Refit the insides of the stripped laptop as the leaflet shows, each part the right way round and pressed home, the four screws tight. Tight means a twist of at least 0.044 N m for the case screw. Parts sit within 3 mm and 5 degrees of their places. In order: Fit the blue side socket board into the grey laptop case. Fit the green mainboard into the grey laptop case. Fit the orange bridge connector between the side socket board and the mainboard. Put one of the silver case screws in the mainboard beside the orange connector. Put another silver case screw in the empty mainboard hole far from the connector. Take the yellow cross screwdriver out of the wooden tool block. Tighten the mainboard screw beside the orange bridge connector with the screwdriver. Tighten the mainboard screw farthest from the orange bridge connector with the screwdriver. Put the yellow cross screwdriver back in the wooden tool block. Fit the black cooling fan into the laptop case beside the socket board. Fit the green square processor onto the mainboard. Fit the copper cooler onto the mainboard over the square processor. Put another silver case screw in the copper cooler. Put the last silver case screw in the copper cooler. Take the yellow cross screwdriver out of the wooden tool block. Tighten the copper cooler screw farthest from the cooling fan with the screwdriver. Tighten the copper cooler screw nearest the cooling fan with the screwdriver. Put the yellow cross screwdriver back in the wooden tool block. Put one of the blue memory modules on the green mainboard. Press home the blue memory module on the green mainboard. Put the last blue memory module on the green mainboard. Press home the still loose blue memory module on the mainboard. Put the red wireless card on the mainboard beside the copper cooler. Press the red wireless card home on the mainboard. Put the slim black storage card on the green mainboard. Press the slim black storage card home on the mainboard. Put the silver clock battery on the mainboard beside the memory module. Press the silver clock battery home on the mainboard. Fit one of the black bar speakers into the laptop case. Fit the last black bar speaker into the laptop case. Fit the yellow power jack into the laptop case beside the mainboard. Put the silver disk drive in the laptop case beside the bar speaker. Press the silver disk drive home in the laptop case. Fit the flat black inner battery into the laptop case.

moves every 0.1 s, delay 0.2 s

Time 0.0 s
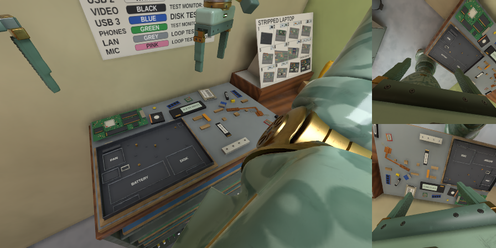C545 R519541360500600501437500422110e580485319 L438528290500600500563499578110e419486222

hold
L498498498500499500500
L493496497500498501500
R500499499 L485493493501496501500
L477489488502493502500
L469485483502490502500
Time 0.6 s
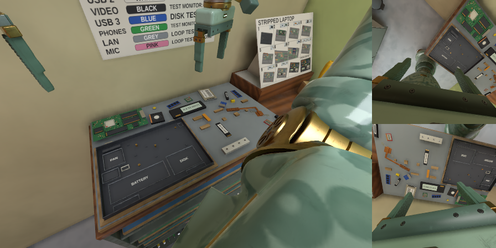C545 R519541360500600501437500422110e580485319 L436526290500600501561500579110e419486222

L463483479502487502500
L461482476502486502500
L462482473502486502500
L463483471502487502500
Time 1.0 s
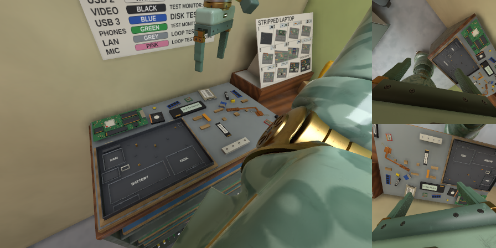C545 R519541360500600501437500422110e580485319 L422520282497600504547498588110e415484212

L465485469502487502500
L467486468502486501500
L469487467502486500500
L470488467502486500500
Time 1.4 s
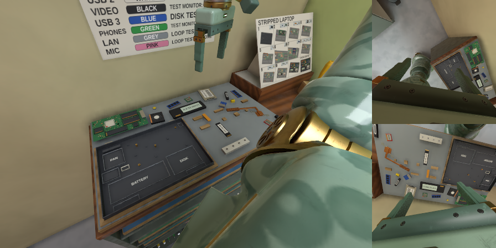C545 R519541360500600501437500422110e580485319 L405513269494600507528495596110e411482199

L472489465502486500500
L474491464502487499500
L475493464502487498500
L477495464503487498500
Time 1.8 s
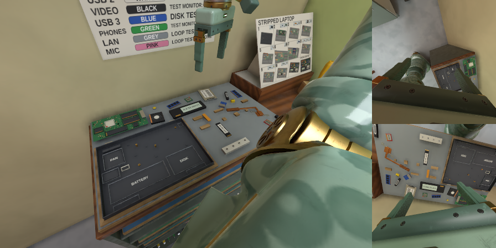C545 R519541360500600501437500422110e580485319 L392508254493599509507491599110e409481186

L479496463503487498500
L480497462502487498500
L482499463502487497500
L484501464503487496500
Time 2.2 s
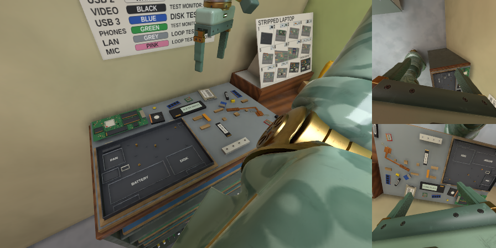C545 R519540360500600501437500422110e580485319 L382507238495599513486487598110e408484172

L485503463503487496500e497515473
L487504463503488496500e496517474
L488505464503488495500
L490507465503488495500
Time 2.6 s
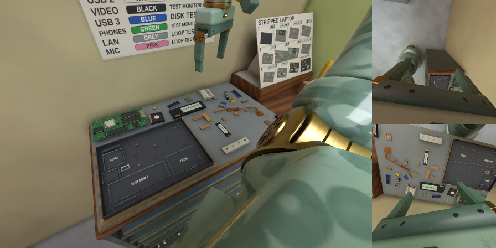C545 R519540360500600501437500422110e580485319 L375508221498599517466484593110e407489160

L491509466503488495500e498520477
L493509469503490495500
L494509474503492495500
L497506482502494496500
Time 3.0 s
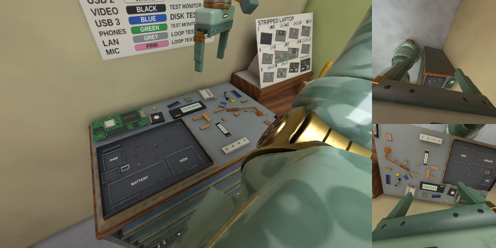C545 R519541360500600501437500422110e580485320 L370511206503597522449482584110e406497149

L499504489501496498500
L499502495500498499500
L500501498
hold
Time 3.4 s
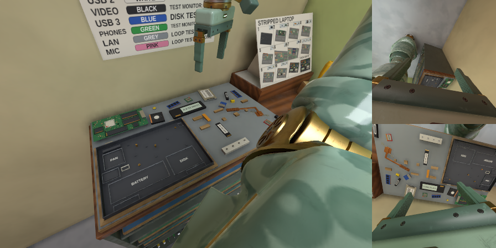C545 R519541360500600501437500422110e580485320 L368514199506596526441482579110e406502143

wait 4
R501500501
R501500503502499500500
R501501506503497501500e502502499
R501501509505495501500e503502499
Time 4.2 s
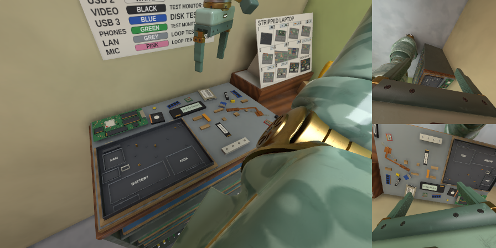C545 R519541360500600501437500422110e580485320 L368514199506597526441483579110e406502143

R502501513507494501500e504502499
R502501516508492502500e505503499
R502500518509491502500e506505500
R502500522512489501500e506505500
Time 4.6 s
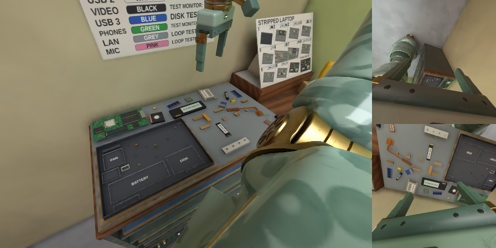C545 R520541364498600508443506418110e581486319 L368514199506597525441483579110e407502143

R502499525514487501500e507505499
R502497527515485500500e507506499
R502496529517483499500e508507499
R501494532519481498500e509508499
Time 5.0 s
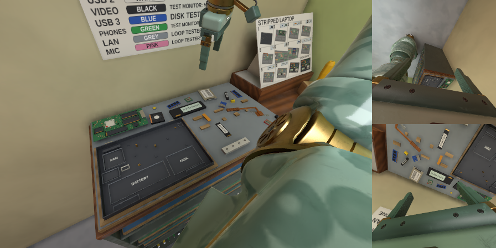C545 R520541374494597524457519412110e584488319 L368514199506597526441483579110e407502143

R500491533521480496500e509508499
R499488532523478495500e509509499
R498485532525476493500e511510499
R496482531527475490500e510511500
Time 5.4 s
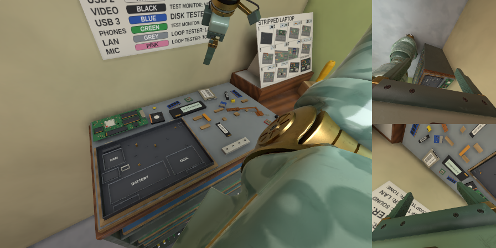C545 R521538387487587547484545412110e587491319 L369514199506597526441483579110e407502143

R493479529529473488500e510511500
R490477525531472485500e510512500
R488475520533472483500e509512500
R485474514534472480500e509513501
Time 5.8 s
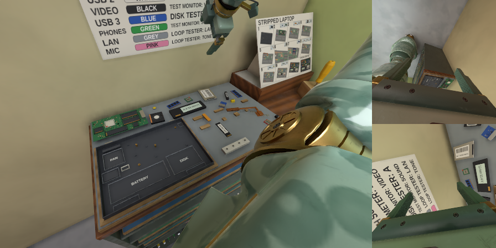C545 R519531401476566571524575438110e591496320 L368514199506597526441483579110e407502143

R483474508536472478500e509514501
R482478503537473477500e509515501
R484482499535476479500e508516501
R486479497534478483500e508515500
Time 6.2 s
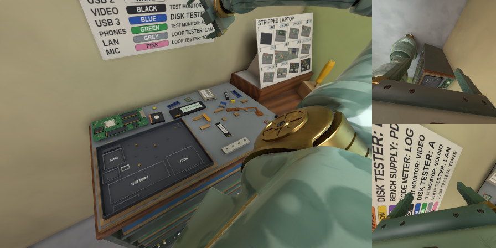C545 R513520408458536583563577499110e595501320 L368514199506597526441483579110e406502143

R487476493533479486500e508514499
R488478487531478487500e508514499
R489486482530478485500e508515499
R490496479530478483500e507515500
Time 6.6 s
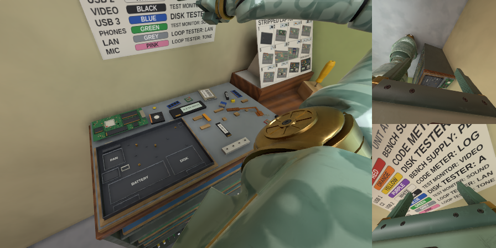C545 R506511407436509577572542555110e598507320 L369514199506597525441483579110e407502143

R492507477528478481500e506514500
R495517476526479479500e505512500
R500528477524480477500e505513500
R504536478523480475500e505514500
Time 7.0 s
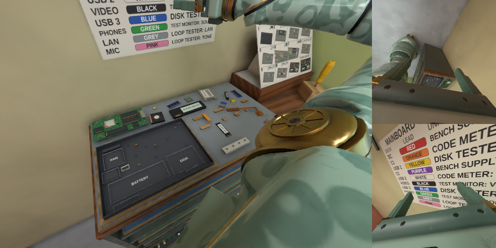C545 R502509398415500553552492585110e601513319 L368514199506596526441483579110e407502143

R509543481520481473500e503512501
R514548484517482473500e503511501
R520550488515483472500e502512502
R526551491513485472500e501511502
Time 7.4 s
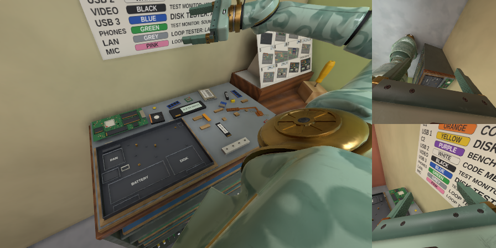C545 R503525388407521529514448584110e603518319 L368514199506596526441483579110e406502143

R531552494510486472500e501509501
R534548497508488472500e500510503
R537545498506489473500e500509503
R539541500504490474500e500507502
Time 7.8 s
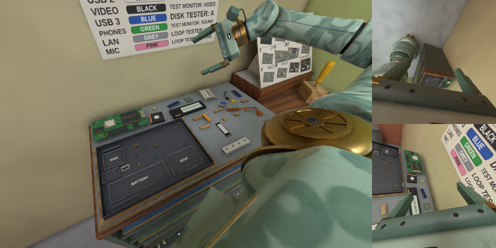C545 R514547384418554515470435570110e605523319 L369514199506596526441483579110e407502143

R541536501502492475500e499508503
R541532501501494476500e499509503
R538526501500495478500e499507503
R537522501500496480500e499506503
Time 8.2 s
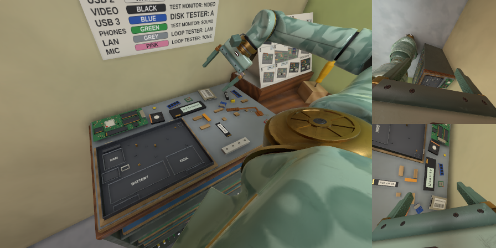C545 R531566383443582509437450559110e605528320 L368514199506596526441483579110e406502143

R535518501499498482500e500506501
R532515500498499483500e499506502
R528512500498499485500e499506502
R525509500498500487500e499504502
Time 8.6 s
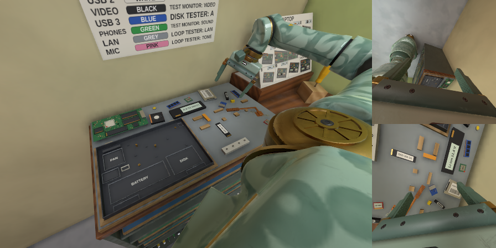C545 R548577384470595505422472555110e605531321 L368514199506597526441483579110e406502143

R522506499498501489500e499503502
R518505499499501491500e500503500
R515504499499500492500e500502500
R512503500499500493500e498502503
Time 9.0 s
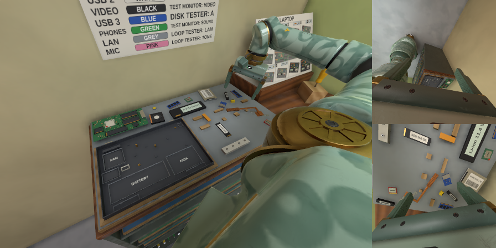C545 R559581383489599502417490556110e604533322 L368514199506597525441483579110e406502143

R509501500499501495500e498501503
R506501499e500500500
R503500499500500499500
hold
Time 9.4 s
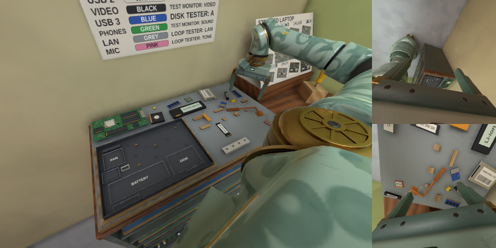C545 R565583383499600500417499556110e604534322 L368514199506597525441483579110e406502143

hold
L500499500
R500496500e500485499 L501495499e500498499
R501489499e500465498 L502488498501499500500e502489499
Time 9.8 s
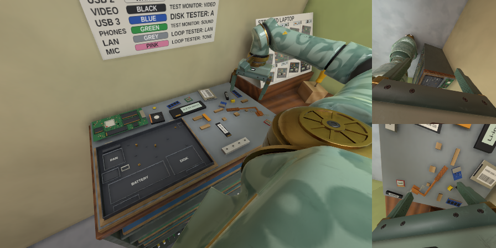C545 R565583383500600500417500556110e604534322 L368514199506597525441483579110e406502143

R502481499e500455498 L502480498e505480499
R501475499e498452498 L501474498500500501500e506473501
R501475500e498456498 L501475500e505472502
R500477500e498462499 L500478500e504475502
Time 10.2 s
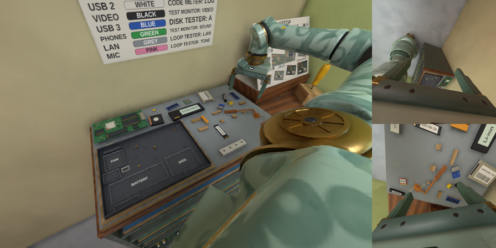C545 R564582384500600500417500556110e602527323 L367513200506596526440482578110e406503144

R500480500500500501500e498467499 L500480500e503478501
R500481500e498470500 L500481500e503479500
R501480500e498469500 L500480500e503478501
R501480500e497468500 L499481500e503477501
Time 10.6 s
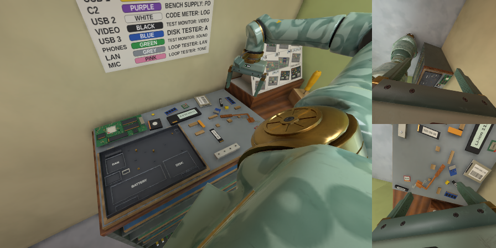C545 R561581387499600500417499556110e598518325 L364512202505596526441482579110e405500147

R500482499e495467501 L499483500e502478501
R500487499500500499500e494469502 L499487501e501482500
R500494500e494478503 L499494501500500499500e500490499
Re496489501
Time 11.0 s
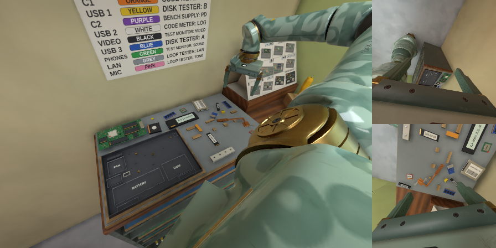C545 R558582389500600500417500556110e594513327 L361513204505596526441482579110e404499150

hold
hold
R500498500
hold
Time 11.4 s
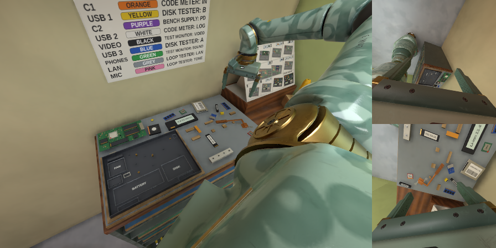C545 R557583389500600500417500556110e592509328 L361515205506596526441483579110e403499150

B501498509
B502493525
B504489538
B504489541
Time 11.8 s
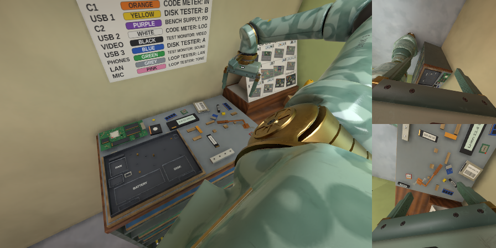C545 R557583389500600500417500556110e593509327 L361514205506596526441483579110e402499151

B503491532
B502496515
hold
hold
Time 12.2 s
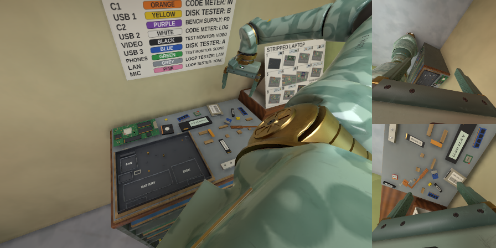C545 R557583389500600500417500556110e592509327 L361514205506596526441483579110e403499150

hold
hold
hold
hold
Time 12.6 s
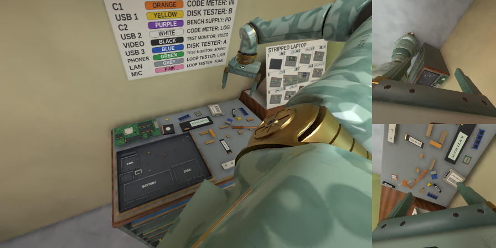C545 R557583389500600500417500556110e592509328 L361514205506596526441483579110e403499150

hold
R500500500500500500460
R500500500500500500460
R500500500500500500460
R501499499500500500467
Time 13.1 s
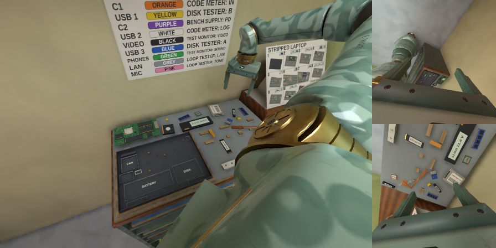C545 R557583389500600500417500556077e592509328 L361514205506596526441483579110e403499150

hold
R500499500
hold
R500500500
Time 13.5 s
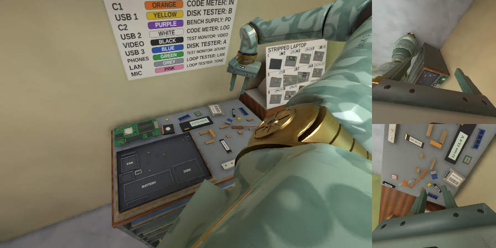C545 R557583389500600500417500556037e592509328 L361514205506596526441483579110e403499150

R500505500
R500513500
R500521500
R500527499
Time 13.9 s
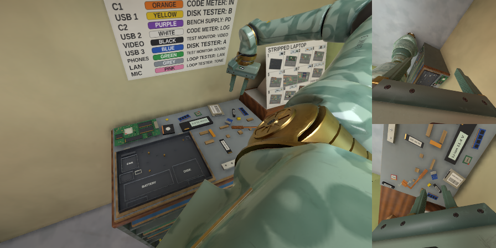C545 R557585389500600500417500556037e592509329 L361514205506596526441483579110e403499150

R500530499
R500530500
R500530500
R500530500
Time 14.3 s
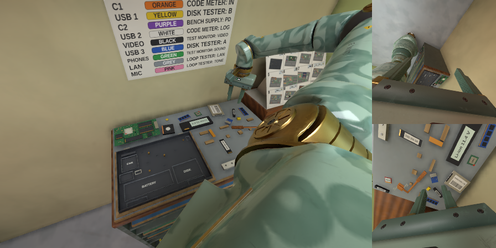C545 R557597389500600500417500556037e591514331 L361514205506596526441483579110e403499150

R500530500
R500531499
R500529499
R500525500
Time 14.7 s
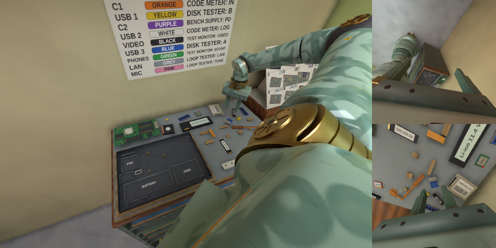C545 R557611389500600500417500556037e590520335 L361514205506596526441483579110e403499150

R500520500
R500515500
R500511500
R500508499
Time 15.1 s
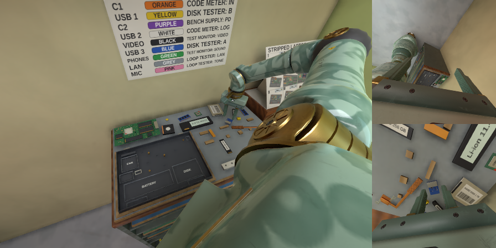C545 R557622389500600500417500556037e588526338 L361514205506596526441483579110e403499150

R500506500
R500503500
R500501500
hold
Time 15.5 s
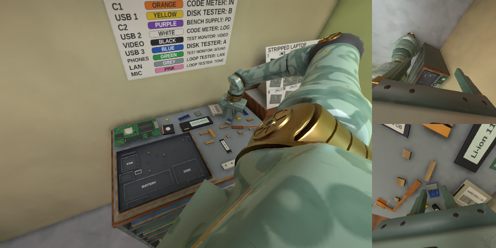C545 R557625389500600500417500556037e587529339 L361514205506596526441483579110e403499150

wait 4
R501501499
R502503499500500501500
R503504499
R502503499500501500500
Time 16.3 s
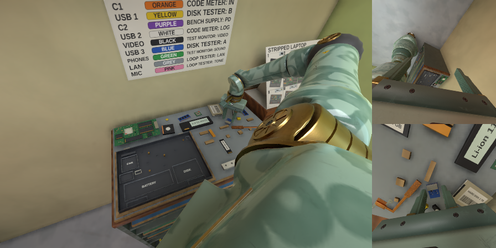C545 R557626389500600500417500556037e587529339 L361514205506596526441483579110e403499150

R501504499500501500500
R501505500
R501505500
R500503500
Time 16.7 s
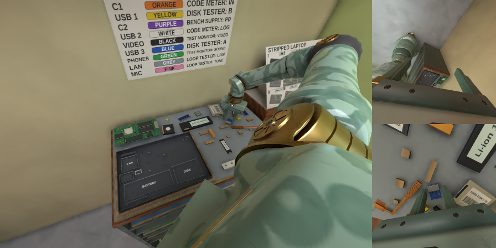C545 R558628389500600500418500557037e587529339 L361514205506596526441483579110e403499150

hold
R500500500
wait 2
R500500499500500500481
hold
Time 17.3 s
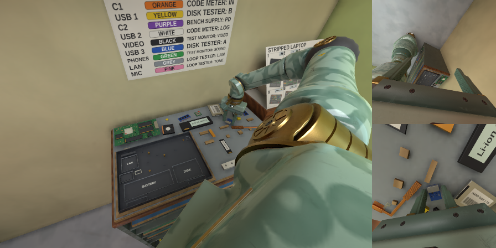C545 R558629389500600500418500557037e587530339 L361514205506596526441483579110e403499150

hold
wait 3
R500496500
R500492500
R500488500
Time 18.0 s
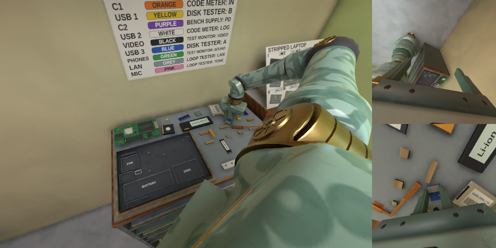C545 R558629389500600500418500557027e587530339 L361514205506596526441483579110e403499150

R500484500
R496479497500501500500
R489478492500502500500
R478484485500503500500e504496496
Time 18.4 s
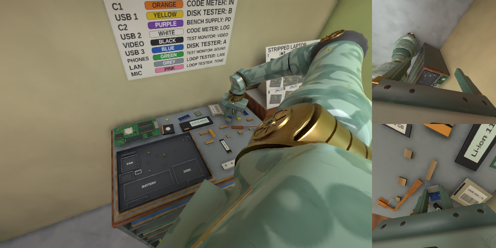C545 R558623389500600500418499557027e588527338 L361514205506596526441483579110e403499150

R468492477499505500500e501500499
R458497471499507500500e496504504
R451499466499507500500e494511507
R447499465500507500500e492519510
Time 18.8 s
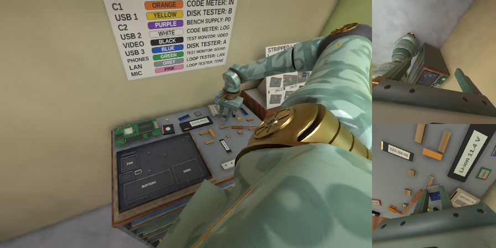C545 R546617381500600500422500562027e589524337 L361514205506596526441483579110e403499150

R448500465500508500500e489526512
R449500465500508500500
R449500465500508500500
R447499465500508500500
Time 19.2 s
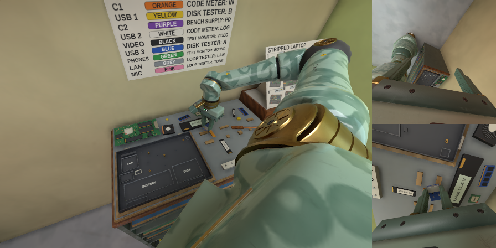C545 R523617366500600500430500571027e585532341 L361515205506596526441483579110e403499150

R447499465500508500500
R448500465500508501500
R449500465500508501500
R449499465500508500500
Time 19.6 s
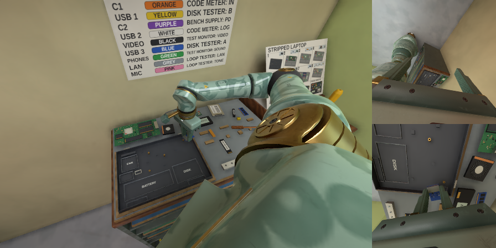C545 R499617351500600500439500580027e573552347 L361514205506596526441483579110e403499150

R449499465500508500500e443523505
R448500465500507500500e440511504
R448500465500507500500e438501503
R448499465500508501500e438493500
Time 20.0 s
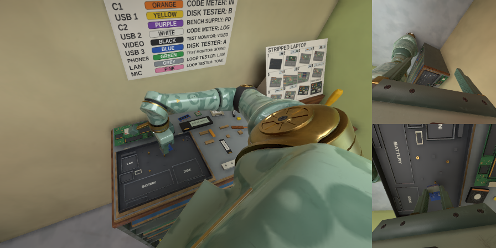C545 R476617335500600500450500587027e550567350 L361514205506596526441483579110e403499150

R450499466500508501500e440490495
R456500470500507501500e448493490
R464501475499506501500e459495489
R475507482499504501500e473500490
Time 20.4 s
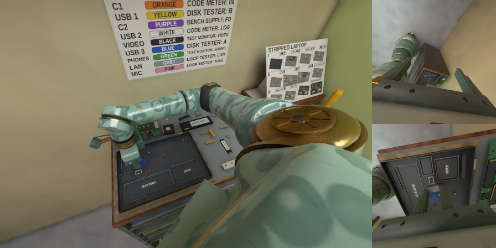C545 R453617320500600501461500592027e522565350 L361514205506596526441483579110e403499150

R485513490500502501500
R494515496
R499514499
R501511500499500500500e501500500
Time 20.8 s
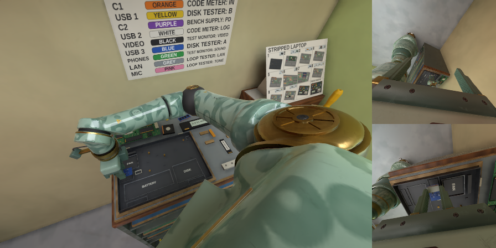C545 R443621313500600500466500594027e508564345 L361514205506596526441483579110e403499150

R501507500e500497501
R500503500e500499501
R501502500
hold
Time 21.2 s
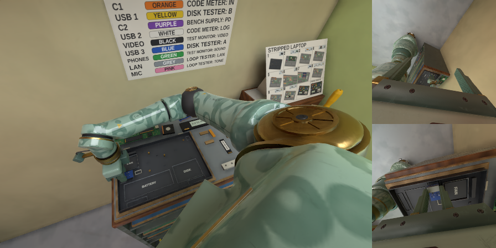C545 R443626313500600500466500594027e508566345 L361514205506596526441483579110e403499150

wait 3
R500500500
hold
hold
R500501499500501500500
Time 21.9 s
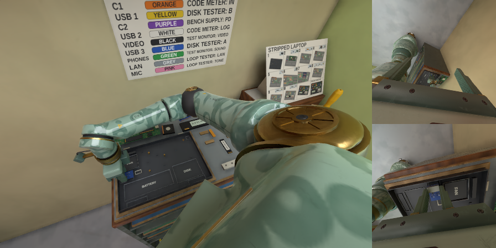C545 R443626314500600500466500594027e508566345 L361514205506596526441483579110e403499150

R499502499
R498502500
R499503500
R500503500500501500500
R500503500
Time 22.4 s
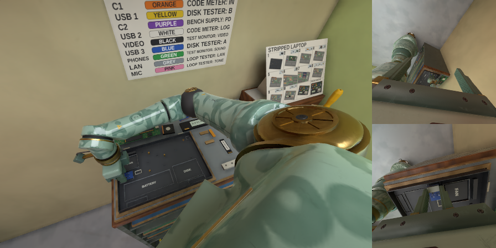C545 R442627313500600500466500594027e508566344 L361514205506596526441483579110e403499150

R500503500
R501503500
hold
R501502500
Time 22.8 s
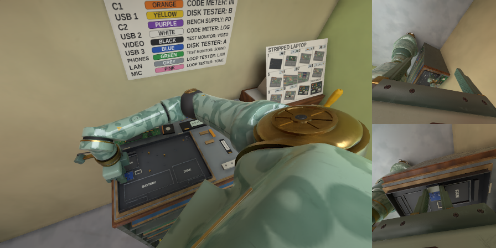C545 R442628313500600500467500594027e507567344 L361514205506596526441483579110e403499150

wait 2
R501501500
R501500500
R501499500
R501499500500500500510
R501500500500500500503
R501499499
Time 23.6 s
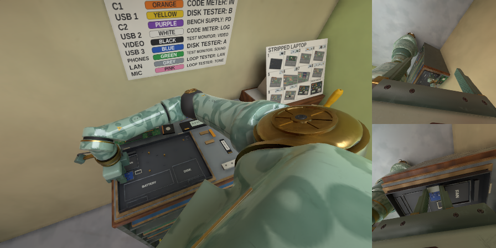C545 R442628313500600500467500594027e508567344 L361514205506596526441483579110e403499150

R500496499
R500492500
R500488500
R500485501500500500540
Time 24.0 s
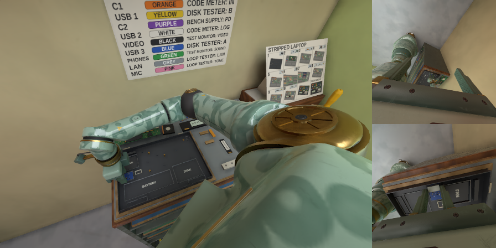C545 R442627313500600500467500594030e507566344 L361514205506596526441483579110e403499150

R501483506500500500540
R501483512500500500540
R501489523500500500540
R502497534500500500531
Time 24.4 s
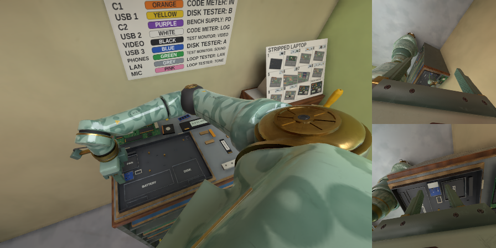C545 R442621314500600500467500594069e508563346 L361514205506596526441483579110e403499150

R502500544
R502500551
R503499554501500500500
R503499554
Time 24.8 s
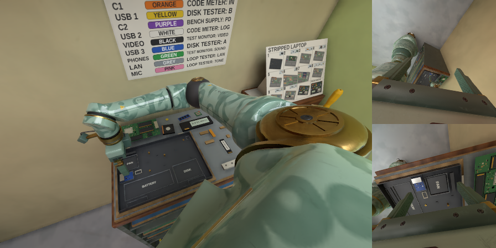C545 R443619329500600499467501594110e512559349 L361514205506596526441483579110e403499150

R502500554
R502502553
R502507548
R502510539
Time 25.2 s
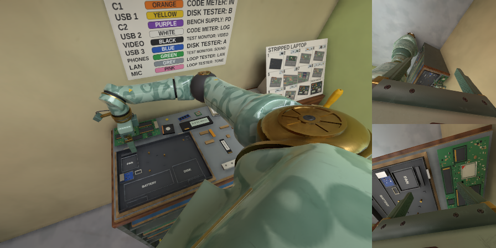C545 R444619353500600500467500594110e516556351 L361514205506596526441483579110e403499150

R501510526
R500508515
R500505507
hold
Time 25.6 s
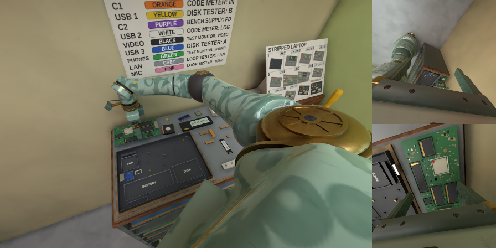C545 R445622370500600499467501594110e514556350 L361514205506596526441483579110e403499150

hold
hold
hold
hold
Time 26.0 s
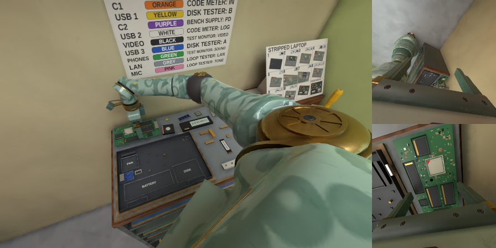C545 R445624372500600500467500594110e513556350 L361514205506596526441483579110e403499150

hold
R501504499
R501508498
R500507499
R500503500
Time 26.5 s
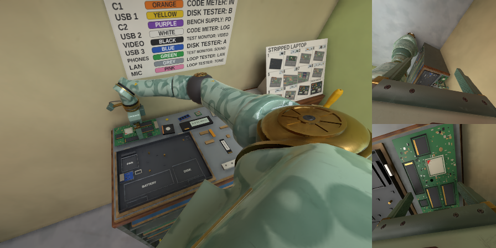C545 R445625372500600500467500594110e513557350 L361514205506596526441483579110e403499150

R500502499
R501502499
R501502500
hold
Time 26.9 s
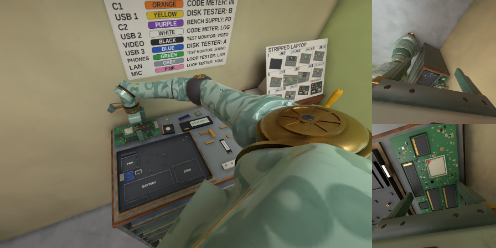C545 R445627372500600500467500594110e513558350 L361514205506596526441483579110e403499150

R500501500
hold
hold
hold
R500500500
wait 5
R501499500
hold
hold
hold
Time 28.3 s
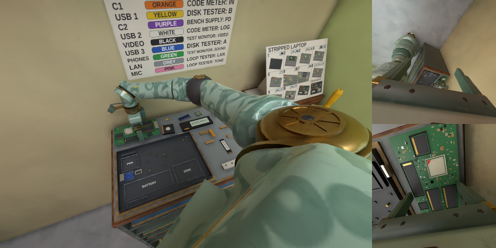C545 R446627372500600500467500594110e513558350 L361514205506596526441483579110e403499150

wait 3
R500499499500500500497
R500499499500500500496
hold
R501500500500500500497
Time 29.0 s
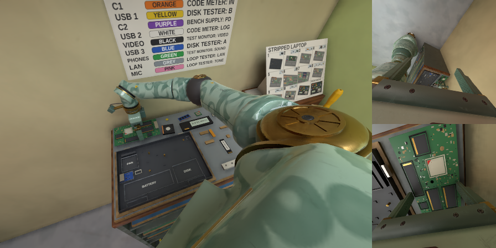C545 R445627372500600500467500594106e513558350 L361514205506596526441483579110e403499150

hold
hold
hold
R500500500
hold
R500500500500500500496
R500500500500500500508
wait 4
R501497500500500500490
R501493499
R505487496
R511484491e517496506
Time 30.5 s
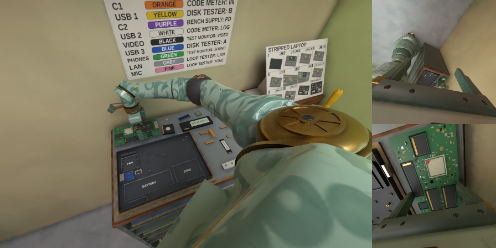C545 R446627372500600500467500594105e513558350 L361514205506596526441483579110e403499150

R520482484
R529484477
R538491469
R544497464
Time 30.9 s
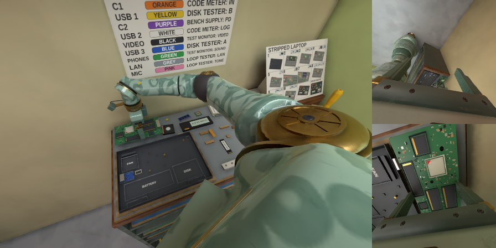C545 R450621368500600501467499594105e521556352 L361514205506596526441483579110e403499150

R546499462
R546500462
R540500467
R534500472
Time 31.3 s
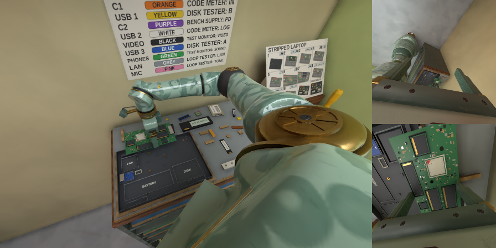C545 R468618353499600501467498594105e540554355 L361514205506596526441483579110e403499150

R523504480
R514509489
R507511495
R502512498
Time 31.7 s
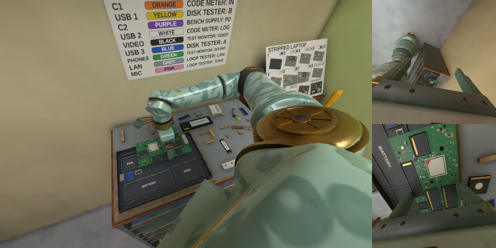C545 R482619341500600501467499594105e552553354 L361514205506596526441483579110e403499150

R500510499
R500507499
R500504500
R500502500
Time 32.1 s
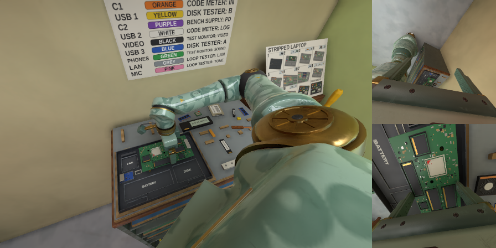C545 R484624340500600501467500594105e553555353 L361514205506596526441483579110e403499150

hold
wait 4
R501500500
R500502500
R500503500
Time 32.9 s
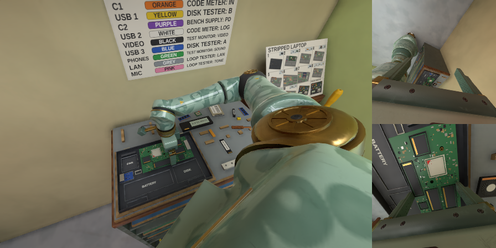C545 R483626340500600501467500594105e553556353 L361514205506596526441483579110e403499150

R500503500
R500503500
R500503500
R501503500
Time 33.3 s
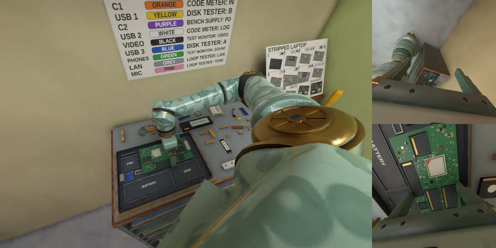C545 R483627340500600501467499594105e553556353 L361514205506596526441483579110e403499150

R501503500
hold
R500500499
hold
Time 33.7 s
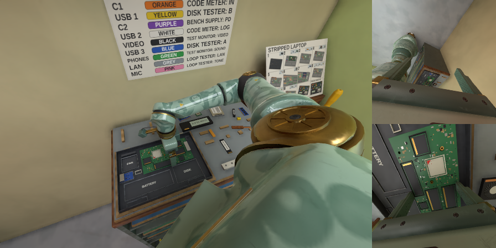C545 R484629340500600501467499594105e553557353 L361514205506596526441483579110e403499150

hold
hold
R500500500
R500501500
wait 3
R501500500
R501499500
hold
R500499500500500500510
hold
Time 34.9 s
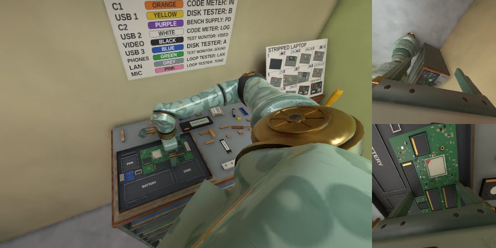C545 R484629340500600501467499594105e553557353 L361514205506596526441483579110e403499150

hold
R500496500
R500492500
R501488500500500500497
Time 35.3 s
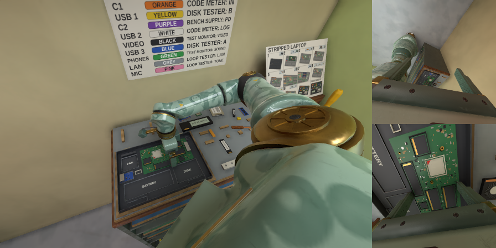C545 R483629340500600501467499594110e553557353 L361514205506596526441483579110e403499150

R502485500500500500460
R505481502500504500460
R510481505500509500460
R520488511500517500460
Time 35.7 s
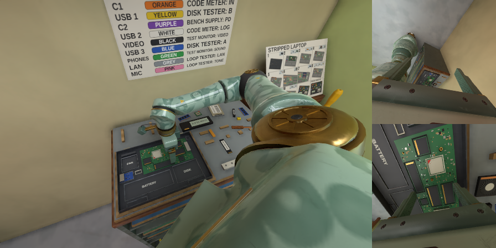C545 R484624340500600501467499594077e554555353 L361514205506596526441483579110e403499150

R530496517500525500485
R539500521500534500500
R544500524500539500500
R546499525500541500500
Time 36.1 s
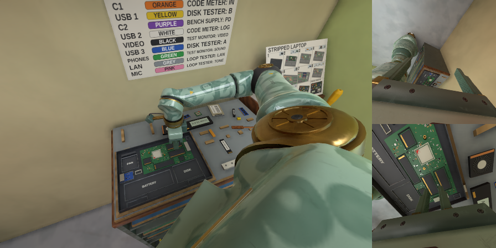C545 R492619345500600501492499600023e563550351 L361514205506596526441483579110e403499150

R547500526500541500500
R546503526500541500500
R546507526500541500500
R541510522500536500500
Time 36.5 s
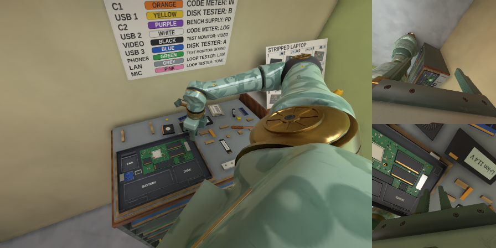C545 R512619356500600501551500586023e580541344 L361514205506596526441483579110e403499150

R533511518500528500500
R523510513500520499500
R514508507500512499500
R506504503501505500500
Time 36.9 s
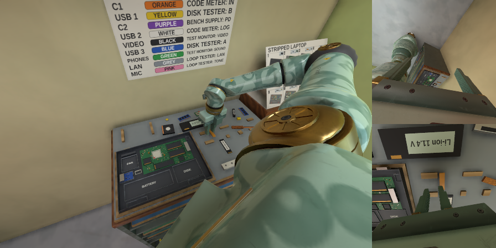C545 R530623365499600501589500547023e589533338 L361514205506596526441483579110e403499150

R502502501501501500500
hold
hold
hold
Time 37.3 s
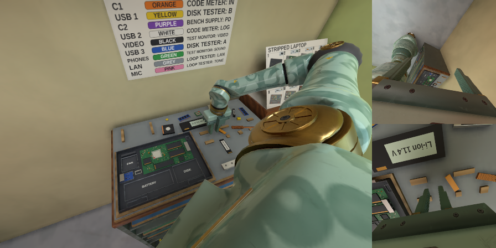C545 R534625368500600501593500536023e589533338 L361514205506596526441483579110e403499150

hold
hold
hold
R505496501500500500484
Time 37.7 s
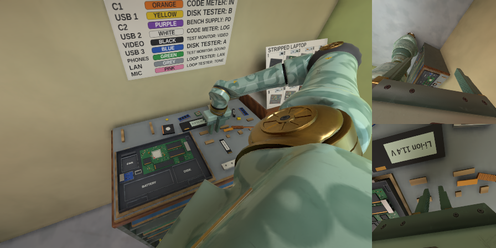C545 R534625367500600501593500536023e589533338 L361514205506596526441483579110e403499150

R512492502
R522489504500501500500
R532488506e516486483
R536497507500501500500
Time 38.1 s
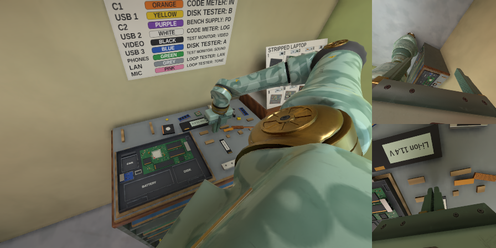C545 R537624368500600501593499536004e591531336 L361514205506596526441483579110e403499150

R535507507500502500500
R526510506
R516508503
R507504501
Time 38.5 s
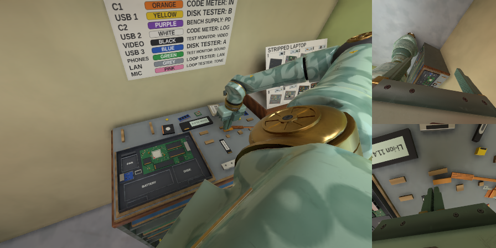C545 R551622371500600501594499534004e596526330 L361514205506596526441483579110e403499150

R502502501500500500500
hold
hold
hold
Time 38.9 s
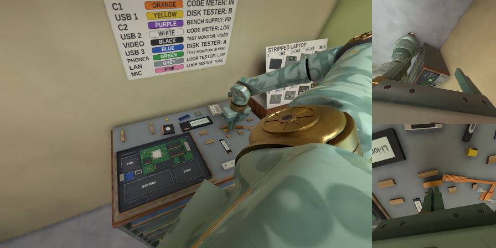C545 R556625372500600501594499534004e596526330 L361514205506596526441483579110e403499150

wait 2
R499501503
R498503507
R498504509
R498504508
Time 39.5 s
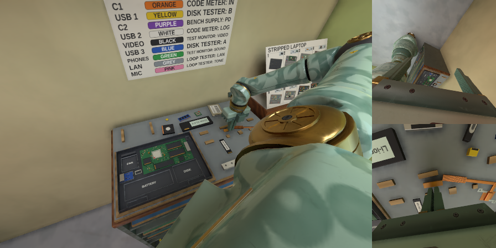C545 R555625372500600501594499534004e596527330 L361514205506596526441483579110e403499150

R499503505
R500503502
R500503500
R500503499
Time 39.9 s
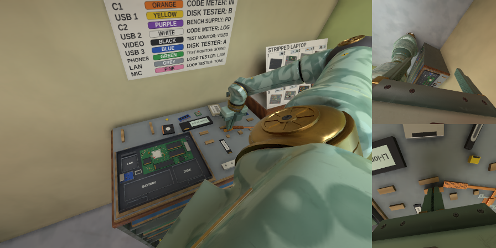C545 R555627375500600501594500534004e594529332 L361514205506596526441483579110e403499150

R500502498
R500500496
R500500493
R500500491
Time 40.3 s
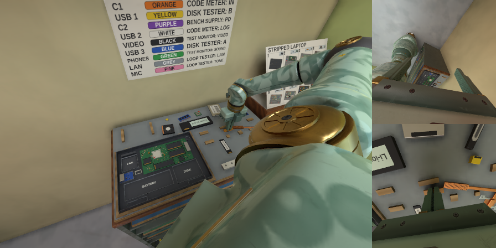C545 R555628375500600501594499534004e594529333 L361514205506596526441483579110e403499150

R500500493
R500500496
hold
R501500499
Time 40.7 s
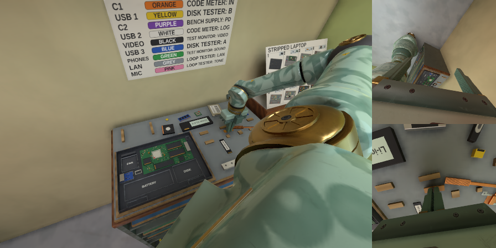C545 R554628372500600501594499534004e595528332 L361514205506596526441483579110e403499150

hold
hold
R500497500
R500494500500501500500
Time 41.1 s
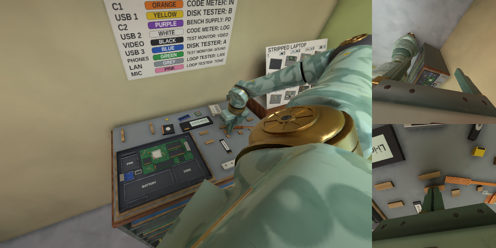C545 R555628372500600501594499534004e595528332 L361514205506596526441483579110e403499150

R500492498500503500500
R499493497500505500540
R500496498500504500540
R500499500500502500540
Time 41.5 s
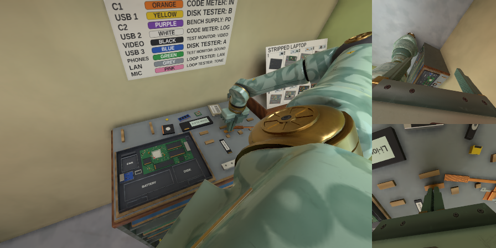C545 R555626371500600501595499531004e595527331 L361514205506596526441483579110e403499150

R500500500500500500517
hold
hold
hold
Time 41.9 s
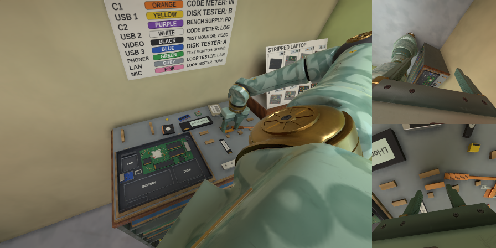C545 R554625371500600501596499529059e596526330 L361514205506596526441483579110e403499150

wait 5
R500500500500500500497
hold
hold
R501502501
R502504502
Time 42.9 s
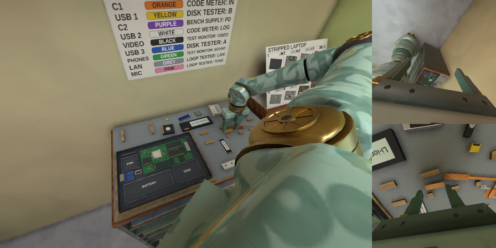C545 R554625371500600501596499529056e596526331 L361514205506596526441483579110e403499150

R502505502
R501504501
R500504500
R500504500
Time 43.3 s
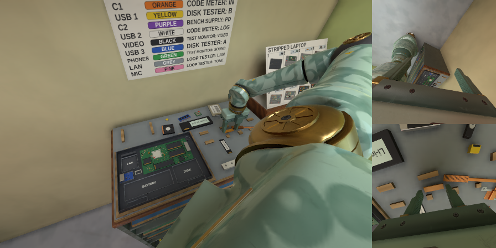C545 R555627372500600501596499529056e595527331 L361514205506596526441483579110e403499150

R501504500
R501503500
hold
hold
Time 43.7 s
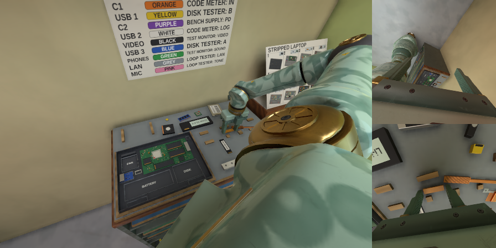C545 R555629372500600501596499529056e595528332 L361514205506596526441483579110e403499150

hold
R500499500500500500484
hold
hold
R500500499
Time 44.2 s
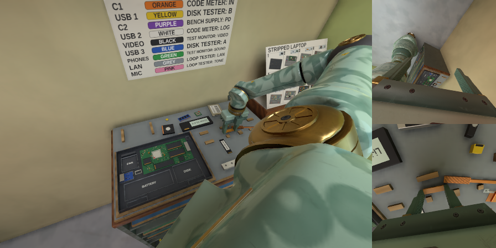C545 R555629372500600501596499529049e594528332 L361514205506596526441483579110e403499150

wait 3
R500498500
R500495500
R500491500
R500487500
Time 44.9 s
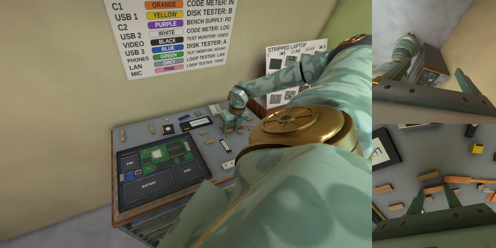C545 R555629372500600501596499529049e595528332 L361514205506596526441483579110e403499150

R500484500
R501481500
R500483500
R500486499e504499495
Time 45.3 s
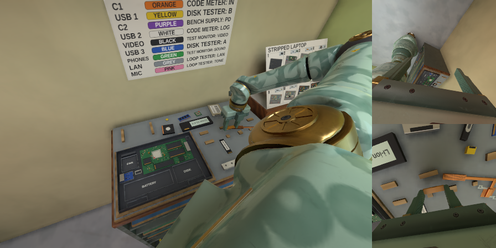C545 R555622372500600501596499529049e596525330 L361514205506596526441483579110e403499150

R500490499
R500494500
hold
R500499500
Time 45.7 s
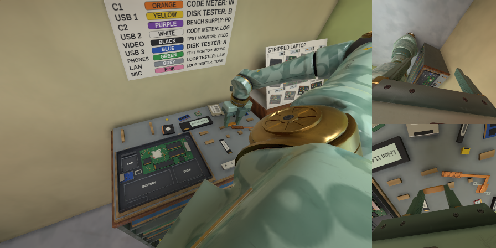C545 R555617372500600501596499529049e598524327 L361515205506596526441483579110e403499150

hold
hold
B501501500
B504507500
B511518501
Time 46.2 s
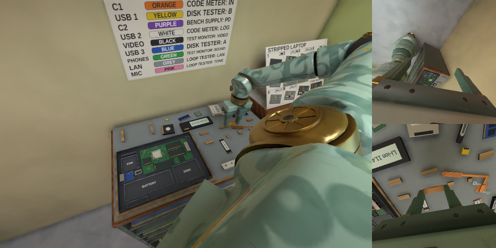C545 R555617372500600501596499529049e598524327 L361515205506596526441483579110e403499150

B518528501
R496498499500500499500 B521534501
B522535501
B519529501
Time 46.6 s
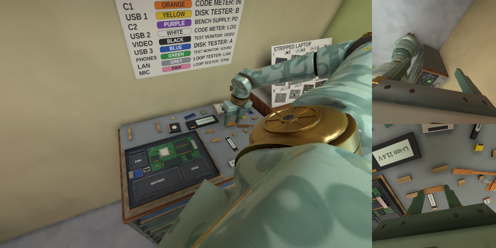C545 R555617372500600501596500529049e600524328 L361514205506596526441483579110e405499151

B512520501
hold
hold
hold
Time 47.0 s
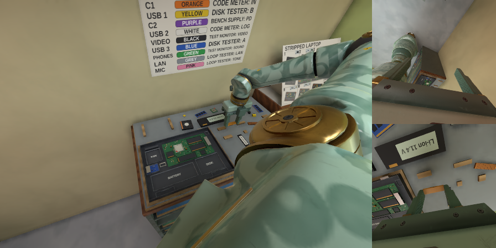C545 R555617372501600501596499529049e599524328 L361515205507596526441483579110e404499151

hold
hold
hold
hold
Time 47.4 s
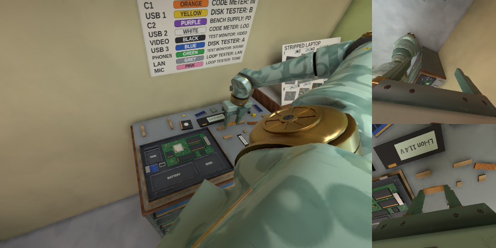C545 R555617372501600501596499529049e598524327 L361515205506596526441483579110e403499150

hold
hold
hold
R495499497
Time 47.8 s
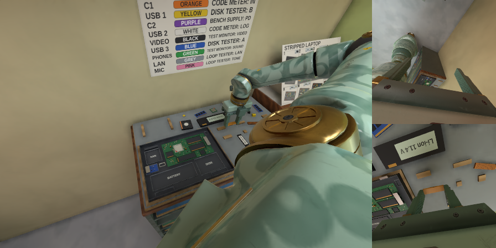C545 R555617372501600501596499529049e598524327 L361514205506596526441483579110e403499150

R489500493
R479500486
R468500480500499500500
R458500475
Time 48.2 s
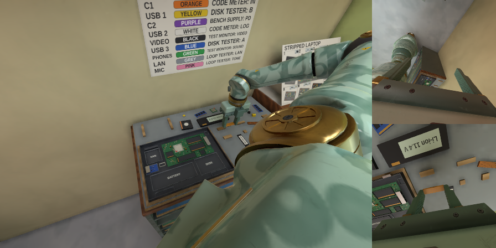C545 R551617370501600501596499529049e597524328 L361514205506596526441483579110e403499150

R452500471499499500500
R451500470
R450500469500499501500
R449499469
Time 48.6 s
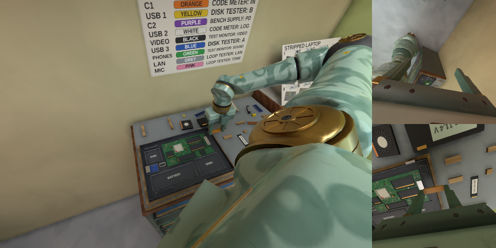C545 R532617359501600501595499530049e593528334 L361515205506596526441483579110e403499150

R450499470500499500500
R449500470
R449500470500499500500e454533521
R450500470500498501500e449530517
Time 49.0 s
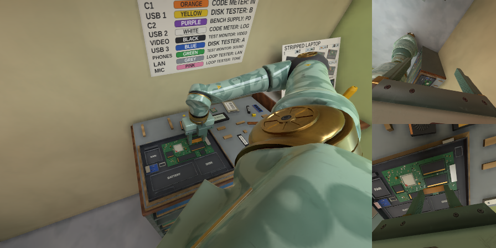C545 R509617345500600501595499531049e581540344 L361515205506596526441483579110e403499150

R451499471e446527513
R457500474e451520509
R464501478e456516504
R475508485
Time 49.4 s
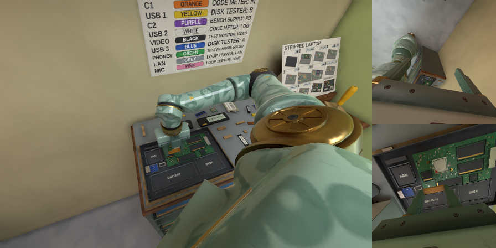C545 R487617332500600501595500532049e559554352 L361515205506596526441483579110e403499150

R486516491
R494517496500499501500
R499514499
R501510499
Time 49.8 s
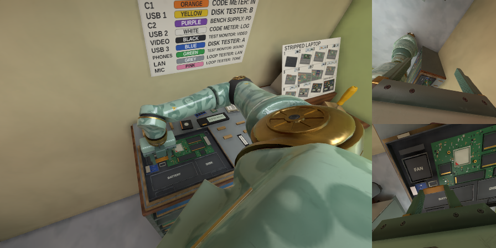C545 R477622327500600500595500533049e545561353 L361515205506596526441483579110e403499150

R500507500500500500500
R500505500
hold
hold
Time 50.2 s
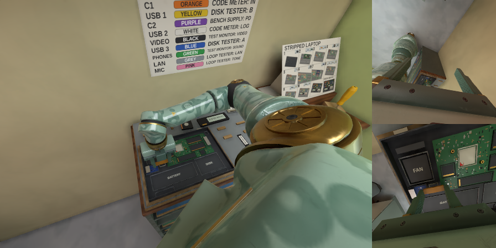C545 R477626327499600500594500533049e544563352 L361515205506596526441483579110e403499150

R501500500
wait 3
R500502500
R500503501500501500500
R500503501
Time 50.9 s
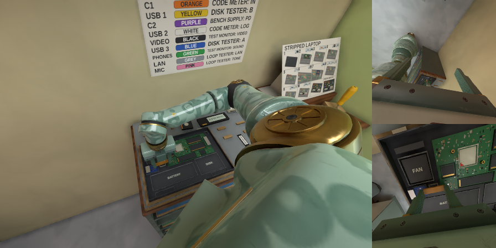C545 R477627327499600500594500533049e544564352 L361515205506596526441483579110e403499150

R500503500
R500503499
R500503499
hold
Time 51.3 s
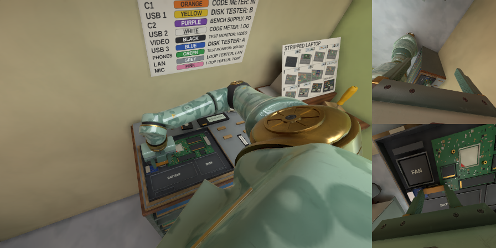C545 R477628327500600500595500532049e544564352 L361515205506596526441483579110e403499150

hold
R501501500
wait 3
R501503500
R501504500
R501506500
R501508500
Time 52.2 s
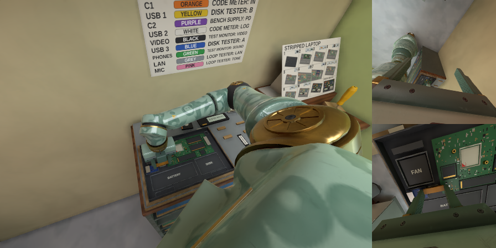C545 R477629327499600501595501532049e545565352 L361515205506596526441483579110e403499150

R501510500
hold
hold
R500504500
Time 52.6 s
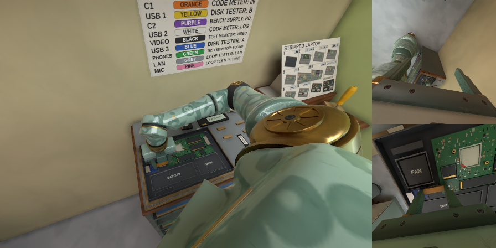C545 R477629327499600501595501532049e544565352 L361515205506596526441483579110e403499151

R501500500
R501499499
hold
hold
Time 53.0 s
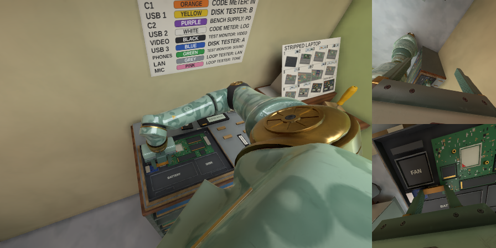C545 R477629327499600501595500532049e545565351 L361515205506596526441483579110e403499150

R500499500
hold
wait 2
R500499500500500500510
R500499500500500500503
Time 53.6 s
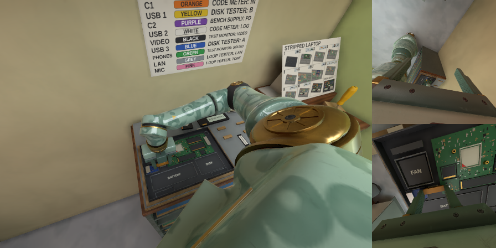C545 R477629327500600501595500532049e545565351 L361514205506596526441483579110e403499150

R500498500
R501496500
R501493500
R500488500
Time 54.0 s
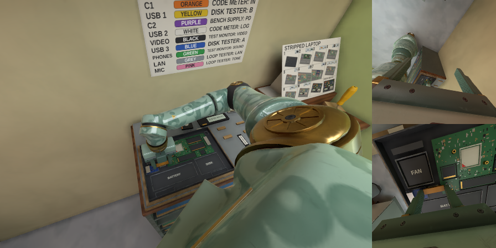C545 R477629327499600501595500532052e544565351 L361515205506596526441483579110e403499150

R501484500500499500462
R505482504500496500500
R510481509500491500500
R519487518500484499500
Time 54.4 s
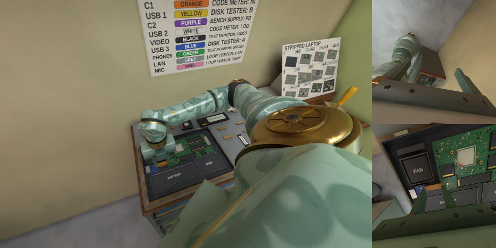C545 R477624327499600501594500533022e545562352 L361515205506596526441483579110e403499150

R528496526500476499500
R537500531500468500500
R544500533500462500500
R549500530500460500500
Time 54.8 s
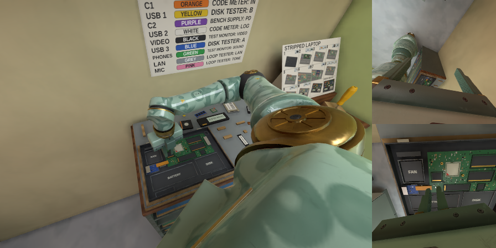C545 R485619335500600501584500555014e555555353 L361515205506596526441483579110e403499150

R551500523499461500500
R554500514500460500500
R556500506500460500500
R560499498500460500500
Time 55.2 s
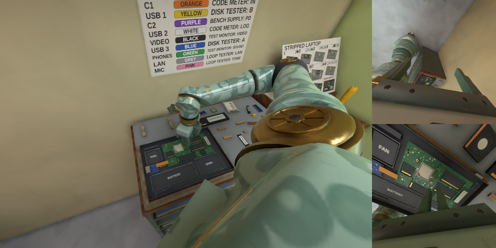C545 R507619347500600500538500592014e576544347 L361515205506596526441483579110e403499150

R563499490500460500500e539465461
R565500482500461499500
R566500476500461500500
R559501475500466500500
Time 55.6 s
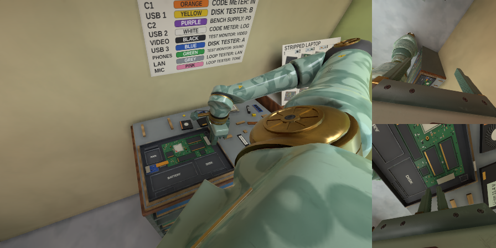C545 R533619347500600501477499597014e595529332 L361515205506596526441483579110e403499150

R550503477499472500500e510470467
R534508484499480499500
R521511491500488499500
R510510496500495500500
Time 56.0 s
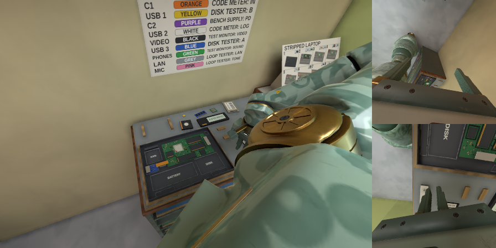C545 R559620336500600501432499573014e603512314 L361515205506596526441483579110e403499150

R503507499
R500505500
hold
hold
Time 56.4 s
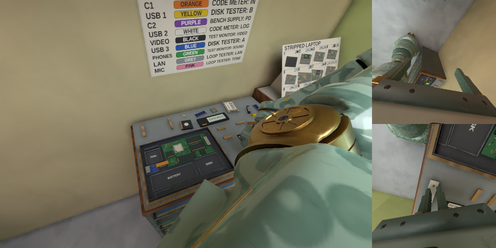C545 R565624334500600501424499565014e604511313 L361515205506596526441483579110e403499150

R500500500
hold
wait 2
R500503501
R501507501
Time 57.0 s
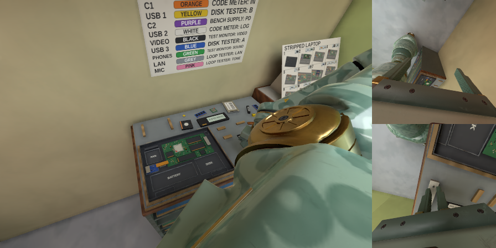C545 R565625334500600501424499565014e603512313 L361515205506596526441483579110e403499150

R501506500
R501504500
R501502500
R500502500
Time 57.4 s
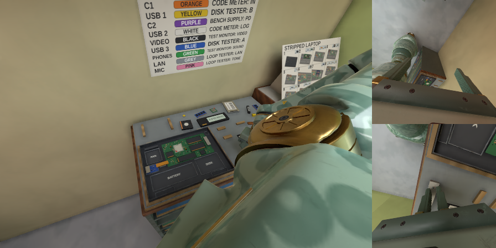C545 R565627334500600501424499565014e603513315 L361515205506596526441483579110e403499150

R500502500
R500502500
hold
hold
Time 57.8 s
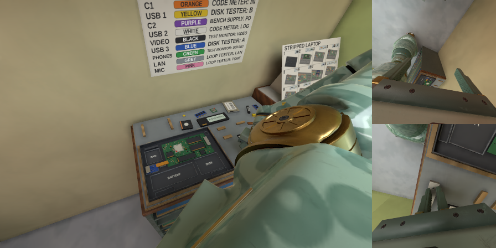C545 R565628334500600501424499565014e603514316 L361515205506596526441483579110e403499150

hold
R500501500500500500497
hold
R500501500500500500497
hold
R500501500500500500497
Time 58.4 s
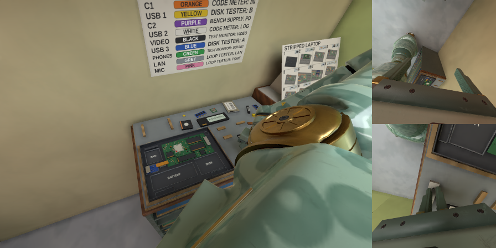C545 R565628334500600501424500565011e603514316 L361515205506596526441483579110e403499150

hold
hold
R500501500500500500506
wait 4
R501498500
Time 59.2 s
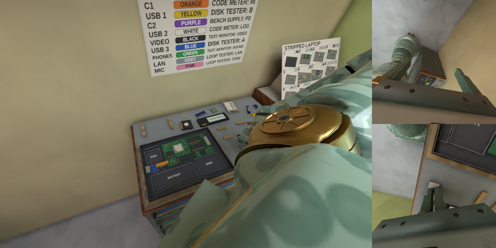C545 R565628334500600501424500565006e603514316 L361515205506596526441483579110e403499150

R501494500
R500488500
R499484500
R493481501500501500500
R486480503500502500500
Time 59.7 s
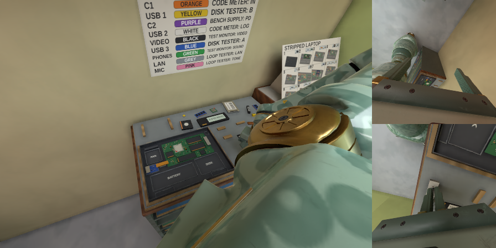C545 R565625334500600501424500565006e603512314 L361515205506596526441483579110e403499150

R473488508499505500500e498508509
R459497511499508500500e495524525
R447500513500509500500e488533537
R440500512501510500500e480538543
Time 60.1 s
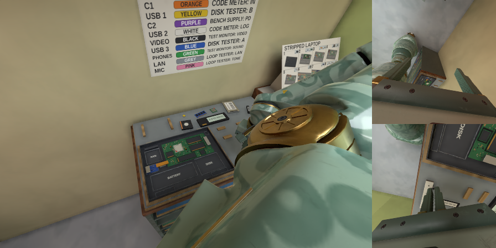C545 R558618336500600501427500568006e603510314 L361515205506596526441483579110e403499150

R438500508501511500500e475540543
R439500503501512500500
R441500497500512500500
R444499492500511501500
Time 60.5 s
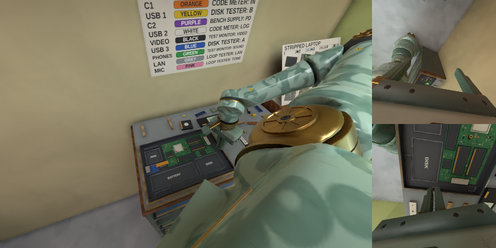C545 R533618341501600501438500579006e594527332 L361515205506596526441483579110e403499150

R446500485501511501500
R449501481501511500500
R456506481500510500500
R465513483500508501500
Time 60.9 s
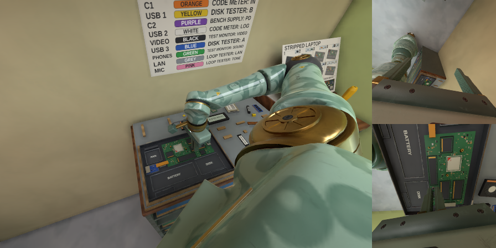C545 R507618337500600501454499589006e576545346 L361514205506596526441483579110e403499150

R476515487500505501500
R486513492500503501500e482510502
R494510496
R499507499
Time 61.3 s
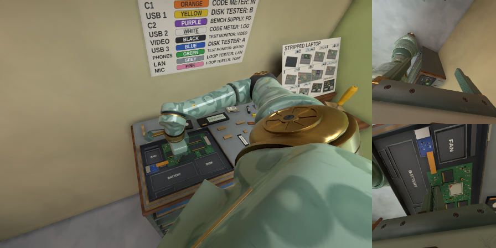C545 R491623330500600501466500594006e559557351 L361515205506596526441483579110e403499150

R501505500500500500500
hold
hold
R500500500
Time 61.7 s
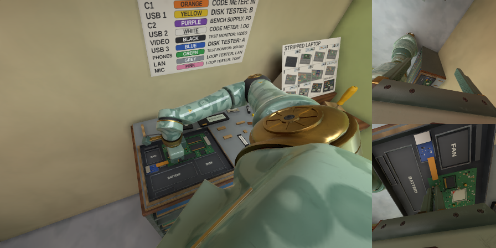C545 R489627330500600501467499594006e557559351 L361515205506596526441483579110e403499150

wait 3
R501501499
R501502499
R500503499
R500504500
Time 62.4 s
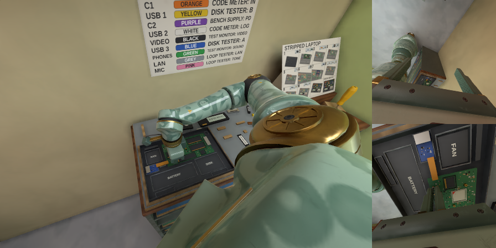C545 R489627330500600501467499594006e557559351 L361515205506596526441483579110e403499150

R500503500
R500502500
R500502500
R501503500
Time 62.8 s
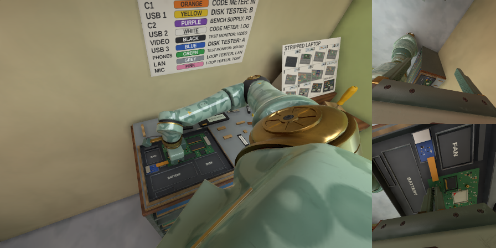C545 R489628329500600501467499594006e557560351 L361515205506596526441483579110e403499150

R500500500
R500500500500500500506
R500499500
hold
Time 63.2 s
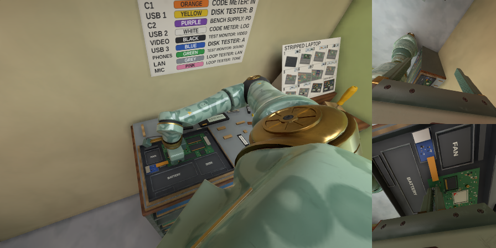C545 R489629329500600501467499594006e557560351 L361515205506596526441483579110e403499150

hold
hold
R500499500
R501498500
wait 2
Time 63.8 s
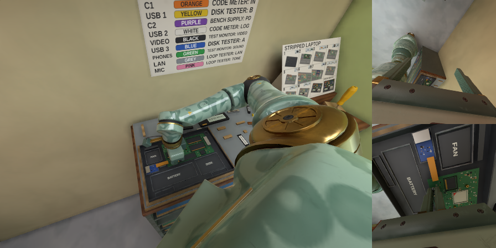C545 R489628329500600501467499594006e557560351 L361515205506596526441483579110e403499150

hold
R500499499
R500498499
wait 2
R500500500
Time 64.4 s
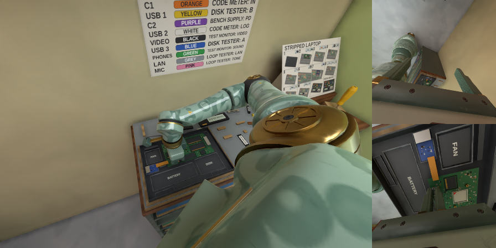C545 R489628329500600501467499594006e557559351 L361515205506596526441483579110e403499150

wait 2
R501499500
R501498500
R501497500
R500497500
R500498500
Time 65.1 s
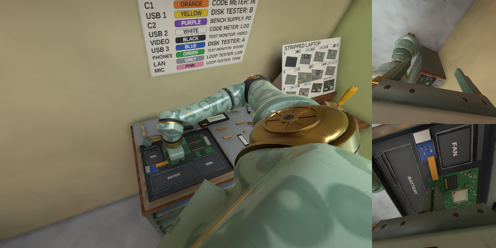C545 R489627329500600501467499594006e557559351 L361515205506596526441483579110e403499150

R500498500500500499500
hold
hold
hold
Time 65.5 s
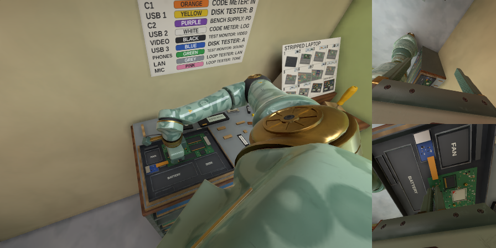C545 R489626330500600501467499594006e557559351 L361515205506596526441483579110e403499150

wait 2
R500501500
R500502500
R500503500
R501503499
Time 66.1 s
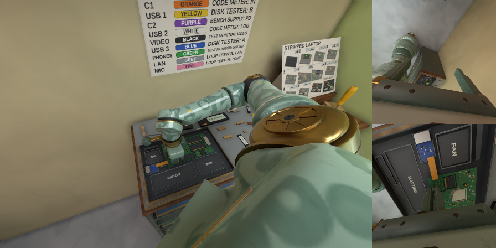C545 R489627330500600501467499594006e557559351 L361515205506596526441483579110e403499150

R501503499
R500503500
R500503500
R500503500
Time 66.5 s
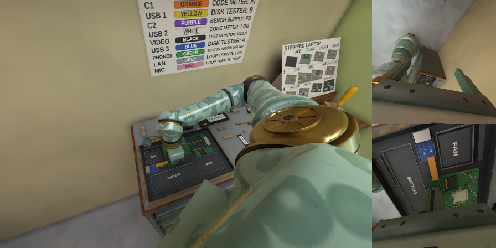C545 R489628329500600501467499594006e556559351 L361515205506596526441483579110e403499150

R500502500
R500502500
hold
R500500500
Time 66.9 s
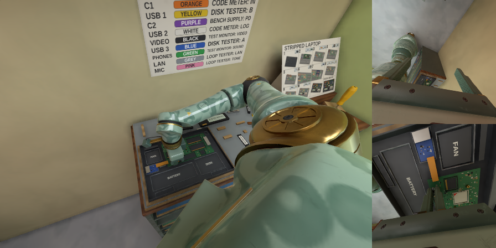C545 R489629330500600501467499594006e556560351 L361515205506596526441483579110e403499150

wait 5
R500499500
R500498500
hold
hold
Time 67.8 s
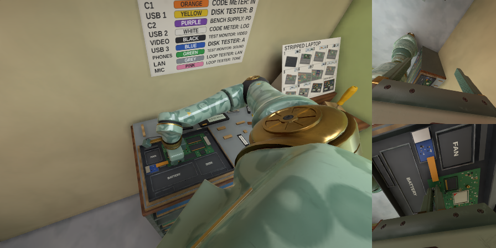C545 R489629329501600501467499594006e556560351 L361515205506596526441483579110e403499150

hold
R501498500500500500510
R501499500500500500506
hold
hold
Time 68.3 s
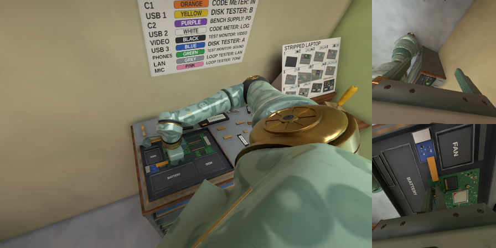C545 R489629330500600501467499594016e556560351 L361515205506596526441483579110e403499150

R500498499
R500495499
R500491500
R501486500
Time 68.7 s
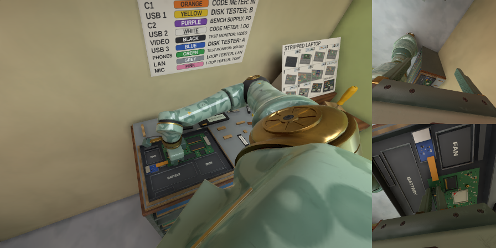C545 R489628329500600501467499594012e556560351 L361515205506596526441483579110e403499150

R504483501500500500503
R509482504500498500500
R518486509500496500500
R529494514500494500500
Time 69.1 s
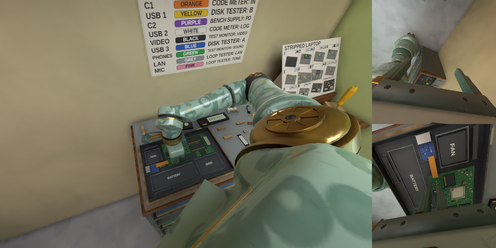C545 R490623330500600501467499594015e558557352 L361515205506596526441483579110e403499150

R541499518500492500500
R551500520500490500500
R557500519500489500500
R560500515499488500500
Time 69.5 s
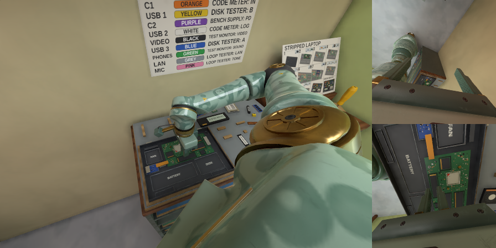C545 R502619335500600501458499591015e572548348 L361515205506596526441483579110e403499150

R562500510499488500500
R564500504500489500500e536458460
R566499498500489500500
R567499492500488500500
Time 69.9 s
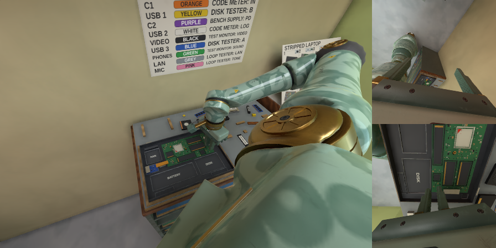C545 R529619342500600501443499582015e592529335 L361515205506596526441483579110e403499150

R564501490500489499500
R556503489500491499500
R543506491500493500500e505485479
R527510494500496500500e504497490
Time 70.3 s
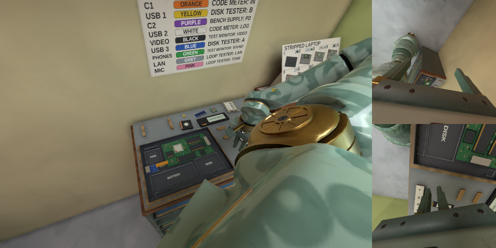C545 R558620339500600501429499570015e602511316 L361515205506596526441483579110e403499150

R515511497500498500500
R505509499
R501506500
R500503500
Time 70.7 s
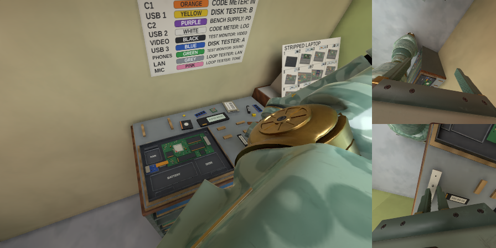C545 R572623336500600501424499565015e603508311 L361514205506596526441483579110e403499150

hold
hold
hold
R500500500
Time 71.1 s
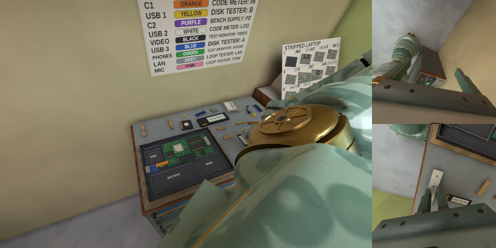C545 R572625336500600501424499565015e603509312 L361514205506596526441483579110e403499150

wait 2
R500502500
R500504501
R500504501
R500503500
R500503499
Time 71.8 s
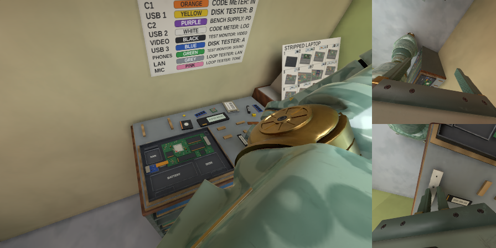C545 R572626336500600501424499565015e603510313 L361514205506596526441483579110e403499150

hold
R501502500
R501502500
R500501500
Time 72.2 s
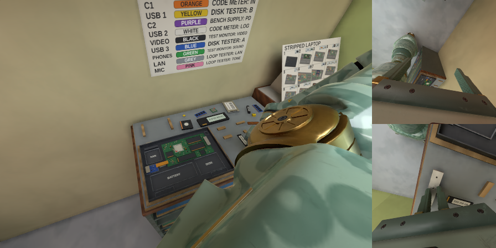C545 R572628336500600501424499565015e603511313 L361514205506596526441483579110e403499150

hold
hold
R500501500500500500497
hold
R500501500500500500497
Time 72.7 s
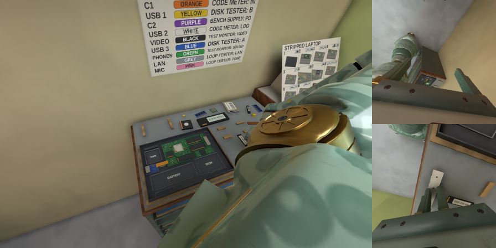C545 R572628336500600501424499565015e603512314 L361514205506596526441483579110e403499150

hold
R500501500500500500497
hold
hold
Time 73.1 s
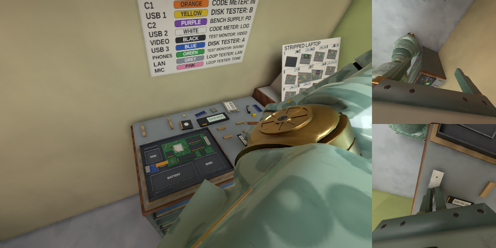C545 R572628336500600501424499565006e603512314 L361515205506596526441483579110e403499150

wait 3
R500497500
R500493500
R500488500
R499484500
R496481502500501500500
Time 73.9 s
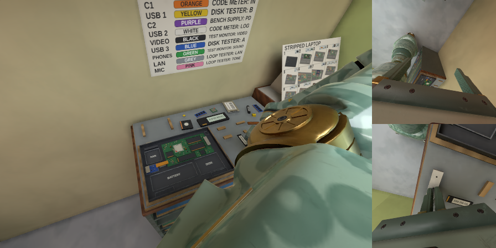C545 R572627336500600501424500565006e603510313 L361514205506596526441483579110e403499150

R491481506500503500500
R481488513500506500500e500504504
R471497518500509500500
R464500524500511500500
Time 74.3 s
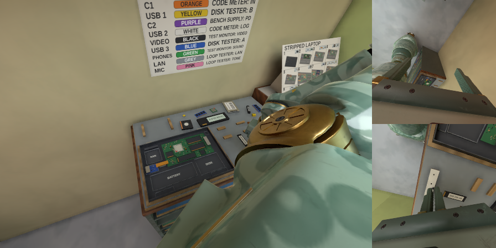C545 R570619338501600502425499566006e602505310 L361514205506596526441483579110e403499150

R457500528500513500500
R454500529500514500500
R454500529500514500500
R454500528500514500500
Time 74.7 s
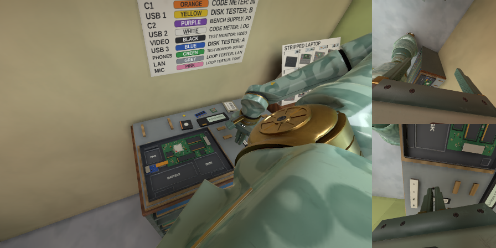C545 R554618348501600501437500578006e600514321 L361515205506596526441483579110e403499150

R455500528501514500500
R461500525501512500500
R467501520501510501500
R478507514501507501500
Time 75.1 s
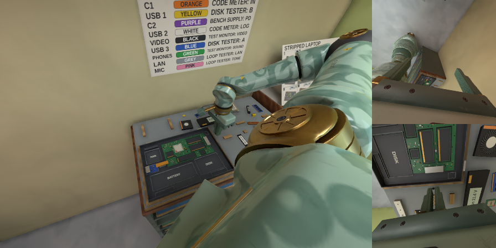C545 R534618361501600500456500590006e591528335 L361515205506596526441483579110e403499150

R487513509501504500500
R495514504
R499513501
R501511499
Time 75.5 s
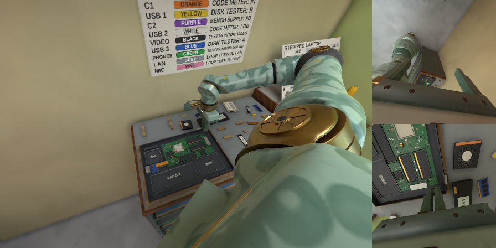C545 R523621368500600501467499594006e584537342 L361515205506596526441483579110e403499150

R500508499
R500504500
hold
R500500500
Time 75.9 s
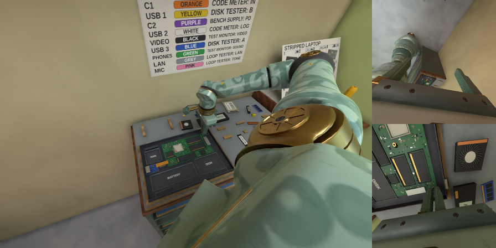C545 R523626368501600501467499594006e583539343 L361515205506596526441483579110e403499150

hold
R501500500
hold
hold
hold
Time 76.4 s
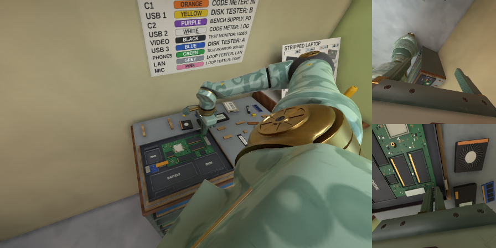C545 R523627368500600501467499594006e583540343 L361515205506596526441483579110e403499150

R500501500
R500502499
R500503499
R500503500
R501503500
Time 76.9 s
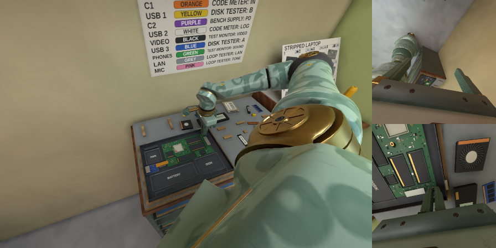C545 R523627368500600501467499594006e583540343 L361515205506596526441483579110e403499150

R501503499
R500502499
R500502500
hold
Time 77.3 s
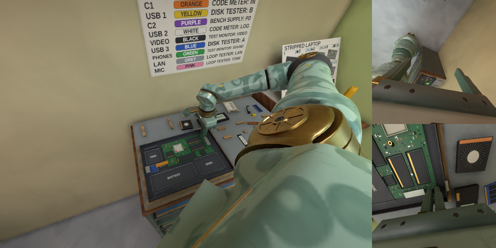C545 R523629368501600501467499594006e582540343 L361515205506596526441483579110e403499150

R500502500
R500503500
R500500500
hold
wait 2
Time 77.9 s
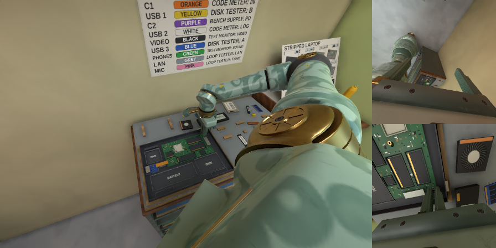C545 R523629368500600501467499594006e582540343 L361515205506596526441483579110e403499150

hold
hold
hold
R500499500
R500498500
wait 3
R500498500500500500506
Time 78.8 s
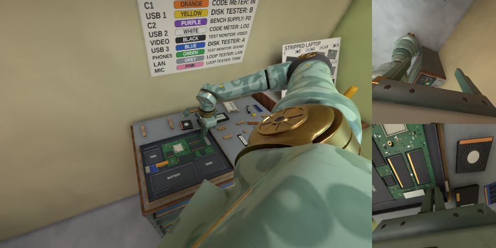C545 R523629368501600501467499594006e582540343 L361515205506596526441483579110e403499150

hold
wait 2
R501499500
R501497500
R500492499
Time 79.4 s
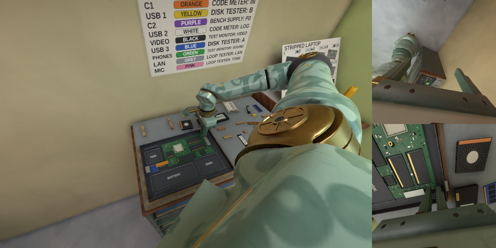C545 R523628368501600501467499594012e582540343 L361515205506596526441483579110e403499150

R500486499
R500483500
R500483500
R500486500
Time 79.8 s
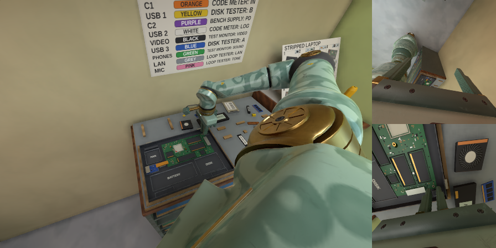C545 R523625368500600501467499594012e583539342 L361515205506596526441483579110e403499150

R501490501
R501495500
R500498500
hold
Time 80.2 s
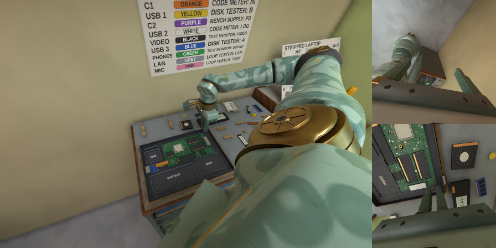C545 R523619368500600501467499594012e585536341 L361515205506596526441483579110e403499150

hold
hold
B499499500
B497495500
B494490500
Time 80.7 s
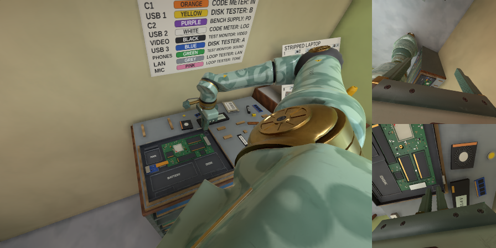C545 R523618368501600501467499594012e585536341 L361515205506596526441483579110e403499150

B490484500
R502500500 B487479500
B485475500
B482471500
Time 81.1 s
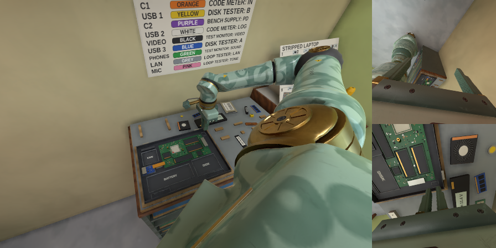C545 R523618368501600501467499594012e585536342 L361515205506596526441483579110e403499150

B479467500
B478464500
B477462500
B476461500
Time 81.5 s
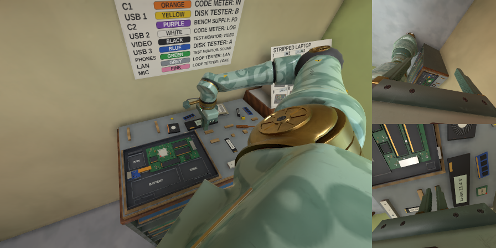C545 R523618368501600501467499594012e585536342 L361515205506596526441483579110e404499150

B475460500
B476461500
B477462500
B477463499
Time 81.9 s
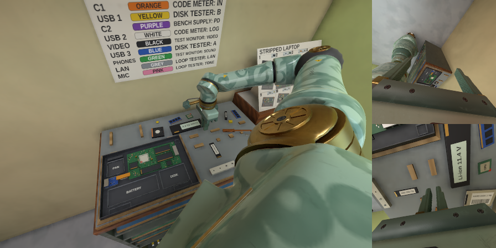C545 R523618368501600501467499594012e585536341 L361515205506596526441483579110e403499150

B479466499
B481469500
B483473500
B486477500
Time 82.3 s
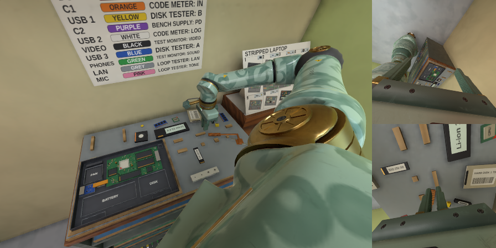C545 R523618368500600501467499594012e585536341 L361515205506596526441483579110e403499150

B489482500
B492487500
B495492500
hold
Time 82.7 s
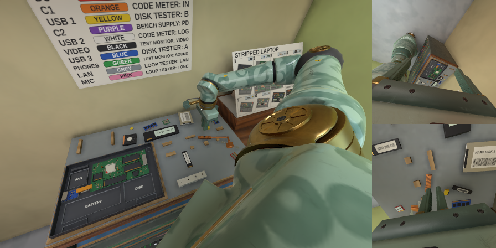C545 R523618368500600501467499594012e584536341 L361514205506596526441483579110e403499150

hold
hold
hold
hold
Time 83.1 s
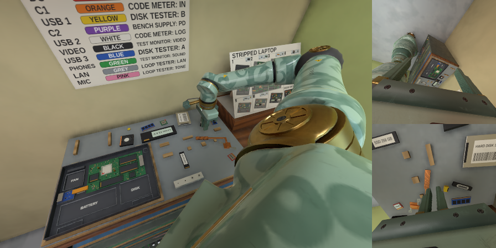C545 R523618368500600501467499594012e585536341 L361515205506596526441483579110e403499150

R507496500500503500533
R514492501500508500500
R527488503500515500500
R540484504500521500500
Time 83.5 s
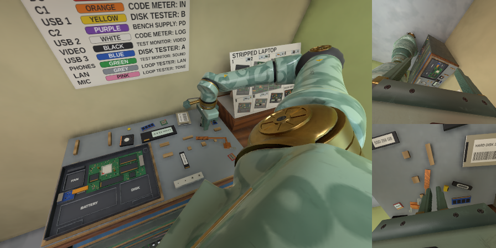C545 R524618368501600501469499595014e585535341 L361515205506596526441483579110e403499150

R552480505500527500500
R560476506500532500500
R563472507500534500500e524472462
R564468508500534500500
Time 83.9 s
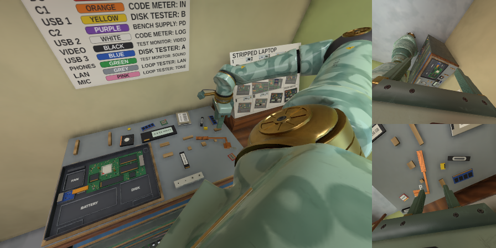C545 R541611369501600501499499600045e594523332 L361515205506596526441483579110e403499150

R564467507500534500500
R563467507499533500500
R562467508500533500500
R563468507500533500500e506491480
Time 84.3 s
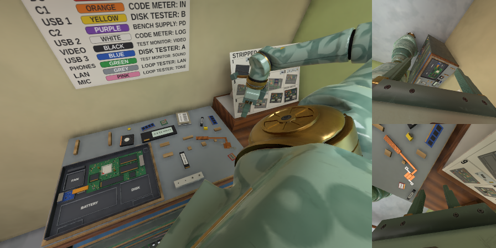C545 R569597372500600501550499587045e603512315 L361515205506596526441483579110e403499150

R563475507500533500500e504496488
R564484508500534499500e502500496
R564493508499534499500
R561499508499532499500
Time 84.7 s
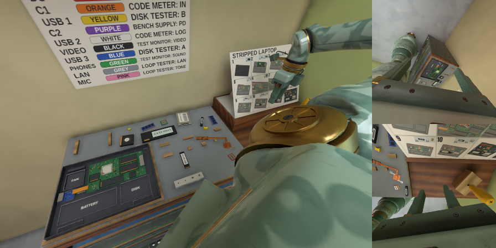C545 R597584375499600501586500551045e605507306 L361515205506596526441483579110e403499150

R554501507500528499500
R545501506500524499500
R531502504500516498500
R519504502500510498500
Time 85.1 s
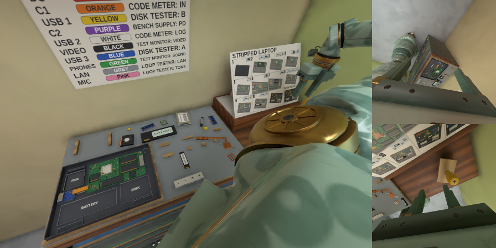C545 R624582378499600501600501504045e605511309 L361515205506596526441483579110e403499150

R509504501
R502503501
hold
R500501500500500500500
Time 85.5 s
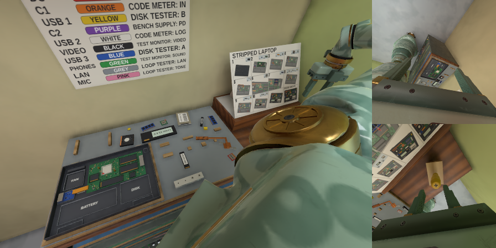C545 R634583379500600501599500486045e604515313 L361515205506596526441483579110e403499150

R500500500
hold
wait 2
R502502501500503500500
R503504501500506500500
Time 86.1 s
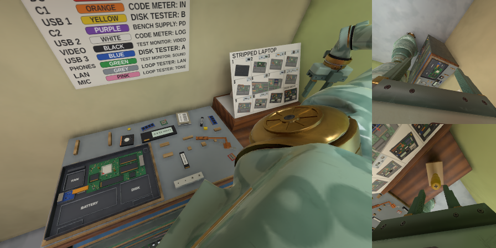C545 R634583379500600501599500486045e604515314 L361515205506596526441483579110e403499150

R503505502500507500500
R503505502499507500500
R502506501499505500500
R501508500
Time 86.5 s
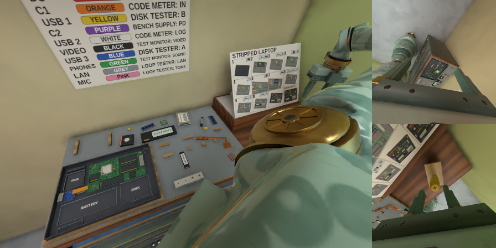C545 R635585379500600501598500479045e604516315 L361515205506596526441483579110e403499150

R500515500
R500522499
R500525500e503515500
R500523500
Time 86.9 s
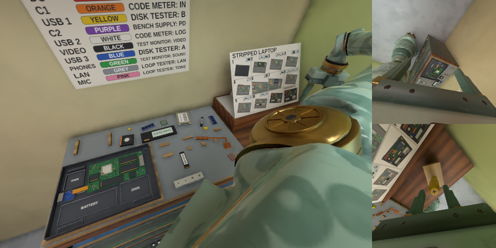C545 R635590380500600500597500474045e604519317 L361515205506596526441483579110e403499150

R500517500
R500510500
R500504500
hold
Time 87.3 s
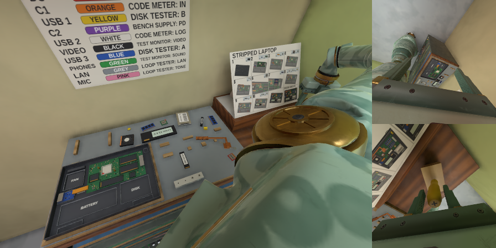C545 R635599380500600500597500474045e605524317 L361515205506596526441483579110e403499150

hold
R501500499500500500460
R501500499500500500460
R500499500500500500464
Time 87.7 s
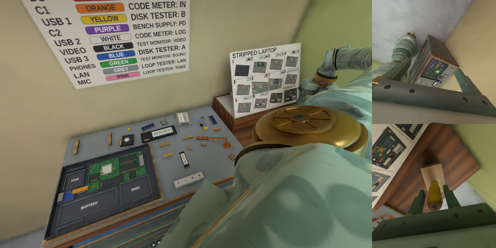C545 R635601380500600500597500474045e605525318 L361515205506596526441483579110e403499150

R500499500
hold
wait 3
R500494500
R500487500
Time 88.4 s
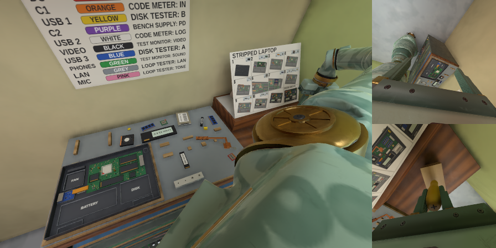C545 R635601380500600500597500474027e605525318 L361515205506596526441483579110e403499150

R500477500
R500468500
R500465500
R500466499
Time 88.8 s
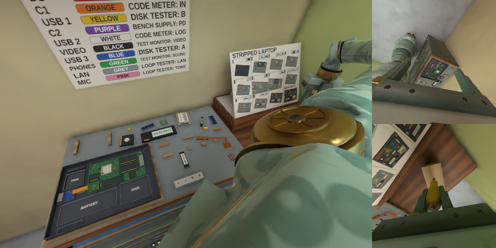C545 R635593380500600499597500474027e605522317 L361515205506596526441483579110e403499150

R500474500500500500500
R500484500
R500493500
hold
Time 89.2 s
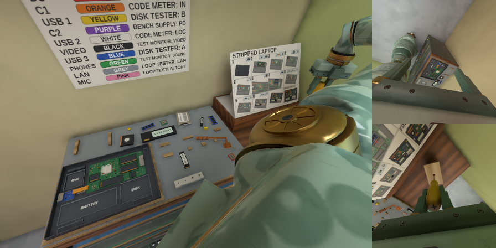C545 R635580380500600500597500475027e603515316 L361515205506596526441483579110e403499150

hold
hold
Re505509495
Re509517493
Re508518494
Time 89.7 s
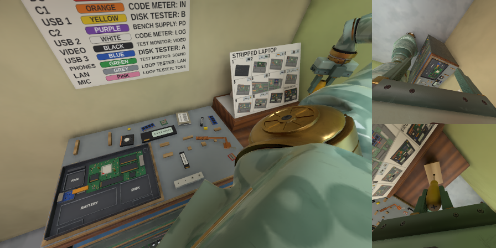C545 R635579380500600500597500475027e603514316 L361515205506596526441483579110e403499150

R500499501e506519496
R499499501500499500500e505519496
Re504518498
Re503519499
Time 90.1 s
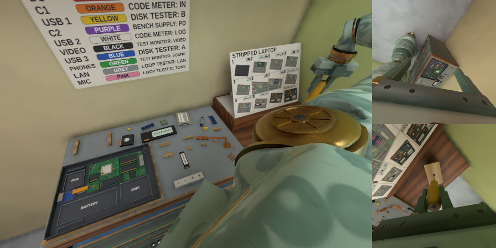C545 R635579380500600500597500474027e606522313 L361515205506596526441483579110e403499150

Re502518500
hold
hold
R500499500500500499500
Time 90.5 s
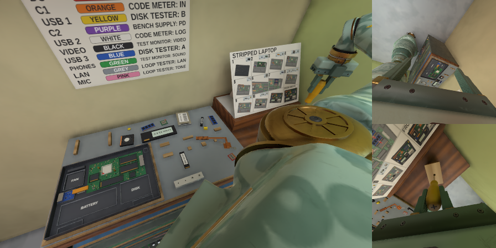C545 R635579379500600500597500475027e608530313 L361515205506596526441483579110e403499150

hold
hold
R494500498500497500500e503504497
R485500496500492500500
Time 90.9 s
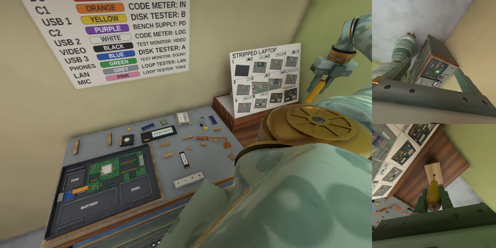C545 R635579380501600500597499475027e608530313 L361515205506596526441483579110e403499150

R472499494500484501500
R460499491500477501500
R447500488500469501500
R438500485499465501500e505501486
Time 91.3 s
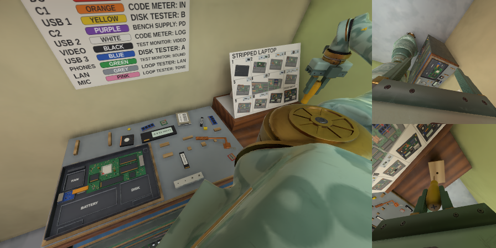C545 R628579378501600500599499488027e610532309 L360515205506596526441483579110e403499150

R436500484499463501500e503502491
R434500484499462502500e501501497
R434500484499462502500e499499503
R436500484499462501500e497499509
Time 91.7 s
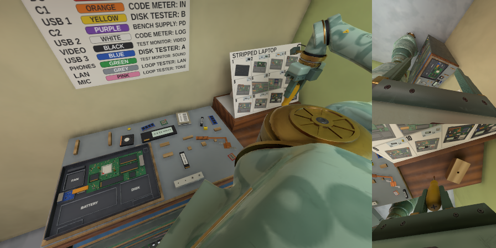C545 R603579373502600501593498538027e613532301 L361515205506596526441483579110e403499150

R436499483499462501500e495499514
R436499483499463502500e493500519
R437500482499463501500e490500525
R437500481499462501500e485500531
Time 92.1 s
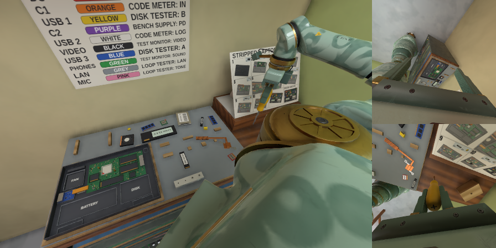C545 R574579366501600501556499583027e612531305 L361515205506596526441483579110e403499150

R437500481499462501500e482502535
R436500480500462501500e476505540
R436499479500462501500
R438499479499462501500
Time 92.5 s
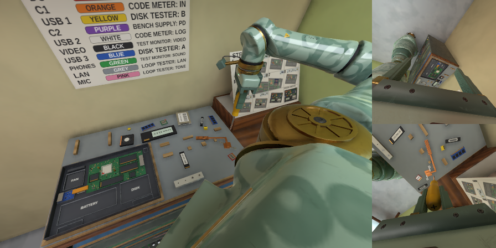C545 R546579359501600500502500600027e605531318 L361515205506596526441483579110e403499150

R437500478499461501500
R438500477499462501500
R438500476500462501500
R438500475500462501500
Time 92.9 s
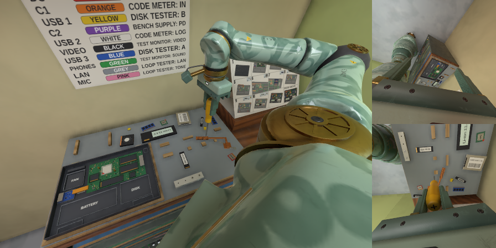C545 R519580350500600500447500585027e589534338 L361515205506596526441483579110e403499150

R439499475499462501500e431507527
R438499474499462501500
R439499473500463501500
R439500472500462501500
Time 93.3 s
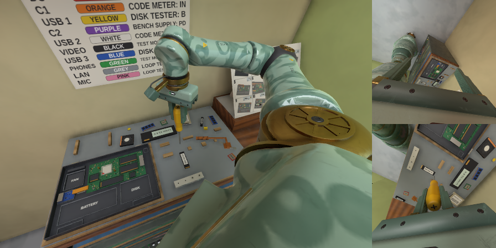C545 R491580339500600500409500542027e561539353 L361515205506596526441483579110e403499150

R439500471500462501500
R440499471500462501500
R441499471500462501500
R440500470500463501500
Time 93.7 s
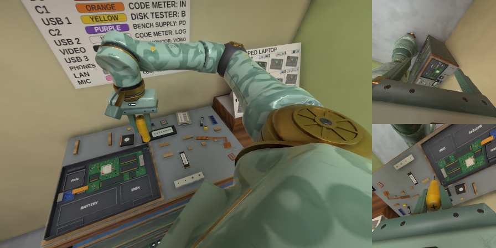C545 R464580327500600500401500485027e529537356 L361514205506596526441483579110e403499150

R440504470500463501500e441496474
R442509470500463501500
R449516473500468501500
R457519478500473502500
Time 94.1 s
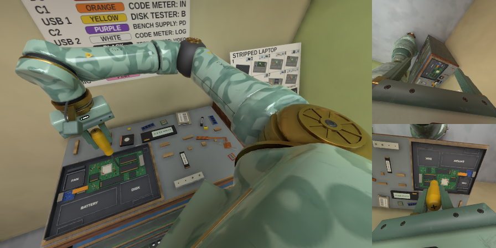C545 R438580314500600500425500434027e501534348 L361514205506596526441483579110e403499150

R471518485500481502500
R483514491500489501500
R492510496500495501500
R497507499
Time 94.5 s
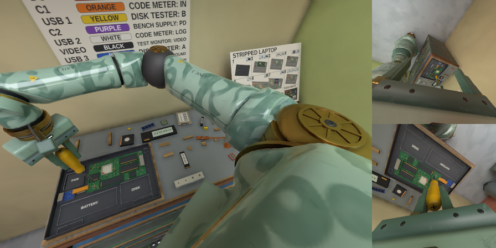C545 R419588305500600501458500409027e485535336 L361514205506596526441483579110e403499150

R500504500
R501502500
R501501500
hold
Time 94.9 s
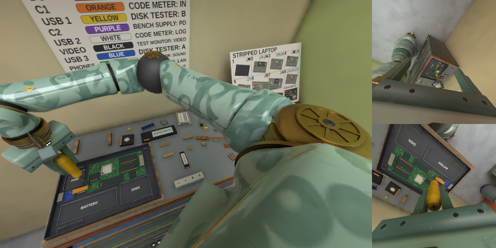C545 R417591304499600501462500408027e483537334 L361514205506596526441483579110e403499150

hold
hold
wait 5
R502500499500497500500
R503501498500494500500
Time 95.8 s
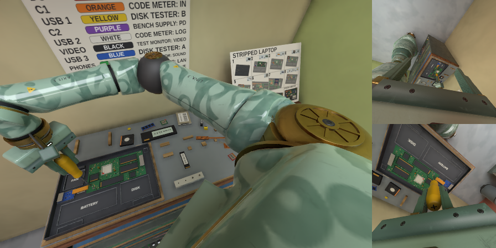C545 R417592304499600501462500408027e483537334 L361514205506596526441483579110e403499150

R503501498500493499500
R503502498500494499500
R502503499500497500500
R501504499
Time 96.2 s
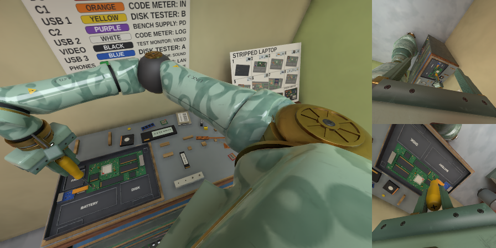C545 R418593303500600500469500405027e484537335 L361514205506596526441483579110e403499150

R500504500
R500504500
hold
hold
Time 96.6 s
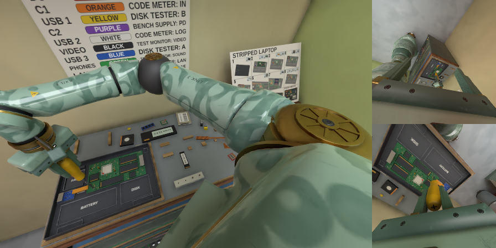C545 R418594303500600500471500404027e484538335 L361514205506596526441483579110e403499150

hold
R500503500500523500500e501510500
R500503500500547500500
R500503500500555500500
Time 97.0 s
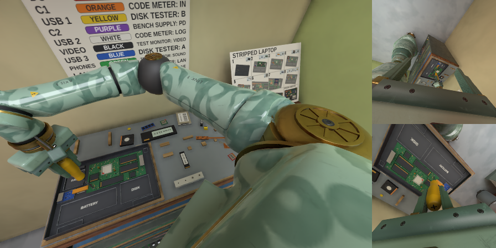C545 R418594303500600500466500406027e483538335 L361514205506596526441483579110e403499150

R500503500500556500500e500515498
R500503500500556500500
R500503500500556501500
R500502500500556501500e500516498
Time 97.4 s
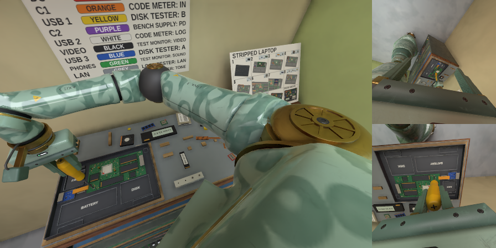C545 R418595303500600501408500462027e483543334 L361515205506596526441483579110e403499150

R500502500499556500500e499511498
R500502500499555500500
R500502500500556500500e500503499
R500502500500556500500e500500500
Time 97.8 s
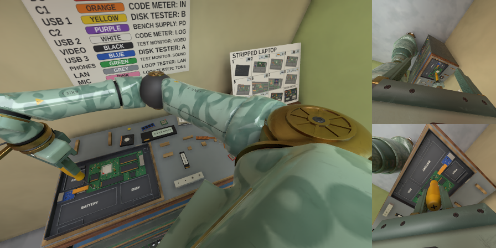C545 R418595303500600500411500545027e483548333 L361515205506596526441483579110e403499150

R500502500500556500500e501500501
R500502500500556500500e501503500
R501502501499556500500e501502501
R501502501499556500500e501501501
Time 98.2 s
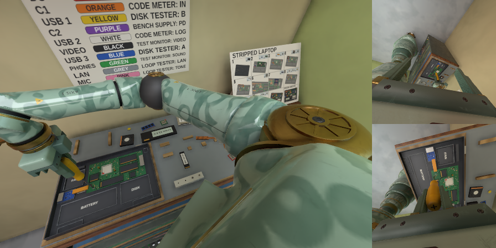C545 R417595303500600500475500597027e483548333 L361515205506596526441483579110e403499150

R501502500500556500500e501502500
R501502499500555500500e501502500
R501502500500555500500e501501501
R501502500499556500500e501501501
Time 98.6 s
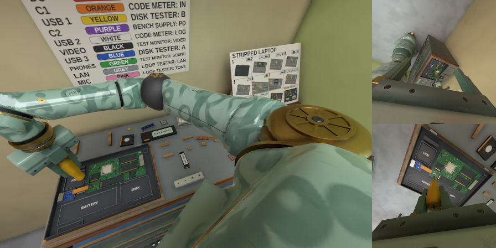C545 R417595304499600500557500582027e483549333 L361515205506596526441483579110e403499150

R501502500499556500500
R501502500499556500500e501502501
R501502499499556500500e500499501
R501502499500555500500e500502500
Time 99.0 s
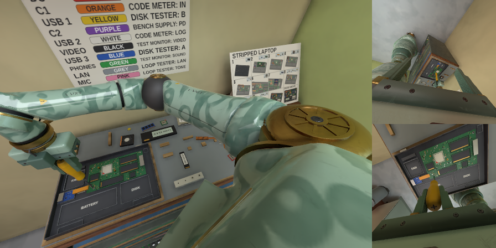C545 R418595304499600500599501511027e484549333 L361515205506596526441483579110e403499150

R501502499499556500500e500502500
R501502500499556500500e501501501
R501502499499556500500
R501502499499556500500
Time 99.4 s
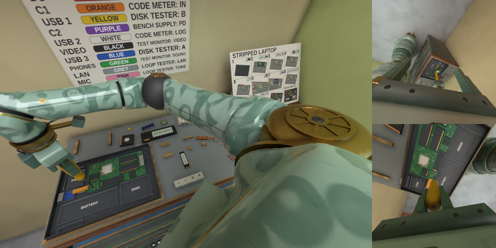C545 R418595304499600500574501433027e484549334 L361515205506596526441483579110e403499150

R501502499499552500500
R501502499499533500500
R501501499499512500500
hold
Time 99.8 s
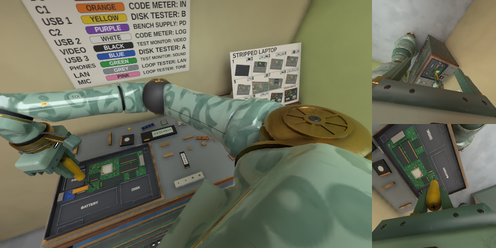C545 R418595304499600501505501400027e484552333 L361514205506596526441483579110e403499150

hold
R500497499
R500494499499495500500
R500495500500475500500
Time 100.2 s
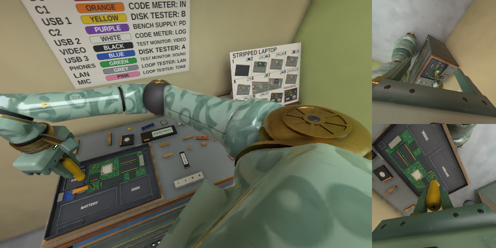C545 R418595303499600501500501400027e484553332 L361514205506596526441483579110e403499150

R501498501500454500500
R501499501500445500500
R501499501500444500500
R500499500500444500500
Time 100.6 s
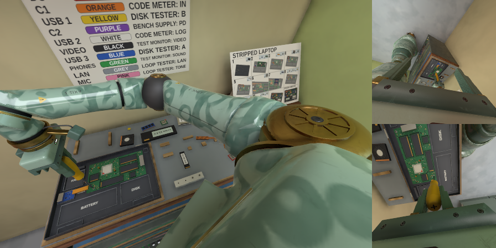C545 R418594304499600500547500412027e484549333 L361514205506596526441483579110e403499150

R500499500500443500500
R500499500500443500500
R500499500500442500500
R500499500500443500500
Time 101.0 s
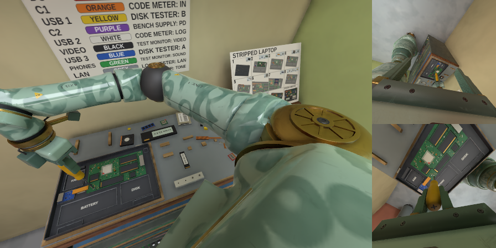C545 R418594304500600499598500479027e484543335 L361514205506596526441483579110e403499150

R500499500500444500500
R500499500500443500500
R500499499499444500500
R500499499499443500500
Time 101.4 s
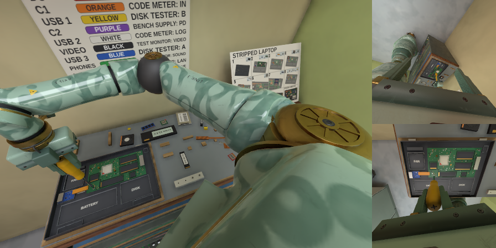C545 R418593304500600500579500562027e483537334 L361514205506596526441483579110e403499150

R500500500500443500500
R500499500500444500500e500494499
R501499499499443500500
R501499499499444500500
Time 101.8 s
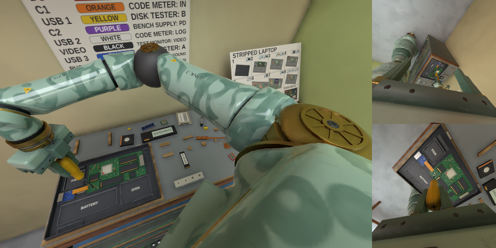C545 R417594303500600500502500600027e483532334 L361514205506596526441483579110e403499150

R501499499500443500500
R501500499500443500500
R501499500499443500500
R501499500499443500500
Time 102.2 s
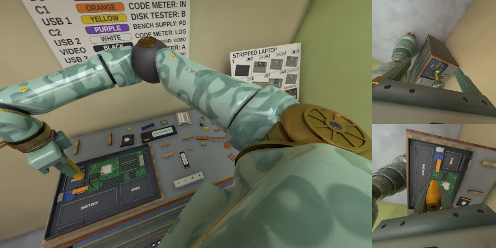C545 R418593303500600500425500566027e483529333 L361515205506596526441483579110e403499150

R501499500500447500500
R501500499500467500500
R501500500
R501499500500499500500
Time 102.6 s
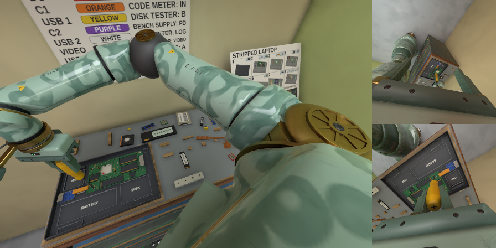C545 R418594303500600500400500492027e483526333 L361515205506596526441483579110e403499150

R501499500500500500500
R500499500
hold
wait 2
R500500500
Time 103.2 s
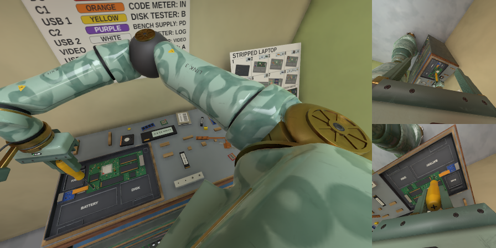C545 R418594303500600500401500488027e483526333 L361515205506596526441483579110e403499150

R499502500
R500505499500503500500
R500505500500524500500
R500503500500546500500
R500503500500557500500e500512502
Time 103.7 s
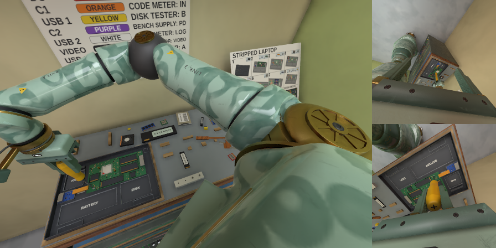C545 R417595303500600500400500495027e482526332 L361515205506596526441483579110e403499150

R500503500500558500500
R500503501500558500500
R500503501500558501500
R501503501500559501500
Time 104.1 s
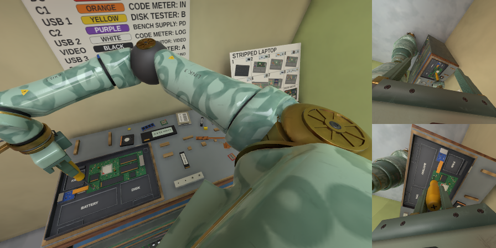C545 R417595303501600500430500571027e482530333 L361515205506596526441483579110e403499150

R500503500500556500500
R500503500500542500500
R500503500500527500500
R501503500500521501500
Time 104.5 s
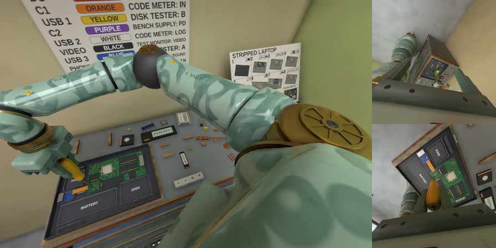C545 R417595303501600500506500600027e482533333 L361515205506596526441483579110e403499150

R501503500500520501500
R500503501500520500500
R500503501499522500500e500510501
R500503500500535500500
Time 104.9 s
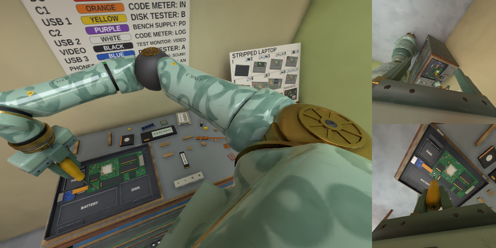C545 R417595304500600500538500593027e483534334 L361515205506596526441483579110e403499150

R501503500500550501500
R501503500500557501500
R501503500500557501500
R501503500499558500500
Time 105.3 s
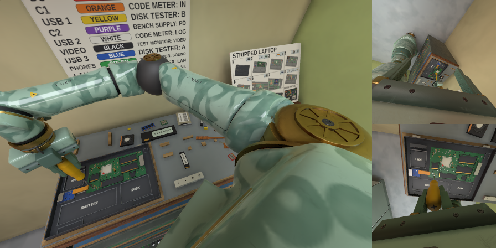C545 R417595304500600500584500554027e483538334 L361515205506596526441483579110e403499150

R500503501499559501500
R501503500499558501500e500518499
R500503500500558501500
R500503499500558501500
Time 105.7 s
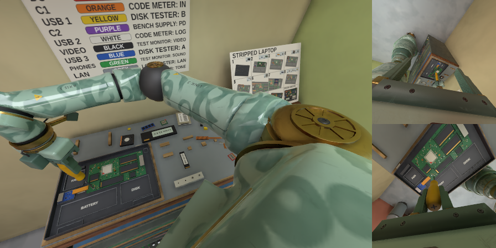C545 R418595304499600500595500470027e483542334 L361515205506596526441483579110e403499150

R500503499499558501500
R500502500499558501500
R500502499499554501500
R500502499499534501500
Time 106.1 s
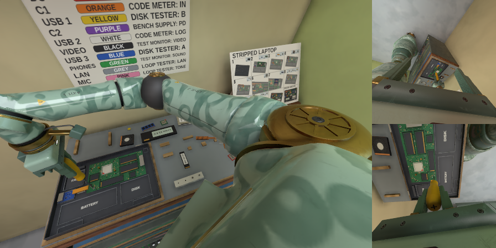C545 R418595304500600501537501407027e483548333 L361515205506596526441483579110e403499150

hold
R500502500499502501500
hold
hold
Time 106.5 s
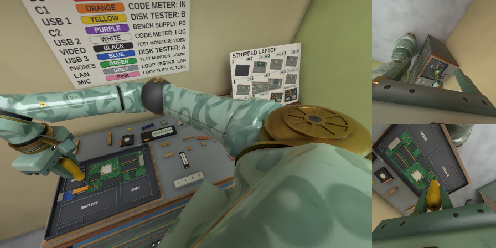C545 R418595303500600501496501400027e483552332 L361515205506596526441483579110e403499150

R500498499
R500494499500496501500
R500494500500475500500
R501497500500454500500
R501499501500445500500
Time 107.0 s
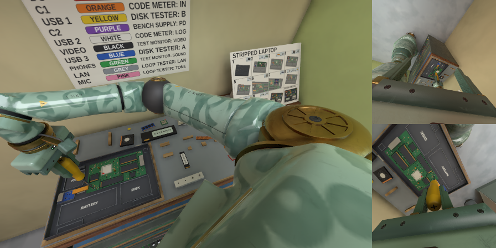C545 R418594303499600501499501400027e484551333 L361515205506596526441483579110e403499150

R500499501500443500500e500490502
R500499501500443499500
R500499500500443500500
R500500500500444500500
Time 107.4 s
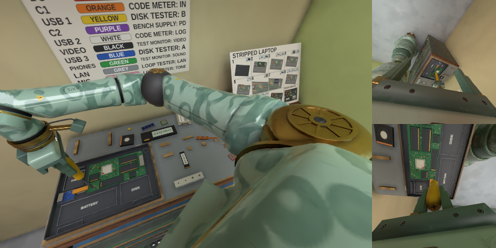C545 R418594304499600500569501428027e484546334 L361515205506596526441483579110e403499150

R500500500500444500500
R500499500500443500500
R500499500500443500500
R500499500500444500500
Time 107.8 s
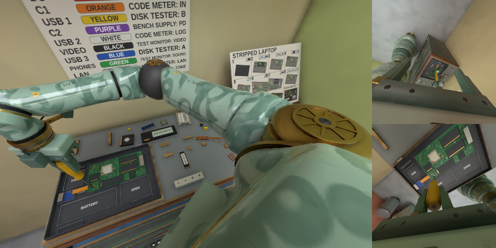C545 R417594304499600500600501507027e483540334 L361515205506596526441483579110e403499150

R500499500500444500500
R500499499499443500500
R500499499499443500500
R501499500500444500500e499494499
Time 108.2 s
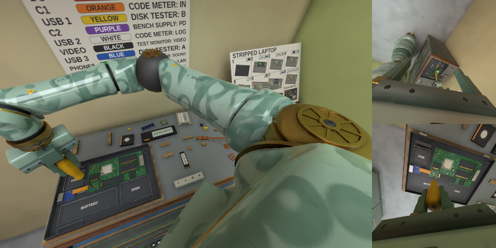C545 R417594304500600500558500581027e483535334 L361515205506596526441483579110e403499150

R501499499500443500500
R501500499500443500500
R501499499500444500500
R501499499500443500500
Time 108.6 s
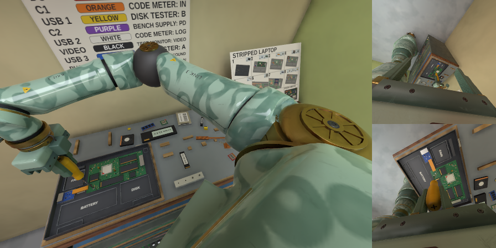C545 R417593303500600500474500597027e483531333 L361514205506596526441483579110e403499150

R501499500499443500500
R501500500499444500500
R501499500500447500500
R501499500500468500500
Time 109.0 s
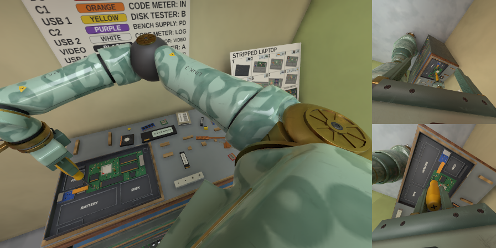C545 R417593303500600500410500543027e483527333 L361514205506596526441483579110e403499150

R501499500500489499500
hold
R500499500500500500500
hold
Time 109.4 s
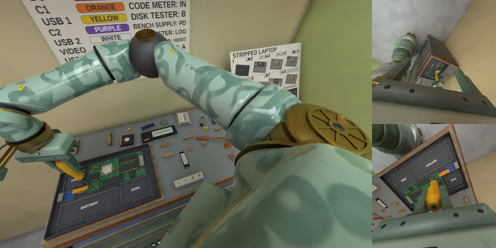C545 R418593303500600500400500492027e482526332 L361514205506596526441483579110e403499150

hold
R500500500
hold
R500503499
R500506499501503501500
R500505500501524501500
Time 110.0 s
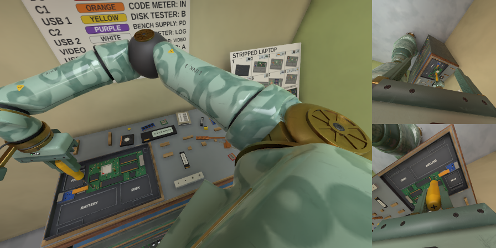C545 R417593303500600500400500492027e482526332 L361514205506596526441483579110e403499150

R500503500500546500500
R499503501500556500500e500513502
R500503501500557501500
R500503501500558501500
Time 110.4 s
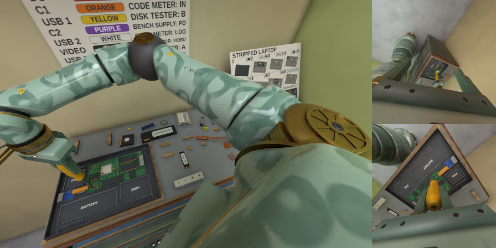C545 R417595303500600501404500528027e482527332 L361514205506596526441483579110e403499150

R500503501500557501500
R500503500500558501500
R500503500500558501500
R500503501500557501500
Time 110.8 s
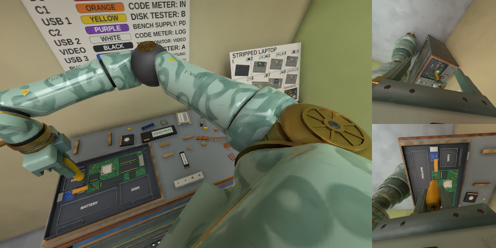C545 R417595303500600500460500591027e482532333 L361514205506596526441483579110e403499150

R500503501500557501500
R500503500500557501500
R500503500500557501500
R500503500500558501500e503517502
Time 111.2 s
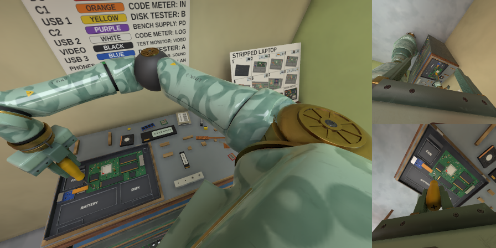C545 R417595304500600500545500589027e482535334 L361514205506596526441483579110e403499150

R500503501499557501500
R500503500499557501500
R500503500500558501500
R500503499500558501500
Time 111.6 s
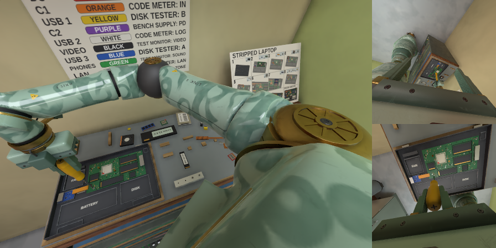C545 R417595304500600500597500523027e483540334 L361515205506596526441483579110e403499150

R500503500500557501500
R500503500499557502500
R500503500499557502500
R500503499500558501500
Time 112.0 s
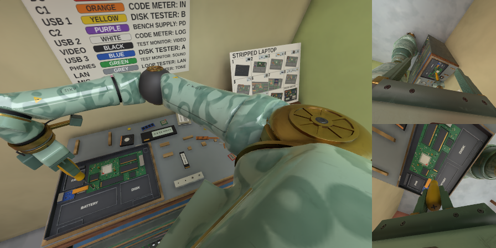C545 R417595304500600501580500440027e483545334 L361515205506596526441483579110e403499150

R499502499500553501500
R500502499499533501500
R500502500499511501500
hold
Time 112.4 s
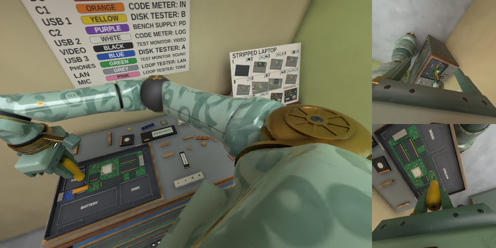C545 R418595303500600501507501400027e483550332 L361515205506596526441483579110e403499150

hold
R500498499
R500494499499496501500
R500494500499476501500e501495502
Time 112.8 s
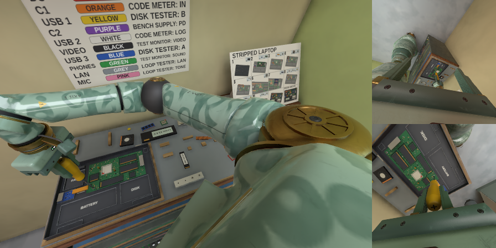C545 R417595304500600501497501400027e483551332 L361515205506596526441483579110e403499150

R501497501500454500500e501491503
R501499500501445500500
R500499500500444500500
R500499501500444499500
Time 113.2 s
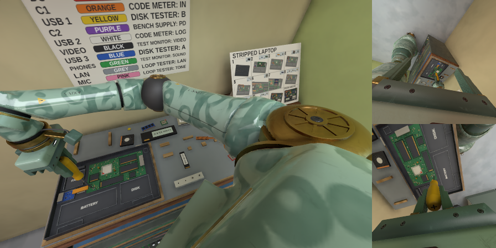C545 R417594303499600500534500406027e483549333 L361515205506596526441483579110e403499150

R500499501500444500500
R500499500500443500500
R501499500500443500500
R500499500500444500500
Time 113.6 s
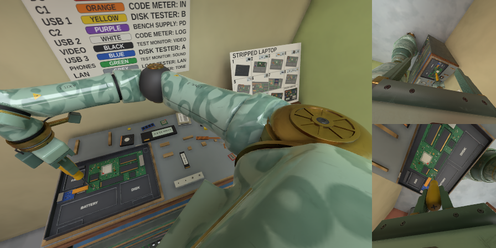C545 R417594304499600500594501465027e483543334 L361515205506596526441483579110e403499150

R500499500500443500500
R500499500500443500500
R500499500500443500500e499493499
R500499499500444500500
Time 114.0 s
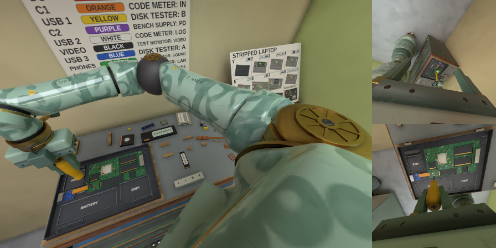C545 R417594304500600500587500550027e483537334 L361515205506596526441483579110e403499150

R500500499500443500500
R500499499499443500500
R501499499499443500500
R501499500500443500500
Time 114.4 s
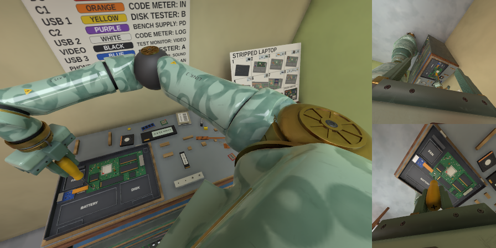C545 R417594303500600500517500599027e483533333 L361515205506596526441483579110e403499150

R501499500500443500500
R501500499500444500500
R501499499500443500500
R501499499500443499500
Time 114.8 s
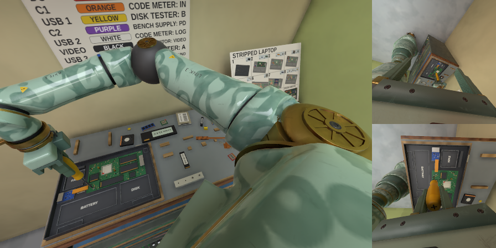C545 R417594303500600500436500577027e482529333 L361515205506596526441483579110e403499150

R501499500500446500500
R501499500500468500500
R501499500500489500500
hold
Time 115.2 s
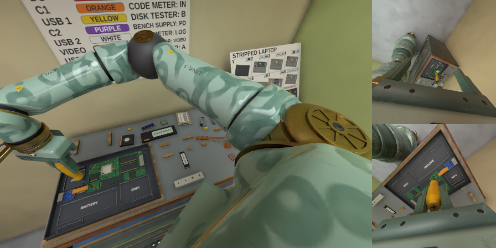C545 R417594303500600501400500501027e482526332 L361515205506596526441483579110e403499150

R500499500500500500500
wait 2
R501503500
R501507500500504500500
R500506501500524500500e500511502
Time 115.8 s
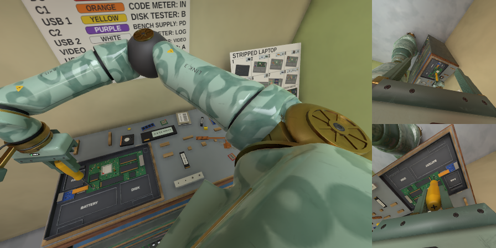C545 R417594303500600501400500491027e482525332 L361515205506596526441483579110e403499150

R500504500500546500500
R500503500500555500500
R500504500500557501500
R500503500500558501500
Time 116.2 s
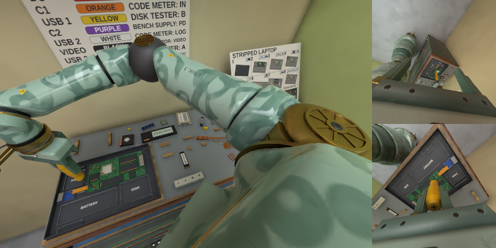C545 R417595303500600501404500527027e482528332 L361515205506596526441483579110e403499150

R500503501500557501500
R500503501500557500500
R500503501500558500500
R500503500500558501500
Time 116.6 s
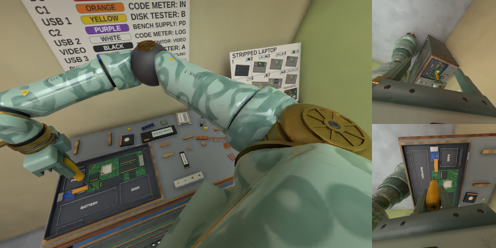C545 R417595303500600500459500591027e482531333 L361515205506596526441483579110e403499150

R500503500500558501500e501515502
R500503500500558501500
R500503501500557501500
R500503500500557501500
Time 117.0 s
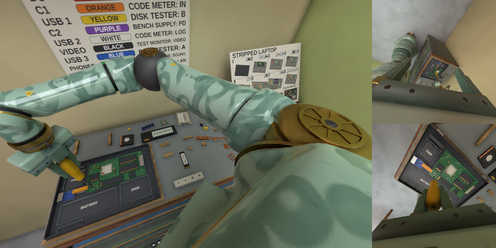C545 R417595304500600500544500590027e482535334 L361515205506596526441483579110e403499150

R500503500500558501500
R501503500500557501500
R501503500500557501500
R500503500500557501500
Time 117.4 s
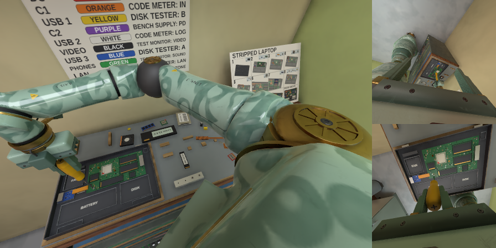C545 R417595304500600500597500523027e483540334 L361515205506596526441483579110e403499150

R500503500499558501500e501519499
R500503500499557501500
R500503500500557501500
R500503499500558501500
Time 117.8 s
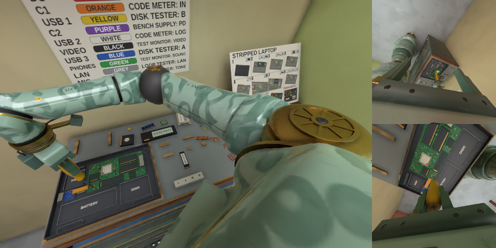C545 R417595304500600500580500440027e483545334 L361515205506596526441483579110e403499150

R500503499500555501500
R500503499499534501500
hold
hold
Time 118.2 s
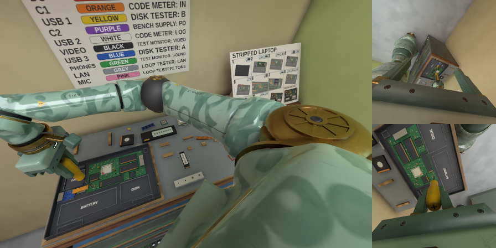C545 R418595304500600501508501400027e483551332 L361515205506596526441483579110e403499150

hold
R500498499
R500494499499496501500
R500493500499476500500
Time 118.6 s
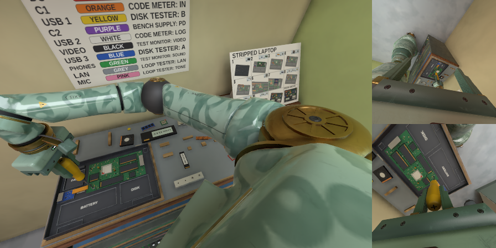C545 R418595304500600501498501400027e483551332 L361515205506596526441483579110e403499150

R500497501500454500500
R501499501500445500500
R501499501500445500500
R500499500500444500500
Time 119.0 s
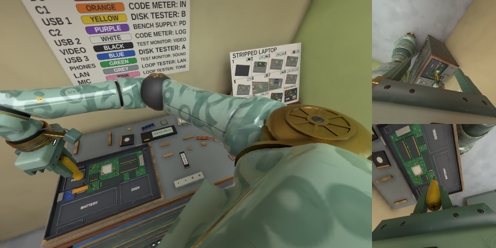C545 R417594304499600500535500406027e483548333 L361515205506596526441483579110e403499150

R500500500500443500500e500491501
R500499500500443500500
R500499501500444500500
R500499500500444500500
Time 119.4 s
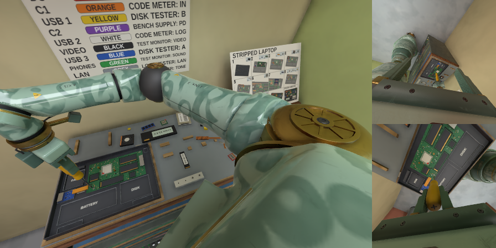C545 R417594304499600499594500466027e483543334 L361515205506596526441483579110e403499150

R500499500500444500500
R500499500500442500500
R500499499500443500500
R500500499499443500500
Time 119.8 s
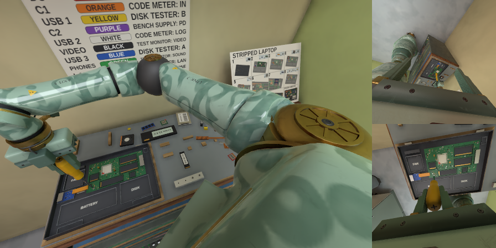C545 R417594304500600500586500550027e483537334 L361515205506596526441483579110e403499150

R500500499499444500500
R501499500500444500500
R501499499500444500500
R501499499499444500500e501495500
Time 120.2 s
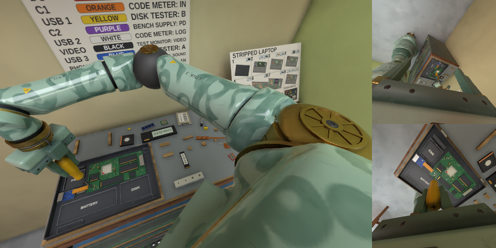C545 R417594304500600500516500599027e483532333 L361515205506596526441483579110e403499150

R501499499499443500500
R501499499500443500500
R501499499500443500500
R501500500500443500500
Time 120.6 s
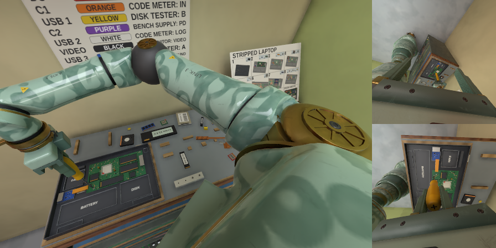C545 R417594303500600500435500576027e482529333 L361515205506596526441483579110e403499150

R501499500500447500500
R501499500500467500500
hold
hold
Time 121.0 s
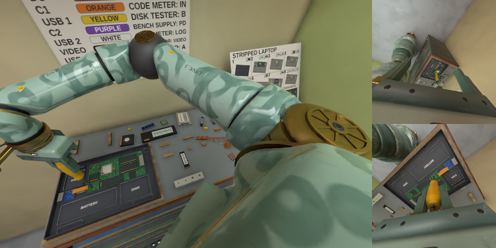C545 R417594303500600501400500500027e482526332 L361515205506596526441483579110e403499150

R500499500500500500500
hold
hold
R501503500
R501506500500504500500
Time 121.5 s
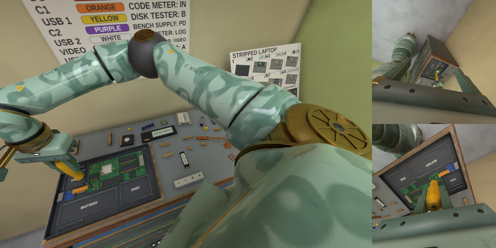C545 R417594303500600501400500491027e482526332 L361515205506596526441483579110e403499150

R500506500500524500500
R500503500500546500500
R500504500500556500500e500512502
R500504500500557500500e500513502
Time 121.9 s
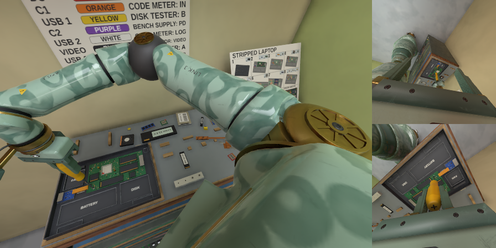C545 R417595303500600501401500516027e482527332 L361515205506596526441483579110e403499150

R500504501500557501500
R500504501500558501500
R500503501500558501500
R500503500500558500500
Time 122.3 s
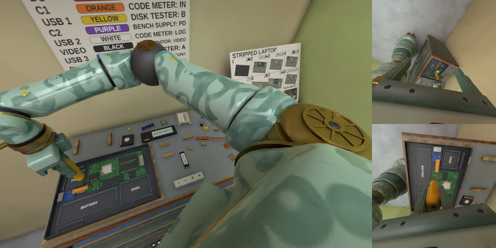C545 R417595303500600500449500586027e482531333 L361515205506596526441483579110e403499150

R500503500500558500500
R500503500500557501500
R501503500500558501500e503516503
R501503500500558501500
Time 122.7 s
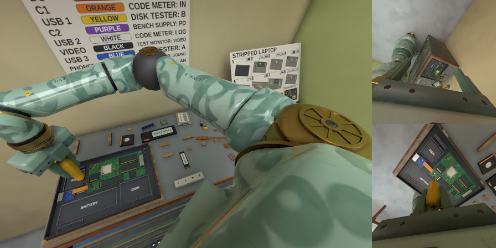C545 R417595304501600500534500594027e482534333 L361515205506596526441483579110e403499150

R500503500499557501500
R500503500499558501500
R500503500499557501500
R501503500500558501500
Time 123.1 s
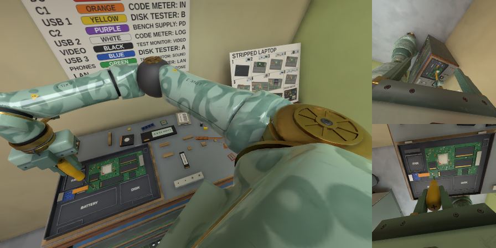C545 R417595304500600500594500534027e483539334 L361515205506596526441483579110e403499150

R500503500500558501500
R500503500499557501500
R500503499499557501500
R500503499500555501500
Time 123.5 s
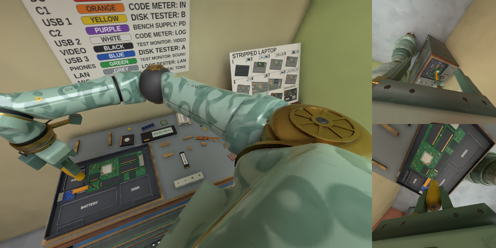C545 R417596304500600500586500449027e483544334 L361515205506596526441483579110e403499150

R500503499499542501500e501516498
R500503500499528501500
R500503500499521501500
R500500500500500500500
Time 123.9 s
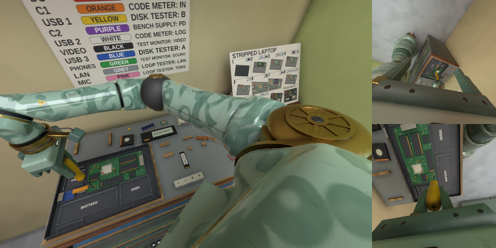C545 R418596304500600501533501406027e483549333 L361515205506596526441483579110e403499150

hold
hold
hold
hold
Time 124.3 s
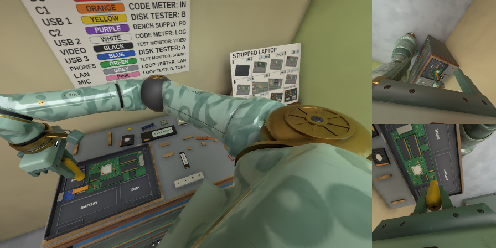C545 R418596304500600500529500404027e483550333 L361515205506596526441483579110e403499150

R500499500
R500496500
R500494500499496501500
R501495500499477501500
R501498500500456500500
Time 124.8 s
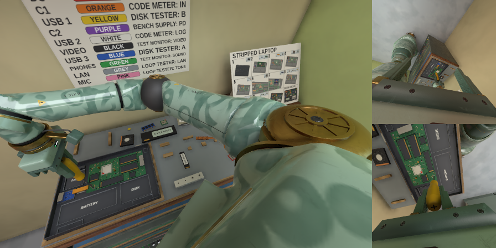C545 R417595304500600500529500404027e483549333 L361515205506596526441483579110e403499150

R500499500500446500500
R500499501500446500500
R500499501500446500500
R500499500500446500500
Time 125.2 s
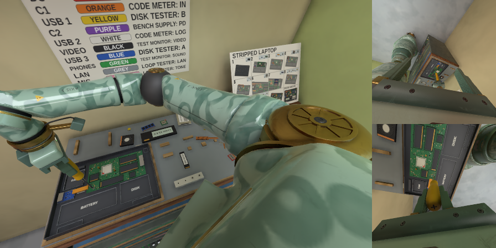C545 R417594304499600499576500435027e483545334 L361515205506596526441483579110e403499150

R500499500500446500500
R500499500500449500500
R500499500500468501500
hold
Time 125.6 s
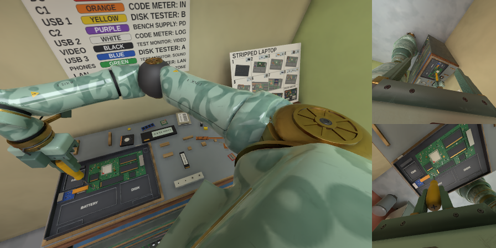C545 R417594304500600499599500513027e483539334 L361515205506596526441483579110e403499150

hold
hold
R501500500500500499500
hold
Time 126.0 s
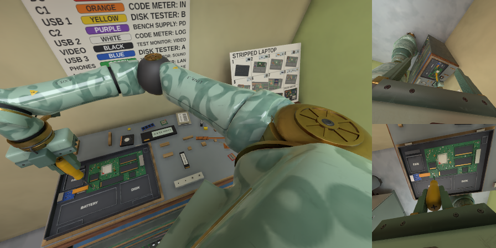C545 R417594304499600499592501540027e483538334 L361515205506596526441483579110e403499150

R501503500
R501506500500502500500
R501505500500510500500
R501503500500518500500
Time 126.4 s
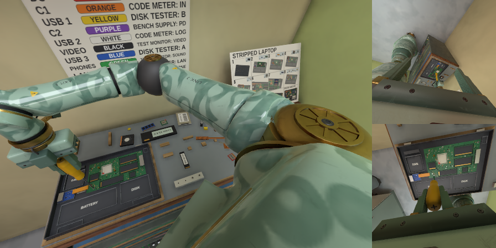C545 R417595304500600499592500540027e483538334 L361515205506596526441483579110e403499150

R501503500500519500500e502510501
R501503500500517500500
R501503500500516500500
R501503500500515500500
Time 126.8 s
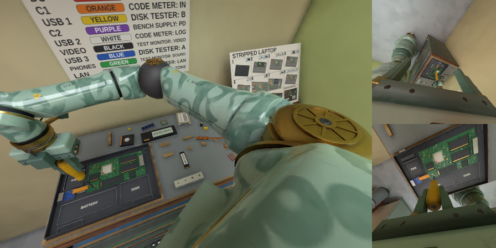C545 R417595304500600500599501517027e483540335 L361515205506596526441483579110e403499150

R500503500500510500500
hold
hold
hold
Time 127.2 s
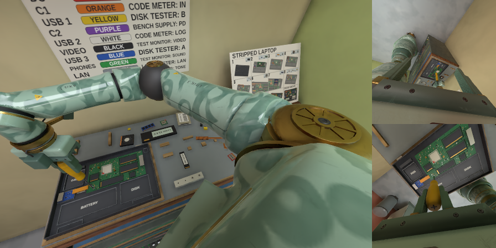C545 R417595304499600500600501500027e483542334 L361515205506596526441483579110e403499150

hold
R501501500500499500500
R501499500500498500500
R500498501499497500500
R500496500
R501493499500499500500
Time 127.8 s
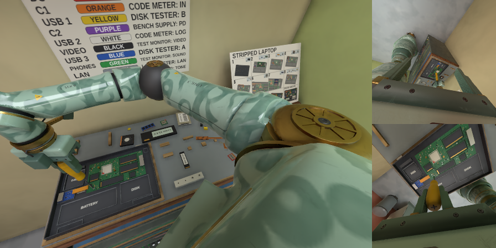C545 R417595304499600500600501502027e484542334 L361515205506596526441483579110e403499150

R501492499
R500492500
R500491501500499500500
R502487502500495500500
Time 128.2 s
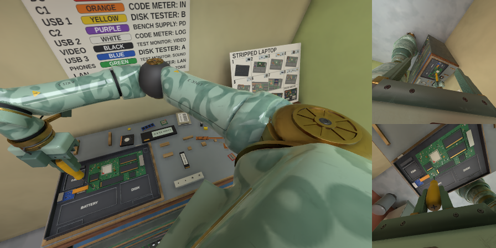C545 R417593304500600499600500504027e484540335 L361515205506596526441483579110e403499150

R504484503500490500500
R506486506500482500500
R508489509500472500500
R511493511500463500500
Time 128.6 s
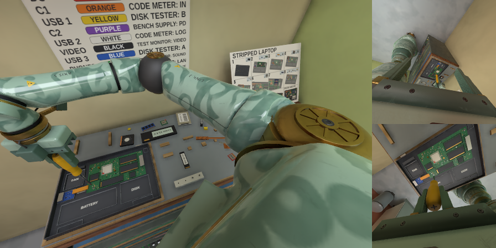C545 R418588305500600499599501512027e484536335 L361515205506596526441483579110e403499150

R513497513500457500500
R513499515500455500500
R513500515500456500500
R513500514500455500500
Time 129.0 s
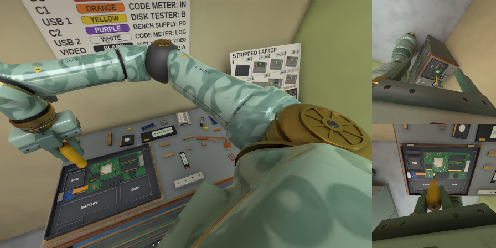C545 R422585309500600499579501562027e489531339 L361515205506596526441483579110e403499150

R513499514500454500500
R513499514500454500500
R513499514500455500500
R513499514500456500500
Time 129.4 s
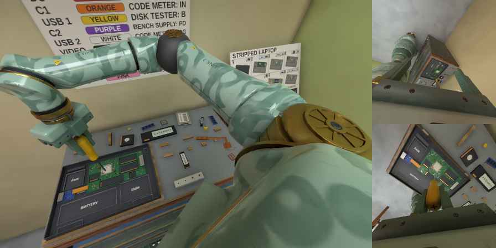C545 R428585316500600500521500598027e495527343 L361515205506596526441483579110e403499150

R513500514500454500500
R513499514500454500500
R513499514500455500500
R513499514500454500500
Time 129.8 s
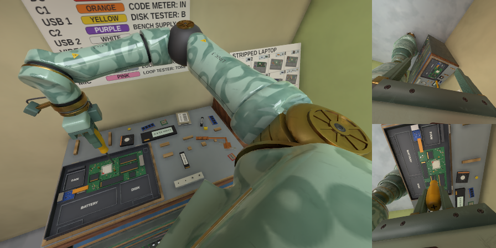C545 R434585322499600500453500588027e502524347 L361515205506596526441483579110e403499150

R513500514500455500500
R513499514500455499500
R513499514500454499500
R513499514500454500500
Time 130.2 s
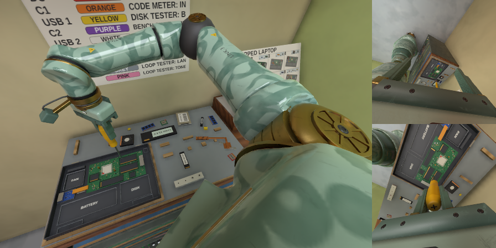C545 R439585329499600500407499537027e509521349 L361515205506596526441483579110e403499150

R513500514500455500500
R513499514500455500500
R513499514500455499500
R512500512500460499500
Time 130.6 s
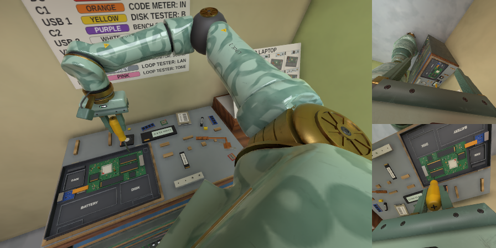C545 R445585335499600500405499469027e515519351 L361515205506596526441483579110e403499150

R509500510500467500500
R506504507500478500500
R504509504501487500500
R502512502501494500500
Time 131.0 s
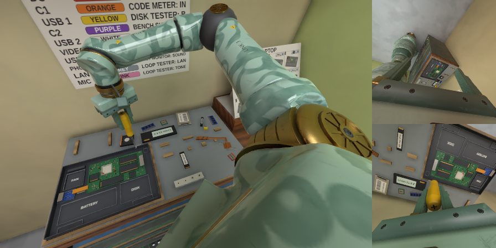C545 R450585340499600500440500420027e521518352 L361515205506596526441483579110e403499150

R501512500500498500500
R501510499
R501507499
R500504500
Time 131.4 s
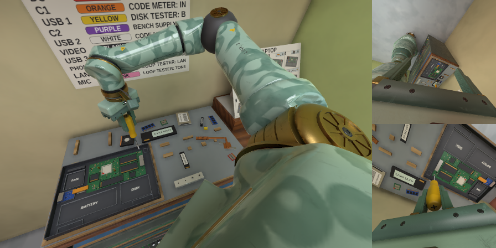C545 R451590342499600501450500413027e521520353 L361515205506596526441483579110e403499150

R500502500
hold
hold
hold
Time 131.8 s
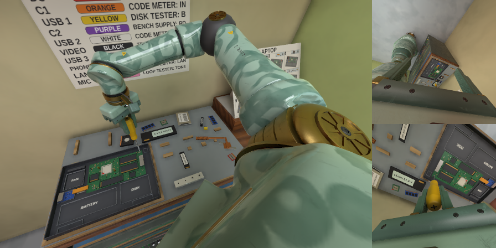C545 R451593342499600501450500413027e521521353 L361515205506596526441483579110e403499150

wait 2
R500500500500497500500
R500500500500494500500
R500500500500493500500
R499500500500493500500
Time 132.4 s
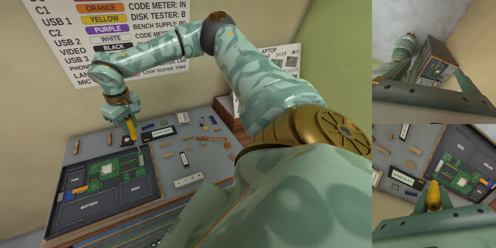C545 R451593342499600501453500412027e521521353 L361515205506596526441483579110e403499150

R499502500
R500504500
R501504500
R501504500
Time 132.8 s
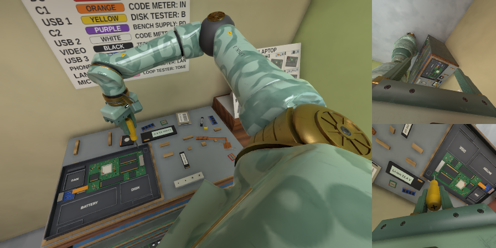C545 R450594342499600500460500408027e520521353 L361515205506596526441483579110e403499150

hold
R501502500500499500500
hold
R500502500500500500500
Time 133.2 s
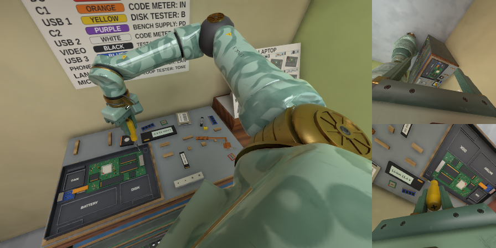C545 R450595342499600501460500408027e520522353 L361515205506596526441483579110e403499150

hold
R500502500500504500500
R500503500500524501500
R500503499500545501500
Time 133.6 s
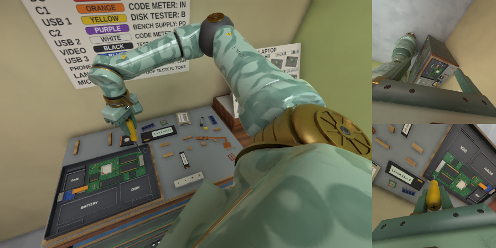C545 R450595342499600501460501408027e520522353 L361515205506596526441483579110e403499150

R500503499500554501500
R500503500500557501500
R499503500499556501500
R499503500499556501500
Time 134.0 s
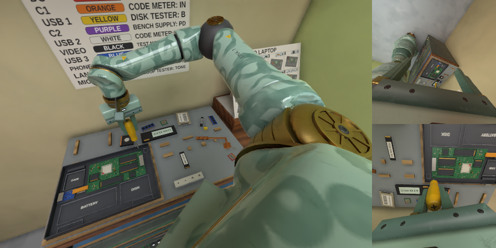C545 R450595342500600502411500453027e520524354 L361515205506596526441483579110e403499150

R499503500500556501500
R500503500500556501500
R500503501500556501500
R500503501500557501500
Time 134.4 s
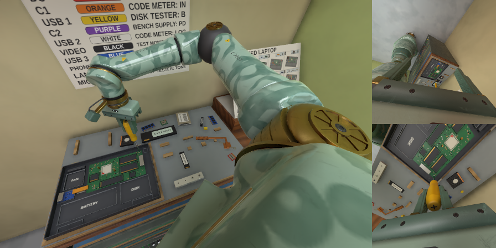C545 R450595342501600502407500536027e520526354 L361515205506596526441483579110e403499150

R500503501500556501500
R500503501500557501500
R500503501500556501500
R500503500500557501500
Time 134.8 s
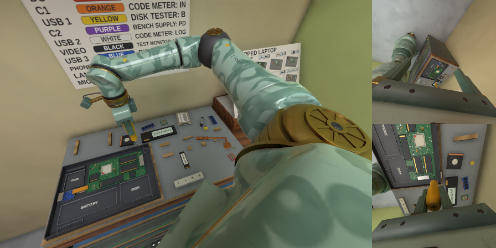C545 R450595342501600501466500594027e520530354 L361515205506596526441483579110e403499150

R500503500500557501500
R500503501500556501500
R500503501500556501500
R500503500500556501500
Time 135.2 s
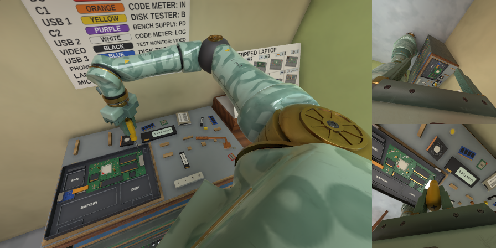C545 R450595342501600500550500587027e521534355 L361515205506596526441483579110e403499150

R500503500500557501500
R500503500500556501500
R500503500500557501500
R500503500500557501500
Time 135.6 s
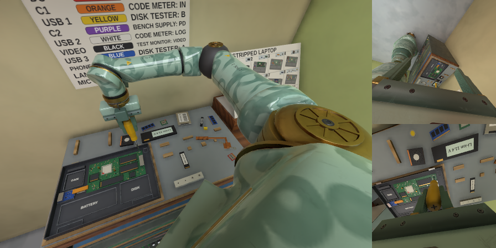C545 R450595342500600500598500520027e521538355 L361515205506596526441483579110e403499150

R501503500500556502500
R501503500500556502500
R500503500500557501500
R499503499500556501500
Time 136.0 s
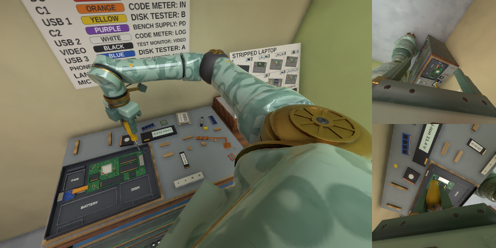C545 R451595342499600500579501438027e522542355 L361515205506596526441483579110e403499150

R499503499500556501500
R500503500499552501500
R500503500499533502500
R500503500500512501500
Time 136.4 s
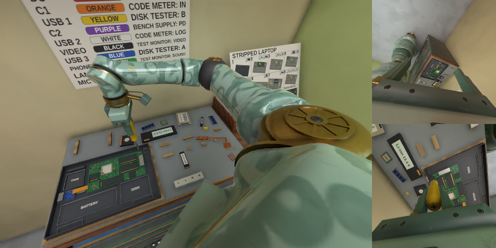C545 R451595342500600501506501400027e521547354 L361515205506596526441483579110e403499150

hold
hold
hold
R500499500
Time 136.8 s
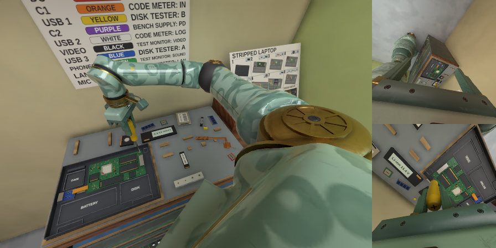C545 R451595342500600501486501401027e521549354 L361515205506596526441483579110e403499150

R500495500500496501500
R500495500499476501500
R500497500500454500500
R500499500500445500500
R501499501500444500500
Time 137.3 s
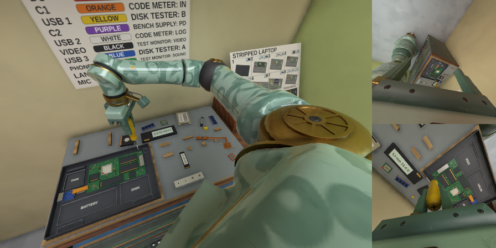C545 R451594342499600500503500400027e522547354 L361515205506596526441483579110e403499150

R501499501500444500500
R500499500500443500500
R500500500500442500500
R500500500500443500500
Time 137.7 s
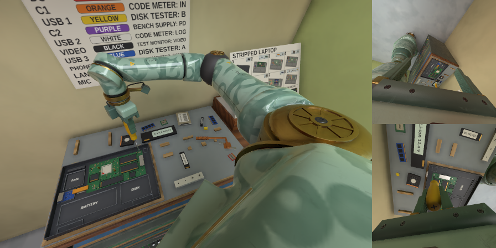C545 R451594342499600500577501436027e522542355 L361515205506596526441483579110e403499150

R500499500500443500500
R500499500500443500500
R500499500501443500500
R500499499500443500500
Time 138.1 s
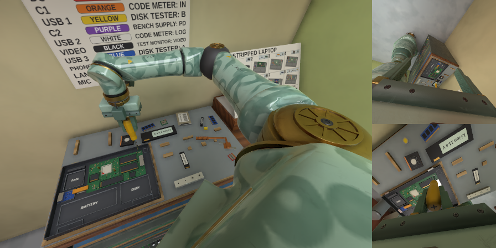C545 R450594342500600499598501519027e522538355 L361515205506596526441483579110e403499150

R500499499500443500500
R500499500500443500500
R500499499500443500500
R500499499499443500500
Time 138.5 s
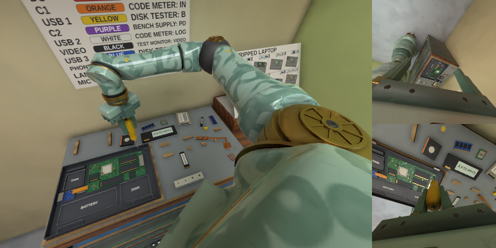C545 R450594342500600500548500587027e521534355 L361515205506596526441483579110e403499150

R501500499499443500500
R501500499500443500500
R500499499500443500500
R501499499500444500500
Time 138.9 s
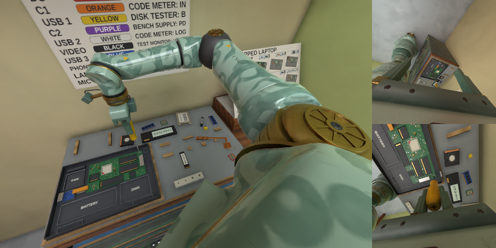C545 R450594342500600500463500593027e521530354 L361515205506596526441483579110e403499150

R501499500500443500500
R501499500500447500500
R501499500500468500500
hold
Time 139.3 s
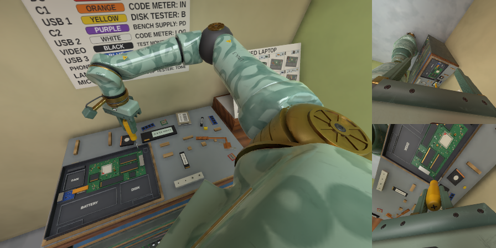C545 R450594342500600501405499530027e521527354 L361515205506596526441483579110e403499150

hold
R500500500500500500500
hold
hold
R501502499
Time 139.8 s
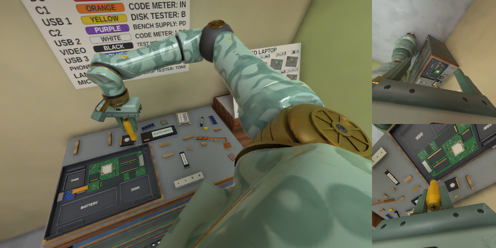C545 R450594342499600501400499502027e521526354 L361515205506596526441483579110e403499150

R501505499500503500500
R500504500500522500500
R499503500500543500500
R499503500500552501500
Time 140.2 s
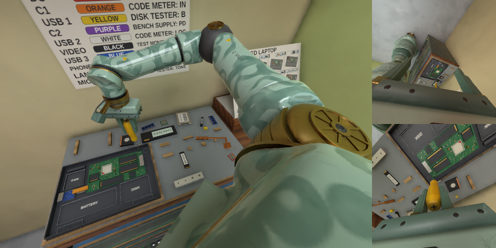C545 R450595342500600501400500509027e520526354 L361515205506596526441483579110e403499150

R500502501500553501500
R500502501500554501500
R500502501500554501500
R500502500500554501500
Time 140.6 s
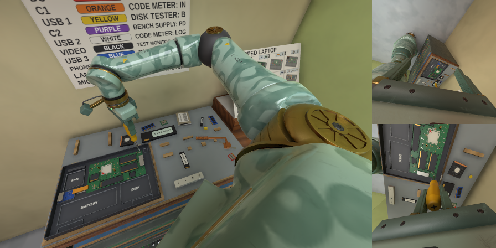C545 R450595342501600501435500576027e520529354 L361515205506596526441483579110e403499150

R500502500500553501500
R500502500500554501500
R500502501500554501500
R500502501500554501500
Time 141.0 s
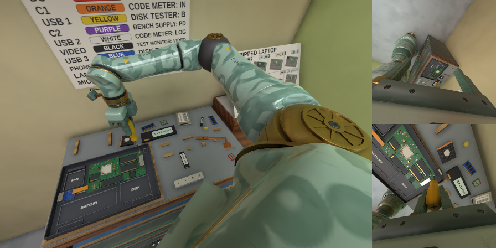C545 R450595342501600500512500599027e520532355 L361515205506596526441483579110e403499150

R500502500500553501500
R500502500500554501500
R500502500500554501500
R500502500500554501500
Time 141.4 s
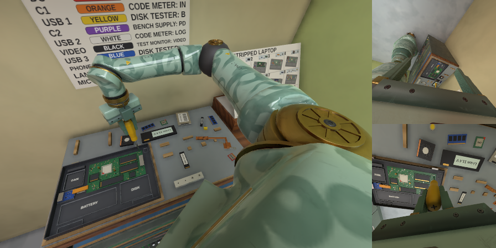C545 R450595342500600500581500559027e521536355 L361515205506596526441483579110e403499150

R500502500500552501500
R500502500500539501500
R500502500500525501500
R500502500500518501500
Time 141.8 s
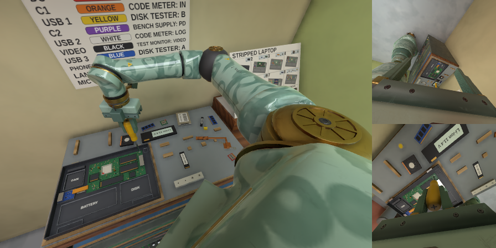C545 R450595342500600500599500486027e521540355 L361515205506596526441483579110e403499150

R500502500500518501500
R500502500500518501500
R500502500499520501500
R500502500500533501500
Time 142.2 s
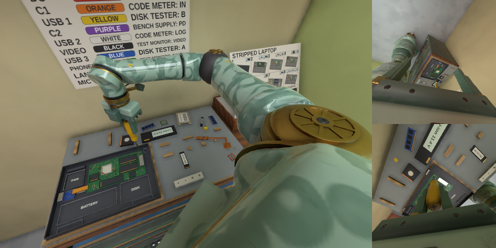C545 R450595342500600500590500457027e522542355 L361515205506596526441483579110e403499150

R500502499500546501500
R500502499500552501500
R500502499500553501500
R500502500499554502500
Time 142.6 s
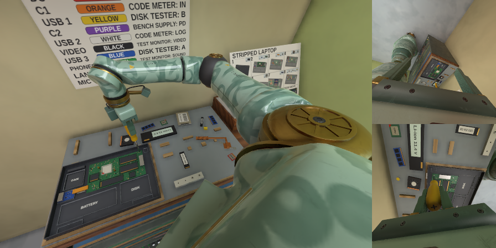C545 R451595342500600501554501416027e522545355 L361515205506596526441483579110e403499150

R500502500499550502500
R500502499500532501500
R499502499500511501500
hold
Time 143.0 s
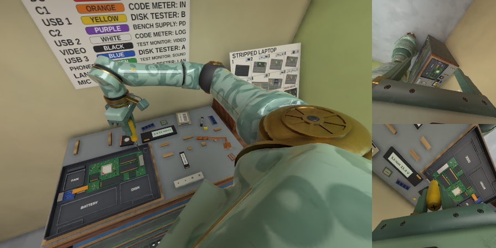C545 R451595342499600501482501402027e522550354 L361515205506596526441483579110e403499150

hold
R499497500
R500494500499496501500
R500494500500476500500
R501497500500454500500
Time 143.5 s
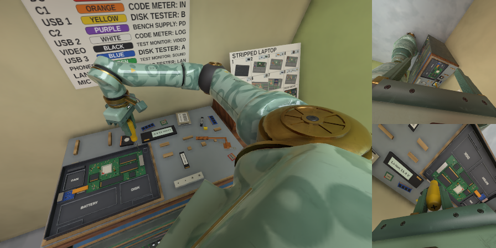C545 R451595342499600501477501403027e521550354 L361515205506596526441483579110e403499150

R501499500500445500500
R500499501500444500500
R500499501500444500500
R500499500500443500500
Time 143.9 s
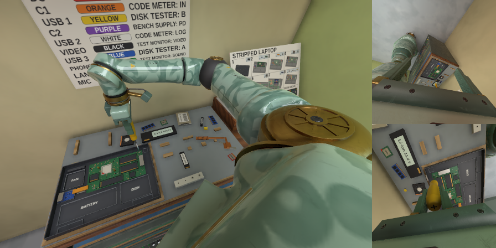C545 R451594342499600500536501407027e522546355 L361515205506596526441483579110e403499150

R500500500500444500500
R500499500500444500500
R500499500500443500500
R500499500500443500500
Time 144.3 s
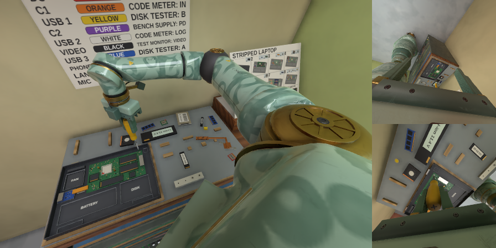C545 R450594342499600500594501467027e522541355 L361515205506596526441483579110e403499150

R500499500500444500500
R500499500500444500500
R500500499500443500500
R501500499500443500500
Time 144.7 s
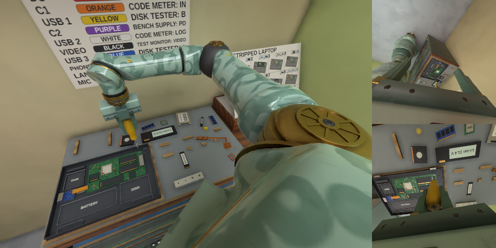C545 R450594342500600500586500551027e521536355 L361515205506596526441483579110e403499150

R500499499500442500500
R500499499500443500500
R500499499499443500500
R501499499499442500500
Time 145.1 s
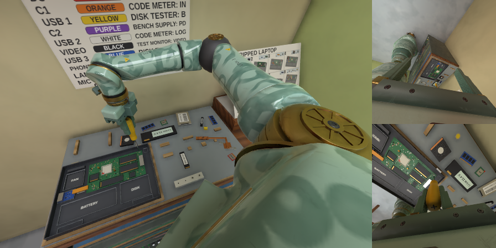C545 R450594342500600500515500599027e521532355 L361515205506596526441483579110e403499150

R501499499500443500500
R501499499500443500500
R501500499500443500500
R501499500500447500500
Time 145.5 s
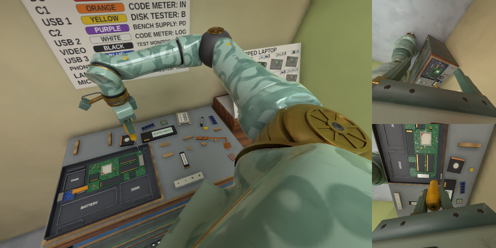C545 R450594342500600501434499575027e521529354 L361515205506596526441483579110e403499150

R501499500500467500500
R500499500500489500500
hold
hold
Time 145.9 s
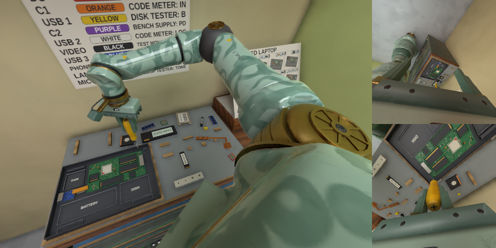C545 R450594342499600501401499513027e521526354 L361515205506596526441483579110e403499150

R501503500500500500500
R501506500500504500500
R500506500500524500500
R500504500500546500500
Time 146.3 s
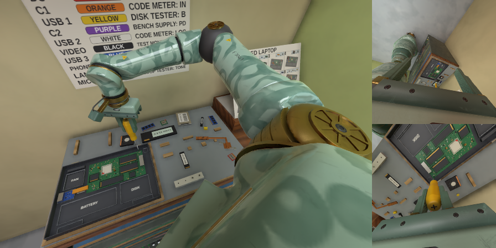C545 R450594342500600501401500511027e520526354 L361515205506596526441483579110e403499150

R500503500500556500500
R500503501500557501500
R500503501500558501500
R500503501500558501500
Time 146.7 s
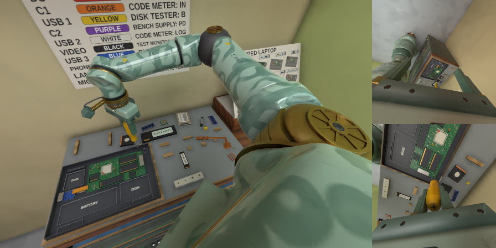C545 R450595342501600501423500564027e520529354 L361515205506596526441483579110e403499150

R500503501500558501500
R500503501500558500500
R500503500500558500500
R501503500500557501500
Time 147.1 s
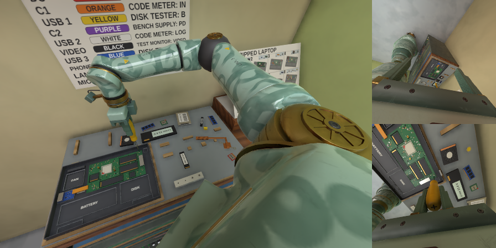C545 R450595342501600500500500600027e520533355 L361515205506596526441483579110e403499150

R501503500500557501500
R501503500500558501500
R501503500500557501500
R500503500500557500500
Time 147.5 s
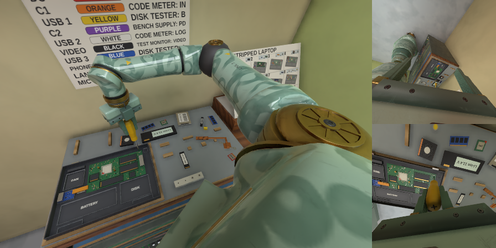C545 R450595342500600500578500563027e521537355 L361515205506596526441483579110e403499150

R500503500499558500500
R501503500500557501500
R501503499500557501500
R500503500500558501500
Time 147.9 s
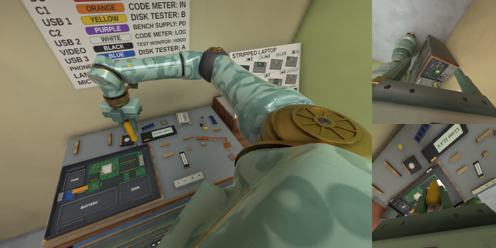C545 R450595342500600500598500480027e522541355 L361515205506596526441483579110e403499150

R500503499499558501500
R500503499499558501500
R500503499500558501500
R500503499500553501500
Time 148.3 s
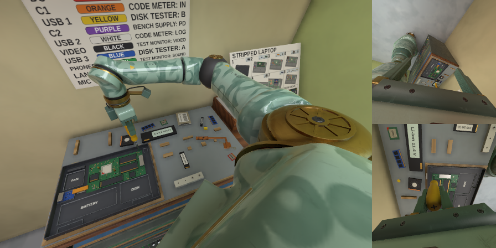C545 R451595342499600501548501412027e522546355 L361515205506596526441483579110e403499150

R500503500499533501500
R500503500499511501500
hold
hold
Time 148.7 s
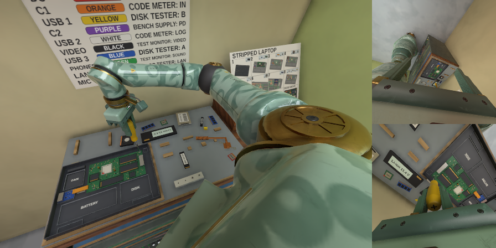C545 R451595342500600501477501403027e521551354 L361515205506596526441483579110e403499150

R499498500
R499494500500496501500
R500493500500476501500
R501497499500454500500
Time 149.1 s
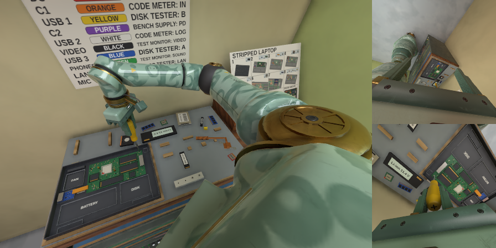C545 R451595342499600501477501403027e522551354 L361515205506596526441483579110e403499150

R501499500500445500500
R501499501500443500500
R500499501500443499500
R500499500500444499500
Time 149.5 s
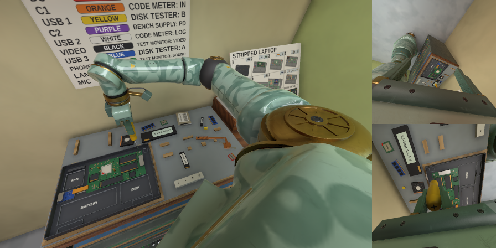C545 R451594342498600500544501410027e522546355 L361515205506596526441483579110e403499150

R500499500500444500500
R500499501500443501500
R500500500500443500500
R500500500500443500500
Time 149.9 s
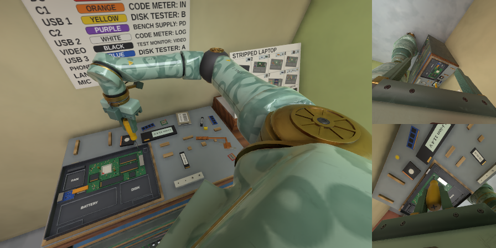C545 R450594342499600500597500476027e522541355 L361515205506596526441483579110e403499150

R500499500500443500500
R500499500500444500500
R500499499500443500500
R500499499500443500500
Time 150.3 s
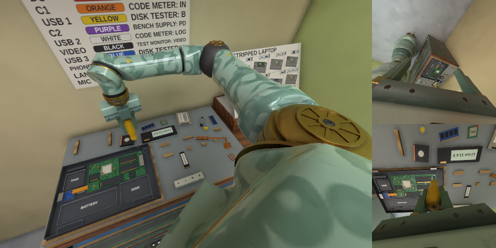C545 R450594342500600500581500559027e522537355 L361515205506596526441483579110e403499150

R500499499500443500500
R501499499499443500500
R500499499499443500500
R500500499500443500500
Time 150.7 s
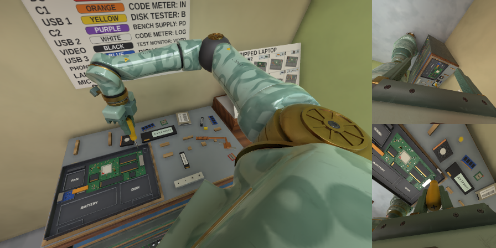C545 R450594342500600500506500600027e521533355 L361515205506596526441483579110e403499150

R501499499500444500500
R501499499500443500500
R501499499500443500500
R501499500500448500500
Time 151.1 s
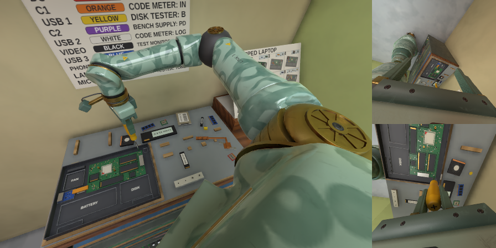C545 R450594342500600501427500568027e521529354 L361515205506596526441483579110e403499150

R501499500499468500500
R500499500500489500500
hold
hold
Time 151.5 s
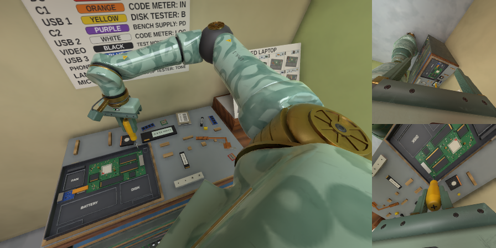C545 R450594342500600501401500513027e521526354 L361515205506596526441483579110e403499150

R501500500500500500500
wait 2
R500503500
R500506500500504500500
R500506500500524500500
R500504500500546500500
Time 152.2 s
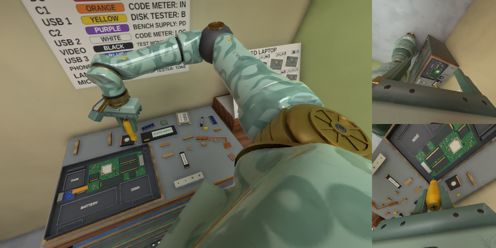C545 R450594342500600501401500513027e520527354 L361515205506596526441483579110e403499150

R500504500500555500500
R500504501500558501500
R501504501500558501500
R501504501500558501500
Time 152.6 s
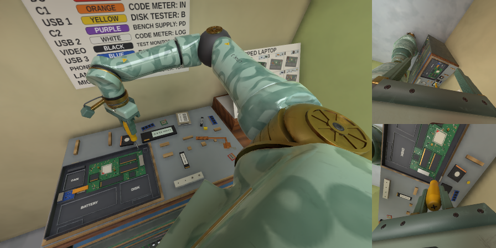C545 R450595342501600501424500565027e520529354 L361515205506596526441483579110e403499150

R500504500500557500500
R500504500500557500500
R501503500500558501500
R501503500500558501500
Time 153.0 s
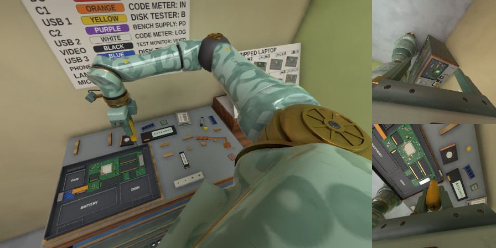C545 R450595342501600500501500600027e520533355 L361515205506596526441483579110e403499150

R501503501500557500500
R500503500500557500500
R501503500500558501500
R501503500500557501500
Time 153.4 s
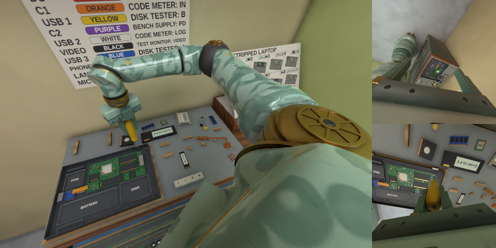C545 R450595342500600500578500563027e521537355 L361515205506596526441483579110e403499150

R501503500500558501500
R500503500500557500500
R500503500499557501500
R501503499500557501500
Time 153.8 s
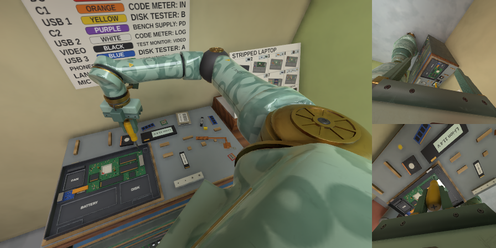C545 R450595342499600500598501479027e522542355 L361515205506596526441483579110e403499150

R500503499500557501500
R500503500499558501500
R500503500499558501500
R500503499500553501500
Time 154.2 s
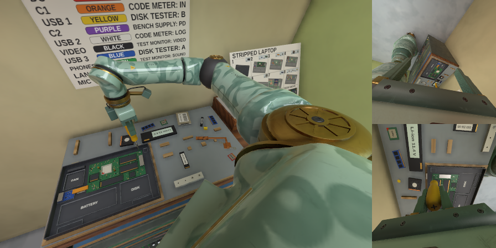C545 R451595342499600501547501412027e522546355 L361515205506596526441483579110e403499150

R500503499500533501500
hold
hold
hold
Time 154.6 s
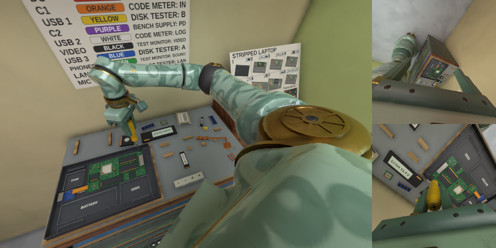C545 R451595342499600501477501403027e522551354 L361515205506596526441483579110e403499150

R499498500
R499494500500496500500
R500493500500476500500
R501497499500454500500
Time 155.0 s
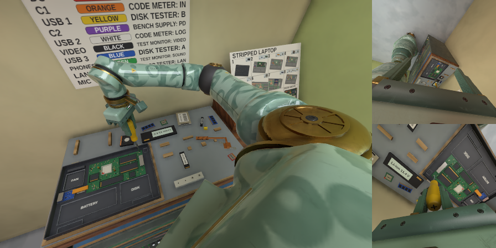C545 R451595342499600501476501403027e522551354 L361515205506596526441483579110e403499150

R501499500500445500500
R501499501500444500500
R500499501499444500500
R500499501500443500500
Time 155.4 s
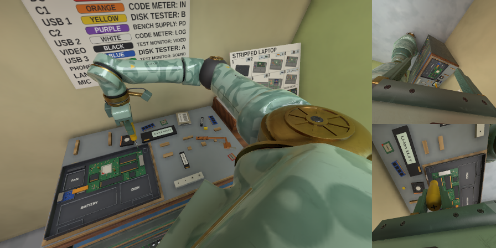C545 R451594342499600500543501410027e522546355 L361515205506596526441483579110e403499150

R500499500500444500500
R500499500500444500500
R500499500500443500500
R500499500500444500500
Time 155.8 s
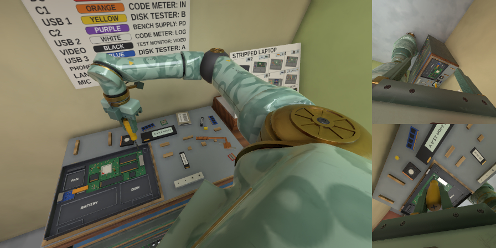C545 R450594342499600499597500476027e522541355 L361515205506596526441483579110e403499150

R500499500500443500500
R500499500500443500500
R500500499500443500500
R500499499500442500500
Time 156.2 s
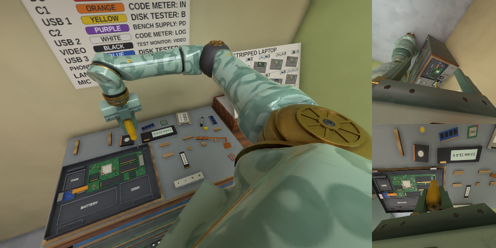C545 R450594342500600500581500558027e522537355 L361515205506596526441483579110e403499150

R500499499499443500500
R500499499499443500500
R500499500500443500500
R501500499500444500500
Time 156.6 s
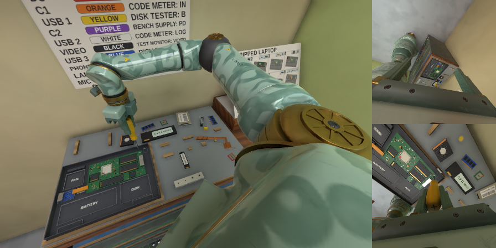C545 R450594342500600500506500600027e521533355 L361515205506596526441483579110e403499150

R501499499499443500500
R501499499500443500500
R501499499500443500500
R501499500500446500500
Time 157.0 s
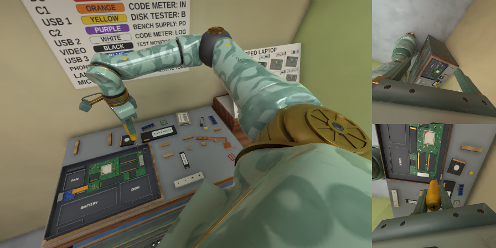C545 R450594342500600501428500569027e521529354 L361515205506596526441483579110e403499150

R501499500499468500500
R500500500500489500500
hold
hold
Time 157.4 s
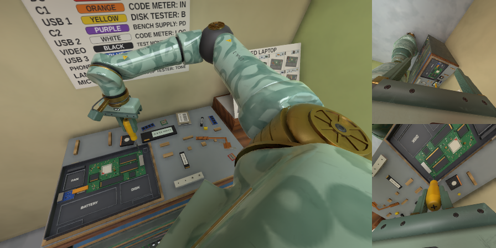C545 R450594342500600501401500514027e521526354 L361515205506596526441483579110e403499150

hold
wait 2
R500503500
R500507500500504500500
R500506500500524500500
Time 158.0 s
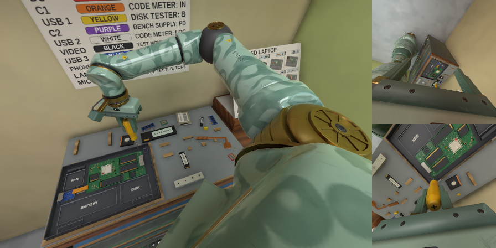C545 R450594342500600501401500513027e520526354 L361515205506596526441483579110e403499150

R500504500500546500500
R500504501500555501500
R500504501500557501500
R500504501500558501500
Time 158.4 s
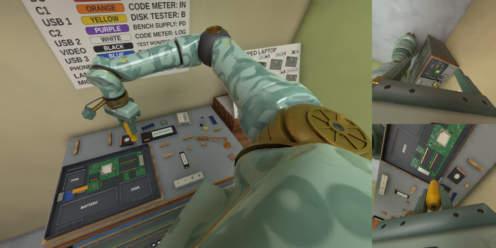C545 R450595342501600501418500557027e520529354 L361515205506596526441483579110e403499150

R500504501500557500500
R500503501500557500500
R500503500500557501500
R501503500500557501500
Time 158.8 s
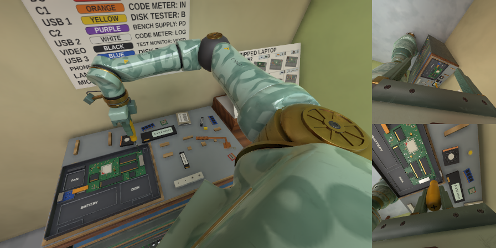C545 R450595342501600500492500600027e520532355 L361515205506596526441483579110e403499150

R501503500500557501500
R500503501500557500500
R500503500500558500500
R501503500500558501500
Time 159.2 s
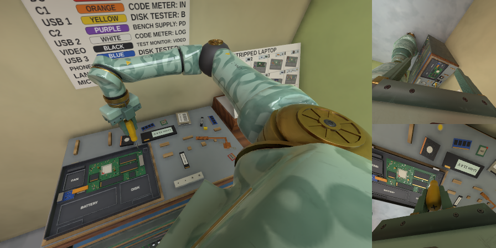C545 R450595342500600500571500571027e521536355 L361515205506596526441483579110e403499150

R501503500500558501500
R500503500500557501500
R500503500500558501500
R500503500500557501500
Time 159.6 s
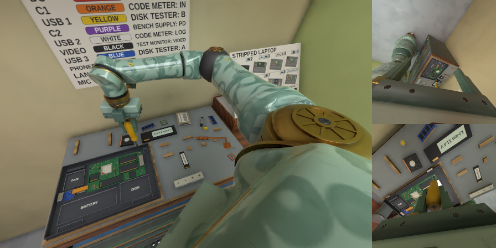C545 R450595343500600500599500490027e522541355 L361515205506596526441483579110e403499150

R500503500500554501500
R500503500500541501500
R500503500500527501500
R500503500500521501500
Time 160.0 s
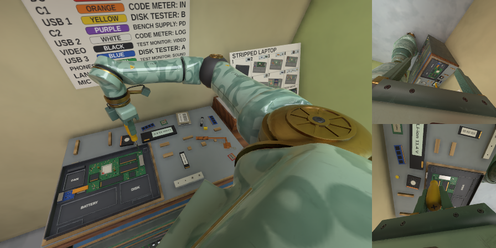C545 R451595342499600500561500420027e522545355 L361515205506596526441483579110e403499150

R500500500500494500500
hold
hold
hold
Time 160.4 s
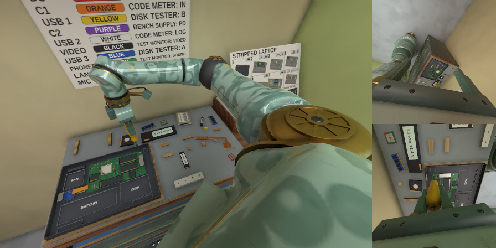C545 R451595342500600500553500415027e522546355 L361515205506596526441483579110e403499150

hold
R500501501500504501500
R500503501500509501500
R499503500500513501500
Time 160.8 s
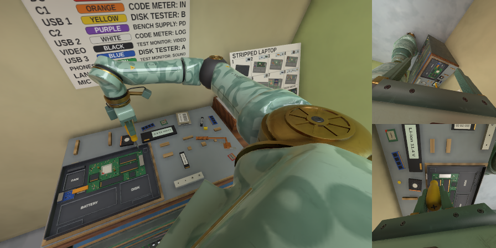C545 R451595342499600500553500415027e522546355 L361515205506596526441483579110e403499150

R499503500500515501500
R499503500500516501500
R499503500500515501500
R499503500500510501500
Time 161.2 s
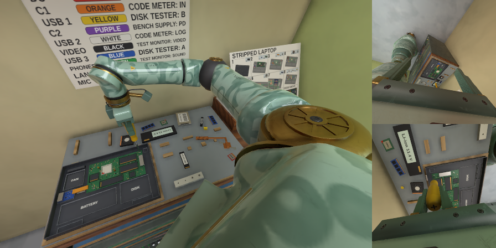C545 R451596342499600500535500407027e522547355 L361515205506596526441483579110e403499150

hold
hold
hold
hold
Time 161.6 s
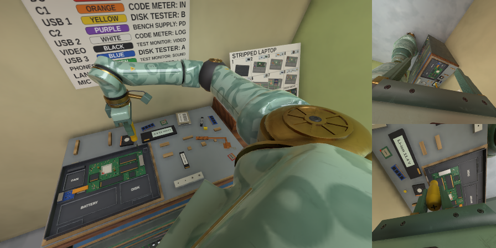C545 R450596342500600500525500403027e522548354 L361515205506596526441483579110e403499150

R500501501500499501500
R500499501500497501500
R499497500500497501500
R499495500501497501500
R500493500
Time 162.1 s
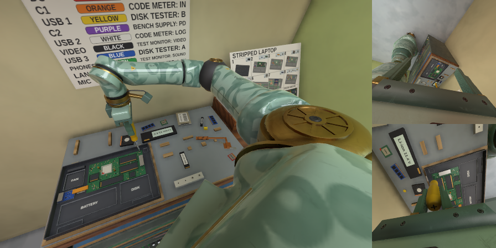C545 R451595342499600500527500404027e522548354 L361515205506596526441483579110e403499150

R501492500
R501492500
R501491500
R506488501500499500500
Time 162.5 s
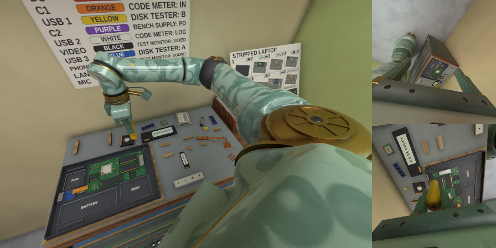C545 R450593342498600501529501404027e522546355 L361515205506596526441483579110e403499150

R515484502500498500500
R529479505499496500500
R541477509499494500500
R554482511500491499500
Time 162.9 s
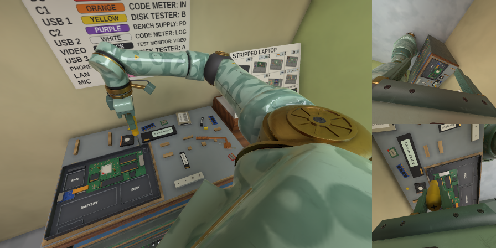C545 R455587343498600501532501405027e525544355 L361515205506596526441483579110e403499150

R562488512500490499500
R565494513499490499500
R566498513499490499500
R566500513500490499500
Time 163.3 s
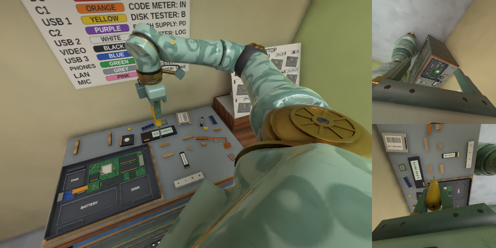C545 R479580348498600500544501410027e547539356 L361515205506596526441483579110e403499150

R565500513500490499500
R565500513500490499500
R566500514500489499500
R566500514500489499500
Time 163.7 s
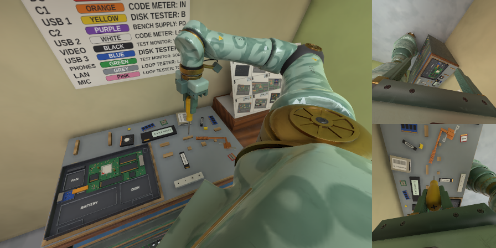C545 R508580354498600500557502418027e577536346 L361515205506596526441483579110e403499150

R566500514500490499500e542494456
R565500514500490499500e537495455
R565500514500490500500e529493457
R565500514500490499500e523490460
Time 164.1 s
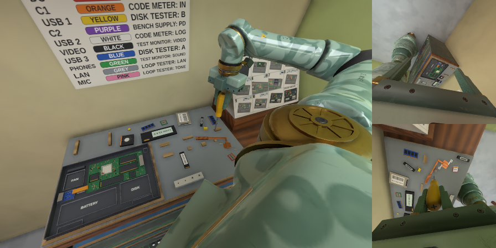C545 R537580360498600500570501428027e599533328 L361515205506596526441483579110e403499150

R566500514500490499500e518489463
R566500514500490499500e512488470
R566500515501489499500e509490475
R566500515501489499500e505491483
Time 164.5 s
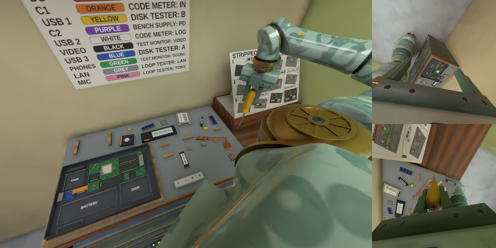C545 R566580366498600500580501440027e610530310 L361515205506596526441483579110e403499150

R567500514500490499500e503491487
R566500515501490500500e500491496
R566500515501490499500e498493502
R566500514501490499500e496495509
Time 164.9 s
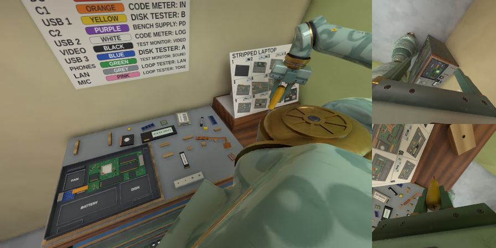C545 R595580372498600499589501454027e612526301 L361515205506596526441483579110e403499150

R565500514501490499500e494497516
R557500513500491498500e492500521
R547500510500493498500
R534502507501495499500
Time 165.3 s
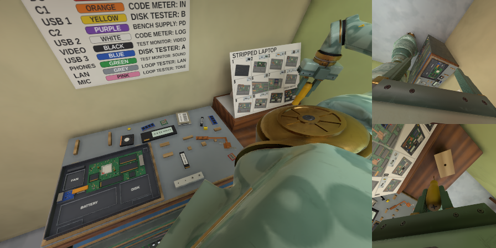C545 R623580377498600500595502468027e610523305 L361515205506596526441483579110e403499150

R521504505501497499500
R510503503
R503502501500499499500
hold
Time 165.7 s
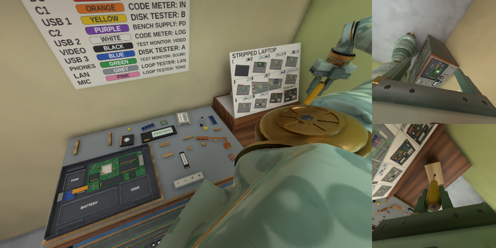C545 R636581380499600500597501474027e607525313 L361515205506596526441483579110e403499150

hold
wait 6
R499500499
hold
hold
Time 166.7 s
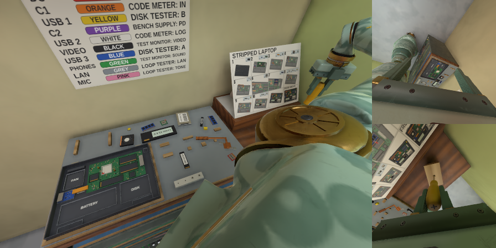C545 R636582380499600500597501475027e607525314 L361515205506596526441483579110e403499150

hold
R500500499
R499502498500501500500
R499502498
R499502498
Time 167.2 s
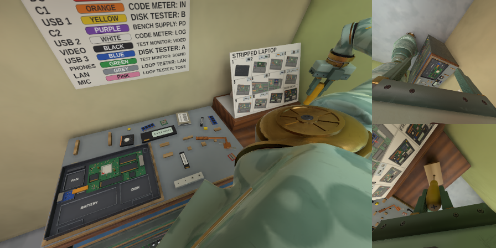C545 R636582379499600500597500475027e607525313 L361515205506596526441483579110e403499150

R499504499
R500505500
R500506500
R500505499
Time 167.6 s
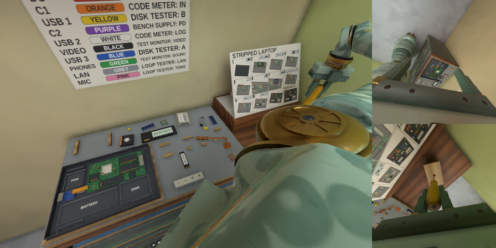C545 R635584379499600500597501474027e608526312 L361515205506596526441483579110e403499150

R500502499
hold
R500500500
hold
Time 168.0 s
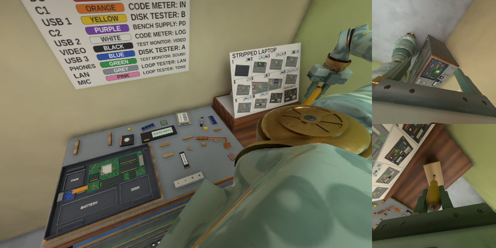C545 R635586379499600500597501474027e608527312 L361515205506596526441483579110e403499150

R500500500
R500505500
R500511500
R500517500
R500520500
R500519500
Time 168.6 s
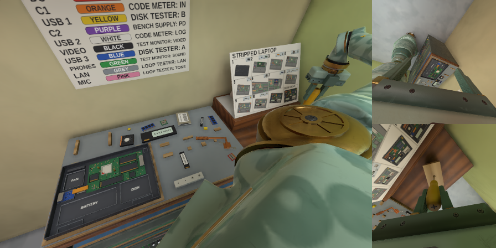C545 R635588379500600500597500474027e608528312 L361515205506596526441483579110e403499150

R500516500
R499512500e501510500
R499508500
R500505500
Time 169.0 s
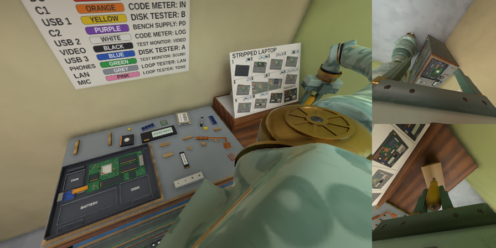C545 R635597379500600500597500474027e608532313 L361515205506596526441483579110e403499150

R500503500
hold
hold
hold
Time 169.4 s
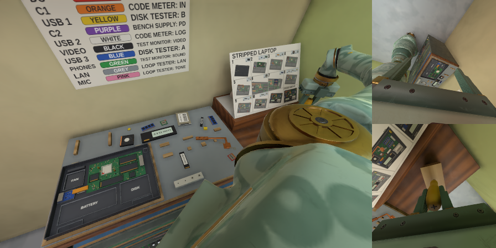C545 R635600379500600500597500474027e608535313 L360515205506596526441483579110e403499150

R500500499500500500518
hold
hold
hold
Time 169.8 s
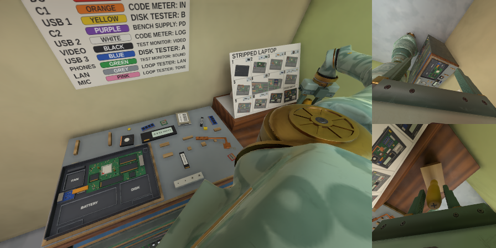C545 R635600379500600500597500474045e608535313 L360515205506596526441483579110e403499150

R500497500
R500492500
R500486500
R500480500
R500476500
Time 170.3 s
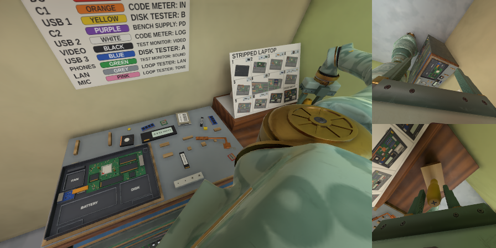C545 R635598379500600500597500474045e608534313 L360515205506596526441483579110e403499150

R500474499
R500475499
R500478500
R500485500
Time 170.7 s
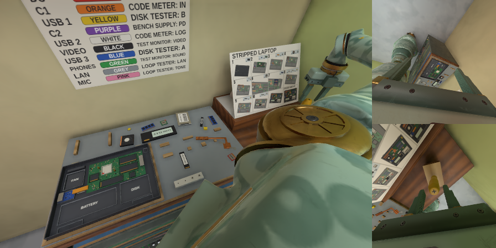C545 R635587379500600500597500474045e608528312 L360515205506596526441483579110e403499150

hold
hold
hold
hold
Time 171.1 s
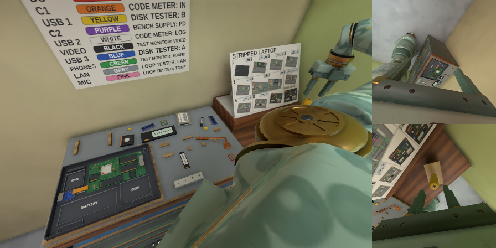C545 R635582379500600500597500474045e608525312 L360515205506596526441483579110e403499150

hold
B503505500
B508513500
B514521500
B519530499
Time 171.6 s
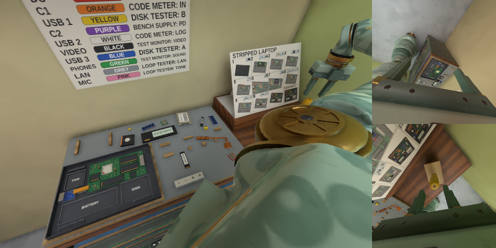C545 R635583379499600500597500474045e607525312 L360514205506596526441483579110e403499150

B524537499
B527542499
B530548499
B532551499
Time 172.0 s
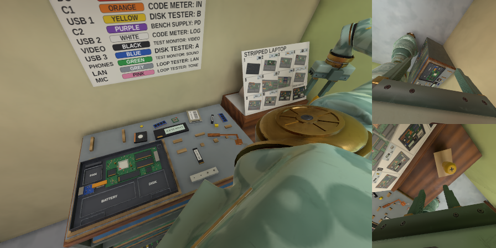C545 R635582379500600500597500474045e610525313 L360515205506596526441483579110e405499151

R499498499 B533551500
B533551500
B531549499
B529545499
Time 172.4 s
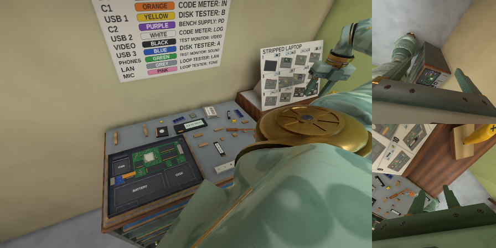C545 R635582379500600500597500474045e611525313 L360515205506596526441483579110e406499151

B526540499
B522534499
B517526500
B511516500
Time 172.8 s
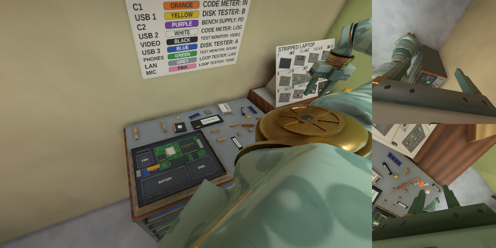C545 R635582379500600500597500474045e610525313 L360515205506596526441483579110e405499151

B505508500
hold
hold
hold
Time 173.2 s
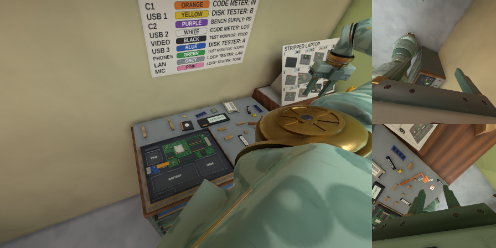C545 R635582379500600500597500474045e608525312 L360515205506596526441483579110e403499150

hold
hold
hold
R494503500500497500524
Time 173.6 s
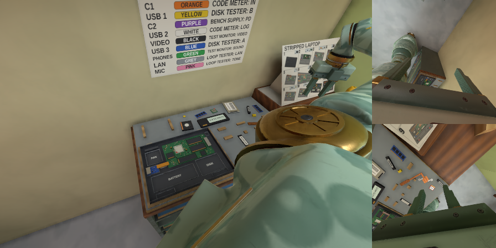C545 R635582379500600500597500474045e608525312 L360515205506596526441483579110e403499150

R485507500500493500500
R471512500500487500500
R458515500500482500500
R446519500500477501500
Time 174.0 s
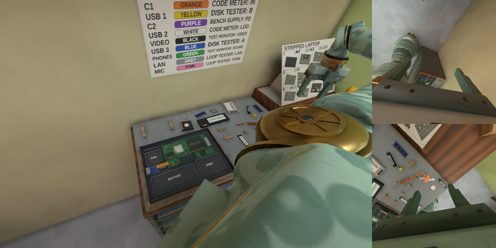C545 R630584379500600500598500482069e608525311 L360515205506596526441483579110e403499150

R437523501500472501500e502510499
R434523501500471501500
R432523501500470501500
R434521501500470501500
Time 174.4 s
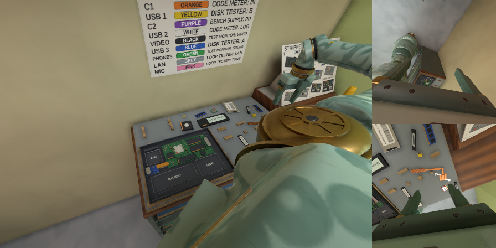C545 R605594380501600500598499520069e610527308 L360515205506596526441483579110e403499150

R434519501500470501500e489510523
R434518501500471501500
R433519501500470501500
R434519501500470500500
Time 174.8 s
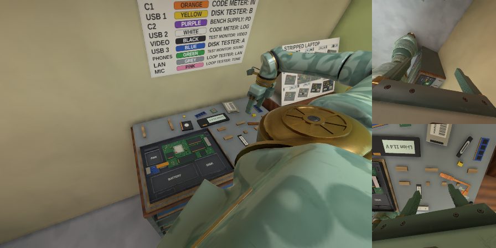C545 R575603381500600500579500562069e606530316 L360515205506596526441483579110e403499150

R433518501500470501500
R434517501500471501500
R434517501501470500500
R433516502501470500500
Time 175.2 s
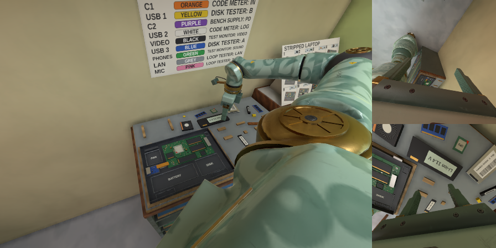C545 R546612382500600500543500590069e596534331 L360515205506596526441483579110e403499150

R435514502500471501500
R443512501500474501500
R453510501501479501500
R468510501501486500500e472506512
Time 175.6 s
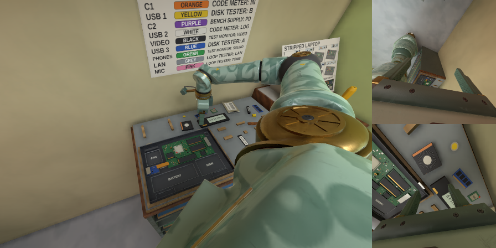C545 R517619383500600500499500600069e578541346 L360515205506596526441483579110e403499150

R482511501500492500500
R492510501500496501500
R499508500
hold
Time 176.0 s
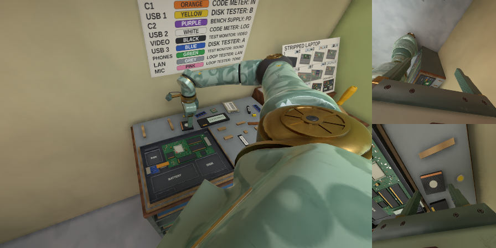C545 R504623384500600500480500598069e565544352 L361515205506596526441483579110e403499150

R500501499
R500501500
hold
hold
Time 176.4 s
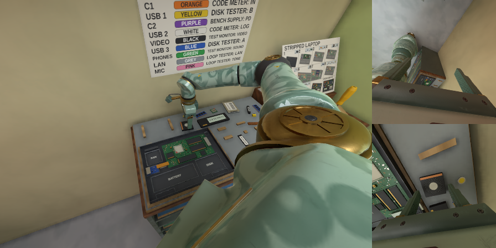C545 R504625384500600501480499598069e564545352 L361515205506596526441483579110e403499150

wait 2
R499502499
R498505498
R498506498
R499505499
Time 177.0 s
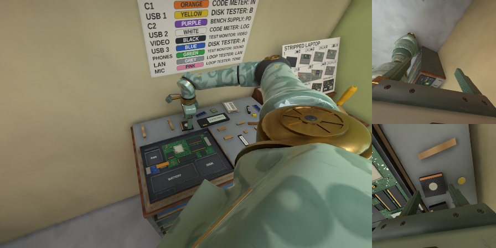C545 R504626384500600501480499598069e564545352 L361515205506596526441483579110e403499150

R499505500
R500505500
R500504500
R500503500
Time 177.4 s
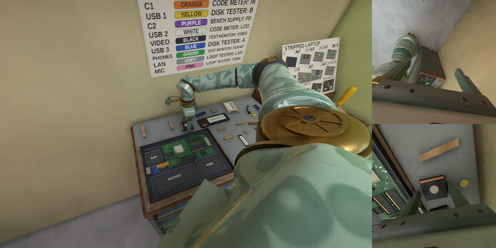C545 R503628383500600501480499598069e563546352 L361515205506596526441483579110e403499150

hold
hold
hold
R500499499500500500481
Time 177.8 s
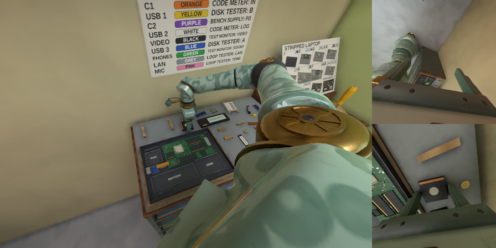C545 R503630383500600501480499598069e562547352 L361515205506596526441483579110e403499150

hold
hold
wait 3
R501496500
R501492500
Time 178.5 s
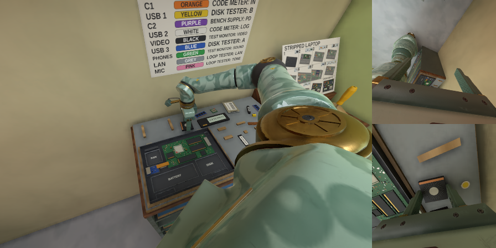C545 R503630383500600501480499598059e562547352 L361515205506596526441483579110e403499150

R500488500
R500484500
R500479500
R500478499500501500500
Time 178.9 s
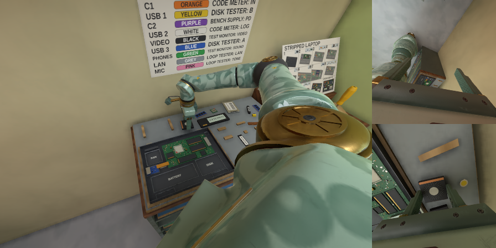C545 R503627383500600501480499598059e563546352 L361515205506596526441483579110e403499150

R497484495500504500500
R493492490500508499500
R486496481500516499500
R480499472500524500500
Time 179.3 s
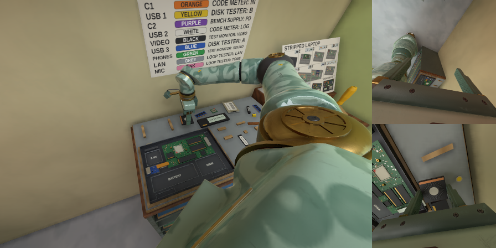C545 R502619382499600501482499598059e565543352 L361515205506596526441483579110e403499150

R474500463500531500500
R470500458500535500500
R468500456500538501500
R468500456500538501500
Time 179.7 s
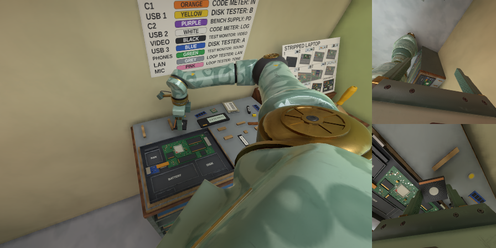C545 R493618371500600501517499598059e561545353 L361515205506596526441483579110e403499150

R468499455500539500500
R469499456500538500500e466509503
R472500462500533500500
R477501469500527501500
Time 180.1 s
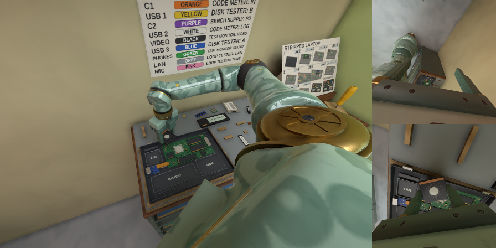C545 R479618351500600501569499572059e550550355 L361515205506596526441483579110e403499150

R485506478499519501500
R492512487499511500500
R496514494500506500500
R499513498
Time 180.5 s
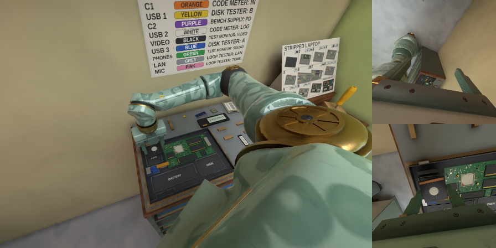C545 R468619337500600501592500538059e538554355 L360515205506596526441483579110e403499150

R500510500
R500507500
R501504500
hold
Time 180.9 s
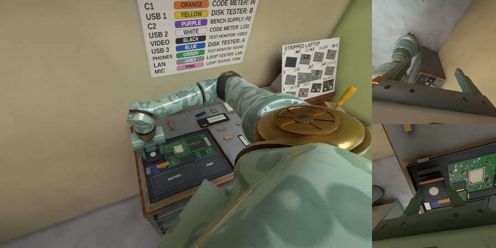C545 R467625336500600501594500533059e536558354 L360515205506596526441483579110e403499150

R500500500
R500500500
hold
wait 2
R500502500
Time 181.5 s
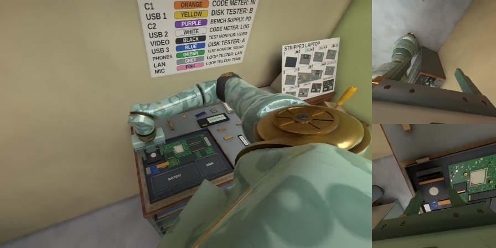C545 R467626336500600501594500533059e536558354 L360515205506596526441483579110e403499150

R499504500
R499504500
R500503500
R501502499
R501502500
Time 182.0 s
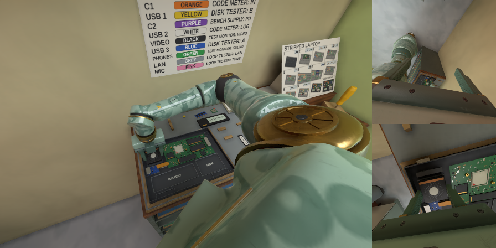C545 R467628336500600501594500533059e535559354 L360515205506596526441483579110e403499150

hold
hold
hold
hold
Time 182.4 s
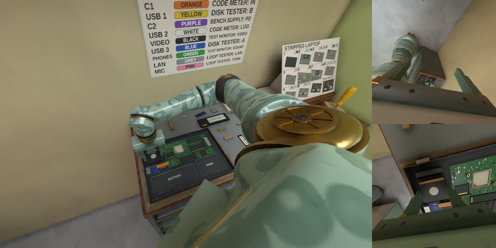C545 R467629336500600501594500533059e535559353 L360515205506596526441483579110e403499150

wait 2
R500499500500500500510
R500499500500500500503
hold
R501496499
R501492500
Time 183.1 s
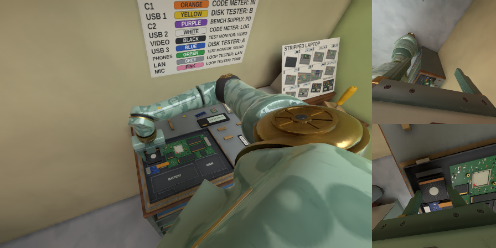C545 R467629336500600501594500533062e535559353 L360515205506596526441483579110e403499150

R500488500
R500485501500500500488
R504483504500502500500
R510483509500505500500
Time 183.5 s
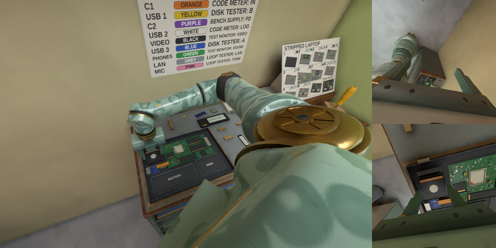C545 R467625336500600501594500533050e536558354 L360515205506596526441483579110e403499150

R519490518500510500500
R528497527500515500500
R536500536500520500500
R541500543500523500500
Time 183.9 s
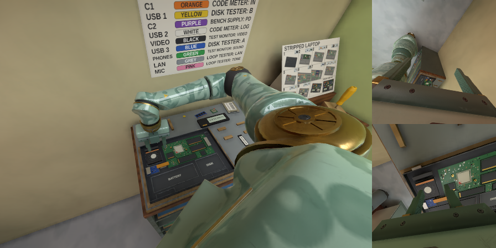C545 R473619342499600501597500522050e542554355 L360515205506596526441483579110e403499150

R543500545500525500500
R543500544500525500500
R543500544500524500500
R543499544500524500500
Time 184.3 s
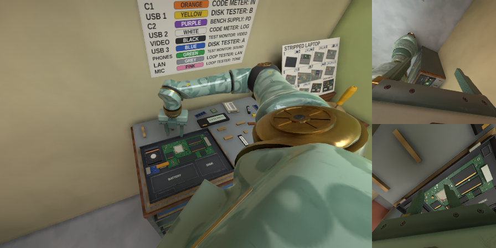C545 R491619360499600501599501487050e560550353 L360515205506596526441483579110e403499150

R543500544500524500500
R543500544500524499500
R543500544500524499500
R543500545501524500500
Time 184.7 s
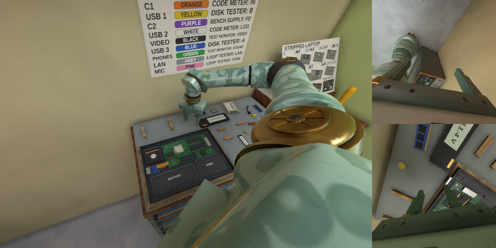C545 R511619380500600500587500451050e572545348 L360515205506596526441483579110e403499150

R542502544501523500500
R541505543501523500500
R537509538500521500500
R531512532500517499500
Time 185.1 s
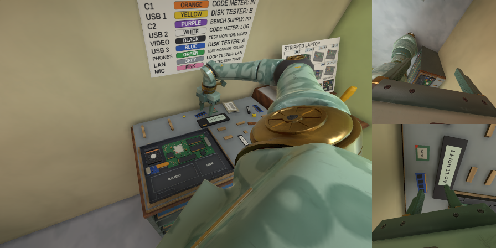C545 R530620400499600500564501423050e576544347 L360515205506596526441483579110e403499150

R520511522501512499500
R512508513501507500500
R505504506
R501502502
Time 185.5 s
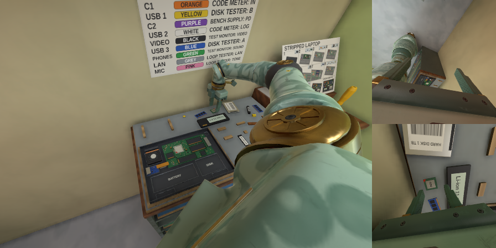C545 R542624412500600500544500410050e572547348 L360515205506596526441483579110e403499150

R500501500501500499500
hold
R500500499
hold
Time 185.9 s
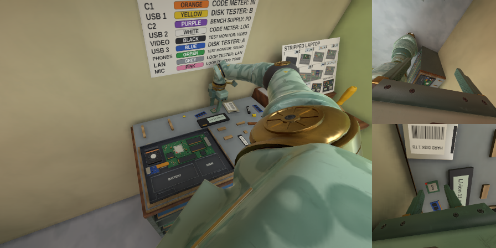C545 R543625413500600501543501410050e570548349 L360515205506596526441483579110e403499150

hold
R500500500500500500494
hold
hold
hold
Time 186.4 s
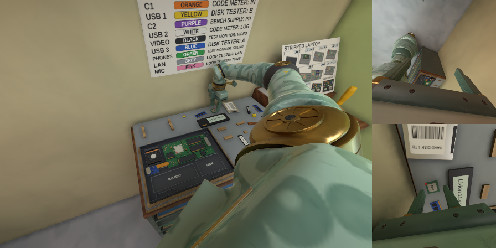C545 R543626413500600501543501410044e571548349 L360515205506596526441483579110e403499150

hold
R498503500
R495507500
R495509500499500500500
R496508500e493502502
R497506499
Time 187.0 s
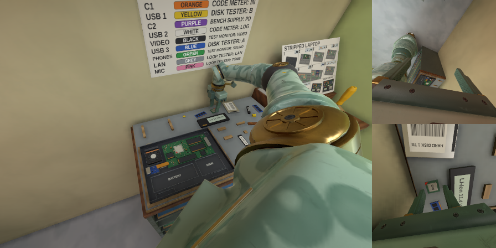C545 R542627413500600501543501410044e569549349 L360515205506596526441483579110e403499150

R499503500
R500503500
R500503500
R500502500
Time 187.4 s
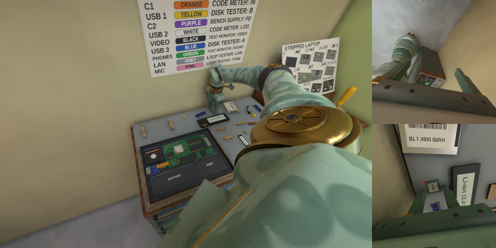C545 R541630413500600500543500409044e567550350 L360515205506596526441483579110e403499150

R500502500
hold
hold
hold
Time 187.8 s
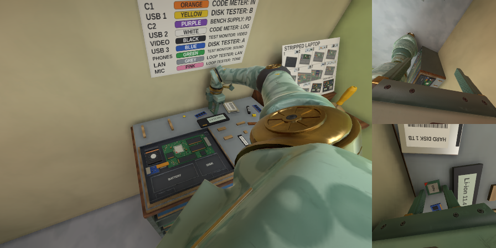C545 R541631413500600500543500410044e567551350 L360515205506596526441483579110e403499150

R500500499
R500499499
hold
hold
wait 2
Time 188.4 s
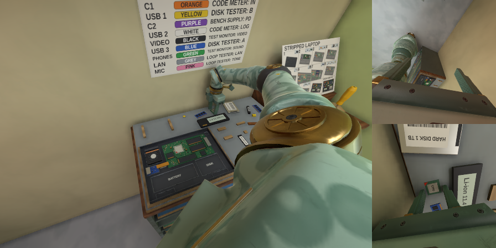C545 R541631413500600500543500410044e567551350 L360515205506596526441483579110e403499150

hold
R500500500500500500497
R500500500500500500496
hold
R501499500500500500497
hold
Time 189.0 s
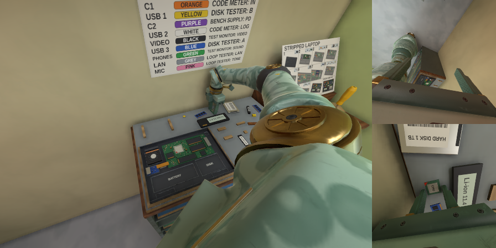C545 R541631413500600500543500410040e567551350 L360515205506596526441483579110e403499150

R500499500500500500497
hold
R500500500500500500497
hold
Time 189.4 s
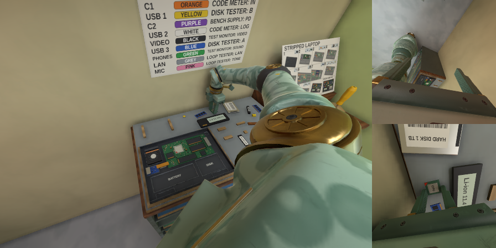C545 R541631413500600500543500410035e567551350 L360515205506596526441483579110e403499150

hold
R501496499500500500494
R501492499
R500488500
R500484499500499500500
R498479496500496500500
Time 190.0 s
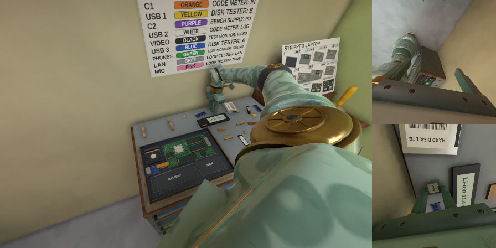C545 R541630413500600500543500410034e567550350 L360515205506596526441483579110e403499150

R495478492500490500500
R491484486500481500500
R486492479500473500500
R482497472499465501500
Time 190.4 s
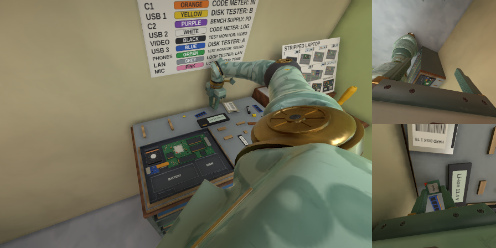C545 R540621411500600500550500413034e571546349 L360515205506596526441483579110e403499150

R479500467499458501500
R478500465500455500500
R478500465500456500500
R477500466499456500500
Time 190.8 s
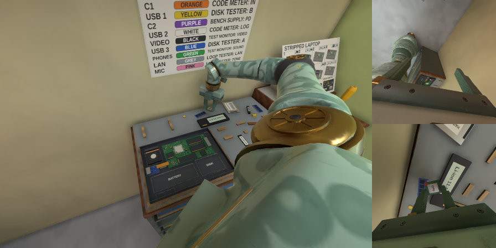C545 R532619400500600501587501450034e576543346 L360515205506596526441483579110e403499150

R477500466499455500500
R477500466499455500500
R477500465499456500500
R477500465499456500500
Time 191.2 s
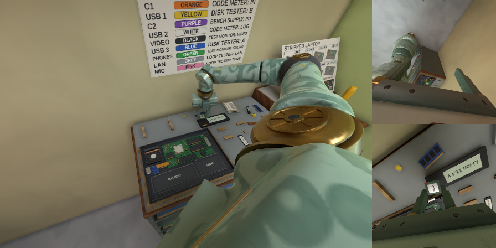C545 R521619385500600501599500516034e578542346 L360515205506596526441483579110e403499150

R478500466500456501500
R478499467500455501500
R478499466499455500500
R477500466499456500500e485505507
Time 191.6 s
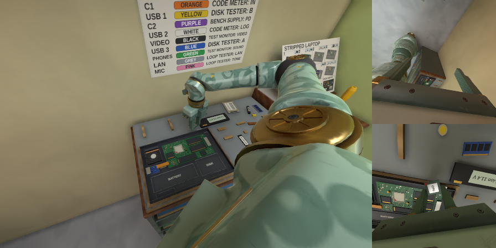C545 R511619370500600501566499575034e576543346 L360515205506596526441483579110e403499150

R478500467500457500500e484505507
R481499472500462500500e485506506
R485501476500468500500e485506505
R489506483500478500500e487505504
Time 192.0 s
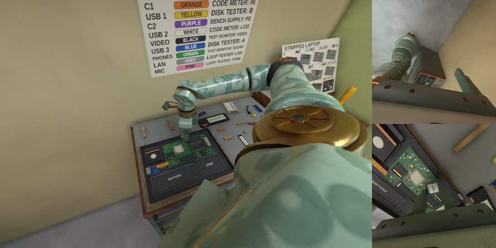C545 R500619355500600501503499600034e571546349 L360515205506596526441483579110e403499150

R493512490499488500500
R497514496499494500500
R500513499
R500510500
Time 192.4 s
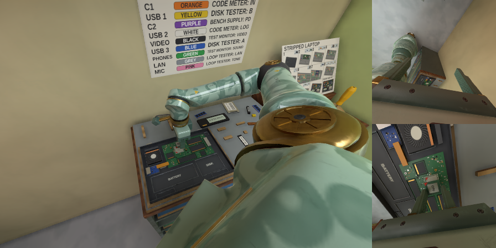C545 R495622347500600501468499595034e565549351 L360515205506596526441483579110e403499150

R500507499
R500504499
R501502500
hold
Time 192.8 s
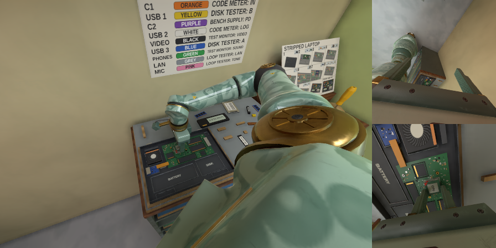C545 R495627347500600500466500594034e564551351 L360515205506596526441483579110e403499150

hold
hold
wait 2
R500501500
R500503500
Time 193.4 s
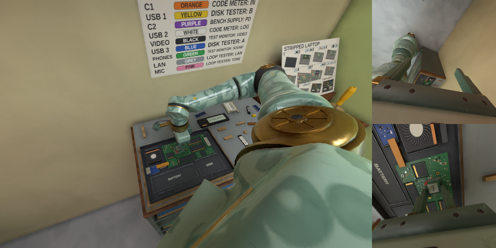C545 R495628347500600500466500594034e564551351 L360515205506596526441483579110e403499150

R500504500
R500503500
hold
hold
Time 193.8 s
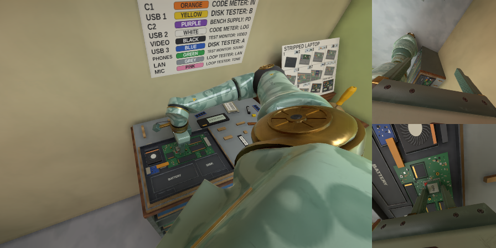C545 R495629347500600500466500594034e563551351 L360515205506596526441483579110e403499150

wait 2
R500499500
hold
R500499500501501500510
R500499499501501500503
R500499499500500500500
R500498500
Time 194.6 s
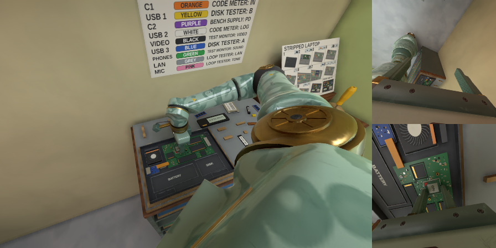C545 R495629347500600501467499594034e563551351 L360515205506596526441483579110e403499150

hold
R501499500
R501499500500500500470
R499499499
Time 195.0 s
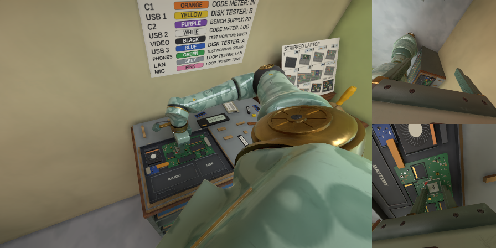C545 R495629347500600501467499594037e563551351 L360515205506596526441483579110e403499150

R496500498500500501500
R495500498
R496500499499500500500
R498501499
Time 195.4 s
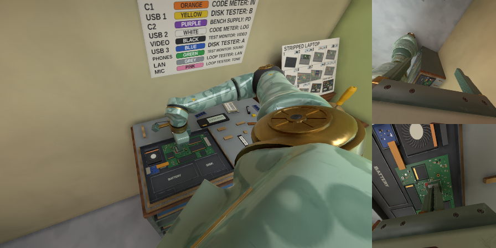C545 R494629347499600501467499594004e563551351 L360515205506596526441483579110e403499150

R500502499
R501502500
R501503500
R501501500
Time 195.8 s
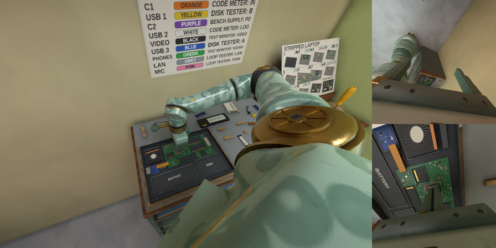C545 R493629346499600500467500594004e562552352 L360515205506596526441483579110e403499150

R501500500
R500499500
hold
hold
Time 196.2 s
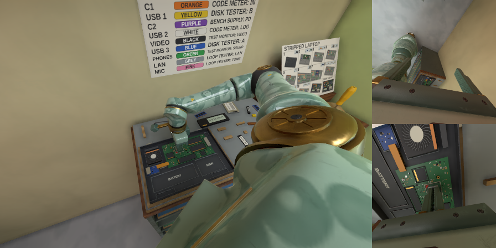C545 R493629346500600500467500594004e562552352 L360515205506596526441483579110e403499150

hold
R501496499
R502492500
R505488502500504500500
R512485504500510500513
R523483507500520500500
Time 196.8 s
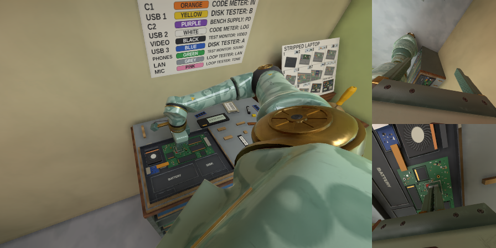C545 R493627346499600500467500594004e563551352 L360515205506596526441483579110e403499150

R534483511500529500500
R545490515500537500500
R552497518500543500500
R554500518499545499500
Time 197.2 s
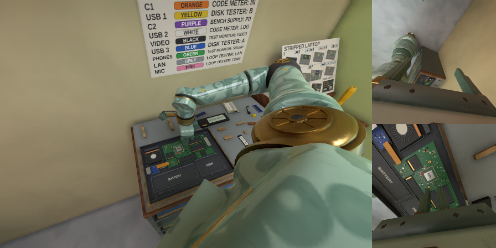C545 R503620350499600500495500600017e573545348 L360515205506596526441483579110e403499150

R554500518499546499500
R553500518500546500500e530481473
R553500519500545500500e528485472
R554499519500546499500
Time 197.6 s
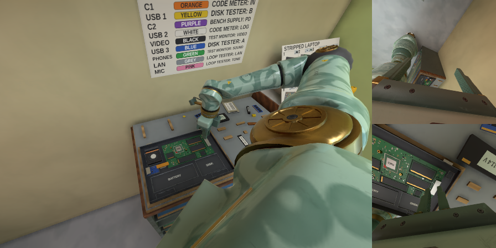C545 R526619358499600500560500580017e589534338 L360515205506596526441483579110e403499150

R554500518500545499500
R555500519500546499500
R553500518500545499500e513497482
R553500519500545499500e512501483
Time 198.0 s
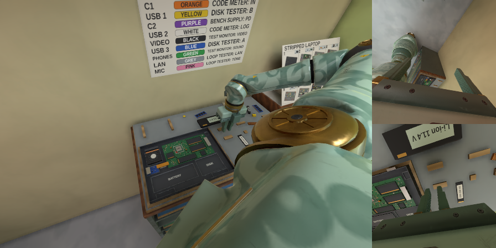C545 R551619366499600501598500521017e600527326 L361515205506596526441483579110e403499150

R554500519500545500500
R554500519500545500500
R554500519500546499500
R553505519500545499500e501509500
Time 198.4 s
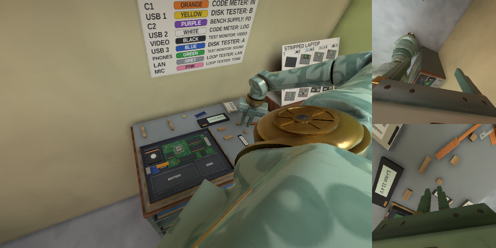C545 R575619374499600500588501453017e604527319 L360515205506596526441483579110e403499150

R552510519500543499500e499515504
R547512517500539499500
R539512514501532499500
R527510510501522499500
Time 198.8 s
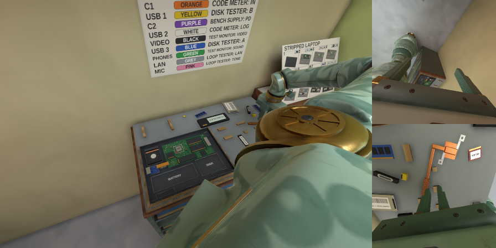C545 R599621382499600500537500407017e605531319 L360515205506596526441483579110e403499150

R516507506500513499500
R507504503500506499500
R501502501
R500501500
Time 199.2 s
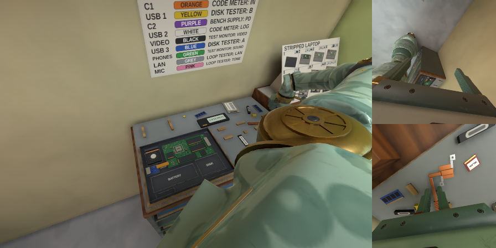C545 R612626386500600500501500400017e602535323 L360515205506596526441483579110e403499150

hold
hold
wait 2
R500502500
R501505500
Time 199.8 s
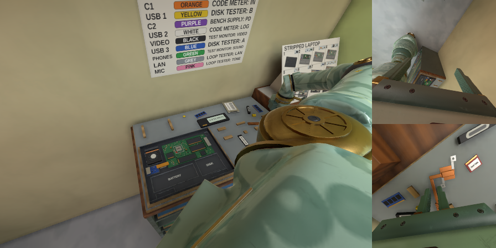C545 R612627386500600501500501400017e602536324 L360515205506596526441483579110e403499150

R502505501500499500500
R501505501
R500506500
R501506500
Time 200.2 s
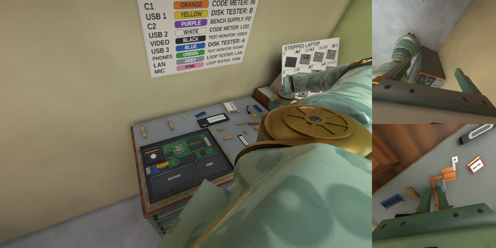C545 R613628386500600501501501400017e601536325 L360515205506596526441483579110e403499150

R501503500
hold
hold
hold
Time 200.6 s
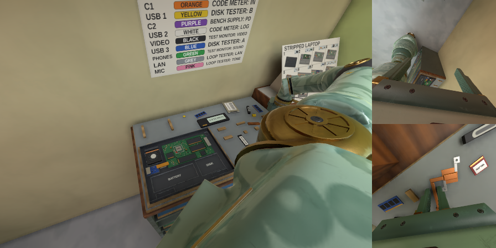C545 R613631387500600501501501400017e600538326 L360515205506596526441483579110e403499150

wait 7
R500499500
hold
hold
hold
hold
hold
R500499499500500500483
hold
hold
hold
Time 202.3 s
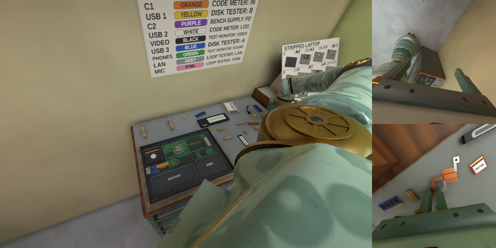C545 R613630386500600501501501400008e601537325 L360515205506596526441483579110e403499150

R500500500
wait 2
R500496500
R500492500
R500488500
R499484499
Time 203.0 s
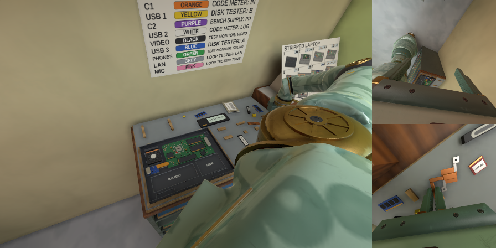C545 R613630386500600501501501400008e601537325 L360515205506596526441483579110e403499150

R494479498
R488477496500499500500
R475485493500498500500e507491488
R463493490500497501500
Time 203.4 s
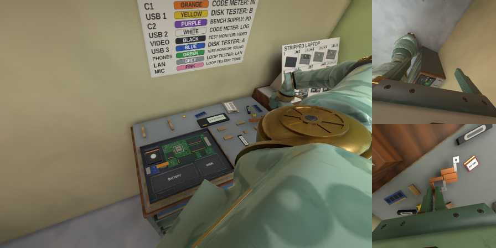C545 R611623386501600501501501400008e603533322 L360515205506596526441483579110e403499150

R452497487500496501500
R445499485499496500500
R440500484499496500500
R440500483500496501500e497501505
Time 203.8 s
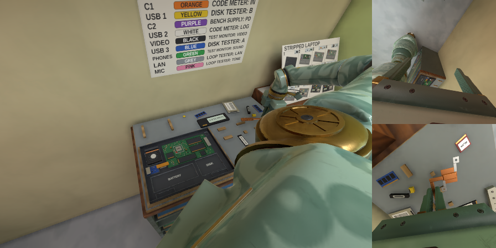C545 R596618382501600502505502400008e605529318 L360515205506596526441483579110e403499150

R442499484500496501500e494504510
R442499484499495501500e491504514
R441500484499495501500e488507518
R441500484500496500500e485510521
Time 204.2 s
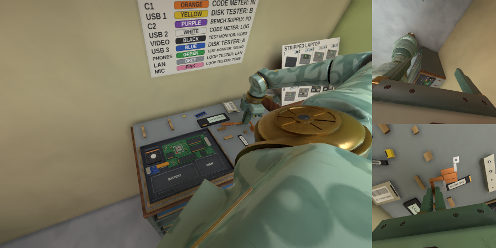C545 R570618376501600502511502401008e603528321 L360515205506596526441483579110e403499150

R441500484500496500500
R442499484499495501500
R441499484499495501500
R441500484500496500500
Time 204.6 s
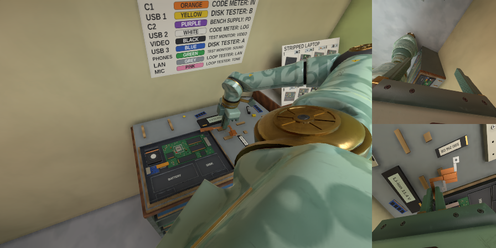C545 R543619369501600502518501402008e596532331 L360515205506596526441483579110e403499150

R441500484500496500500
R442499485500495501500
R441499485500495501500
R443499485500496500500
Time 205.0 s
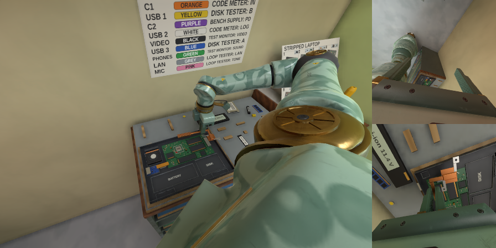C545 R517619362500600501524501403008e582539343 L360515205506596526441483579110e403499150

R449499486500496500500
R459500489500497501500e463507511
R472504492500498501500
R484508496
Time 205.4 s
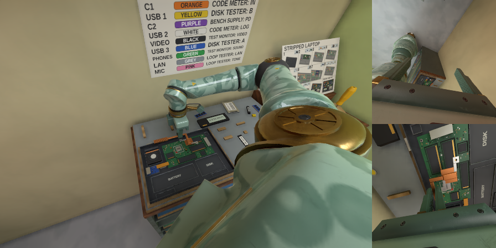C545 R492619356501600501531500405008e562547352 L360515205506596526441483579110e403499150

R493511498500499500500
R498512499
R500510500
R501507500
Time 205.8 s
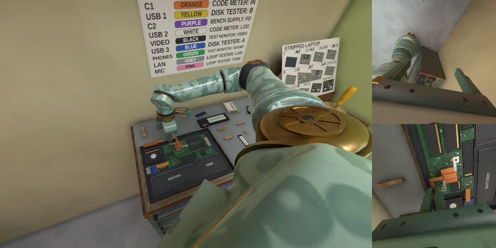C545 R483622354500600500533500406008e553549354 L361515205506596526441483579110e403499150

hold
R500501500
hold
hold
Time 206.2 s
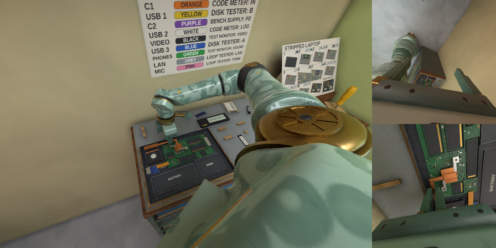C545 R483625354500600501533501406008e552551354 L361515205506596526441483579110e403499150

R501500499
hold
hold
R500499500
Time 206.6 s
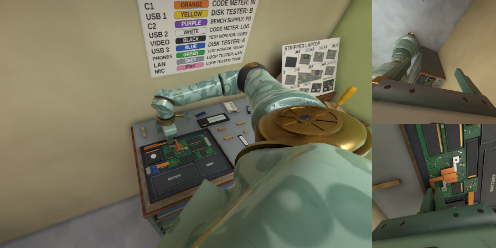C545 R483626354500600501533501406008e552551354 L361515205506596526441483579110e403499150

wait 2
R500502500
R499504500
R500504500
R500503500
R500502500
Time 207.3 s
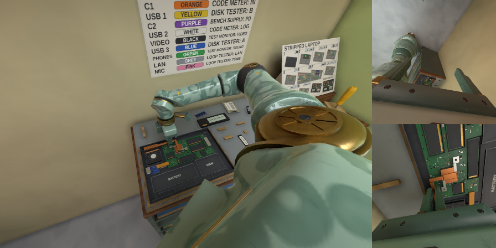C545 R482627354500600501533501406008e552551354 L360515205506596526441483579110e403499150

R500502499500500501500
hold
R501501500
hold
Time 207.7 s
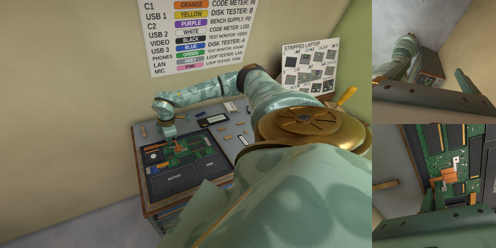C545 R482628354499600501533501406008e552552354 L360515205506596526441483579110e403499150

hold
R501500500
R501499500
R501498500
R501497500
R501499499
R500501499
R500502500
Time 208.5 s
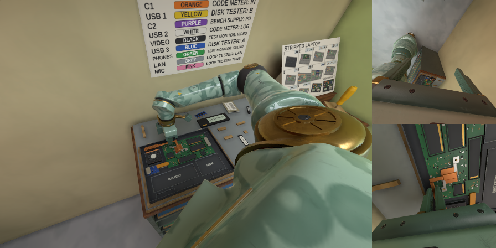C545 R483627354499600501533501406008e552552354 L361515205506596526441483579110e403499150

hold
hold
R500501500
hold
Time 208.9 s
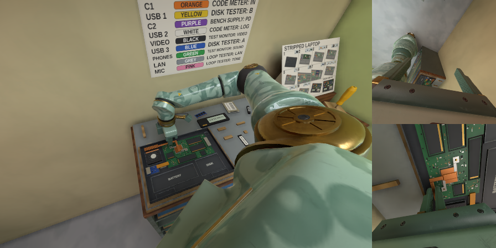C545 R483628354499600501533501406008e552552354 L360515205506596526441483579110e403499150

hold
hold
R500500500
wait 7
R500500500500500500510
R500500500500500500505
hold
hold
R501499500
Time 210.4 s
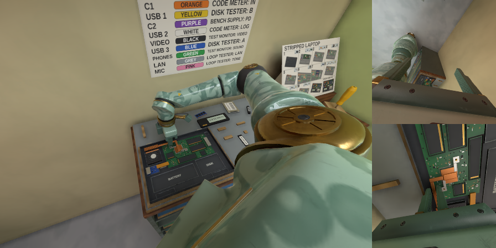C545 R482628354499600500533501406013e552552354 L361515205506596526441483579110e403499150

R501496500
R500493500
R500489500
R502485499
R507484498
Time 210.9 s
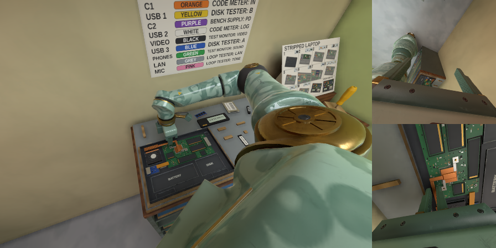C545 R482626354499600501533501406013e553551354 L361515205506596526441483579110e403499150

R515486497
R528492495
R540497493
R552500490
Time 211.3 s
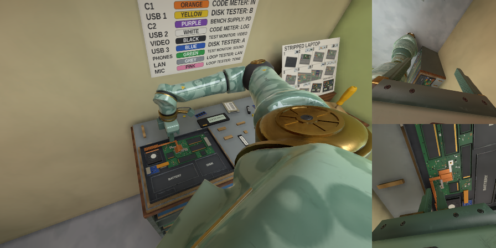C545 R486620353499600501533501406013e557548354 L361515205506596526441483579110e403499150

R559500489500500499500
R561500488
R563500488
R561500489e548475461
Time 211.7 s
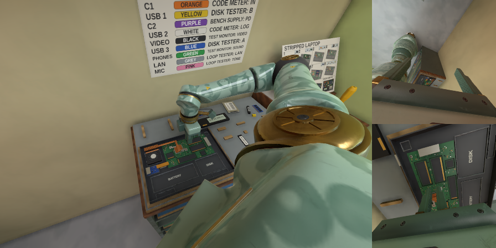C545 R507619349499600501533501406013e576542347 L360515205506596526441483579110e403499150

R562500489e543474456
R561500488
R561500488
R561499489500499500500
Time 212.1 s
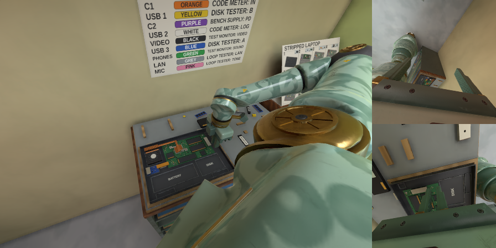C545 R535619344500600502533502406013e598531329 L360515205506596526441483579110e403499150

R558500490
R552502491e512482461
R543505493e508490471
R529509495
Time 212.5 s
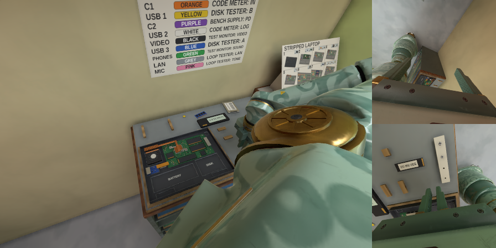C545 R562620339500600502535502406013e608518308 L360515205506596526441483579110e403499150

R517511497
R507509499
R502507500
R500504500
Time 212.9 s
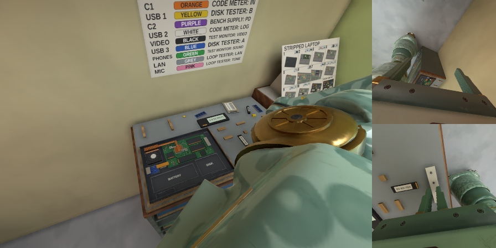C545 R576623336500600501535501406013e610516299 L360515205506596526441483579110e403499150

R500501500
hold
R500501500
hold
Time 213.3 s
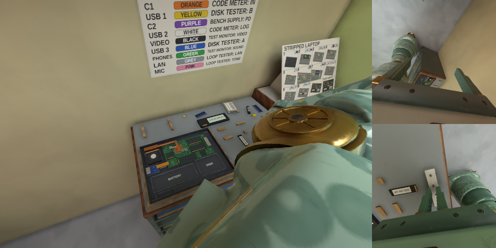C545 R576625336500600501535501406013e611517301 L360515205506596526441483579110e403499150

hold
hold
R501502500
R502505500
R501505500
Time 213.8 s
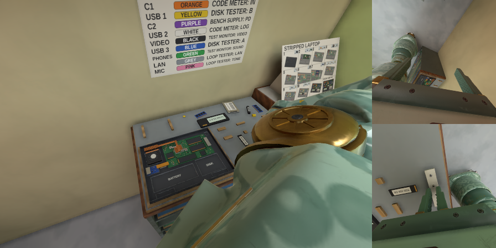C545 R576626336501600501535501406013e611517301 L360515205506596526441483579110e403499150

R500503500
R500502500
R500502500
R500503500
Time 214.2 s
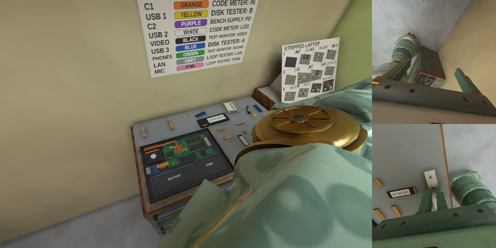C545 R577628336501600501535501406013e610518302 L360515205506596526441483579110e403499150

hold
R500501500
hold
hold
hold
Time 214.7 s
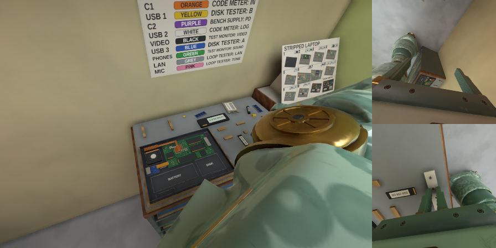C545 R577629336501600501535501406012e611519302 L360515205506596526441483579110e403499150

R500501500500500500497
hold
R500502500500500500497
R500501500
hold
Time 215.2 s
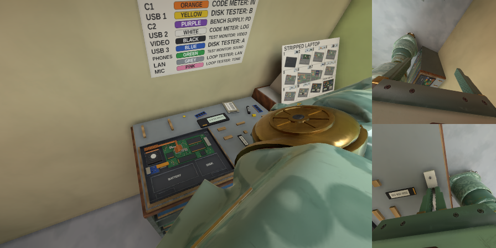C545 R577629336501600501535501406009e610519302 L360515205506596526441483579110e403499150

hold
R500498500
R500494500
R500488500
R500484500
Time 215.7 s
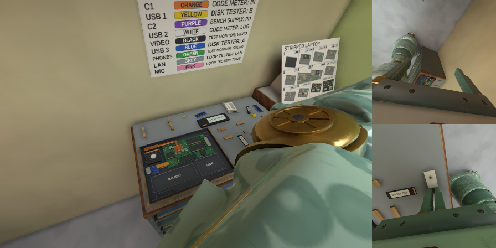C545 R577628336501600501535501406006e610519302 L360515205506596526441483579110e403499150

R495481500500497500500
R488481501500492500500
R476488502500485500500
R464496503500479500500
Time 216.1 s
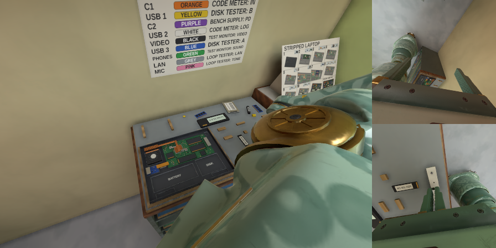C545 R575620336501600501538501407006e610514299 L360515205506596526441483579110e403499150

R454499504500472500500
R447500505500467500500
R443500505500465500500
R443500504500466500500
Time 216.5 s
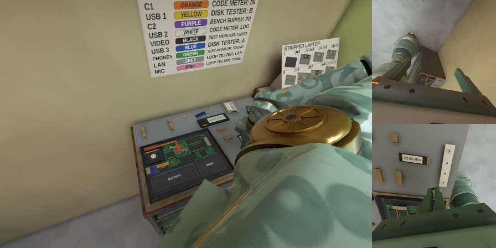C545 R557618338501600501569501427006e606515310 L360515205506596526441483579110e403499150

R443500505500466500500
R443500505500465500500
R442500505500465500500
R444500505500467501500
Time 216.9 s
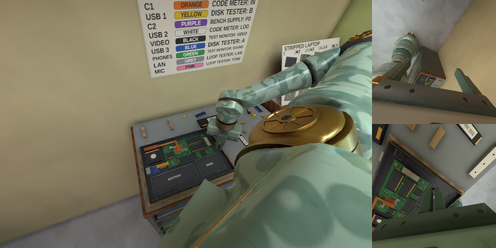C545 R532619341501600501596500473006e596526330 L360515205506596526441483579110e403499150

R451504504500471501500
R460507503500475500500
R472510502500483500500
R484512502500490501500
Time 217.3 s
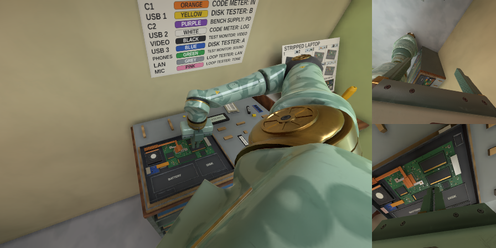C545 R508620343500600501598500520006e579542345 L360515205506596526441483579110e403499150

R493510501501495501500
R498507500
R500504500
R501502500
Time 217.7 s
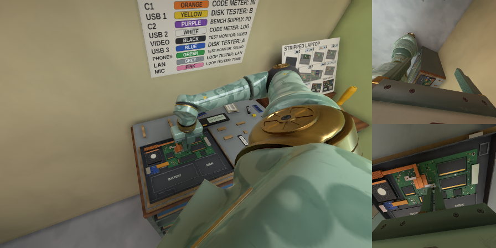C545 R502624343500600501594500534006e571550348 L360515205506596526441483579110e403499150

R501501500
hold
hold
hold
hold
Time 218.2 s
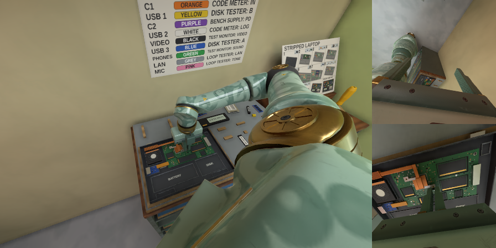C545 R502625344500600501594500534006e571550348 L360515205506596526441483579110e403499150

R500501500
R500502499
R500503499
R500503499
R501503500
R501503500
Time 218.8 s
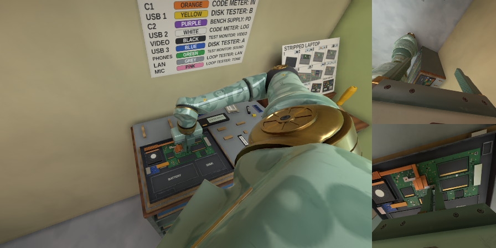C545 R502626343500600501594500534006e571551348 L360515205506596526441483579110e403499150

hold
R500501500e498496502
R500501500e497496502
R500501500e499501500
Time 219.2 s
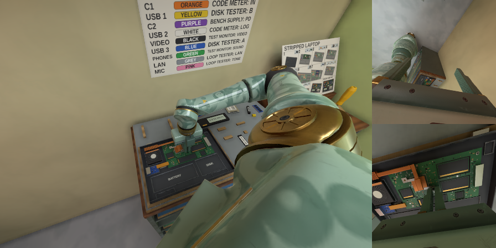C545 R502628343500600501594500534006e571551348 L360515205506596526441483579110e403499150

R500502500
hold
R500500500
hold
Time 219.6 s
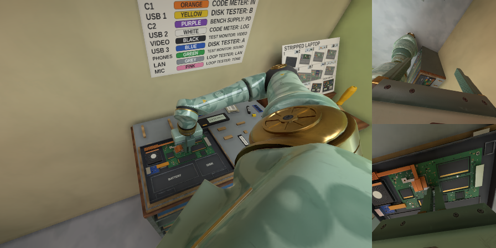C545 R502628343500600501594500534006e570550349 L361515205506596526441483579110e403499150

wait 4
R500499500
R500498500
hold
hold
hold
R500500499
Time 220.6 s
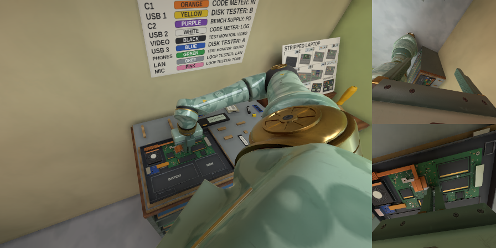C545 R502628343500600501594500534006e571550348 L361515205506596526441483579110e403499150

hold
R501500500
hold
hold
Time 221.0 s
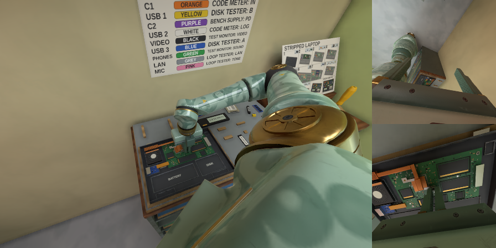C545 R502628343500600501594500534006e570550349 L361515205506596526441483579110e403499150

hold
R500500500500500500506
hold
hold
R500496499
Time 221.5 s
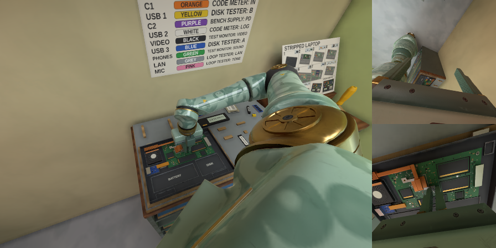C545 R502628343500600501594500534012e571550349 L361515205506596526441483579110e403499150

R501491499
R506487500500502500500
R512485499500505500503
R525486498499509500500
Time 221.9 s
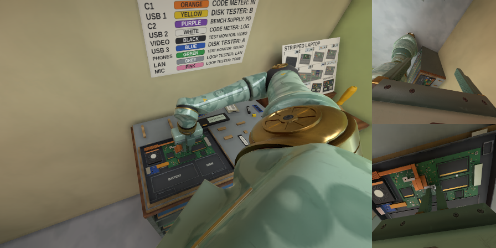C545 R502626343500600501594500534012e571549348 L361515205506596526441483579110e403499150

R539488498499514500500
R551493497500519500500
R559498496500522500500
R562499496499523500500
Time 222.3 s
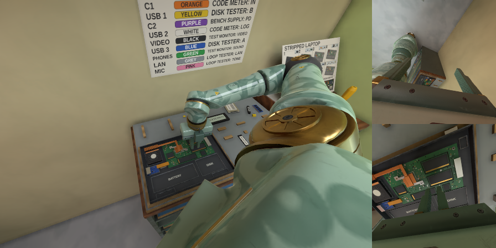C545 R513620343500600501598500520015e581541344 L361515205506596526441483579110e403499150

R562499496499523499500e533462459
R562500496500523499500e529468456
R562500496500523500500e523471455
R562500496500523500500e518474456
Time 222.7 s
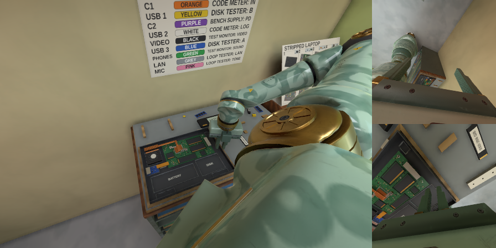C545 R540619341500600501599500486015e598522327 L361515205506596526441483579110e403499150

R562500497500522500500e514480459
R556502497500520499500e510487467
R545504498500516499500e506494477
R532507499499512499500
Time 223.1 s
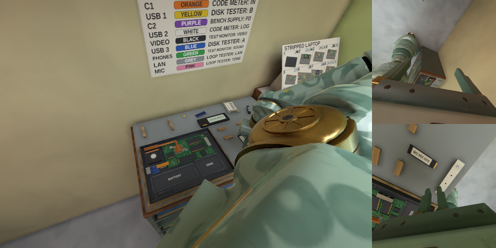C545 R568619339500600501588501452015e606511308 L361515205506596526441483579110e403499150

R519510499500507500500
R509510500500503500500
R503508500
R500505500
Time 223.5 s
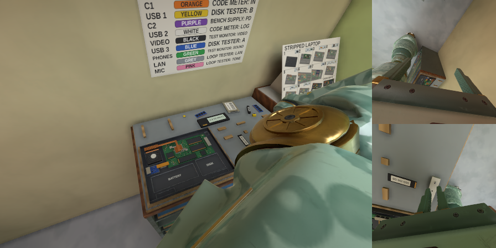C545 R583622338500600501577500437015e608510301 L361515205506596526441483579110e403499150

hold
hold
R500500499
hold
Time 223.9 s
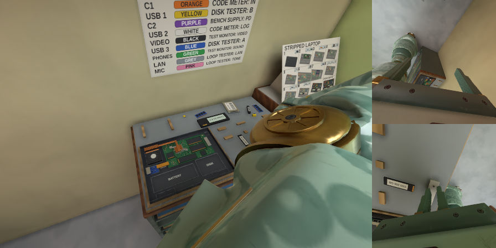C545 R584625338500600500577500436015e608512302 L361515205506596526441483579110e403499150

hold
R500500500
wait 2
R501503501
R501505501
R500505501
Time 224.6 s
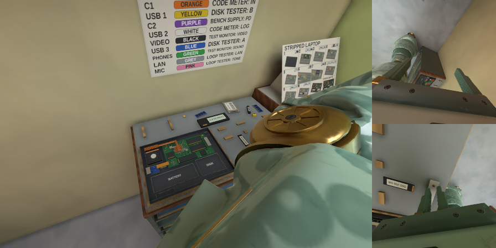C545 R584625338501600500577500436015e608512302 L361515205506596526441483579110e403499150

R500503500
R501502500
R500502500
R500503500
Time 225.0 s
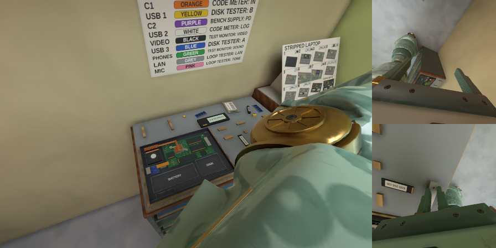C545 R584627338500600500577500436015e608513304 L361515205506596526441483579110e403499150

hold
R500501500
hold
hold
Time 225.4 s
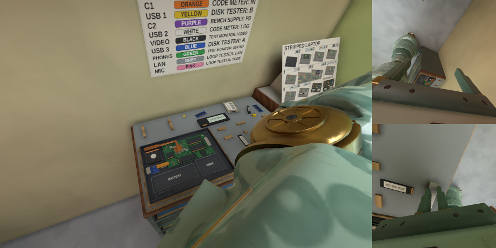C545 R584628338501600501577500436015e608514304 L361515205506596526441483579110e403499150

R500501500500500500497
hold
R500501499500500500497
hold
R500501500500500500497
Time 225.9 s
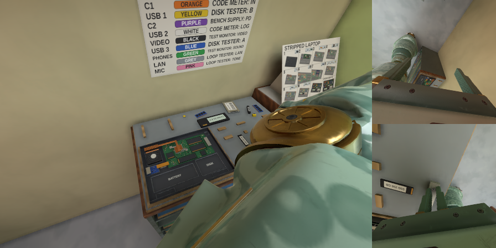C545 R584628338501600501577500436012e609514304 L361515205506596526441483579110e403499150

hold
R500501500
hold
hold
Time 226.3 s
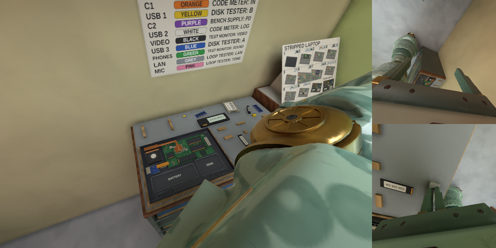C545 R584628338501600501577500436006e609514304 L361515205506596526441483579110e403499150

R500497500500500500506
R500493500
R500488500
R499485500
R494482500
R487481501
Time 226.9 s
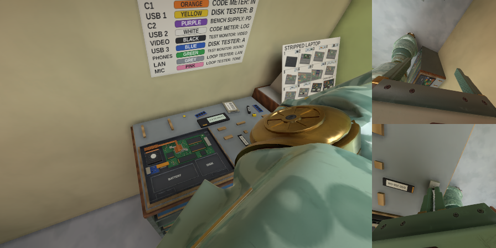C545 R584625338501600501577500436006e608512302 L361515205506596526441483579110e403499150

R473488502
R459496503499500500500
R446500504e495519531
R438500505e492526538
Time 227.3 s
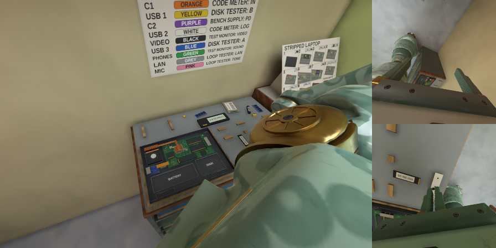C545 R577618339501600501577500436006e607508302 L361515205506596526441483579110e403499150

R435499505e485529544
R435500504e478533547
R434500504
R434500506
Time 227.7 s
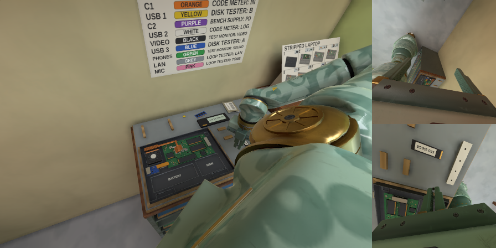C545 R551618341501600500577500436006e603519318 L361515205506596526441483579110e403499150

R435500506
R435500505
R435500504
R435500504
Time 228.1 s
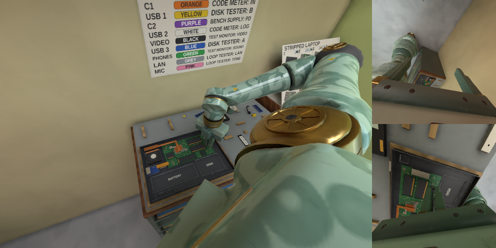C545 R521618344500600500576500435006e587536339 L361515205506596526441483579110e403499150

R443503504
R454508503501500501500e456517512
R469511502
R482512502
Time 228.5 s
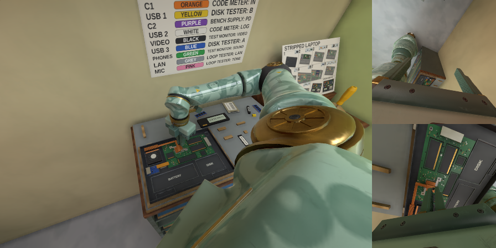C545 R493619346500600500576499435006e564550351 L361515205506596526441483579110e403499150

R492510501
R499507500
R501505500
hold
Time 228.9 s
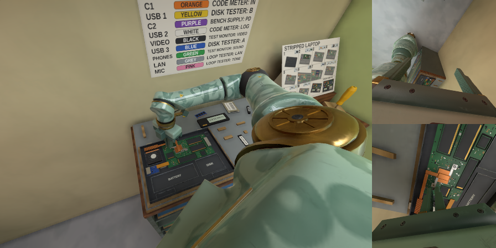C545 R483624346500600500576500435006e554555353 L361515205506596526441483579110e403499150

hold
R501500500
hold
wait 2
R500501499
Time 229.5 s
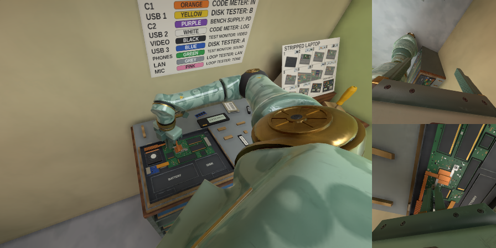C545 R483625347499600500576501435006e554555353 L361515205506596526441483579110e403499150

R500503499
R501504500
R501504500
R500503500
R500502499
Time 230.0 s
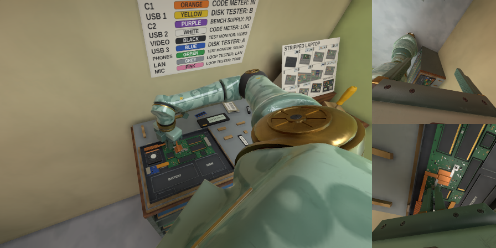C545 R483627346500600500576501435006e554556353 L361515205506596526441483579110e403499150

R500502499
R500502500
R500502500
R500503500
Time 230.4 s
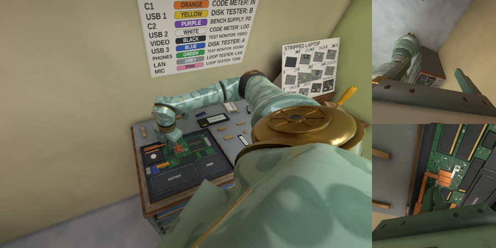C545 R483628346500600500576501435006e554556353 L361515205506596526441483579110e403499150

hold
R500500500
hold
hold
hold
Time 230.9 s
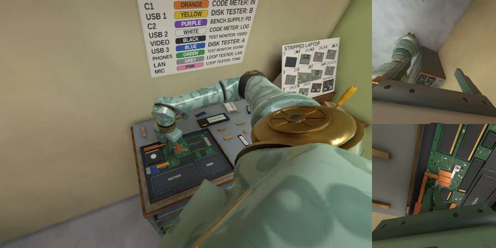C545 R483628346500600500576500435006e554556353 L360515205506596526441483579110e403499150

hold
hold
R500499500
R500498500
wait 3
R500498500500500500510
R500499500500500500506
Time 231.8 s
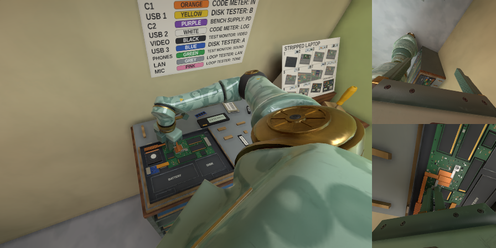C545 R483627346499600500576501435006e554556353 L361515205506596526441483579110e403499150

hold
hold
R501499499
R501497499
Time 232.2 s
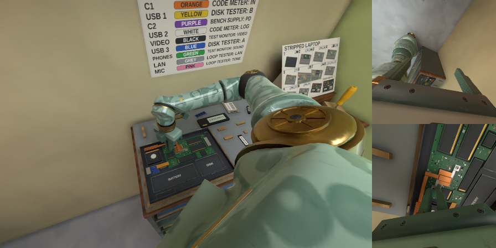C545 R483627346499600500576501435012e554556353 L361515205506596526441483579110e403499150

R500493500
R500489500
R501486500
R501485500
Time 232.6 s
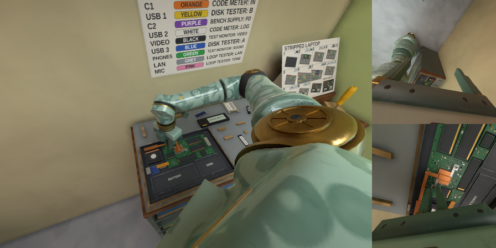C545 R483625346499600500576501435012e554555353 L361515205506596526441483579110e403499150

R501488500
R500492500
R500496500
hold
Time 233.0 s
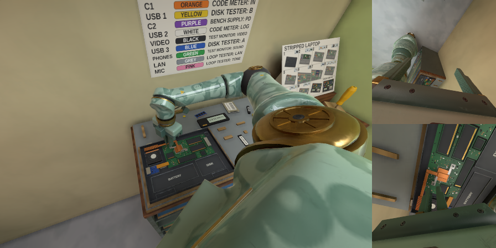C545 R483619346499600500576501435012e555553353 L361515205506596526441483579110e403499150

hold
hold
B498497500
B494492500
B491486500
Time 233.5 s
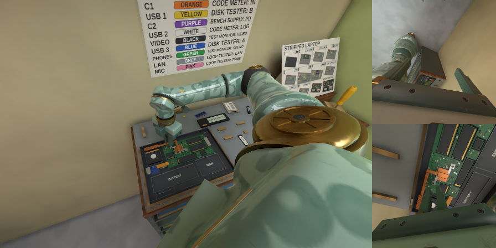C545 R483619346499600500576501435012e555553353 L361515205506596526441483579110e403499150

R502499500 B487480500
B483475500
B481471500
B479468500
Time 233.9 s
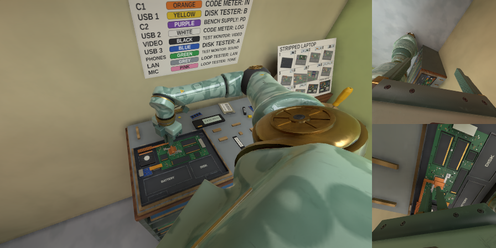C545 R483619346500600500576500435012e553553353 L361515205506596526441483579110e402499150

B476464500
B474461500
R502500500 B473460500
B472459499
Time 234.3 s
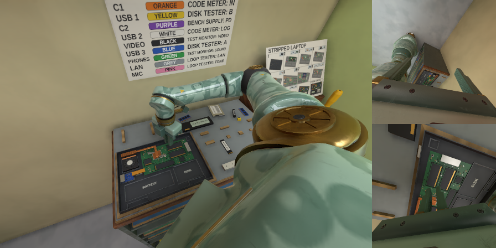C545 R483619346500600500576501435012e553553353 L361515205506596526441483579110e401499149

B472459499
B474461500
B475462500
B477466500
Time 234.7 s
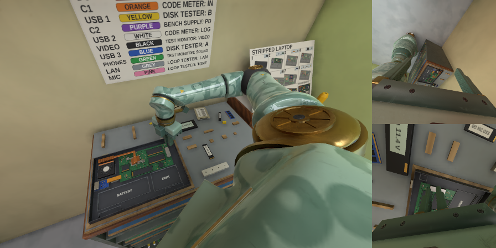C545 R483619346499600500576501435012e552553353 L361515205506596526441483579110e400499149

B479469500
B482472500
B486478500
B488483500
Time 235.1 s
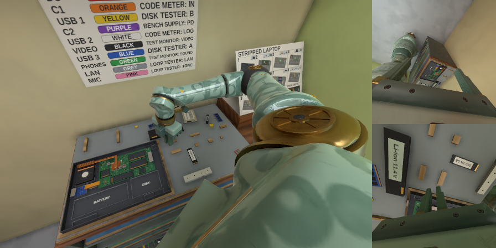C545 R483619346499600500576501435012e553553353 L360515205506596526441483579110e401499150

B492489500
hold
hold
hold
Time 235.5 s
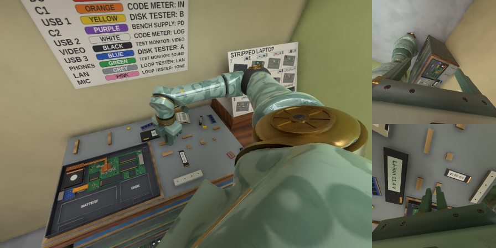C545 R483619346499600500576501435012e554553353 L360515205506596526441483579110e402499150

hold
hold
hold
hold
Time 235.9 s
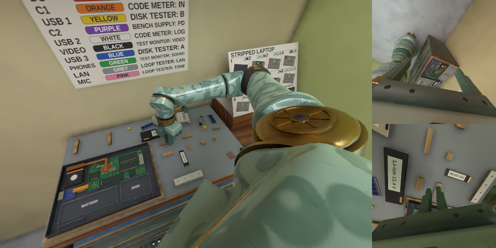C545 R483619346499600500576501435012e555553353 L360515205506596526441483579110e403499150

R506496501500499500533
R515492503
R527488507500498500500
R539484509500497500500
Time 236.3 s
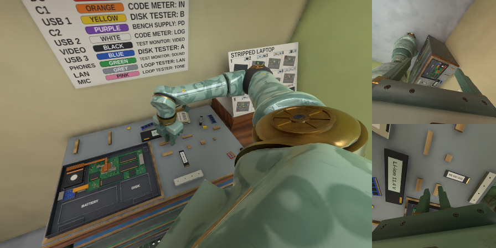C545 R485618347499600500577501436036e556552353 L361515205506596526441483579110e403499150

R551480512500496500500
R558477514500495500500
R562472515499495499500
R563468515499494499500
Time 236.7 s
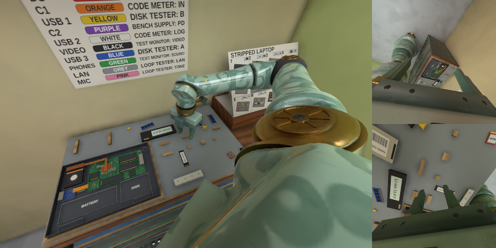C545 R504610351499600501580501440045e573544348 L361515205506596526441483579110e403499150

R563466515500494500500
R563466515500495500500e540474453
R562466515500495499500e531478455
R562468516500495499500e524480458
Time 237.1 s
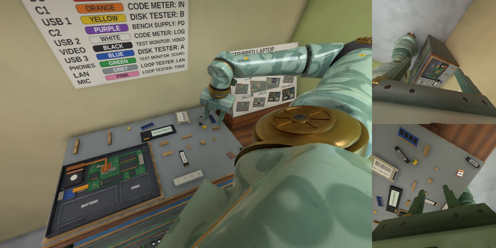C545 R532596358499600501585501447045e595529331 L361515205506596526441483579110e403499150

R563474516500495500500e518482461
R563483516499494500500e512485468
R563492516500494499500e508489475
R561497516500495499500e505492482
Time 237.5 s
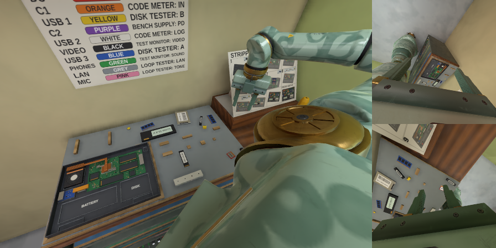C545 R560583364499600501589501454045e607520312 L360515205506596526441483579110e403499150

R563499516500495499500e503495488
R563500516501495499500
R563501516501495499500
R563501516500495499500
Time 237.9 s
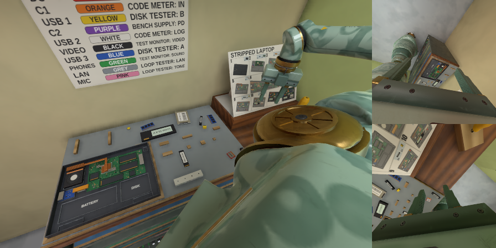C545 R587582371499600500592501462045e610516303 L361515205506596526441483579110e403499150

R563500517500495499500
R562500517501494499500e496508517
R555500514501495499500e495510519
R546501511500496499500e493510521
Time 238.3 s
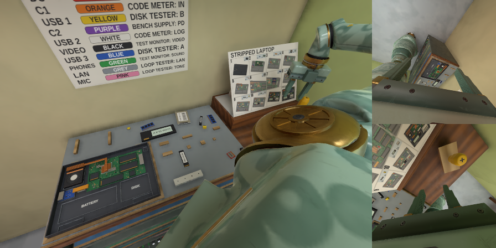C545 R615582377500600500595500469045e609516305 L361515205506596526441483579110e403499150

R532502509
R518504506501499499500
R508504503
R503502501
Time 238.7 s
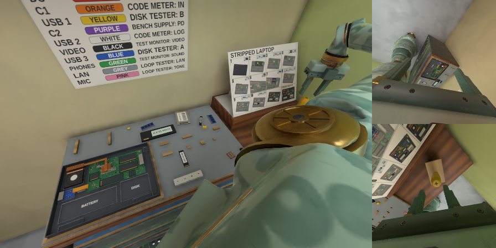C545 R632583381499600500597501474045e606520314 L360515205506596526441483579110e403499150

hold
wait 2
R500500500
hold
hold
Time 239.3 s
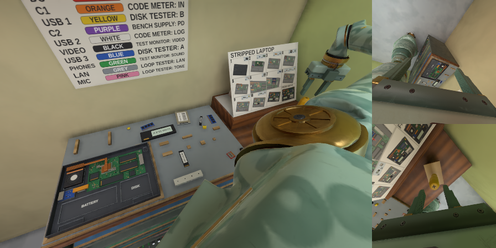C545 R634584382500600501597500475045e606522315 L360515205506596526441483579110e403499150

R500502501
R501505501499499500500
R501506501
R501505502
R501506501
R501509500
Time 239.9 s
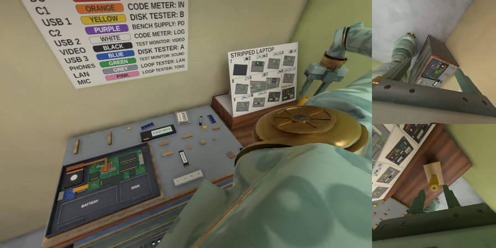C545 R634585382500600500597500475045e605523316 L360515205506596526441483579110e403499150

R500515500
R500521500
R500525500
R500523500
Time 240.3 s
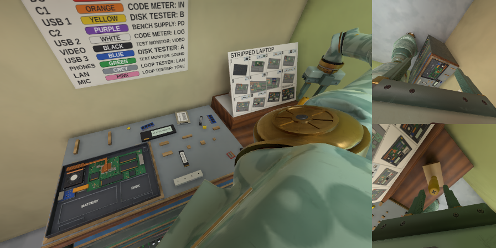C545 R634590383500600500597500475045e605525317 L360515205506596526441483579110e403499150

R500516500
R500510499
R500505499
hold
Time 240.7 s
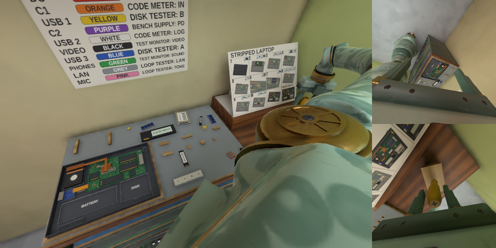C545 R634600383500600500597500475045e605529318 L360515205506596526441483579110e403499150

hold
R500499500500500500460
R501499500500500500460
R501500500500500500464
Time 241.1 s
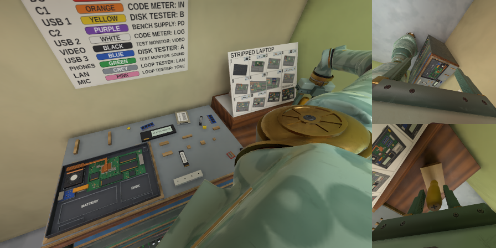C545 R634601382500600500597500475045e605530318 L360515205506596526441483579110e403499150

R500500500
hold
hold
R500494500
R500487500
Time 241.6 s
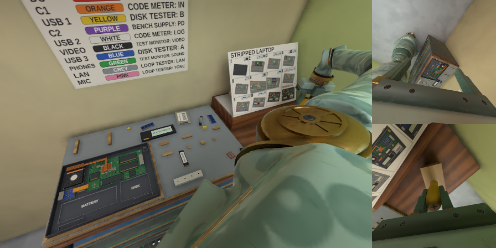C545 R634601382500600500597500475027e605530318 L360515205506596526441483579110e403499150

R500477500
R500468500e500487496
R500464499e500486496
R501465499
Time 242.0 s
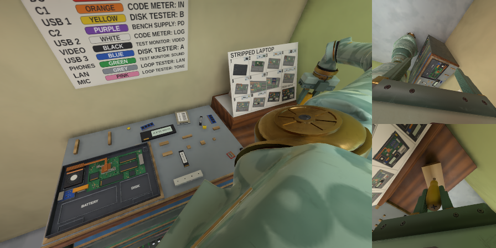C545 R634593383500600500597500475027e605527317 L360515205506596526441483579110e403499150

R500475500
R500485500
R500492500
hold
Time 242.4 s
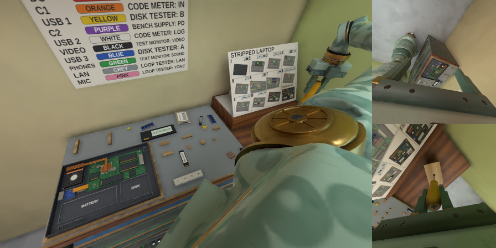C545 R634581382500600500597500475027e605521316 L361515205506596526441483579110e403499150

hold
hold
R494500498500496499500
R486500495500491500500
R474500491500484501500
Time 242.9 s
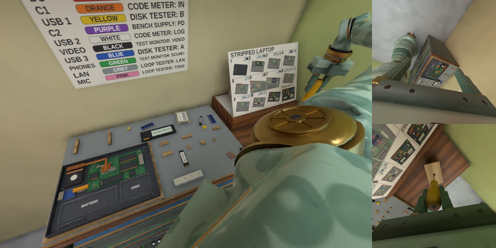C545 R634579382500600500597500475027e604520316 L361515205506596526441483579110e403499150

R462499488500477501500
R450499484499470501500e508491476
R441500481499465501500e507493478
R437500480500463501500e504493482
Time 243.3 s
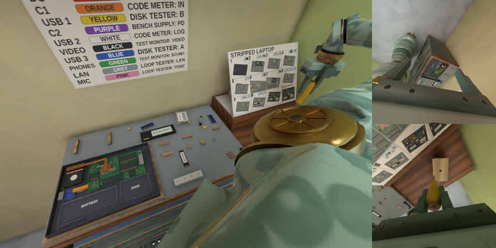C545 R623579379501600500600499499027e607516309 L361515205506596526441483579110e403499150

R437500479499463501500e501493489
R438500480499463501500e500495496
R438500480499463502500e498497502
R438500480499462502500e496498508
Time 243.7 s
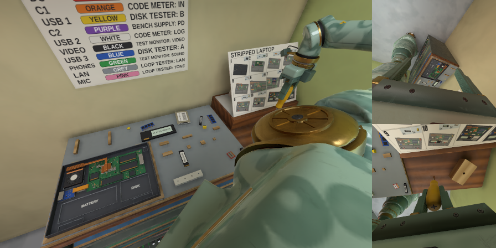C545 R596580371502600501586498552027e609513301 L361515205506596526441483579110e403499150

R438500481499463501500e495500514
R438500481499463501500e493502520
R438500480499462501500e491504526
R438500480499462501500e487507532
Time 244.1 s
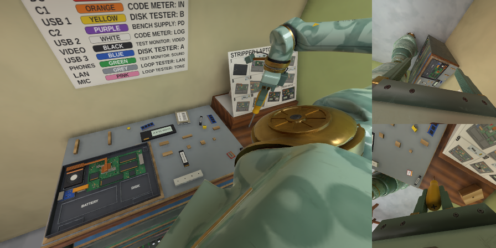C545 R569580363501600501544499590027e608511304 L361515205506596526441483579110e403499150

R439500481499463501500e483511538
R437500481499462501500e477517545
R437500481499462501500e470525550
R438500481499462501500
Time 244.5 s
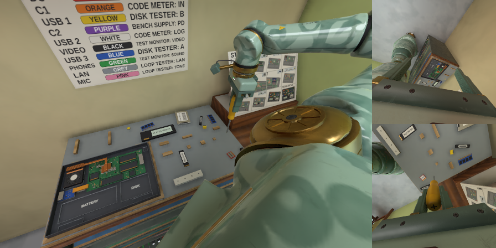C545 R542580355501600500488500599027e602514317 L361515205506596526441483579110e403499150

R437500482500462501500
R438501482500463501500e437574550
R438501481499464501500e426564539
R436499480500463501500e422533529
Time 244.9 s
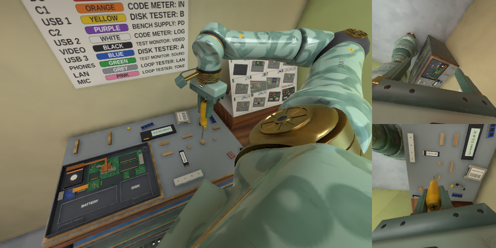C545 R514580347501600500435500576027e585531341 L361515205506596526441483579110e403499150

R436498480500462501500e427505520
R437498480500462501500e431494512
R439500481500463501500
R440500482500463501500
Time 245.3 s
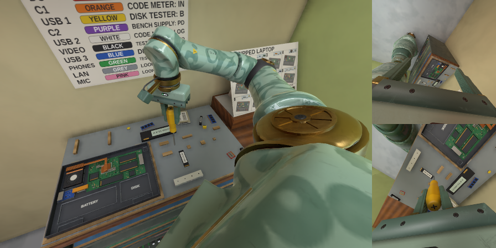C545 R486580338501600499404501529027e552547355 L361515205506596526441483579110e403499150

R438500482500463502500
R439502481499463502500
R441506481499464501500
R446513484500468501500
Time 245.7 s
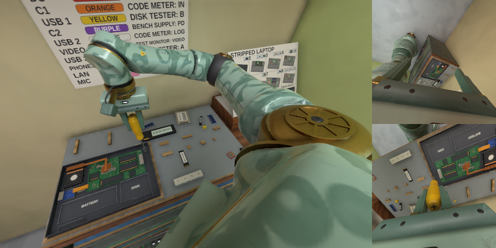C545 R458580330501600500404501472027e523544355 L360515205506596526441483579110e403499150

R456518488500475502500
R470518492500482502500
R483515495499489501500e487500493
R493512498499495501500e496498498
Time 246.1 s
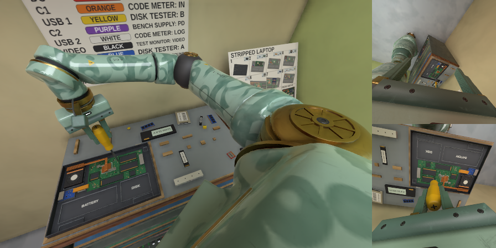C545 R435585323501600500428501430027e502542348 L360515205506596526441483579110e403499150

R499508500e502499501
R501504500
R501502501
hold
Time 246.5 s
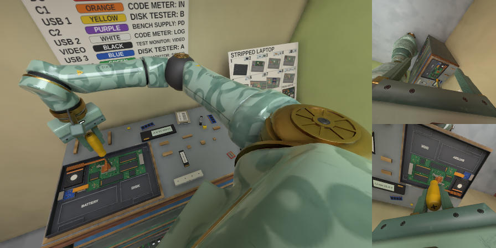C545 R430590322500600500436500423027e498541346 L361515205506596526441483579110e403499150

R500500500
hold
R501500500
hold
hold
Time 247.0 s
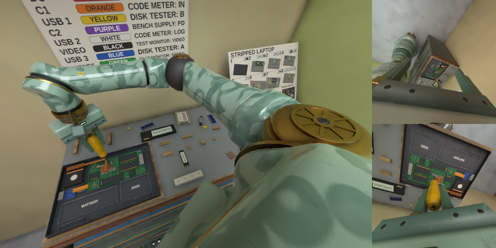C545 R430591322499600500436499423027e498542346 L361515205506596526441483579110e403499150

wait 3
R501499500
hold
hold
R501499500500497500500
R501499500500494500500
R502500500500489500500
R502501499500486500500
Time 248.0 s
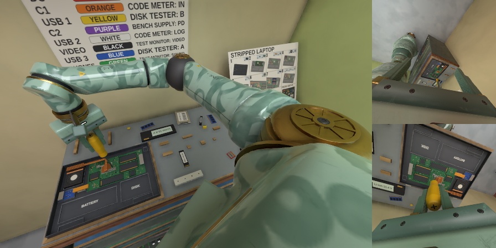C545 R430591322500600500437499422027e498542346 L361515205506596526441483579110e403499150

R502500499500488500500
R501500500500492500500
R501502500
R501504500500499500500
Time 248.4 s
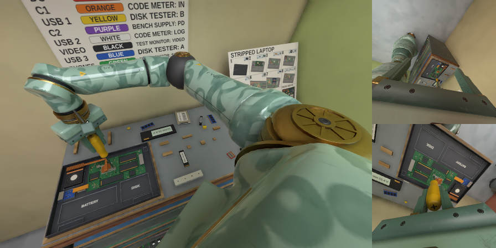C545 R430592322500600500452499412027e499541346 L361515205506596526441483579110e403499150

R500504500
R500504500
hold
hold
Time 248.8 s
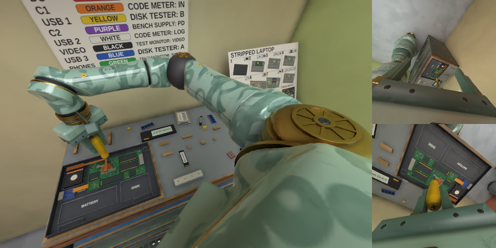C545 R430593322499600500455499411027e499541346 L361515205506596526441483579110e403499150

hold
hold
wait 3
R501502500500504500500
R501503499500524500500
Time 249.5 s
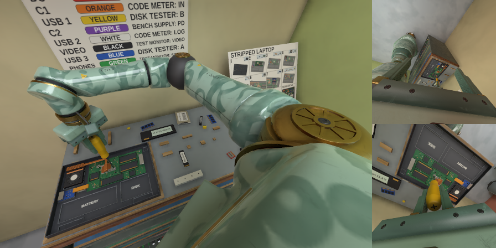C545 R430593322499600500455500411027e499541346 L360515205506596526441483579110e403499150

R500503499500545500500e499514498
R500503500500554500500
R500503500499555500500
R500503500499556500500e499516497
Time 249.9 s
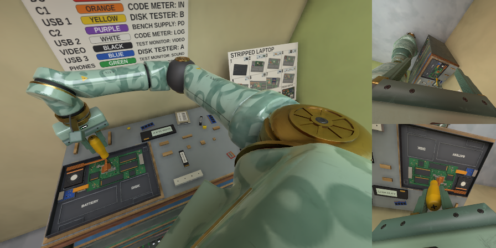C545 R430593322499600501420500440027e499544346 L360515205506596526441483579110e403499150

R500503500500557500500
R500503500500557500500e500508499
R500503500500556500500e501503500
R501503500500556500500e501502500
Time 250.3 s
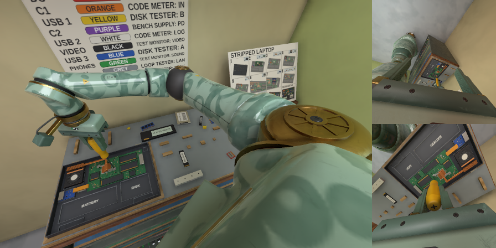C545 R430593322500600500402500521027e498549345 L360515205506596526441483579110e403499150

R501503500500556500500e501502500
R500503500500555500500e501503500
R500503500500556500500e500502500
R501503500500556500500e501502500
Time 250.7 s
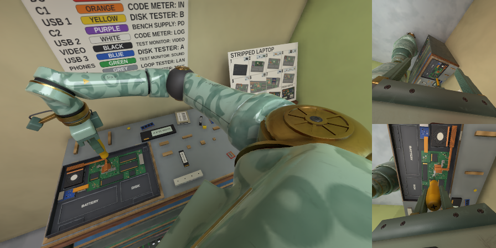C545 R430593322500600500451500587027e498549345 L360515205506596526441483579110e403499150

R501503501500557500500e501502500
R501503501500556500500e501502500
R501503500500556500500e500501500
R501503500500555499500e500501500
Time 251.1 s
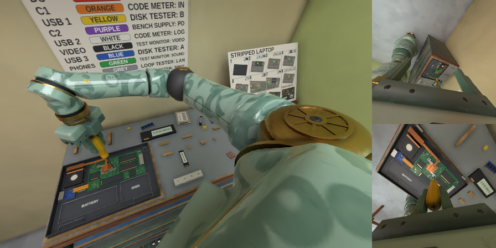C545 R430594322499600499534501594027e498550345 L360515205506596526441483579110e403499150

R501503500500555499500e500503500
R501503500500557499500e500502500
R501503500500556500500e501501500
R501503500500556500500e501502500
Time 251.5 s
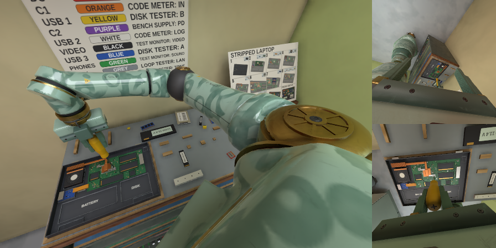C545 R430593322499600500593501536027e499550345 L361515205506596526441483579110e403499150

R501503500500556499500e500502500
R501503500499556499500e500500500
R501503500499557499500e501500500
R501503499500556500500
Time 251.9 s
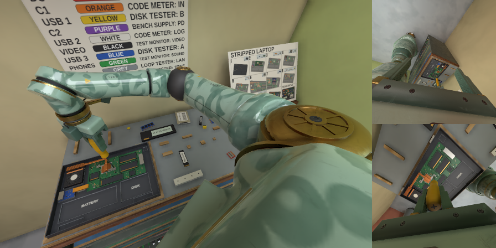C545 R430593322499600500589501454027e499550345 L361515205506596526441483579110e403499150

R501503499500557500500
R500503499500555499500
R500503500499552500500
R501503500499533500500
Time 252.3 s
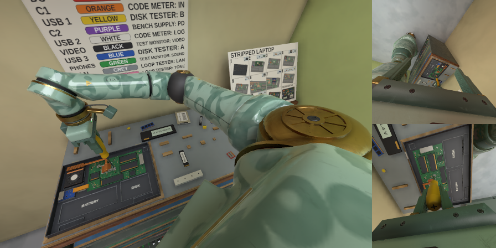C545 R430594322499600500523501403027e499552345 L360515205506596526441483579110e403499150

hold
hold
hold
R500499500
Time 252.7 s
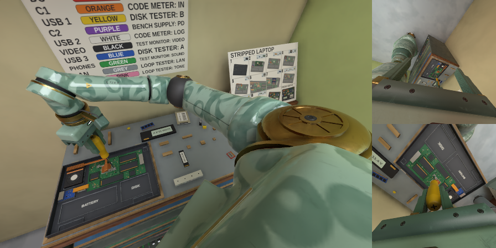C545 R430594322499600500485500401027e498555343 L360515205506596526441483579110e403499150

R501495500500497500500
R501495500500476500500
R501497500500454500500
R500499500500446500500
R500499500500444500500
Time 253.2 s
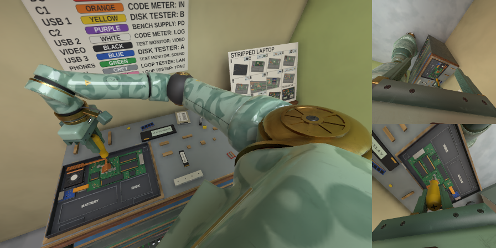C545 R431592322500600500511500401027e498553344 L360515205506596526441483579110e403499150

R500499500499443500500
R501499500499444500500
R501500500500443501500
R500499500500443501500
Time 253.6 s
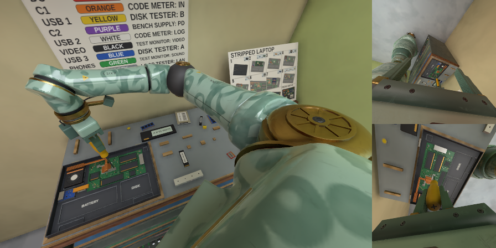C545 R430592322500600499583500444027e499547345 L360515205506596526441483579110e403499150

R500499500500443500500
R500499500500444500500
R500499500500444500500
R500499500500443500500
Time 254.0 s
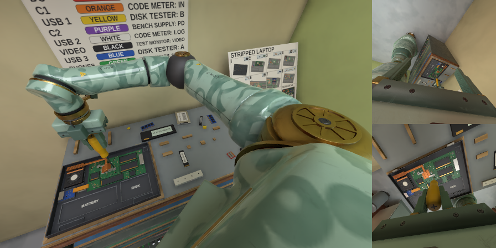C545 R430592322500600499596500528027e499541346 L360515205506596526441483579110e403499150

R501500500500443501500
R501500499499443501500
R500499499499443500500
R500499500500444500500
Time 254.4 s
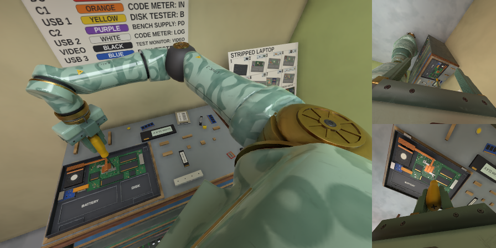C545 R430593322500600500539500592027e499535346 L360515205506596526441483579110e403499150

R501499500500443500500
R501499499500443500500e499494499
R501499499500443500500
R501499500499443500500
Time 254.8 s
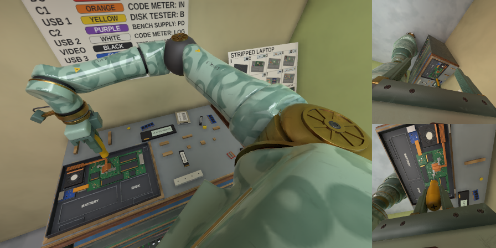C545 R430592322500600500455500589027e498531346 L360515205506596526441483579110e403499150

R500499500499444500500
R501500499500447500500
R501499499500467500500
R501499500500490500500
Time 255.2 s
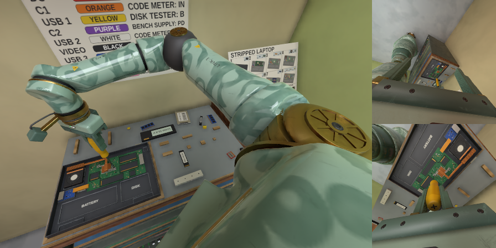C545 R430592322500600500403500523027e498527345 L361515205506596526441483579110e403499150

hold
R500499500500500500500
hold
hold
R500500500
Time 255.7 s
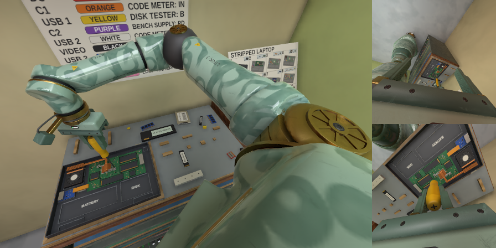C545 R430592322500600500400500504027e498526345 L361515205506596526441483579110e403499150

R499500499
R499502499
R500505500500503500500
R501505500500524500500
R501504500500547500500
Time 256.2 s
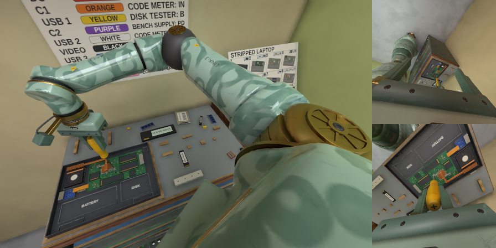C545 R430593322500600500400500505027e498526345 L361515205506596526441483579110e403499150

R500504500500556500500
R500504500500558500500
R500504500500559500500
R501504501500559501500e503514503
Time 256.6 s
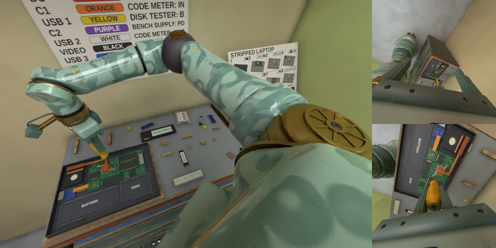C545 R429593322500600500426500567027e497529345 L360515205506596526441483579110e403499150

R501504501499557501500e503516503
R500504501499558500500e502515502
R500504500500559500500
R500503500500558500500
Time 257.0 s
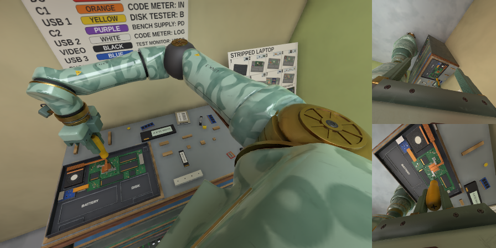C545 R429594322500600500506500600027e498533346 L360515205506596526441483579110e403499150

R501503500500558501500
R501503500500559501500
R501503500499559501500
R500503500499558500500
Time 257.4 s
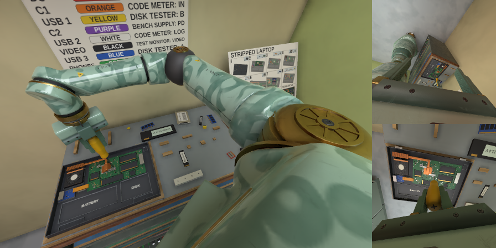C545 R430593322500600500581500558027e498538346 L361515205506596526441483579110e403499150

R500503500499558500500
R500503500500558501500e502519499
R501503499500558501500
R500503500499558501500
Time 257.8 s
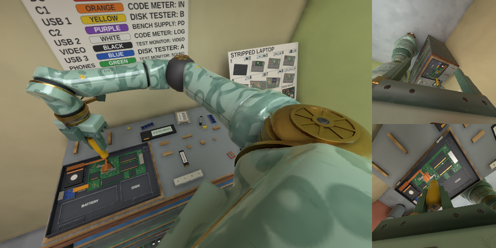C545 R430593322500600500596500473027e498542346 L361515205506596526441483579110e403499150

R500502500499558501500
R500502499499558501500
R500502499500558501500
R499502499499554501500
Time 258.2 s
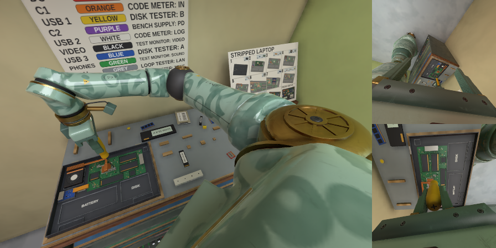C545 R430594322500600500540500408027e498549345 L361515205506596526441483579110e403499150

R499502500499534501500
R500502500499512501500
hold
hold
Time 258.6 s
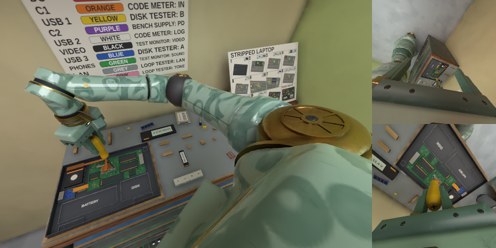C545 R430594322500600500478500402027e497554343 L360515205506596526441483579110e403499150

R500498499
R500494499500495501500
R500494500500475500500
R501498500500454500500
R501499501500445500500
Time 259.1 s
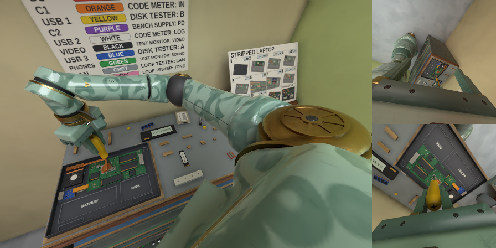C545 R430593322499600500481500402027e498553343 L361515205506596526441483579110e403499150

R500499501500444500500
R500499500500443500500
R500499500500444500500e501490502
R501499500500444500500
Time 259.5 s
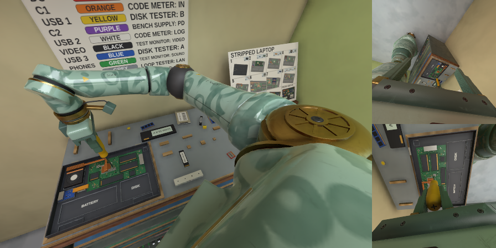C545 R430592322499600500556500417027e498547345 L361515205506596526441483579110e403499150

R501500500500443500500
R500499500500443500500
R500499500500443500500
R500499500500443500500
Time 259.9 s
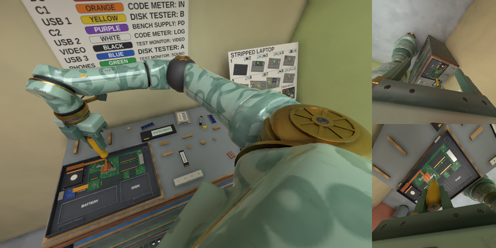C545 R430592322499600500599501489027e499542346 L361515205506596526441483579110e403499150

R500499500500443500500
R500499500499443500500
R501500500499443500500
R501499499500443501500
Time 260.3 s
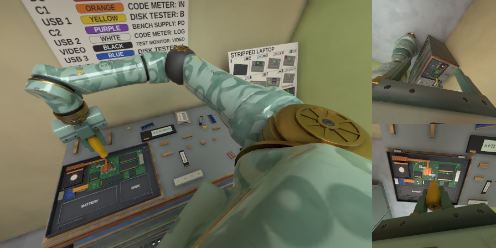C545 R430592322500600500572500569027e498536346 L361515205506596526441483579110e403499150

R501499499500443501500
R500499500500443500500
R500499500500444500500
R501500499500444500500e499495499
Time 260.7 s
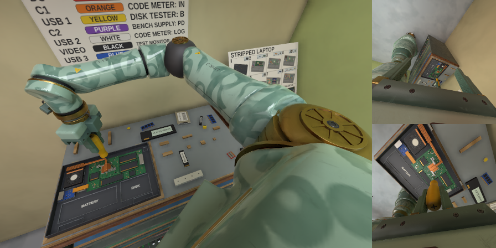C545 R430592322499600500492500600027e498532346 L361515205506596526441483579110e403499150

R501499499499442500500
R501499499499442500500
R501499500500448500500
R500499500500468500500
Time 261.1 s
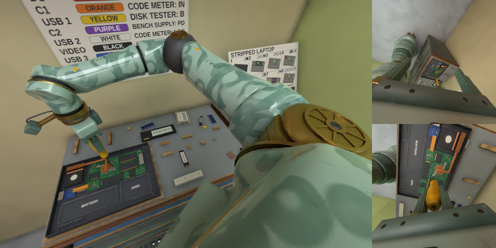C545 R430592322500600500418500558027e498529345 L361515205506596526441483579110e403499150

R501500500500489500500
R501499500500498500500
hold
R500499499
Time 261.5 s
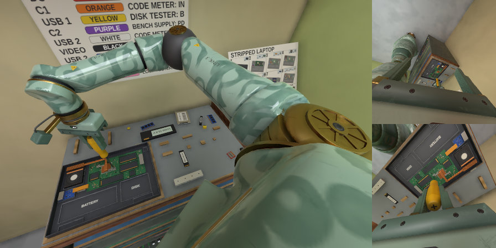C545 R430592322500600500401500511027e498526345 L361515205506596526441483579110e403499150

hold
hold
hold
hold
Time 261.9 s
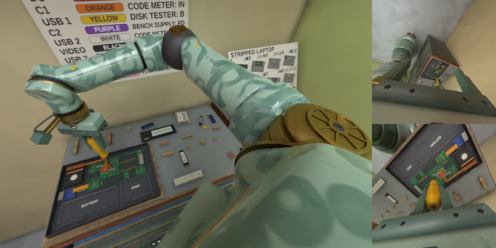C545 R430592322500600500401500511027e498526345 L361515205506596526441483579110e403499150

R500500500
R500503500
R500506499500504500500
R500505500500524500500
R500505500500545500500
R500504500500554500500
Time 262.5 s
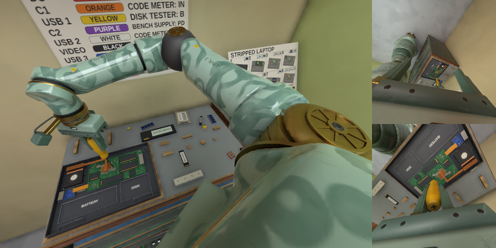C545 R429593322500600500402500519027e497527345 L361515205506596526441483579110e403499150

R500504500500557500500
R501504500500558500500
R501504500500557501500
R501504501500557501500e503516503
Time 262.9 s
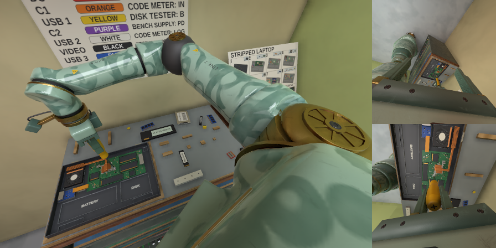C545 R429594322500600500447500585027e497530345 L361515205506596526441483579110e403499150

R500504501499558500500
R500504501499558500500
R500504500500556500500
R501503500500557501500
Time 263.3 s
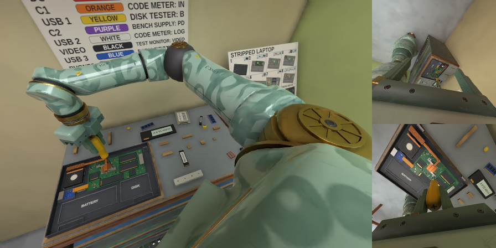C545 R429594322500600500531500595027e498535346 L361515205506596526441483579110e403499150

R501503500500557501500
R500503500499557500500
R500503500499557500500
R500503499500557501500
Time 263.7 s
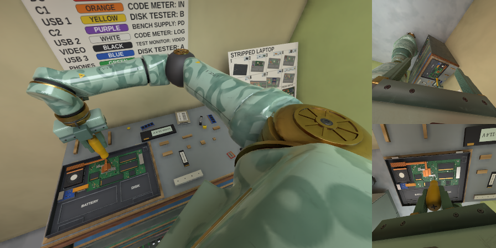C545 R430594322500600500593500537027e498539346 L361515205506596526441483579110e403499150

R500503499500557501500
R500503500499557501500e501519498
R500503500499558501500
R500503499499558501500
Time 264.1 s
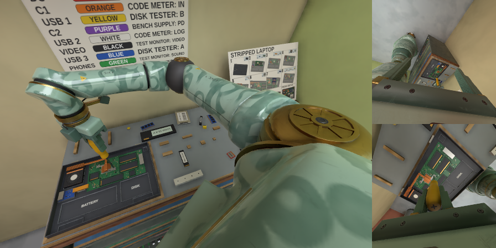C545 R430594322500600501588500453027e498544346 L361515205506596526441483579110e403499150

R500503499500557501500
R500503499499557501500
R499503500499553501500
R499503500499533501500
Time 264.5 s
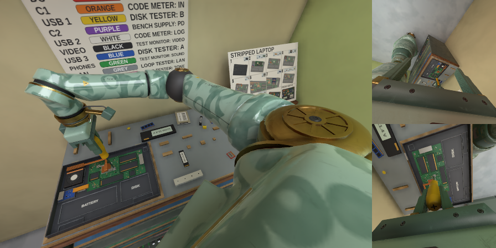C545 R430594322500600501520501402027e498550344 L360515205506596526441483579110e403499150

hold
R500503499
hold
R500502499
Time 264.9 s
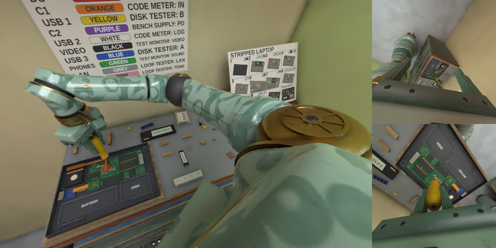C545 R430594322500600500480500402027e497554343 L360515205506596526441483579110e403499150

R500498500
R500494500499496501500
R500494500500476501500
R500497500500454500500
R500499500500445500500
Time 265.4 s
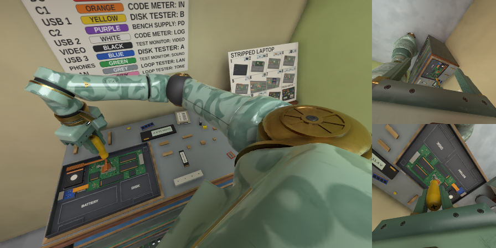C545 R430593322500600500483500401027e498553343 L360515205506596526441483579110e403499150

R500499501500443500500
R501499500500443500500e500490502
R501499500500443500500
R500500500500443500500
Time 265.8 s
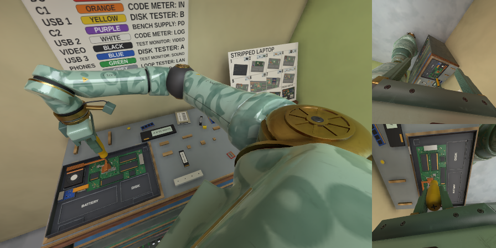C545 R430593322499600500557500418027e498547345 L360515205506596526441483579110e403499150

R500499500500443500500
R500499500500443500500
R500499500500443500500
R500499500499443500500
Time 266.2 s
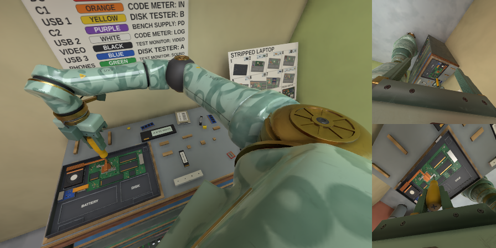C545 R430592322500600500600500492027e498542346 L361515205506596526441483579110e403499150

R500499500499443501500
R501499500500444501500
R501500500500443500500
R500499499500444500500
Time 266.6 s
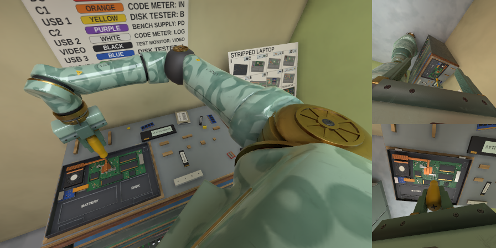C545 R429592322500600499570501571027e498537346 L361515205506596526441483579110e403499150

R500499499500443500500
R501499499499443500500
R501499500499443500500
R501499500500443500500
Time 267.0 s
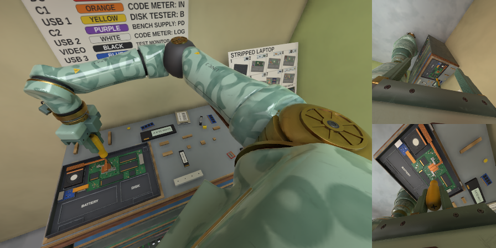C545 R429592322500600500491500600027e498532345 L361515205506596526441483579110e403499150

R501499499500443500500
R501500499499443500500e499496499
R500499500499448500500
R501500500500468500500
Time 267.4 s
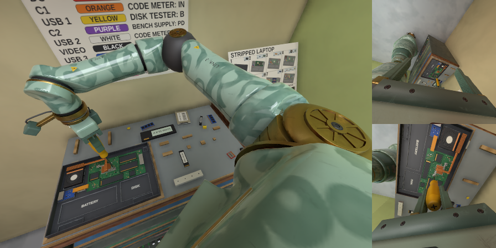C545 R430592322500600500417500556027e498528345 L361515205506596526441483579110e403499150

R501499500500489500500
R500499500500498500500
R500499500
hold
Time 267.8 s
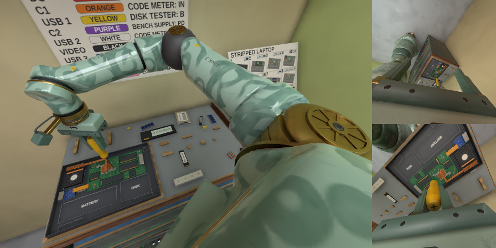C545 R430592322500600500400500508027e498526345 L361515205506596526441483579110e403499150

hold
R501503500
R500506500500504500500
R500506500500524500500
R500504500500545500500
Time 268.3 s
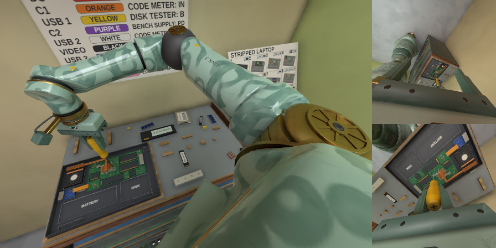C545 R430593322500600500400500508027e497527345 L361515205506596526441483579110e403499150

R500504500500555500500
R500504500500557500500
R500504501500558500500
R500504501500557501500
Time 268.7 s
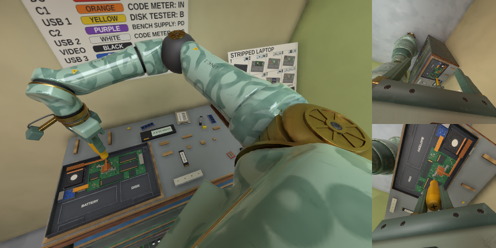C545 R429594322500600500421500561027e497529345 L360515205506596526441483579110e403499150

R501504500500557501500
R500504500500557500500e502516502
R500504501500558500500
R500504500500558500500
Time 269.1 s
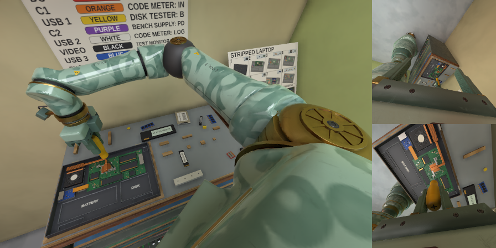C545 R429594322500600500496500600027e498533346 L360515205506596526441483579110e403499150

R501504500500557501500
R501504500500557501500
R500504500499558501500
R500504500499558500500
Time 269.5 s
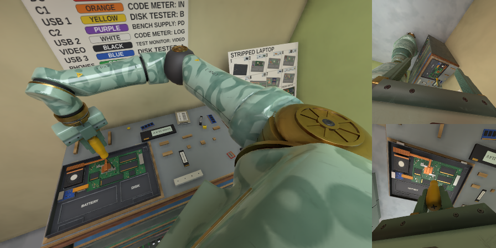C545 R430594322500600500575500567027e498538346 L361515205506596526441483579110e403499150

R500503500500557500500
R500503499500557501500
R500503499500557501500
R500503500499557501500e501520498
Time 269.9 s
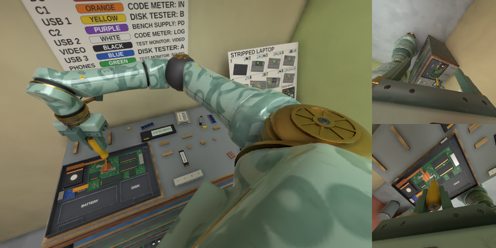C545 R430594322500600500599500485027e498542346 L361515205506596526441483579110e403499150

R500503500499558501500
R500503499500558501500
R499503499500557501500
R499503499499553501500
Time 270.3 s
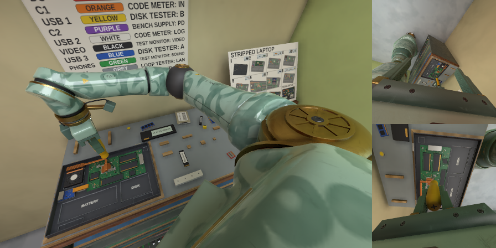C545 R430594322500600500551500414027e498549345 L361515205506596526441483579110e403499150

R499503500499533501500
hold
hold
R500503499
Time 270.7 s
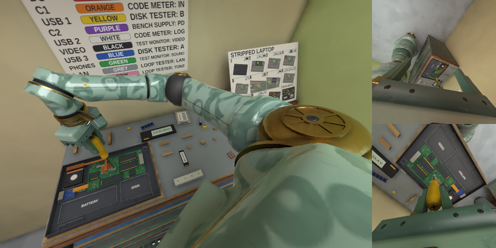C545 R430594322501600501482501402027e497553343 L361515205506596526441483579110e403499150

R500502499
R500498500
R500494500499496501500
R500494500500476501500
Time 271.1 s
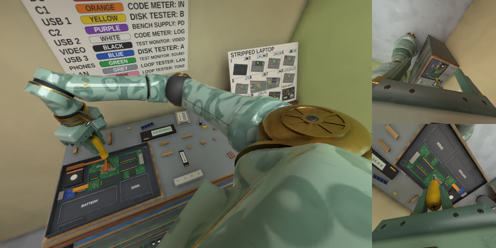C545 R430594322501600501481501402027e497553343 L361515205506596526441483579110e403499150

R501497500500454501500
R501498500500445500500
R500499500500444500500
R500500500500444500500
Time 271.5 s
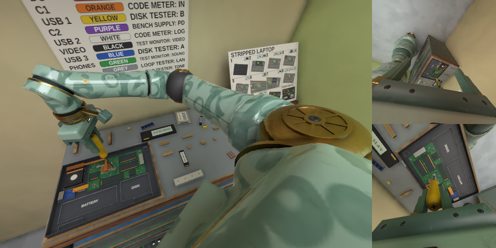C545 R430592322499600500518500402027e498550344 L361515205506596526441483579110e403499150

R500499500500443500500
R500499501500443500500
R501499501500444500500
R501499500500443500500e501492501
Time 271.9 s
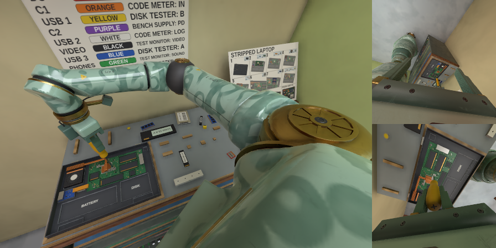C545 R430592322499600500587500451027e498544346 L361515205506596526441483579110e403499150

R500499500500443500500
R500500499499443500500
R500499499499444501500
R500499500500443501500
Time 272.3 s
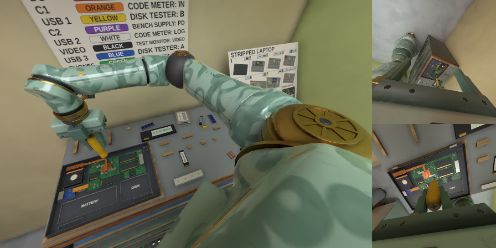C545 R430592322500600500594500535027e498539346 L361515205506596526441483579110e403499150

R500499500500443500500
R500499500500443500500
R501500500500443500500
R501500499500443500500
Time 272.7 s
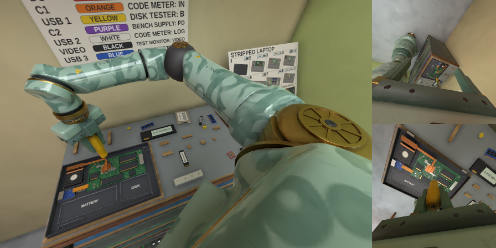C545 R429592322500600500533500594027e498534346 L361515205506596526441483579110e403499150

R500499499499443500500
R501499499499443500500
R501499500500444500500
R501499500500443500500
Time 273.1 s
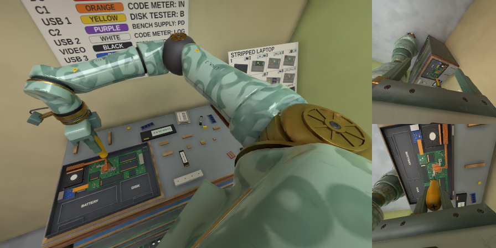C545 R429592322500600500448500585027e498530345 L361515205506596526441483579110e403499150

R501499499499447500500
R501500499499468500500
R500499500500488500500
hold
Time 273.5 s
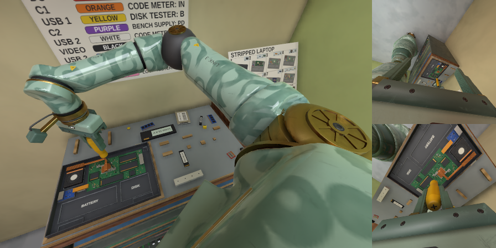C545 R430592322500600500402500518027e498526345 L361515205506596526441483579110e403499150

hold
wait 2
R501500501
R501503501
R501506500500504500500
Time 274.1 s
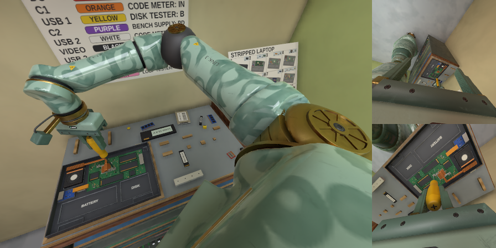C545 R429592322500600500400500508027e497526344 L361515205506596526441483579110e403499150

R500505500500524500500
R500504500500546500500
R500504500501555500500e501513502
R500504500500557500500
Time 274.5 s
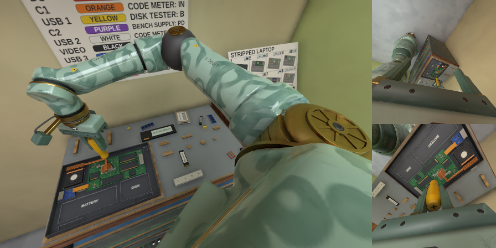C545 R429594322500600500403500524027e497527345 L361515205506596526441483579110e403499150

R500504501500558501500
R500504501500557501500
R500504501500558500500
R500504501500557500500
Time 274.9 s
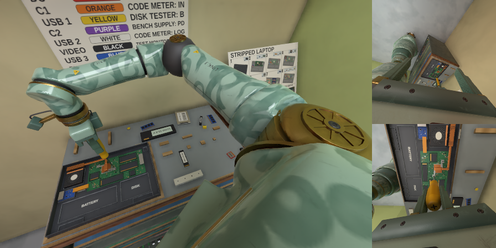C545 R429594322500600500454500589027e497531345 L360515205506596526441483579110e403499150

R500504500501558500500
R500503500501557500500
R500503501500557501500
R501503501500557501500
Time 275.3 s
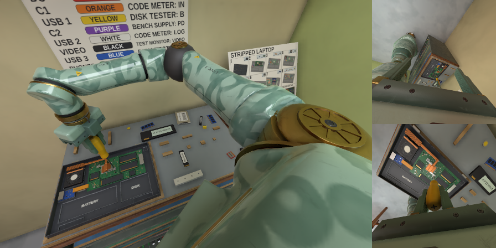C545 R429594322500600500540500592027e498535346 L360515205506596526441483579110e403499150

R500503500500558501500e503517501
R500503500500558500500
R500503500500558500500
R500503500500555501500
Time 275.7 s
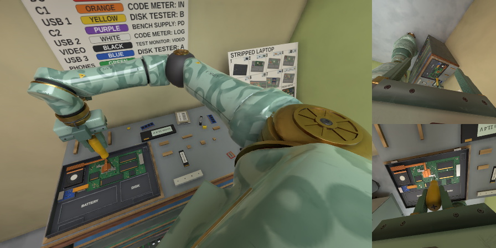C545 R430594323500600500596500528027e498540346 L360515205506596526441483579110e403499150

R500503500500542501500
R500503500500527501500
R500503500500521501500
R500503500500520501500
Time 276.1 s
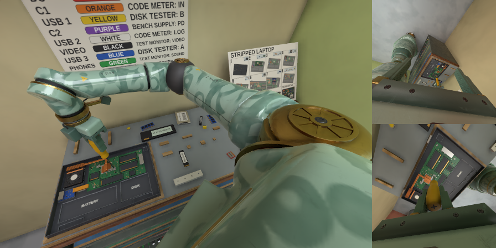C545 R430594323500600500589500454027e498545346 L360515205506596526441483579110e403499150

R500500500500497500500
hold
hold
hold
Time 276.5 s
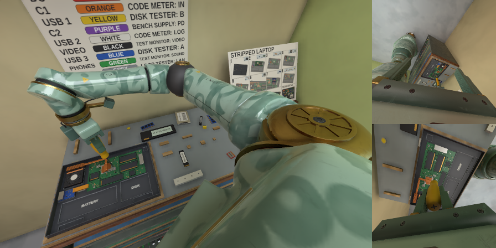C545 R430594323500600500580500440027e498546345 L361515205506596526441483579110e403499150

hold
R500501500500505500500
R500503500500510501500
R500503500500513501500
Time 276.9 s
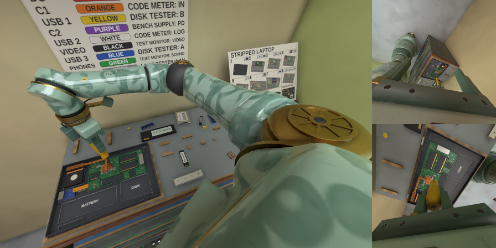C545 R430594322500600500582500442027e498546345 L361515205506596526441483579110e403499150

R499503500500515501500
R499503500500516500500
R499503500500515501500
R500503500500510501500
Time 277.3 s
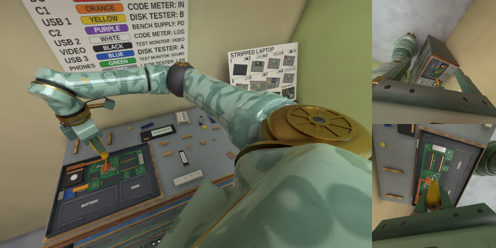C545 R430594322500600500570500429027e498547345 L360515205506596526441483579110e403499150

hold
hold
hold
hold
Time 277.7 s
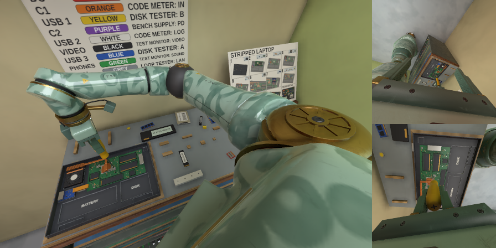C545 R430594322500600500559500420027e498548345 L360515205506596526441483579110e403499150

R499501500500499501500
R499499500500497501500
R499497500500496501500
R500495500500497501500
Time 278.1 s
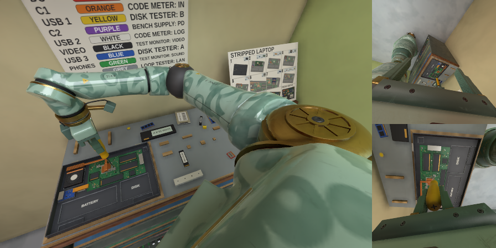C545 R430594322500600500560500420027e498548345 L360515205506596526441483579110e403499150

R500493500
R500492500500499500500
R500491500500495500500
R499491500500490500500
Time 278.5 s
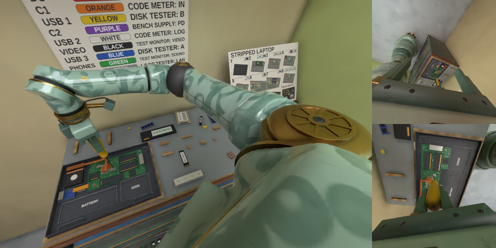C545 R430592322499600500563500422027e498546345 L361515205506596526441483579110e403499150

R498488500500481500500
R497486500500471500500
R497489501500463500500
R496494501500457500500
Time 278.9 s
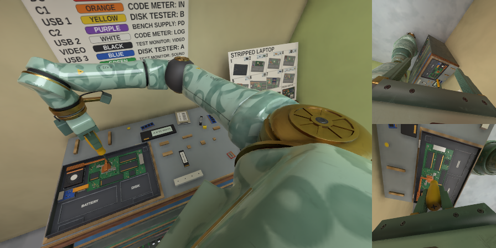C545 R429588322499600500576500435027e498542345 L361515205506596526441483579110e403499150

R495498501500454500500
R495499501500454500500
R495499500500453501500
R495499500500453501500
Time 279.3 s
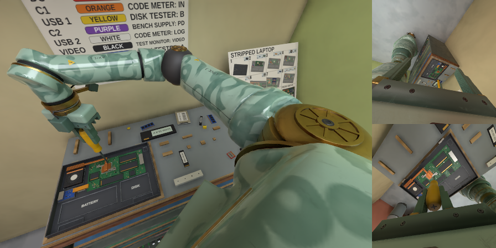C545 R427585323500600500600500492027e496536345 L361515205506596526441483579110e403499150

R496500501500453500500
R496499501500454500500
R495499501500453500500
R495499500500453501500
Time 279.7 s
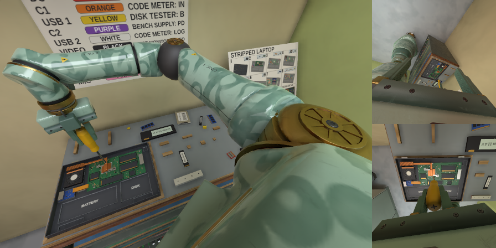C545 R425585323500600500580501560027e495532343 L361515205506596526441483579110e403499150

R495499500500453501500
R495499501500453500500e495497496
R495500501500453500500
R495500501500453500500
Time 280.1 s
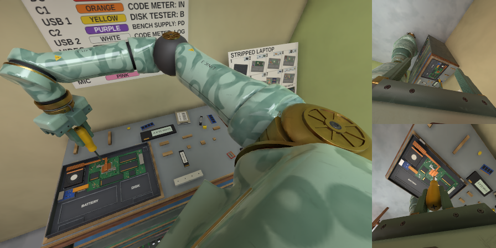C545 R422585323499600500520500598027e493528342 L361515205506596526441483579110e403499150

R496499500500453500500
R496499500500453501500
R495499501500453501500
R495499501500453500500
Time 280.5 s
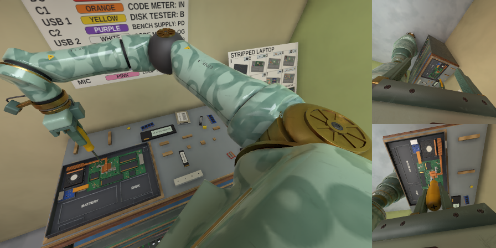C545 R420585324500600500450500587027e491527340 L360515205506596526441483579110e403499150

R495499501500453500500
R495499501500453500500
R495499500500453500500
R495499500500453500500
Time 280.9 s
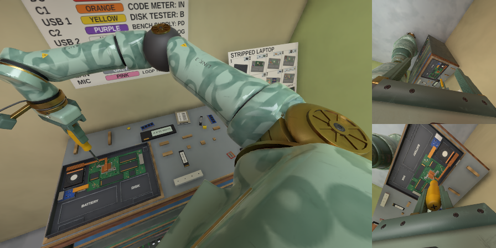C545 R418585324499600500405499531027e489524338 L360515205506596526441483579110e403499150

R495499501501453500500
R496500501501455500500
R496501500500459500500
R497504500500466500500
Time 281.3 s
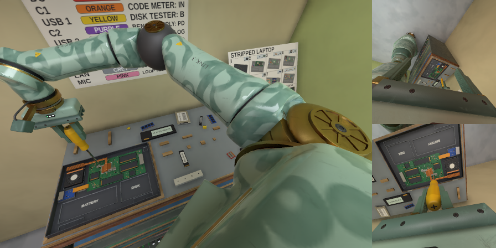C545 R415585325499600500408500460027e487523336 L360515205506596526441483579110e403499150

R498508501500476500500
R499511500500486500500
R500509499500494500500
R500506500
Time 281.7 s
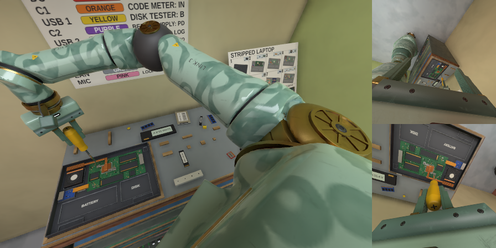C545 R414587325499600500439500420027e485523334 L360515205506596526441483579110e403499150

R501504500500499500500
R501502500
hold
hold
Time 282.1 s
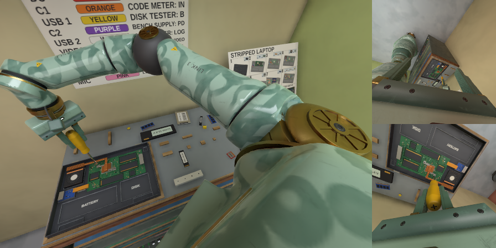C545 R413591325500600500445500417027e485525334 L360515205506596526441483579110e403499150

hold
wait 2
R500501499500495500500
R499502499500490500500
R500503499500493500500
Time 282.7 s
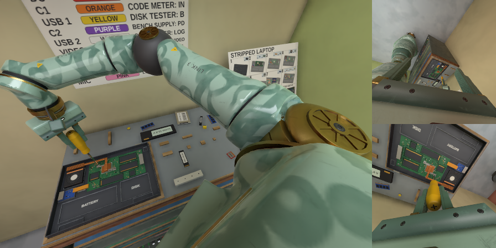C545 R413591325500600500446500416027e485525334 L360515205506596526441483579110e403499150

R500504500
R500504500
R500504500
hold
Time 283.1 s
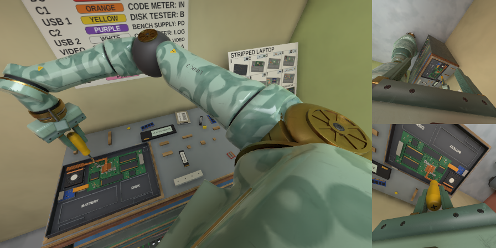C545 R413593325500600500453500412027e484526334 L360515205506596526441483579110e403499150

hold
hold
hold
hold
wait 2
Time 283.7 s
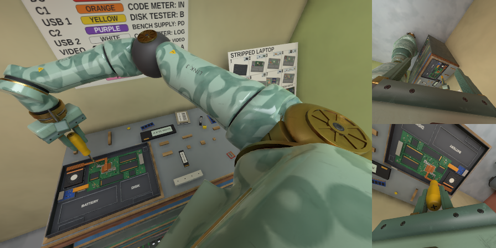C545 R413593325500600500453500412027e484526334 L360515205506596526441483579110e403499150

R501503500500523501500
R500503500500547501500
R500503500500555500500e501509502
R500503500500556500500
R500503500499556500500
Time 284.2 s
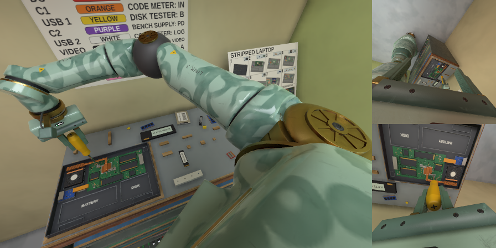C545 R413593325499600500419500442027e484527334 L360515205506596526441483579110e403499150

R500503500499556500500
R500503500500557500500
R500503500500556500500
R500503500500556500500
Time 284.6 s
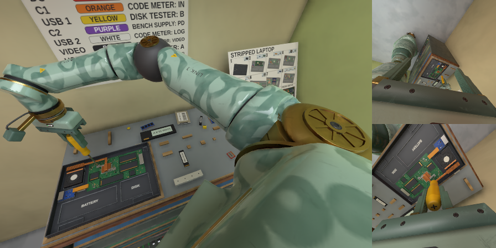C545 R413593325500600500403500523027e484529335 L361515205506596526441483579110e403499150

R500503500500557501500
R500503500500556501500
R500503500500557500500
R500503501499556500500
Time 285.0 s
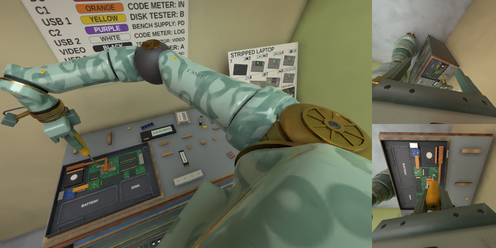C545 R413593325500600500454500589027e484531335 L361515205506596526441483579110e403499150

R500503500500556501500e503512503
R500503500500556501500
R500503500499557501500
R500503500499556501500
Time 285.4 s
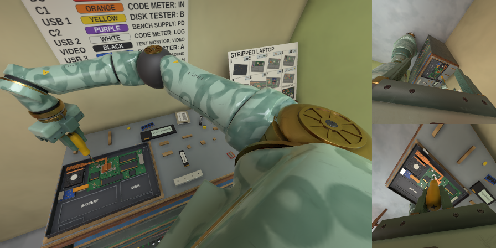C545 R413593325500600500537500593027e484534335 L360515205506596526441483579110e403499150

R500503500500557500500
R500503500499556500500
R501503500499556501500
R501503500500556501500
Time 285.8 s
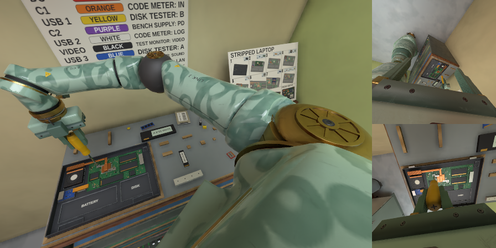C545 R413593325500600500595500532027e484537336 L360515205506596526441483579110e403499150

R500503500500556501500
R500503499499556500500
R500503500499556501500e501516500
R500502499499557501500
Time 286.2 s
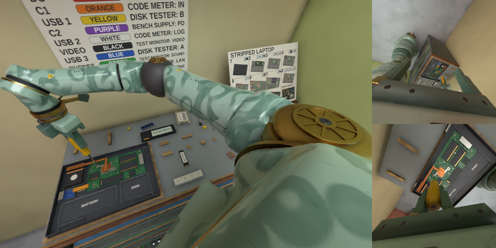C545 R413594325499600500587501450027e485540336 L360515205506596526441483579110e403499150

R500502500499557501500
R499501499499557501500
R499501499499553501500
R499501499500533501500
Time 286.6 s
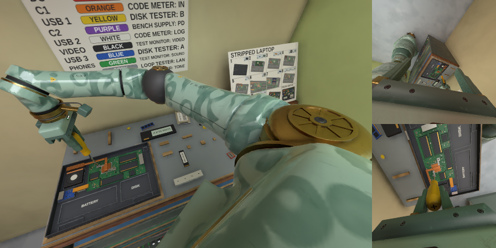C545 R413594325500600500519500402027e485545335 L361515205506596526441483579110e403499150

hold
R500501500499502501500
hold
hold
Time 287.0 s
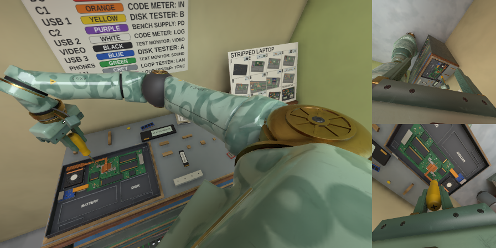C545 R413594325500600500479500402027e484547335 L361515205506596526441483579110e403499150

R500497499
R500494499500496501500
R500494500500475501500
R501498500500454500500
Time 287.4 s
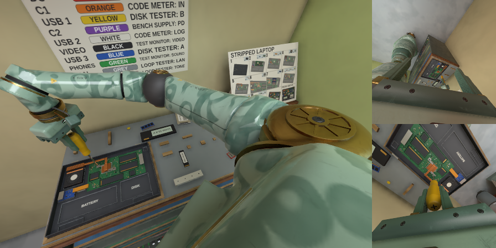C545 R413593325499600500480500402027e485547335 L361515205506596526441483579110e403499150

R501499500500445500500
R500499501500444500500
R500499501500443500500
R500500500501444500500
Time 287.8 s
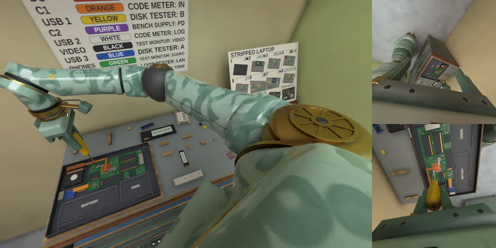C545 R413592325499600499547500412027e485544336 L361515205506596526441483579110e403499150

R500499500501443501500
R501499500500443500500
R501499501500443500500
R500499500500443500500e499495499
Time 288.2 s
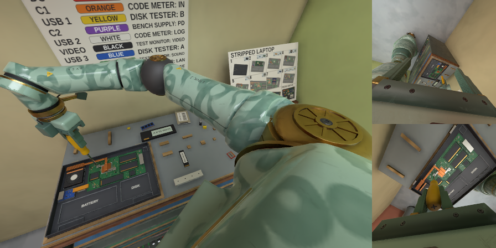C545 R413592325499600500598501479027e485539336 L361515205506596526441483579110e403499150

R500499500500443500500
R500500499500443500500
R500499500500443501500
R500499500500443501500
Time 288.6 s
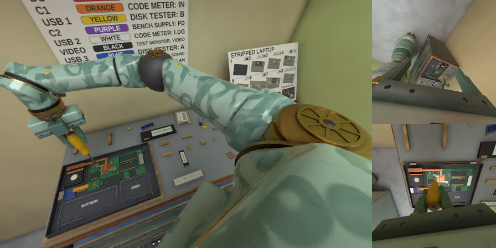C545 R413592325500600499579501562027e485536336 L360515205506596526441483579110e403499150

R501500500500443500500
R501499499500443500500
R500499499500443500500
R500499499500443500500
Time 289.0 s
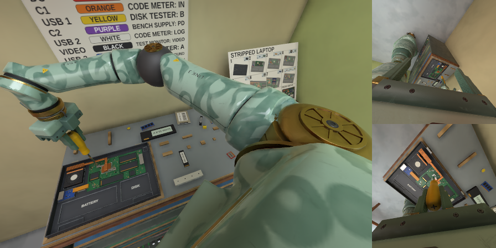C545 R413592325500600499503501600027e485533335 L360515205506596526441483579110e403499150

R501499499500443500500
R501499499500444500500
R501499500500443500500
R501500500500448500500
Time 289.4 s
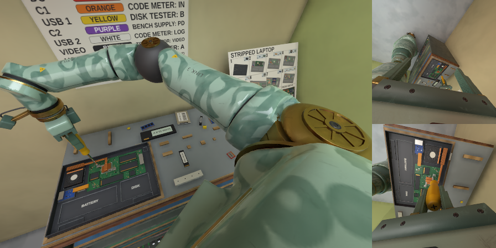C545 R413592325500600500424500565027e484530335 L360515205506596526441483579110e403499150

R501499500499468500500
R501499500500489500500
hold
R500499499500500500500
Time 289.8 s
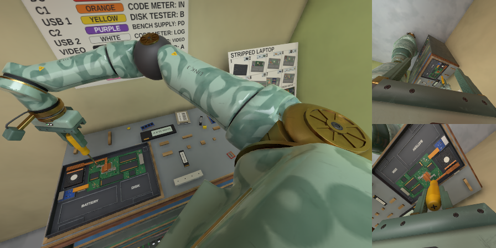C545 R413592325500600500401500510027e484528335 L360515205506596526441483579110e403499150

hold
hold
hold
R501500500500499500500
R501503500
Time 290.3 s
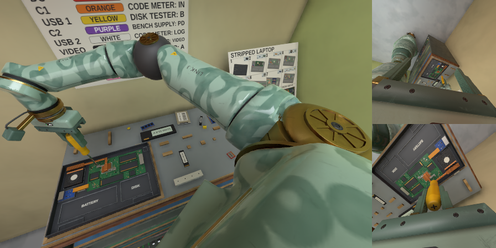C545 R413592325500600500400500510027e484528334 L360515205506596526441483579110e403499150

R500506500500504500500
R500505500500525500500e500509501
R500505500500547500500
R500504500500557501500
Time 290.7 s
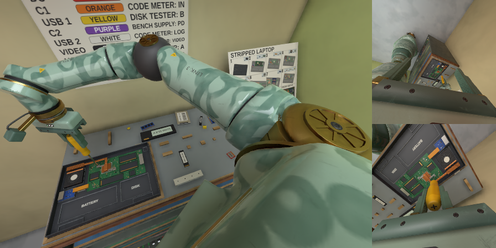C545 R413594325500600500401500517027e484528334 L360515205506596526441483579110e403499150

R500504500500557501500
R500504500499557500500
R500504500499558500500
R500504500500559500500
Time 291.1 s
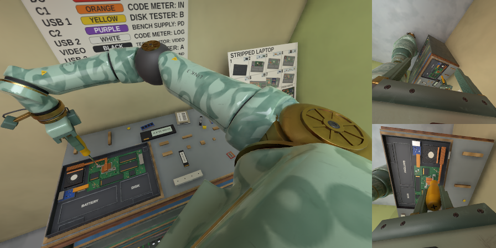C545 R412594325500600500447500585027e484531335 L360515205506596526441483579110e403499150

R500504500500559500500
R500504500499558501500
R501504500499557501500e503513504
R500504500499557500500e502514502
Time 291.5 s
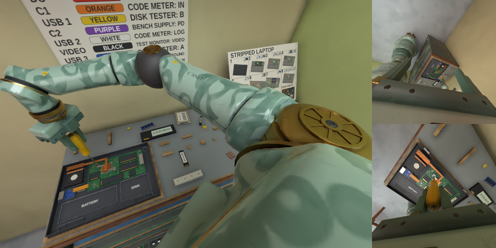C545 R412594325500600500534500594027e484534335 L360515205506596526441483579110e403499150

R500504500499558500500
R501504500499559501500
R501504500499558501500
R500504500499558500500
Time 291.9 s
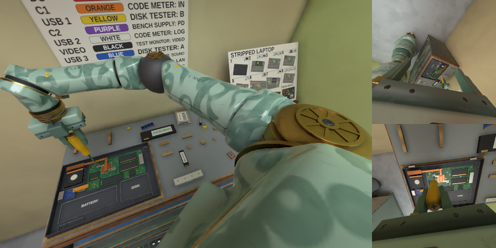C545 R413594325500600500594500534027e484537336 L361515205506596526441483579110e403499150

R500504499499557500500
R500503499499558501500
R500503499499559501500
R500503499499559501500
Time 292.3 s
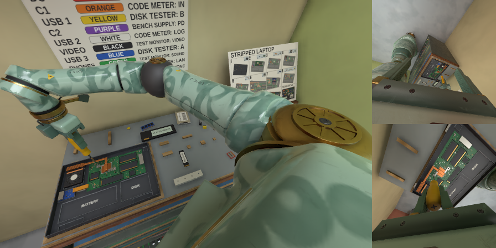C545 R413594325500600500586501449027e485541336 L361515205506596526441483579110e403499150

R499503499499559501500
R499503499499557501500e500517497
R499503499499554501500
R500503500499534501500
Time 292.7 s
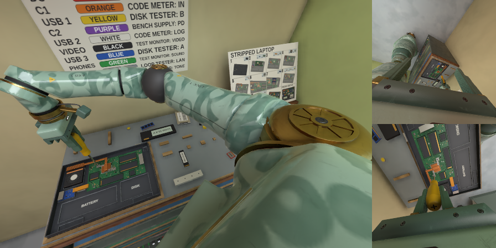C545 R413594325500600501514501401027e485544335 L361515205506596526441483579110e403499150

R500503500499511501500
R500503500499502501500
hold
hold
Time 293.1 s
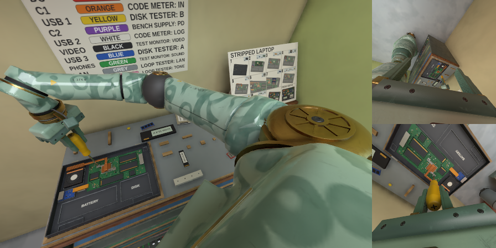C545 R413594325500600501473501404027e484548334 L360515205506596526441483579110e403499150

R500498499
R500494499499496501500
R500493500499476501500
R501497500500454500500
R501499500500444500500
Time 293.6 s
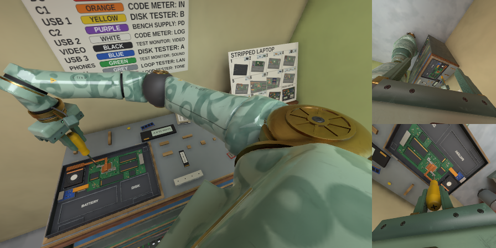C545 R413593325499600500480500402027e485548335 L361515205506596526441483579110e403499150

R500499501500444500500
R500499501500444500500
R501499500500444500500
R501499501500443501500
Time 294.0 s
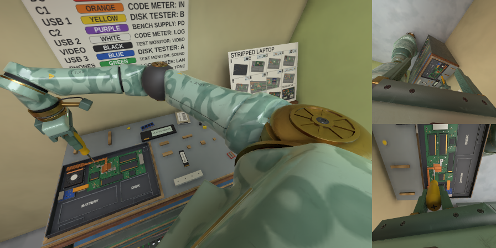C545 R413592325499600499560500420027e485543336 L361515205506596526441483579110e403499150

R500500501500443501500
R500499500501444500500
R500499499501444500500
R500499499500442500500
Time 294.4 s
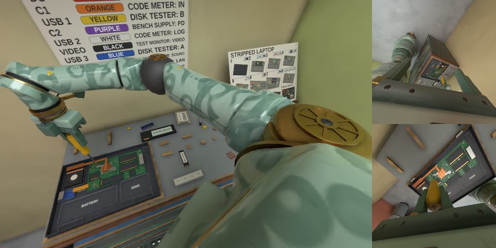C545 R413592325499600499600501494027e485539336 L360515205506596526441483579110e403499150

R500499500500443500500
R500499500500444501500
R501500500500444500500e500497500
R500499500500443500500
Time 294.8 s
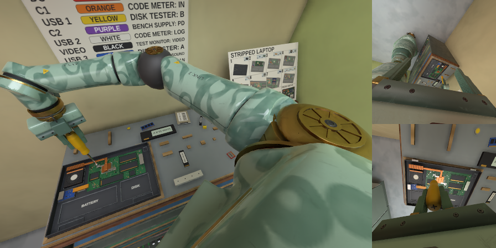C545 R413592325500600500568500574027e485534336 L360515205506596526441483579110e403499150

R500499499500443500500
R501499499500443500500
R501499499500443500500
R501499499500444500500
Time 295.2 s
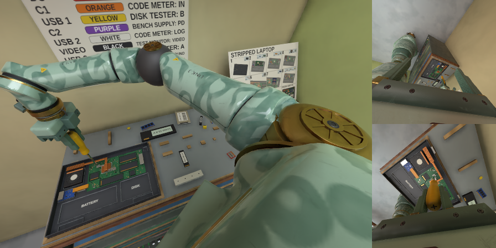C545 R413592325500600500487500599027e484532335 L361515205506596526441483579110e403499150

R500500500500443500500
R501499500499443500500
R501499499499447500500
R501499500500467500500
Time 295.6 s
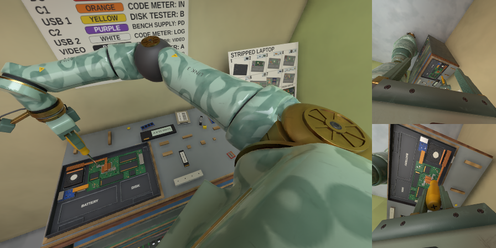C545 R413592325500600500415500553027e484529335 L361515205506596526441483579110e403499150

R500499500500490500500
hold
hold
hold
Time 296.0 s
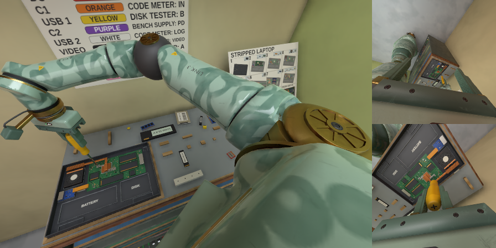C545 R413592325500600500401500516027e484528335 L361515205506596526441483579110e403499150

R501499500501499500500
R501500500
R501503500
R501507500500504500500
R500506500500525500500
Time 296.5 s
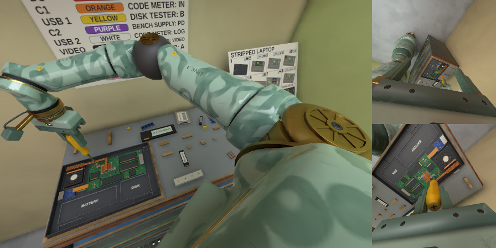C545 R413592325500600500401500515027e484528334 L361515205506596526441483579110e403499150

R500504500500544500500
R500504500500539500500
R500504501500526500500
R501504501500520501500e502507503
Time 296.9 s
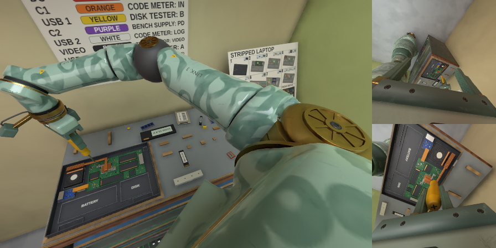C545 R413594325500600501416500555027e484529335 L361515205506596526441483579110e403499150

R501504500500519501500e502508503
R500504501500519500500
R500504500500522500500
R500504500500536500500
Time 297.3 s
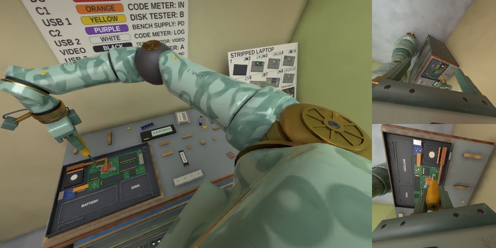C545 R413594325500600500438500578027e484531335 L360515205506596526441483579110e403499150

R500504501500550500500
R500504501500556500500
R500504501500557501500
R501504500500558501500
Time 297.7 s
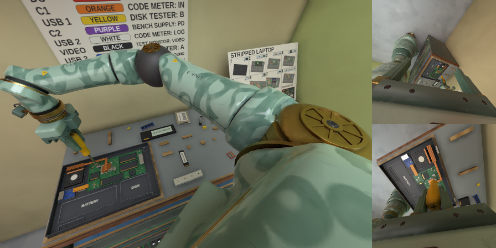C545 R412594325500600500493500600027e484533335 L360515205506596526441483579110e403499150

R501504501500558501500
R500504501500558500500
R500504501499558500500e500513501
R500504500500558500500e502514501
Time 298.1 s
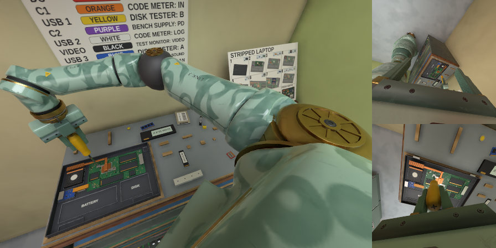C545 R413594325500600500572501569027e484535336 L360515205506596526441483579110e403499150

R501503500500558501500
R501503500500558501500
R500503500499558501500
R500503500499558500500
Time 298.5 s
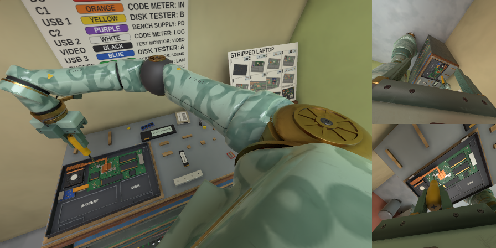C545 R413594325499600500599501488027e485539336 L360515205506596526441483579110e403499150

R500503500499557501500
R500503499500558501500
R500503500499557501500
R500503500499557501500
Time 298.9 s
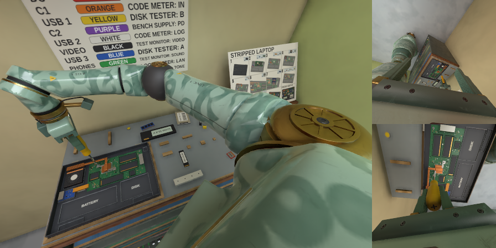C545 R413594325499600500554501416027e485543336 L360515205506596526441483579110e403499150

R499503500499554501500
R499503500499534501500
hold
hold
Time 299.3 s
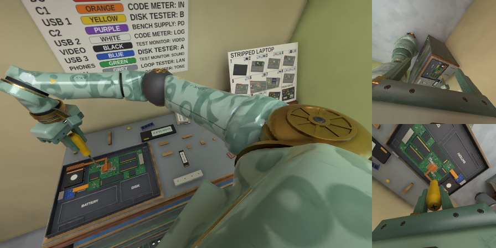C545 R413594325500600500477500403027e484547335 L360515205506596526441483579110e403499150

hold
R500498499
R500494499500496501500
R500493500500476501500e499497501
R501496500500455500500e501494502
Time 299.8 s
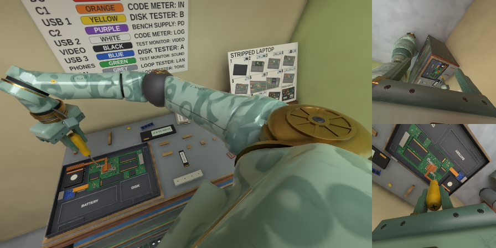C545 R413594325499600500473500404027e485547335 L360515205506596526441483579110e403499150

R501499500500446500500
R500499501500443500500
R500499501500443500500
R501499500500443500500
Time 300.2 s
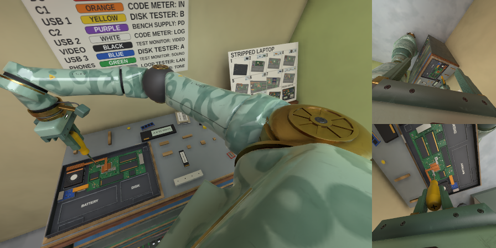C545 R413592325499600500530500405027e485544336 L361515205506596526441483579110e403499150

R501499500501444500500
R500500500501443500500
R500499500500443500500
R500499500500443500500
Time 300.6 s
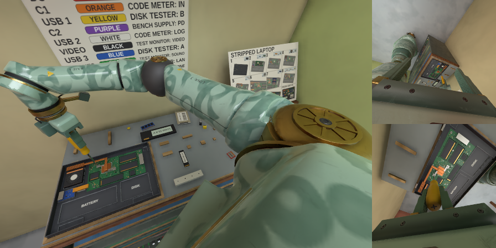C545 R413592325499600500592501462027e485539336 L361515205506596526441483579110e403499150

R500499500500443500500
R500499500500444500500
R500499500500443500500
R501500500500444500500
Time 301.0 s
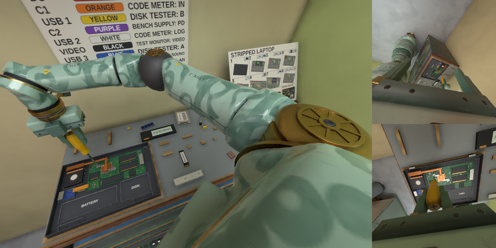C545 R413592325500600500588500547027e485535336 L361515205506596526441483579110e403499150

R501499500500444501500
R501499499500443500500e501497500
R500499499500443500500
R500500499500443500500
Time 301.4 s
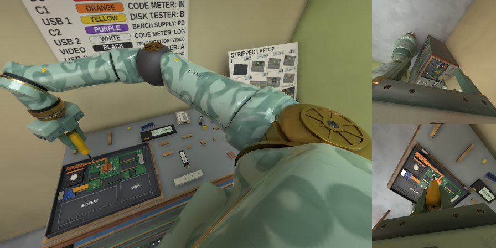C545 R413592325499600500520500598027e485532335 L361515205506596526441483579110e403499150

R501499500500443500500
R501499500500443500500
R501499500500443500500
R501499499500447500500
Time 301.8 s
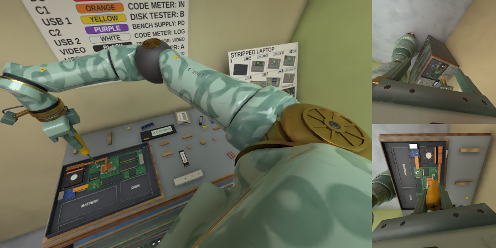C545 R413592325499600500438499578027e485530335 L361515205506596526441483579110e403499150

R501500499500467499500
hold
R500499500500499500500
hold
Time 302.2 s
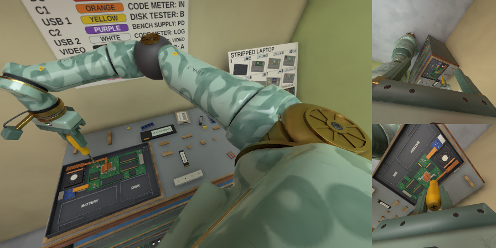C545 R413592325500600500402500518027e484528335 L361515205506596526441483579110e403499150

hold
R500503500500499500500
R500507500500503500500
R500507500500524500500
R501505500500546500500
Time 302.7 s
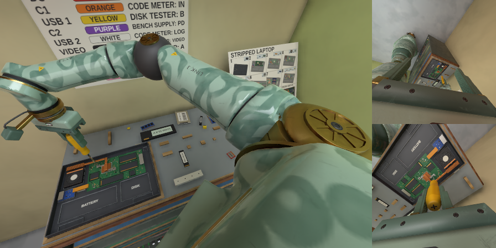C545 R413593325500600500401500516027e484528334 L361515205506596526441483579110e403499150

R500504500500556500500
R500504500500558500500
R500504500500557500500e502511502
R500504501500557501500
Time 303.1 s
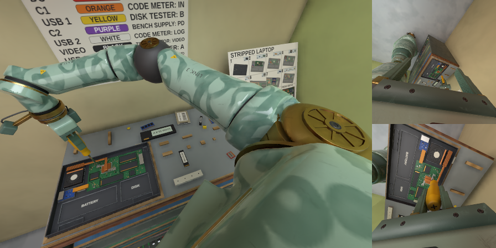C545 R412594325500600500427500568027e484530335 L360515205506596526441483579110e403499150

R501504501500558501500
R500504501500557501500
R500504501500556500500
R500504501500558500500
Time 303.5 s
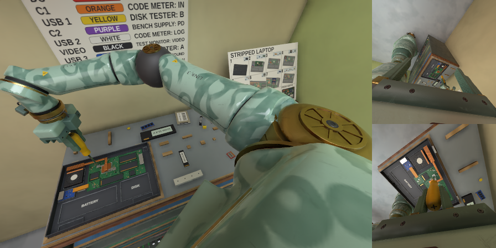C545 R413594325500600500505500600027e484533335 L360515205506596526441483579110e403499150

R500504500500558501500
R501504500500558501500
R500504501500557501500
R500504501499556501500e502514502
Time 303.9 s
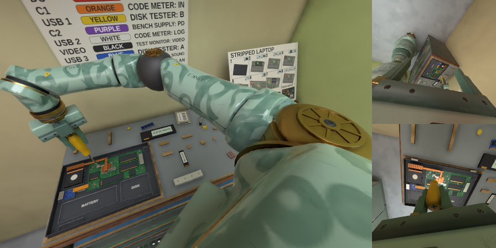C545 R413594325500600500580500560027e484536336 L360515205506596526441483579110e403499150

R500504500500557501500e501515501
R500503500500558501500
R500503500499557501500
R500503500499558501500
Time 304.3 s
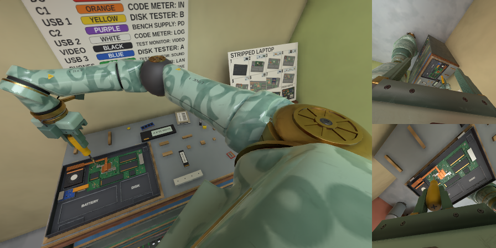C545 R413594325500600500597500477027e485540336 L360515205506596526441483579110e403499150

R500503500499558501500
R500503500499557501500
R499503499500557501500
R499503499500553501500
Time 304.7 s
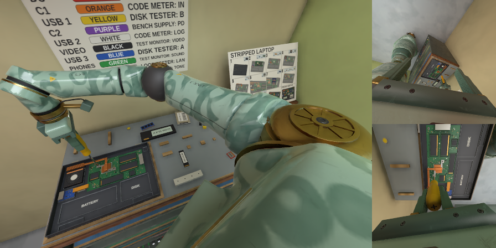C545 R413594325499600500545500411027e485544336 L360515205506596526441483579110e403499150

R500503500499533501500
hold
R500503500499502501500
hold
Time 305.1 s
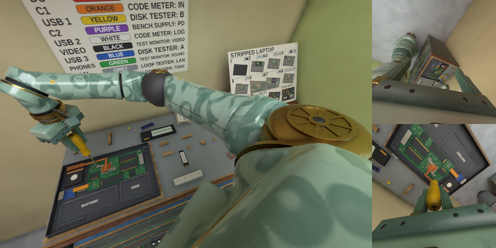C545 R413594325500600501475501403027e484547335 L360515205506596526441483579110e403499150

R499502500
R499498500
R500493500500496501500
R500492500500476501500
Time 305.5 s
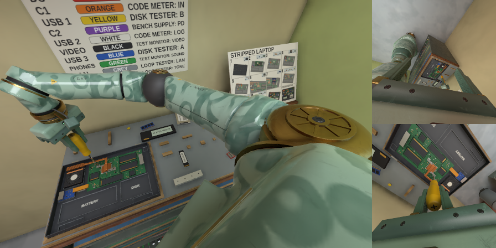C545 R413594325500600500474500404027e484547335 L360515205506596526441483579110e403499150

R501496500500454501500
R501499500500445500500
R501500501500444500500
R500499500500443500500e501494501
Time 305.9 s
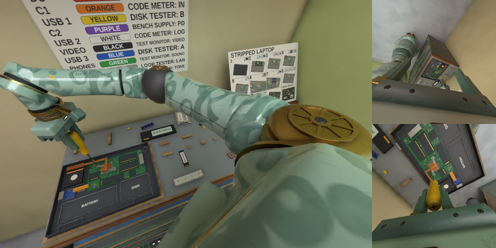C545 R413592325499600500511500401027e485544336 L360515205506596526441483579110e403499150

R500499500500443500500
R500499500501443500500
R501499500501443500500
R501499500500444500500
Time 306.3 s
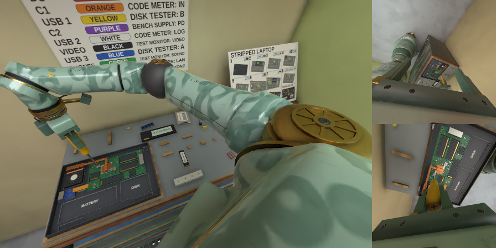C545 R413592325499600499583500444027e485541336 L361515205506596526441483579110e403499150

R500499500500443500500
R500499500500444500500
R500500500500444500500
R500499500500443500500
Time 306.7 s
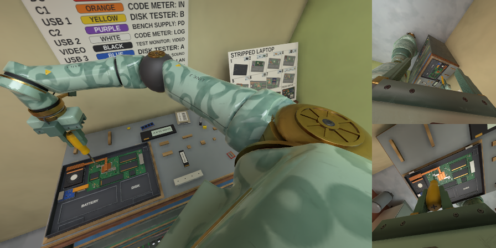C545 R413592325500600500596501528027e485536336 L361515205506596526441483579110e403499150

R500499500500443500500
R500499500500443500500
R501500499500443500500
R501499499499443500500
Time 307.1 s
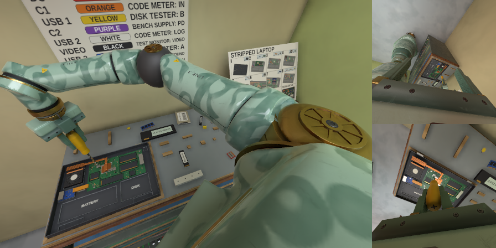C545 R413592325500600500540500592027e484533335 L361515205506596526441483579110e403499150

R501499499499443500500
R500499499500444500500
R501499500500444500500e501498500
R501499500500442500500
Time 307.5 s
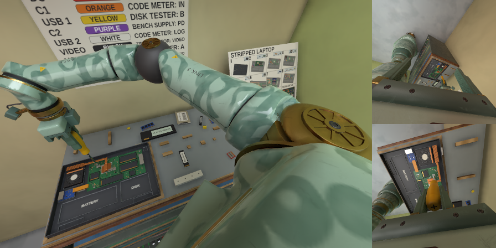C545 R413592325500600500454500589027e484530335 L361515205506596526441483579110e403499150

R501500499500447500500
R501499499500468500500
R500499500500489500500
hold
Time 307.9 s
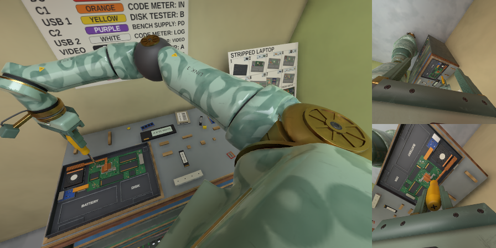C545 R413592325500600500403500525027e484529335 L360515205506596526441483579110e403499150

hold
R501500499500500500500
hold
R501499500
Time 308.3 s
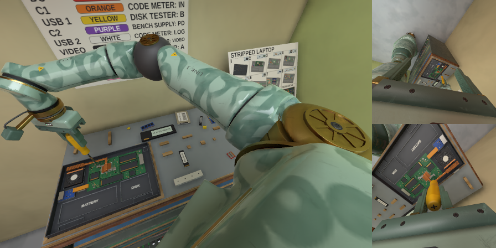C545 R413592325500600500401500515027e484528334 L360515205506596526441483579110e403499150

hold
R501500500
R501504499
R501507499500504500500
R500506500500524500500
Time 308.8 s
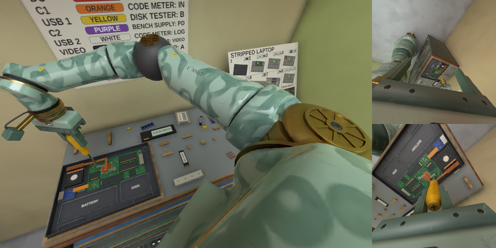C545 R413593325500600500401500515027e484528335 L360515205506596526441483579110e403499150

R500504500500546500500
R500504500500555500500
R500504501500557500500
R501504501499558500500
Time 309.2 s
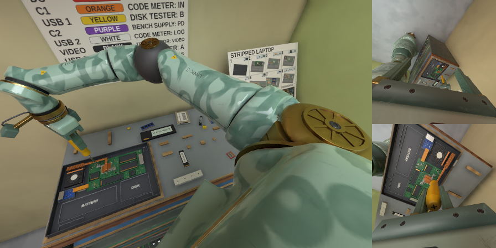C545 R413594325500600501418500558027e484530335 L360515205506596526441483579110e403499150

R501504501500557500500
R501504500500557500500
R501504500500558500500e501511502
R501504500500557500500e501513502
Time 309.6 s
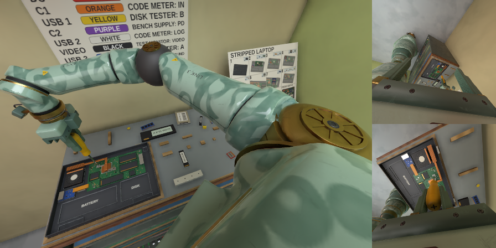C545 R413594325500600500492500600027e484532335 L360515205506596526441483579110e403499150

R501503501499557500500
R501503501499558500500
R501503500499558500500
R501503500500558500500
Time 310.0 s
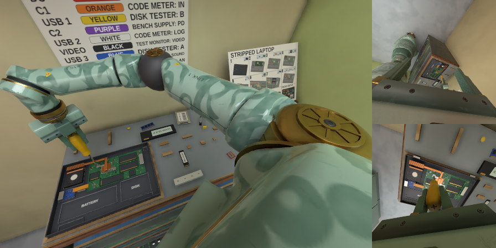C545 R413594325500600500572501570027e485536336 L360515205506596526441483579110e403499150

R501503500500558500500
R500503500499558500500
R500503500499557500500
R500503499499558500500
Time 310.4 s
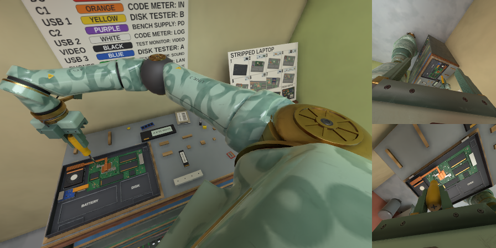C545 R413594325499600500599501490027e485539336 L360515205506596526441483579110e403499150

R501503499499555501500
R501503500499542501500
R500500500500486500500
R499500500500472499500
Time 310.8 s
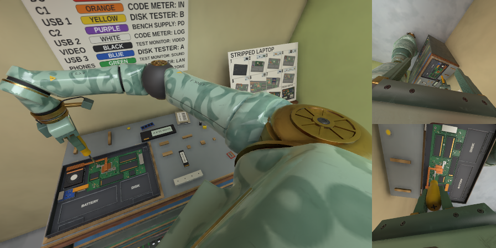C545 R413594325499600500560501420027e485542336 L360515205506596526441483579110e403499150

hold
hold
hold
R501501500499505501500
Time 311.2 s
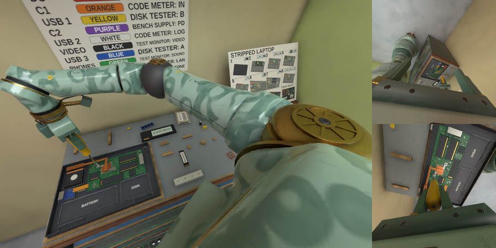C545 R413594325500600500574500433027e485541336 L360515205506596526441483579110e403499150

R501503500499509501500
R501503500499512501500
R500503500499515501500
R500503500500516500500
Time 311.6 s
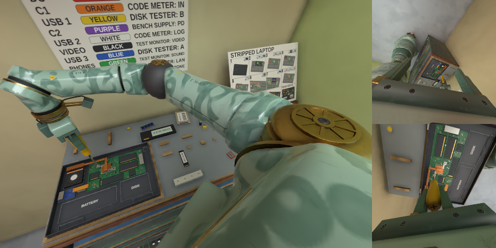C545 R413594325499600500568501426027e485542336 L360515205506596526441483579110e403499150

R500503499500515500500
R500503500500509501500
R500503500
hold
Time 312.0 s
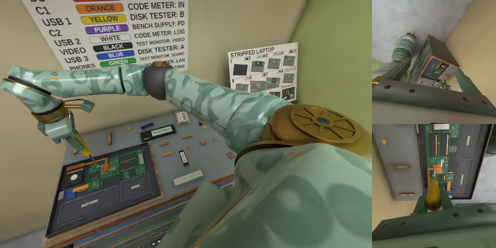C545 R413594325499600500551501414027e485543336 L360515205506596526441483579110e403499150

hold
hold
R500501500499500500500
R500499500499498500500
R500497500500497500500
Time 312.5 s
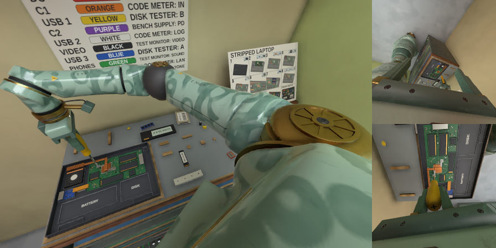C545 R413594325498600500550501413027e486543337 L360515205506596526441483579110e403499150

R500495499500497501500
R500493499
R502492500
R507491502
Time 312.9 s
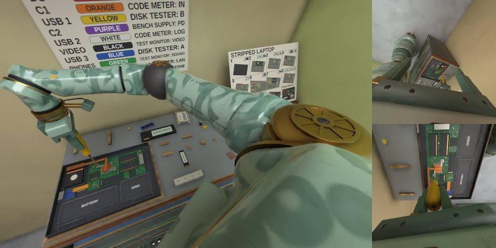C545 R413593325498600499553500415027e486542336 L361515205506596526441483579110e403499150

R514491504500499499500
R527488507500497499500
R540484510500496500500
R553480514500495500500
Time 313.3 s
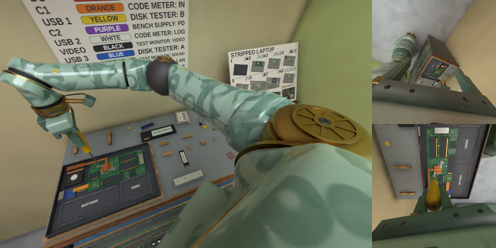C545 R416590326498600500554501416027e489540339 L361515205506596526441483579110e403499150

R562478516499494499500
R564485516499494498500
R564493516500494498500
R565498517500494499500
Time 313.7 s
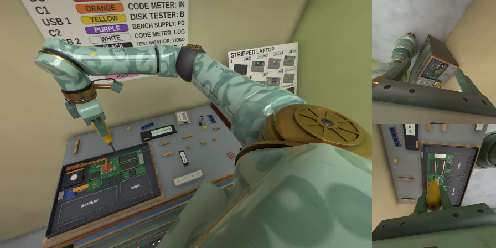C545 R438582331497600500560502420027e509537351 L360515205506596526441483579110e403499150

R564499516499494499500
R565500516499493499500
R563500516500494499500
R563500516500494499500
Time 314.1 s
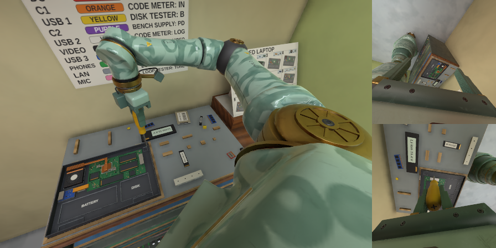C545 R466580339497600500567502426027e537536357 L360515205506596526441483579110e403499150

R564500517500494499500
R564500517500494499500
R564500516500493499500
R563500516500493499500
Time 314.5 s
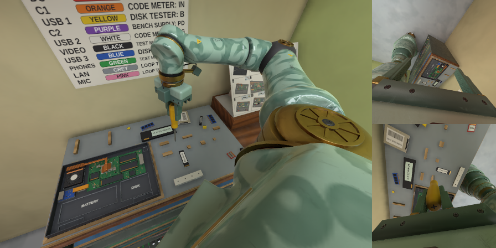C545 R494580346498600500574502433027e567536351 L360515205506596526441483579110e403499150

R562500516500494499500
R563500517500494499500
R564500518500494500500
R564500518500494500500e532497456
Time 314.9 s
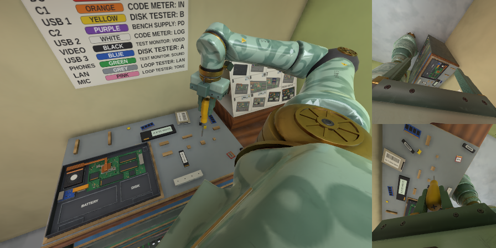C545 R522580353498600500580501441027e592536335 L360515205506596526441483579110e403499150

R564499517501494499500e525495459
R564500518501494499500e520494463
R563500518501494499500
R565500518500494499500
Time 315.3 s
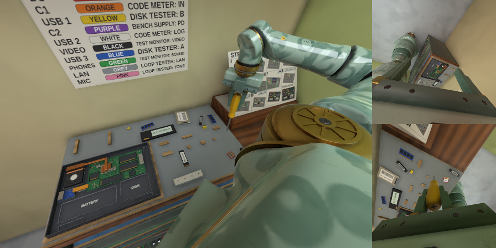C545 R550580360498600499586501449027e607534315 L361515205506596526441483579110e403499150

R565500517500494500500
R563500517501494500500e504493485
R564500518501494499500e502495492
R564500518501494499500e500494498
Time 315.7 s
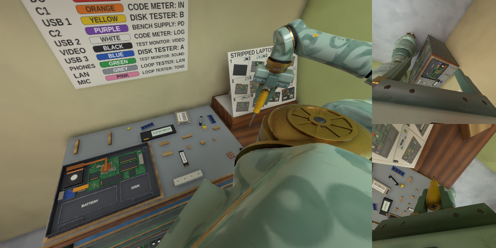C545 R578581367498600499590501457027e612530303 L360515205506596526441483579110e403500150

R565500518501494499500e498494504
R566500518501494499500
R563500517501494499500
R556499515501494498500
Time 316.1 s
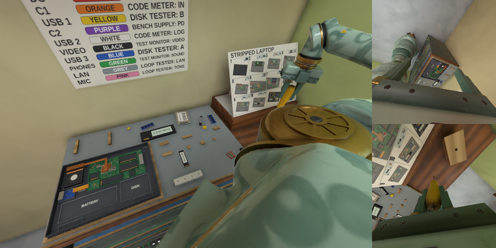C545 R606581374498600499594502465027e612527302 L360515205506596526441483579110e403499150

R546500513501495498500
R533502509
R520504506500498499500
R510503503
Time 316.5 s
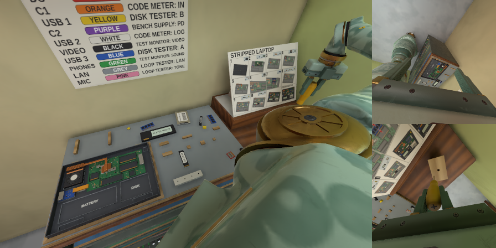C545 R630581380498600500596502474027e608526312 L360515205506596526441483579110e403499150

hold
R501500500
hold
R500500500
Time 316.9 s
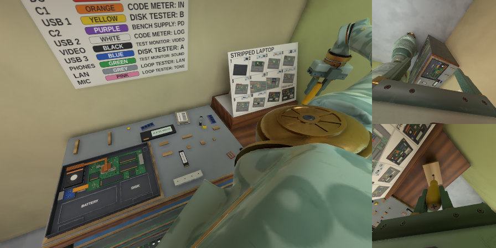C545 R636583382499600500597501475027e606527316 L360515205506596526441483579110e403499150

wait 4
R499500500
R498501500501500499500
R498501500
R498500500
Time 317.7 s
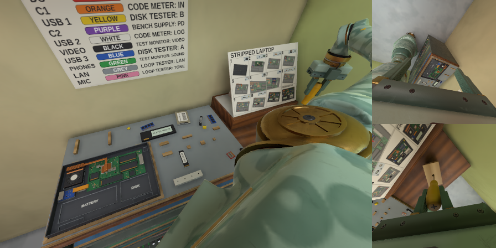C545 R635583382499600500597501475027e606527316 L360515205506596526441483579110e403499150

R499502500
R499505500
R500506500
R500505500
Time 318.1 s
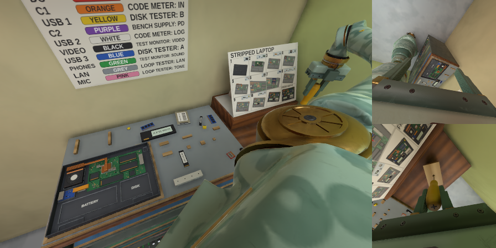C545 R635584382500600500597500475027e607527315 L360515205506596526441483579110e403499150

hold
R500500500
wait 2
R500505500e501508501
R500511500e501510500
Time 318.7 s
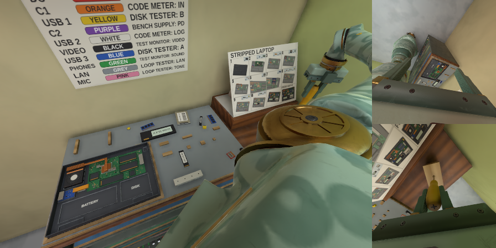C545 R635586382500600500597500475027e607529315 L360515205506596526441483579110e403499150

R500517500
R500520500
R500519500
R500516500
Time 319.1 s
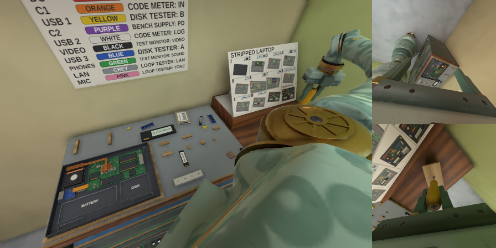C545 R635591382500600500597500475027e607532315 L360515205506596526441483579110e403499150

R500512500
R500509500
R500505500
R500503500
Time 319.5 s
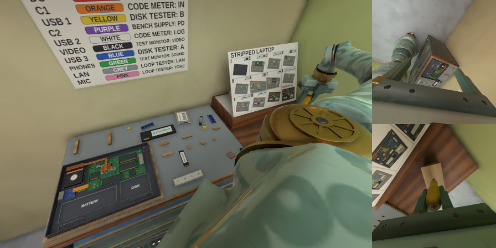C545 R635599382500600500597500475027e607535316 L360515205506596526441483579110e403499150

hold
hold
hold
hold
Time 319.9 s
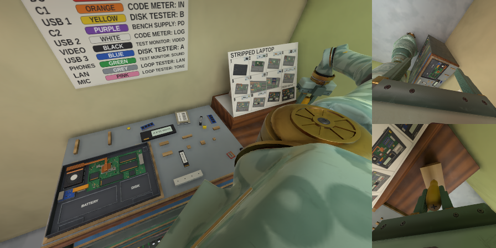C545 R635600382500600500597500475027e607536316 L360515205506596526441483579110e403499150

R500498500
hold
R500499500500500500518
hold
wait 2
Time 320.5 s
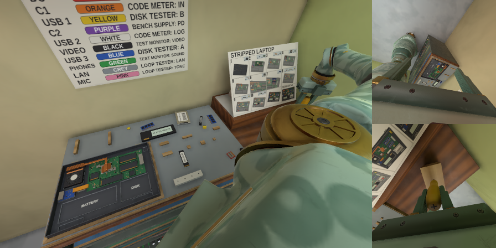C545 R635600382500600500597500475042e607536316 L360515205506596526441483579110e403499150

hold
R500495499
R500489499
R501483499
R500478500
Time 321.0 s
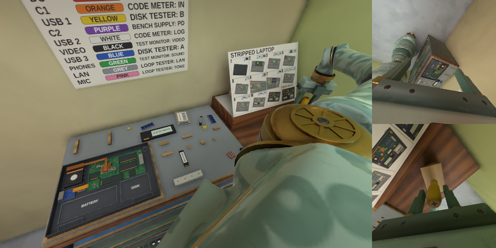C545 R635599382500600500597500475045e607535316 L360515205506596526441483579110e403499150

R500474500
R500474500
R500477500
R499481499500500500494e500493500
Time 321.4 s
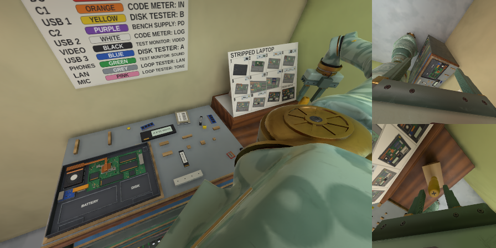C545 R635590382500600500597500475045e607530315 L360515205506596526441483579110e403499150

R494490499500497500500e502498497
R487497499500492500500
R474500499500485500500
R460500500500479501500
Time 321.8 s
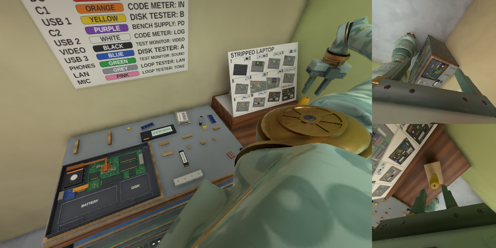C545 R633582382500600500597500477039e607527314 L360515205506596526441483579110e403499150

R448500499500472501500
R440501499500468500500e502498495
R436501499499465500500e499500502
R435501499499465501500e497500506
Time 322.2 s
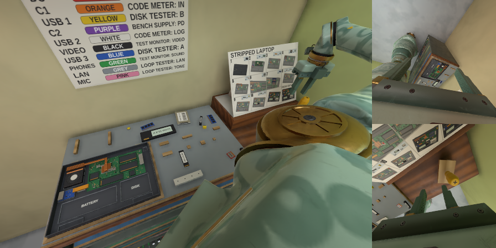C545 R617582382500600501600500509039e609525310 L360515205506596526441483579110e403499150

R436500499500465501500e494499513
R436500499500465501500e491500518
R435501499499465501500e488502522
R435501500499465501500e485503526
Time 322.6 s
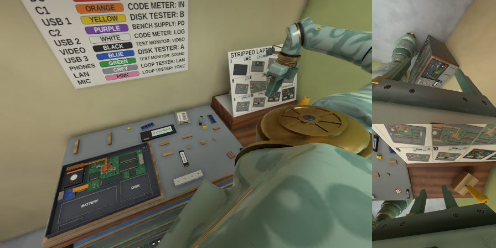C545 R589582382501600501582499558039e608525312 L360515205506596526441483579110e403499150

R435500500500465501500e482506529
R435500499500464501500
R436501499500464501500
R437504499499466501500
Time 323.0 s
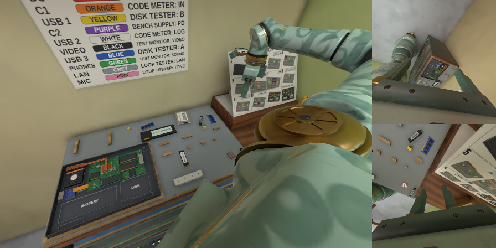C545 R560582383501600500541499591039e602526323 L361515205506596526441483579110e403499150

R436514500500466501500
R436525500500466501500
R437530500500470501500
R437532500500476500500
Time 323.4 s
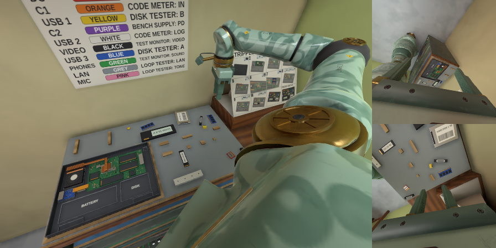C545 R531585383500600500487500599039e589532338 L361515205506596526441483579110e403499150

R436531500501483500500
R436531500501490501500e447524518
R437530500501496501500e444522513
R437530500
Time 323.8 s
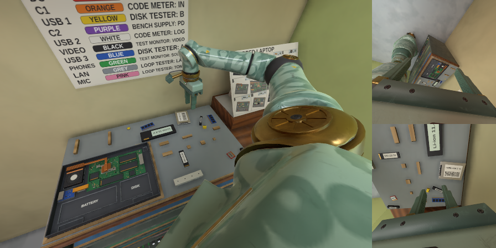C545 R503599383501600499451501587039e567546351 L361515205506596526441483579110e403499150

R437531500
R437530501
R444527501
R454523501
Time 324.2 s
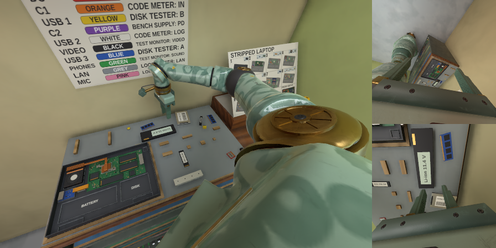C545 R475613383500600499448501585039e541556354 L360515205506596526441483579110e403499150

R469518501
R483513502
R493510502
R498507501
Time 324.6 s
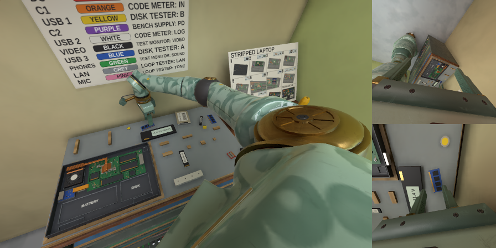C545 R455624383501600499448501585039e518561350 L361515205506596526441483579110e403499150

R500504501
R501502501
hold
hold
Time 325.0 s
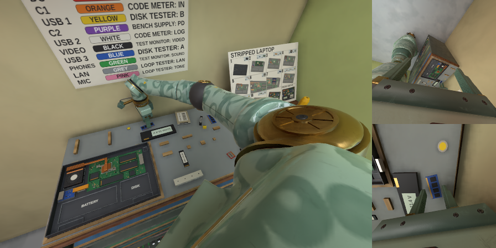C545 R452628383500600499448501585039e515562349 L360515205506596526441483579110e403499150

hold
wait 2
R500504500500499500500
R500507500
R500507499
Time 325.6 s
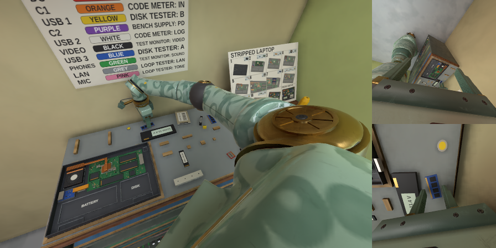C545 R452628383500600500448500586039e515562349 L360515205506596526441483579110e403499150

R500504499
R500503500
R500502500
R500502500
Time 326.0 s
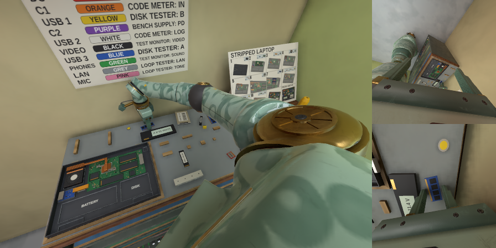C545 R452631383500600500447500585039e515564348 L360515205506596526441483579110e403499150

R501502500
hold
hold
hold
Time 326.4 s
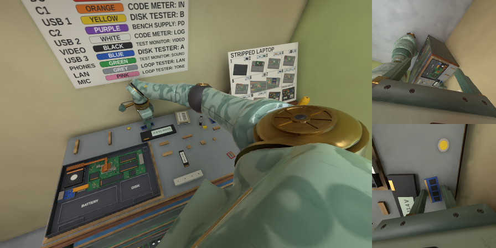C545 R452632383500600500447500585039e514564348 L360515205506596526441483579110e403499150

R501500500
R501499500500500500500
hold
hold
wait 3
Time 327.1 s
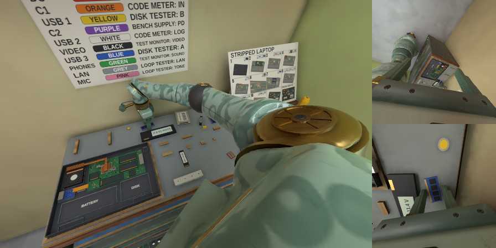C545 R452632383500600500447500585039e515564348 L360515205506596526441483579110e403499150

R500499500500500500497
R500499500500500500496
hold
R500500499500500500497
hold
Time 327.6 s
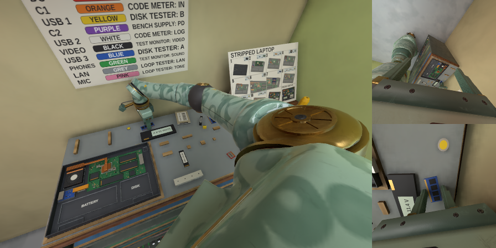C545 R452631383500600500447500585035e514564348 L360515205506596526441483579110e403499150

R501500500500500500497
hold
R501499500500500500497
hold
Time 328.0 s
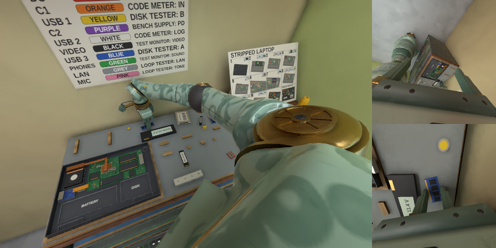C545 R452632383500600500447500585030e514564348 L360515205506596526441483579110e403499150

hold
R500496500500500500494
R500492500
R500488500
R500484499
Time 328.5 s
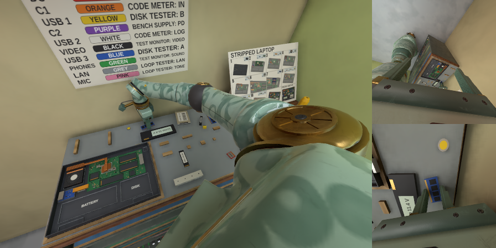C545 R452630383500600500447500585029e515564348 L360515205506596526441483579110e403499150

R499480493
R498478487500501500500
R495484476500503500500
R492491465500505500500
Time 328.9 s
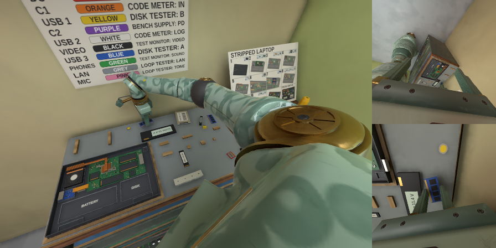C545 R452623381500600500448500585029e516561350 L360515205506596526441483579110e403499150

R489497454500506500500e501509497
R488499446499507500500e497511496
R487500443499507499500e492504496
R487501444499507499500e488502496
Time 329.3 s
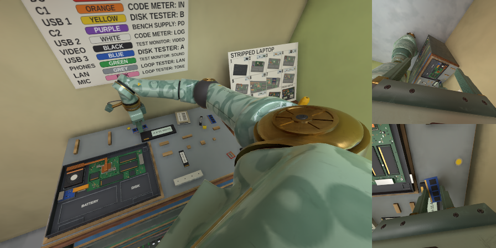C545 R447620364500600501454499589029e519561350 L360515205506596526441483579110e403499150

R488500450499507500500e487500496
R491501460499505500500e488501495
R494505472500503500500
R497511483500502500500
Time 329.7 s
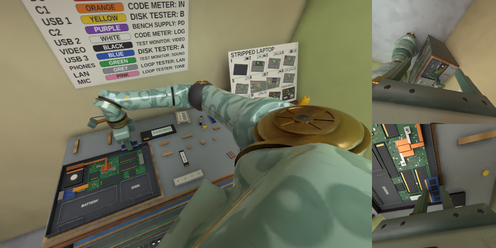C545 R442619342500600500464500593029e514562349 L361515205506596526441483579110e403499150

R498514492
R499514498
R500510500
R501506500
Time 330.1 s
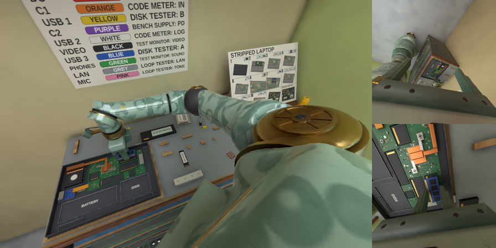C545 R440625335500600500466500594029e511565346 L360515205506596526441483579110e403499150

R501504500
hold
R500501500
hold
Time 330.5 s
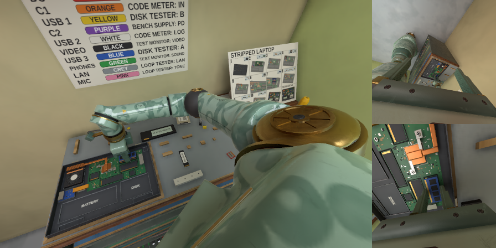C545 R440628335500600500466500594029e511567346 L360515205506596526441483579110e403499150

hold
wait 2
R500501499500501500500
R500503499e500499501
R501504500500501500500e500497502
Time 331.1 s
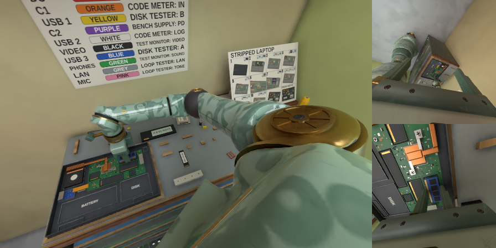C545 R440628335500600500467500594029e511567345 L360515205506596526441483579110e403499150

R501503500e500497501
Re500498500
hold
hold
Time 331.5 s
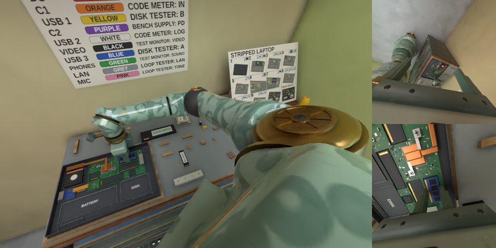C545 R440629335500600500468500595029e511566346 L360515205506596526441483579110e403499150

R500499500
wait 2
R501498499500500500510
R501498500500500500503
R500499500
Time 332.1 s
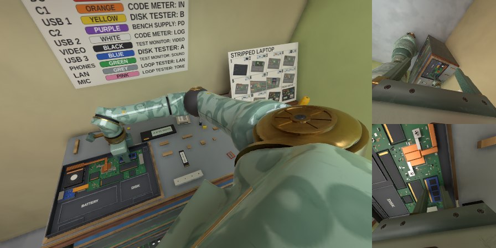C545 R440629335500600500468500595030e511566346 L360515205506596526441483579110e403499150

R500498500
R500497500
hold
R501499499500500500475
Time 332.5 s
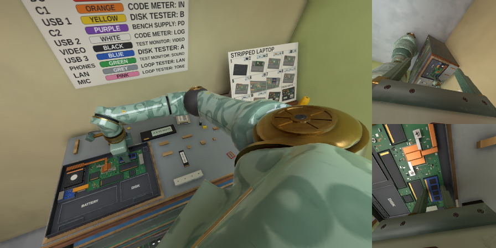C545 R440628335500600500468500595032e511566346 L360515205506596526441483579110e403499150

hold
R501499500499500500500
hold
R500500500499500500500
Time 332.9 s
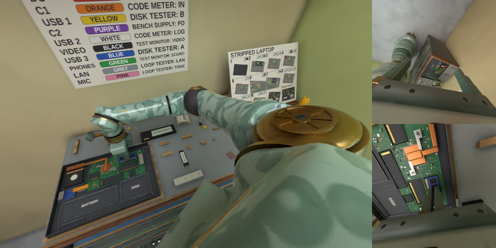C545 R440628335500600500468500595004e511566346 L360515205506596526441483579110e403499150

R500502499
R500504499
R500505500
R501507500
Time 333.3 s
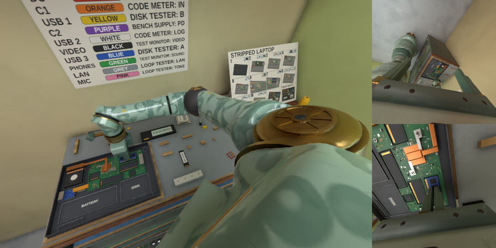C545 R440628335500600499468501595004e511566346 L360515205506596526441483579110e403499150

R501509500
R501511500
hold
R501509500
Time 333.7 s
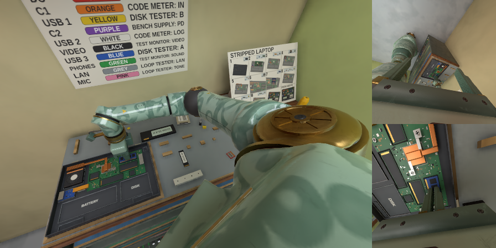C545 R440629335500600499468501595004e511566346 L360515205506596526441483579110e402499150

R501504500
R501499500
R500498500
hold
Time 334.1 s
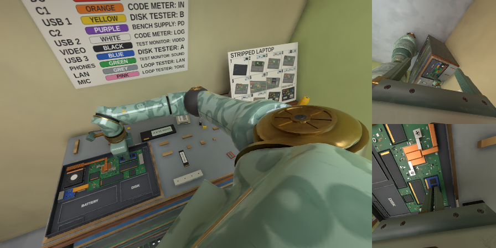C545 R440629335500600499468501595004e511566346 L360515205506596526441483579110e403499150

hold
R501499499
hold
hold
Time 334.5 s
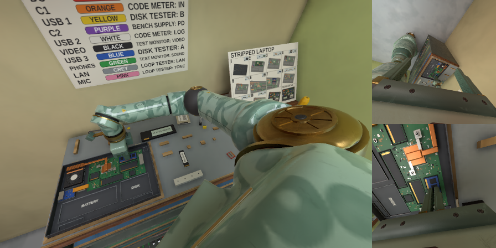C545 R440628335500600499468501595004e511566346 L361515205506596526441483579110e403499150

R500496500
R500492500
R500488500
R502485501500500500535
R506483503500503500500
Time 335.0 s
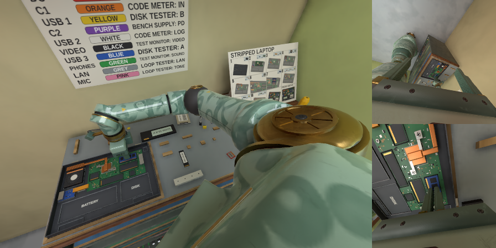C545 R440627335500600499468501595004e511565347 L360515205506596526441483579110e403499150

R513485507500506500500
R523491515500511500500
R534497523500517500500
R545500529500522500500
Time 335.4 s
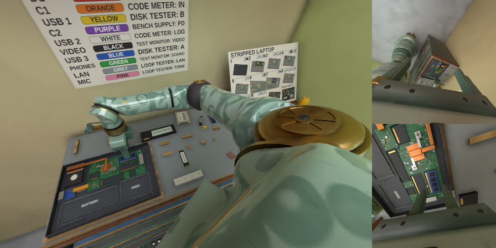C545 R443620337500600499472501596039e514561349 L360515205506596526441483579110e403499150

R553500533500525499500
R555500535500526499500
R556501535500527499500
R555501535500527499500
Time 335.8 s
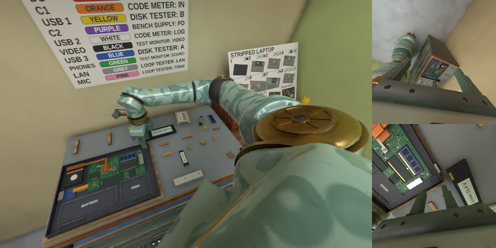C545 R461619349500600499504501600039e534560353 L360515205506596526441483579110e403499150

R556500536500527499500
R555500535500527499500
R556500535501527500500
R555500535501527500500
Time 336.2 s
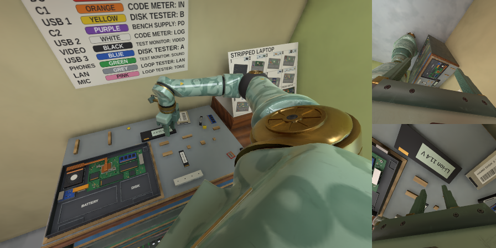C545 R486619365500600499544501590039e557555352 L360515205506596526441483579110e403499150

R554500535500527499500
R555500536500527499500
R554501535501526500500
R548506531501523500500
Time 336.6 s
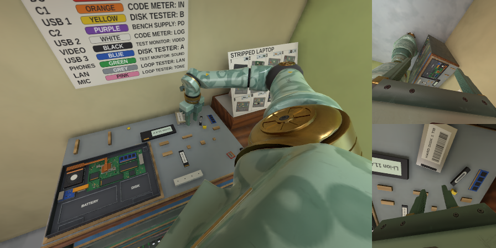C545 R511619380500600500577500564039e574547348 L360515205506596526441483579110e403499150

R538511525500518500500
R527513517500513500500
R516513510501508499500
R508511505
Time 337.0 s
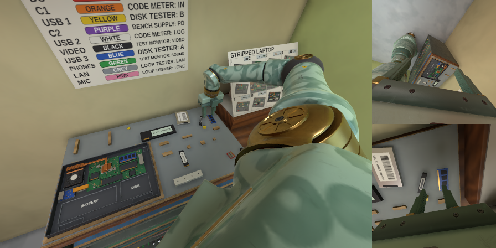C545 R532622394499600500594501533039e580542345 L360515205506596526441483579110e403499150

R502507501
R500504499500500500500
hold
R500501500
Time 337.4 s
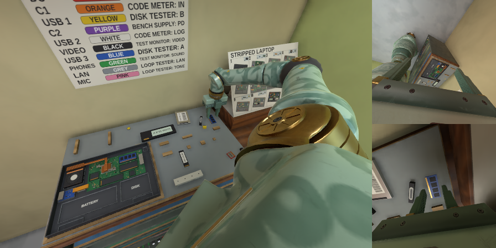C545 R537627397500600501596500526039e579543345 L360515205506596526441483579110e403499150

hold
hold
hold
hold
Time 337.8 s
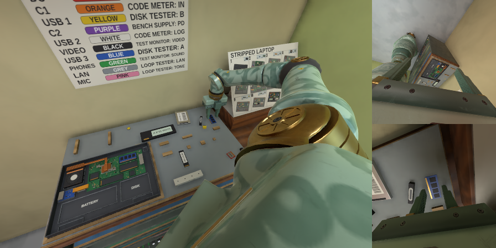C545 R537628396500600500596500526039e579544345 L360515205506596526441483579110e403499150

R499503500
R499507500
R500507500
R501505499
R501503499
R500502500
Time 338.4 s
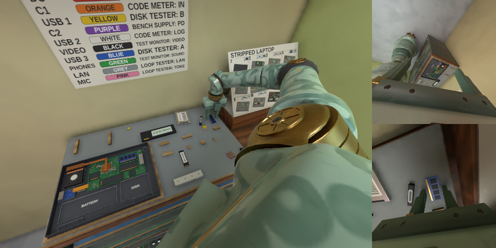C545 R537630397500600500596500526039e578545345 L360515205506596526441483579110e403499150

R500502500
R500502500
hold
hold
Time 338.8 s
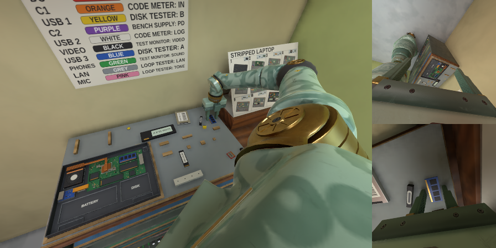C545 R537631397500600500596500526039e578545345 L360515205506596526441483579110e403499150

hold
hold
R500499500
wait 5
R501500499500500500497
R501500499500500500496
hold
R500499500500500500497
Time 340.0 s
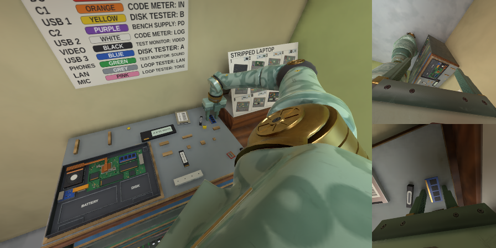C545 R537631396500600500596500526036e578545345 L360515205506596526441483579110e403499150

hold
R500500500500500500497
R500500500
R500500500500500500497
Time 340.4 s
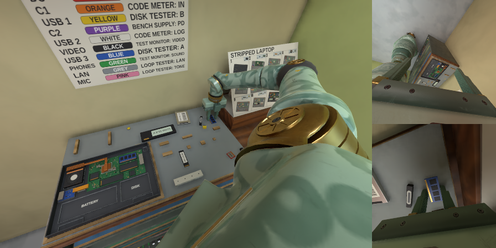C545 R537631396500600500596500526032e578545345 L360515205506596526441483579110e403499150

hold
hold
R500500500500500500496
R500500500500500500508
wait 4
R500498499500500500504
R500495499
R501491500
R501487500
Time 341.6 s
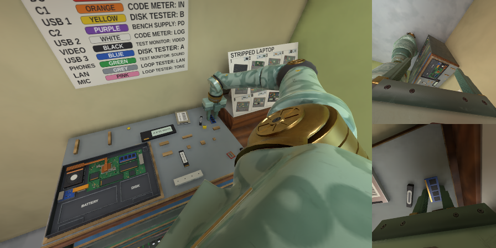C545 R537631396500600500597500526029e578545345 L360515205506596526441483579110e403499150

R500483500
R500481500
R500482500
R501486500
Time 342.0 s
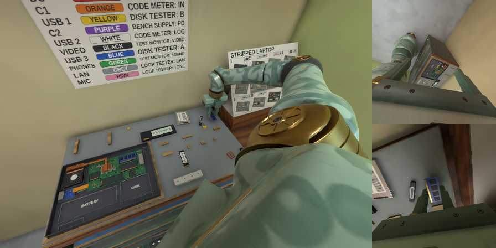C545 R537625396500600501597500526029e580543345 L360515205506596526441483579110e403499150

R500490500
R500494500
R500497500
hold
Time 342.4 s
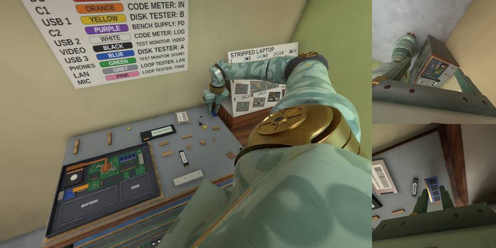C545 R537619397500600501597500526029e581540344 L360515205506596526441483579110e403499150

hold
B501501500
B504506500
B510514500
B515520500
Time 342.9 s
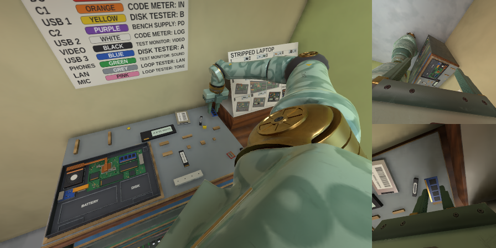C545 R537619397500600500597500526029e581540344 L360515205506596526441483579110e403499150

B516521500
B512516500
hold
hold
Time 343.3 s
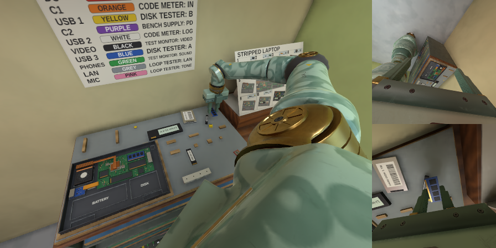C545 R537619397500600500597499526029e582540344 L360515205506596526441483579110e403499150

hold
hold
hold
hold
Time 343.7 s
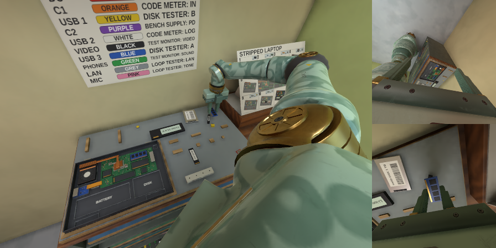C545 R536619396500600500597500526029e580540344 L361514205506596526441483579110e402499150

hold
hold
hold
hold
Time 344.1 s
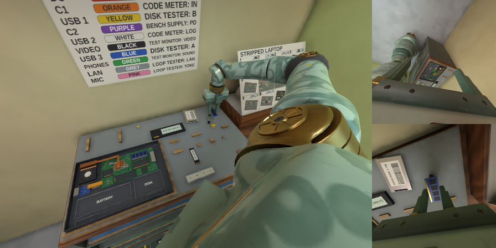C545 R537619397500600500597500526029e581540344 L360515205506596526441483579110e403499150

R496499496500497500500
R490500491500494500500
R480500483500489500500
R471500475500483500500
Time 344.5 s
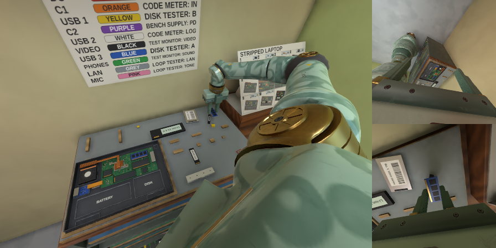C545 R536619396500600500596500528029e581540344 L360515205506596526441483579110e403499150

R462499467500478500500
R456499462499474500500
R454500461499473500500
R453501461499473501500
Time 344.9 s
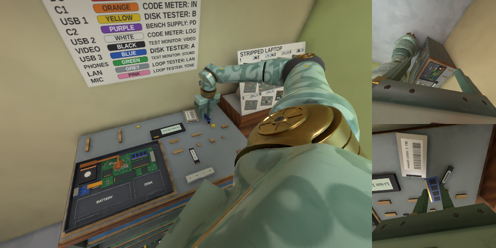C545 R523619385501600501586499551029e579542345 L360515205506596526441483579110e403499150

R454500461499473501500
R454500461500473500500
R453499461500473500500
R454499461499473500500
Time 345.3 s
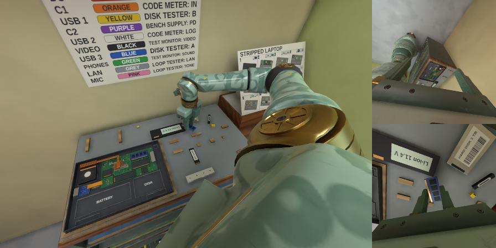C545 R503619368500600500558500582029e571550348 L360515205506596526441483579110e403499150

R454500461500474501500
R453500460500473501500
R454500461500473500500
R455500462500474500500
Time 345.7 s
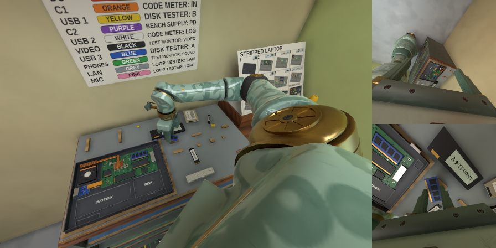C545 R481619351500600500520500598029e553559352 L360515205506596526441483579110e403499150

R460499467500477501500
R468500473499481501500
R478506481499487501500
R487513488500492501500
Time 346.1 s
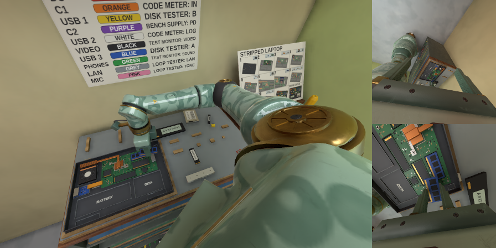C545 R461619335501600501480500598029e531563352 L360515205506596526441483579110e403499150

R494514494
R499513499
R501511500
R501507500
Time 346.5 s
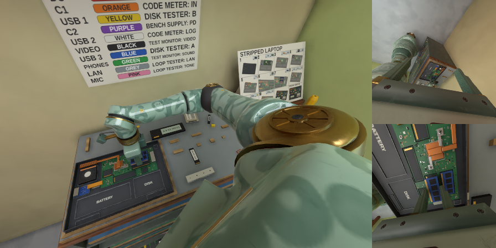C545 R454624329500600500466500594029e523566350 L360515205506596526441483579110e403499150

R500504500
hold
hold
R501500500
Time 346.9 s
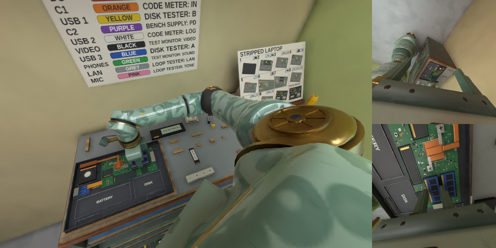C545 R454627329500600500467500594029e524568349 L360515205506596526441483579110e403499150

hold
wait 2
R501500499
R501501499
R501502499
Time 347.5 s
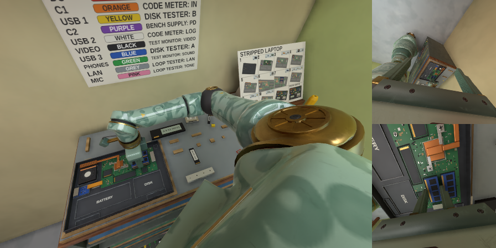C545 R454628329500600500467500594029e524568349 L360515205506596526441483579110e403499150

R501502499
R501502499
R501502500
hold
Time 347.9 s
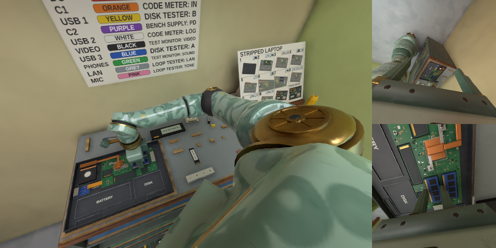C545 R455629329500600500467500594029e524568349 L360515205506596526441483579110e403499150

hold
R500501500
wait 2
R500499500
R500498500
hold
R501499500500500500510
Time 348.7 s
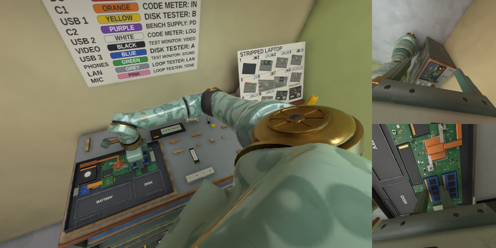C545 R455629329500600500467500594029e524568349 L360515205506596526441483579110e403499150

R501499500500500500503
hold
R500497499
R500496499
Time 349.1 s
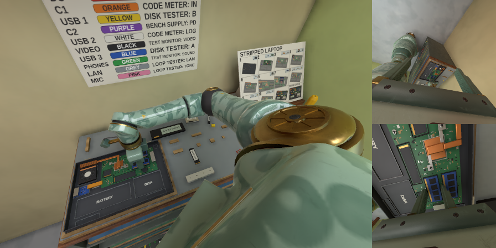C545 R455629329500600500467500594032e524568349 L360515205506596526441483579110e403499150

R500497500
R500499500500500500475
hold
hold
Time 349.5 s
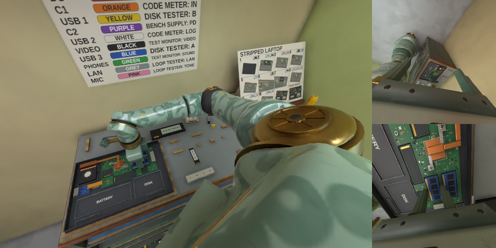C545 R455628329500600500467500594032e524568349 L360515205506596526441483579110e403499150

hold
R500500500499500500500
R500502500
R500503500
R500504499
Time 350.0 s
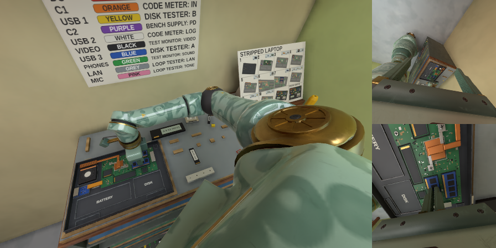C545 R454628329500600500467500594004e524568349 L360515205506596526441483579110e403499150

R500506499
R501508500
R501509500
hold
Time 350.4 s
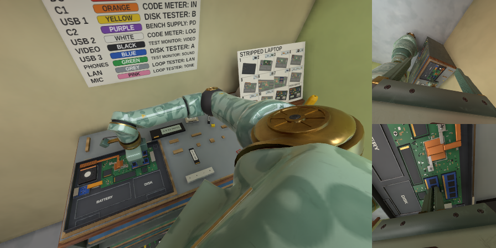C545 R454629329499600500467500594004e524568349 L360515205506596526441483579110e403499150

hold
R501503500
R501497500
hold
R500497499
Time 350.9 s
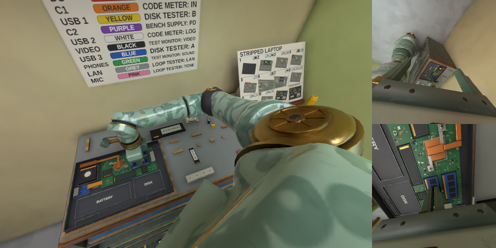C545 R454629329500600500467500594004e524568349 L360515205506596526441483579110e403499150

hold
R500499500
hold
hold
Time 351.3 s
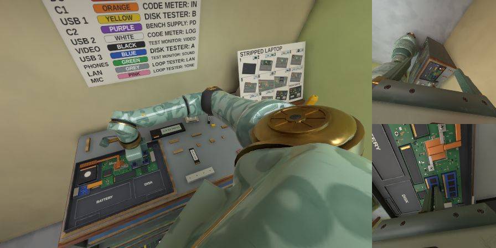C545 R454628329500600499467501594004e524568349 L360515205506596526441483579110e403499150

R501496500
R502492500
R506488501
R513485502500499500535
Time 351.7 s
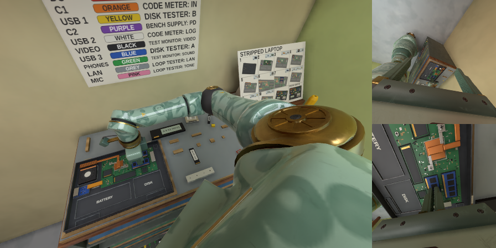C545 R455627329500600499467501594004e524567349 L360515205506596526441483579110e403499150

R526485503
R539488505500498499500
R551493507500497499500
R560497508500497500500
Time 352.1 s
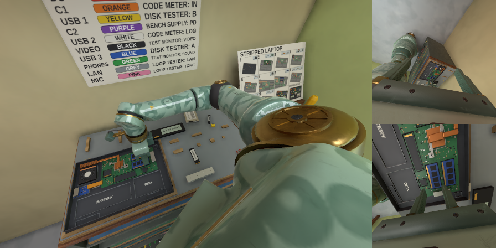C545 R463621330499600500466500594039e530564352 L360515205506596526441483579110e403499150

R563500508500497500500
R563500508500497499500
R562500508500497499500
R562500508
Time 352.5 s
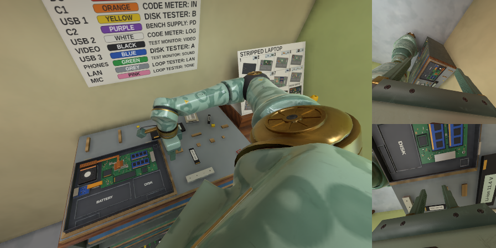C545 R489619333499600500461499592039e555557352 L360515205506596526441483579110e403499150

R562500508499498499500
R562500508499497499500
R562499508500497500500
R562500508500497500500
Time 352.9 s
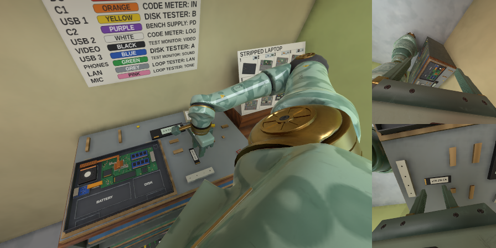C545 R516620337500600500457500590039e581541344 L360515205506596526441483579110e403499150

R561506508500497499500e527463465
R559512509500497499500e518473471
R553514508500498500500
R543512506500499500500
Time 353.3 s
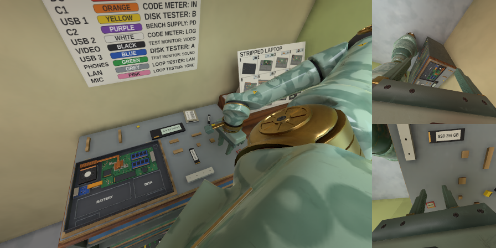C545 R544621340500600501452500588039e596521328 L360515205506596526441483579110e403499150

R531509504500499500500
R518507503
R508504501
R503502500
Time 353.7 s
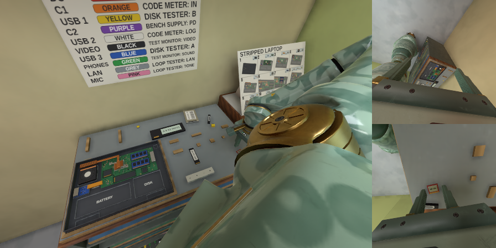C545 R561626343500600501450499587039e600514321 L360515205506596526441483579110e403499150

R500501500
hold
R500500500
hold
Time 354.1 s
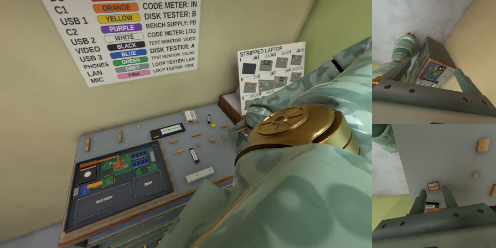C545 R562628343500600501450499587039e600514321 L360515205506596526441483579110e403499150

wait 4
R499500500
hold
hold
hold
R500503500501499500500
R500507500
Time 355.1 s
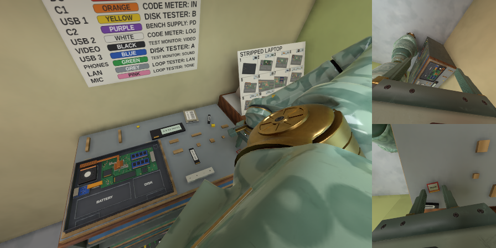C545 R562628343500600501450500587039e600515321 L360515205506596526441483579110e403499150

R501507500
R501504500
R500503500
hold
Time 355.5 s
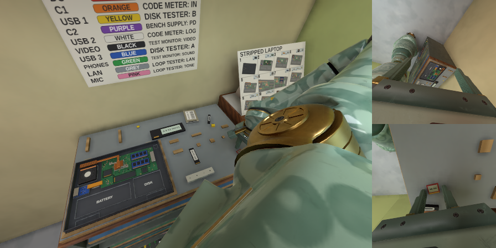C545 R562630343500600502450499586039e599516323 L360515205506596526441483579110e403499150

R500502500
R500502500
hold
hold
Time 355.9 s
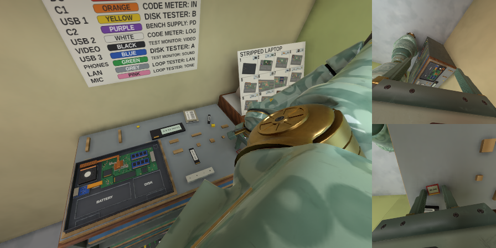C545 R562631343500600502450499586039e599517323 L360515205506596526441483579110e403499150

hold
R501501499
R501502499
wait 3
R501500500
hold
R500499500
hold
hold
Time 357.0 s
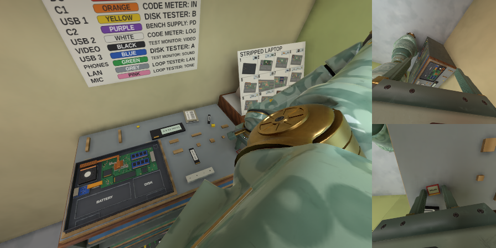C545 R562631343500600501450499586039e599517324 L360515205506596526441483579110e403499150

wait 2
R500500500500500500497
R500500500500500500496
hold
R501500500500500500497
hold
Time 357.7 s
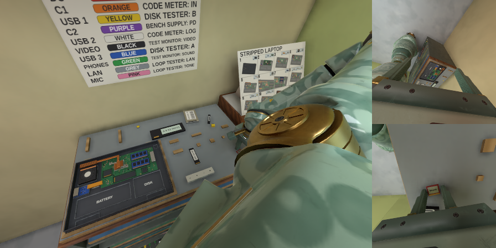C545 R562631343500600502450499586035e599517324 L360515205506596526441483579110e403499150

R500499500500500500497
hold
R500500499500500500497
hold
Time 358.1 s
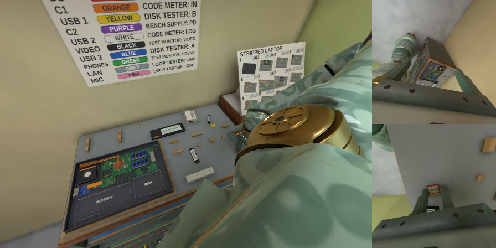C545 R562631343500600502450499586030e599517323 L360515205506596526441483579110e403499150

R500500500
R500500500500500500496
R500500500500500500508
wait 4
R500496500500500500504
R499492500
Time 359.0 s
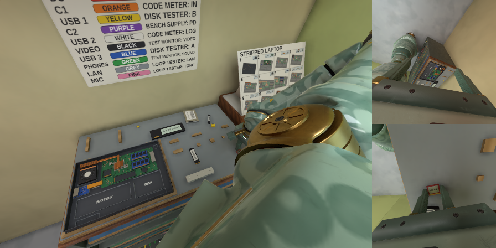C545 R562632343500600502450499586030e599517324 L360515205506596526441483579110e403499150

R494488500500502500500
R486484500500505500500
R472480501500510500500
R458478500499514500500
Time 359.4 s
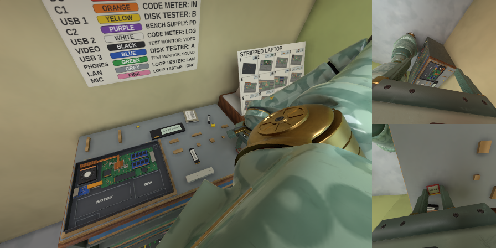C545 R561628343500600502451499587029e599515322 L360515205506596526441483579110e403499150

R445484500499518500500e491526521
R437492500500521500500
R434497500501522500500
R433500499501523500500
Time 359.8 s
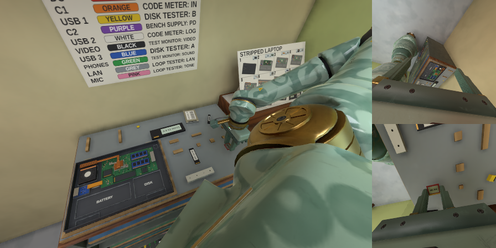C545 R543620343501600501470500595029e597520327 L360515205506596526441483579110e403499150

R434500497500523500500
R434500494500523500500
R436500492501523500500
R438500491501523501500e442532518
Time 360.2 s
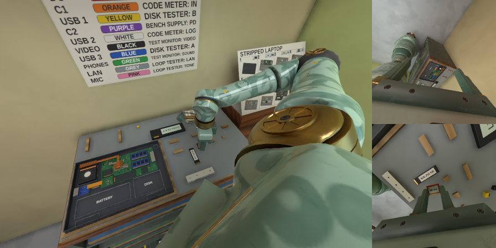C545 R514619343501600500505500600029e582540343 L361515205506596526441483579110e403499150

R437499488501523501500
R438499486501522500500
R439500484500523500500
R441500482500523501500
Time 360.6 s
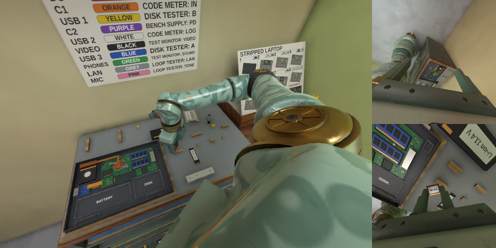C545 R485619339501600500540499591029e555556352 L361515205506596526441483579110e403499150

R441500480501522501500
R441500479501522501500e440507487
R442500478500523501500e442497485
R444500477500522501500e445492482
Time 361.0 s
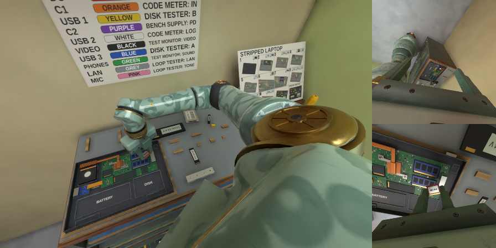C545 R458619331501600500570499572029e527565351 L361515205506596526441483579110e403499150

R451500480501519501500e453493480
R460501483501516501500e463498480
R472505488500512501500e475500484
R484510494500507501500e487500490
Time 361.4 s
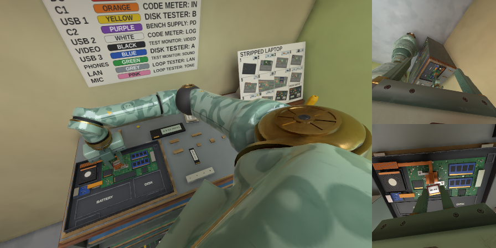C545 R433620321501600500589499545029e502563343 L360515205506596526441483579110e403499150

R494512498e496503495
R499513499e500506498
R500511501
R500508501
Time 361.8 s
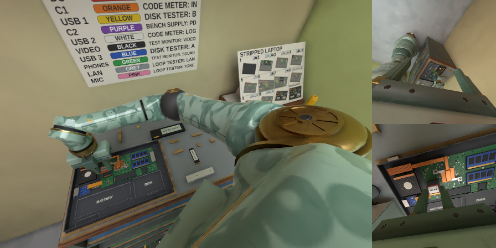C545 R425623318501600500594499533029e494563338 L360515205506596526441483579110e403499150

R501504500
R501502500
R501501500
hold
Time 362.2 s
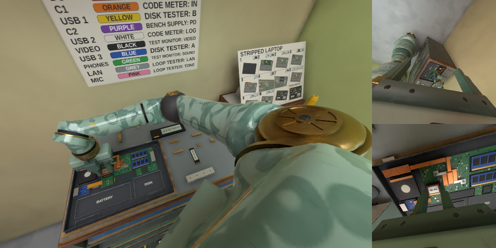C545 R425627318501600500594500533029e494564337 L361515205506596526441483579110e403499150

hold
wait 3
R500502500
R499504500500501500500
R500503500
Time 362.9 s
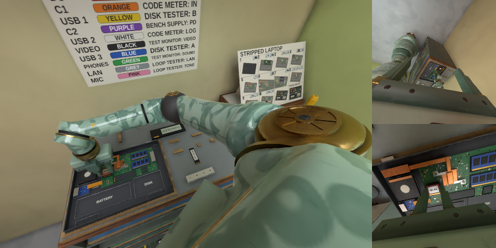C545 R425627318501600500594500534029e494565337 L361515205506596526441483579110e403499150

R500501500
R500501500
R500502500
hold
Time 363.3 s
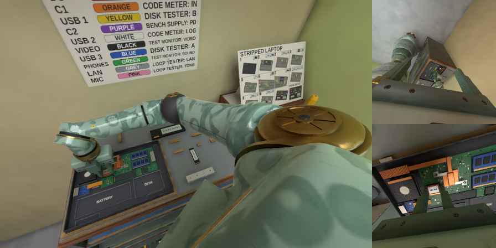C545 R424628318501600500594500533029e494565336 L361515205506596526441483579110e403499150

R500500501500500501500
hold
hold
R500498501
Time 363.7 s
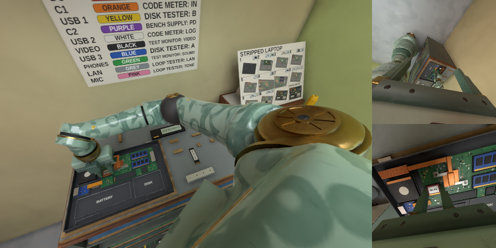C545 R425629318500600500594500533029e494566336 L361515205506596526441483579110e403499150

R499497501
R499499501
R500501501
hold
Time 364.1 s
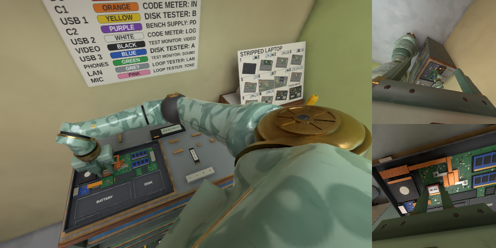C545 R424628318500600500595500533029e494566337 L361515205506596526441483579110e403499150

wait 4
R500499500
R500498500
hold
R500499500500500500510
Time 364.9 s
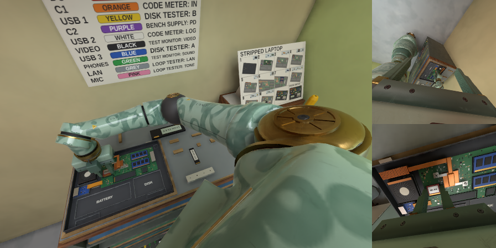C545 R424629318500600500595500533029e494566336 L361515205506596526441483579110e403499150

R501500500500500500503
R501499500
R500497500
R500495500
hold
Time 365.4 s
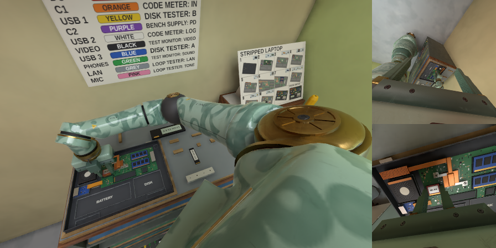C545 R424629318500600500594500533029e494566337 L361515205506596526441483579110e403499150

R501498500500500500475
hold
R500499500
R500500501501500501500
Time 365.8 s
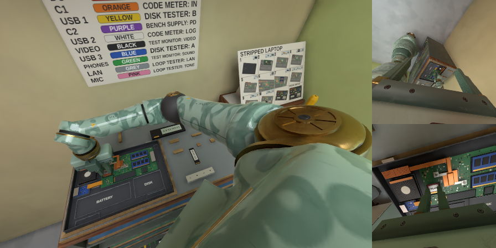C545 R424627318500600500594500533004e494565337 L361515205506596526441483579110e403499150

R500500501
R500502501
R500504500
R500505499
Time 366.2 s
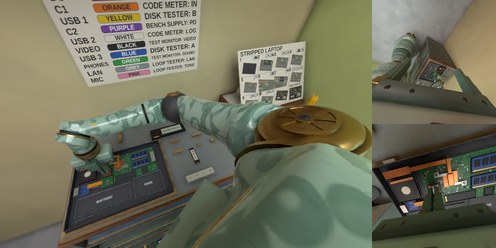C545 R424627319499600500594501533004e494565337 L361515205506596526441483579110e403499150

R500505500
R500507500
R500509500
hold
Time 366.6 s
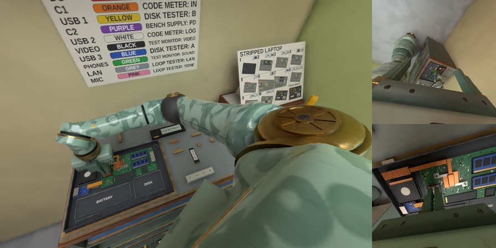C545 R424628319499600501594501533004e494565337 L361515205506596526441483579110e403499150

R500508500
R501503500
R501498500
R500497500
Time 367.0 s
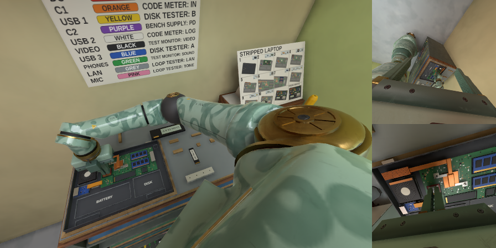C545 R424628319499600501594501533004e494565337 L360515205506596526441483579110e403499150

hold
R501498499
hold
R500500500
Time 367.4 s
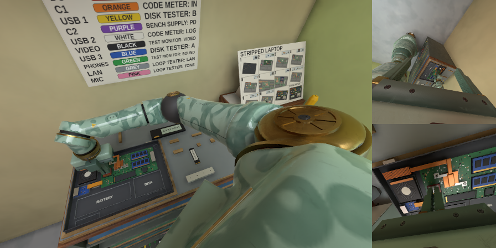C545 R424627319499600501594501533004e494565337 L361515205506596526441483579110e403499150

R500501500
R501501500
R501501500
hold
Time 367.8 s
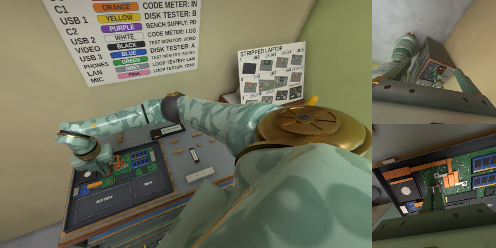C545 R424628319499600500594501533004e494565337 L361515205506596526441483579110e403499150

R500500500
hold
R499500500
hold
hold
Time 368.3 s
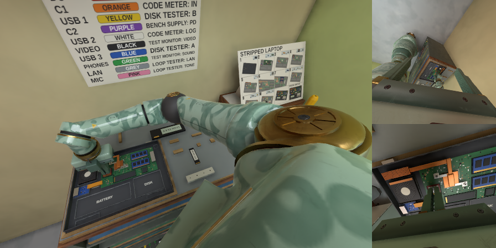C545 R424628319499600500594501533004e494565337 L361515205506596526441483579110e403499150

hold
R500500499
hold
R501500499
R502500499
R502499501
hold
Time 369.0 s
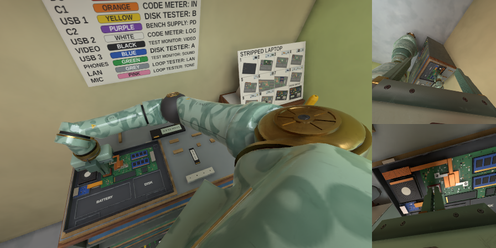C545 R424628318499600501594501533004e494565337 L361515205506596526441483579110e403499150

R500500501
R500500501
R499500500
hold
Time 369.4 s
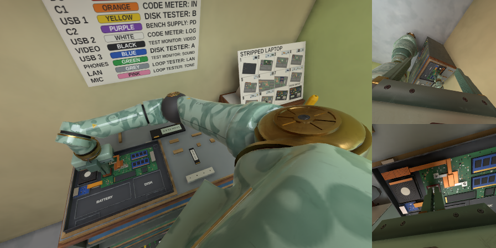C545 R424628319499600500594501533004e494565337 L361515205506596526441483579110e403499150

hold
R501500499
R501501499
R501503500
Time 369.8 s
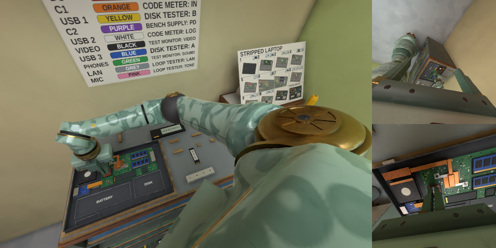C545 R424628319499600501594501533004e494565337 L361515205506596526441483579110e403499150

R501505500
R501507500
R501508500
R501510500
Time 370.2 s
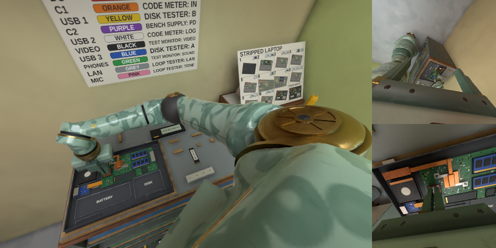C545 R424628319499600501594501533004e494565337 L360515205506596526441483579110e403499150

hold
R501509500
R501503500
R501498500
R501497500
hold
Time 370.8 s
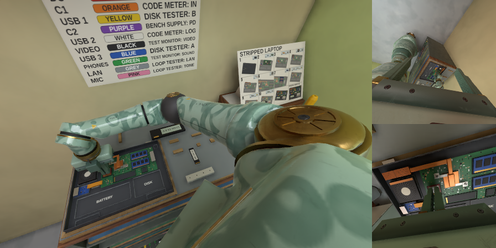C545 R424628319499600501594501533004e494565337 L361515205506596526441483579110e403499150

hold
R500499500
hold
R500500500
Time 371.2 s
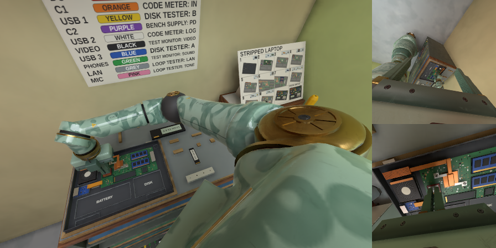C545 R424627319499600501594501533004e494565337 L361515205506596526441483579110e403499150

R501501499
R501502499
R500501500
hold
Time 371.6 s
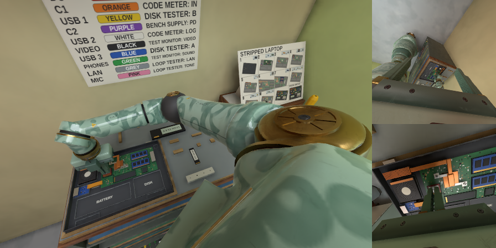C545 R424628319499600500594501533004e494565337 L361515205506596526441483579110e403499150

R500499501
hold
R500500501
R500500500
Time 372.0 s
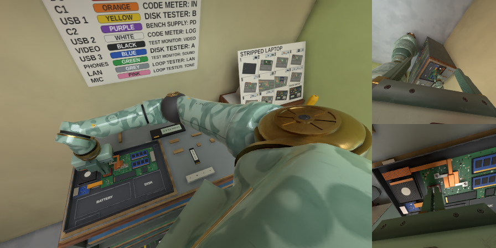C545 R424628319499600500594501533004e494565337 L361515205506596526441483579110e403499150

R500500499
hold
R501500499
hold
R502499500
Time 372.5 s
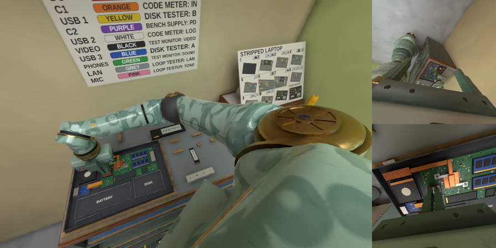C545 R424628319499600500594501533004e494565337 L361515205506596526441483579110e403499150

hold
R501500501
R500500501
hold
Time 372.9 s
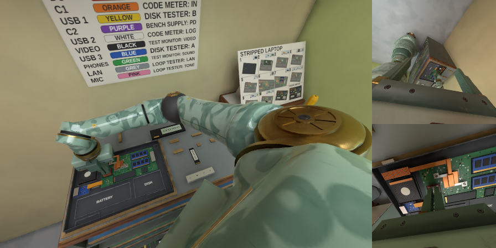C545 R424628319499600501594501533004e494565337 L361515205506596526441483579110e403499150

R499500501
R499499500
hold
R501500499
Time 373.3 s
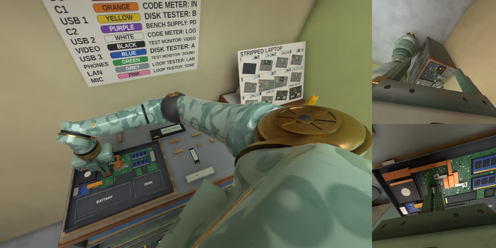C545 R424628319499600500594501533004e494565337 L361515205506596526441483579110e403499150

R501502499
R501503500
R501505500
R501507500
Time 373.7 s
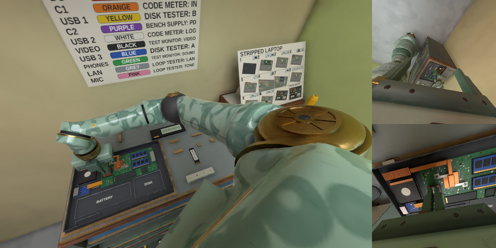C545 R424628319499600501594501533004e494565337 L361515205506596526441483579110e403499150

R501508500
R501510500
hold
R501509500
R501503500
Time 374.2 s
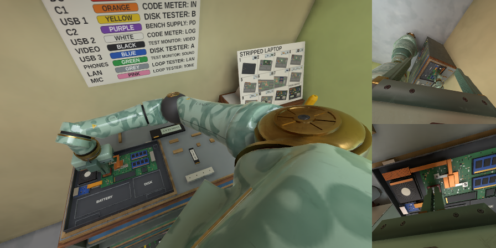C545 R423628319498600501594501533004e494565337 L360515205506596526441483579110e402499151

R501498500
R501497499
R501497499
hold
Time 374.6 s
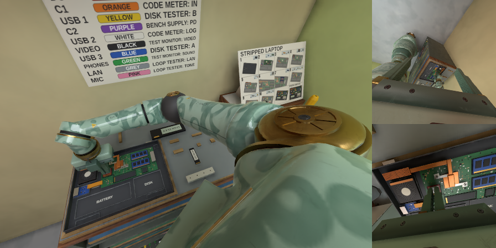C545 R424628319499600501594501533004e494565337 L361515205506596526441483579110e403499150

hold
R500498500
R500496500
R502495496
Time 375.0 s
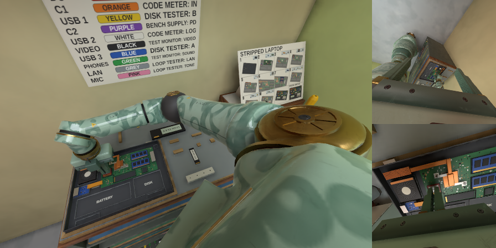C545 R424627319499600501594501533004e494564337 L361515205506596526441483579110e403499150

R504496491
R505497489
R504498489
R503499492
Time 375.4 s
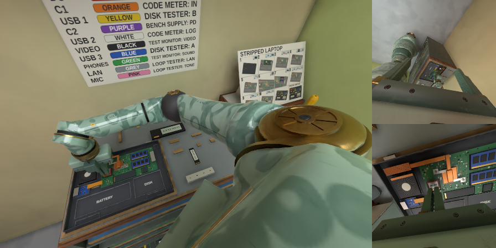C545 R425625316499600501594501533004e494564338 L361515205506596526441483579110e403499150

R502500495
R502500498
hold
hold
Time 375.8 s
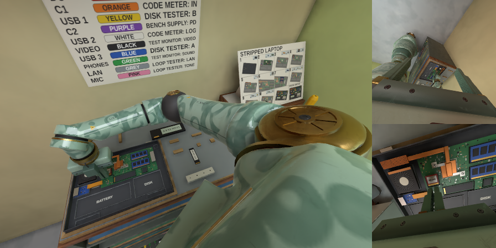C545 R426625313499600501594501533004e494564337 L361515205506596526441483579110e403499150

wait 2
R499500502
R498501504
R497502509
R496502512
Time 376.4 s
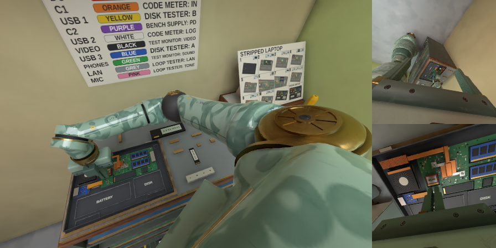C545 R426625314499600500594501533004e494564337 L361515205506596526441483579110e403499150

R497501510
R498501506
R500502503
R500503501
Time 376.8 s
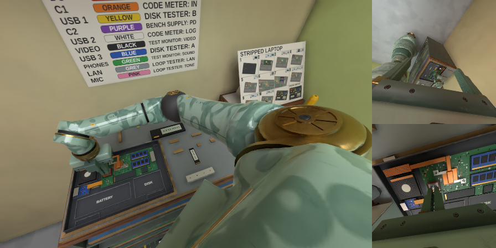C545 R424626318499600500594501533004e494564337 L361515205506596526441483579110e403499150

R500503500
R500503499
R501502500
R501502500
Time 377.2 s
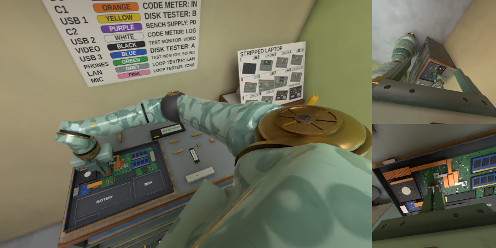C545 R424627319499600500594501533004e494564337 L361515205506596526441483579110e403499150

hold
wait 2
R501501499
hold
R501501498
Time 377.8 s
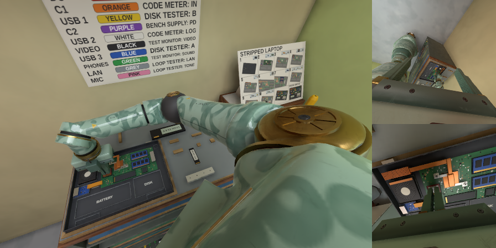C545 R424628319499600501594501533004e494565337 L361515205506596526441483579110e403499150

hold
R501501498
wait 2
R501502499
R501504499
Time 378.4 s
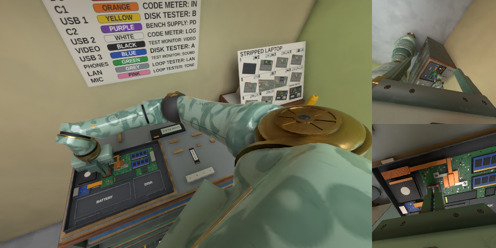C545 R424628318499600501595501533004e494565337 L361515205506596526441483579110e403499150

R501506499
R501507499
R501509499
R501510499
hold
R501509499
R501504499
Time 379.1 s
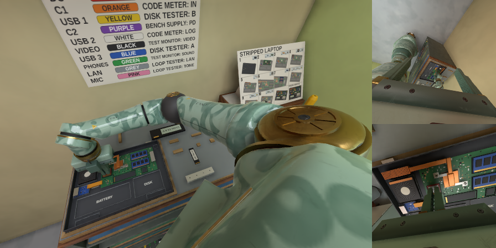C545 R424628319498600501595501533004e494565337 L360515205506596526441483579110e402499151

R501498499
R501497499
hold
hold
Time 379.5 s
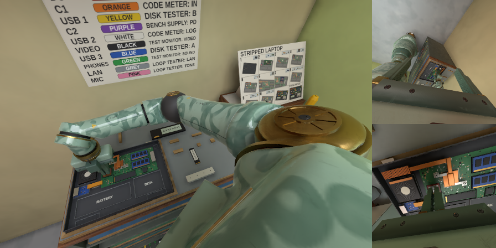C545 R424628318499600501594500533004e494565337 L361515205506596526441483579110e403499150

hold
R500501500
R500502500
hold
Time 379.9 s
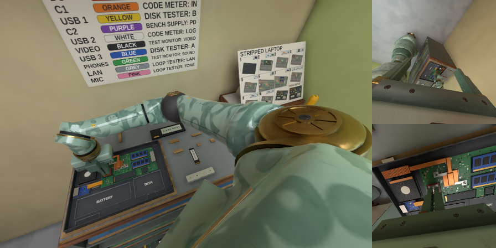C545 R424628318499600501594501533004e494565337 L361515205506596526441483579110e403499150

R501501500
hold
hold
R501501499
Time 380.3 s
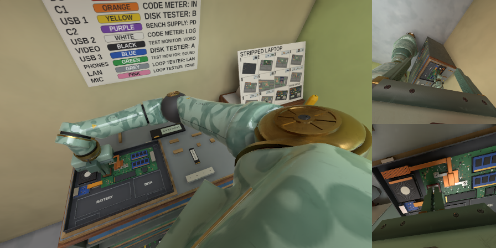C545 R424628318499600501594501533004e494565337 L361515205506596526441483579110e403499150

hold
R501501498
hold
R501501498
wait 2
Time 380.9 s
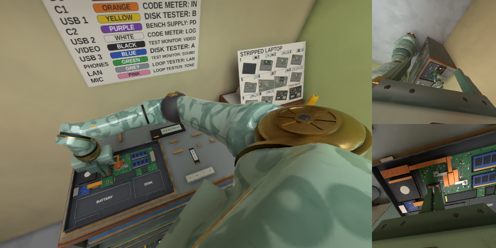C545 R424628318499600501594501533004e494565337 L361515205506596526441483579110e403499150

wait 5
R500501500
R500502500
R500504500
R500506500
R500508500
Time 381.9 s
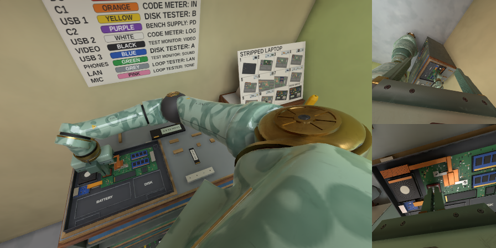C545 R424628318499600501594501533004e494565337 L361515205506596526441483579110e403499150

R501509500
R501510500
hold
hold
R501503500
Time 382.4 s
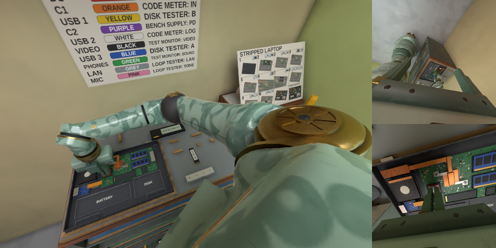C545 R424628318499600501594501533004e494565337 L360515205506596526441483579110e402499150

R501497500
R500496500
hold
hold
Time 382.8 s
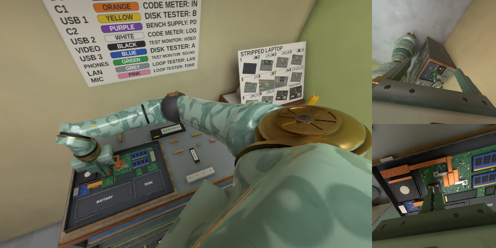C545 R425628318499600501594500533004e495565337 L361515205506596526441483579110e403499150

hold
R501496500
R501492500
R501488500
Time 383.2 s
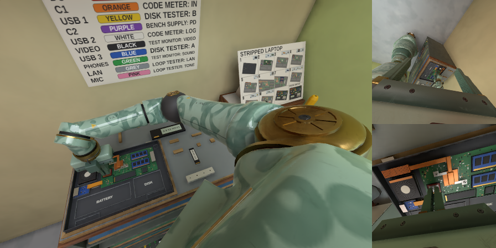C545 R424627318499600500594501533004e494564337 L361515205506596526441483579110e403499150

R501485500500500500527
R504485501500496500500
R510487502500490500500
R519493505500481499500e514495511
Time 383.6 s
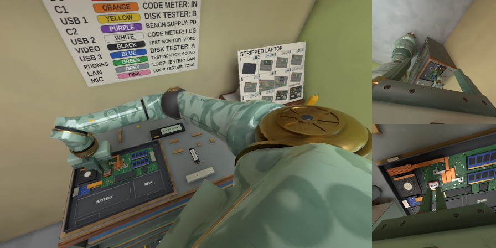C545 R425622318499600501594501534025e494562338 L361515205506596526441483579110e403499150

R528498507500472499500
R536500509500463500500
R542500510500457499500
R544500511500454499500
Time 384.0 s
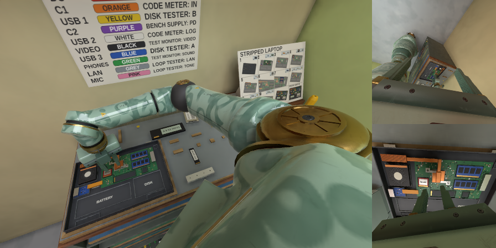C545 R434619320499600501577500564031e501559344 L360515205506596526441483579110e403499150

R543499511499454499500
R544500511499454499500
R544500511500455499500
R544500511500454499500
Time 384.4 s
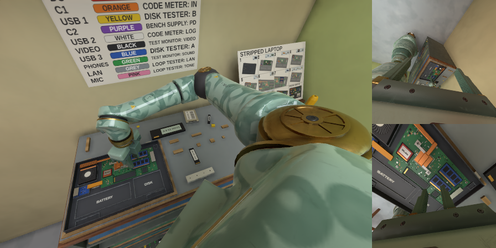C545 R453619325499600501517500598031e517553352 L360515205506596526441483579110e403499150

R543499511500454499500
R543499511500455499500
R544500511499454499500
R544500511499454499500
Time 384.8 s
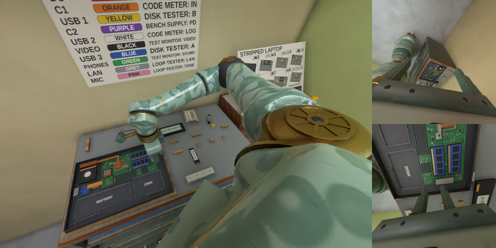C545 R473619330499600501449499586031e535547356 L360515205506596526441483579110e403499150

R544501511500454500500
R543506511500454500500
R542512510500455499500
R537514509500460499500
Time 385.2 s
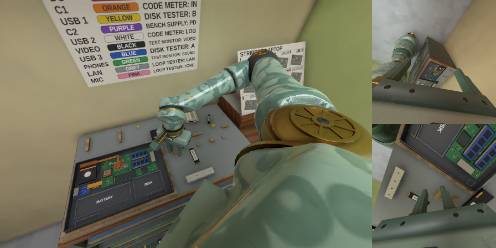C545 R492620335499600501405499532031e556542355 L360515205506596526441483579110e403499150

R530513507500468499500
R521510505500477499500
R513507503500486500500
R506505501500494500500
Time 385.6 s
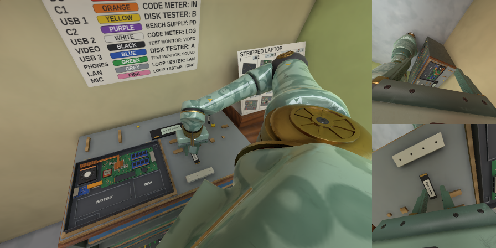C545 R507626338500600501403500477031e572542349 L360515205506596526441483579110e403499150

R502502501
hold
R500500500
hold
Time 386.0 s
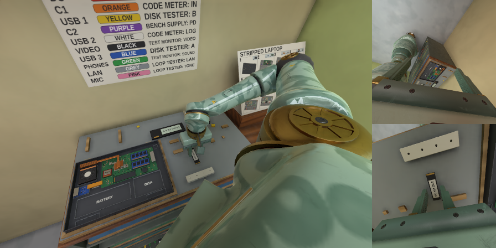C545 R510628339500600501405500468031e575542347 L360515205506596526441483579110e403499150

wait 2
R500504499500499500500
R501507499
R501506499
R500505499
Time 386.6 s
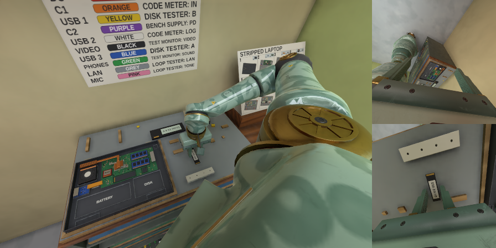C545 R510629339500600501405500468031e574542348 L360515205506596526441483579110e403499150

R500503500
R500502500
R500502500
R500502500
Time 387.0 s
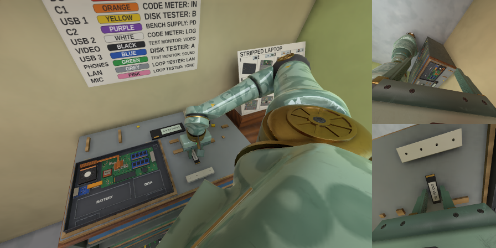C545 R510631339500600501405500468031e574543348 L360515205506596526441483579110e403499150

hold
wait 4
R501499500
hold
hold
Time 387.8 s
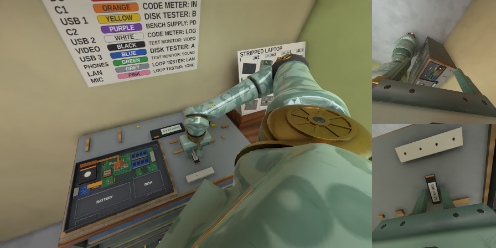C545 R510632339500600501405500468031e573543348 L360515205506596526441483579110e403499150

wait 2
R500500499500500500497
R500500499500500500496
hold
R500500500500500500497
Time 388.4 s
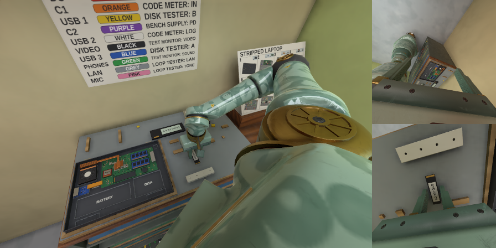C545 R510632339500600501405500468027e573543348 L360515205506596526441483579110e403499150

hold
R500499500500500500497
hold
R501500500500500500497
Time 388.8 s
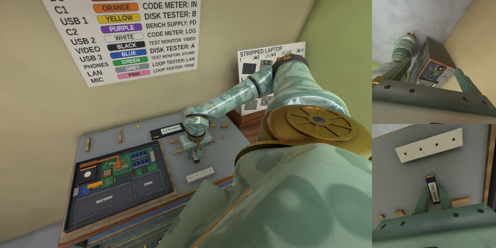C545 R510632339500600501405500468022e573543348 L360515205506596526441483579110e403499150

hold
hold
R500499500500500500496
R500499500500500500508
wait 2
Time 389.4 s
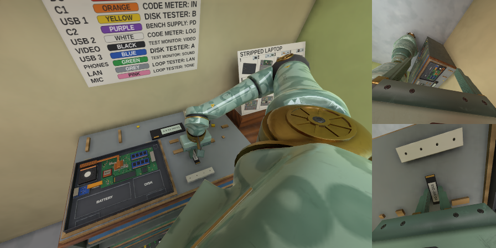C545 R510631339500600501405500468021e573543348 L360515205506596526441483579110e403499150

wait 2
R500497499500500500504
R500493499
R500488500
R499484500500501500500
R494480498500504500500
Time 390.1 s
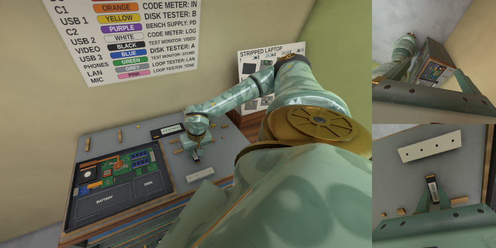C545 R510629339500600501405500468021e574542348 L360515205506596526441483579110e403499150

R487478495500509500500
R474484490500517499500
R461491486500526499500
R449496483500534500500e441502519
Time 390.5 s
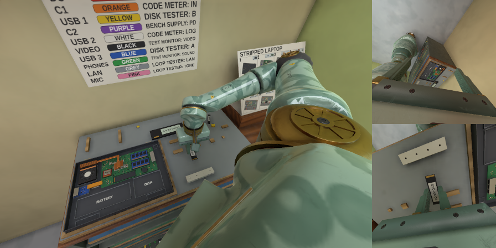C545 R505621337500600501402500478021e574541348 L360515205506596526441483579110e403499150

R441499479500539501500
R438500478501541501500
R437500477500542501500
R437500477500542501500
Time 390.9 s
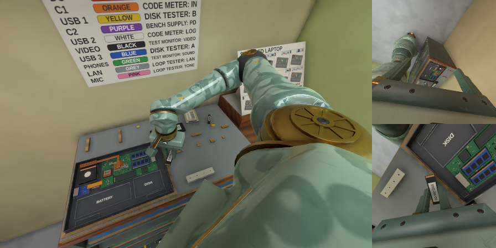C545 R482619329501600501405500531021e549543356 L360515205506596526441483579110e403499150

R438501478500541501500
R445506480500536501500
R455511484501530501500
R469514489501521502500
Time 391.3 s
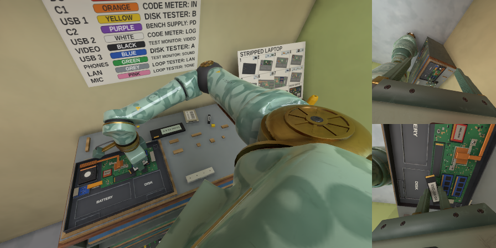C545 R454620319501600500442501581021e519549353 L360515205506596526441483579110e403499150

R482514494500513502500
R492511498500506501500
R498507500
R500504501
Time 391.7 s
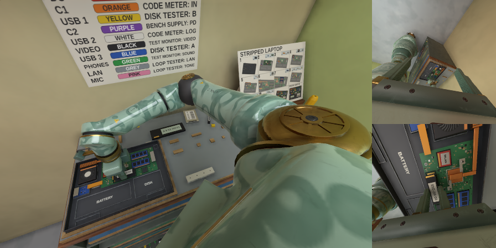C545 R442626315500600500467500594021e506556347 L360515205506596526441483579110e403499150

R501503501
hold
hold
hold
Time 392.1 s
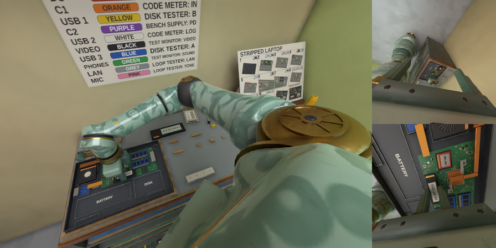C545 R442628315500600500467500594021e505558347 L360515205506596526441483579110e403499150

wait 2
R500501499
R500503499
R500504500
R500503500
hold
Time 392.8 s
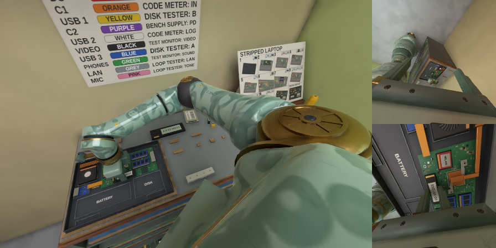C545 R442628315500600500467500594021e505558346 L360515205506596526441483579110e403499150

R500500500
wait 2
R500499500
R500498500
hold
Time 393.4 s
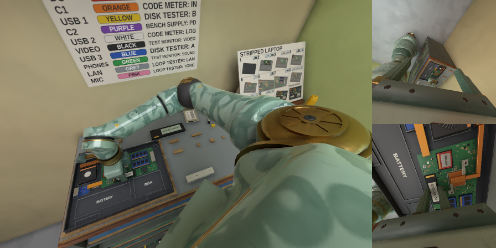C545 R442629315500600500467500594021e505558346 L360515205506596526441483579110e403499150

R500499500500500500510
R500500500500500500503
hold
R501498499
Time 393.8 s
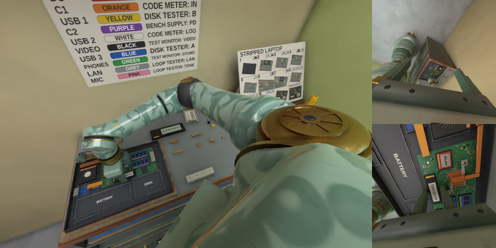C545 R442629315500600500467500594030e505558346 L360515205506596526441483579110e403499150

R501495499
hold
R500499500500500500483
hold
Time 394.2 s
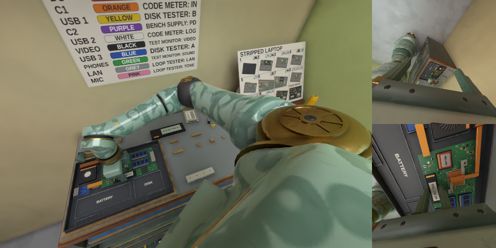C545 R442628315500600500467500594024e505558346 L360515205506596526441483579110e403499150

hold
hold
R501500500500500501500
R501502500
R501504500
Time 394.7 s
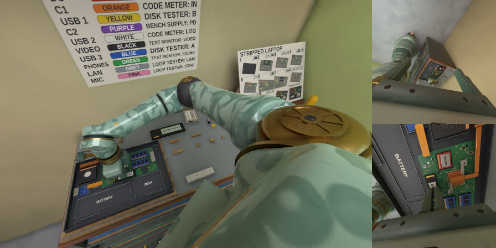C545 R442628315500600500467500594004e505558346 L360515205506596526441483579110e403499150

R500504500
R500506500
R500507500
R500509500
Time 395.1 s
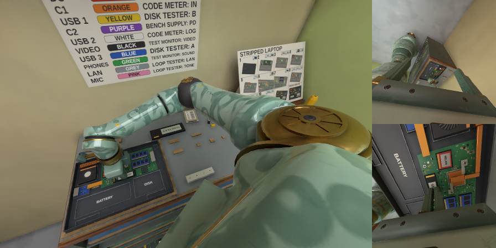C545 R442629315499600500467500594004e505558347 L360515205506596526441483579110e403499150

hold
R500508500
R500503500
R500498500
R500497500
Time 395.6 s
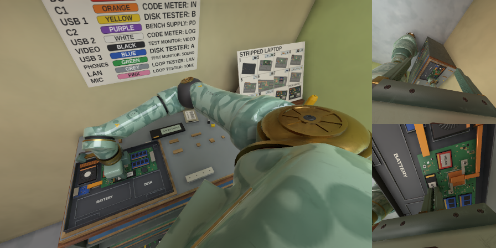C545 R441629315499600500467499594004e505558347 L360515205506596526441483579110e402499150

hold
hold
hold
R501496500
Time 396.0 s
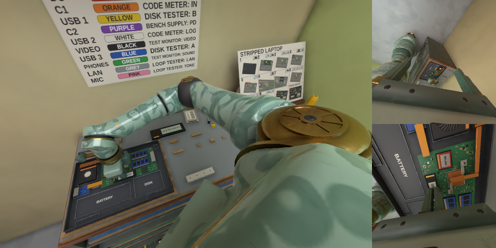C545 R442628315499600500467500594004e505558347 L360515205506596526441483579110e403499150

R501492501
R500488507501500500500
R500485514502500500500
R500483528503500501500
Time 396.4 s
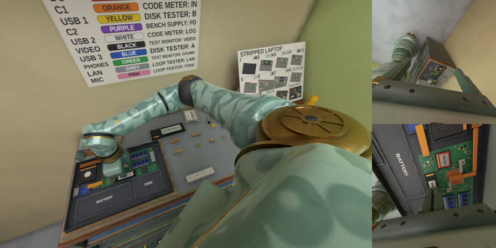C545 R442626315499600500467499594004e506557347 L360515205506596526441483579110e403499150

R500485542505500502500
R500490555506500502500
R500497563507500502500
R499500568508500503500
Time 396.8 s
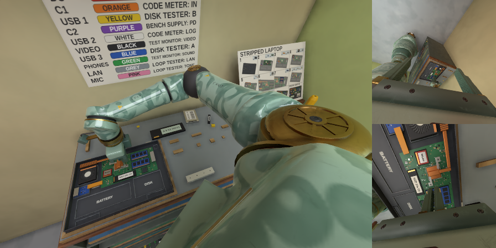C545 R442619330497600506467493594004e510551350 L360515205506596526441483579110e403499150

R499501567508499503500
R499505568508499503500
R500510567508500503500
R500513559507500503500
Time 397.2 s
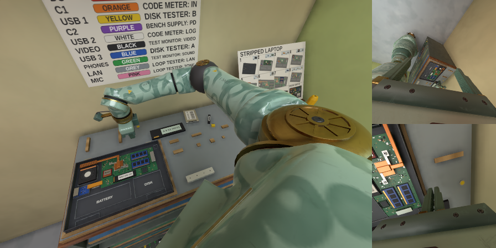C545 R442619360494598517467482593004e516548353 L360515205506596526441483579110e403499150

R499513548506500503500
R499510532505500502500
R500507519
R500505508
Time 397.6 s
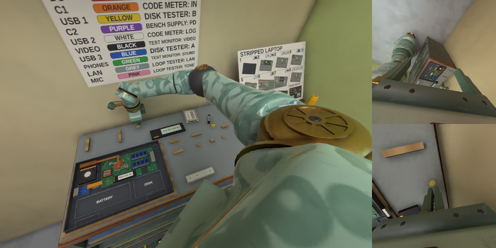C545 R442625384490596526468473591004e515551352 L360515205506596526441483579110e403499150

R499502502
hold
R500500499501500500500
hold
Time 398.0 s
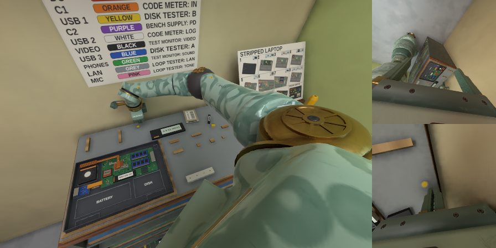C545 R442627388490596527468471590004e514553351 L360515205506596526441483579110e403499150

hold
hold
R497502498
R493503496
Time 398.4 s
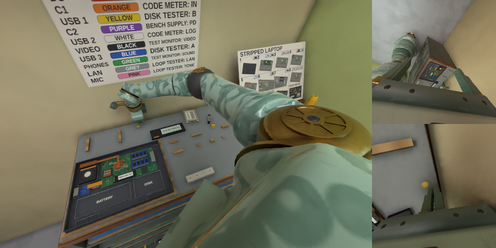C545 R442627388490596528468470590004e514553351 L360515205506596526441483579110e403499150

R491504496
R492504496
R496503497
R499503499
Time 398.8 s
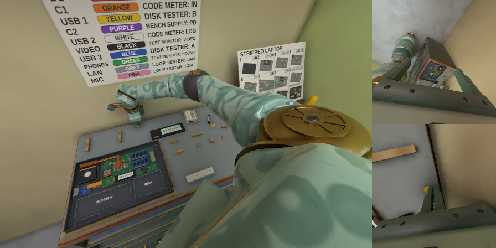C545 R439628386490596528468471590004e511554350 L360515205506596526441483579110e403499150

R500503500
R500503500
R501501499
R502501498
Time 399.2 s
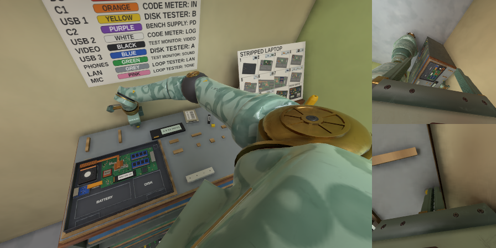C545 R438630386490596528468471590004e509555349 L360515205506596526441483579110e403499150

R502501496
R503501494
R504501492
R504501491
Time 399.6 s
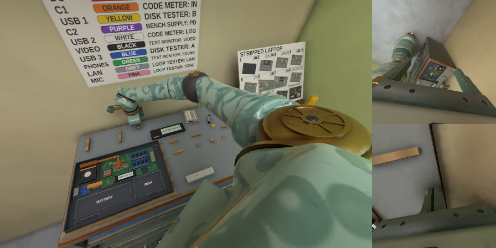C545 R439630385490595528468470590004e510555349 L360515205506596526441483579110e403499150

R504501490
R504501490
R504501490
R505501491
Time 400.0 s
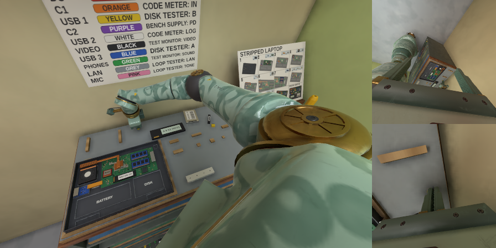C545 R440630381490595528468470590004e513555350 L360515205506596526441483579110e403499150

R505501491
R504501490
R504501490
R504501491
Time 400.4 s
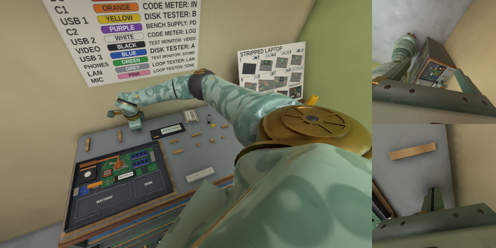C545 R442630377490595528468470590004e515554351 L360515205506596526441483579110e403499150

R504501491
R504500491
R504500491
R503500491
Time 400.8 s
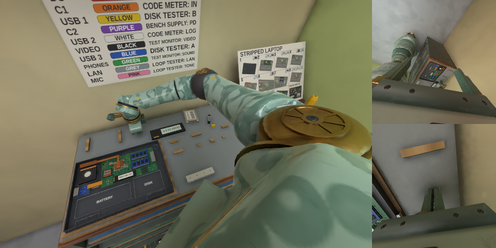C545 R443630373490595528468470590004e517554352 L360515205506596526441483579110e403499150

R503500492
R503499494
R502499496
R501499497
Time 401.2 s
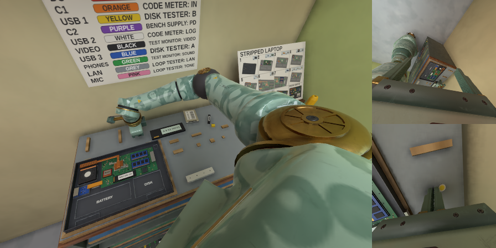C545 R444630369490595528468470590004e518554352 L360515205506596526441483579110e403499150

R501500498
hold
hold
hold
R500496500
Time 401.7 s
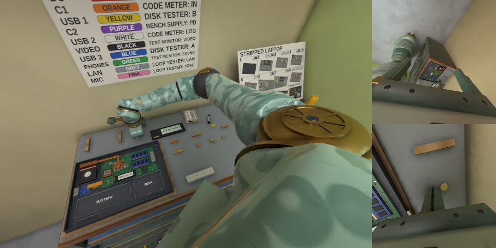C545 R445630368490595528468470590004e519554352 L360515205506596526441483579110e403499150

R500493500
R500493500
R501495500500500500525
R501497499498503500500
R501499498495506500500
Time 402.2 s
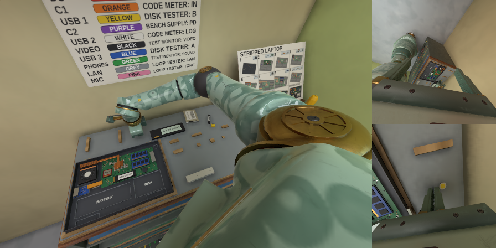C545 R445628368490595528468470590004e519553353 L360515205506596526441483579110e403499150

R501500496491511500500
R502500495487516499500
R502500494485519498500
R502500494486518497500
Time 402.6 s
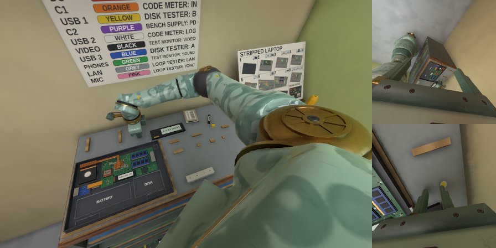C545 R445628367492597521477477595029e519553353 L360515205506596526441483579110e403499150

R502499496490513497500
R501499498494508498500
R501500499497504499500
hold
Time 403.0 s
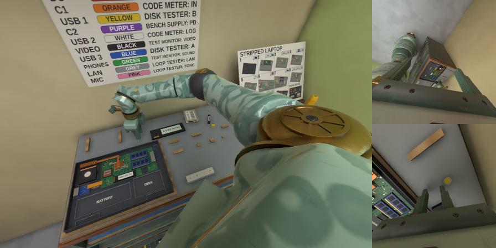C545 R446628365499600502502498600029e515554351 L360515205506596526441483579110e403499150

hold
hold
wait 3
R500498500
R500497500500499500500
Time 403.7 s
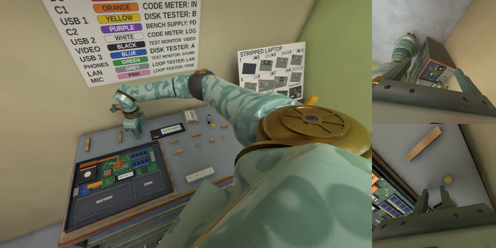C545 R446628365500600500505500600029e515554351 L360515205506596526441483579110e403499150

R499498503500496500500
R498499508500490500500
R495500516500481500500
R492500522500475500500
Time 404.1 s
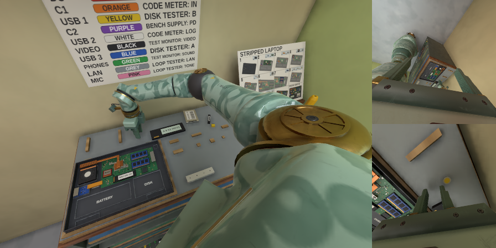C545 R445627366500600500500500600029e514554351 L360515205506596526441483579110e403499150

R493500518500479500500
R496500511501487501500
R499500506501494501500
R500501502
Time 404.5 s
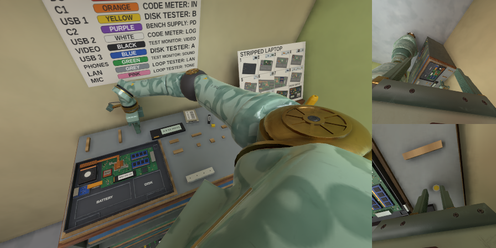C545 R443628374500600499470501595029e509553349 L360515205506596526441483579110e403499150

hold
R500500499500500500500
hold
hold
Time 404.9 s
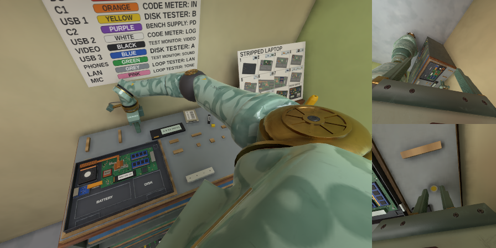C545 R443628375500600500467500594029e508554349 L360515205506596526441483579110e403499150

hold
R501504500
R501507500
R501506500
R501504500
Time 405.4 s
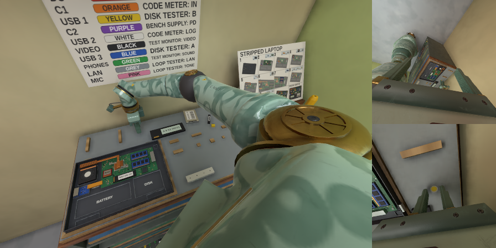C545 R443629375500600500467500594029e508554349 L360515205506596526441483579110e403499150

R500503499
R500502499
R501502500
R501502501
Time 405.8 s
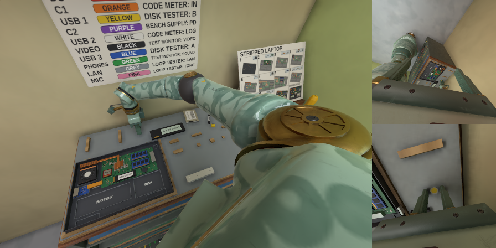C545 R443631374500600500466500594029e507555348 L360515205506596526441483579110e403499150

hold
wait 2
R500500500
R500499500
hold
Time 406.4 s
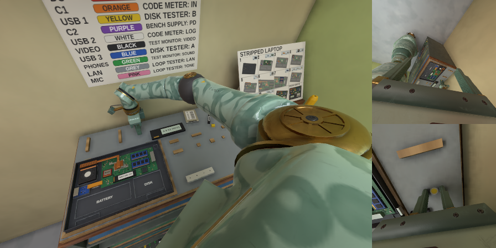C545 R443632375500600500467500594029e507555348 L360515205506596526441483579110e403499150

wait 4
R501500500500500500497
hold
R501499500500500500497
R500499500
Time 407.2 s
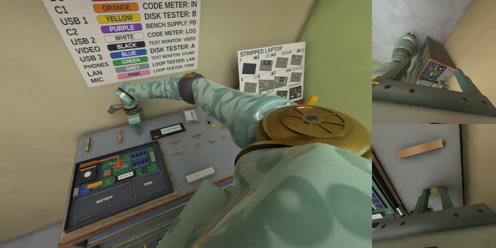C545 R443632375500600500467500594026e507555348 L360515205506596526441483579110e403499150

R500499500500500500497
hold
R500500500500500500497
hold
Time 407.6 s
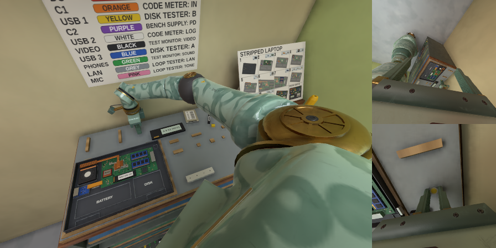C545 R443631375500600500467500594020e507555348 L360515205506596526441483579110e403499150

R501500499
hold
hold
hold
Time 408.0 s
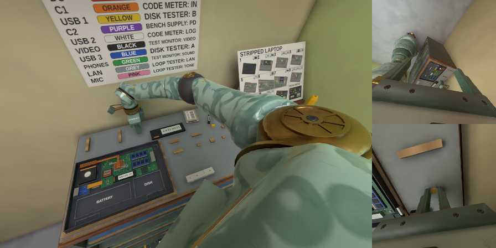C545 R443631375500600500467500594019e507555348 L360515205506596526441483579110e403499150

hold
R500496500500500500495
R501492499
R502488495500504500500
R504484489500509500500
R507479479500518500500
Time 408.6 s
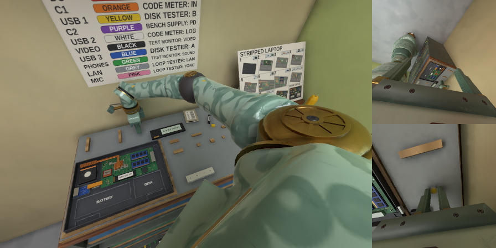C545 R443630374500600500467500594019e508554348 L360515205506596526441483579110e403499150

R511478469500526499500
R515484459499534499500
R516492452499540500500
R517497450499542500500e517512502
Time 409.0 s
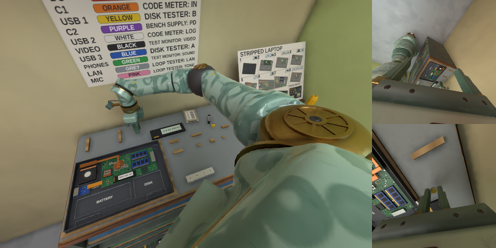C545 R446622366500600501492499600019e515550352 L360515205506596526441483579110e403499150

R517499450499542499500
R517500449500542499500
R517500450500542500500
R515500456499537500500
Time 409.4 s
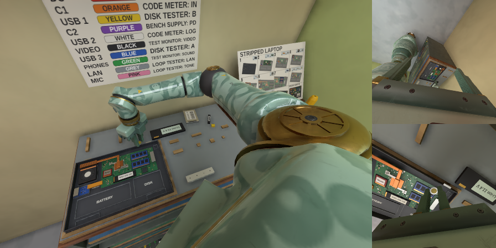C545 R452619344499600500552500585019e524554354 L360515205506596526441483579110e403499150

R512501465499530500500
R508506475499521499500
R505512484499512499500
R502514493500506500500
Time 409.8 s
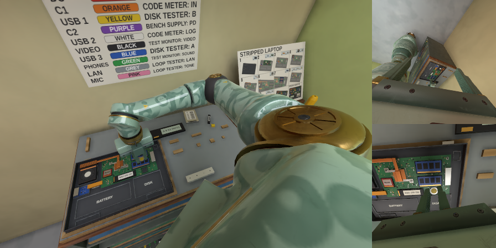C545 R458620326499600501590501544019e526560353 L360515205506596526441483579110e403499150

R501513498
R501510500
R501507500
R500504500
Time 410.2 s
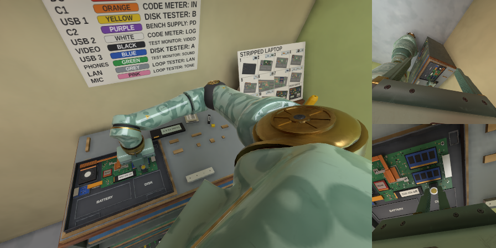C545 R460625321500600500594500533019e525564351 L360515205506596526441483579110e403499150

R500502500
hold
hold
hold
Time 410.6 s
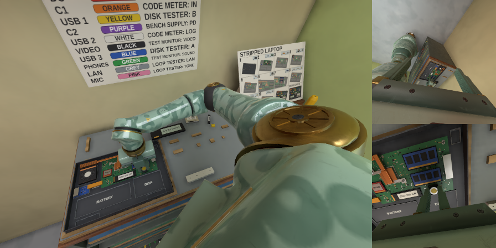C545 R460628321500600500594500533019e526565351 L360515205506596526441483579110e403499150

R500500499
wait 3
R500501500
R500503499
R500504499
R501503500
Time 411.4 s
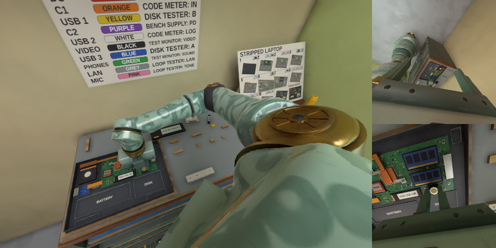C545 R459628321500600500594500533019e525565350 L360515205506596526441483579110e403499150

hold
R500500499
hold
hold
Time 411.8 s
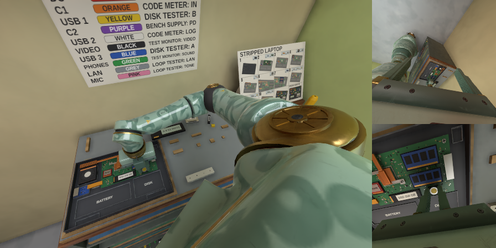C545 R460629321500600500594500533019e526566350 L360515205506596526441483579110e403499150

hold
R500499500
hold
R500499500500500500510
R500499499500500500503
hold
R501498500
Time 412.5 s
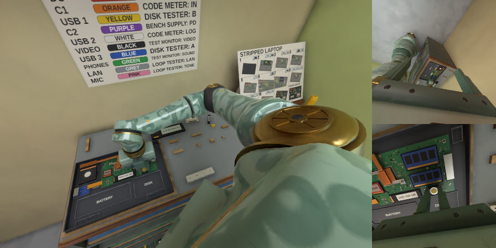C545 R459629321500600500594500533024e525566350 L360515205506596526441483579110e403499150

R501496500
hold
hold
R500500501500500500485
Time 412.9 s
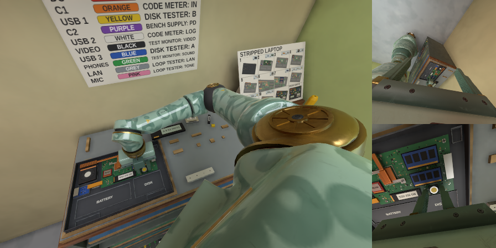C545 R460628321500600500594500533029e525566350 L360515205506596526441483579110e403499150

hold
hold
hold
R500502500
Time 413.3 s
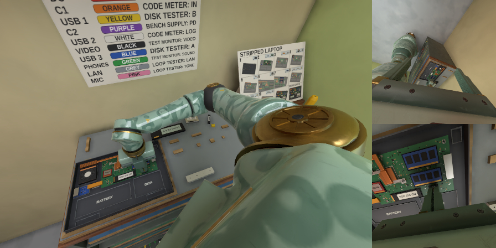C545 R459628321500600500594500533003e525565350 L360515205506596526441483579110e403499150

R500504500
R500505500
R501506500
R501508500
R501510500
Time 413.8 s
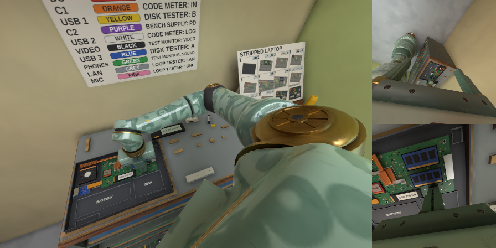C545 R459629322500600500594500533003e525566350 L360515205506596526441483579110e403499150

hold
R501508500
R501503500
R501498500
R500497500
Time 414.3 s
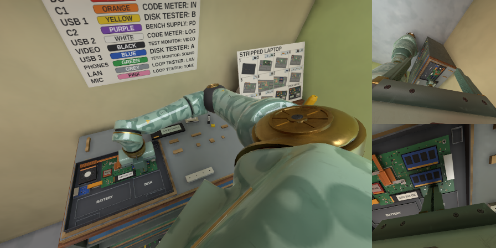C545 R459629322499600501594500533003e525566351 L360515205506596526441483579110e402500150

hold
hold
hold
R501496500
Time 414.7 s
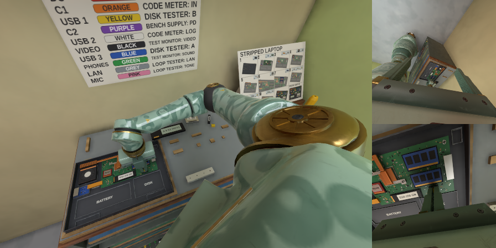C545 R459628322500600500594500533003e525566350 L360515205506596526441483579110e403499150

R501492500
R500488500
R501485500500499500540
R505484504500498500540
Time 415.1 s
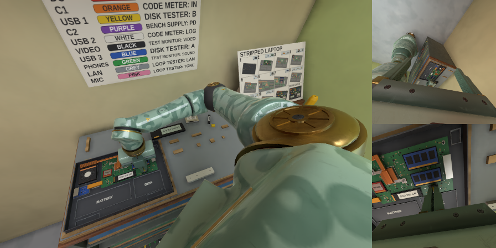C545 R460627321500600500594500533003e526565351 L360515205506596526441483579110e403499150

R509485509500497500540
R517491518500493500530
R526497527500489500500
R534499535500486500500
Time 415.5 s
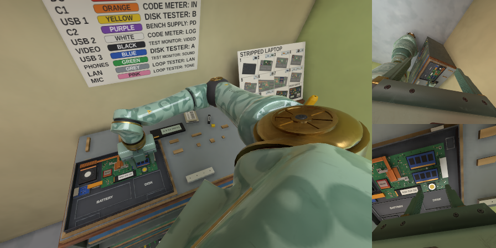C545 R462620323500600501593500536055e528561352 L360515205506596526441483579110e403499150

R539500539500484500500
R541500542500483500500
R542500543500482499500
R541500543500482499500
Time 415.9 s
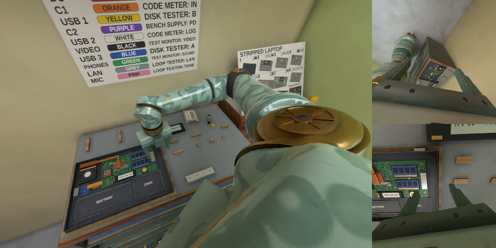C545 R476619338499600501584500555073e546555354 L360515205506596526441483579110e403499150

R540500542500483500500
R541500542500483500500
R541500542500483500500
R541500543500483500500
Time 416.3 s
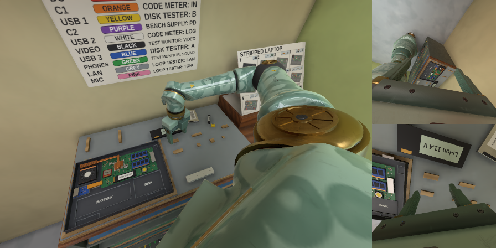C545 R494619357500600500566500575073e565547351 L360515205506596526441483579110e403499150

R541500542500483500500
R541502543501482500500
R539505542501483500500
R535509537501485499500
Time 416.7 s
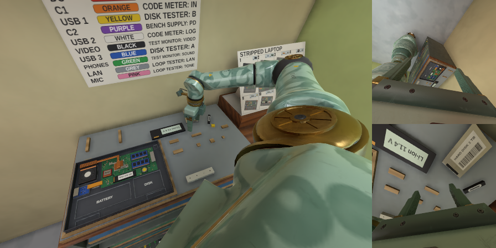C545 R513620376500600500544500590073e576543347 L360515205506596526441483579110e403499150

R529512530501487499500
R520510520500491500500
R512507512500495500500
R505504506
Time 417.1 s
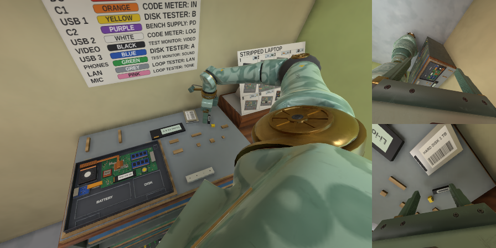C545 R529623392500600500522500598073e578542346 L360515205506596526441483579110e403499150

R501502501501499500500
hold
R500500500
R500500500
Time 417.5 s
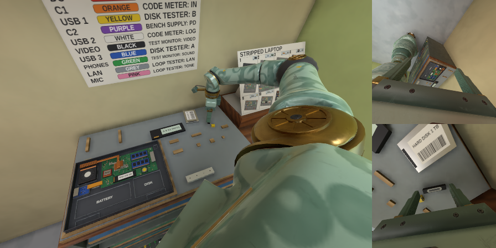C545 R532626395500600500517500599073e577543346 L360515205506596526441483579110e403499150

hold
hold
R501502500
R501504500
R500505500
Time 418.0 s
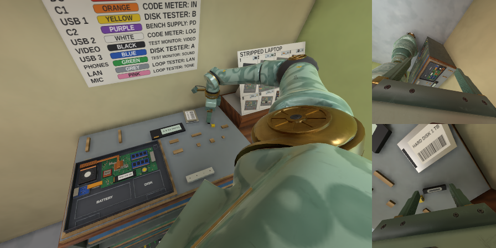C545 R532626396500600501517499599073e577543346 L360515205506596526441483579110e403499150

R500505500
R500505499
R500505499
R500504500
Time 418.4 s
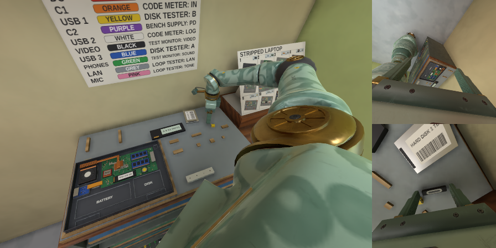C545 R532628396500600501517499599073e577543346 L360515205506596526441483579110e403499150

R500503500
hold
hold
hold
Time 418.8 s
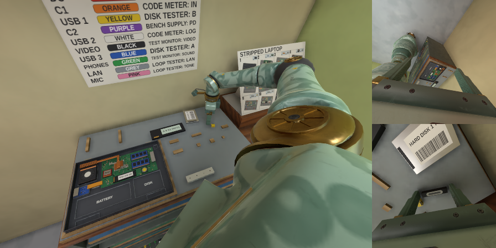C545 R532630395500600501517499599073e576544346 L360515205506596526441483579110e403499150

R501500500500501500481
hold
hold
R500500500
hold
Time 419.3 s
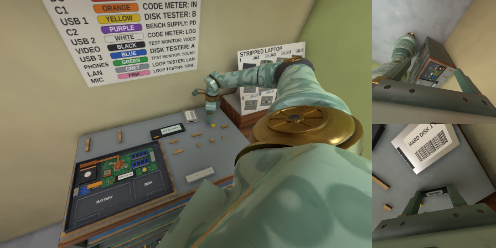C545 R532630396500600501518499598063e576544347 L360515205506596526441483579110e403499150

hold
R500497500
R500492500
R500487500
R499484498
R496480495500501500500
R491478489500502499500
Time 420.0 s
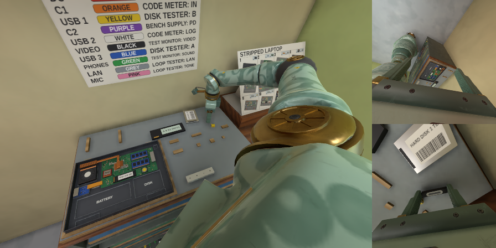C545 R532627396500600501518499598063e577543346 L360515205506596526441483579110e403499150

R482484479500505499500
R473491470499508500500
R464497461499510500500
R458499454500512500500
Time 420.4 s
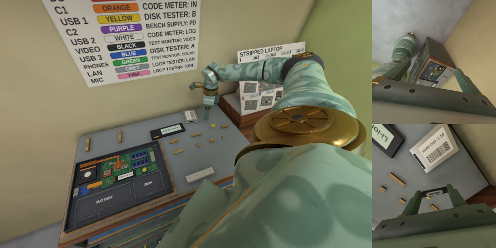C545 R527619390501600501522498598063e579541345 L360515205506596526441483579110e403499150

R456500452500512500500
R455500451499512500500e478508511
R455500452499513500500
R455499453500513500500
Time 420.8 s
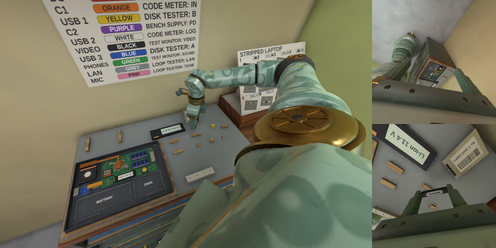C545 R509618372501600501538498592063e575543347 L360515205506596526441483579110e403499150

R456500452500512501500
R457499452499512501500
R456499451499513500500
R455500452500513500500
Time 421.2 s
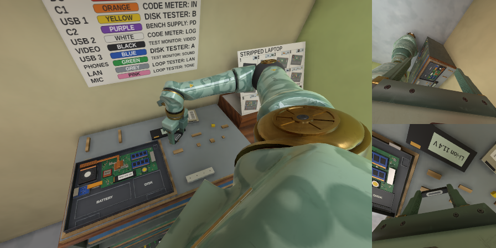C545 R489618351500600501555499583063e560549353 L360515205506596526441483579110e403499150

R456500453500512500500
R456499452500512501500
R456499453500513501500
R455500452500513500500
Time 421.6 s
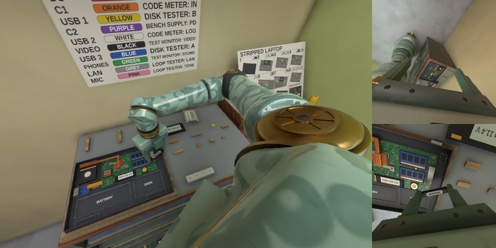C545 R469618329501600500571499571063e536557354 L360515205506596526441483579110e403499150

R456500452500512500500
R455499452500512501500e444506473
R456499453500512501500e446498470
R457499454500512501500e449494467
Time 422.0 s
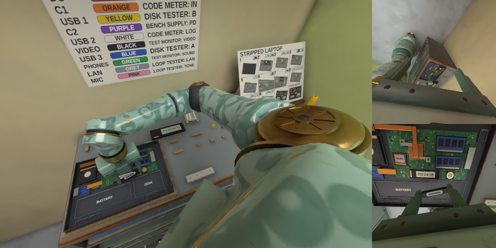C545 R449618308501600500583499556063e509563346 L360515205506596526441483579110e403499150

R462499459500511501500e457493467
R468500466500509501500
R478502477499506501500
R487506487499503501500
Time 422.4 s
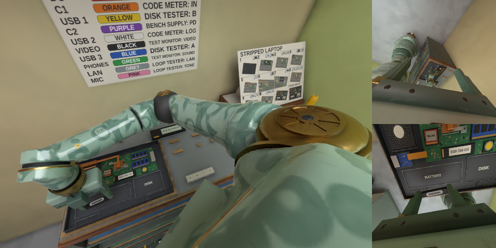C545 R430618288501600500592499540063e486561332 L361515205506596526441483579110e403499150

R494510495500502501500
R499512499e500503498
R501510501e501500501
R501507501e500499501
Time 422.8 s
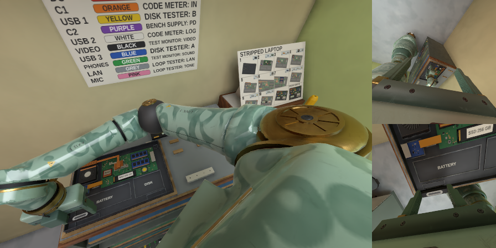C545 R423621281501600500594499533063e480563324 L360515205506596526441483579110e403499150

R500504501e500499501
R500502500
hold
hold
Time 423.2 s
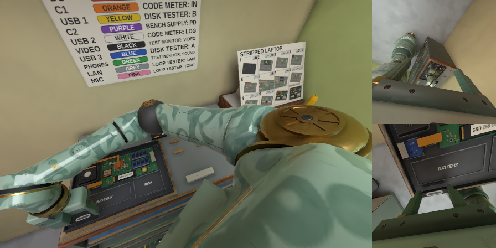C545 R423624281500600500594500533063e480563324 L361515205506596526441483579110e403499150

hold
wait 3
R500502500
R499505500
R499507500
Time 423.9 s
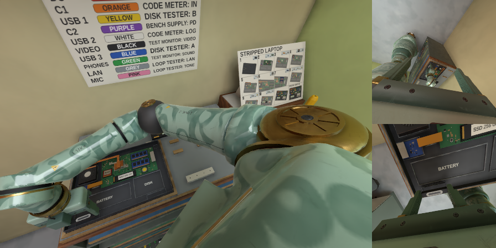C545 R422624281500600500594500533063e480563324 L361515205506596526441483579110e403499150

R500508500
R501506499
R501504499
R500504500
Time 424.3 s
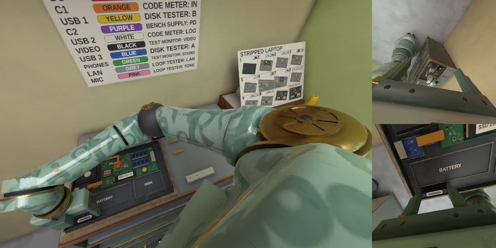C545 R422628281500600500594500533063e480564323 L361515205506596526441483579110e403499150

R500503500
R500503500
R500504500
hold
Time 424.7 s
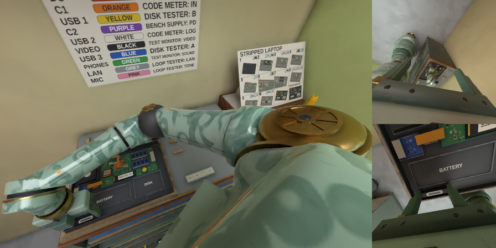C545 R422629281500600500594500533063e480565323 L360515205506596526441483579110e403499150

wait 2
R500500500
R500499500
hold
R500499500500500501510
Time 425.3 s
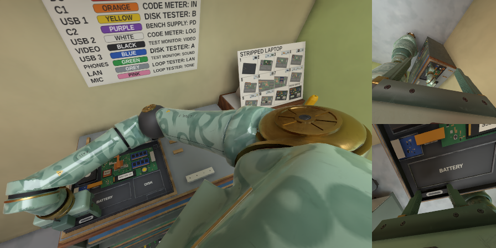C545 R422630281500600500594500533063e480566323 L360515205506596526441483579110e403499150

R500499500500500501503
hold
R500497500
R501493500
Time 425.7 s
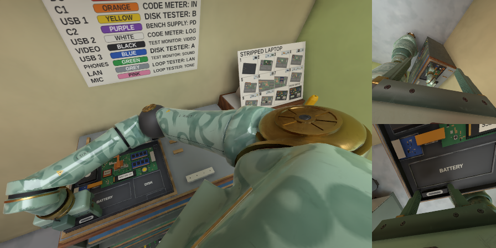C545 R422629281500600500594500533066e480566323 L361515205506596526441483579110e403499150

R501488500
R501484501500499500507
R505481504500498500500
R512481510500497499500
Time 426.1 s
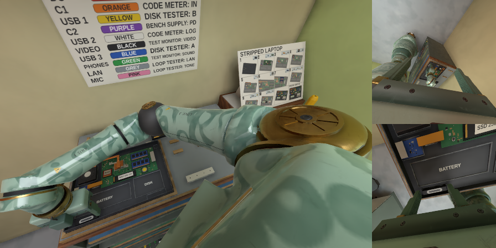C545 R422626281499600500594501534066e480564324 L361515205506596526441483579110e403499150

R522487519500493499500
R532496528500490500500
R542500537500487500500
R548500542500485499500
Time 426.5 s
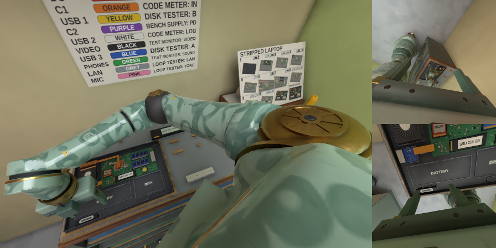C545 R429619287500600500591500541073e484559331 L361515205506596526441483579110e403499150

R552500544499484499500
R553501542499484499500
R553500540500484499500
R554500538500484499500
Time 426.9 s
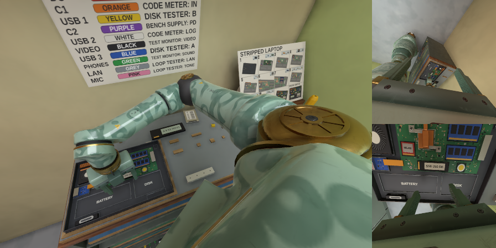C545 R450619305499600500580501560073e505556347 L360515205506596526441483579110e403499150

R556500536500484499500
R555500532500484499500
R556500530500484499500
R557500527500484499500
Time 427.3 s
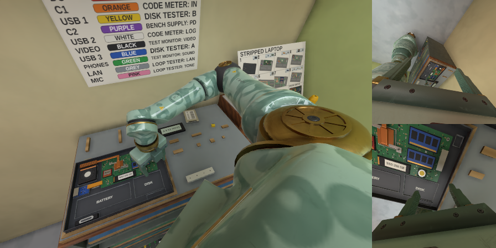C545 R474619322499600500562500578073e533550355 L360515205506596526441483579110e403499150

R559500524500484499500
R559500521500484500500
R560501518500484500500
R561500515500484499500
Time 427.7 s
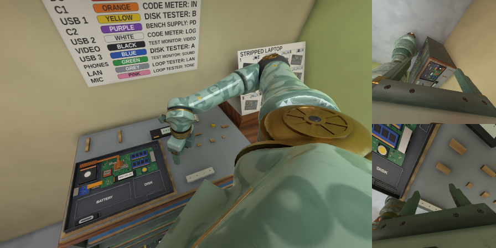C545 R500619333500600500541500591073e563544352 L360515205506596526441483579110e403499150

R561500512500485499500
R562500510500485500500
R562500508500484500500e545480449
R564500506501484499500e538478447
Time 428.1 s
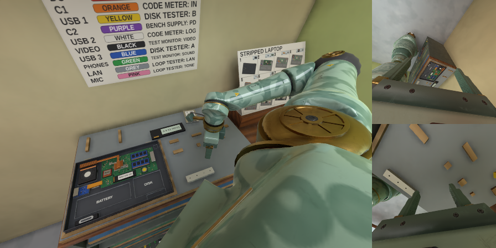C545 R527619339500600500518500598073e591537336 L360515205506596526441483579110e403499150

R564503505501484500500e527478450
R564506504500484500500e520478455
R556509502500487499500e511483468
R546512502500489499500e506488480
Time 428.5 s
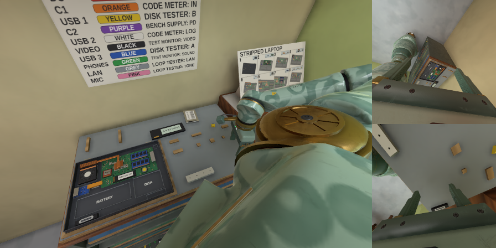C545 R556620342500600501493499600073e608528313 L360515205506596526441483579110e403499150

R532510501500492500500e503495488
R519507501500496500500
R509505500500498499500
R503502500
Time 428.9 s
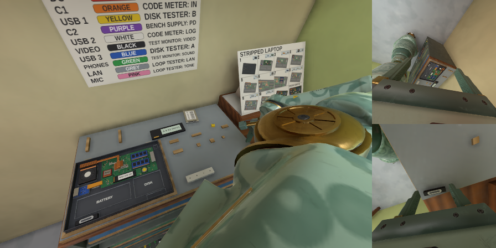C545 R574625342500600501478499598073e611522302 L360515205506596526441483579110e403499150

hold
R500500500
hold
hold
hold
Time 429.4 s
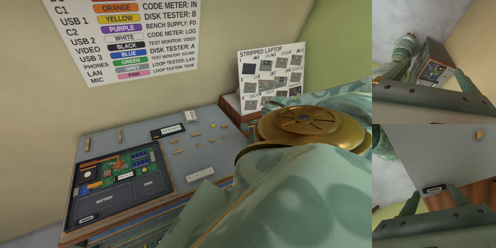C545 R576626342501600501477500597073e611522302 L360515205506596526441483579110e403499150

R500504500
R500507500
R500507500
R500506500501500501500
R501505500
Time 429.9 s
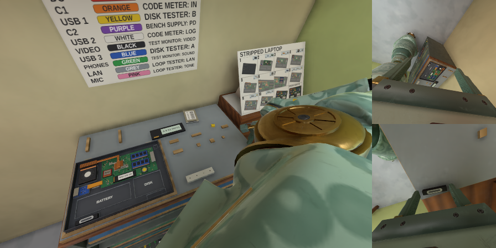C545 R576628342501600501477500597073e611523303 L360515205506596526441483579110e403499150

R501503500
hold
hold
hold
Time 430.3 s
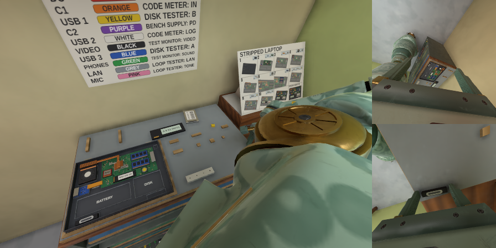C545 R576630342500600501477499597073e611524304 L360515205506596526441483579110e403499150

R500500499500500500481
hold
hold
hold
hold
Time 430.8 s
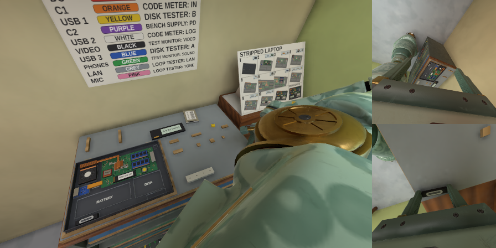C545 R576630342500600501477499597063e611524304 L360515205506596526441483579110e403499150

hold
R500496500
R499492500
R494488501500502500500
R487484501500505500500
R474480503500509500500e499503503
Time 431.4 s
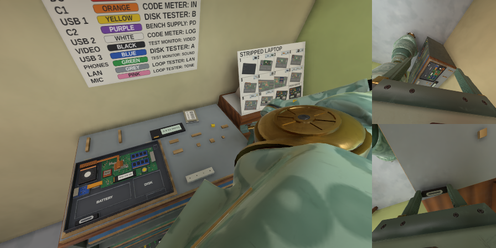C545 R575628342500600502477499597063e611523303 L360515205506596526441483579110e403499150

R461479504499513500500
R450485505499517500500
R443492504500520500500
R440497501500521500500
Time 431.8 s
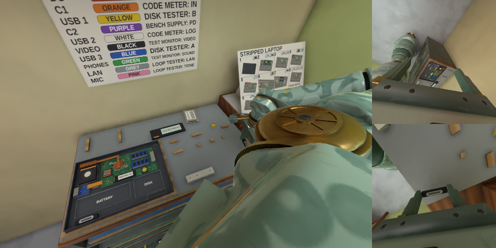C545 R562619344501600501494499600063e610524306 L361515205506596526441483579110e403499150

R441499498500521500500
R442499494500521501500
R446500489500521501500
R448500484500521500500
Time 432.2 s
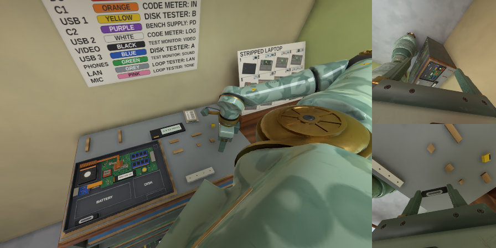C545 R535618344501600501527499596063e601532325 L361515205506596526441483579110e403499150

R450499479500521500500
R450499473500521501500
R452500469500521501500e445511529
R455500464500522500500e438511525
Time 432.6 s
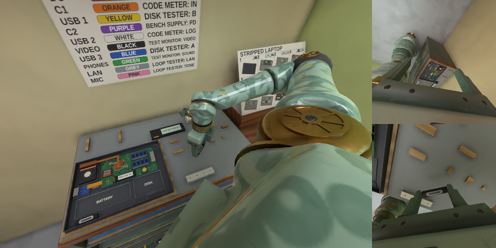C545 R511618336500600501556499583063e582540343 L361515205506596526441483579110e403499150

R457499461500521500500e436515518
R458500456500521500500
R460500454500521501500
R465499458500519501500
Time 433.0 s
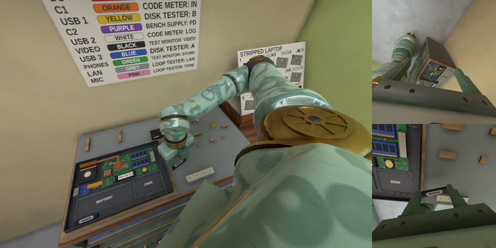C545 R490618320500600501580499560063e555546354 L360515205506596526441483579110e403499150

R471500464499515501500
R481502475499510501500
R489505485500506500500
R496509494500503500500
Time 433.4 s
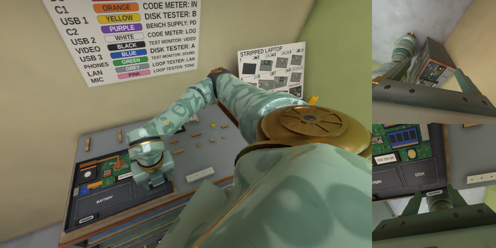C545 R476618302499600500593500538063e528555354 L360515205506596526441483579110e403499150

R499512499
R500510500
R501507500
R500504500
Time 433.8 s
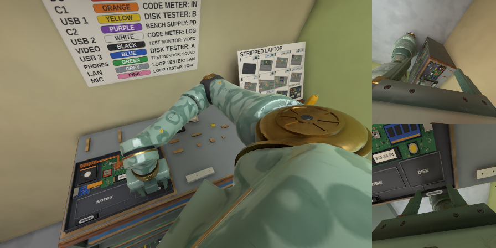C545 R474622300500600500594500534063e523559352 L360515205506596526441483579110e403499150

R500502500
hold
hold
hold
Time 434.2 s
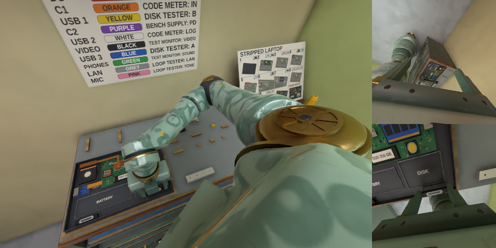C545 R474624300499600500594500534063e523560352 L360515205506596526441483579110e403499150

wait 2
R501502500
R501505500
R501507500
R500508499
R500507499
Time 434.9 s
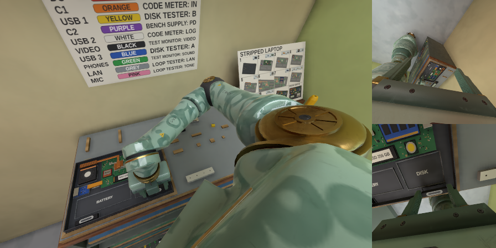C545 R474626300499600500594500534063e523561352 L360515205506596526441483579110e403499150

R500505500
R500504500
R501503500
R501503500
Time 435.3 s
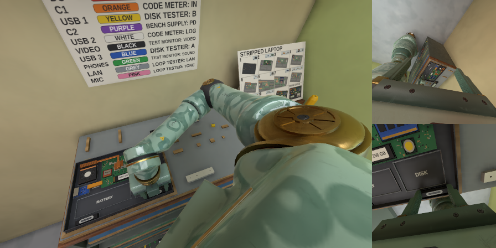C545 R474629300499600500594500534063e523562351 L360515205506596526441483579110e403499150

R500503500500501500500
hold
hold
hold
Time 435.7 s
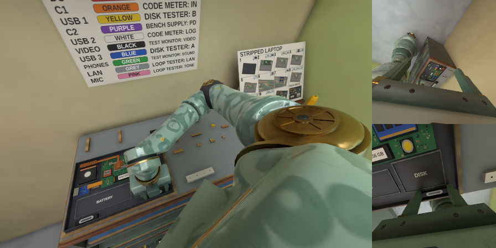C545 R474630300500600501594500533063e523563351 L360515205506596526441483579110e403499150

hold
R500500499
hold
R500500500500500500510
R500500500500500500503
R501499500
R501496500
R500492500
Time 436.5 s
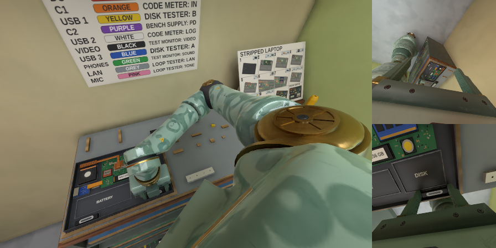C545 R474630300500600501594500533066e523563351 L360515205506596526441483579110e403499150

R500488500
R501485500500499500461
R504481504500495500500
R508480510500490500500e511480508
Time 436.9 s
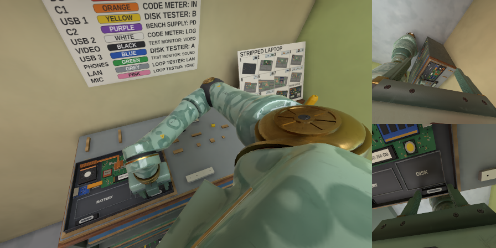C545 R474626300499600501594500533051e523561351 L360515205506596526441483579110e403499150

R515487520500481500500
R522497530500472500500
R530500539499463500500
R535500545500457499500
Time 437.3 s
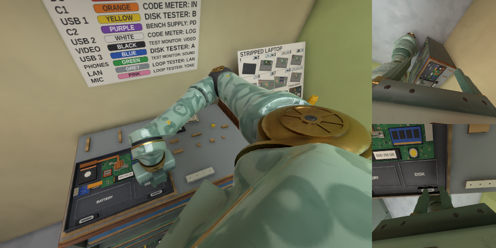C545 R479619306499600501584500554027e529554355 L360515205506596526441483579110e403499150

R536499547500454500500
R535499547500454500500
R535500547500454500500
R535500547501454500500
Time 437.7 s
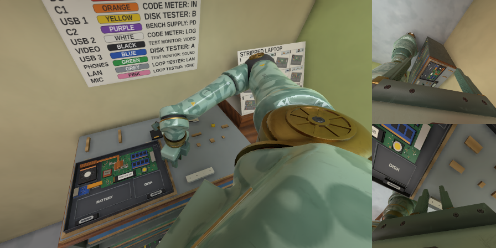C545 R494619326499600500534500594027e555544355 L360515205506596526441483579110e403499150

R535500548501453500500
R535500548501454499500
R535500548501454500500
R535501548500454500500
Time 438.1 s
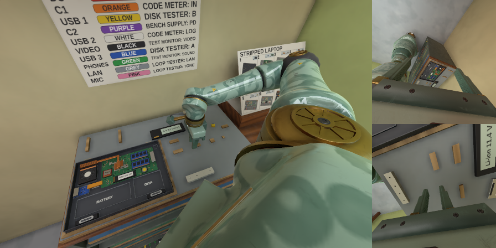C545 R510619348499600500465500593027e577540346 L360515205506596526441483579110e403499150

R535503548501454499500
R534505547501455500500
R531509542501460500500
R525511535501466499500
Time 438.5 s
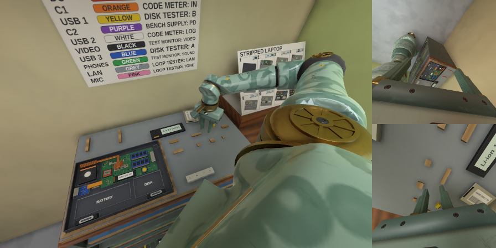C545 R526620369499600500413499549027e587539340 L360515205506596526441483579110e403499150

R517510524501476499500
R509507514501486500500
R504504505500493500500
R501502501
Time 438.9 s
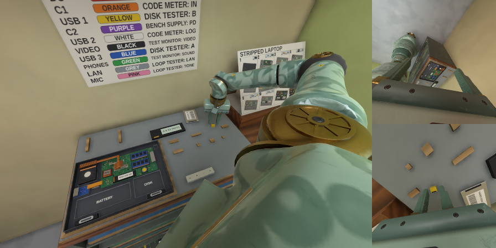C545 R536624382500600501400500507027e587539339 L360515205506596526441483579110e403499150

R500501500
hold
hold
R500500500
hold
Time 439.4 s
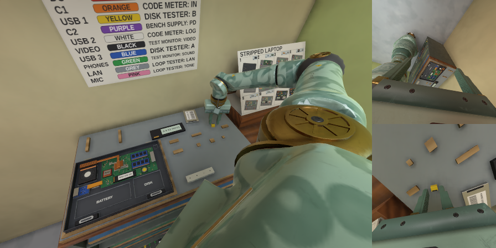C545 R537626383500600500400500503027e587539340 L360515205506596526441483579110e403499150

hold
R500503500
R500507500501499500500
R501508500
R501507500500499500500
R500505500
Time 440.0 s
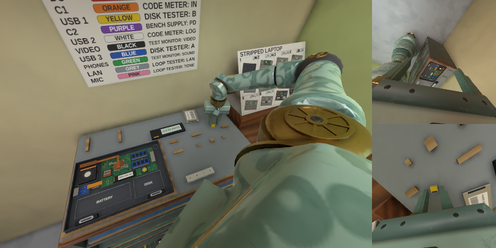C545 R537628383500600501400500502027e586539340 L360515205506596526441483579110e403499150

R499503500
R500502500
hold
hold
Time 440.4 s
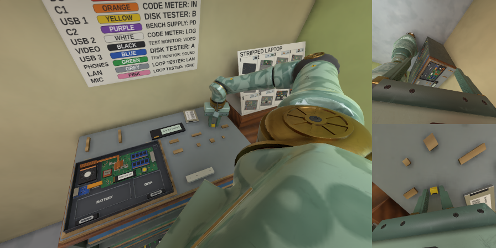C545 R537630383500600501400500501027e585540341 L360515205506596526441483579110e403499150

hold
R500499500500500500482
hold
hold
hold
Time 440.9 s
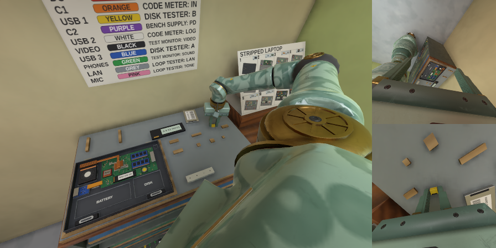C545 R537630383500600501400500501017e585540341 L360515205506596526441483579110e403499150

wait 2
R500496499
R499492499
R495488497500503500500
R489484494500506500500
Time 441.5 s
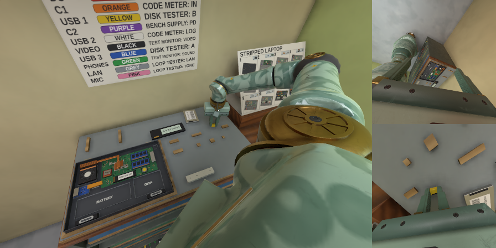C545 R537629383500600501400500501017e585540341 L360515205506596526441483579110e403499150

R478480489500511500500
R467479484500516500500
R456484479500521500500
R449492475499525500500
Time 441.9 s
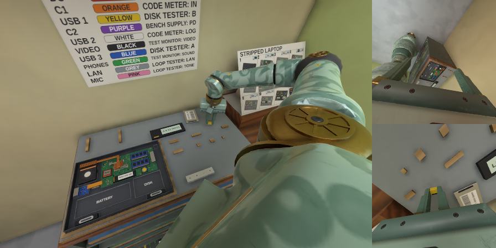C545 R529621379500600501401500515017e586539341 L360515205506596526441483579110e403499150

R446497473499527500500
R447499474500527500500
R448499474500527500500
R447499474500527501500e457505515
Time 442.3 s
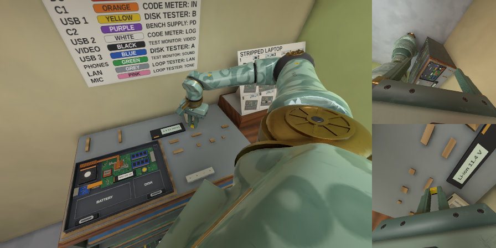C545 R507618369500600501414500551017e575541348 L360515205506596526441483579110e403499150

R447500474500527501500e453504513
R447500474500526501500
R454502477500523500500
R462505481500520500500
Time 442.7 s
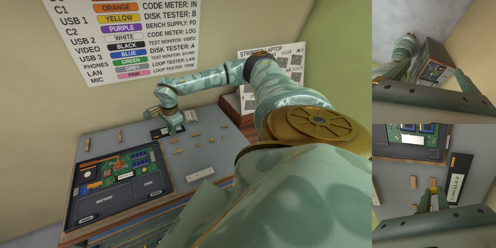C545 R483618357500600500442500581017e555543355 L361515205506596526441483579110e403499150

R475509488500514501500
R485511493500508501500
R494510497
R499507499
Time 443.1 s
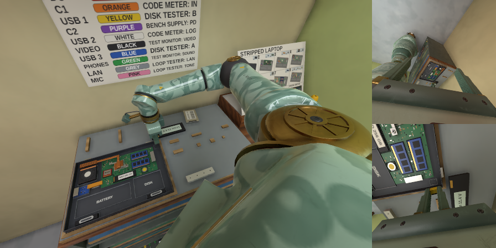C545 R468621350500600500465500594017e538547356 L361515205506596526441483579110e403499150

R500504499
R500502500
hold
R501500500
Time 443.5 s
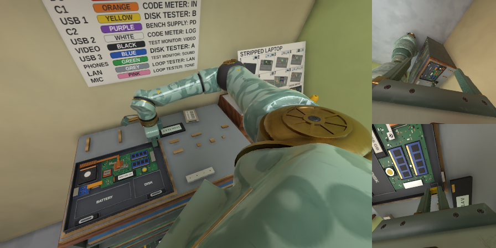C545 R467624350500600500466500594017e536549356 L361515205506596526441483579110e403499150

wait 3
R501501500501501500500
R501504500
R501506500
R500507500
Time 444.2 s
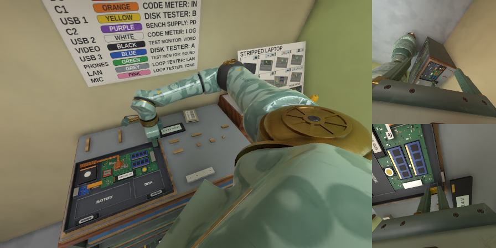C545 R467624350500600501466499594017e536549356 L361515205506596526441483579110e403499150

R500506500
R500505500
R501503499
R501502499
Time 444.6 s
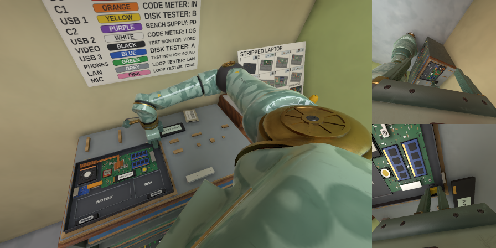C545 R467627350500600501467499594017e536551356 L361515205506596526441483579110e403499150

R500502500
R500503500
hold
hold
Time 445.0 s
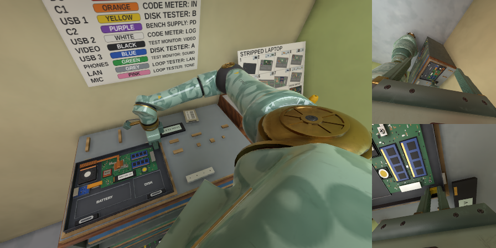C545 R467629350500600501467499594017e536552355 L361515205506596526441483579110e403499150

hold
R500500500
R500501500
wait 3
R501502500
R501503500
R501505500
R501506500
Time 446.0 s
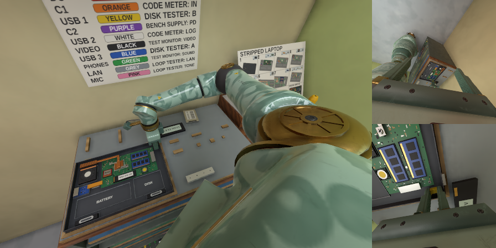C545 R467629350500600501467499594017e536552355 L361515205506596526441483579110e403499150

R501508500499500500500
R501510500
hold
hold
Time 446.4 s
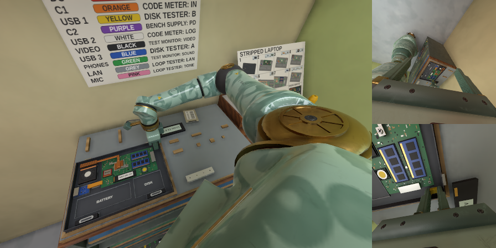C545 R467630350499600500467499594017e535552356 L360515205506596526441483579110e403499151

R501505500
R501501500
R501500500
hold
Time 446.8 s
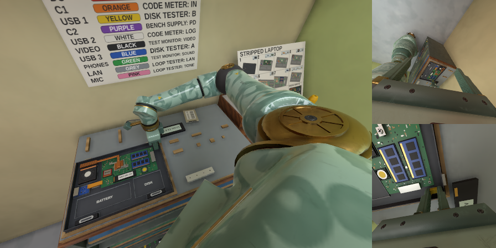C545 R467629350499600500467500594017e536552355 L361515205506596526441483579110e403499150

hold
hold
R500499500
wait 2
R500499500500500500510
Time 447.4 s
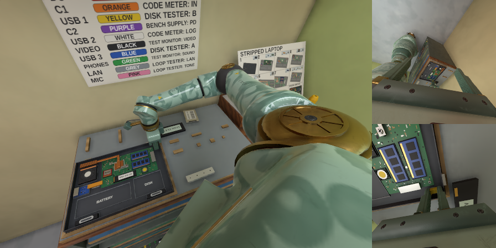C545 R467629350500600500467500594017e536552355 L361515205506596526441483579110e403499150

R500499500500500500503
R501498500
R501496500
R500493500
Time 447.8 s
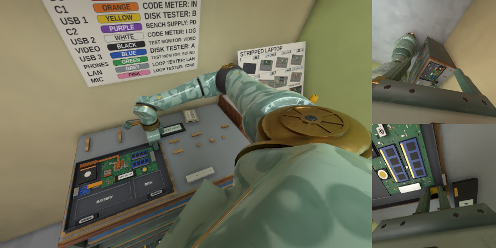C545 R467629350500600500467500594020e536552355 L361515205506596526441483579110e403499150

R500488500
R501484500500500500540
R504481503500497500540
R509481509500492500540
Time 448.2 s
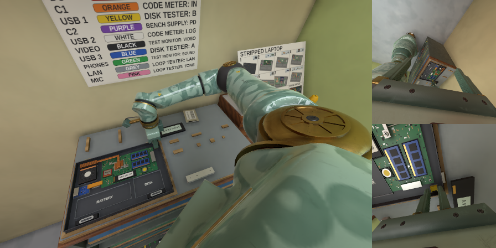C545 R467625350499600500467500594020e536551356 L361515205506596526441483579110e403499150

R517488518500484500520
R525496526500476500500
R532500534500470500500
R537500540500465500500
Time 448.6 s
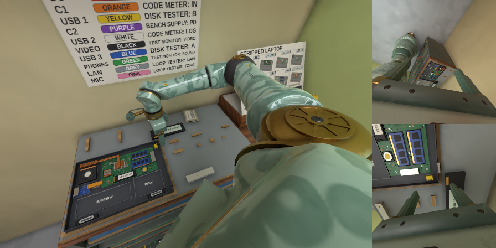C545 R473619356499600500450499586079e542546356 L361515205506596526441483579110e403499150

R539500541500462499500
R539500541500462499500
R539503542500462500500
R538508541500463500500
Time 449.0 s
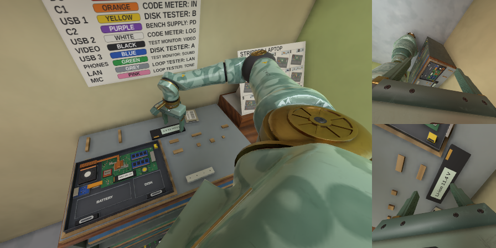C545 R489619373500600500412500548079e554543355 L361515205506596526441483579110e403499150

R534510536501467500500
R529512530501473500500
R519510520501481500500
R511507512501488500500
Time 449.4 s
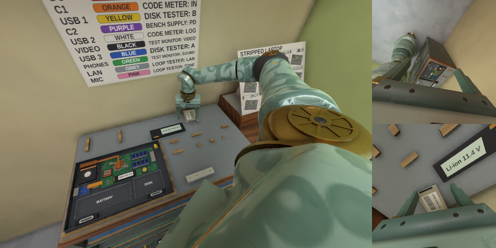C545 R505623390499600500400499498079e562542353 L361515205506596526441483579110e403499150

R505504505
R501502501500499499500
R500501500
hold
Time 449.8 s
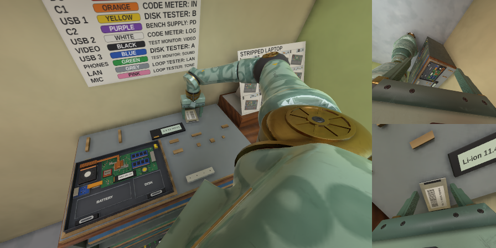C545 R510626395500600501402500482079e563543353 L361515205506596526441483579110e403499150

hold
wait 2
R500503500
R500507500
R500508500
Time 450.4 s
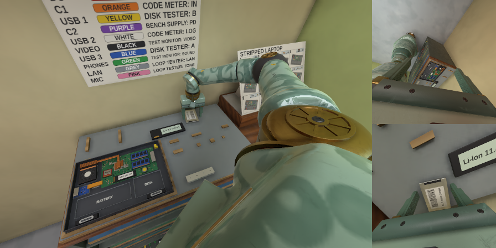C545 R510626395500600501402500482079e562543353 L361515205506596526441483579110e403499150

R501507500
hold
hold
hold
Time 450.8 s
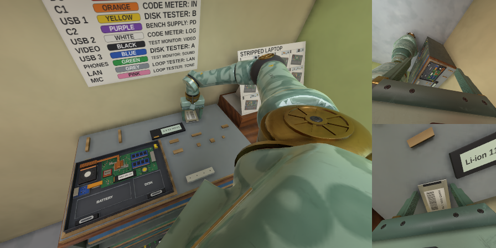C545 R510629395500600500402500482079e561545353 L361515205506596526441483579110e403499150

hold
R500500500500500501481
hold
R500500499500500500500
hold
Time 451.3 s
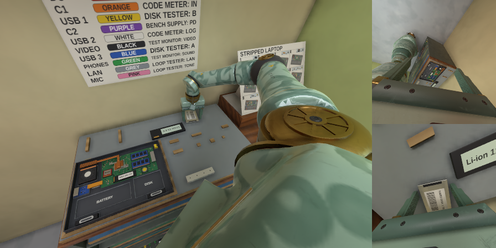C545 R510629395500600501402500482073e561545353 L361515205506596526441483579110e403499150

hold
hold
R501496500
R501492500
R500487500
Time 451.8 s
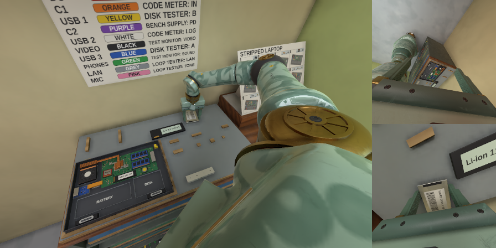C545 R510630395500600501402500482069e561545353 L361515205506596526441483579110e403499150

R499484499
R497479494500503500500
R493477487500506500500
R487484475500511500500
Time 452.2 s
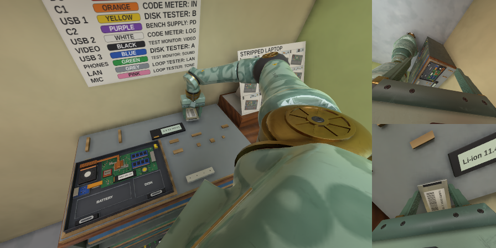C545 R510625394500600501402500482069e563543352 L361515205506596526441483579110e403499150

R480492463500516500500
R473496452500522500500e495496502
R470498444499525500500e488497504
R469499442499526500500e483502505
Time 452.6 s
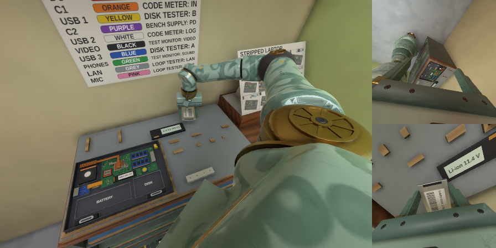C545 R503618384500600501400500499069e565541352 L361515205506596526441483579110e403499150

R468500440499526500500e478505506
R467500440499527500500e472507507
R468499441499527501500e467511505
R468500441500526501500e461511504
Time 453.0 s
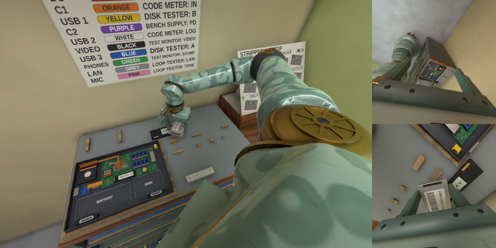C545 R489618359500600501407500538069e558541354 L360515205506596526441483579110e403499150

R468500441500526500500
R468500442500527500500
R468499443500527501500
R473499450499523501500
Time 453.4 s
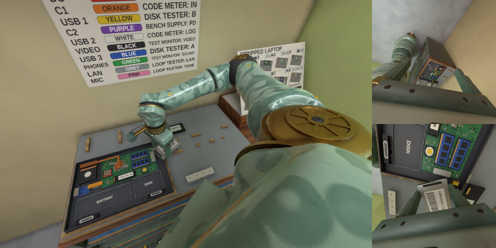C545 R474618333500600501430499571069e541546356 L360515205506596526441483579110e403500150

R478500458499519500500
R485505471500513500500
R491510484500507500500
R496512493500503501500
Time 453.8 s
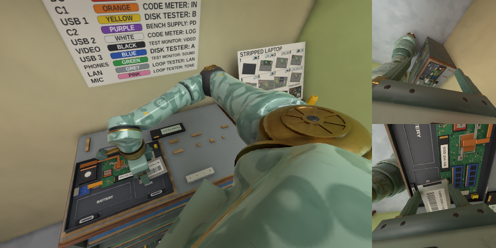C545 R461618311500600500460500592069e520553353 L360515205506596526441483579110e403499150

R499513498500501501500
R500510500
R501506500
R501504500
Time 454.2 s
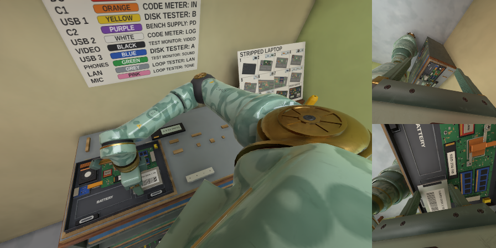C545 R459623306499600500466499594069e515558350 L360515205506596526441483579110e403499150

R500502500
hold
hold
hold
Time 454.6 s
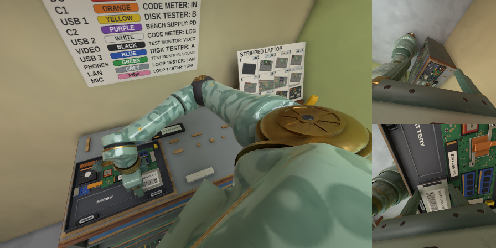C545 R459626306499600500466499594069e515559350 L360515205506596526441483579110e403499150

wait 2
R501502500500501500500
R502504500
R501505500
R501505500
R501504500
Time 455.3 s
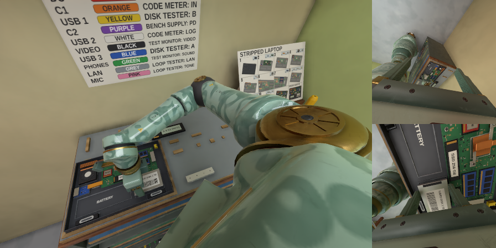C545 R459627306499600500467499594069e516559350 L360515205506596526441483579110e403500150

R500503500
R500503499
R500502499
R501501500
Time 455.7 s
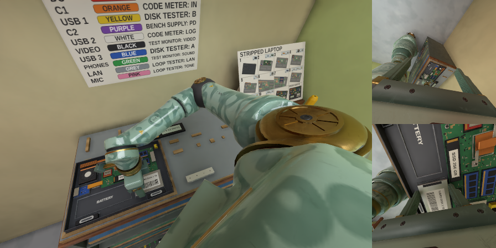C545 R459629306499600500467500594069e516561350 L360515205506596526441483579110e403499150

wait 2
R500500500
R500499500
hold
R500499500500500500510
R501499500500500500503
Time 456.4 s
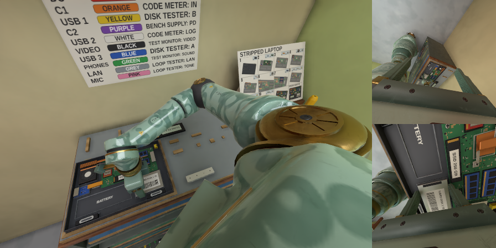C545 R459629306499600500467499594069e516561350 L360515205506596526441483579110e403499150

hold
R500497499
R500495499
hold
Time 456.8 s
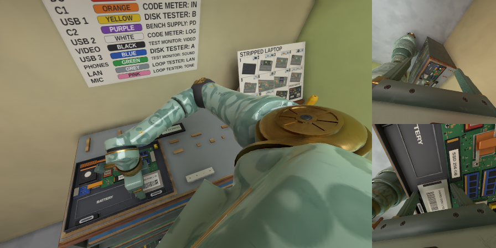C545 R459629306499600500467500594079e516561350 L360515205506596526441483579110e403499150

R501499500500500500460
R502500501500500500460
R504500501500500500465
R507500502
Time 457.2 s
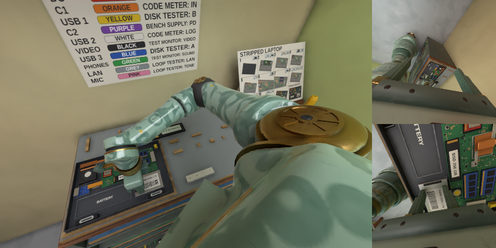C545 R459628306499600500467499594032e516560350 L360515205506596526441483579110e403499150

R510499503
R511499504
R511500504
R508500502
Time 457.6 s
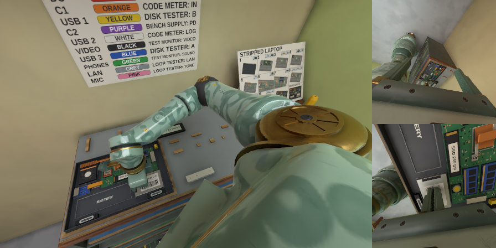C545 R462628307499600500467499594004e519560351 L360515205506596526441483579110e403500150

R505500501
R502502501
R501504500
R501505500
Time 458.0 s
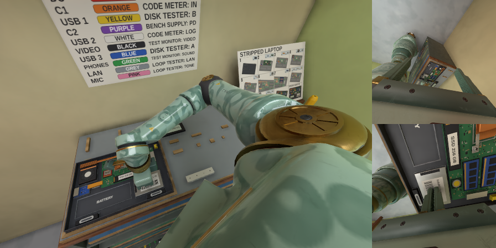C545 R465628308499600500467499594004e522559352 L360515205506596526441483579110e403499150

R501506500
R501508500
R501509500
R501510500
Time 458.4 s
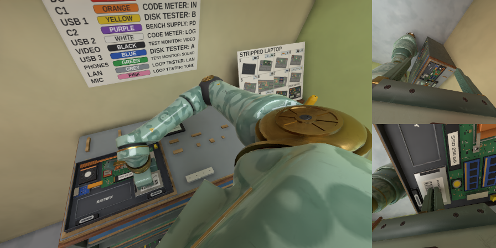C545 R465629309499600501467499594004e522560352 L360515205506596526441483579110e403500150

R501508500
R501503500
R501498500
R501497500
hold
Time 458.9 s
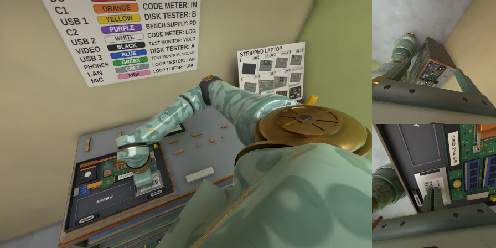C545 R465629308499600500467499594004e522560352 L360515205506596526441483579110e403500150

hold
R500499500
hold
R500496500
R500492500
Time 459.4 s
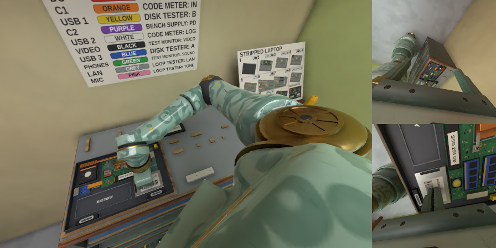C545 R466628309499600500467499594004e522559352 L360515205506596526441483579110e403499150

R500488500
R501485500500501500540
R501485503500505500540
R502487507500510500540
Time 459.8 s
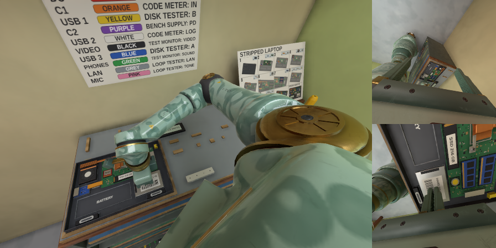C545 R465625309499600500467499594004e522558352 L360515205506596526441483579110e403499150

R503492514500519499521
R504497521500528499500
R505500526500537500500
R506501531500543500500
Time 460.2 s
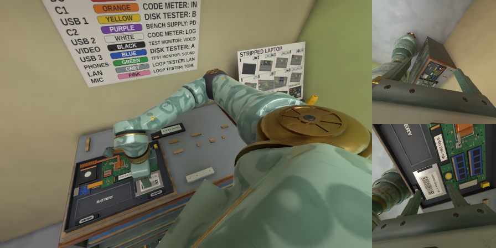C545 R466620312499600500484499599065e525555354 L360515205506596526441483579110e403499150

R507500532500545500500
R507500533500546500500
R506500533500545500500
R506500534500546500500
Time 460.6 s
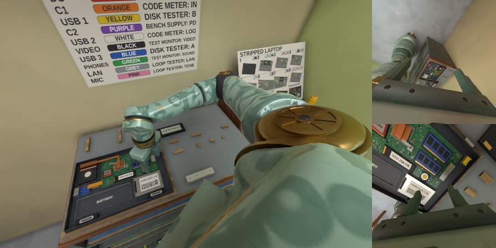C545 R469620325500600500545500589065e535557354 L360515205506596526441483579110e403500150

R506500533501545500500
R506500532501545499500
R507499533500546499500
R506500533500546500500
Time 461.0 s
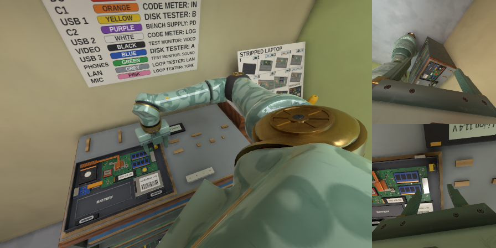C545 R472620340499600500592501539065e543558354 L360515205506596526441483579110e403500150

R506500533501546500500
R506500533501546500500
R506502533501545500500
R506505532500544500500
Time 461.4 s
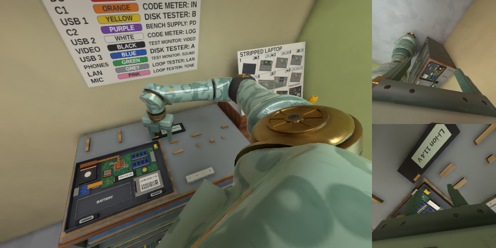C545 R475620355500600500595500468065e547559353 L360515205506596526441483579110e403500150

R506509529500539500500
R505512523501532500500
R503510516501523500500
R502507510501513500500
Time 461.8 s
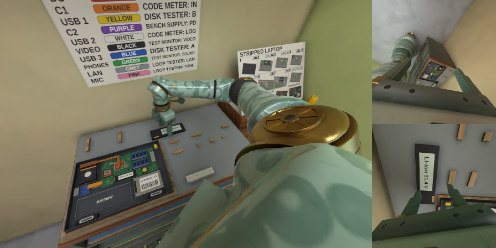C545 R478622369500600499555500417065e548562352 L360515205506596526441483579110e403500150

R501504504501506500500
R500502501
R500501500
hold
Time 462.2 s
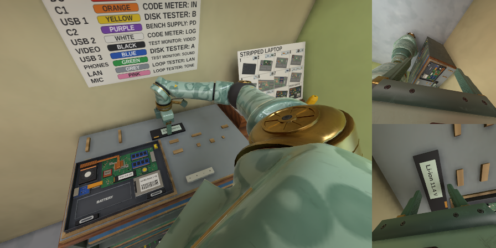C545 R479626374500600500533500406065e548564351 L360515205506596526441483579110e403500150

hold
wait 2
R500503499
R500507499500499499500
R500508500
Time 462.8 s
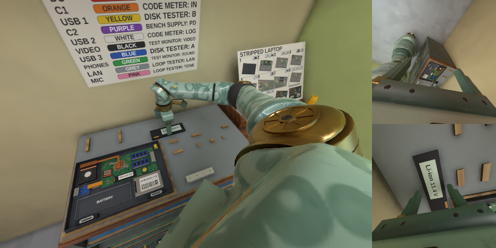C545 R479626374500600501533501406065e547564351 L360515205506596526441483579110e403499150

R500506500500500500500
R500505500
R500503500
hold
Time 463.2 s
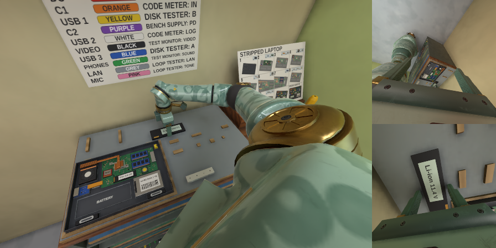C545 R479629374501600500534500406065e547565351 L360515205506596526441483579110e403499150

R501500500
hold
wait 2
R500500499500500500481
hold
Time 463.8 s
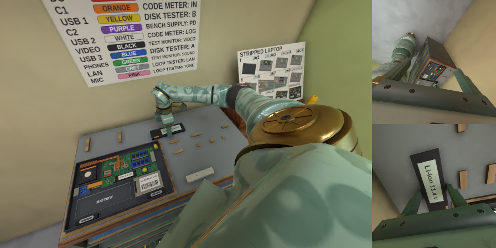C545 R479630374500600501534500406065e546566351 L360515205506596526441483579110e403499150

hold
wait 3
R501496500
R501492500
R500487500
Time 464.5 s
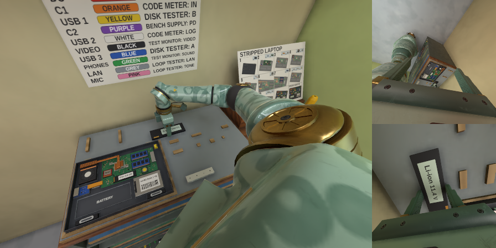C545 R479630374501600500534500406056e546566351 L360515205506596526441483579110e403499150

R500483500
R500478500
R500477499500499500500
R498482496500496500500
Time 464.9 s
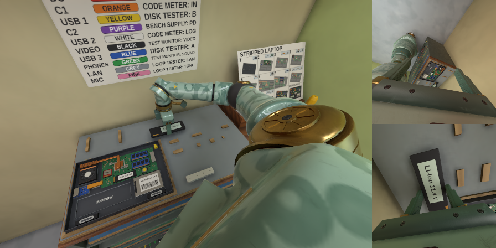C545 R479625374500600501534500406056e547564352 L360515205506596526441483579110e403499150

R495491491499490500500
R490497483500481500500
R485499474500472500500
R480498466500463500500
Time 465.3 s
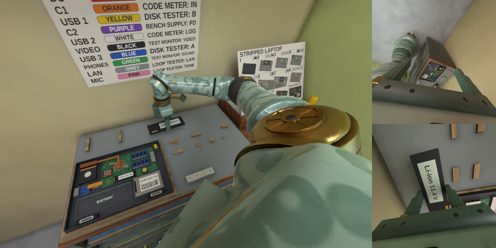C545 R478618372500600500541500409056e547561353 L360515205506596526441483579110e403499150

R478498462499457500500
R477499460499455500500
R476499459499455500500
R476499460500455501500
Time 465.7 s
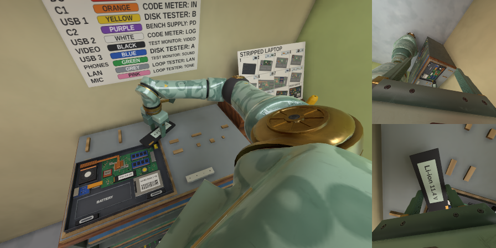C545 R469618358500600500583500444056e541561353 L360515205506596526441483579110e403499150

R477499460500455501500
R476499459499454500500
R476499460499455500500
R476499460500454501500
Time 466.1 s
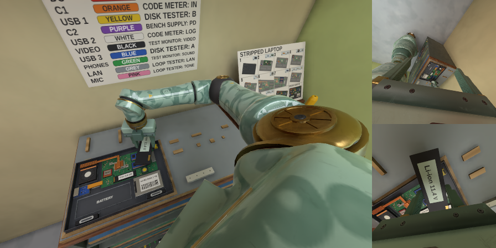C545 R458618340500600501599500512056e529560353 L360515205506596526441483579110e403499150

R477498460500454501500
R477498460499455500500
R476499460499455500500
R476499460500455501500
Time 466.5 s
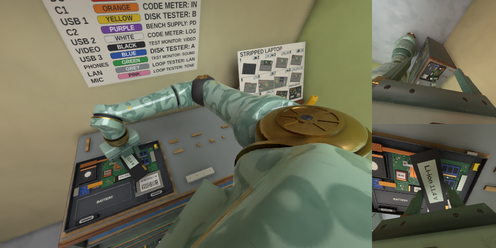C545 R447618322500600501568500574056e514558350 L360515205506596526441483579110e403499150

R477498461500456501500
R480498465500461500500
R484500471500467500500
R489504481499478501500
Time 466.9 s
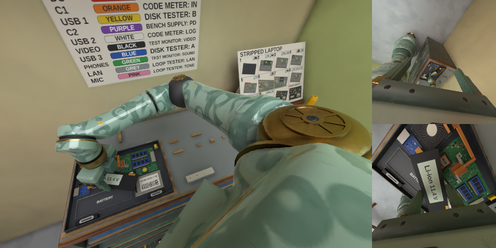C545 R436618305500600500504500600056e497555343 L360515205506596526441483579110e403499150

R493509489499487501500
R497512495500494500500
R500511498
R501509500
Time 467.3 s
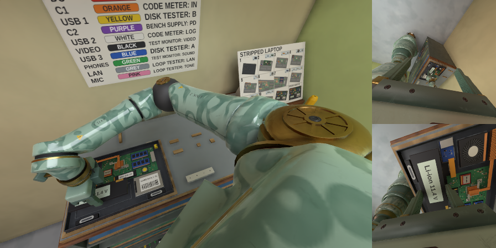C545 R430621295500600500468500595056e489554337 L360515205506596526441483579110e403499150

R501506500
R501503500
R500502500
hold
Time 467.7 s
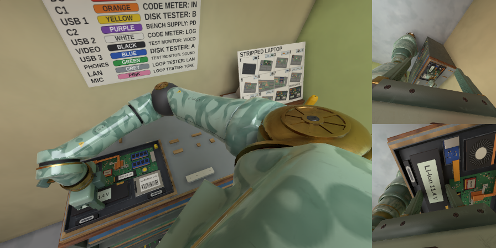C545 R430625295500600500466500594056e488556336 L360515205506596526441483579110e403499150

hold
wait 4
R501501500
R501503500
R501504500500499501500
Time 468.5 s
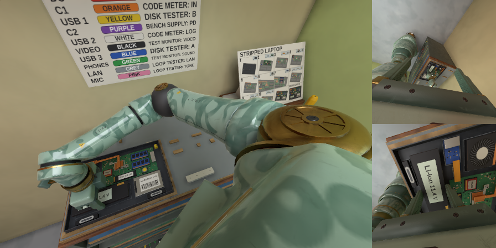C545 R430626295500600500467500594056e488557335 L360515205506596526441483579110e403499150

R500504500
R500503500500500500500
R500502500
R501502499
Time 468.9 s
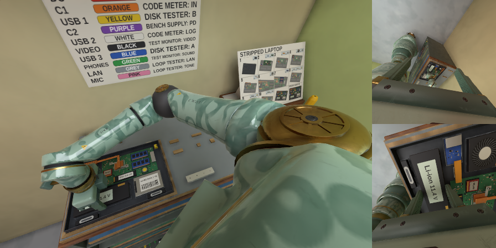C545 R430628295499600500466500594056e489558335 L360515205506596526441483579110e403499150

R501502499
hold
hold
hold
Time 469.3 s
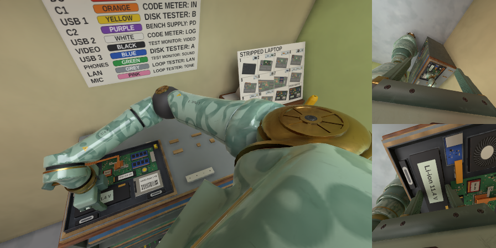C545 R430629295499600500466500594056e488559335 L360515205506596526441483579110e403499150

R500501500
R500502500
R500504500
R500506500
R500508500
R500509500
hold
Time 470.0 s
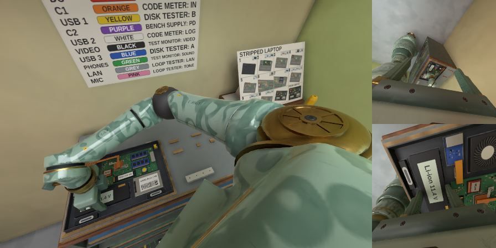C545 R429630295499600500466500594056e488559335 L360515205506596526441483579110e402500150

hold
R500504499
R500500499
R500499499
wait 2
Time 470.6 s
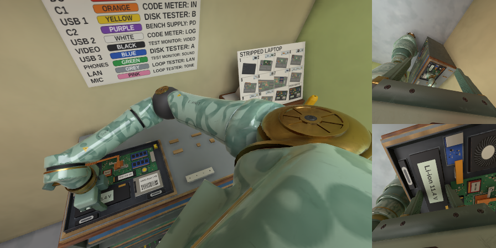C545 R430630295499600500466500594056e489559335 L360515205506596526441483579110e403500150

hold
hold
R500500499500500500510
hold
R500498500
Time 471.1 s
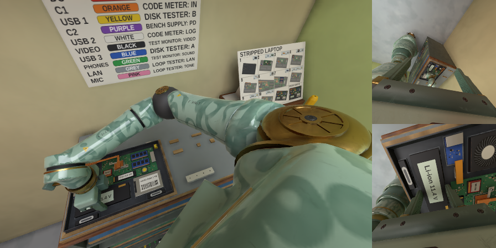C545 R430630295499600500466500594056e489559335 L360515205506596526441483579110e403499150

R500494500
R501490500
R501486500500500500492
R501482504500500500535
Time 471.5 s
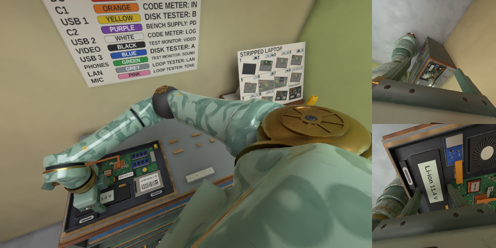C545 R430629295499600500466500594066e489558335 L360515205506596526441483579110e403499150

R501478509
R502474513
R503470514
R502467510e505483508
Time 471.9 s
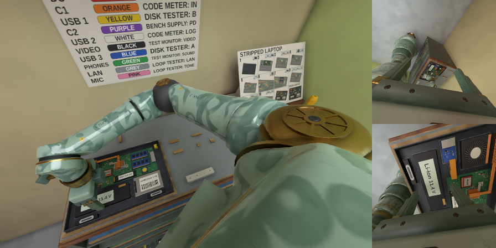C545 R430621297499600500466500594094e489554338 L360515205506596526441483579110e403500150

R501467505
R500459501
R500445500
R501450500
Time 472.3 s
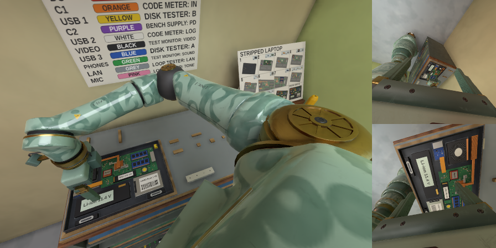C545 R431607301499600500466500594101e492545341 L361515205506596526441483579110e403499150

R501476499500500499500
hold
hold
R500500500
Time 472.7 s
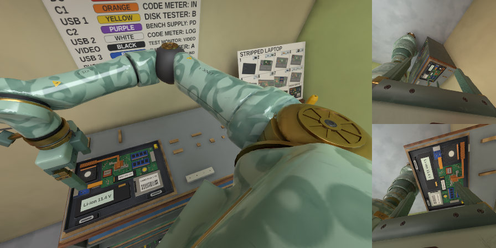C545 R431589301499600500466500594101e491534342 L360515205506596526441483579110e403499150

hold
hold
hold
hold
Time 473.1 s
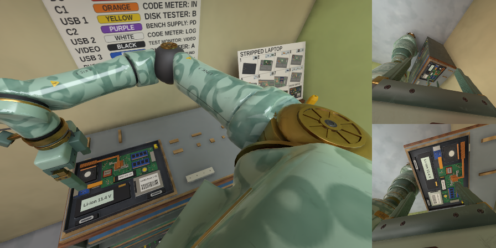C545 R431589301499600500466500594101e491534341 L360515205506596526441483579110e403499150

hold
hold
hold
hold
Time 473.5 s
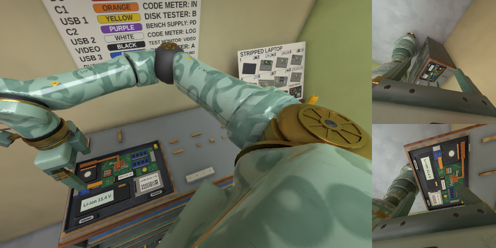C545 R431589301499600500466500594101e491534341 L361515205506596526441483579110e403499150

hold
hold
hold
hold
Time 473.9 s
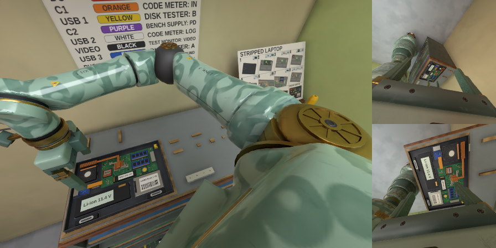C545 R431589301499600500466500594101e491534341 L361515205506596526441483579110e403499150

done
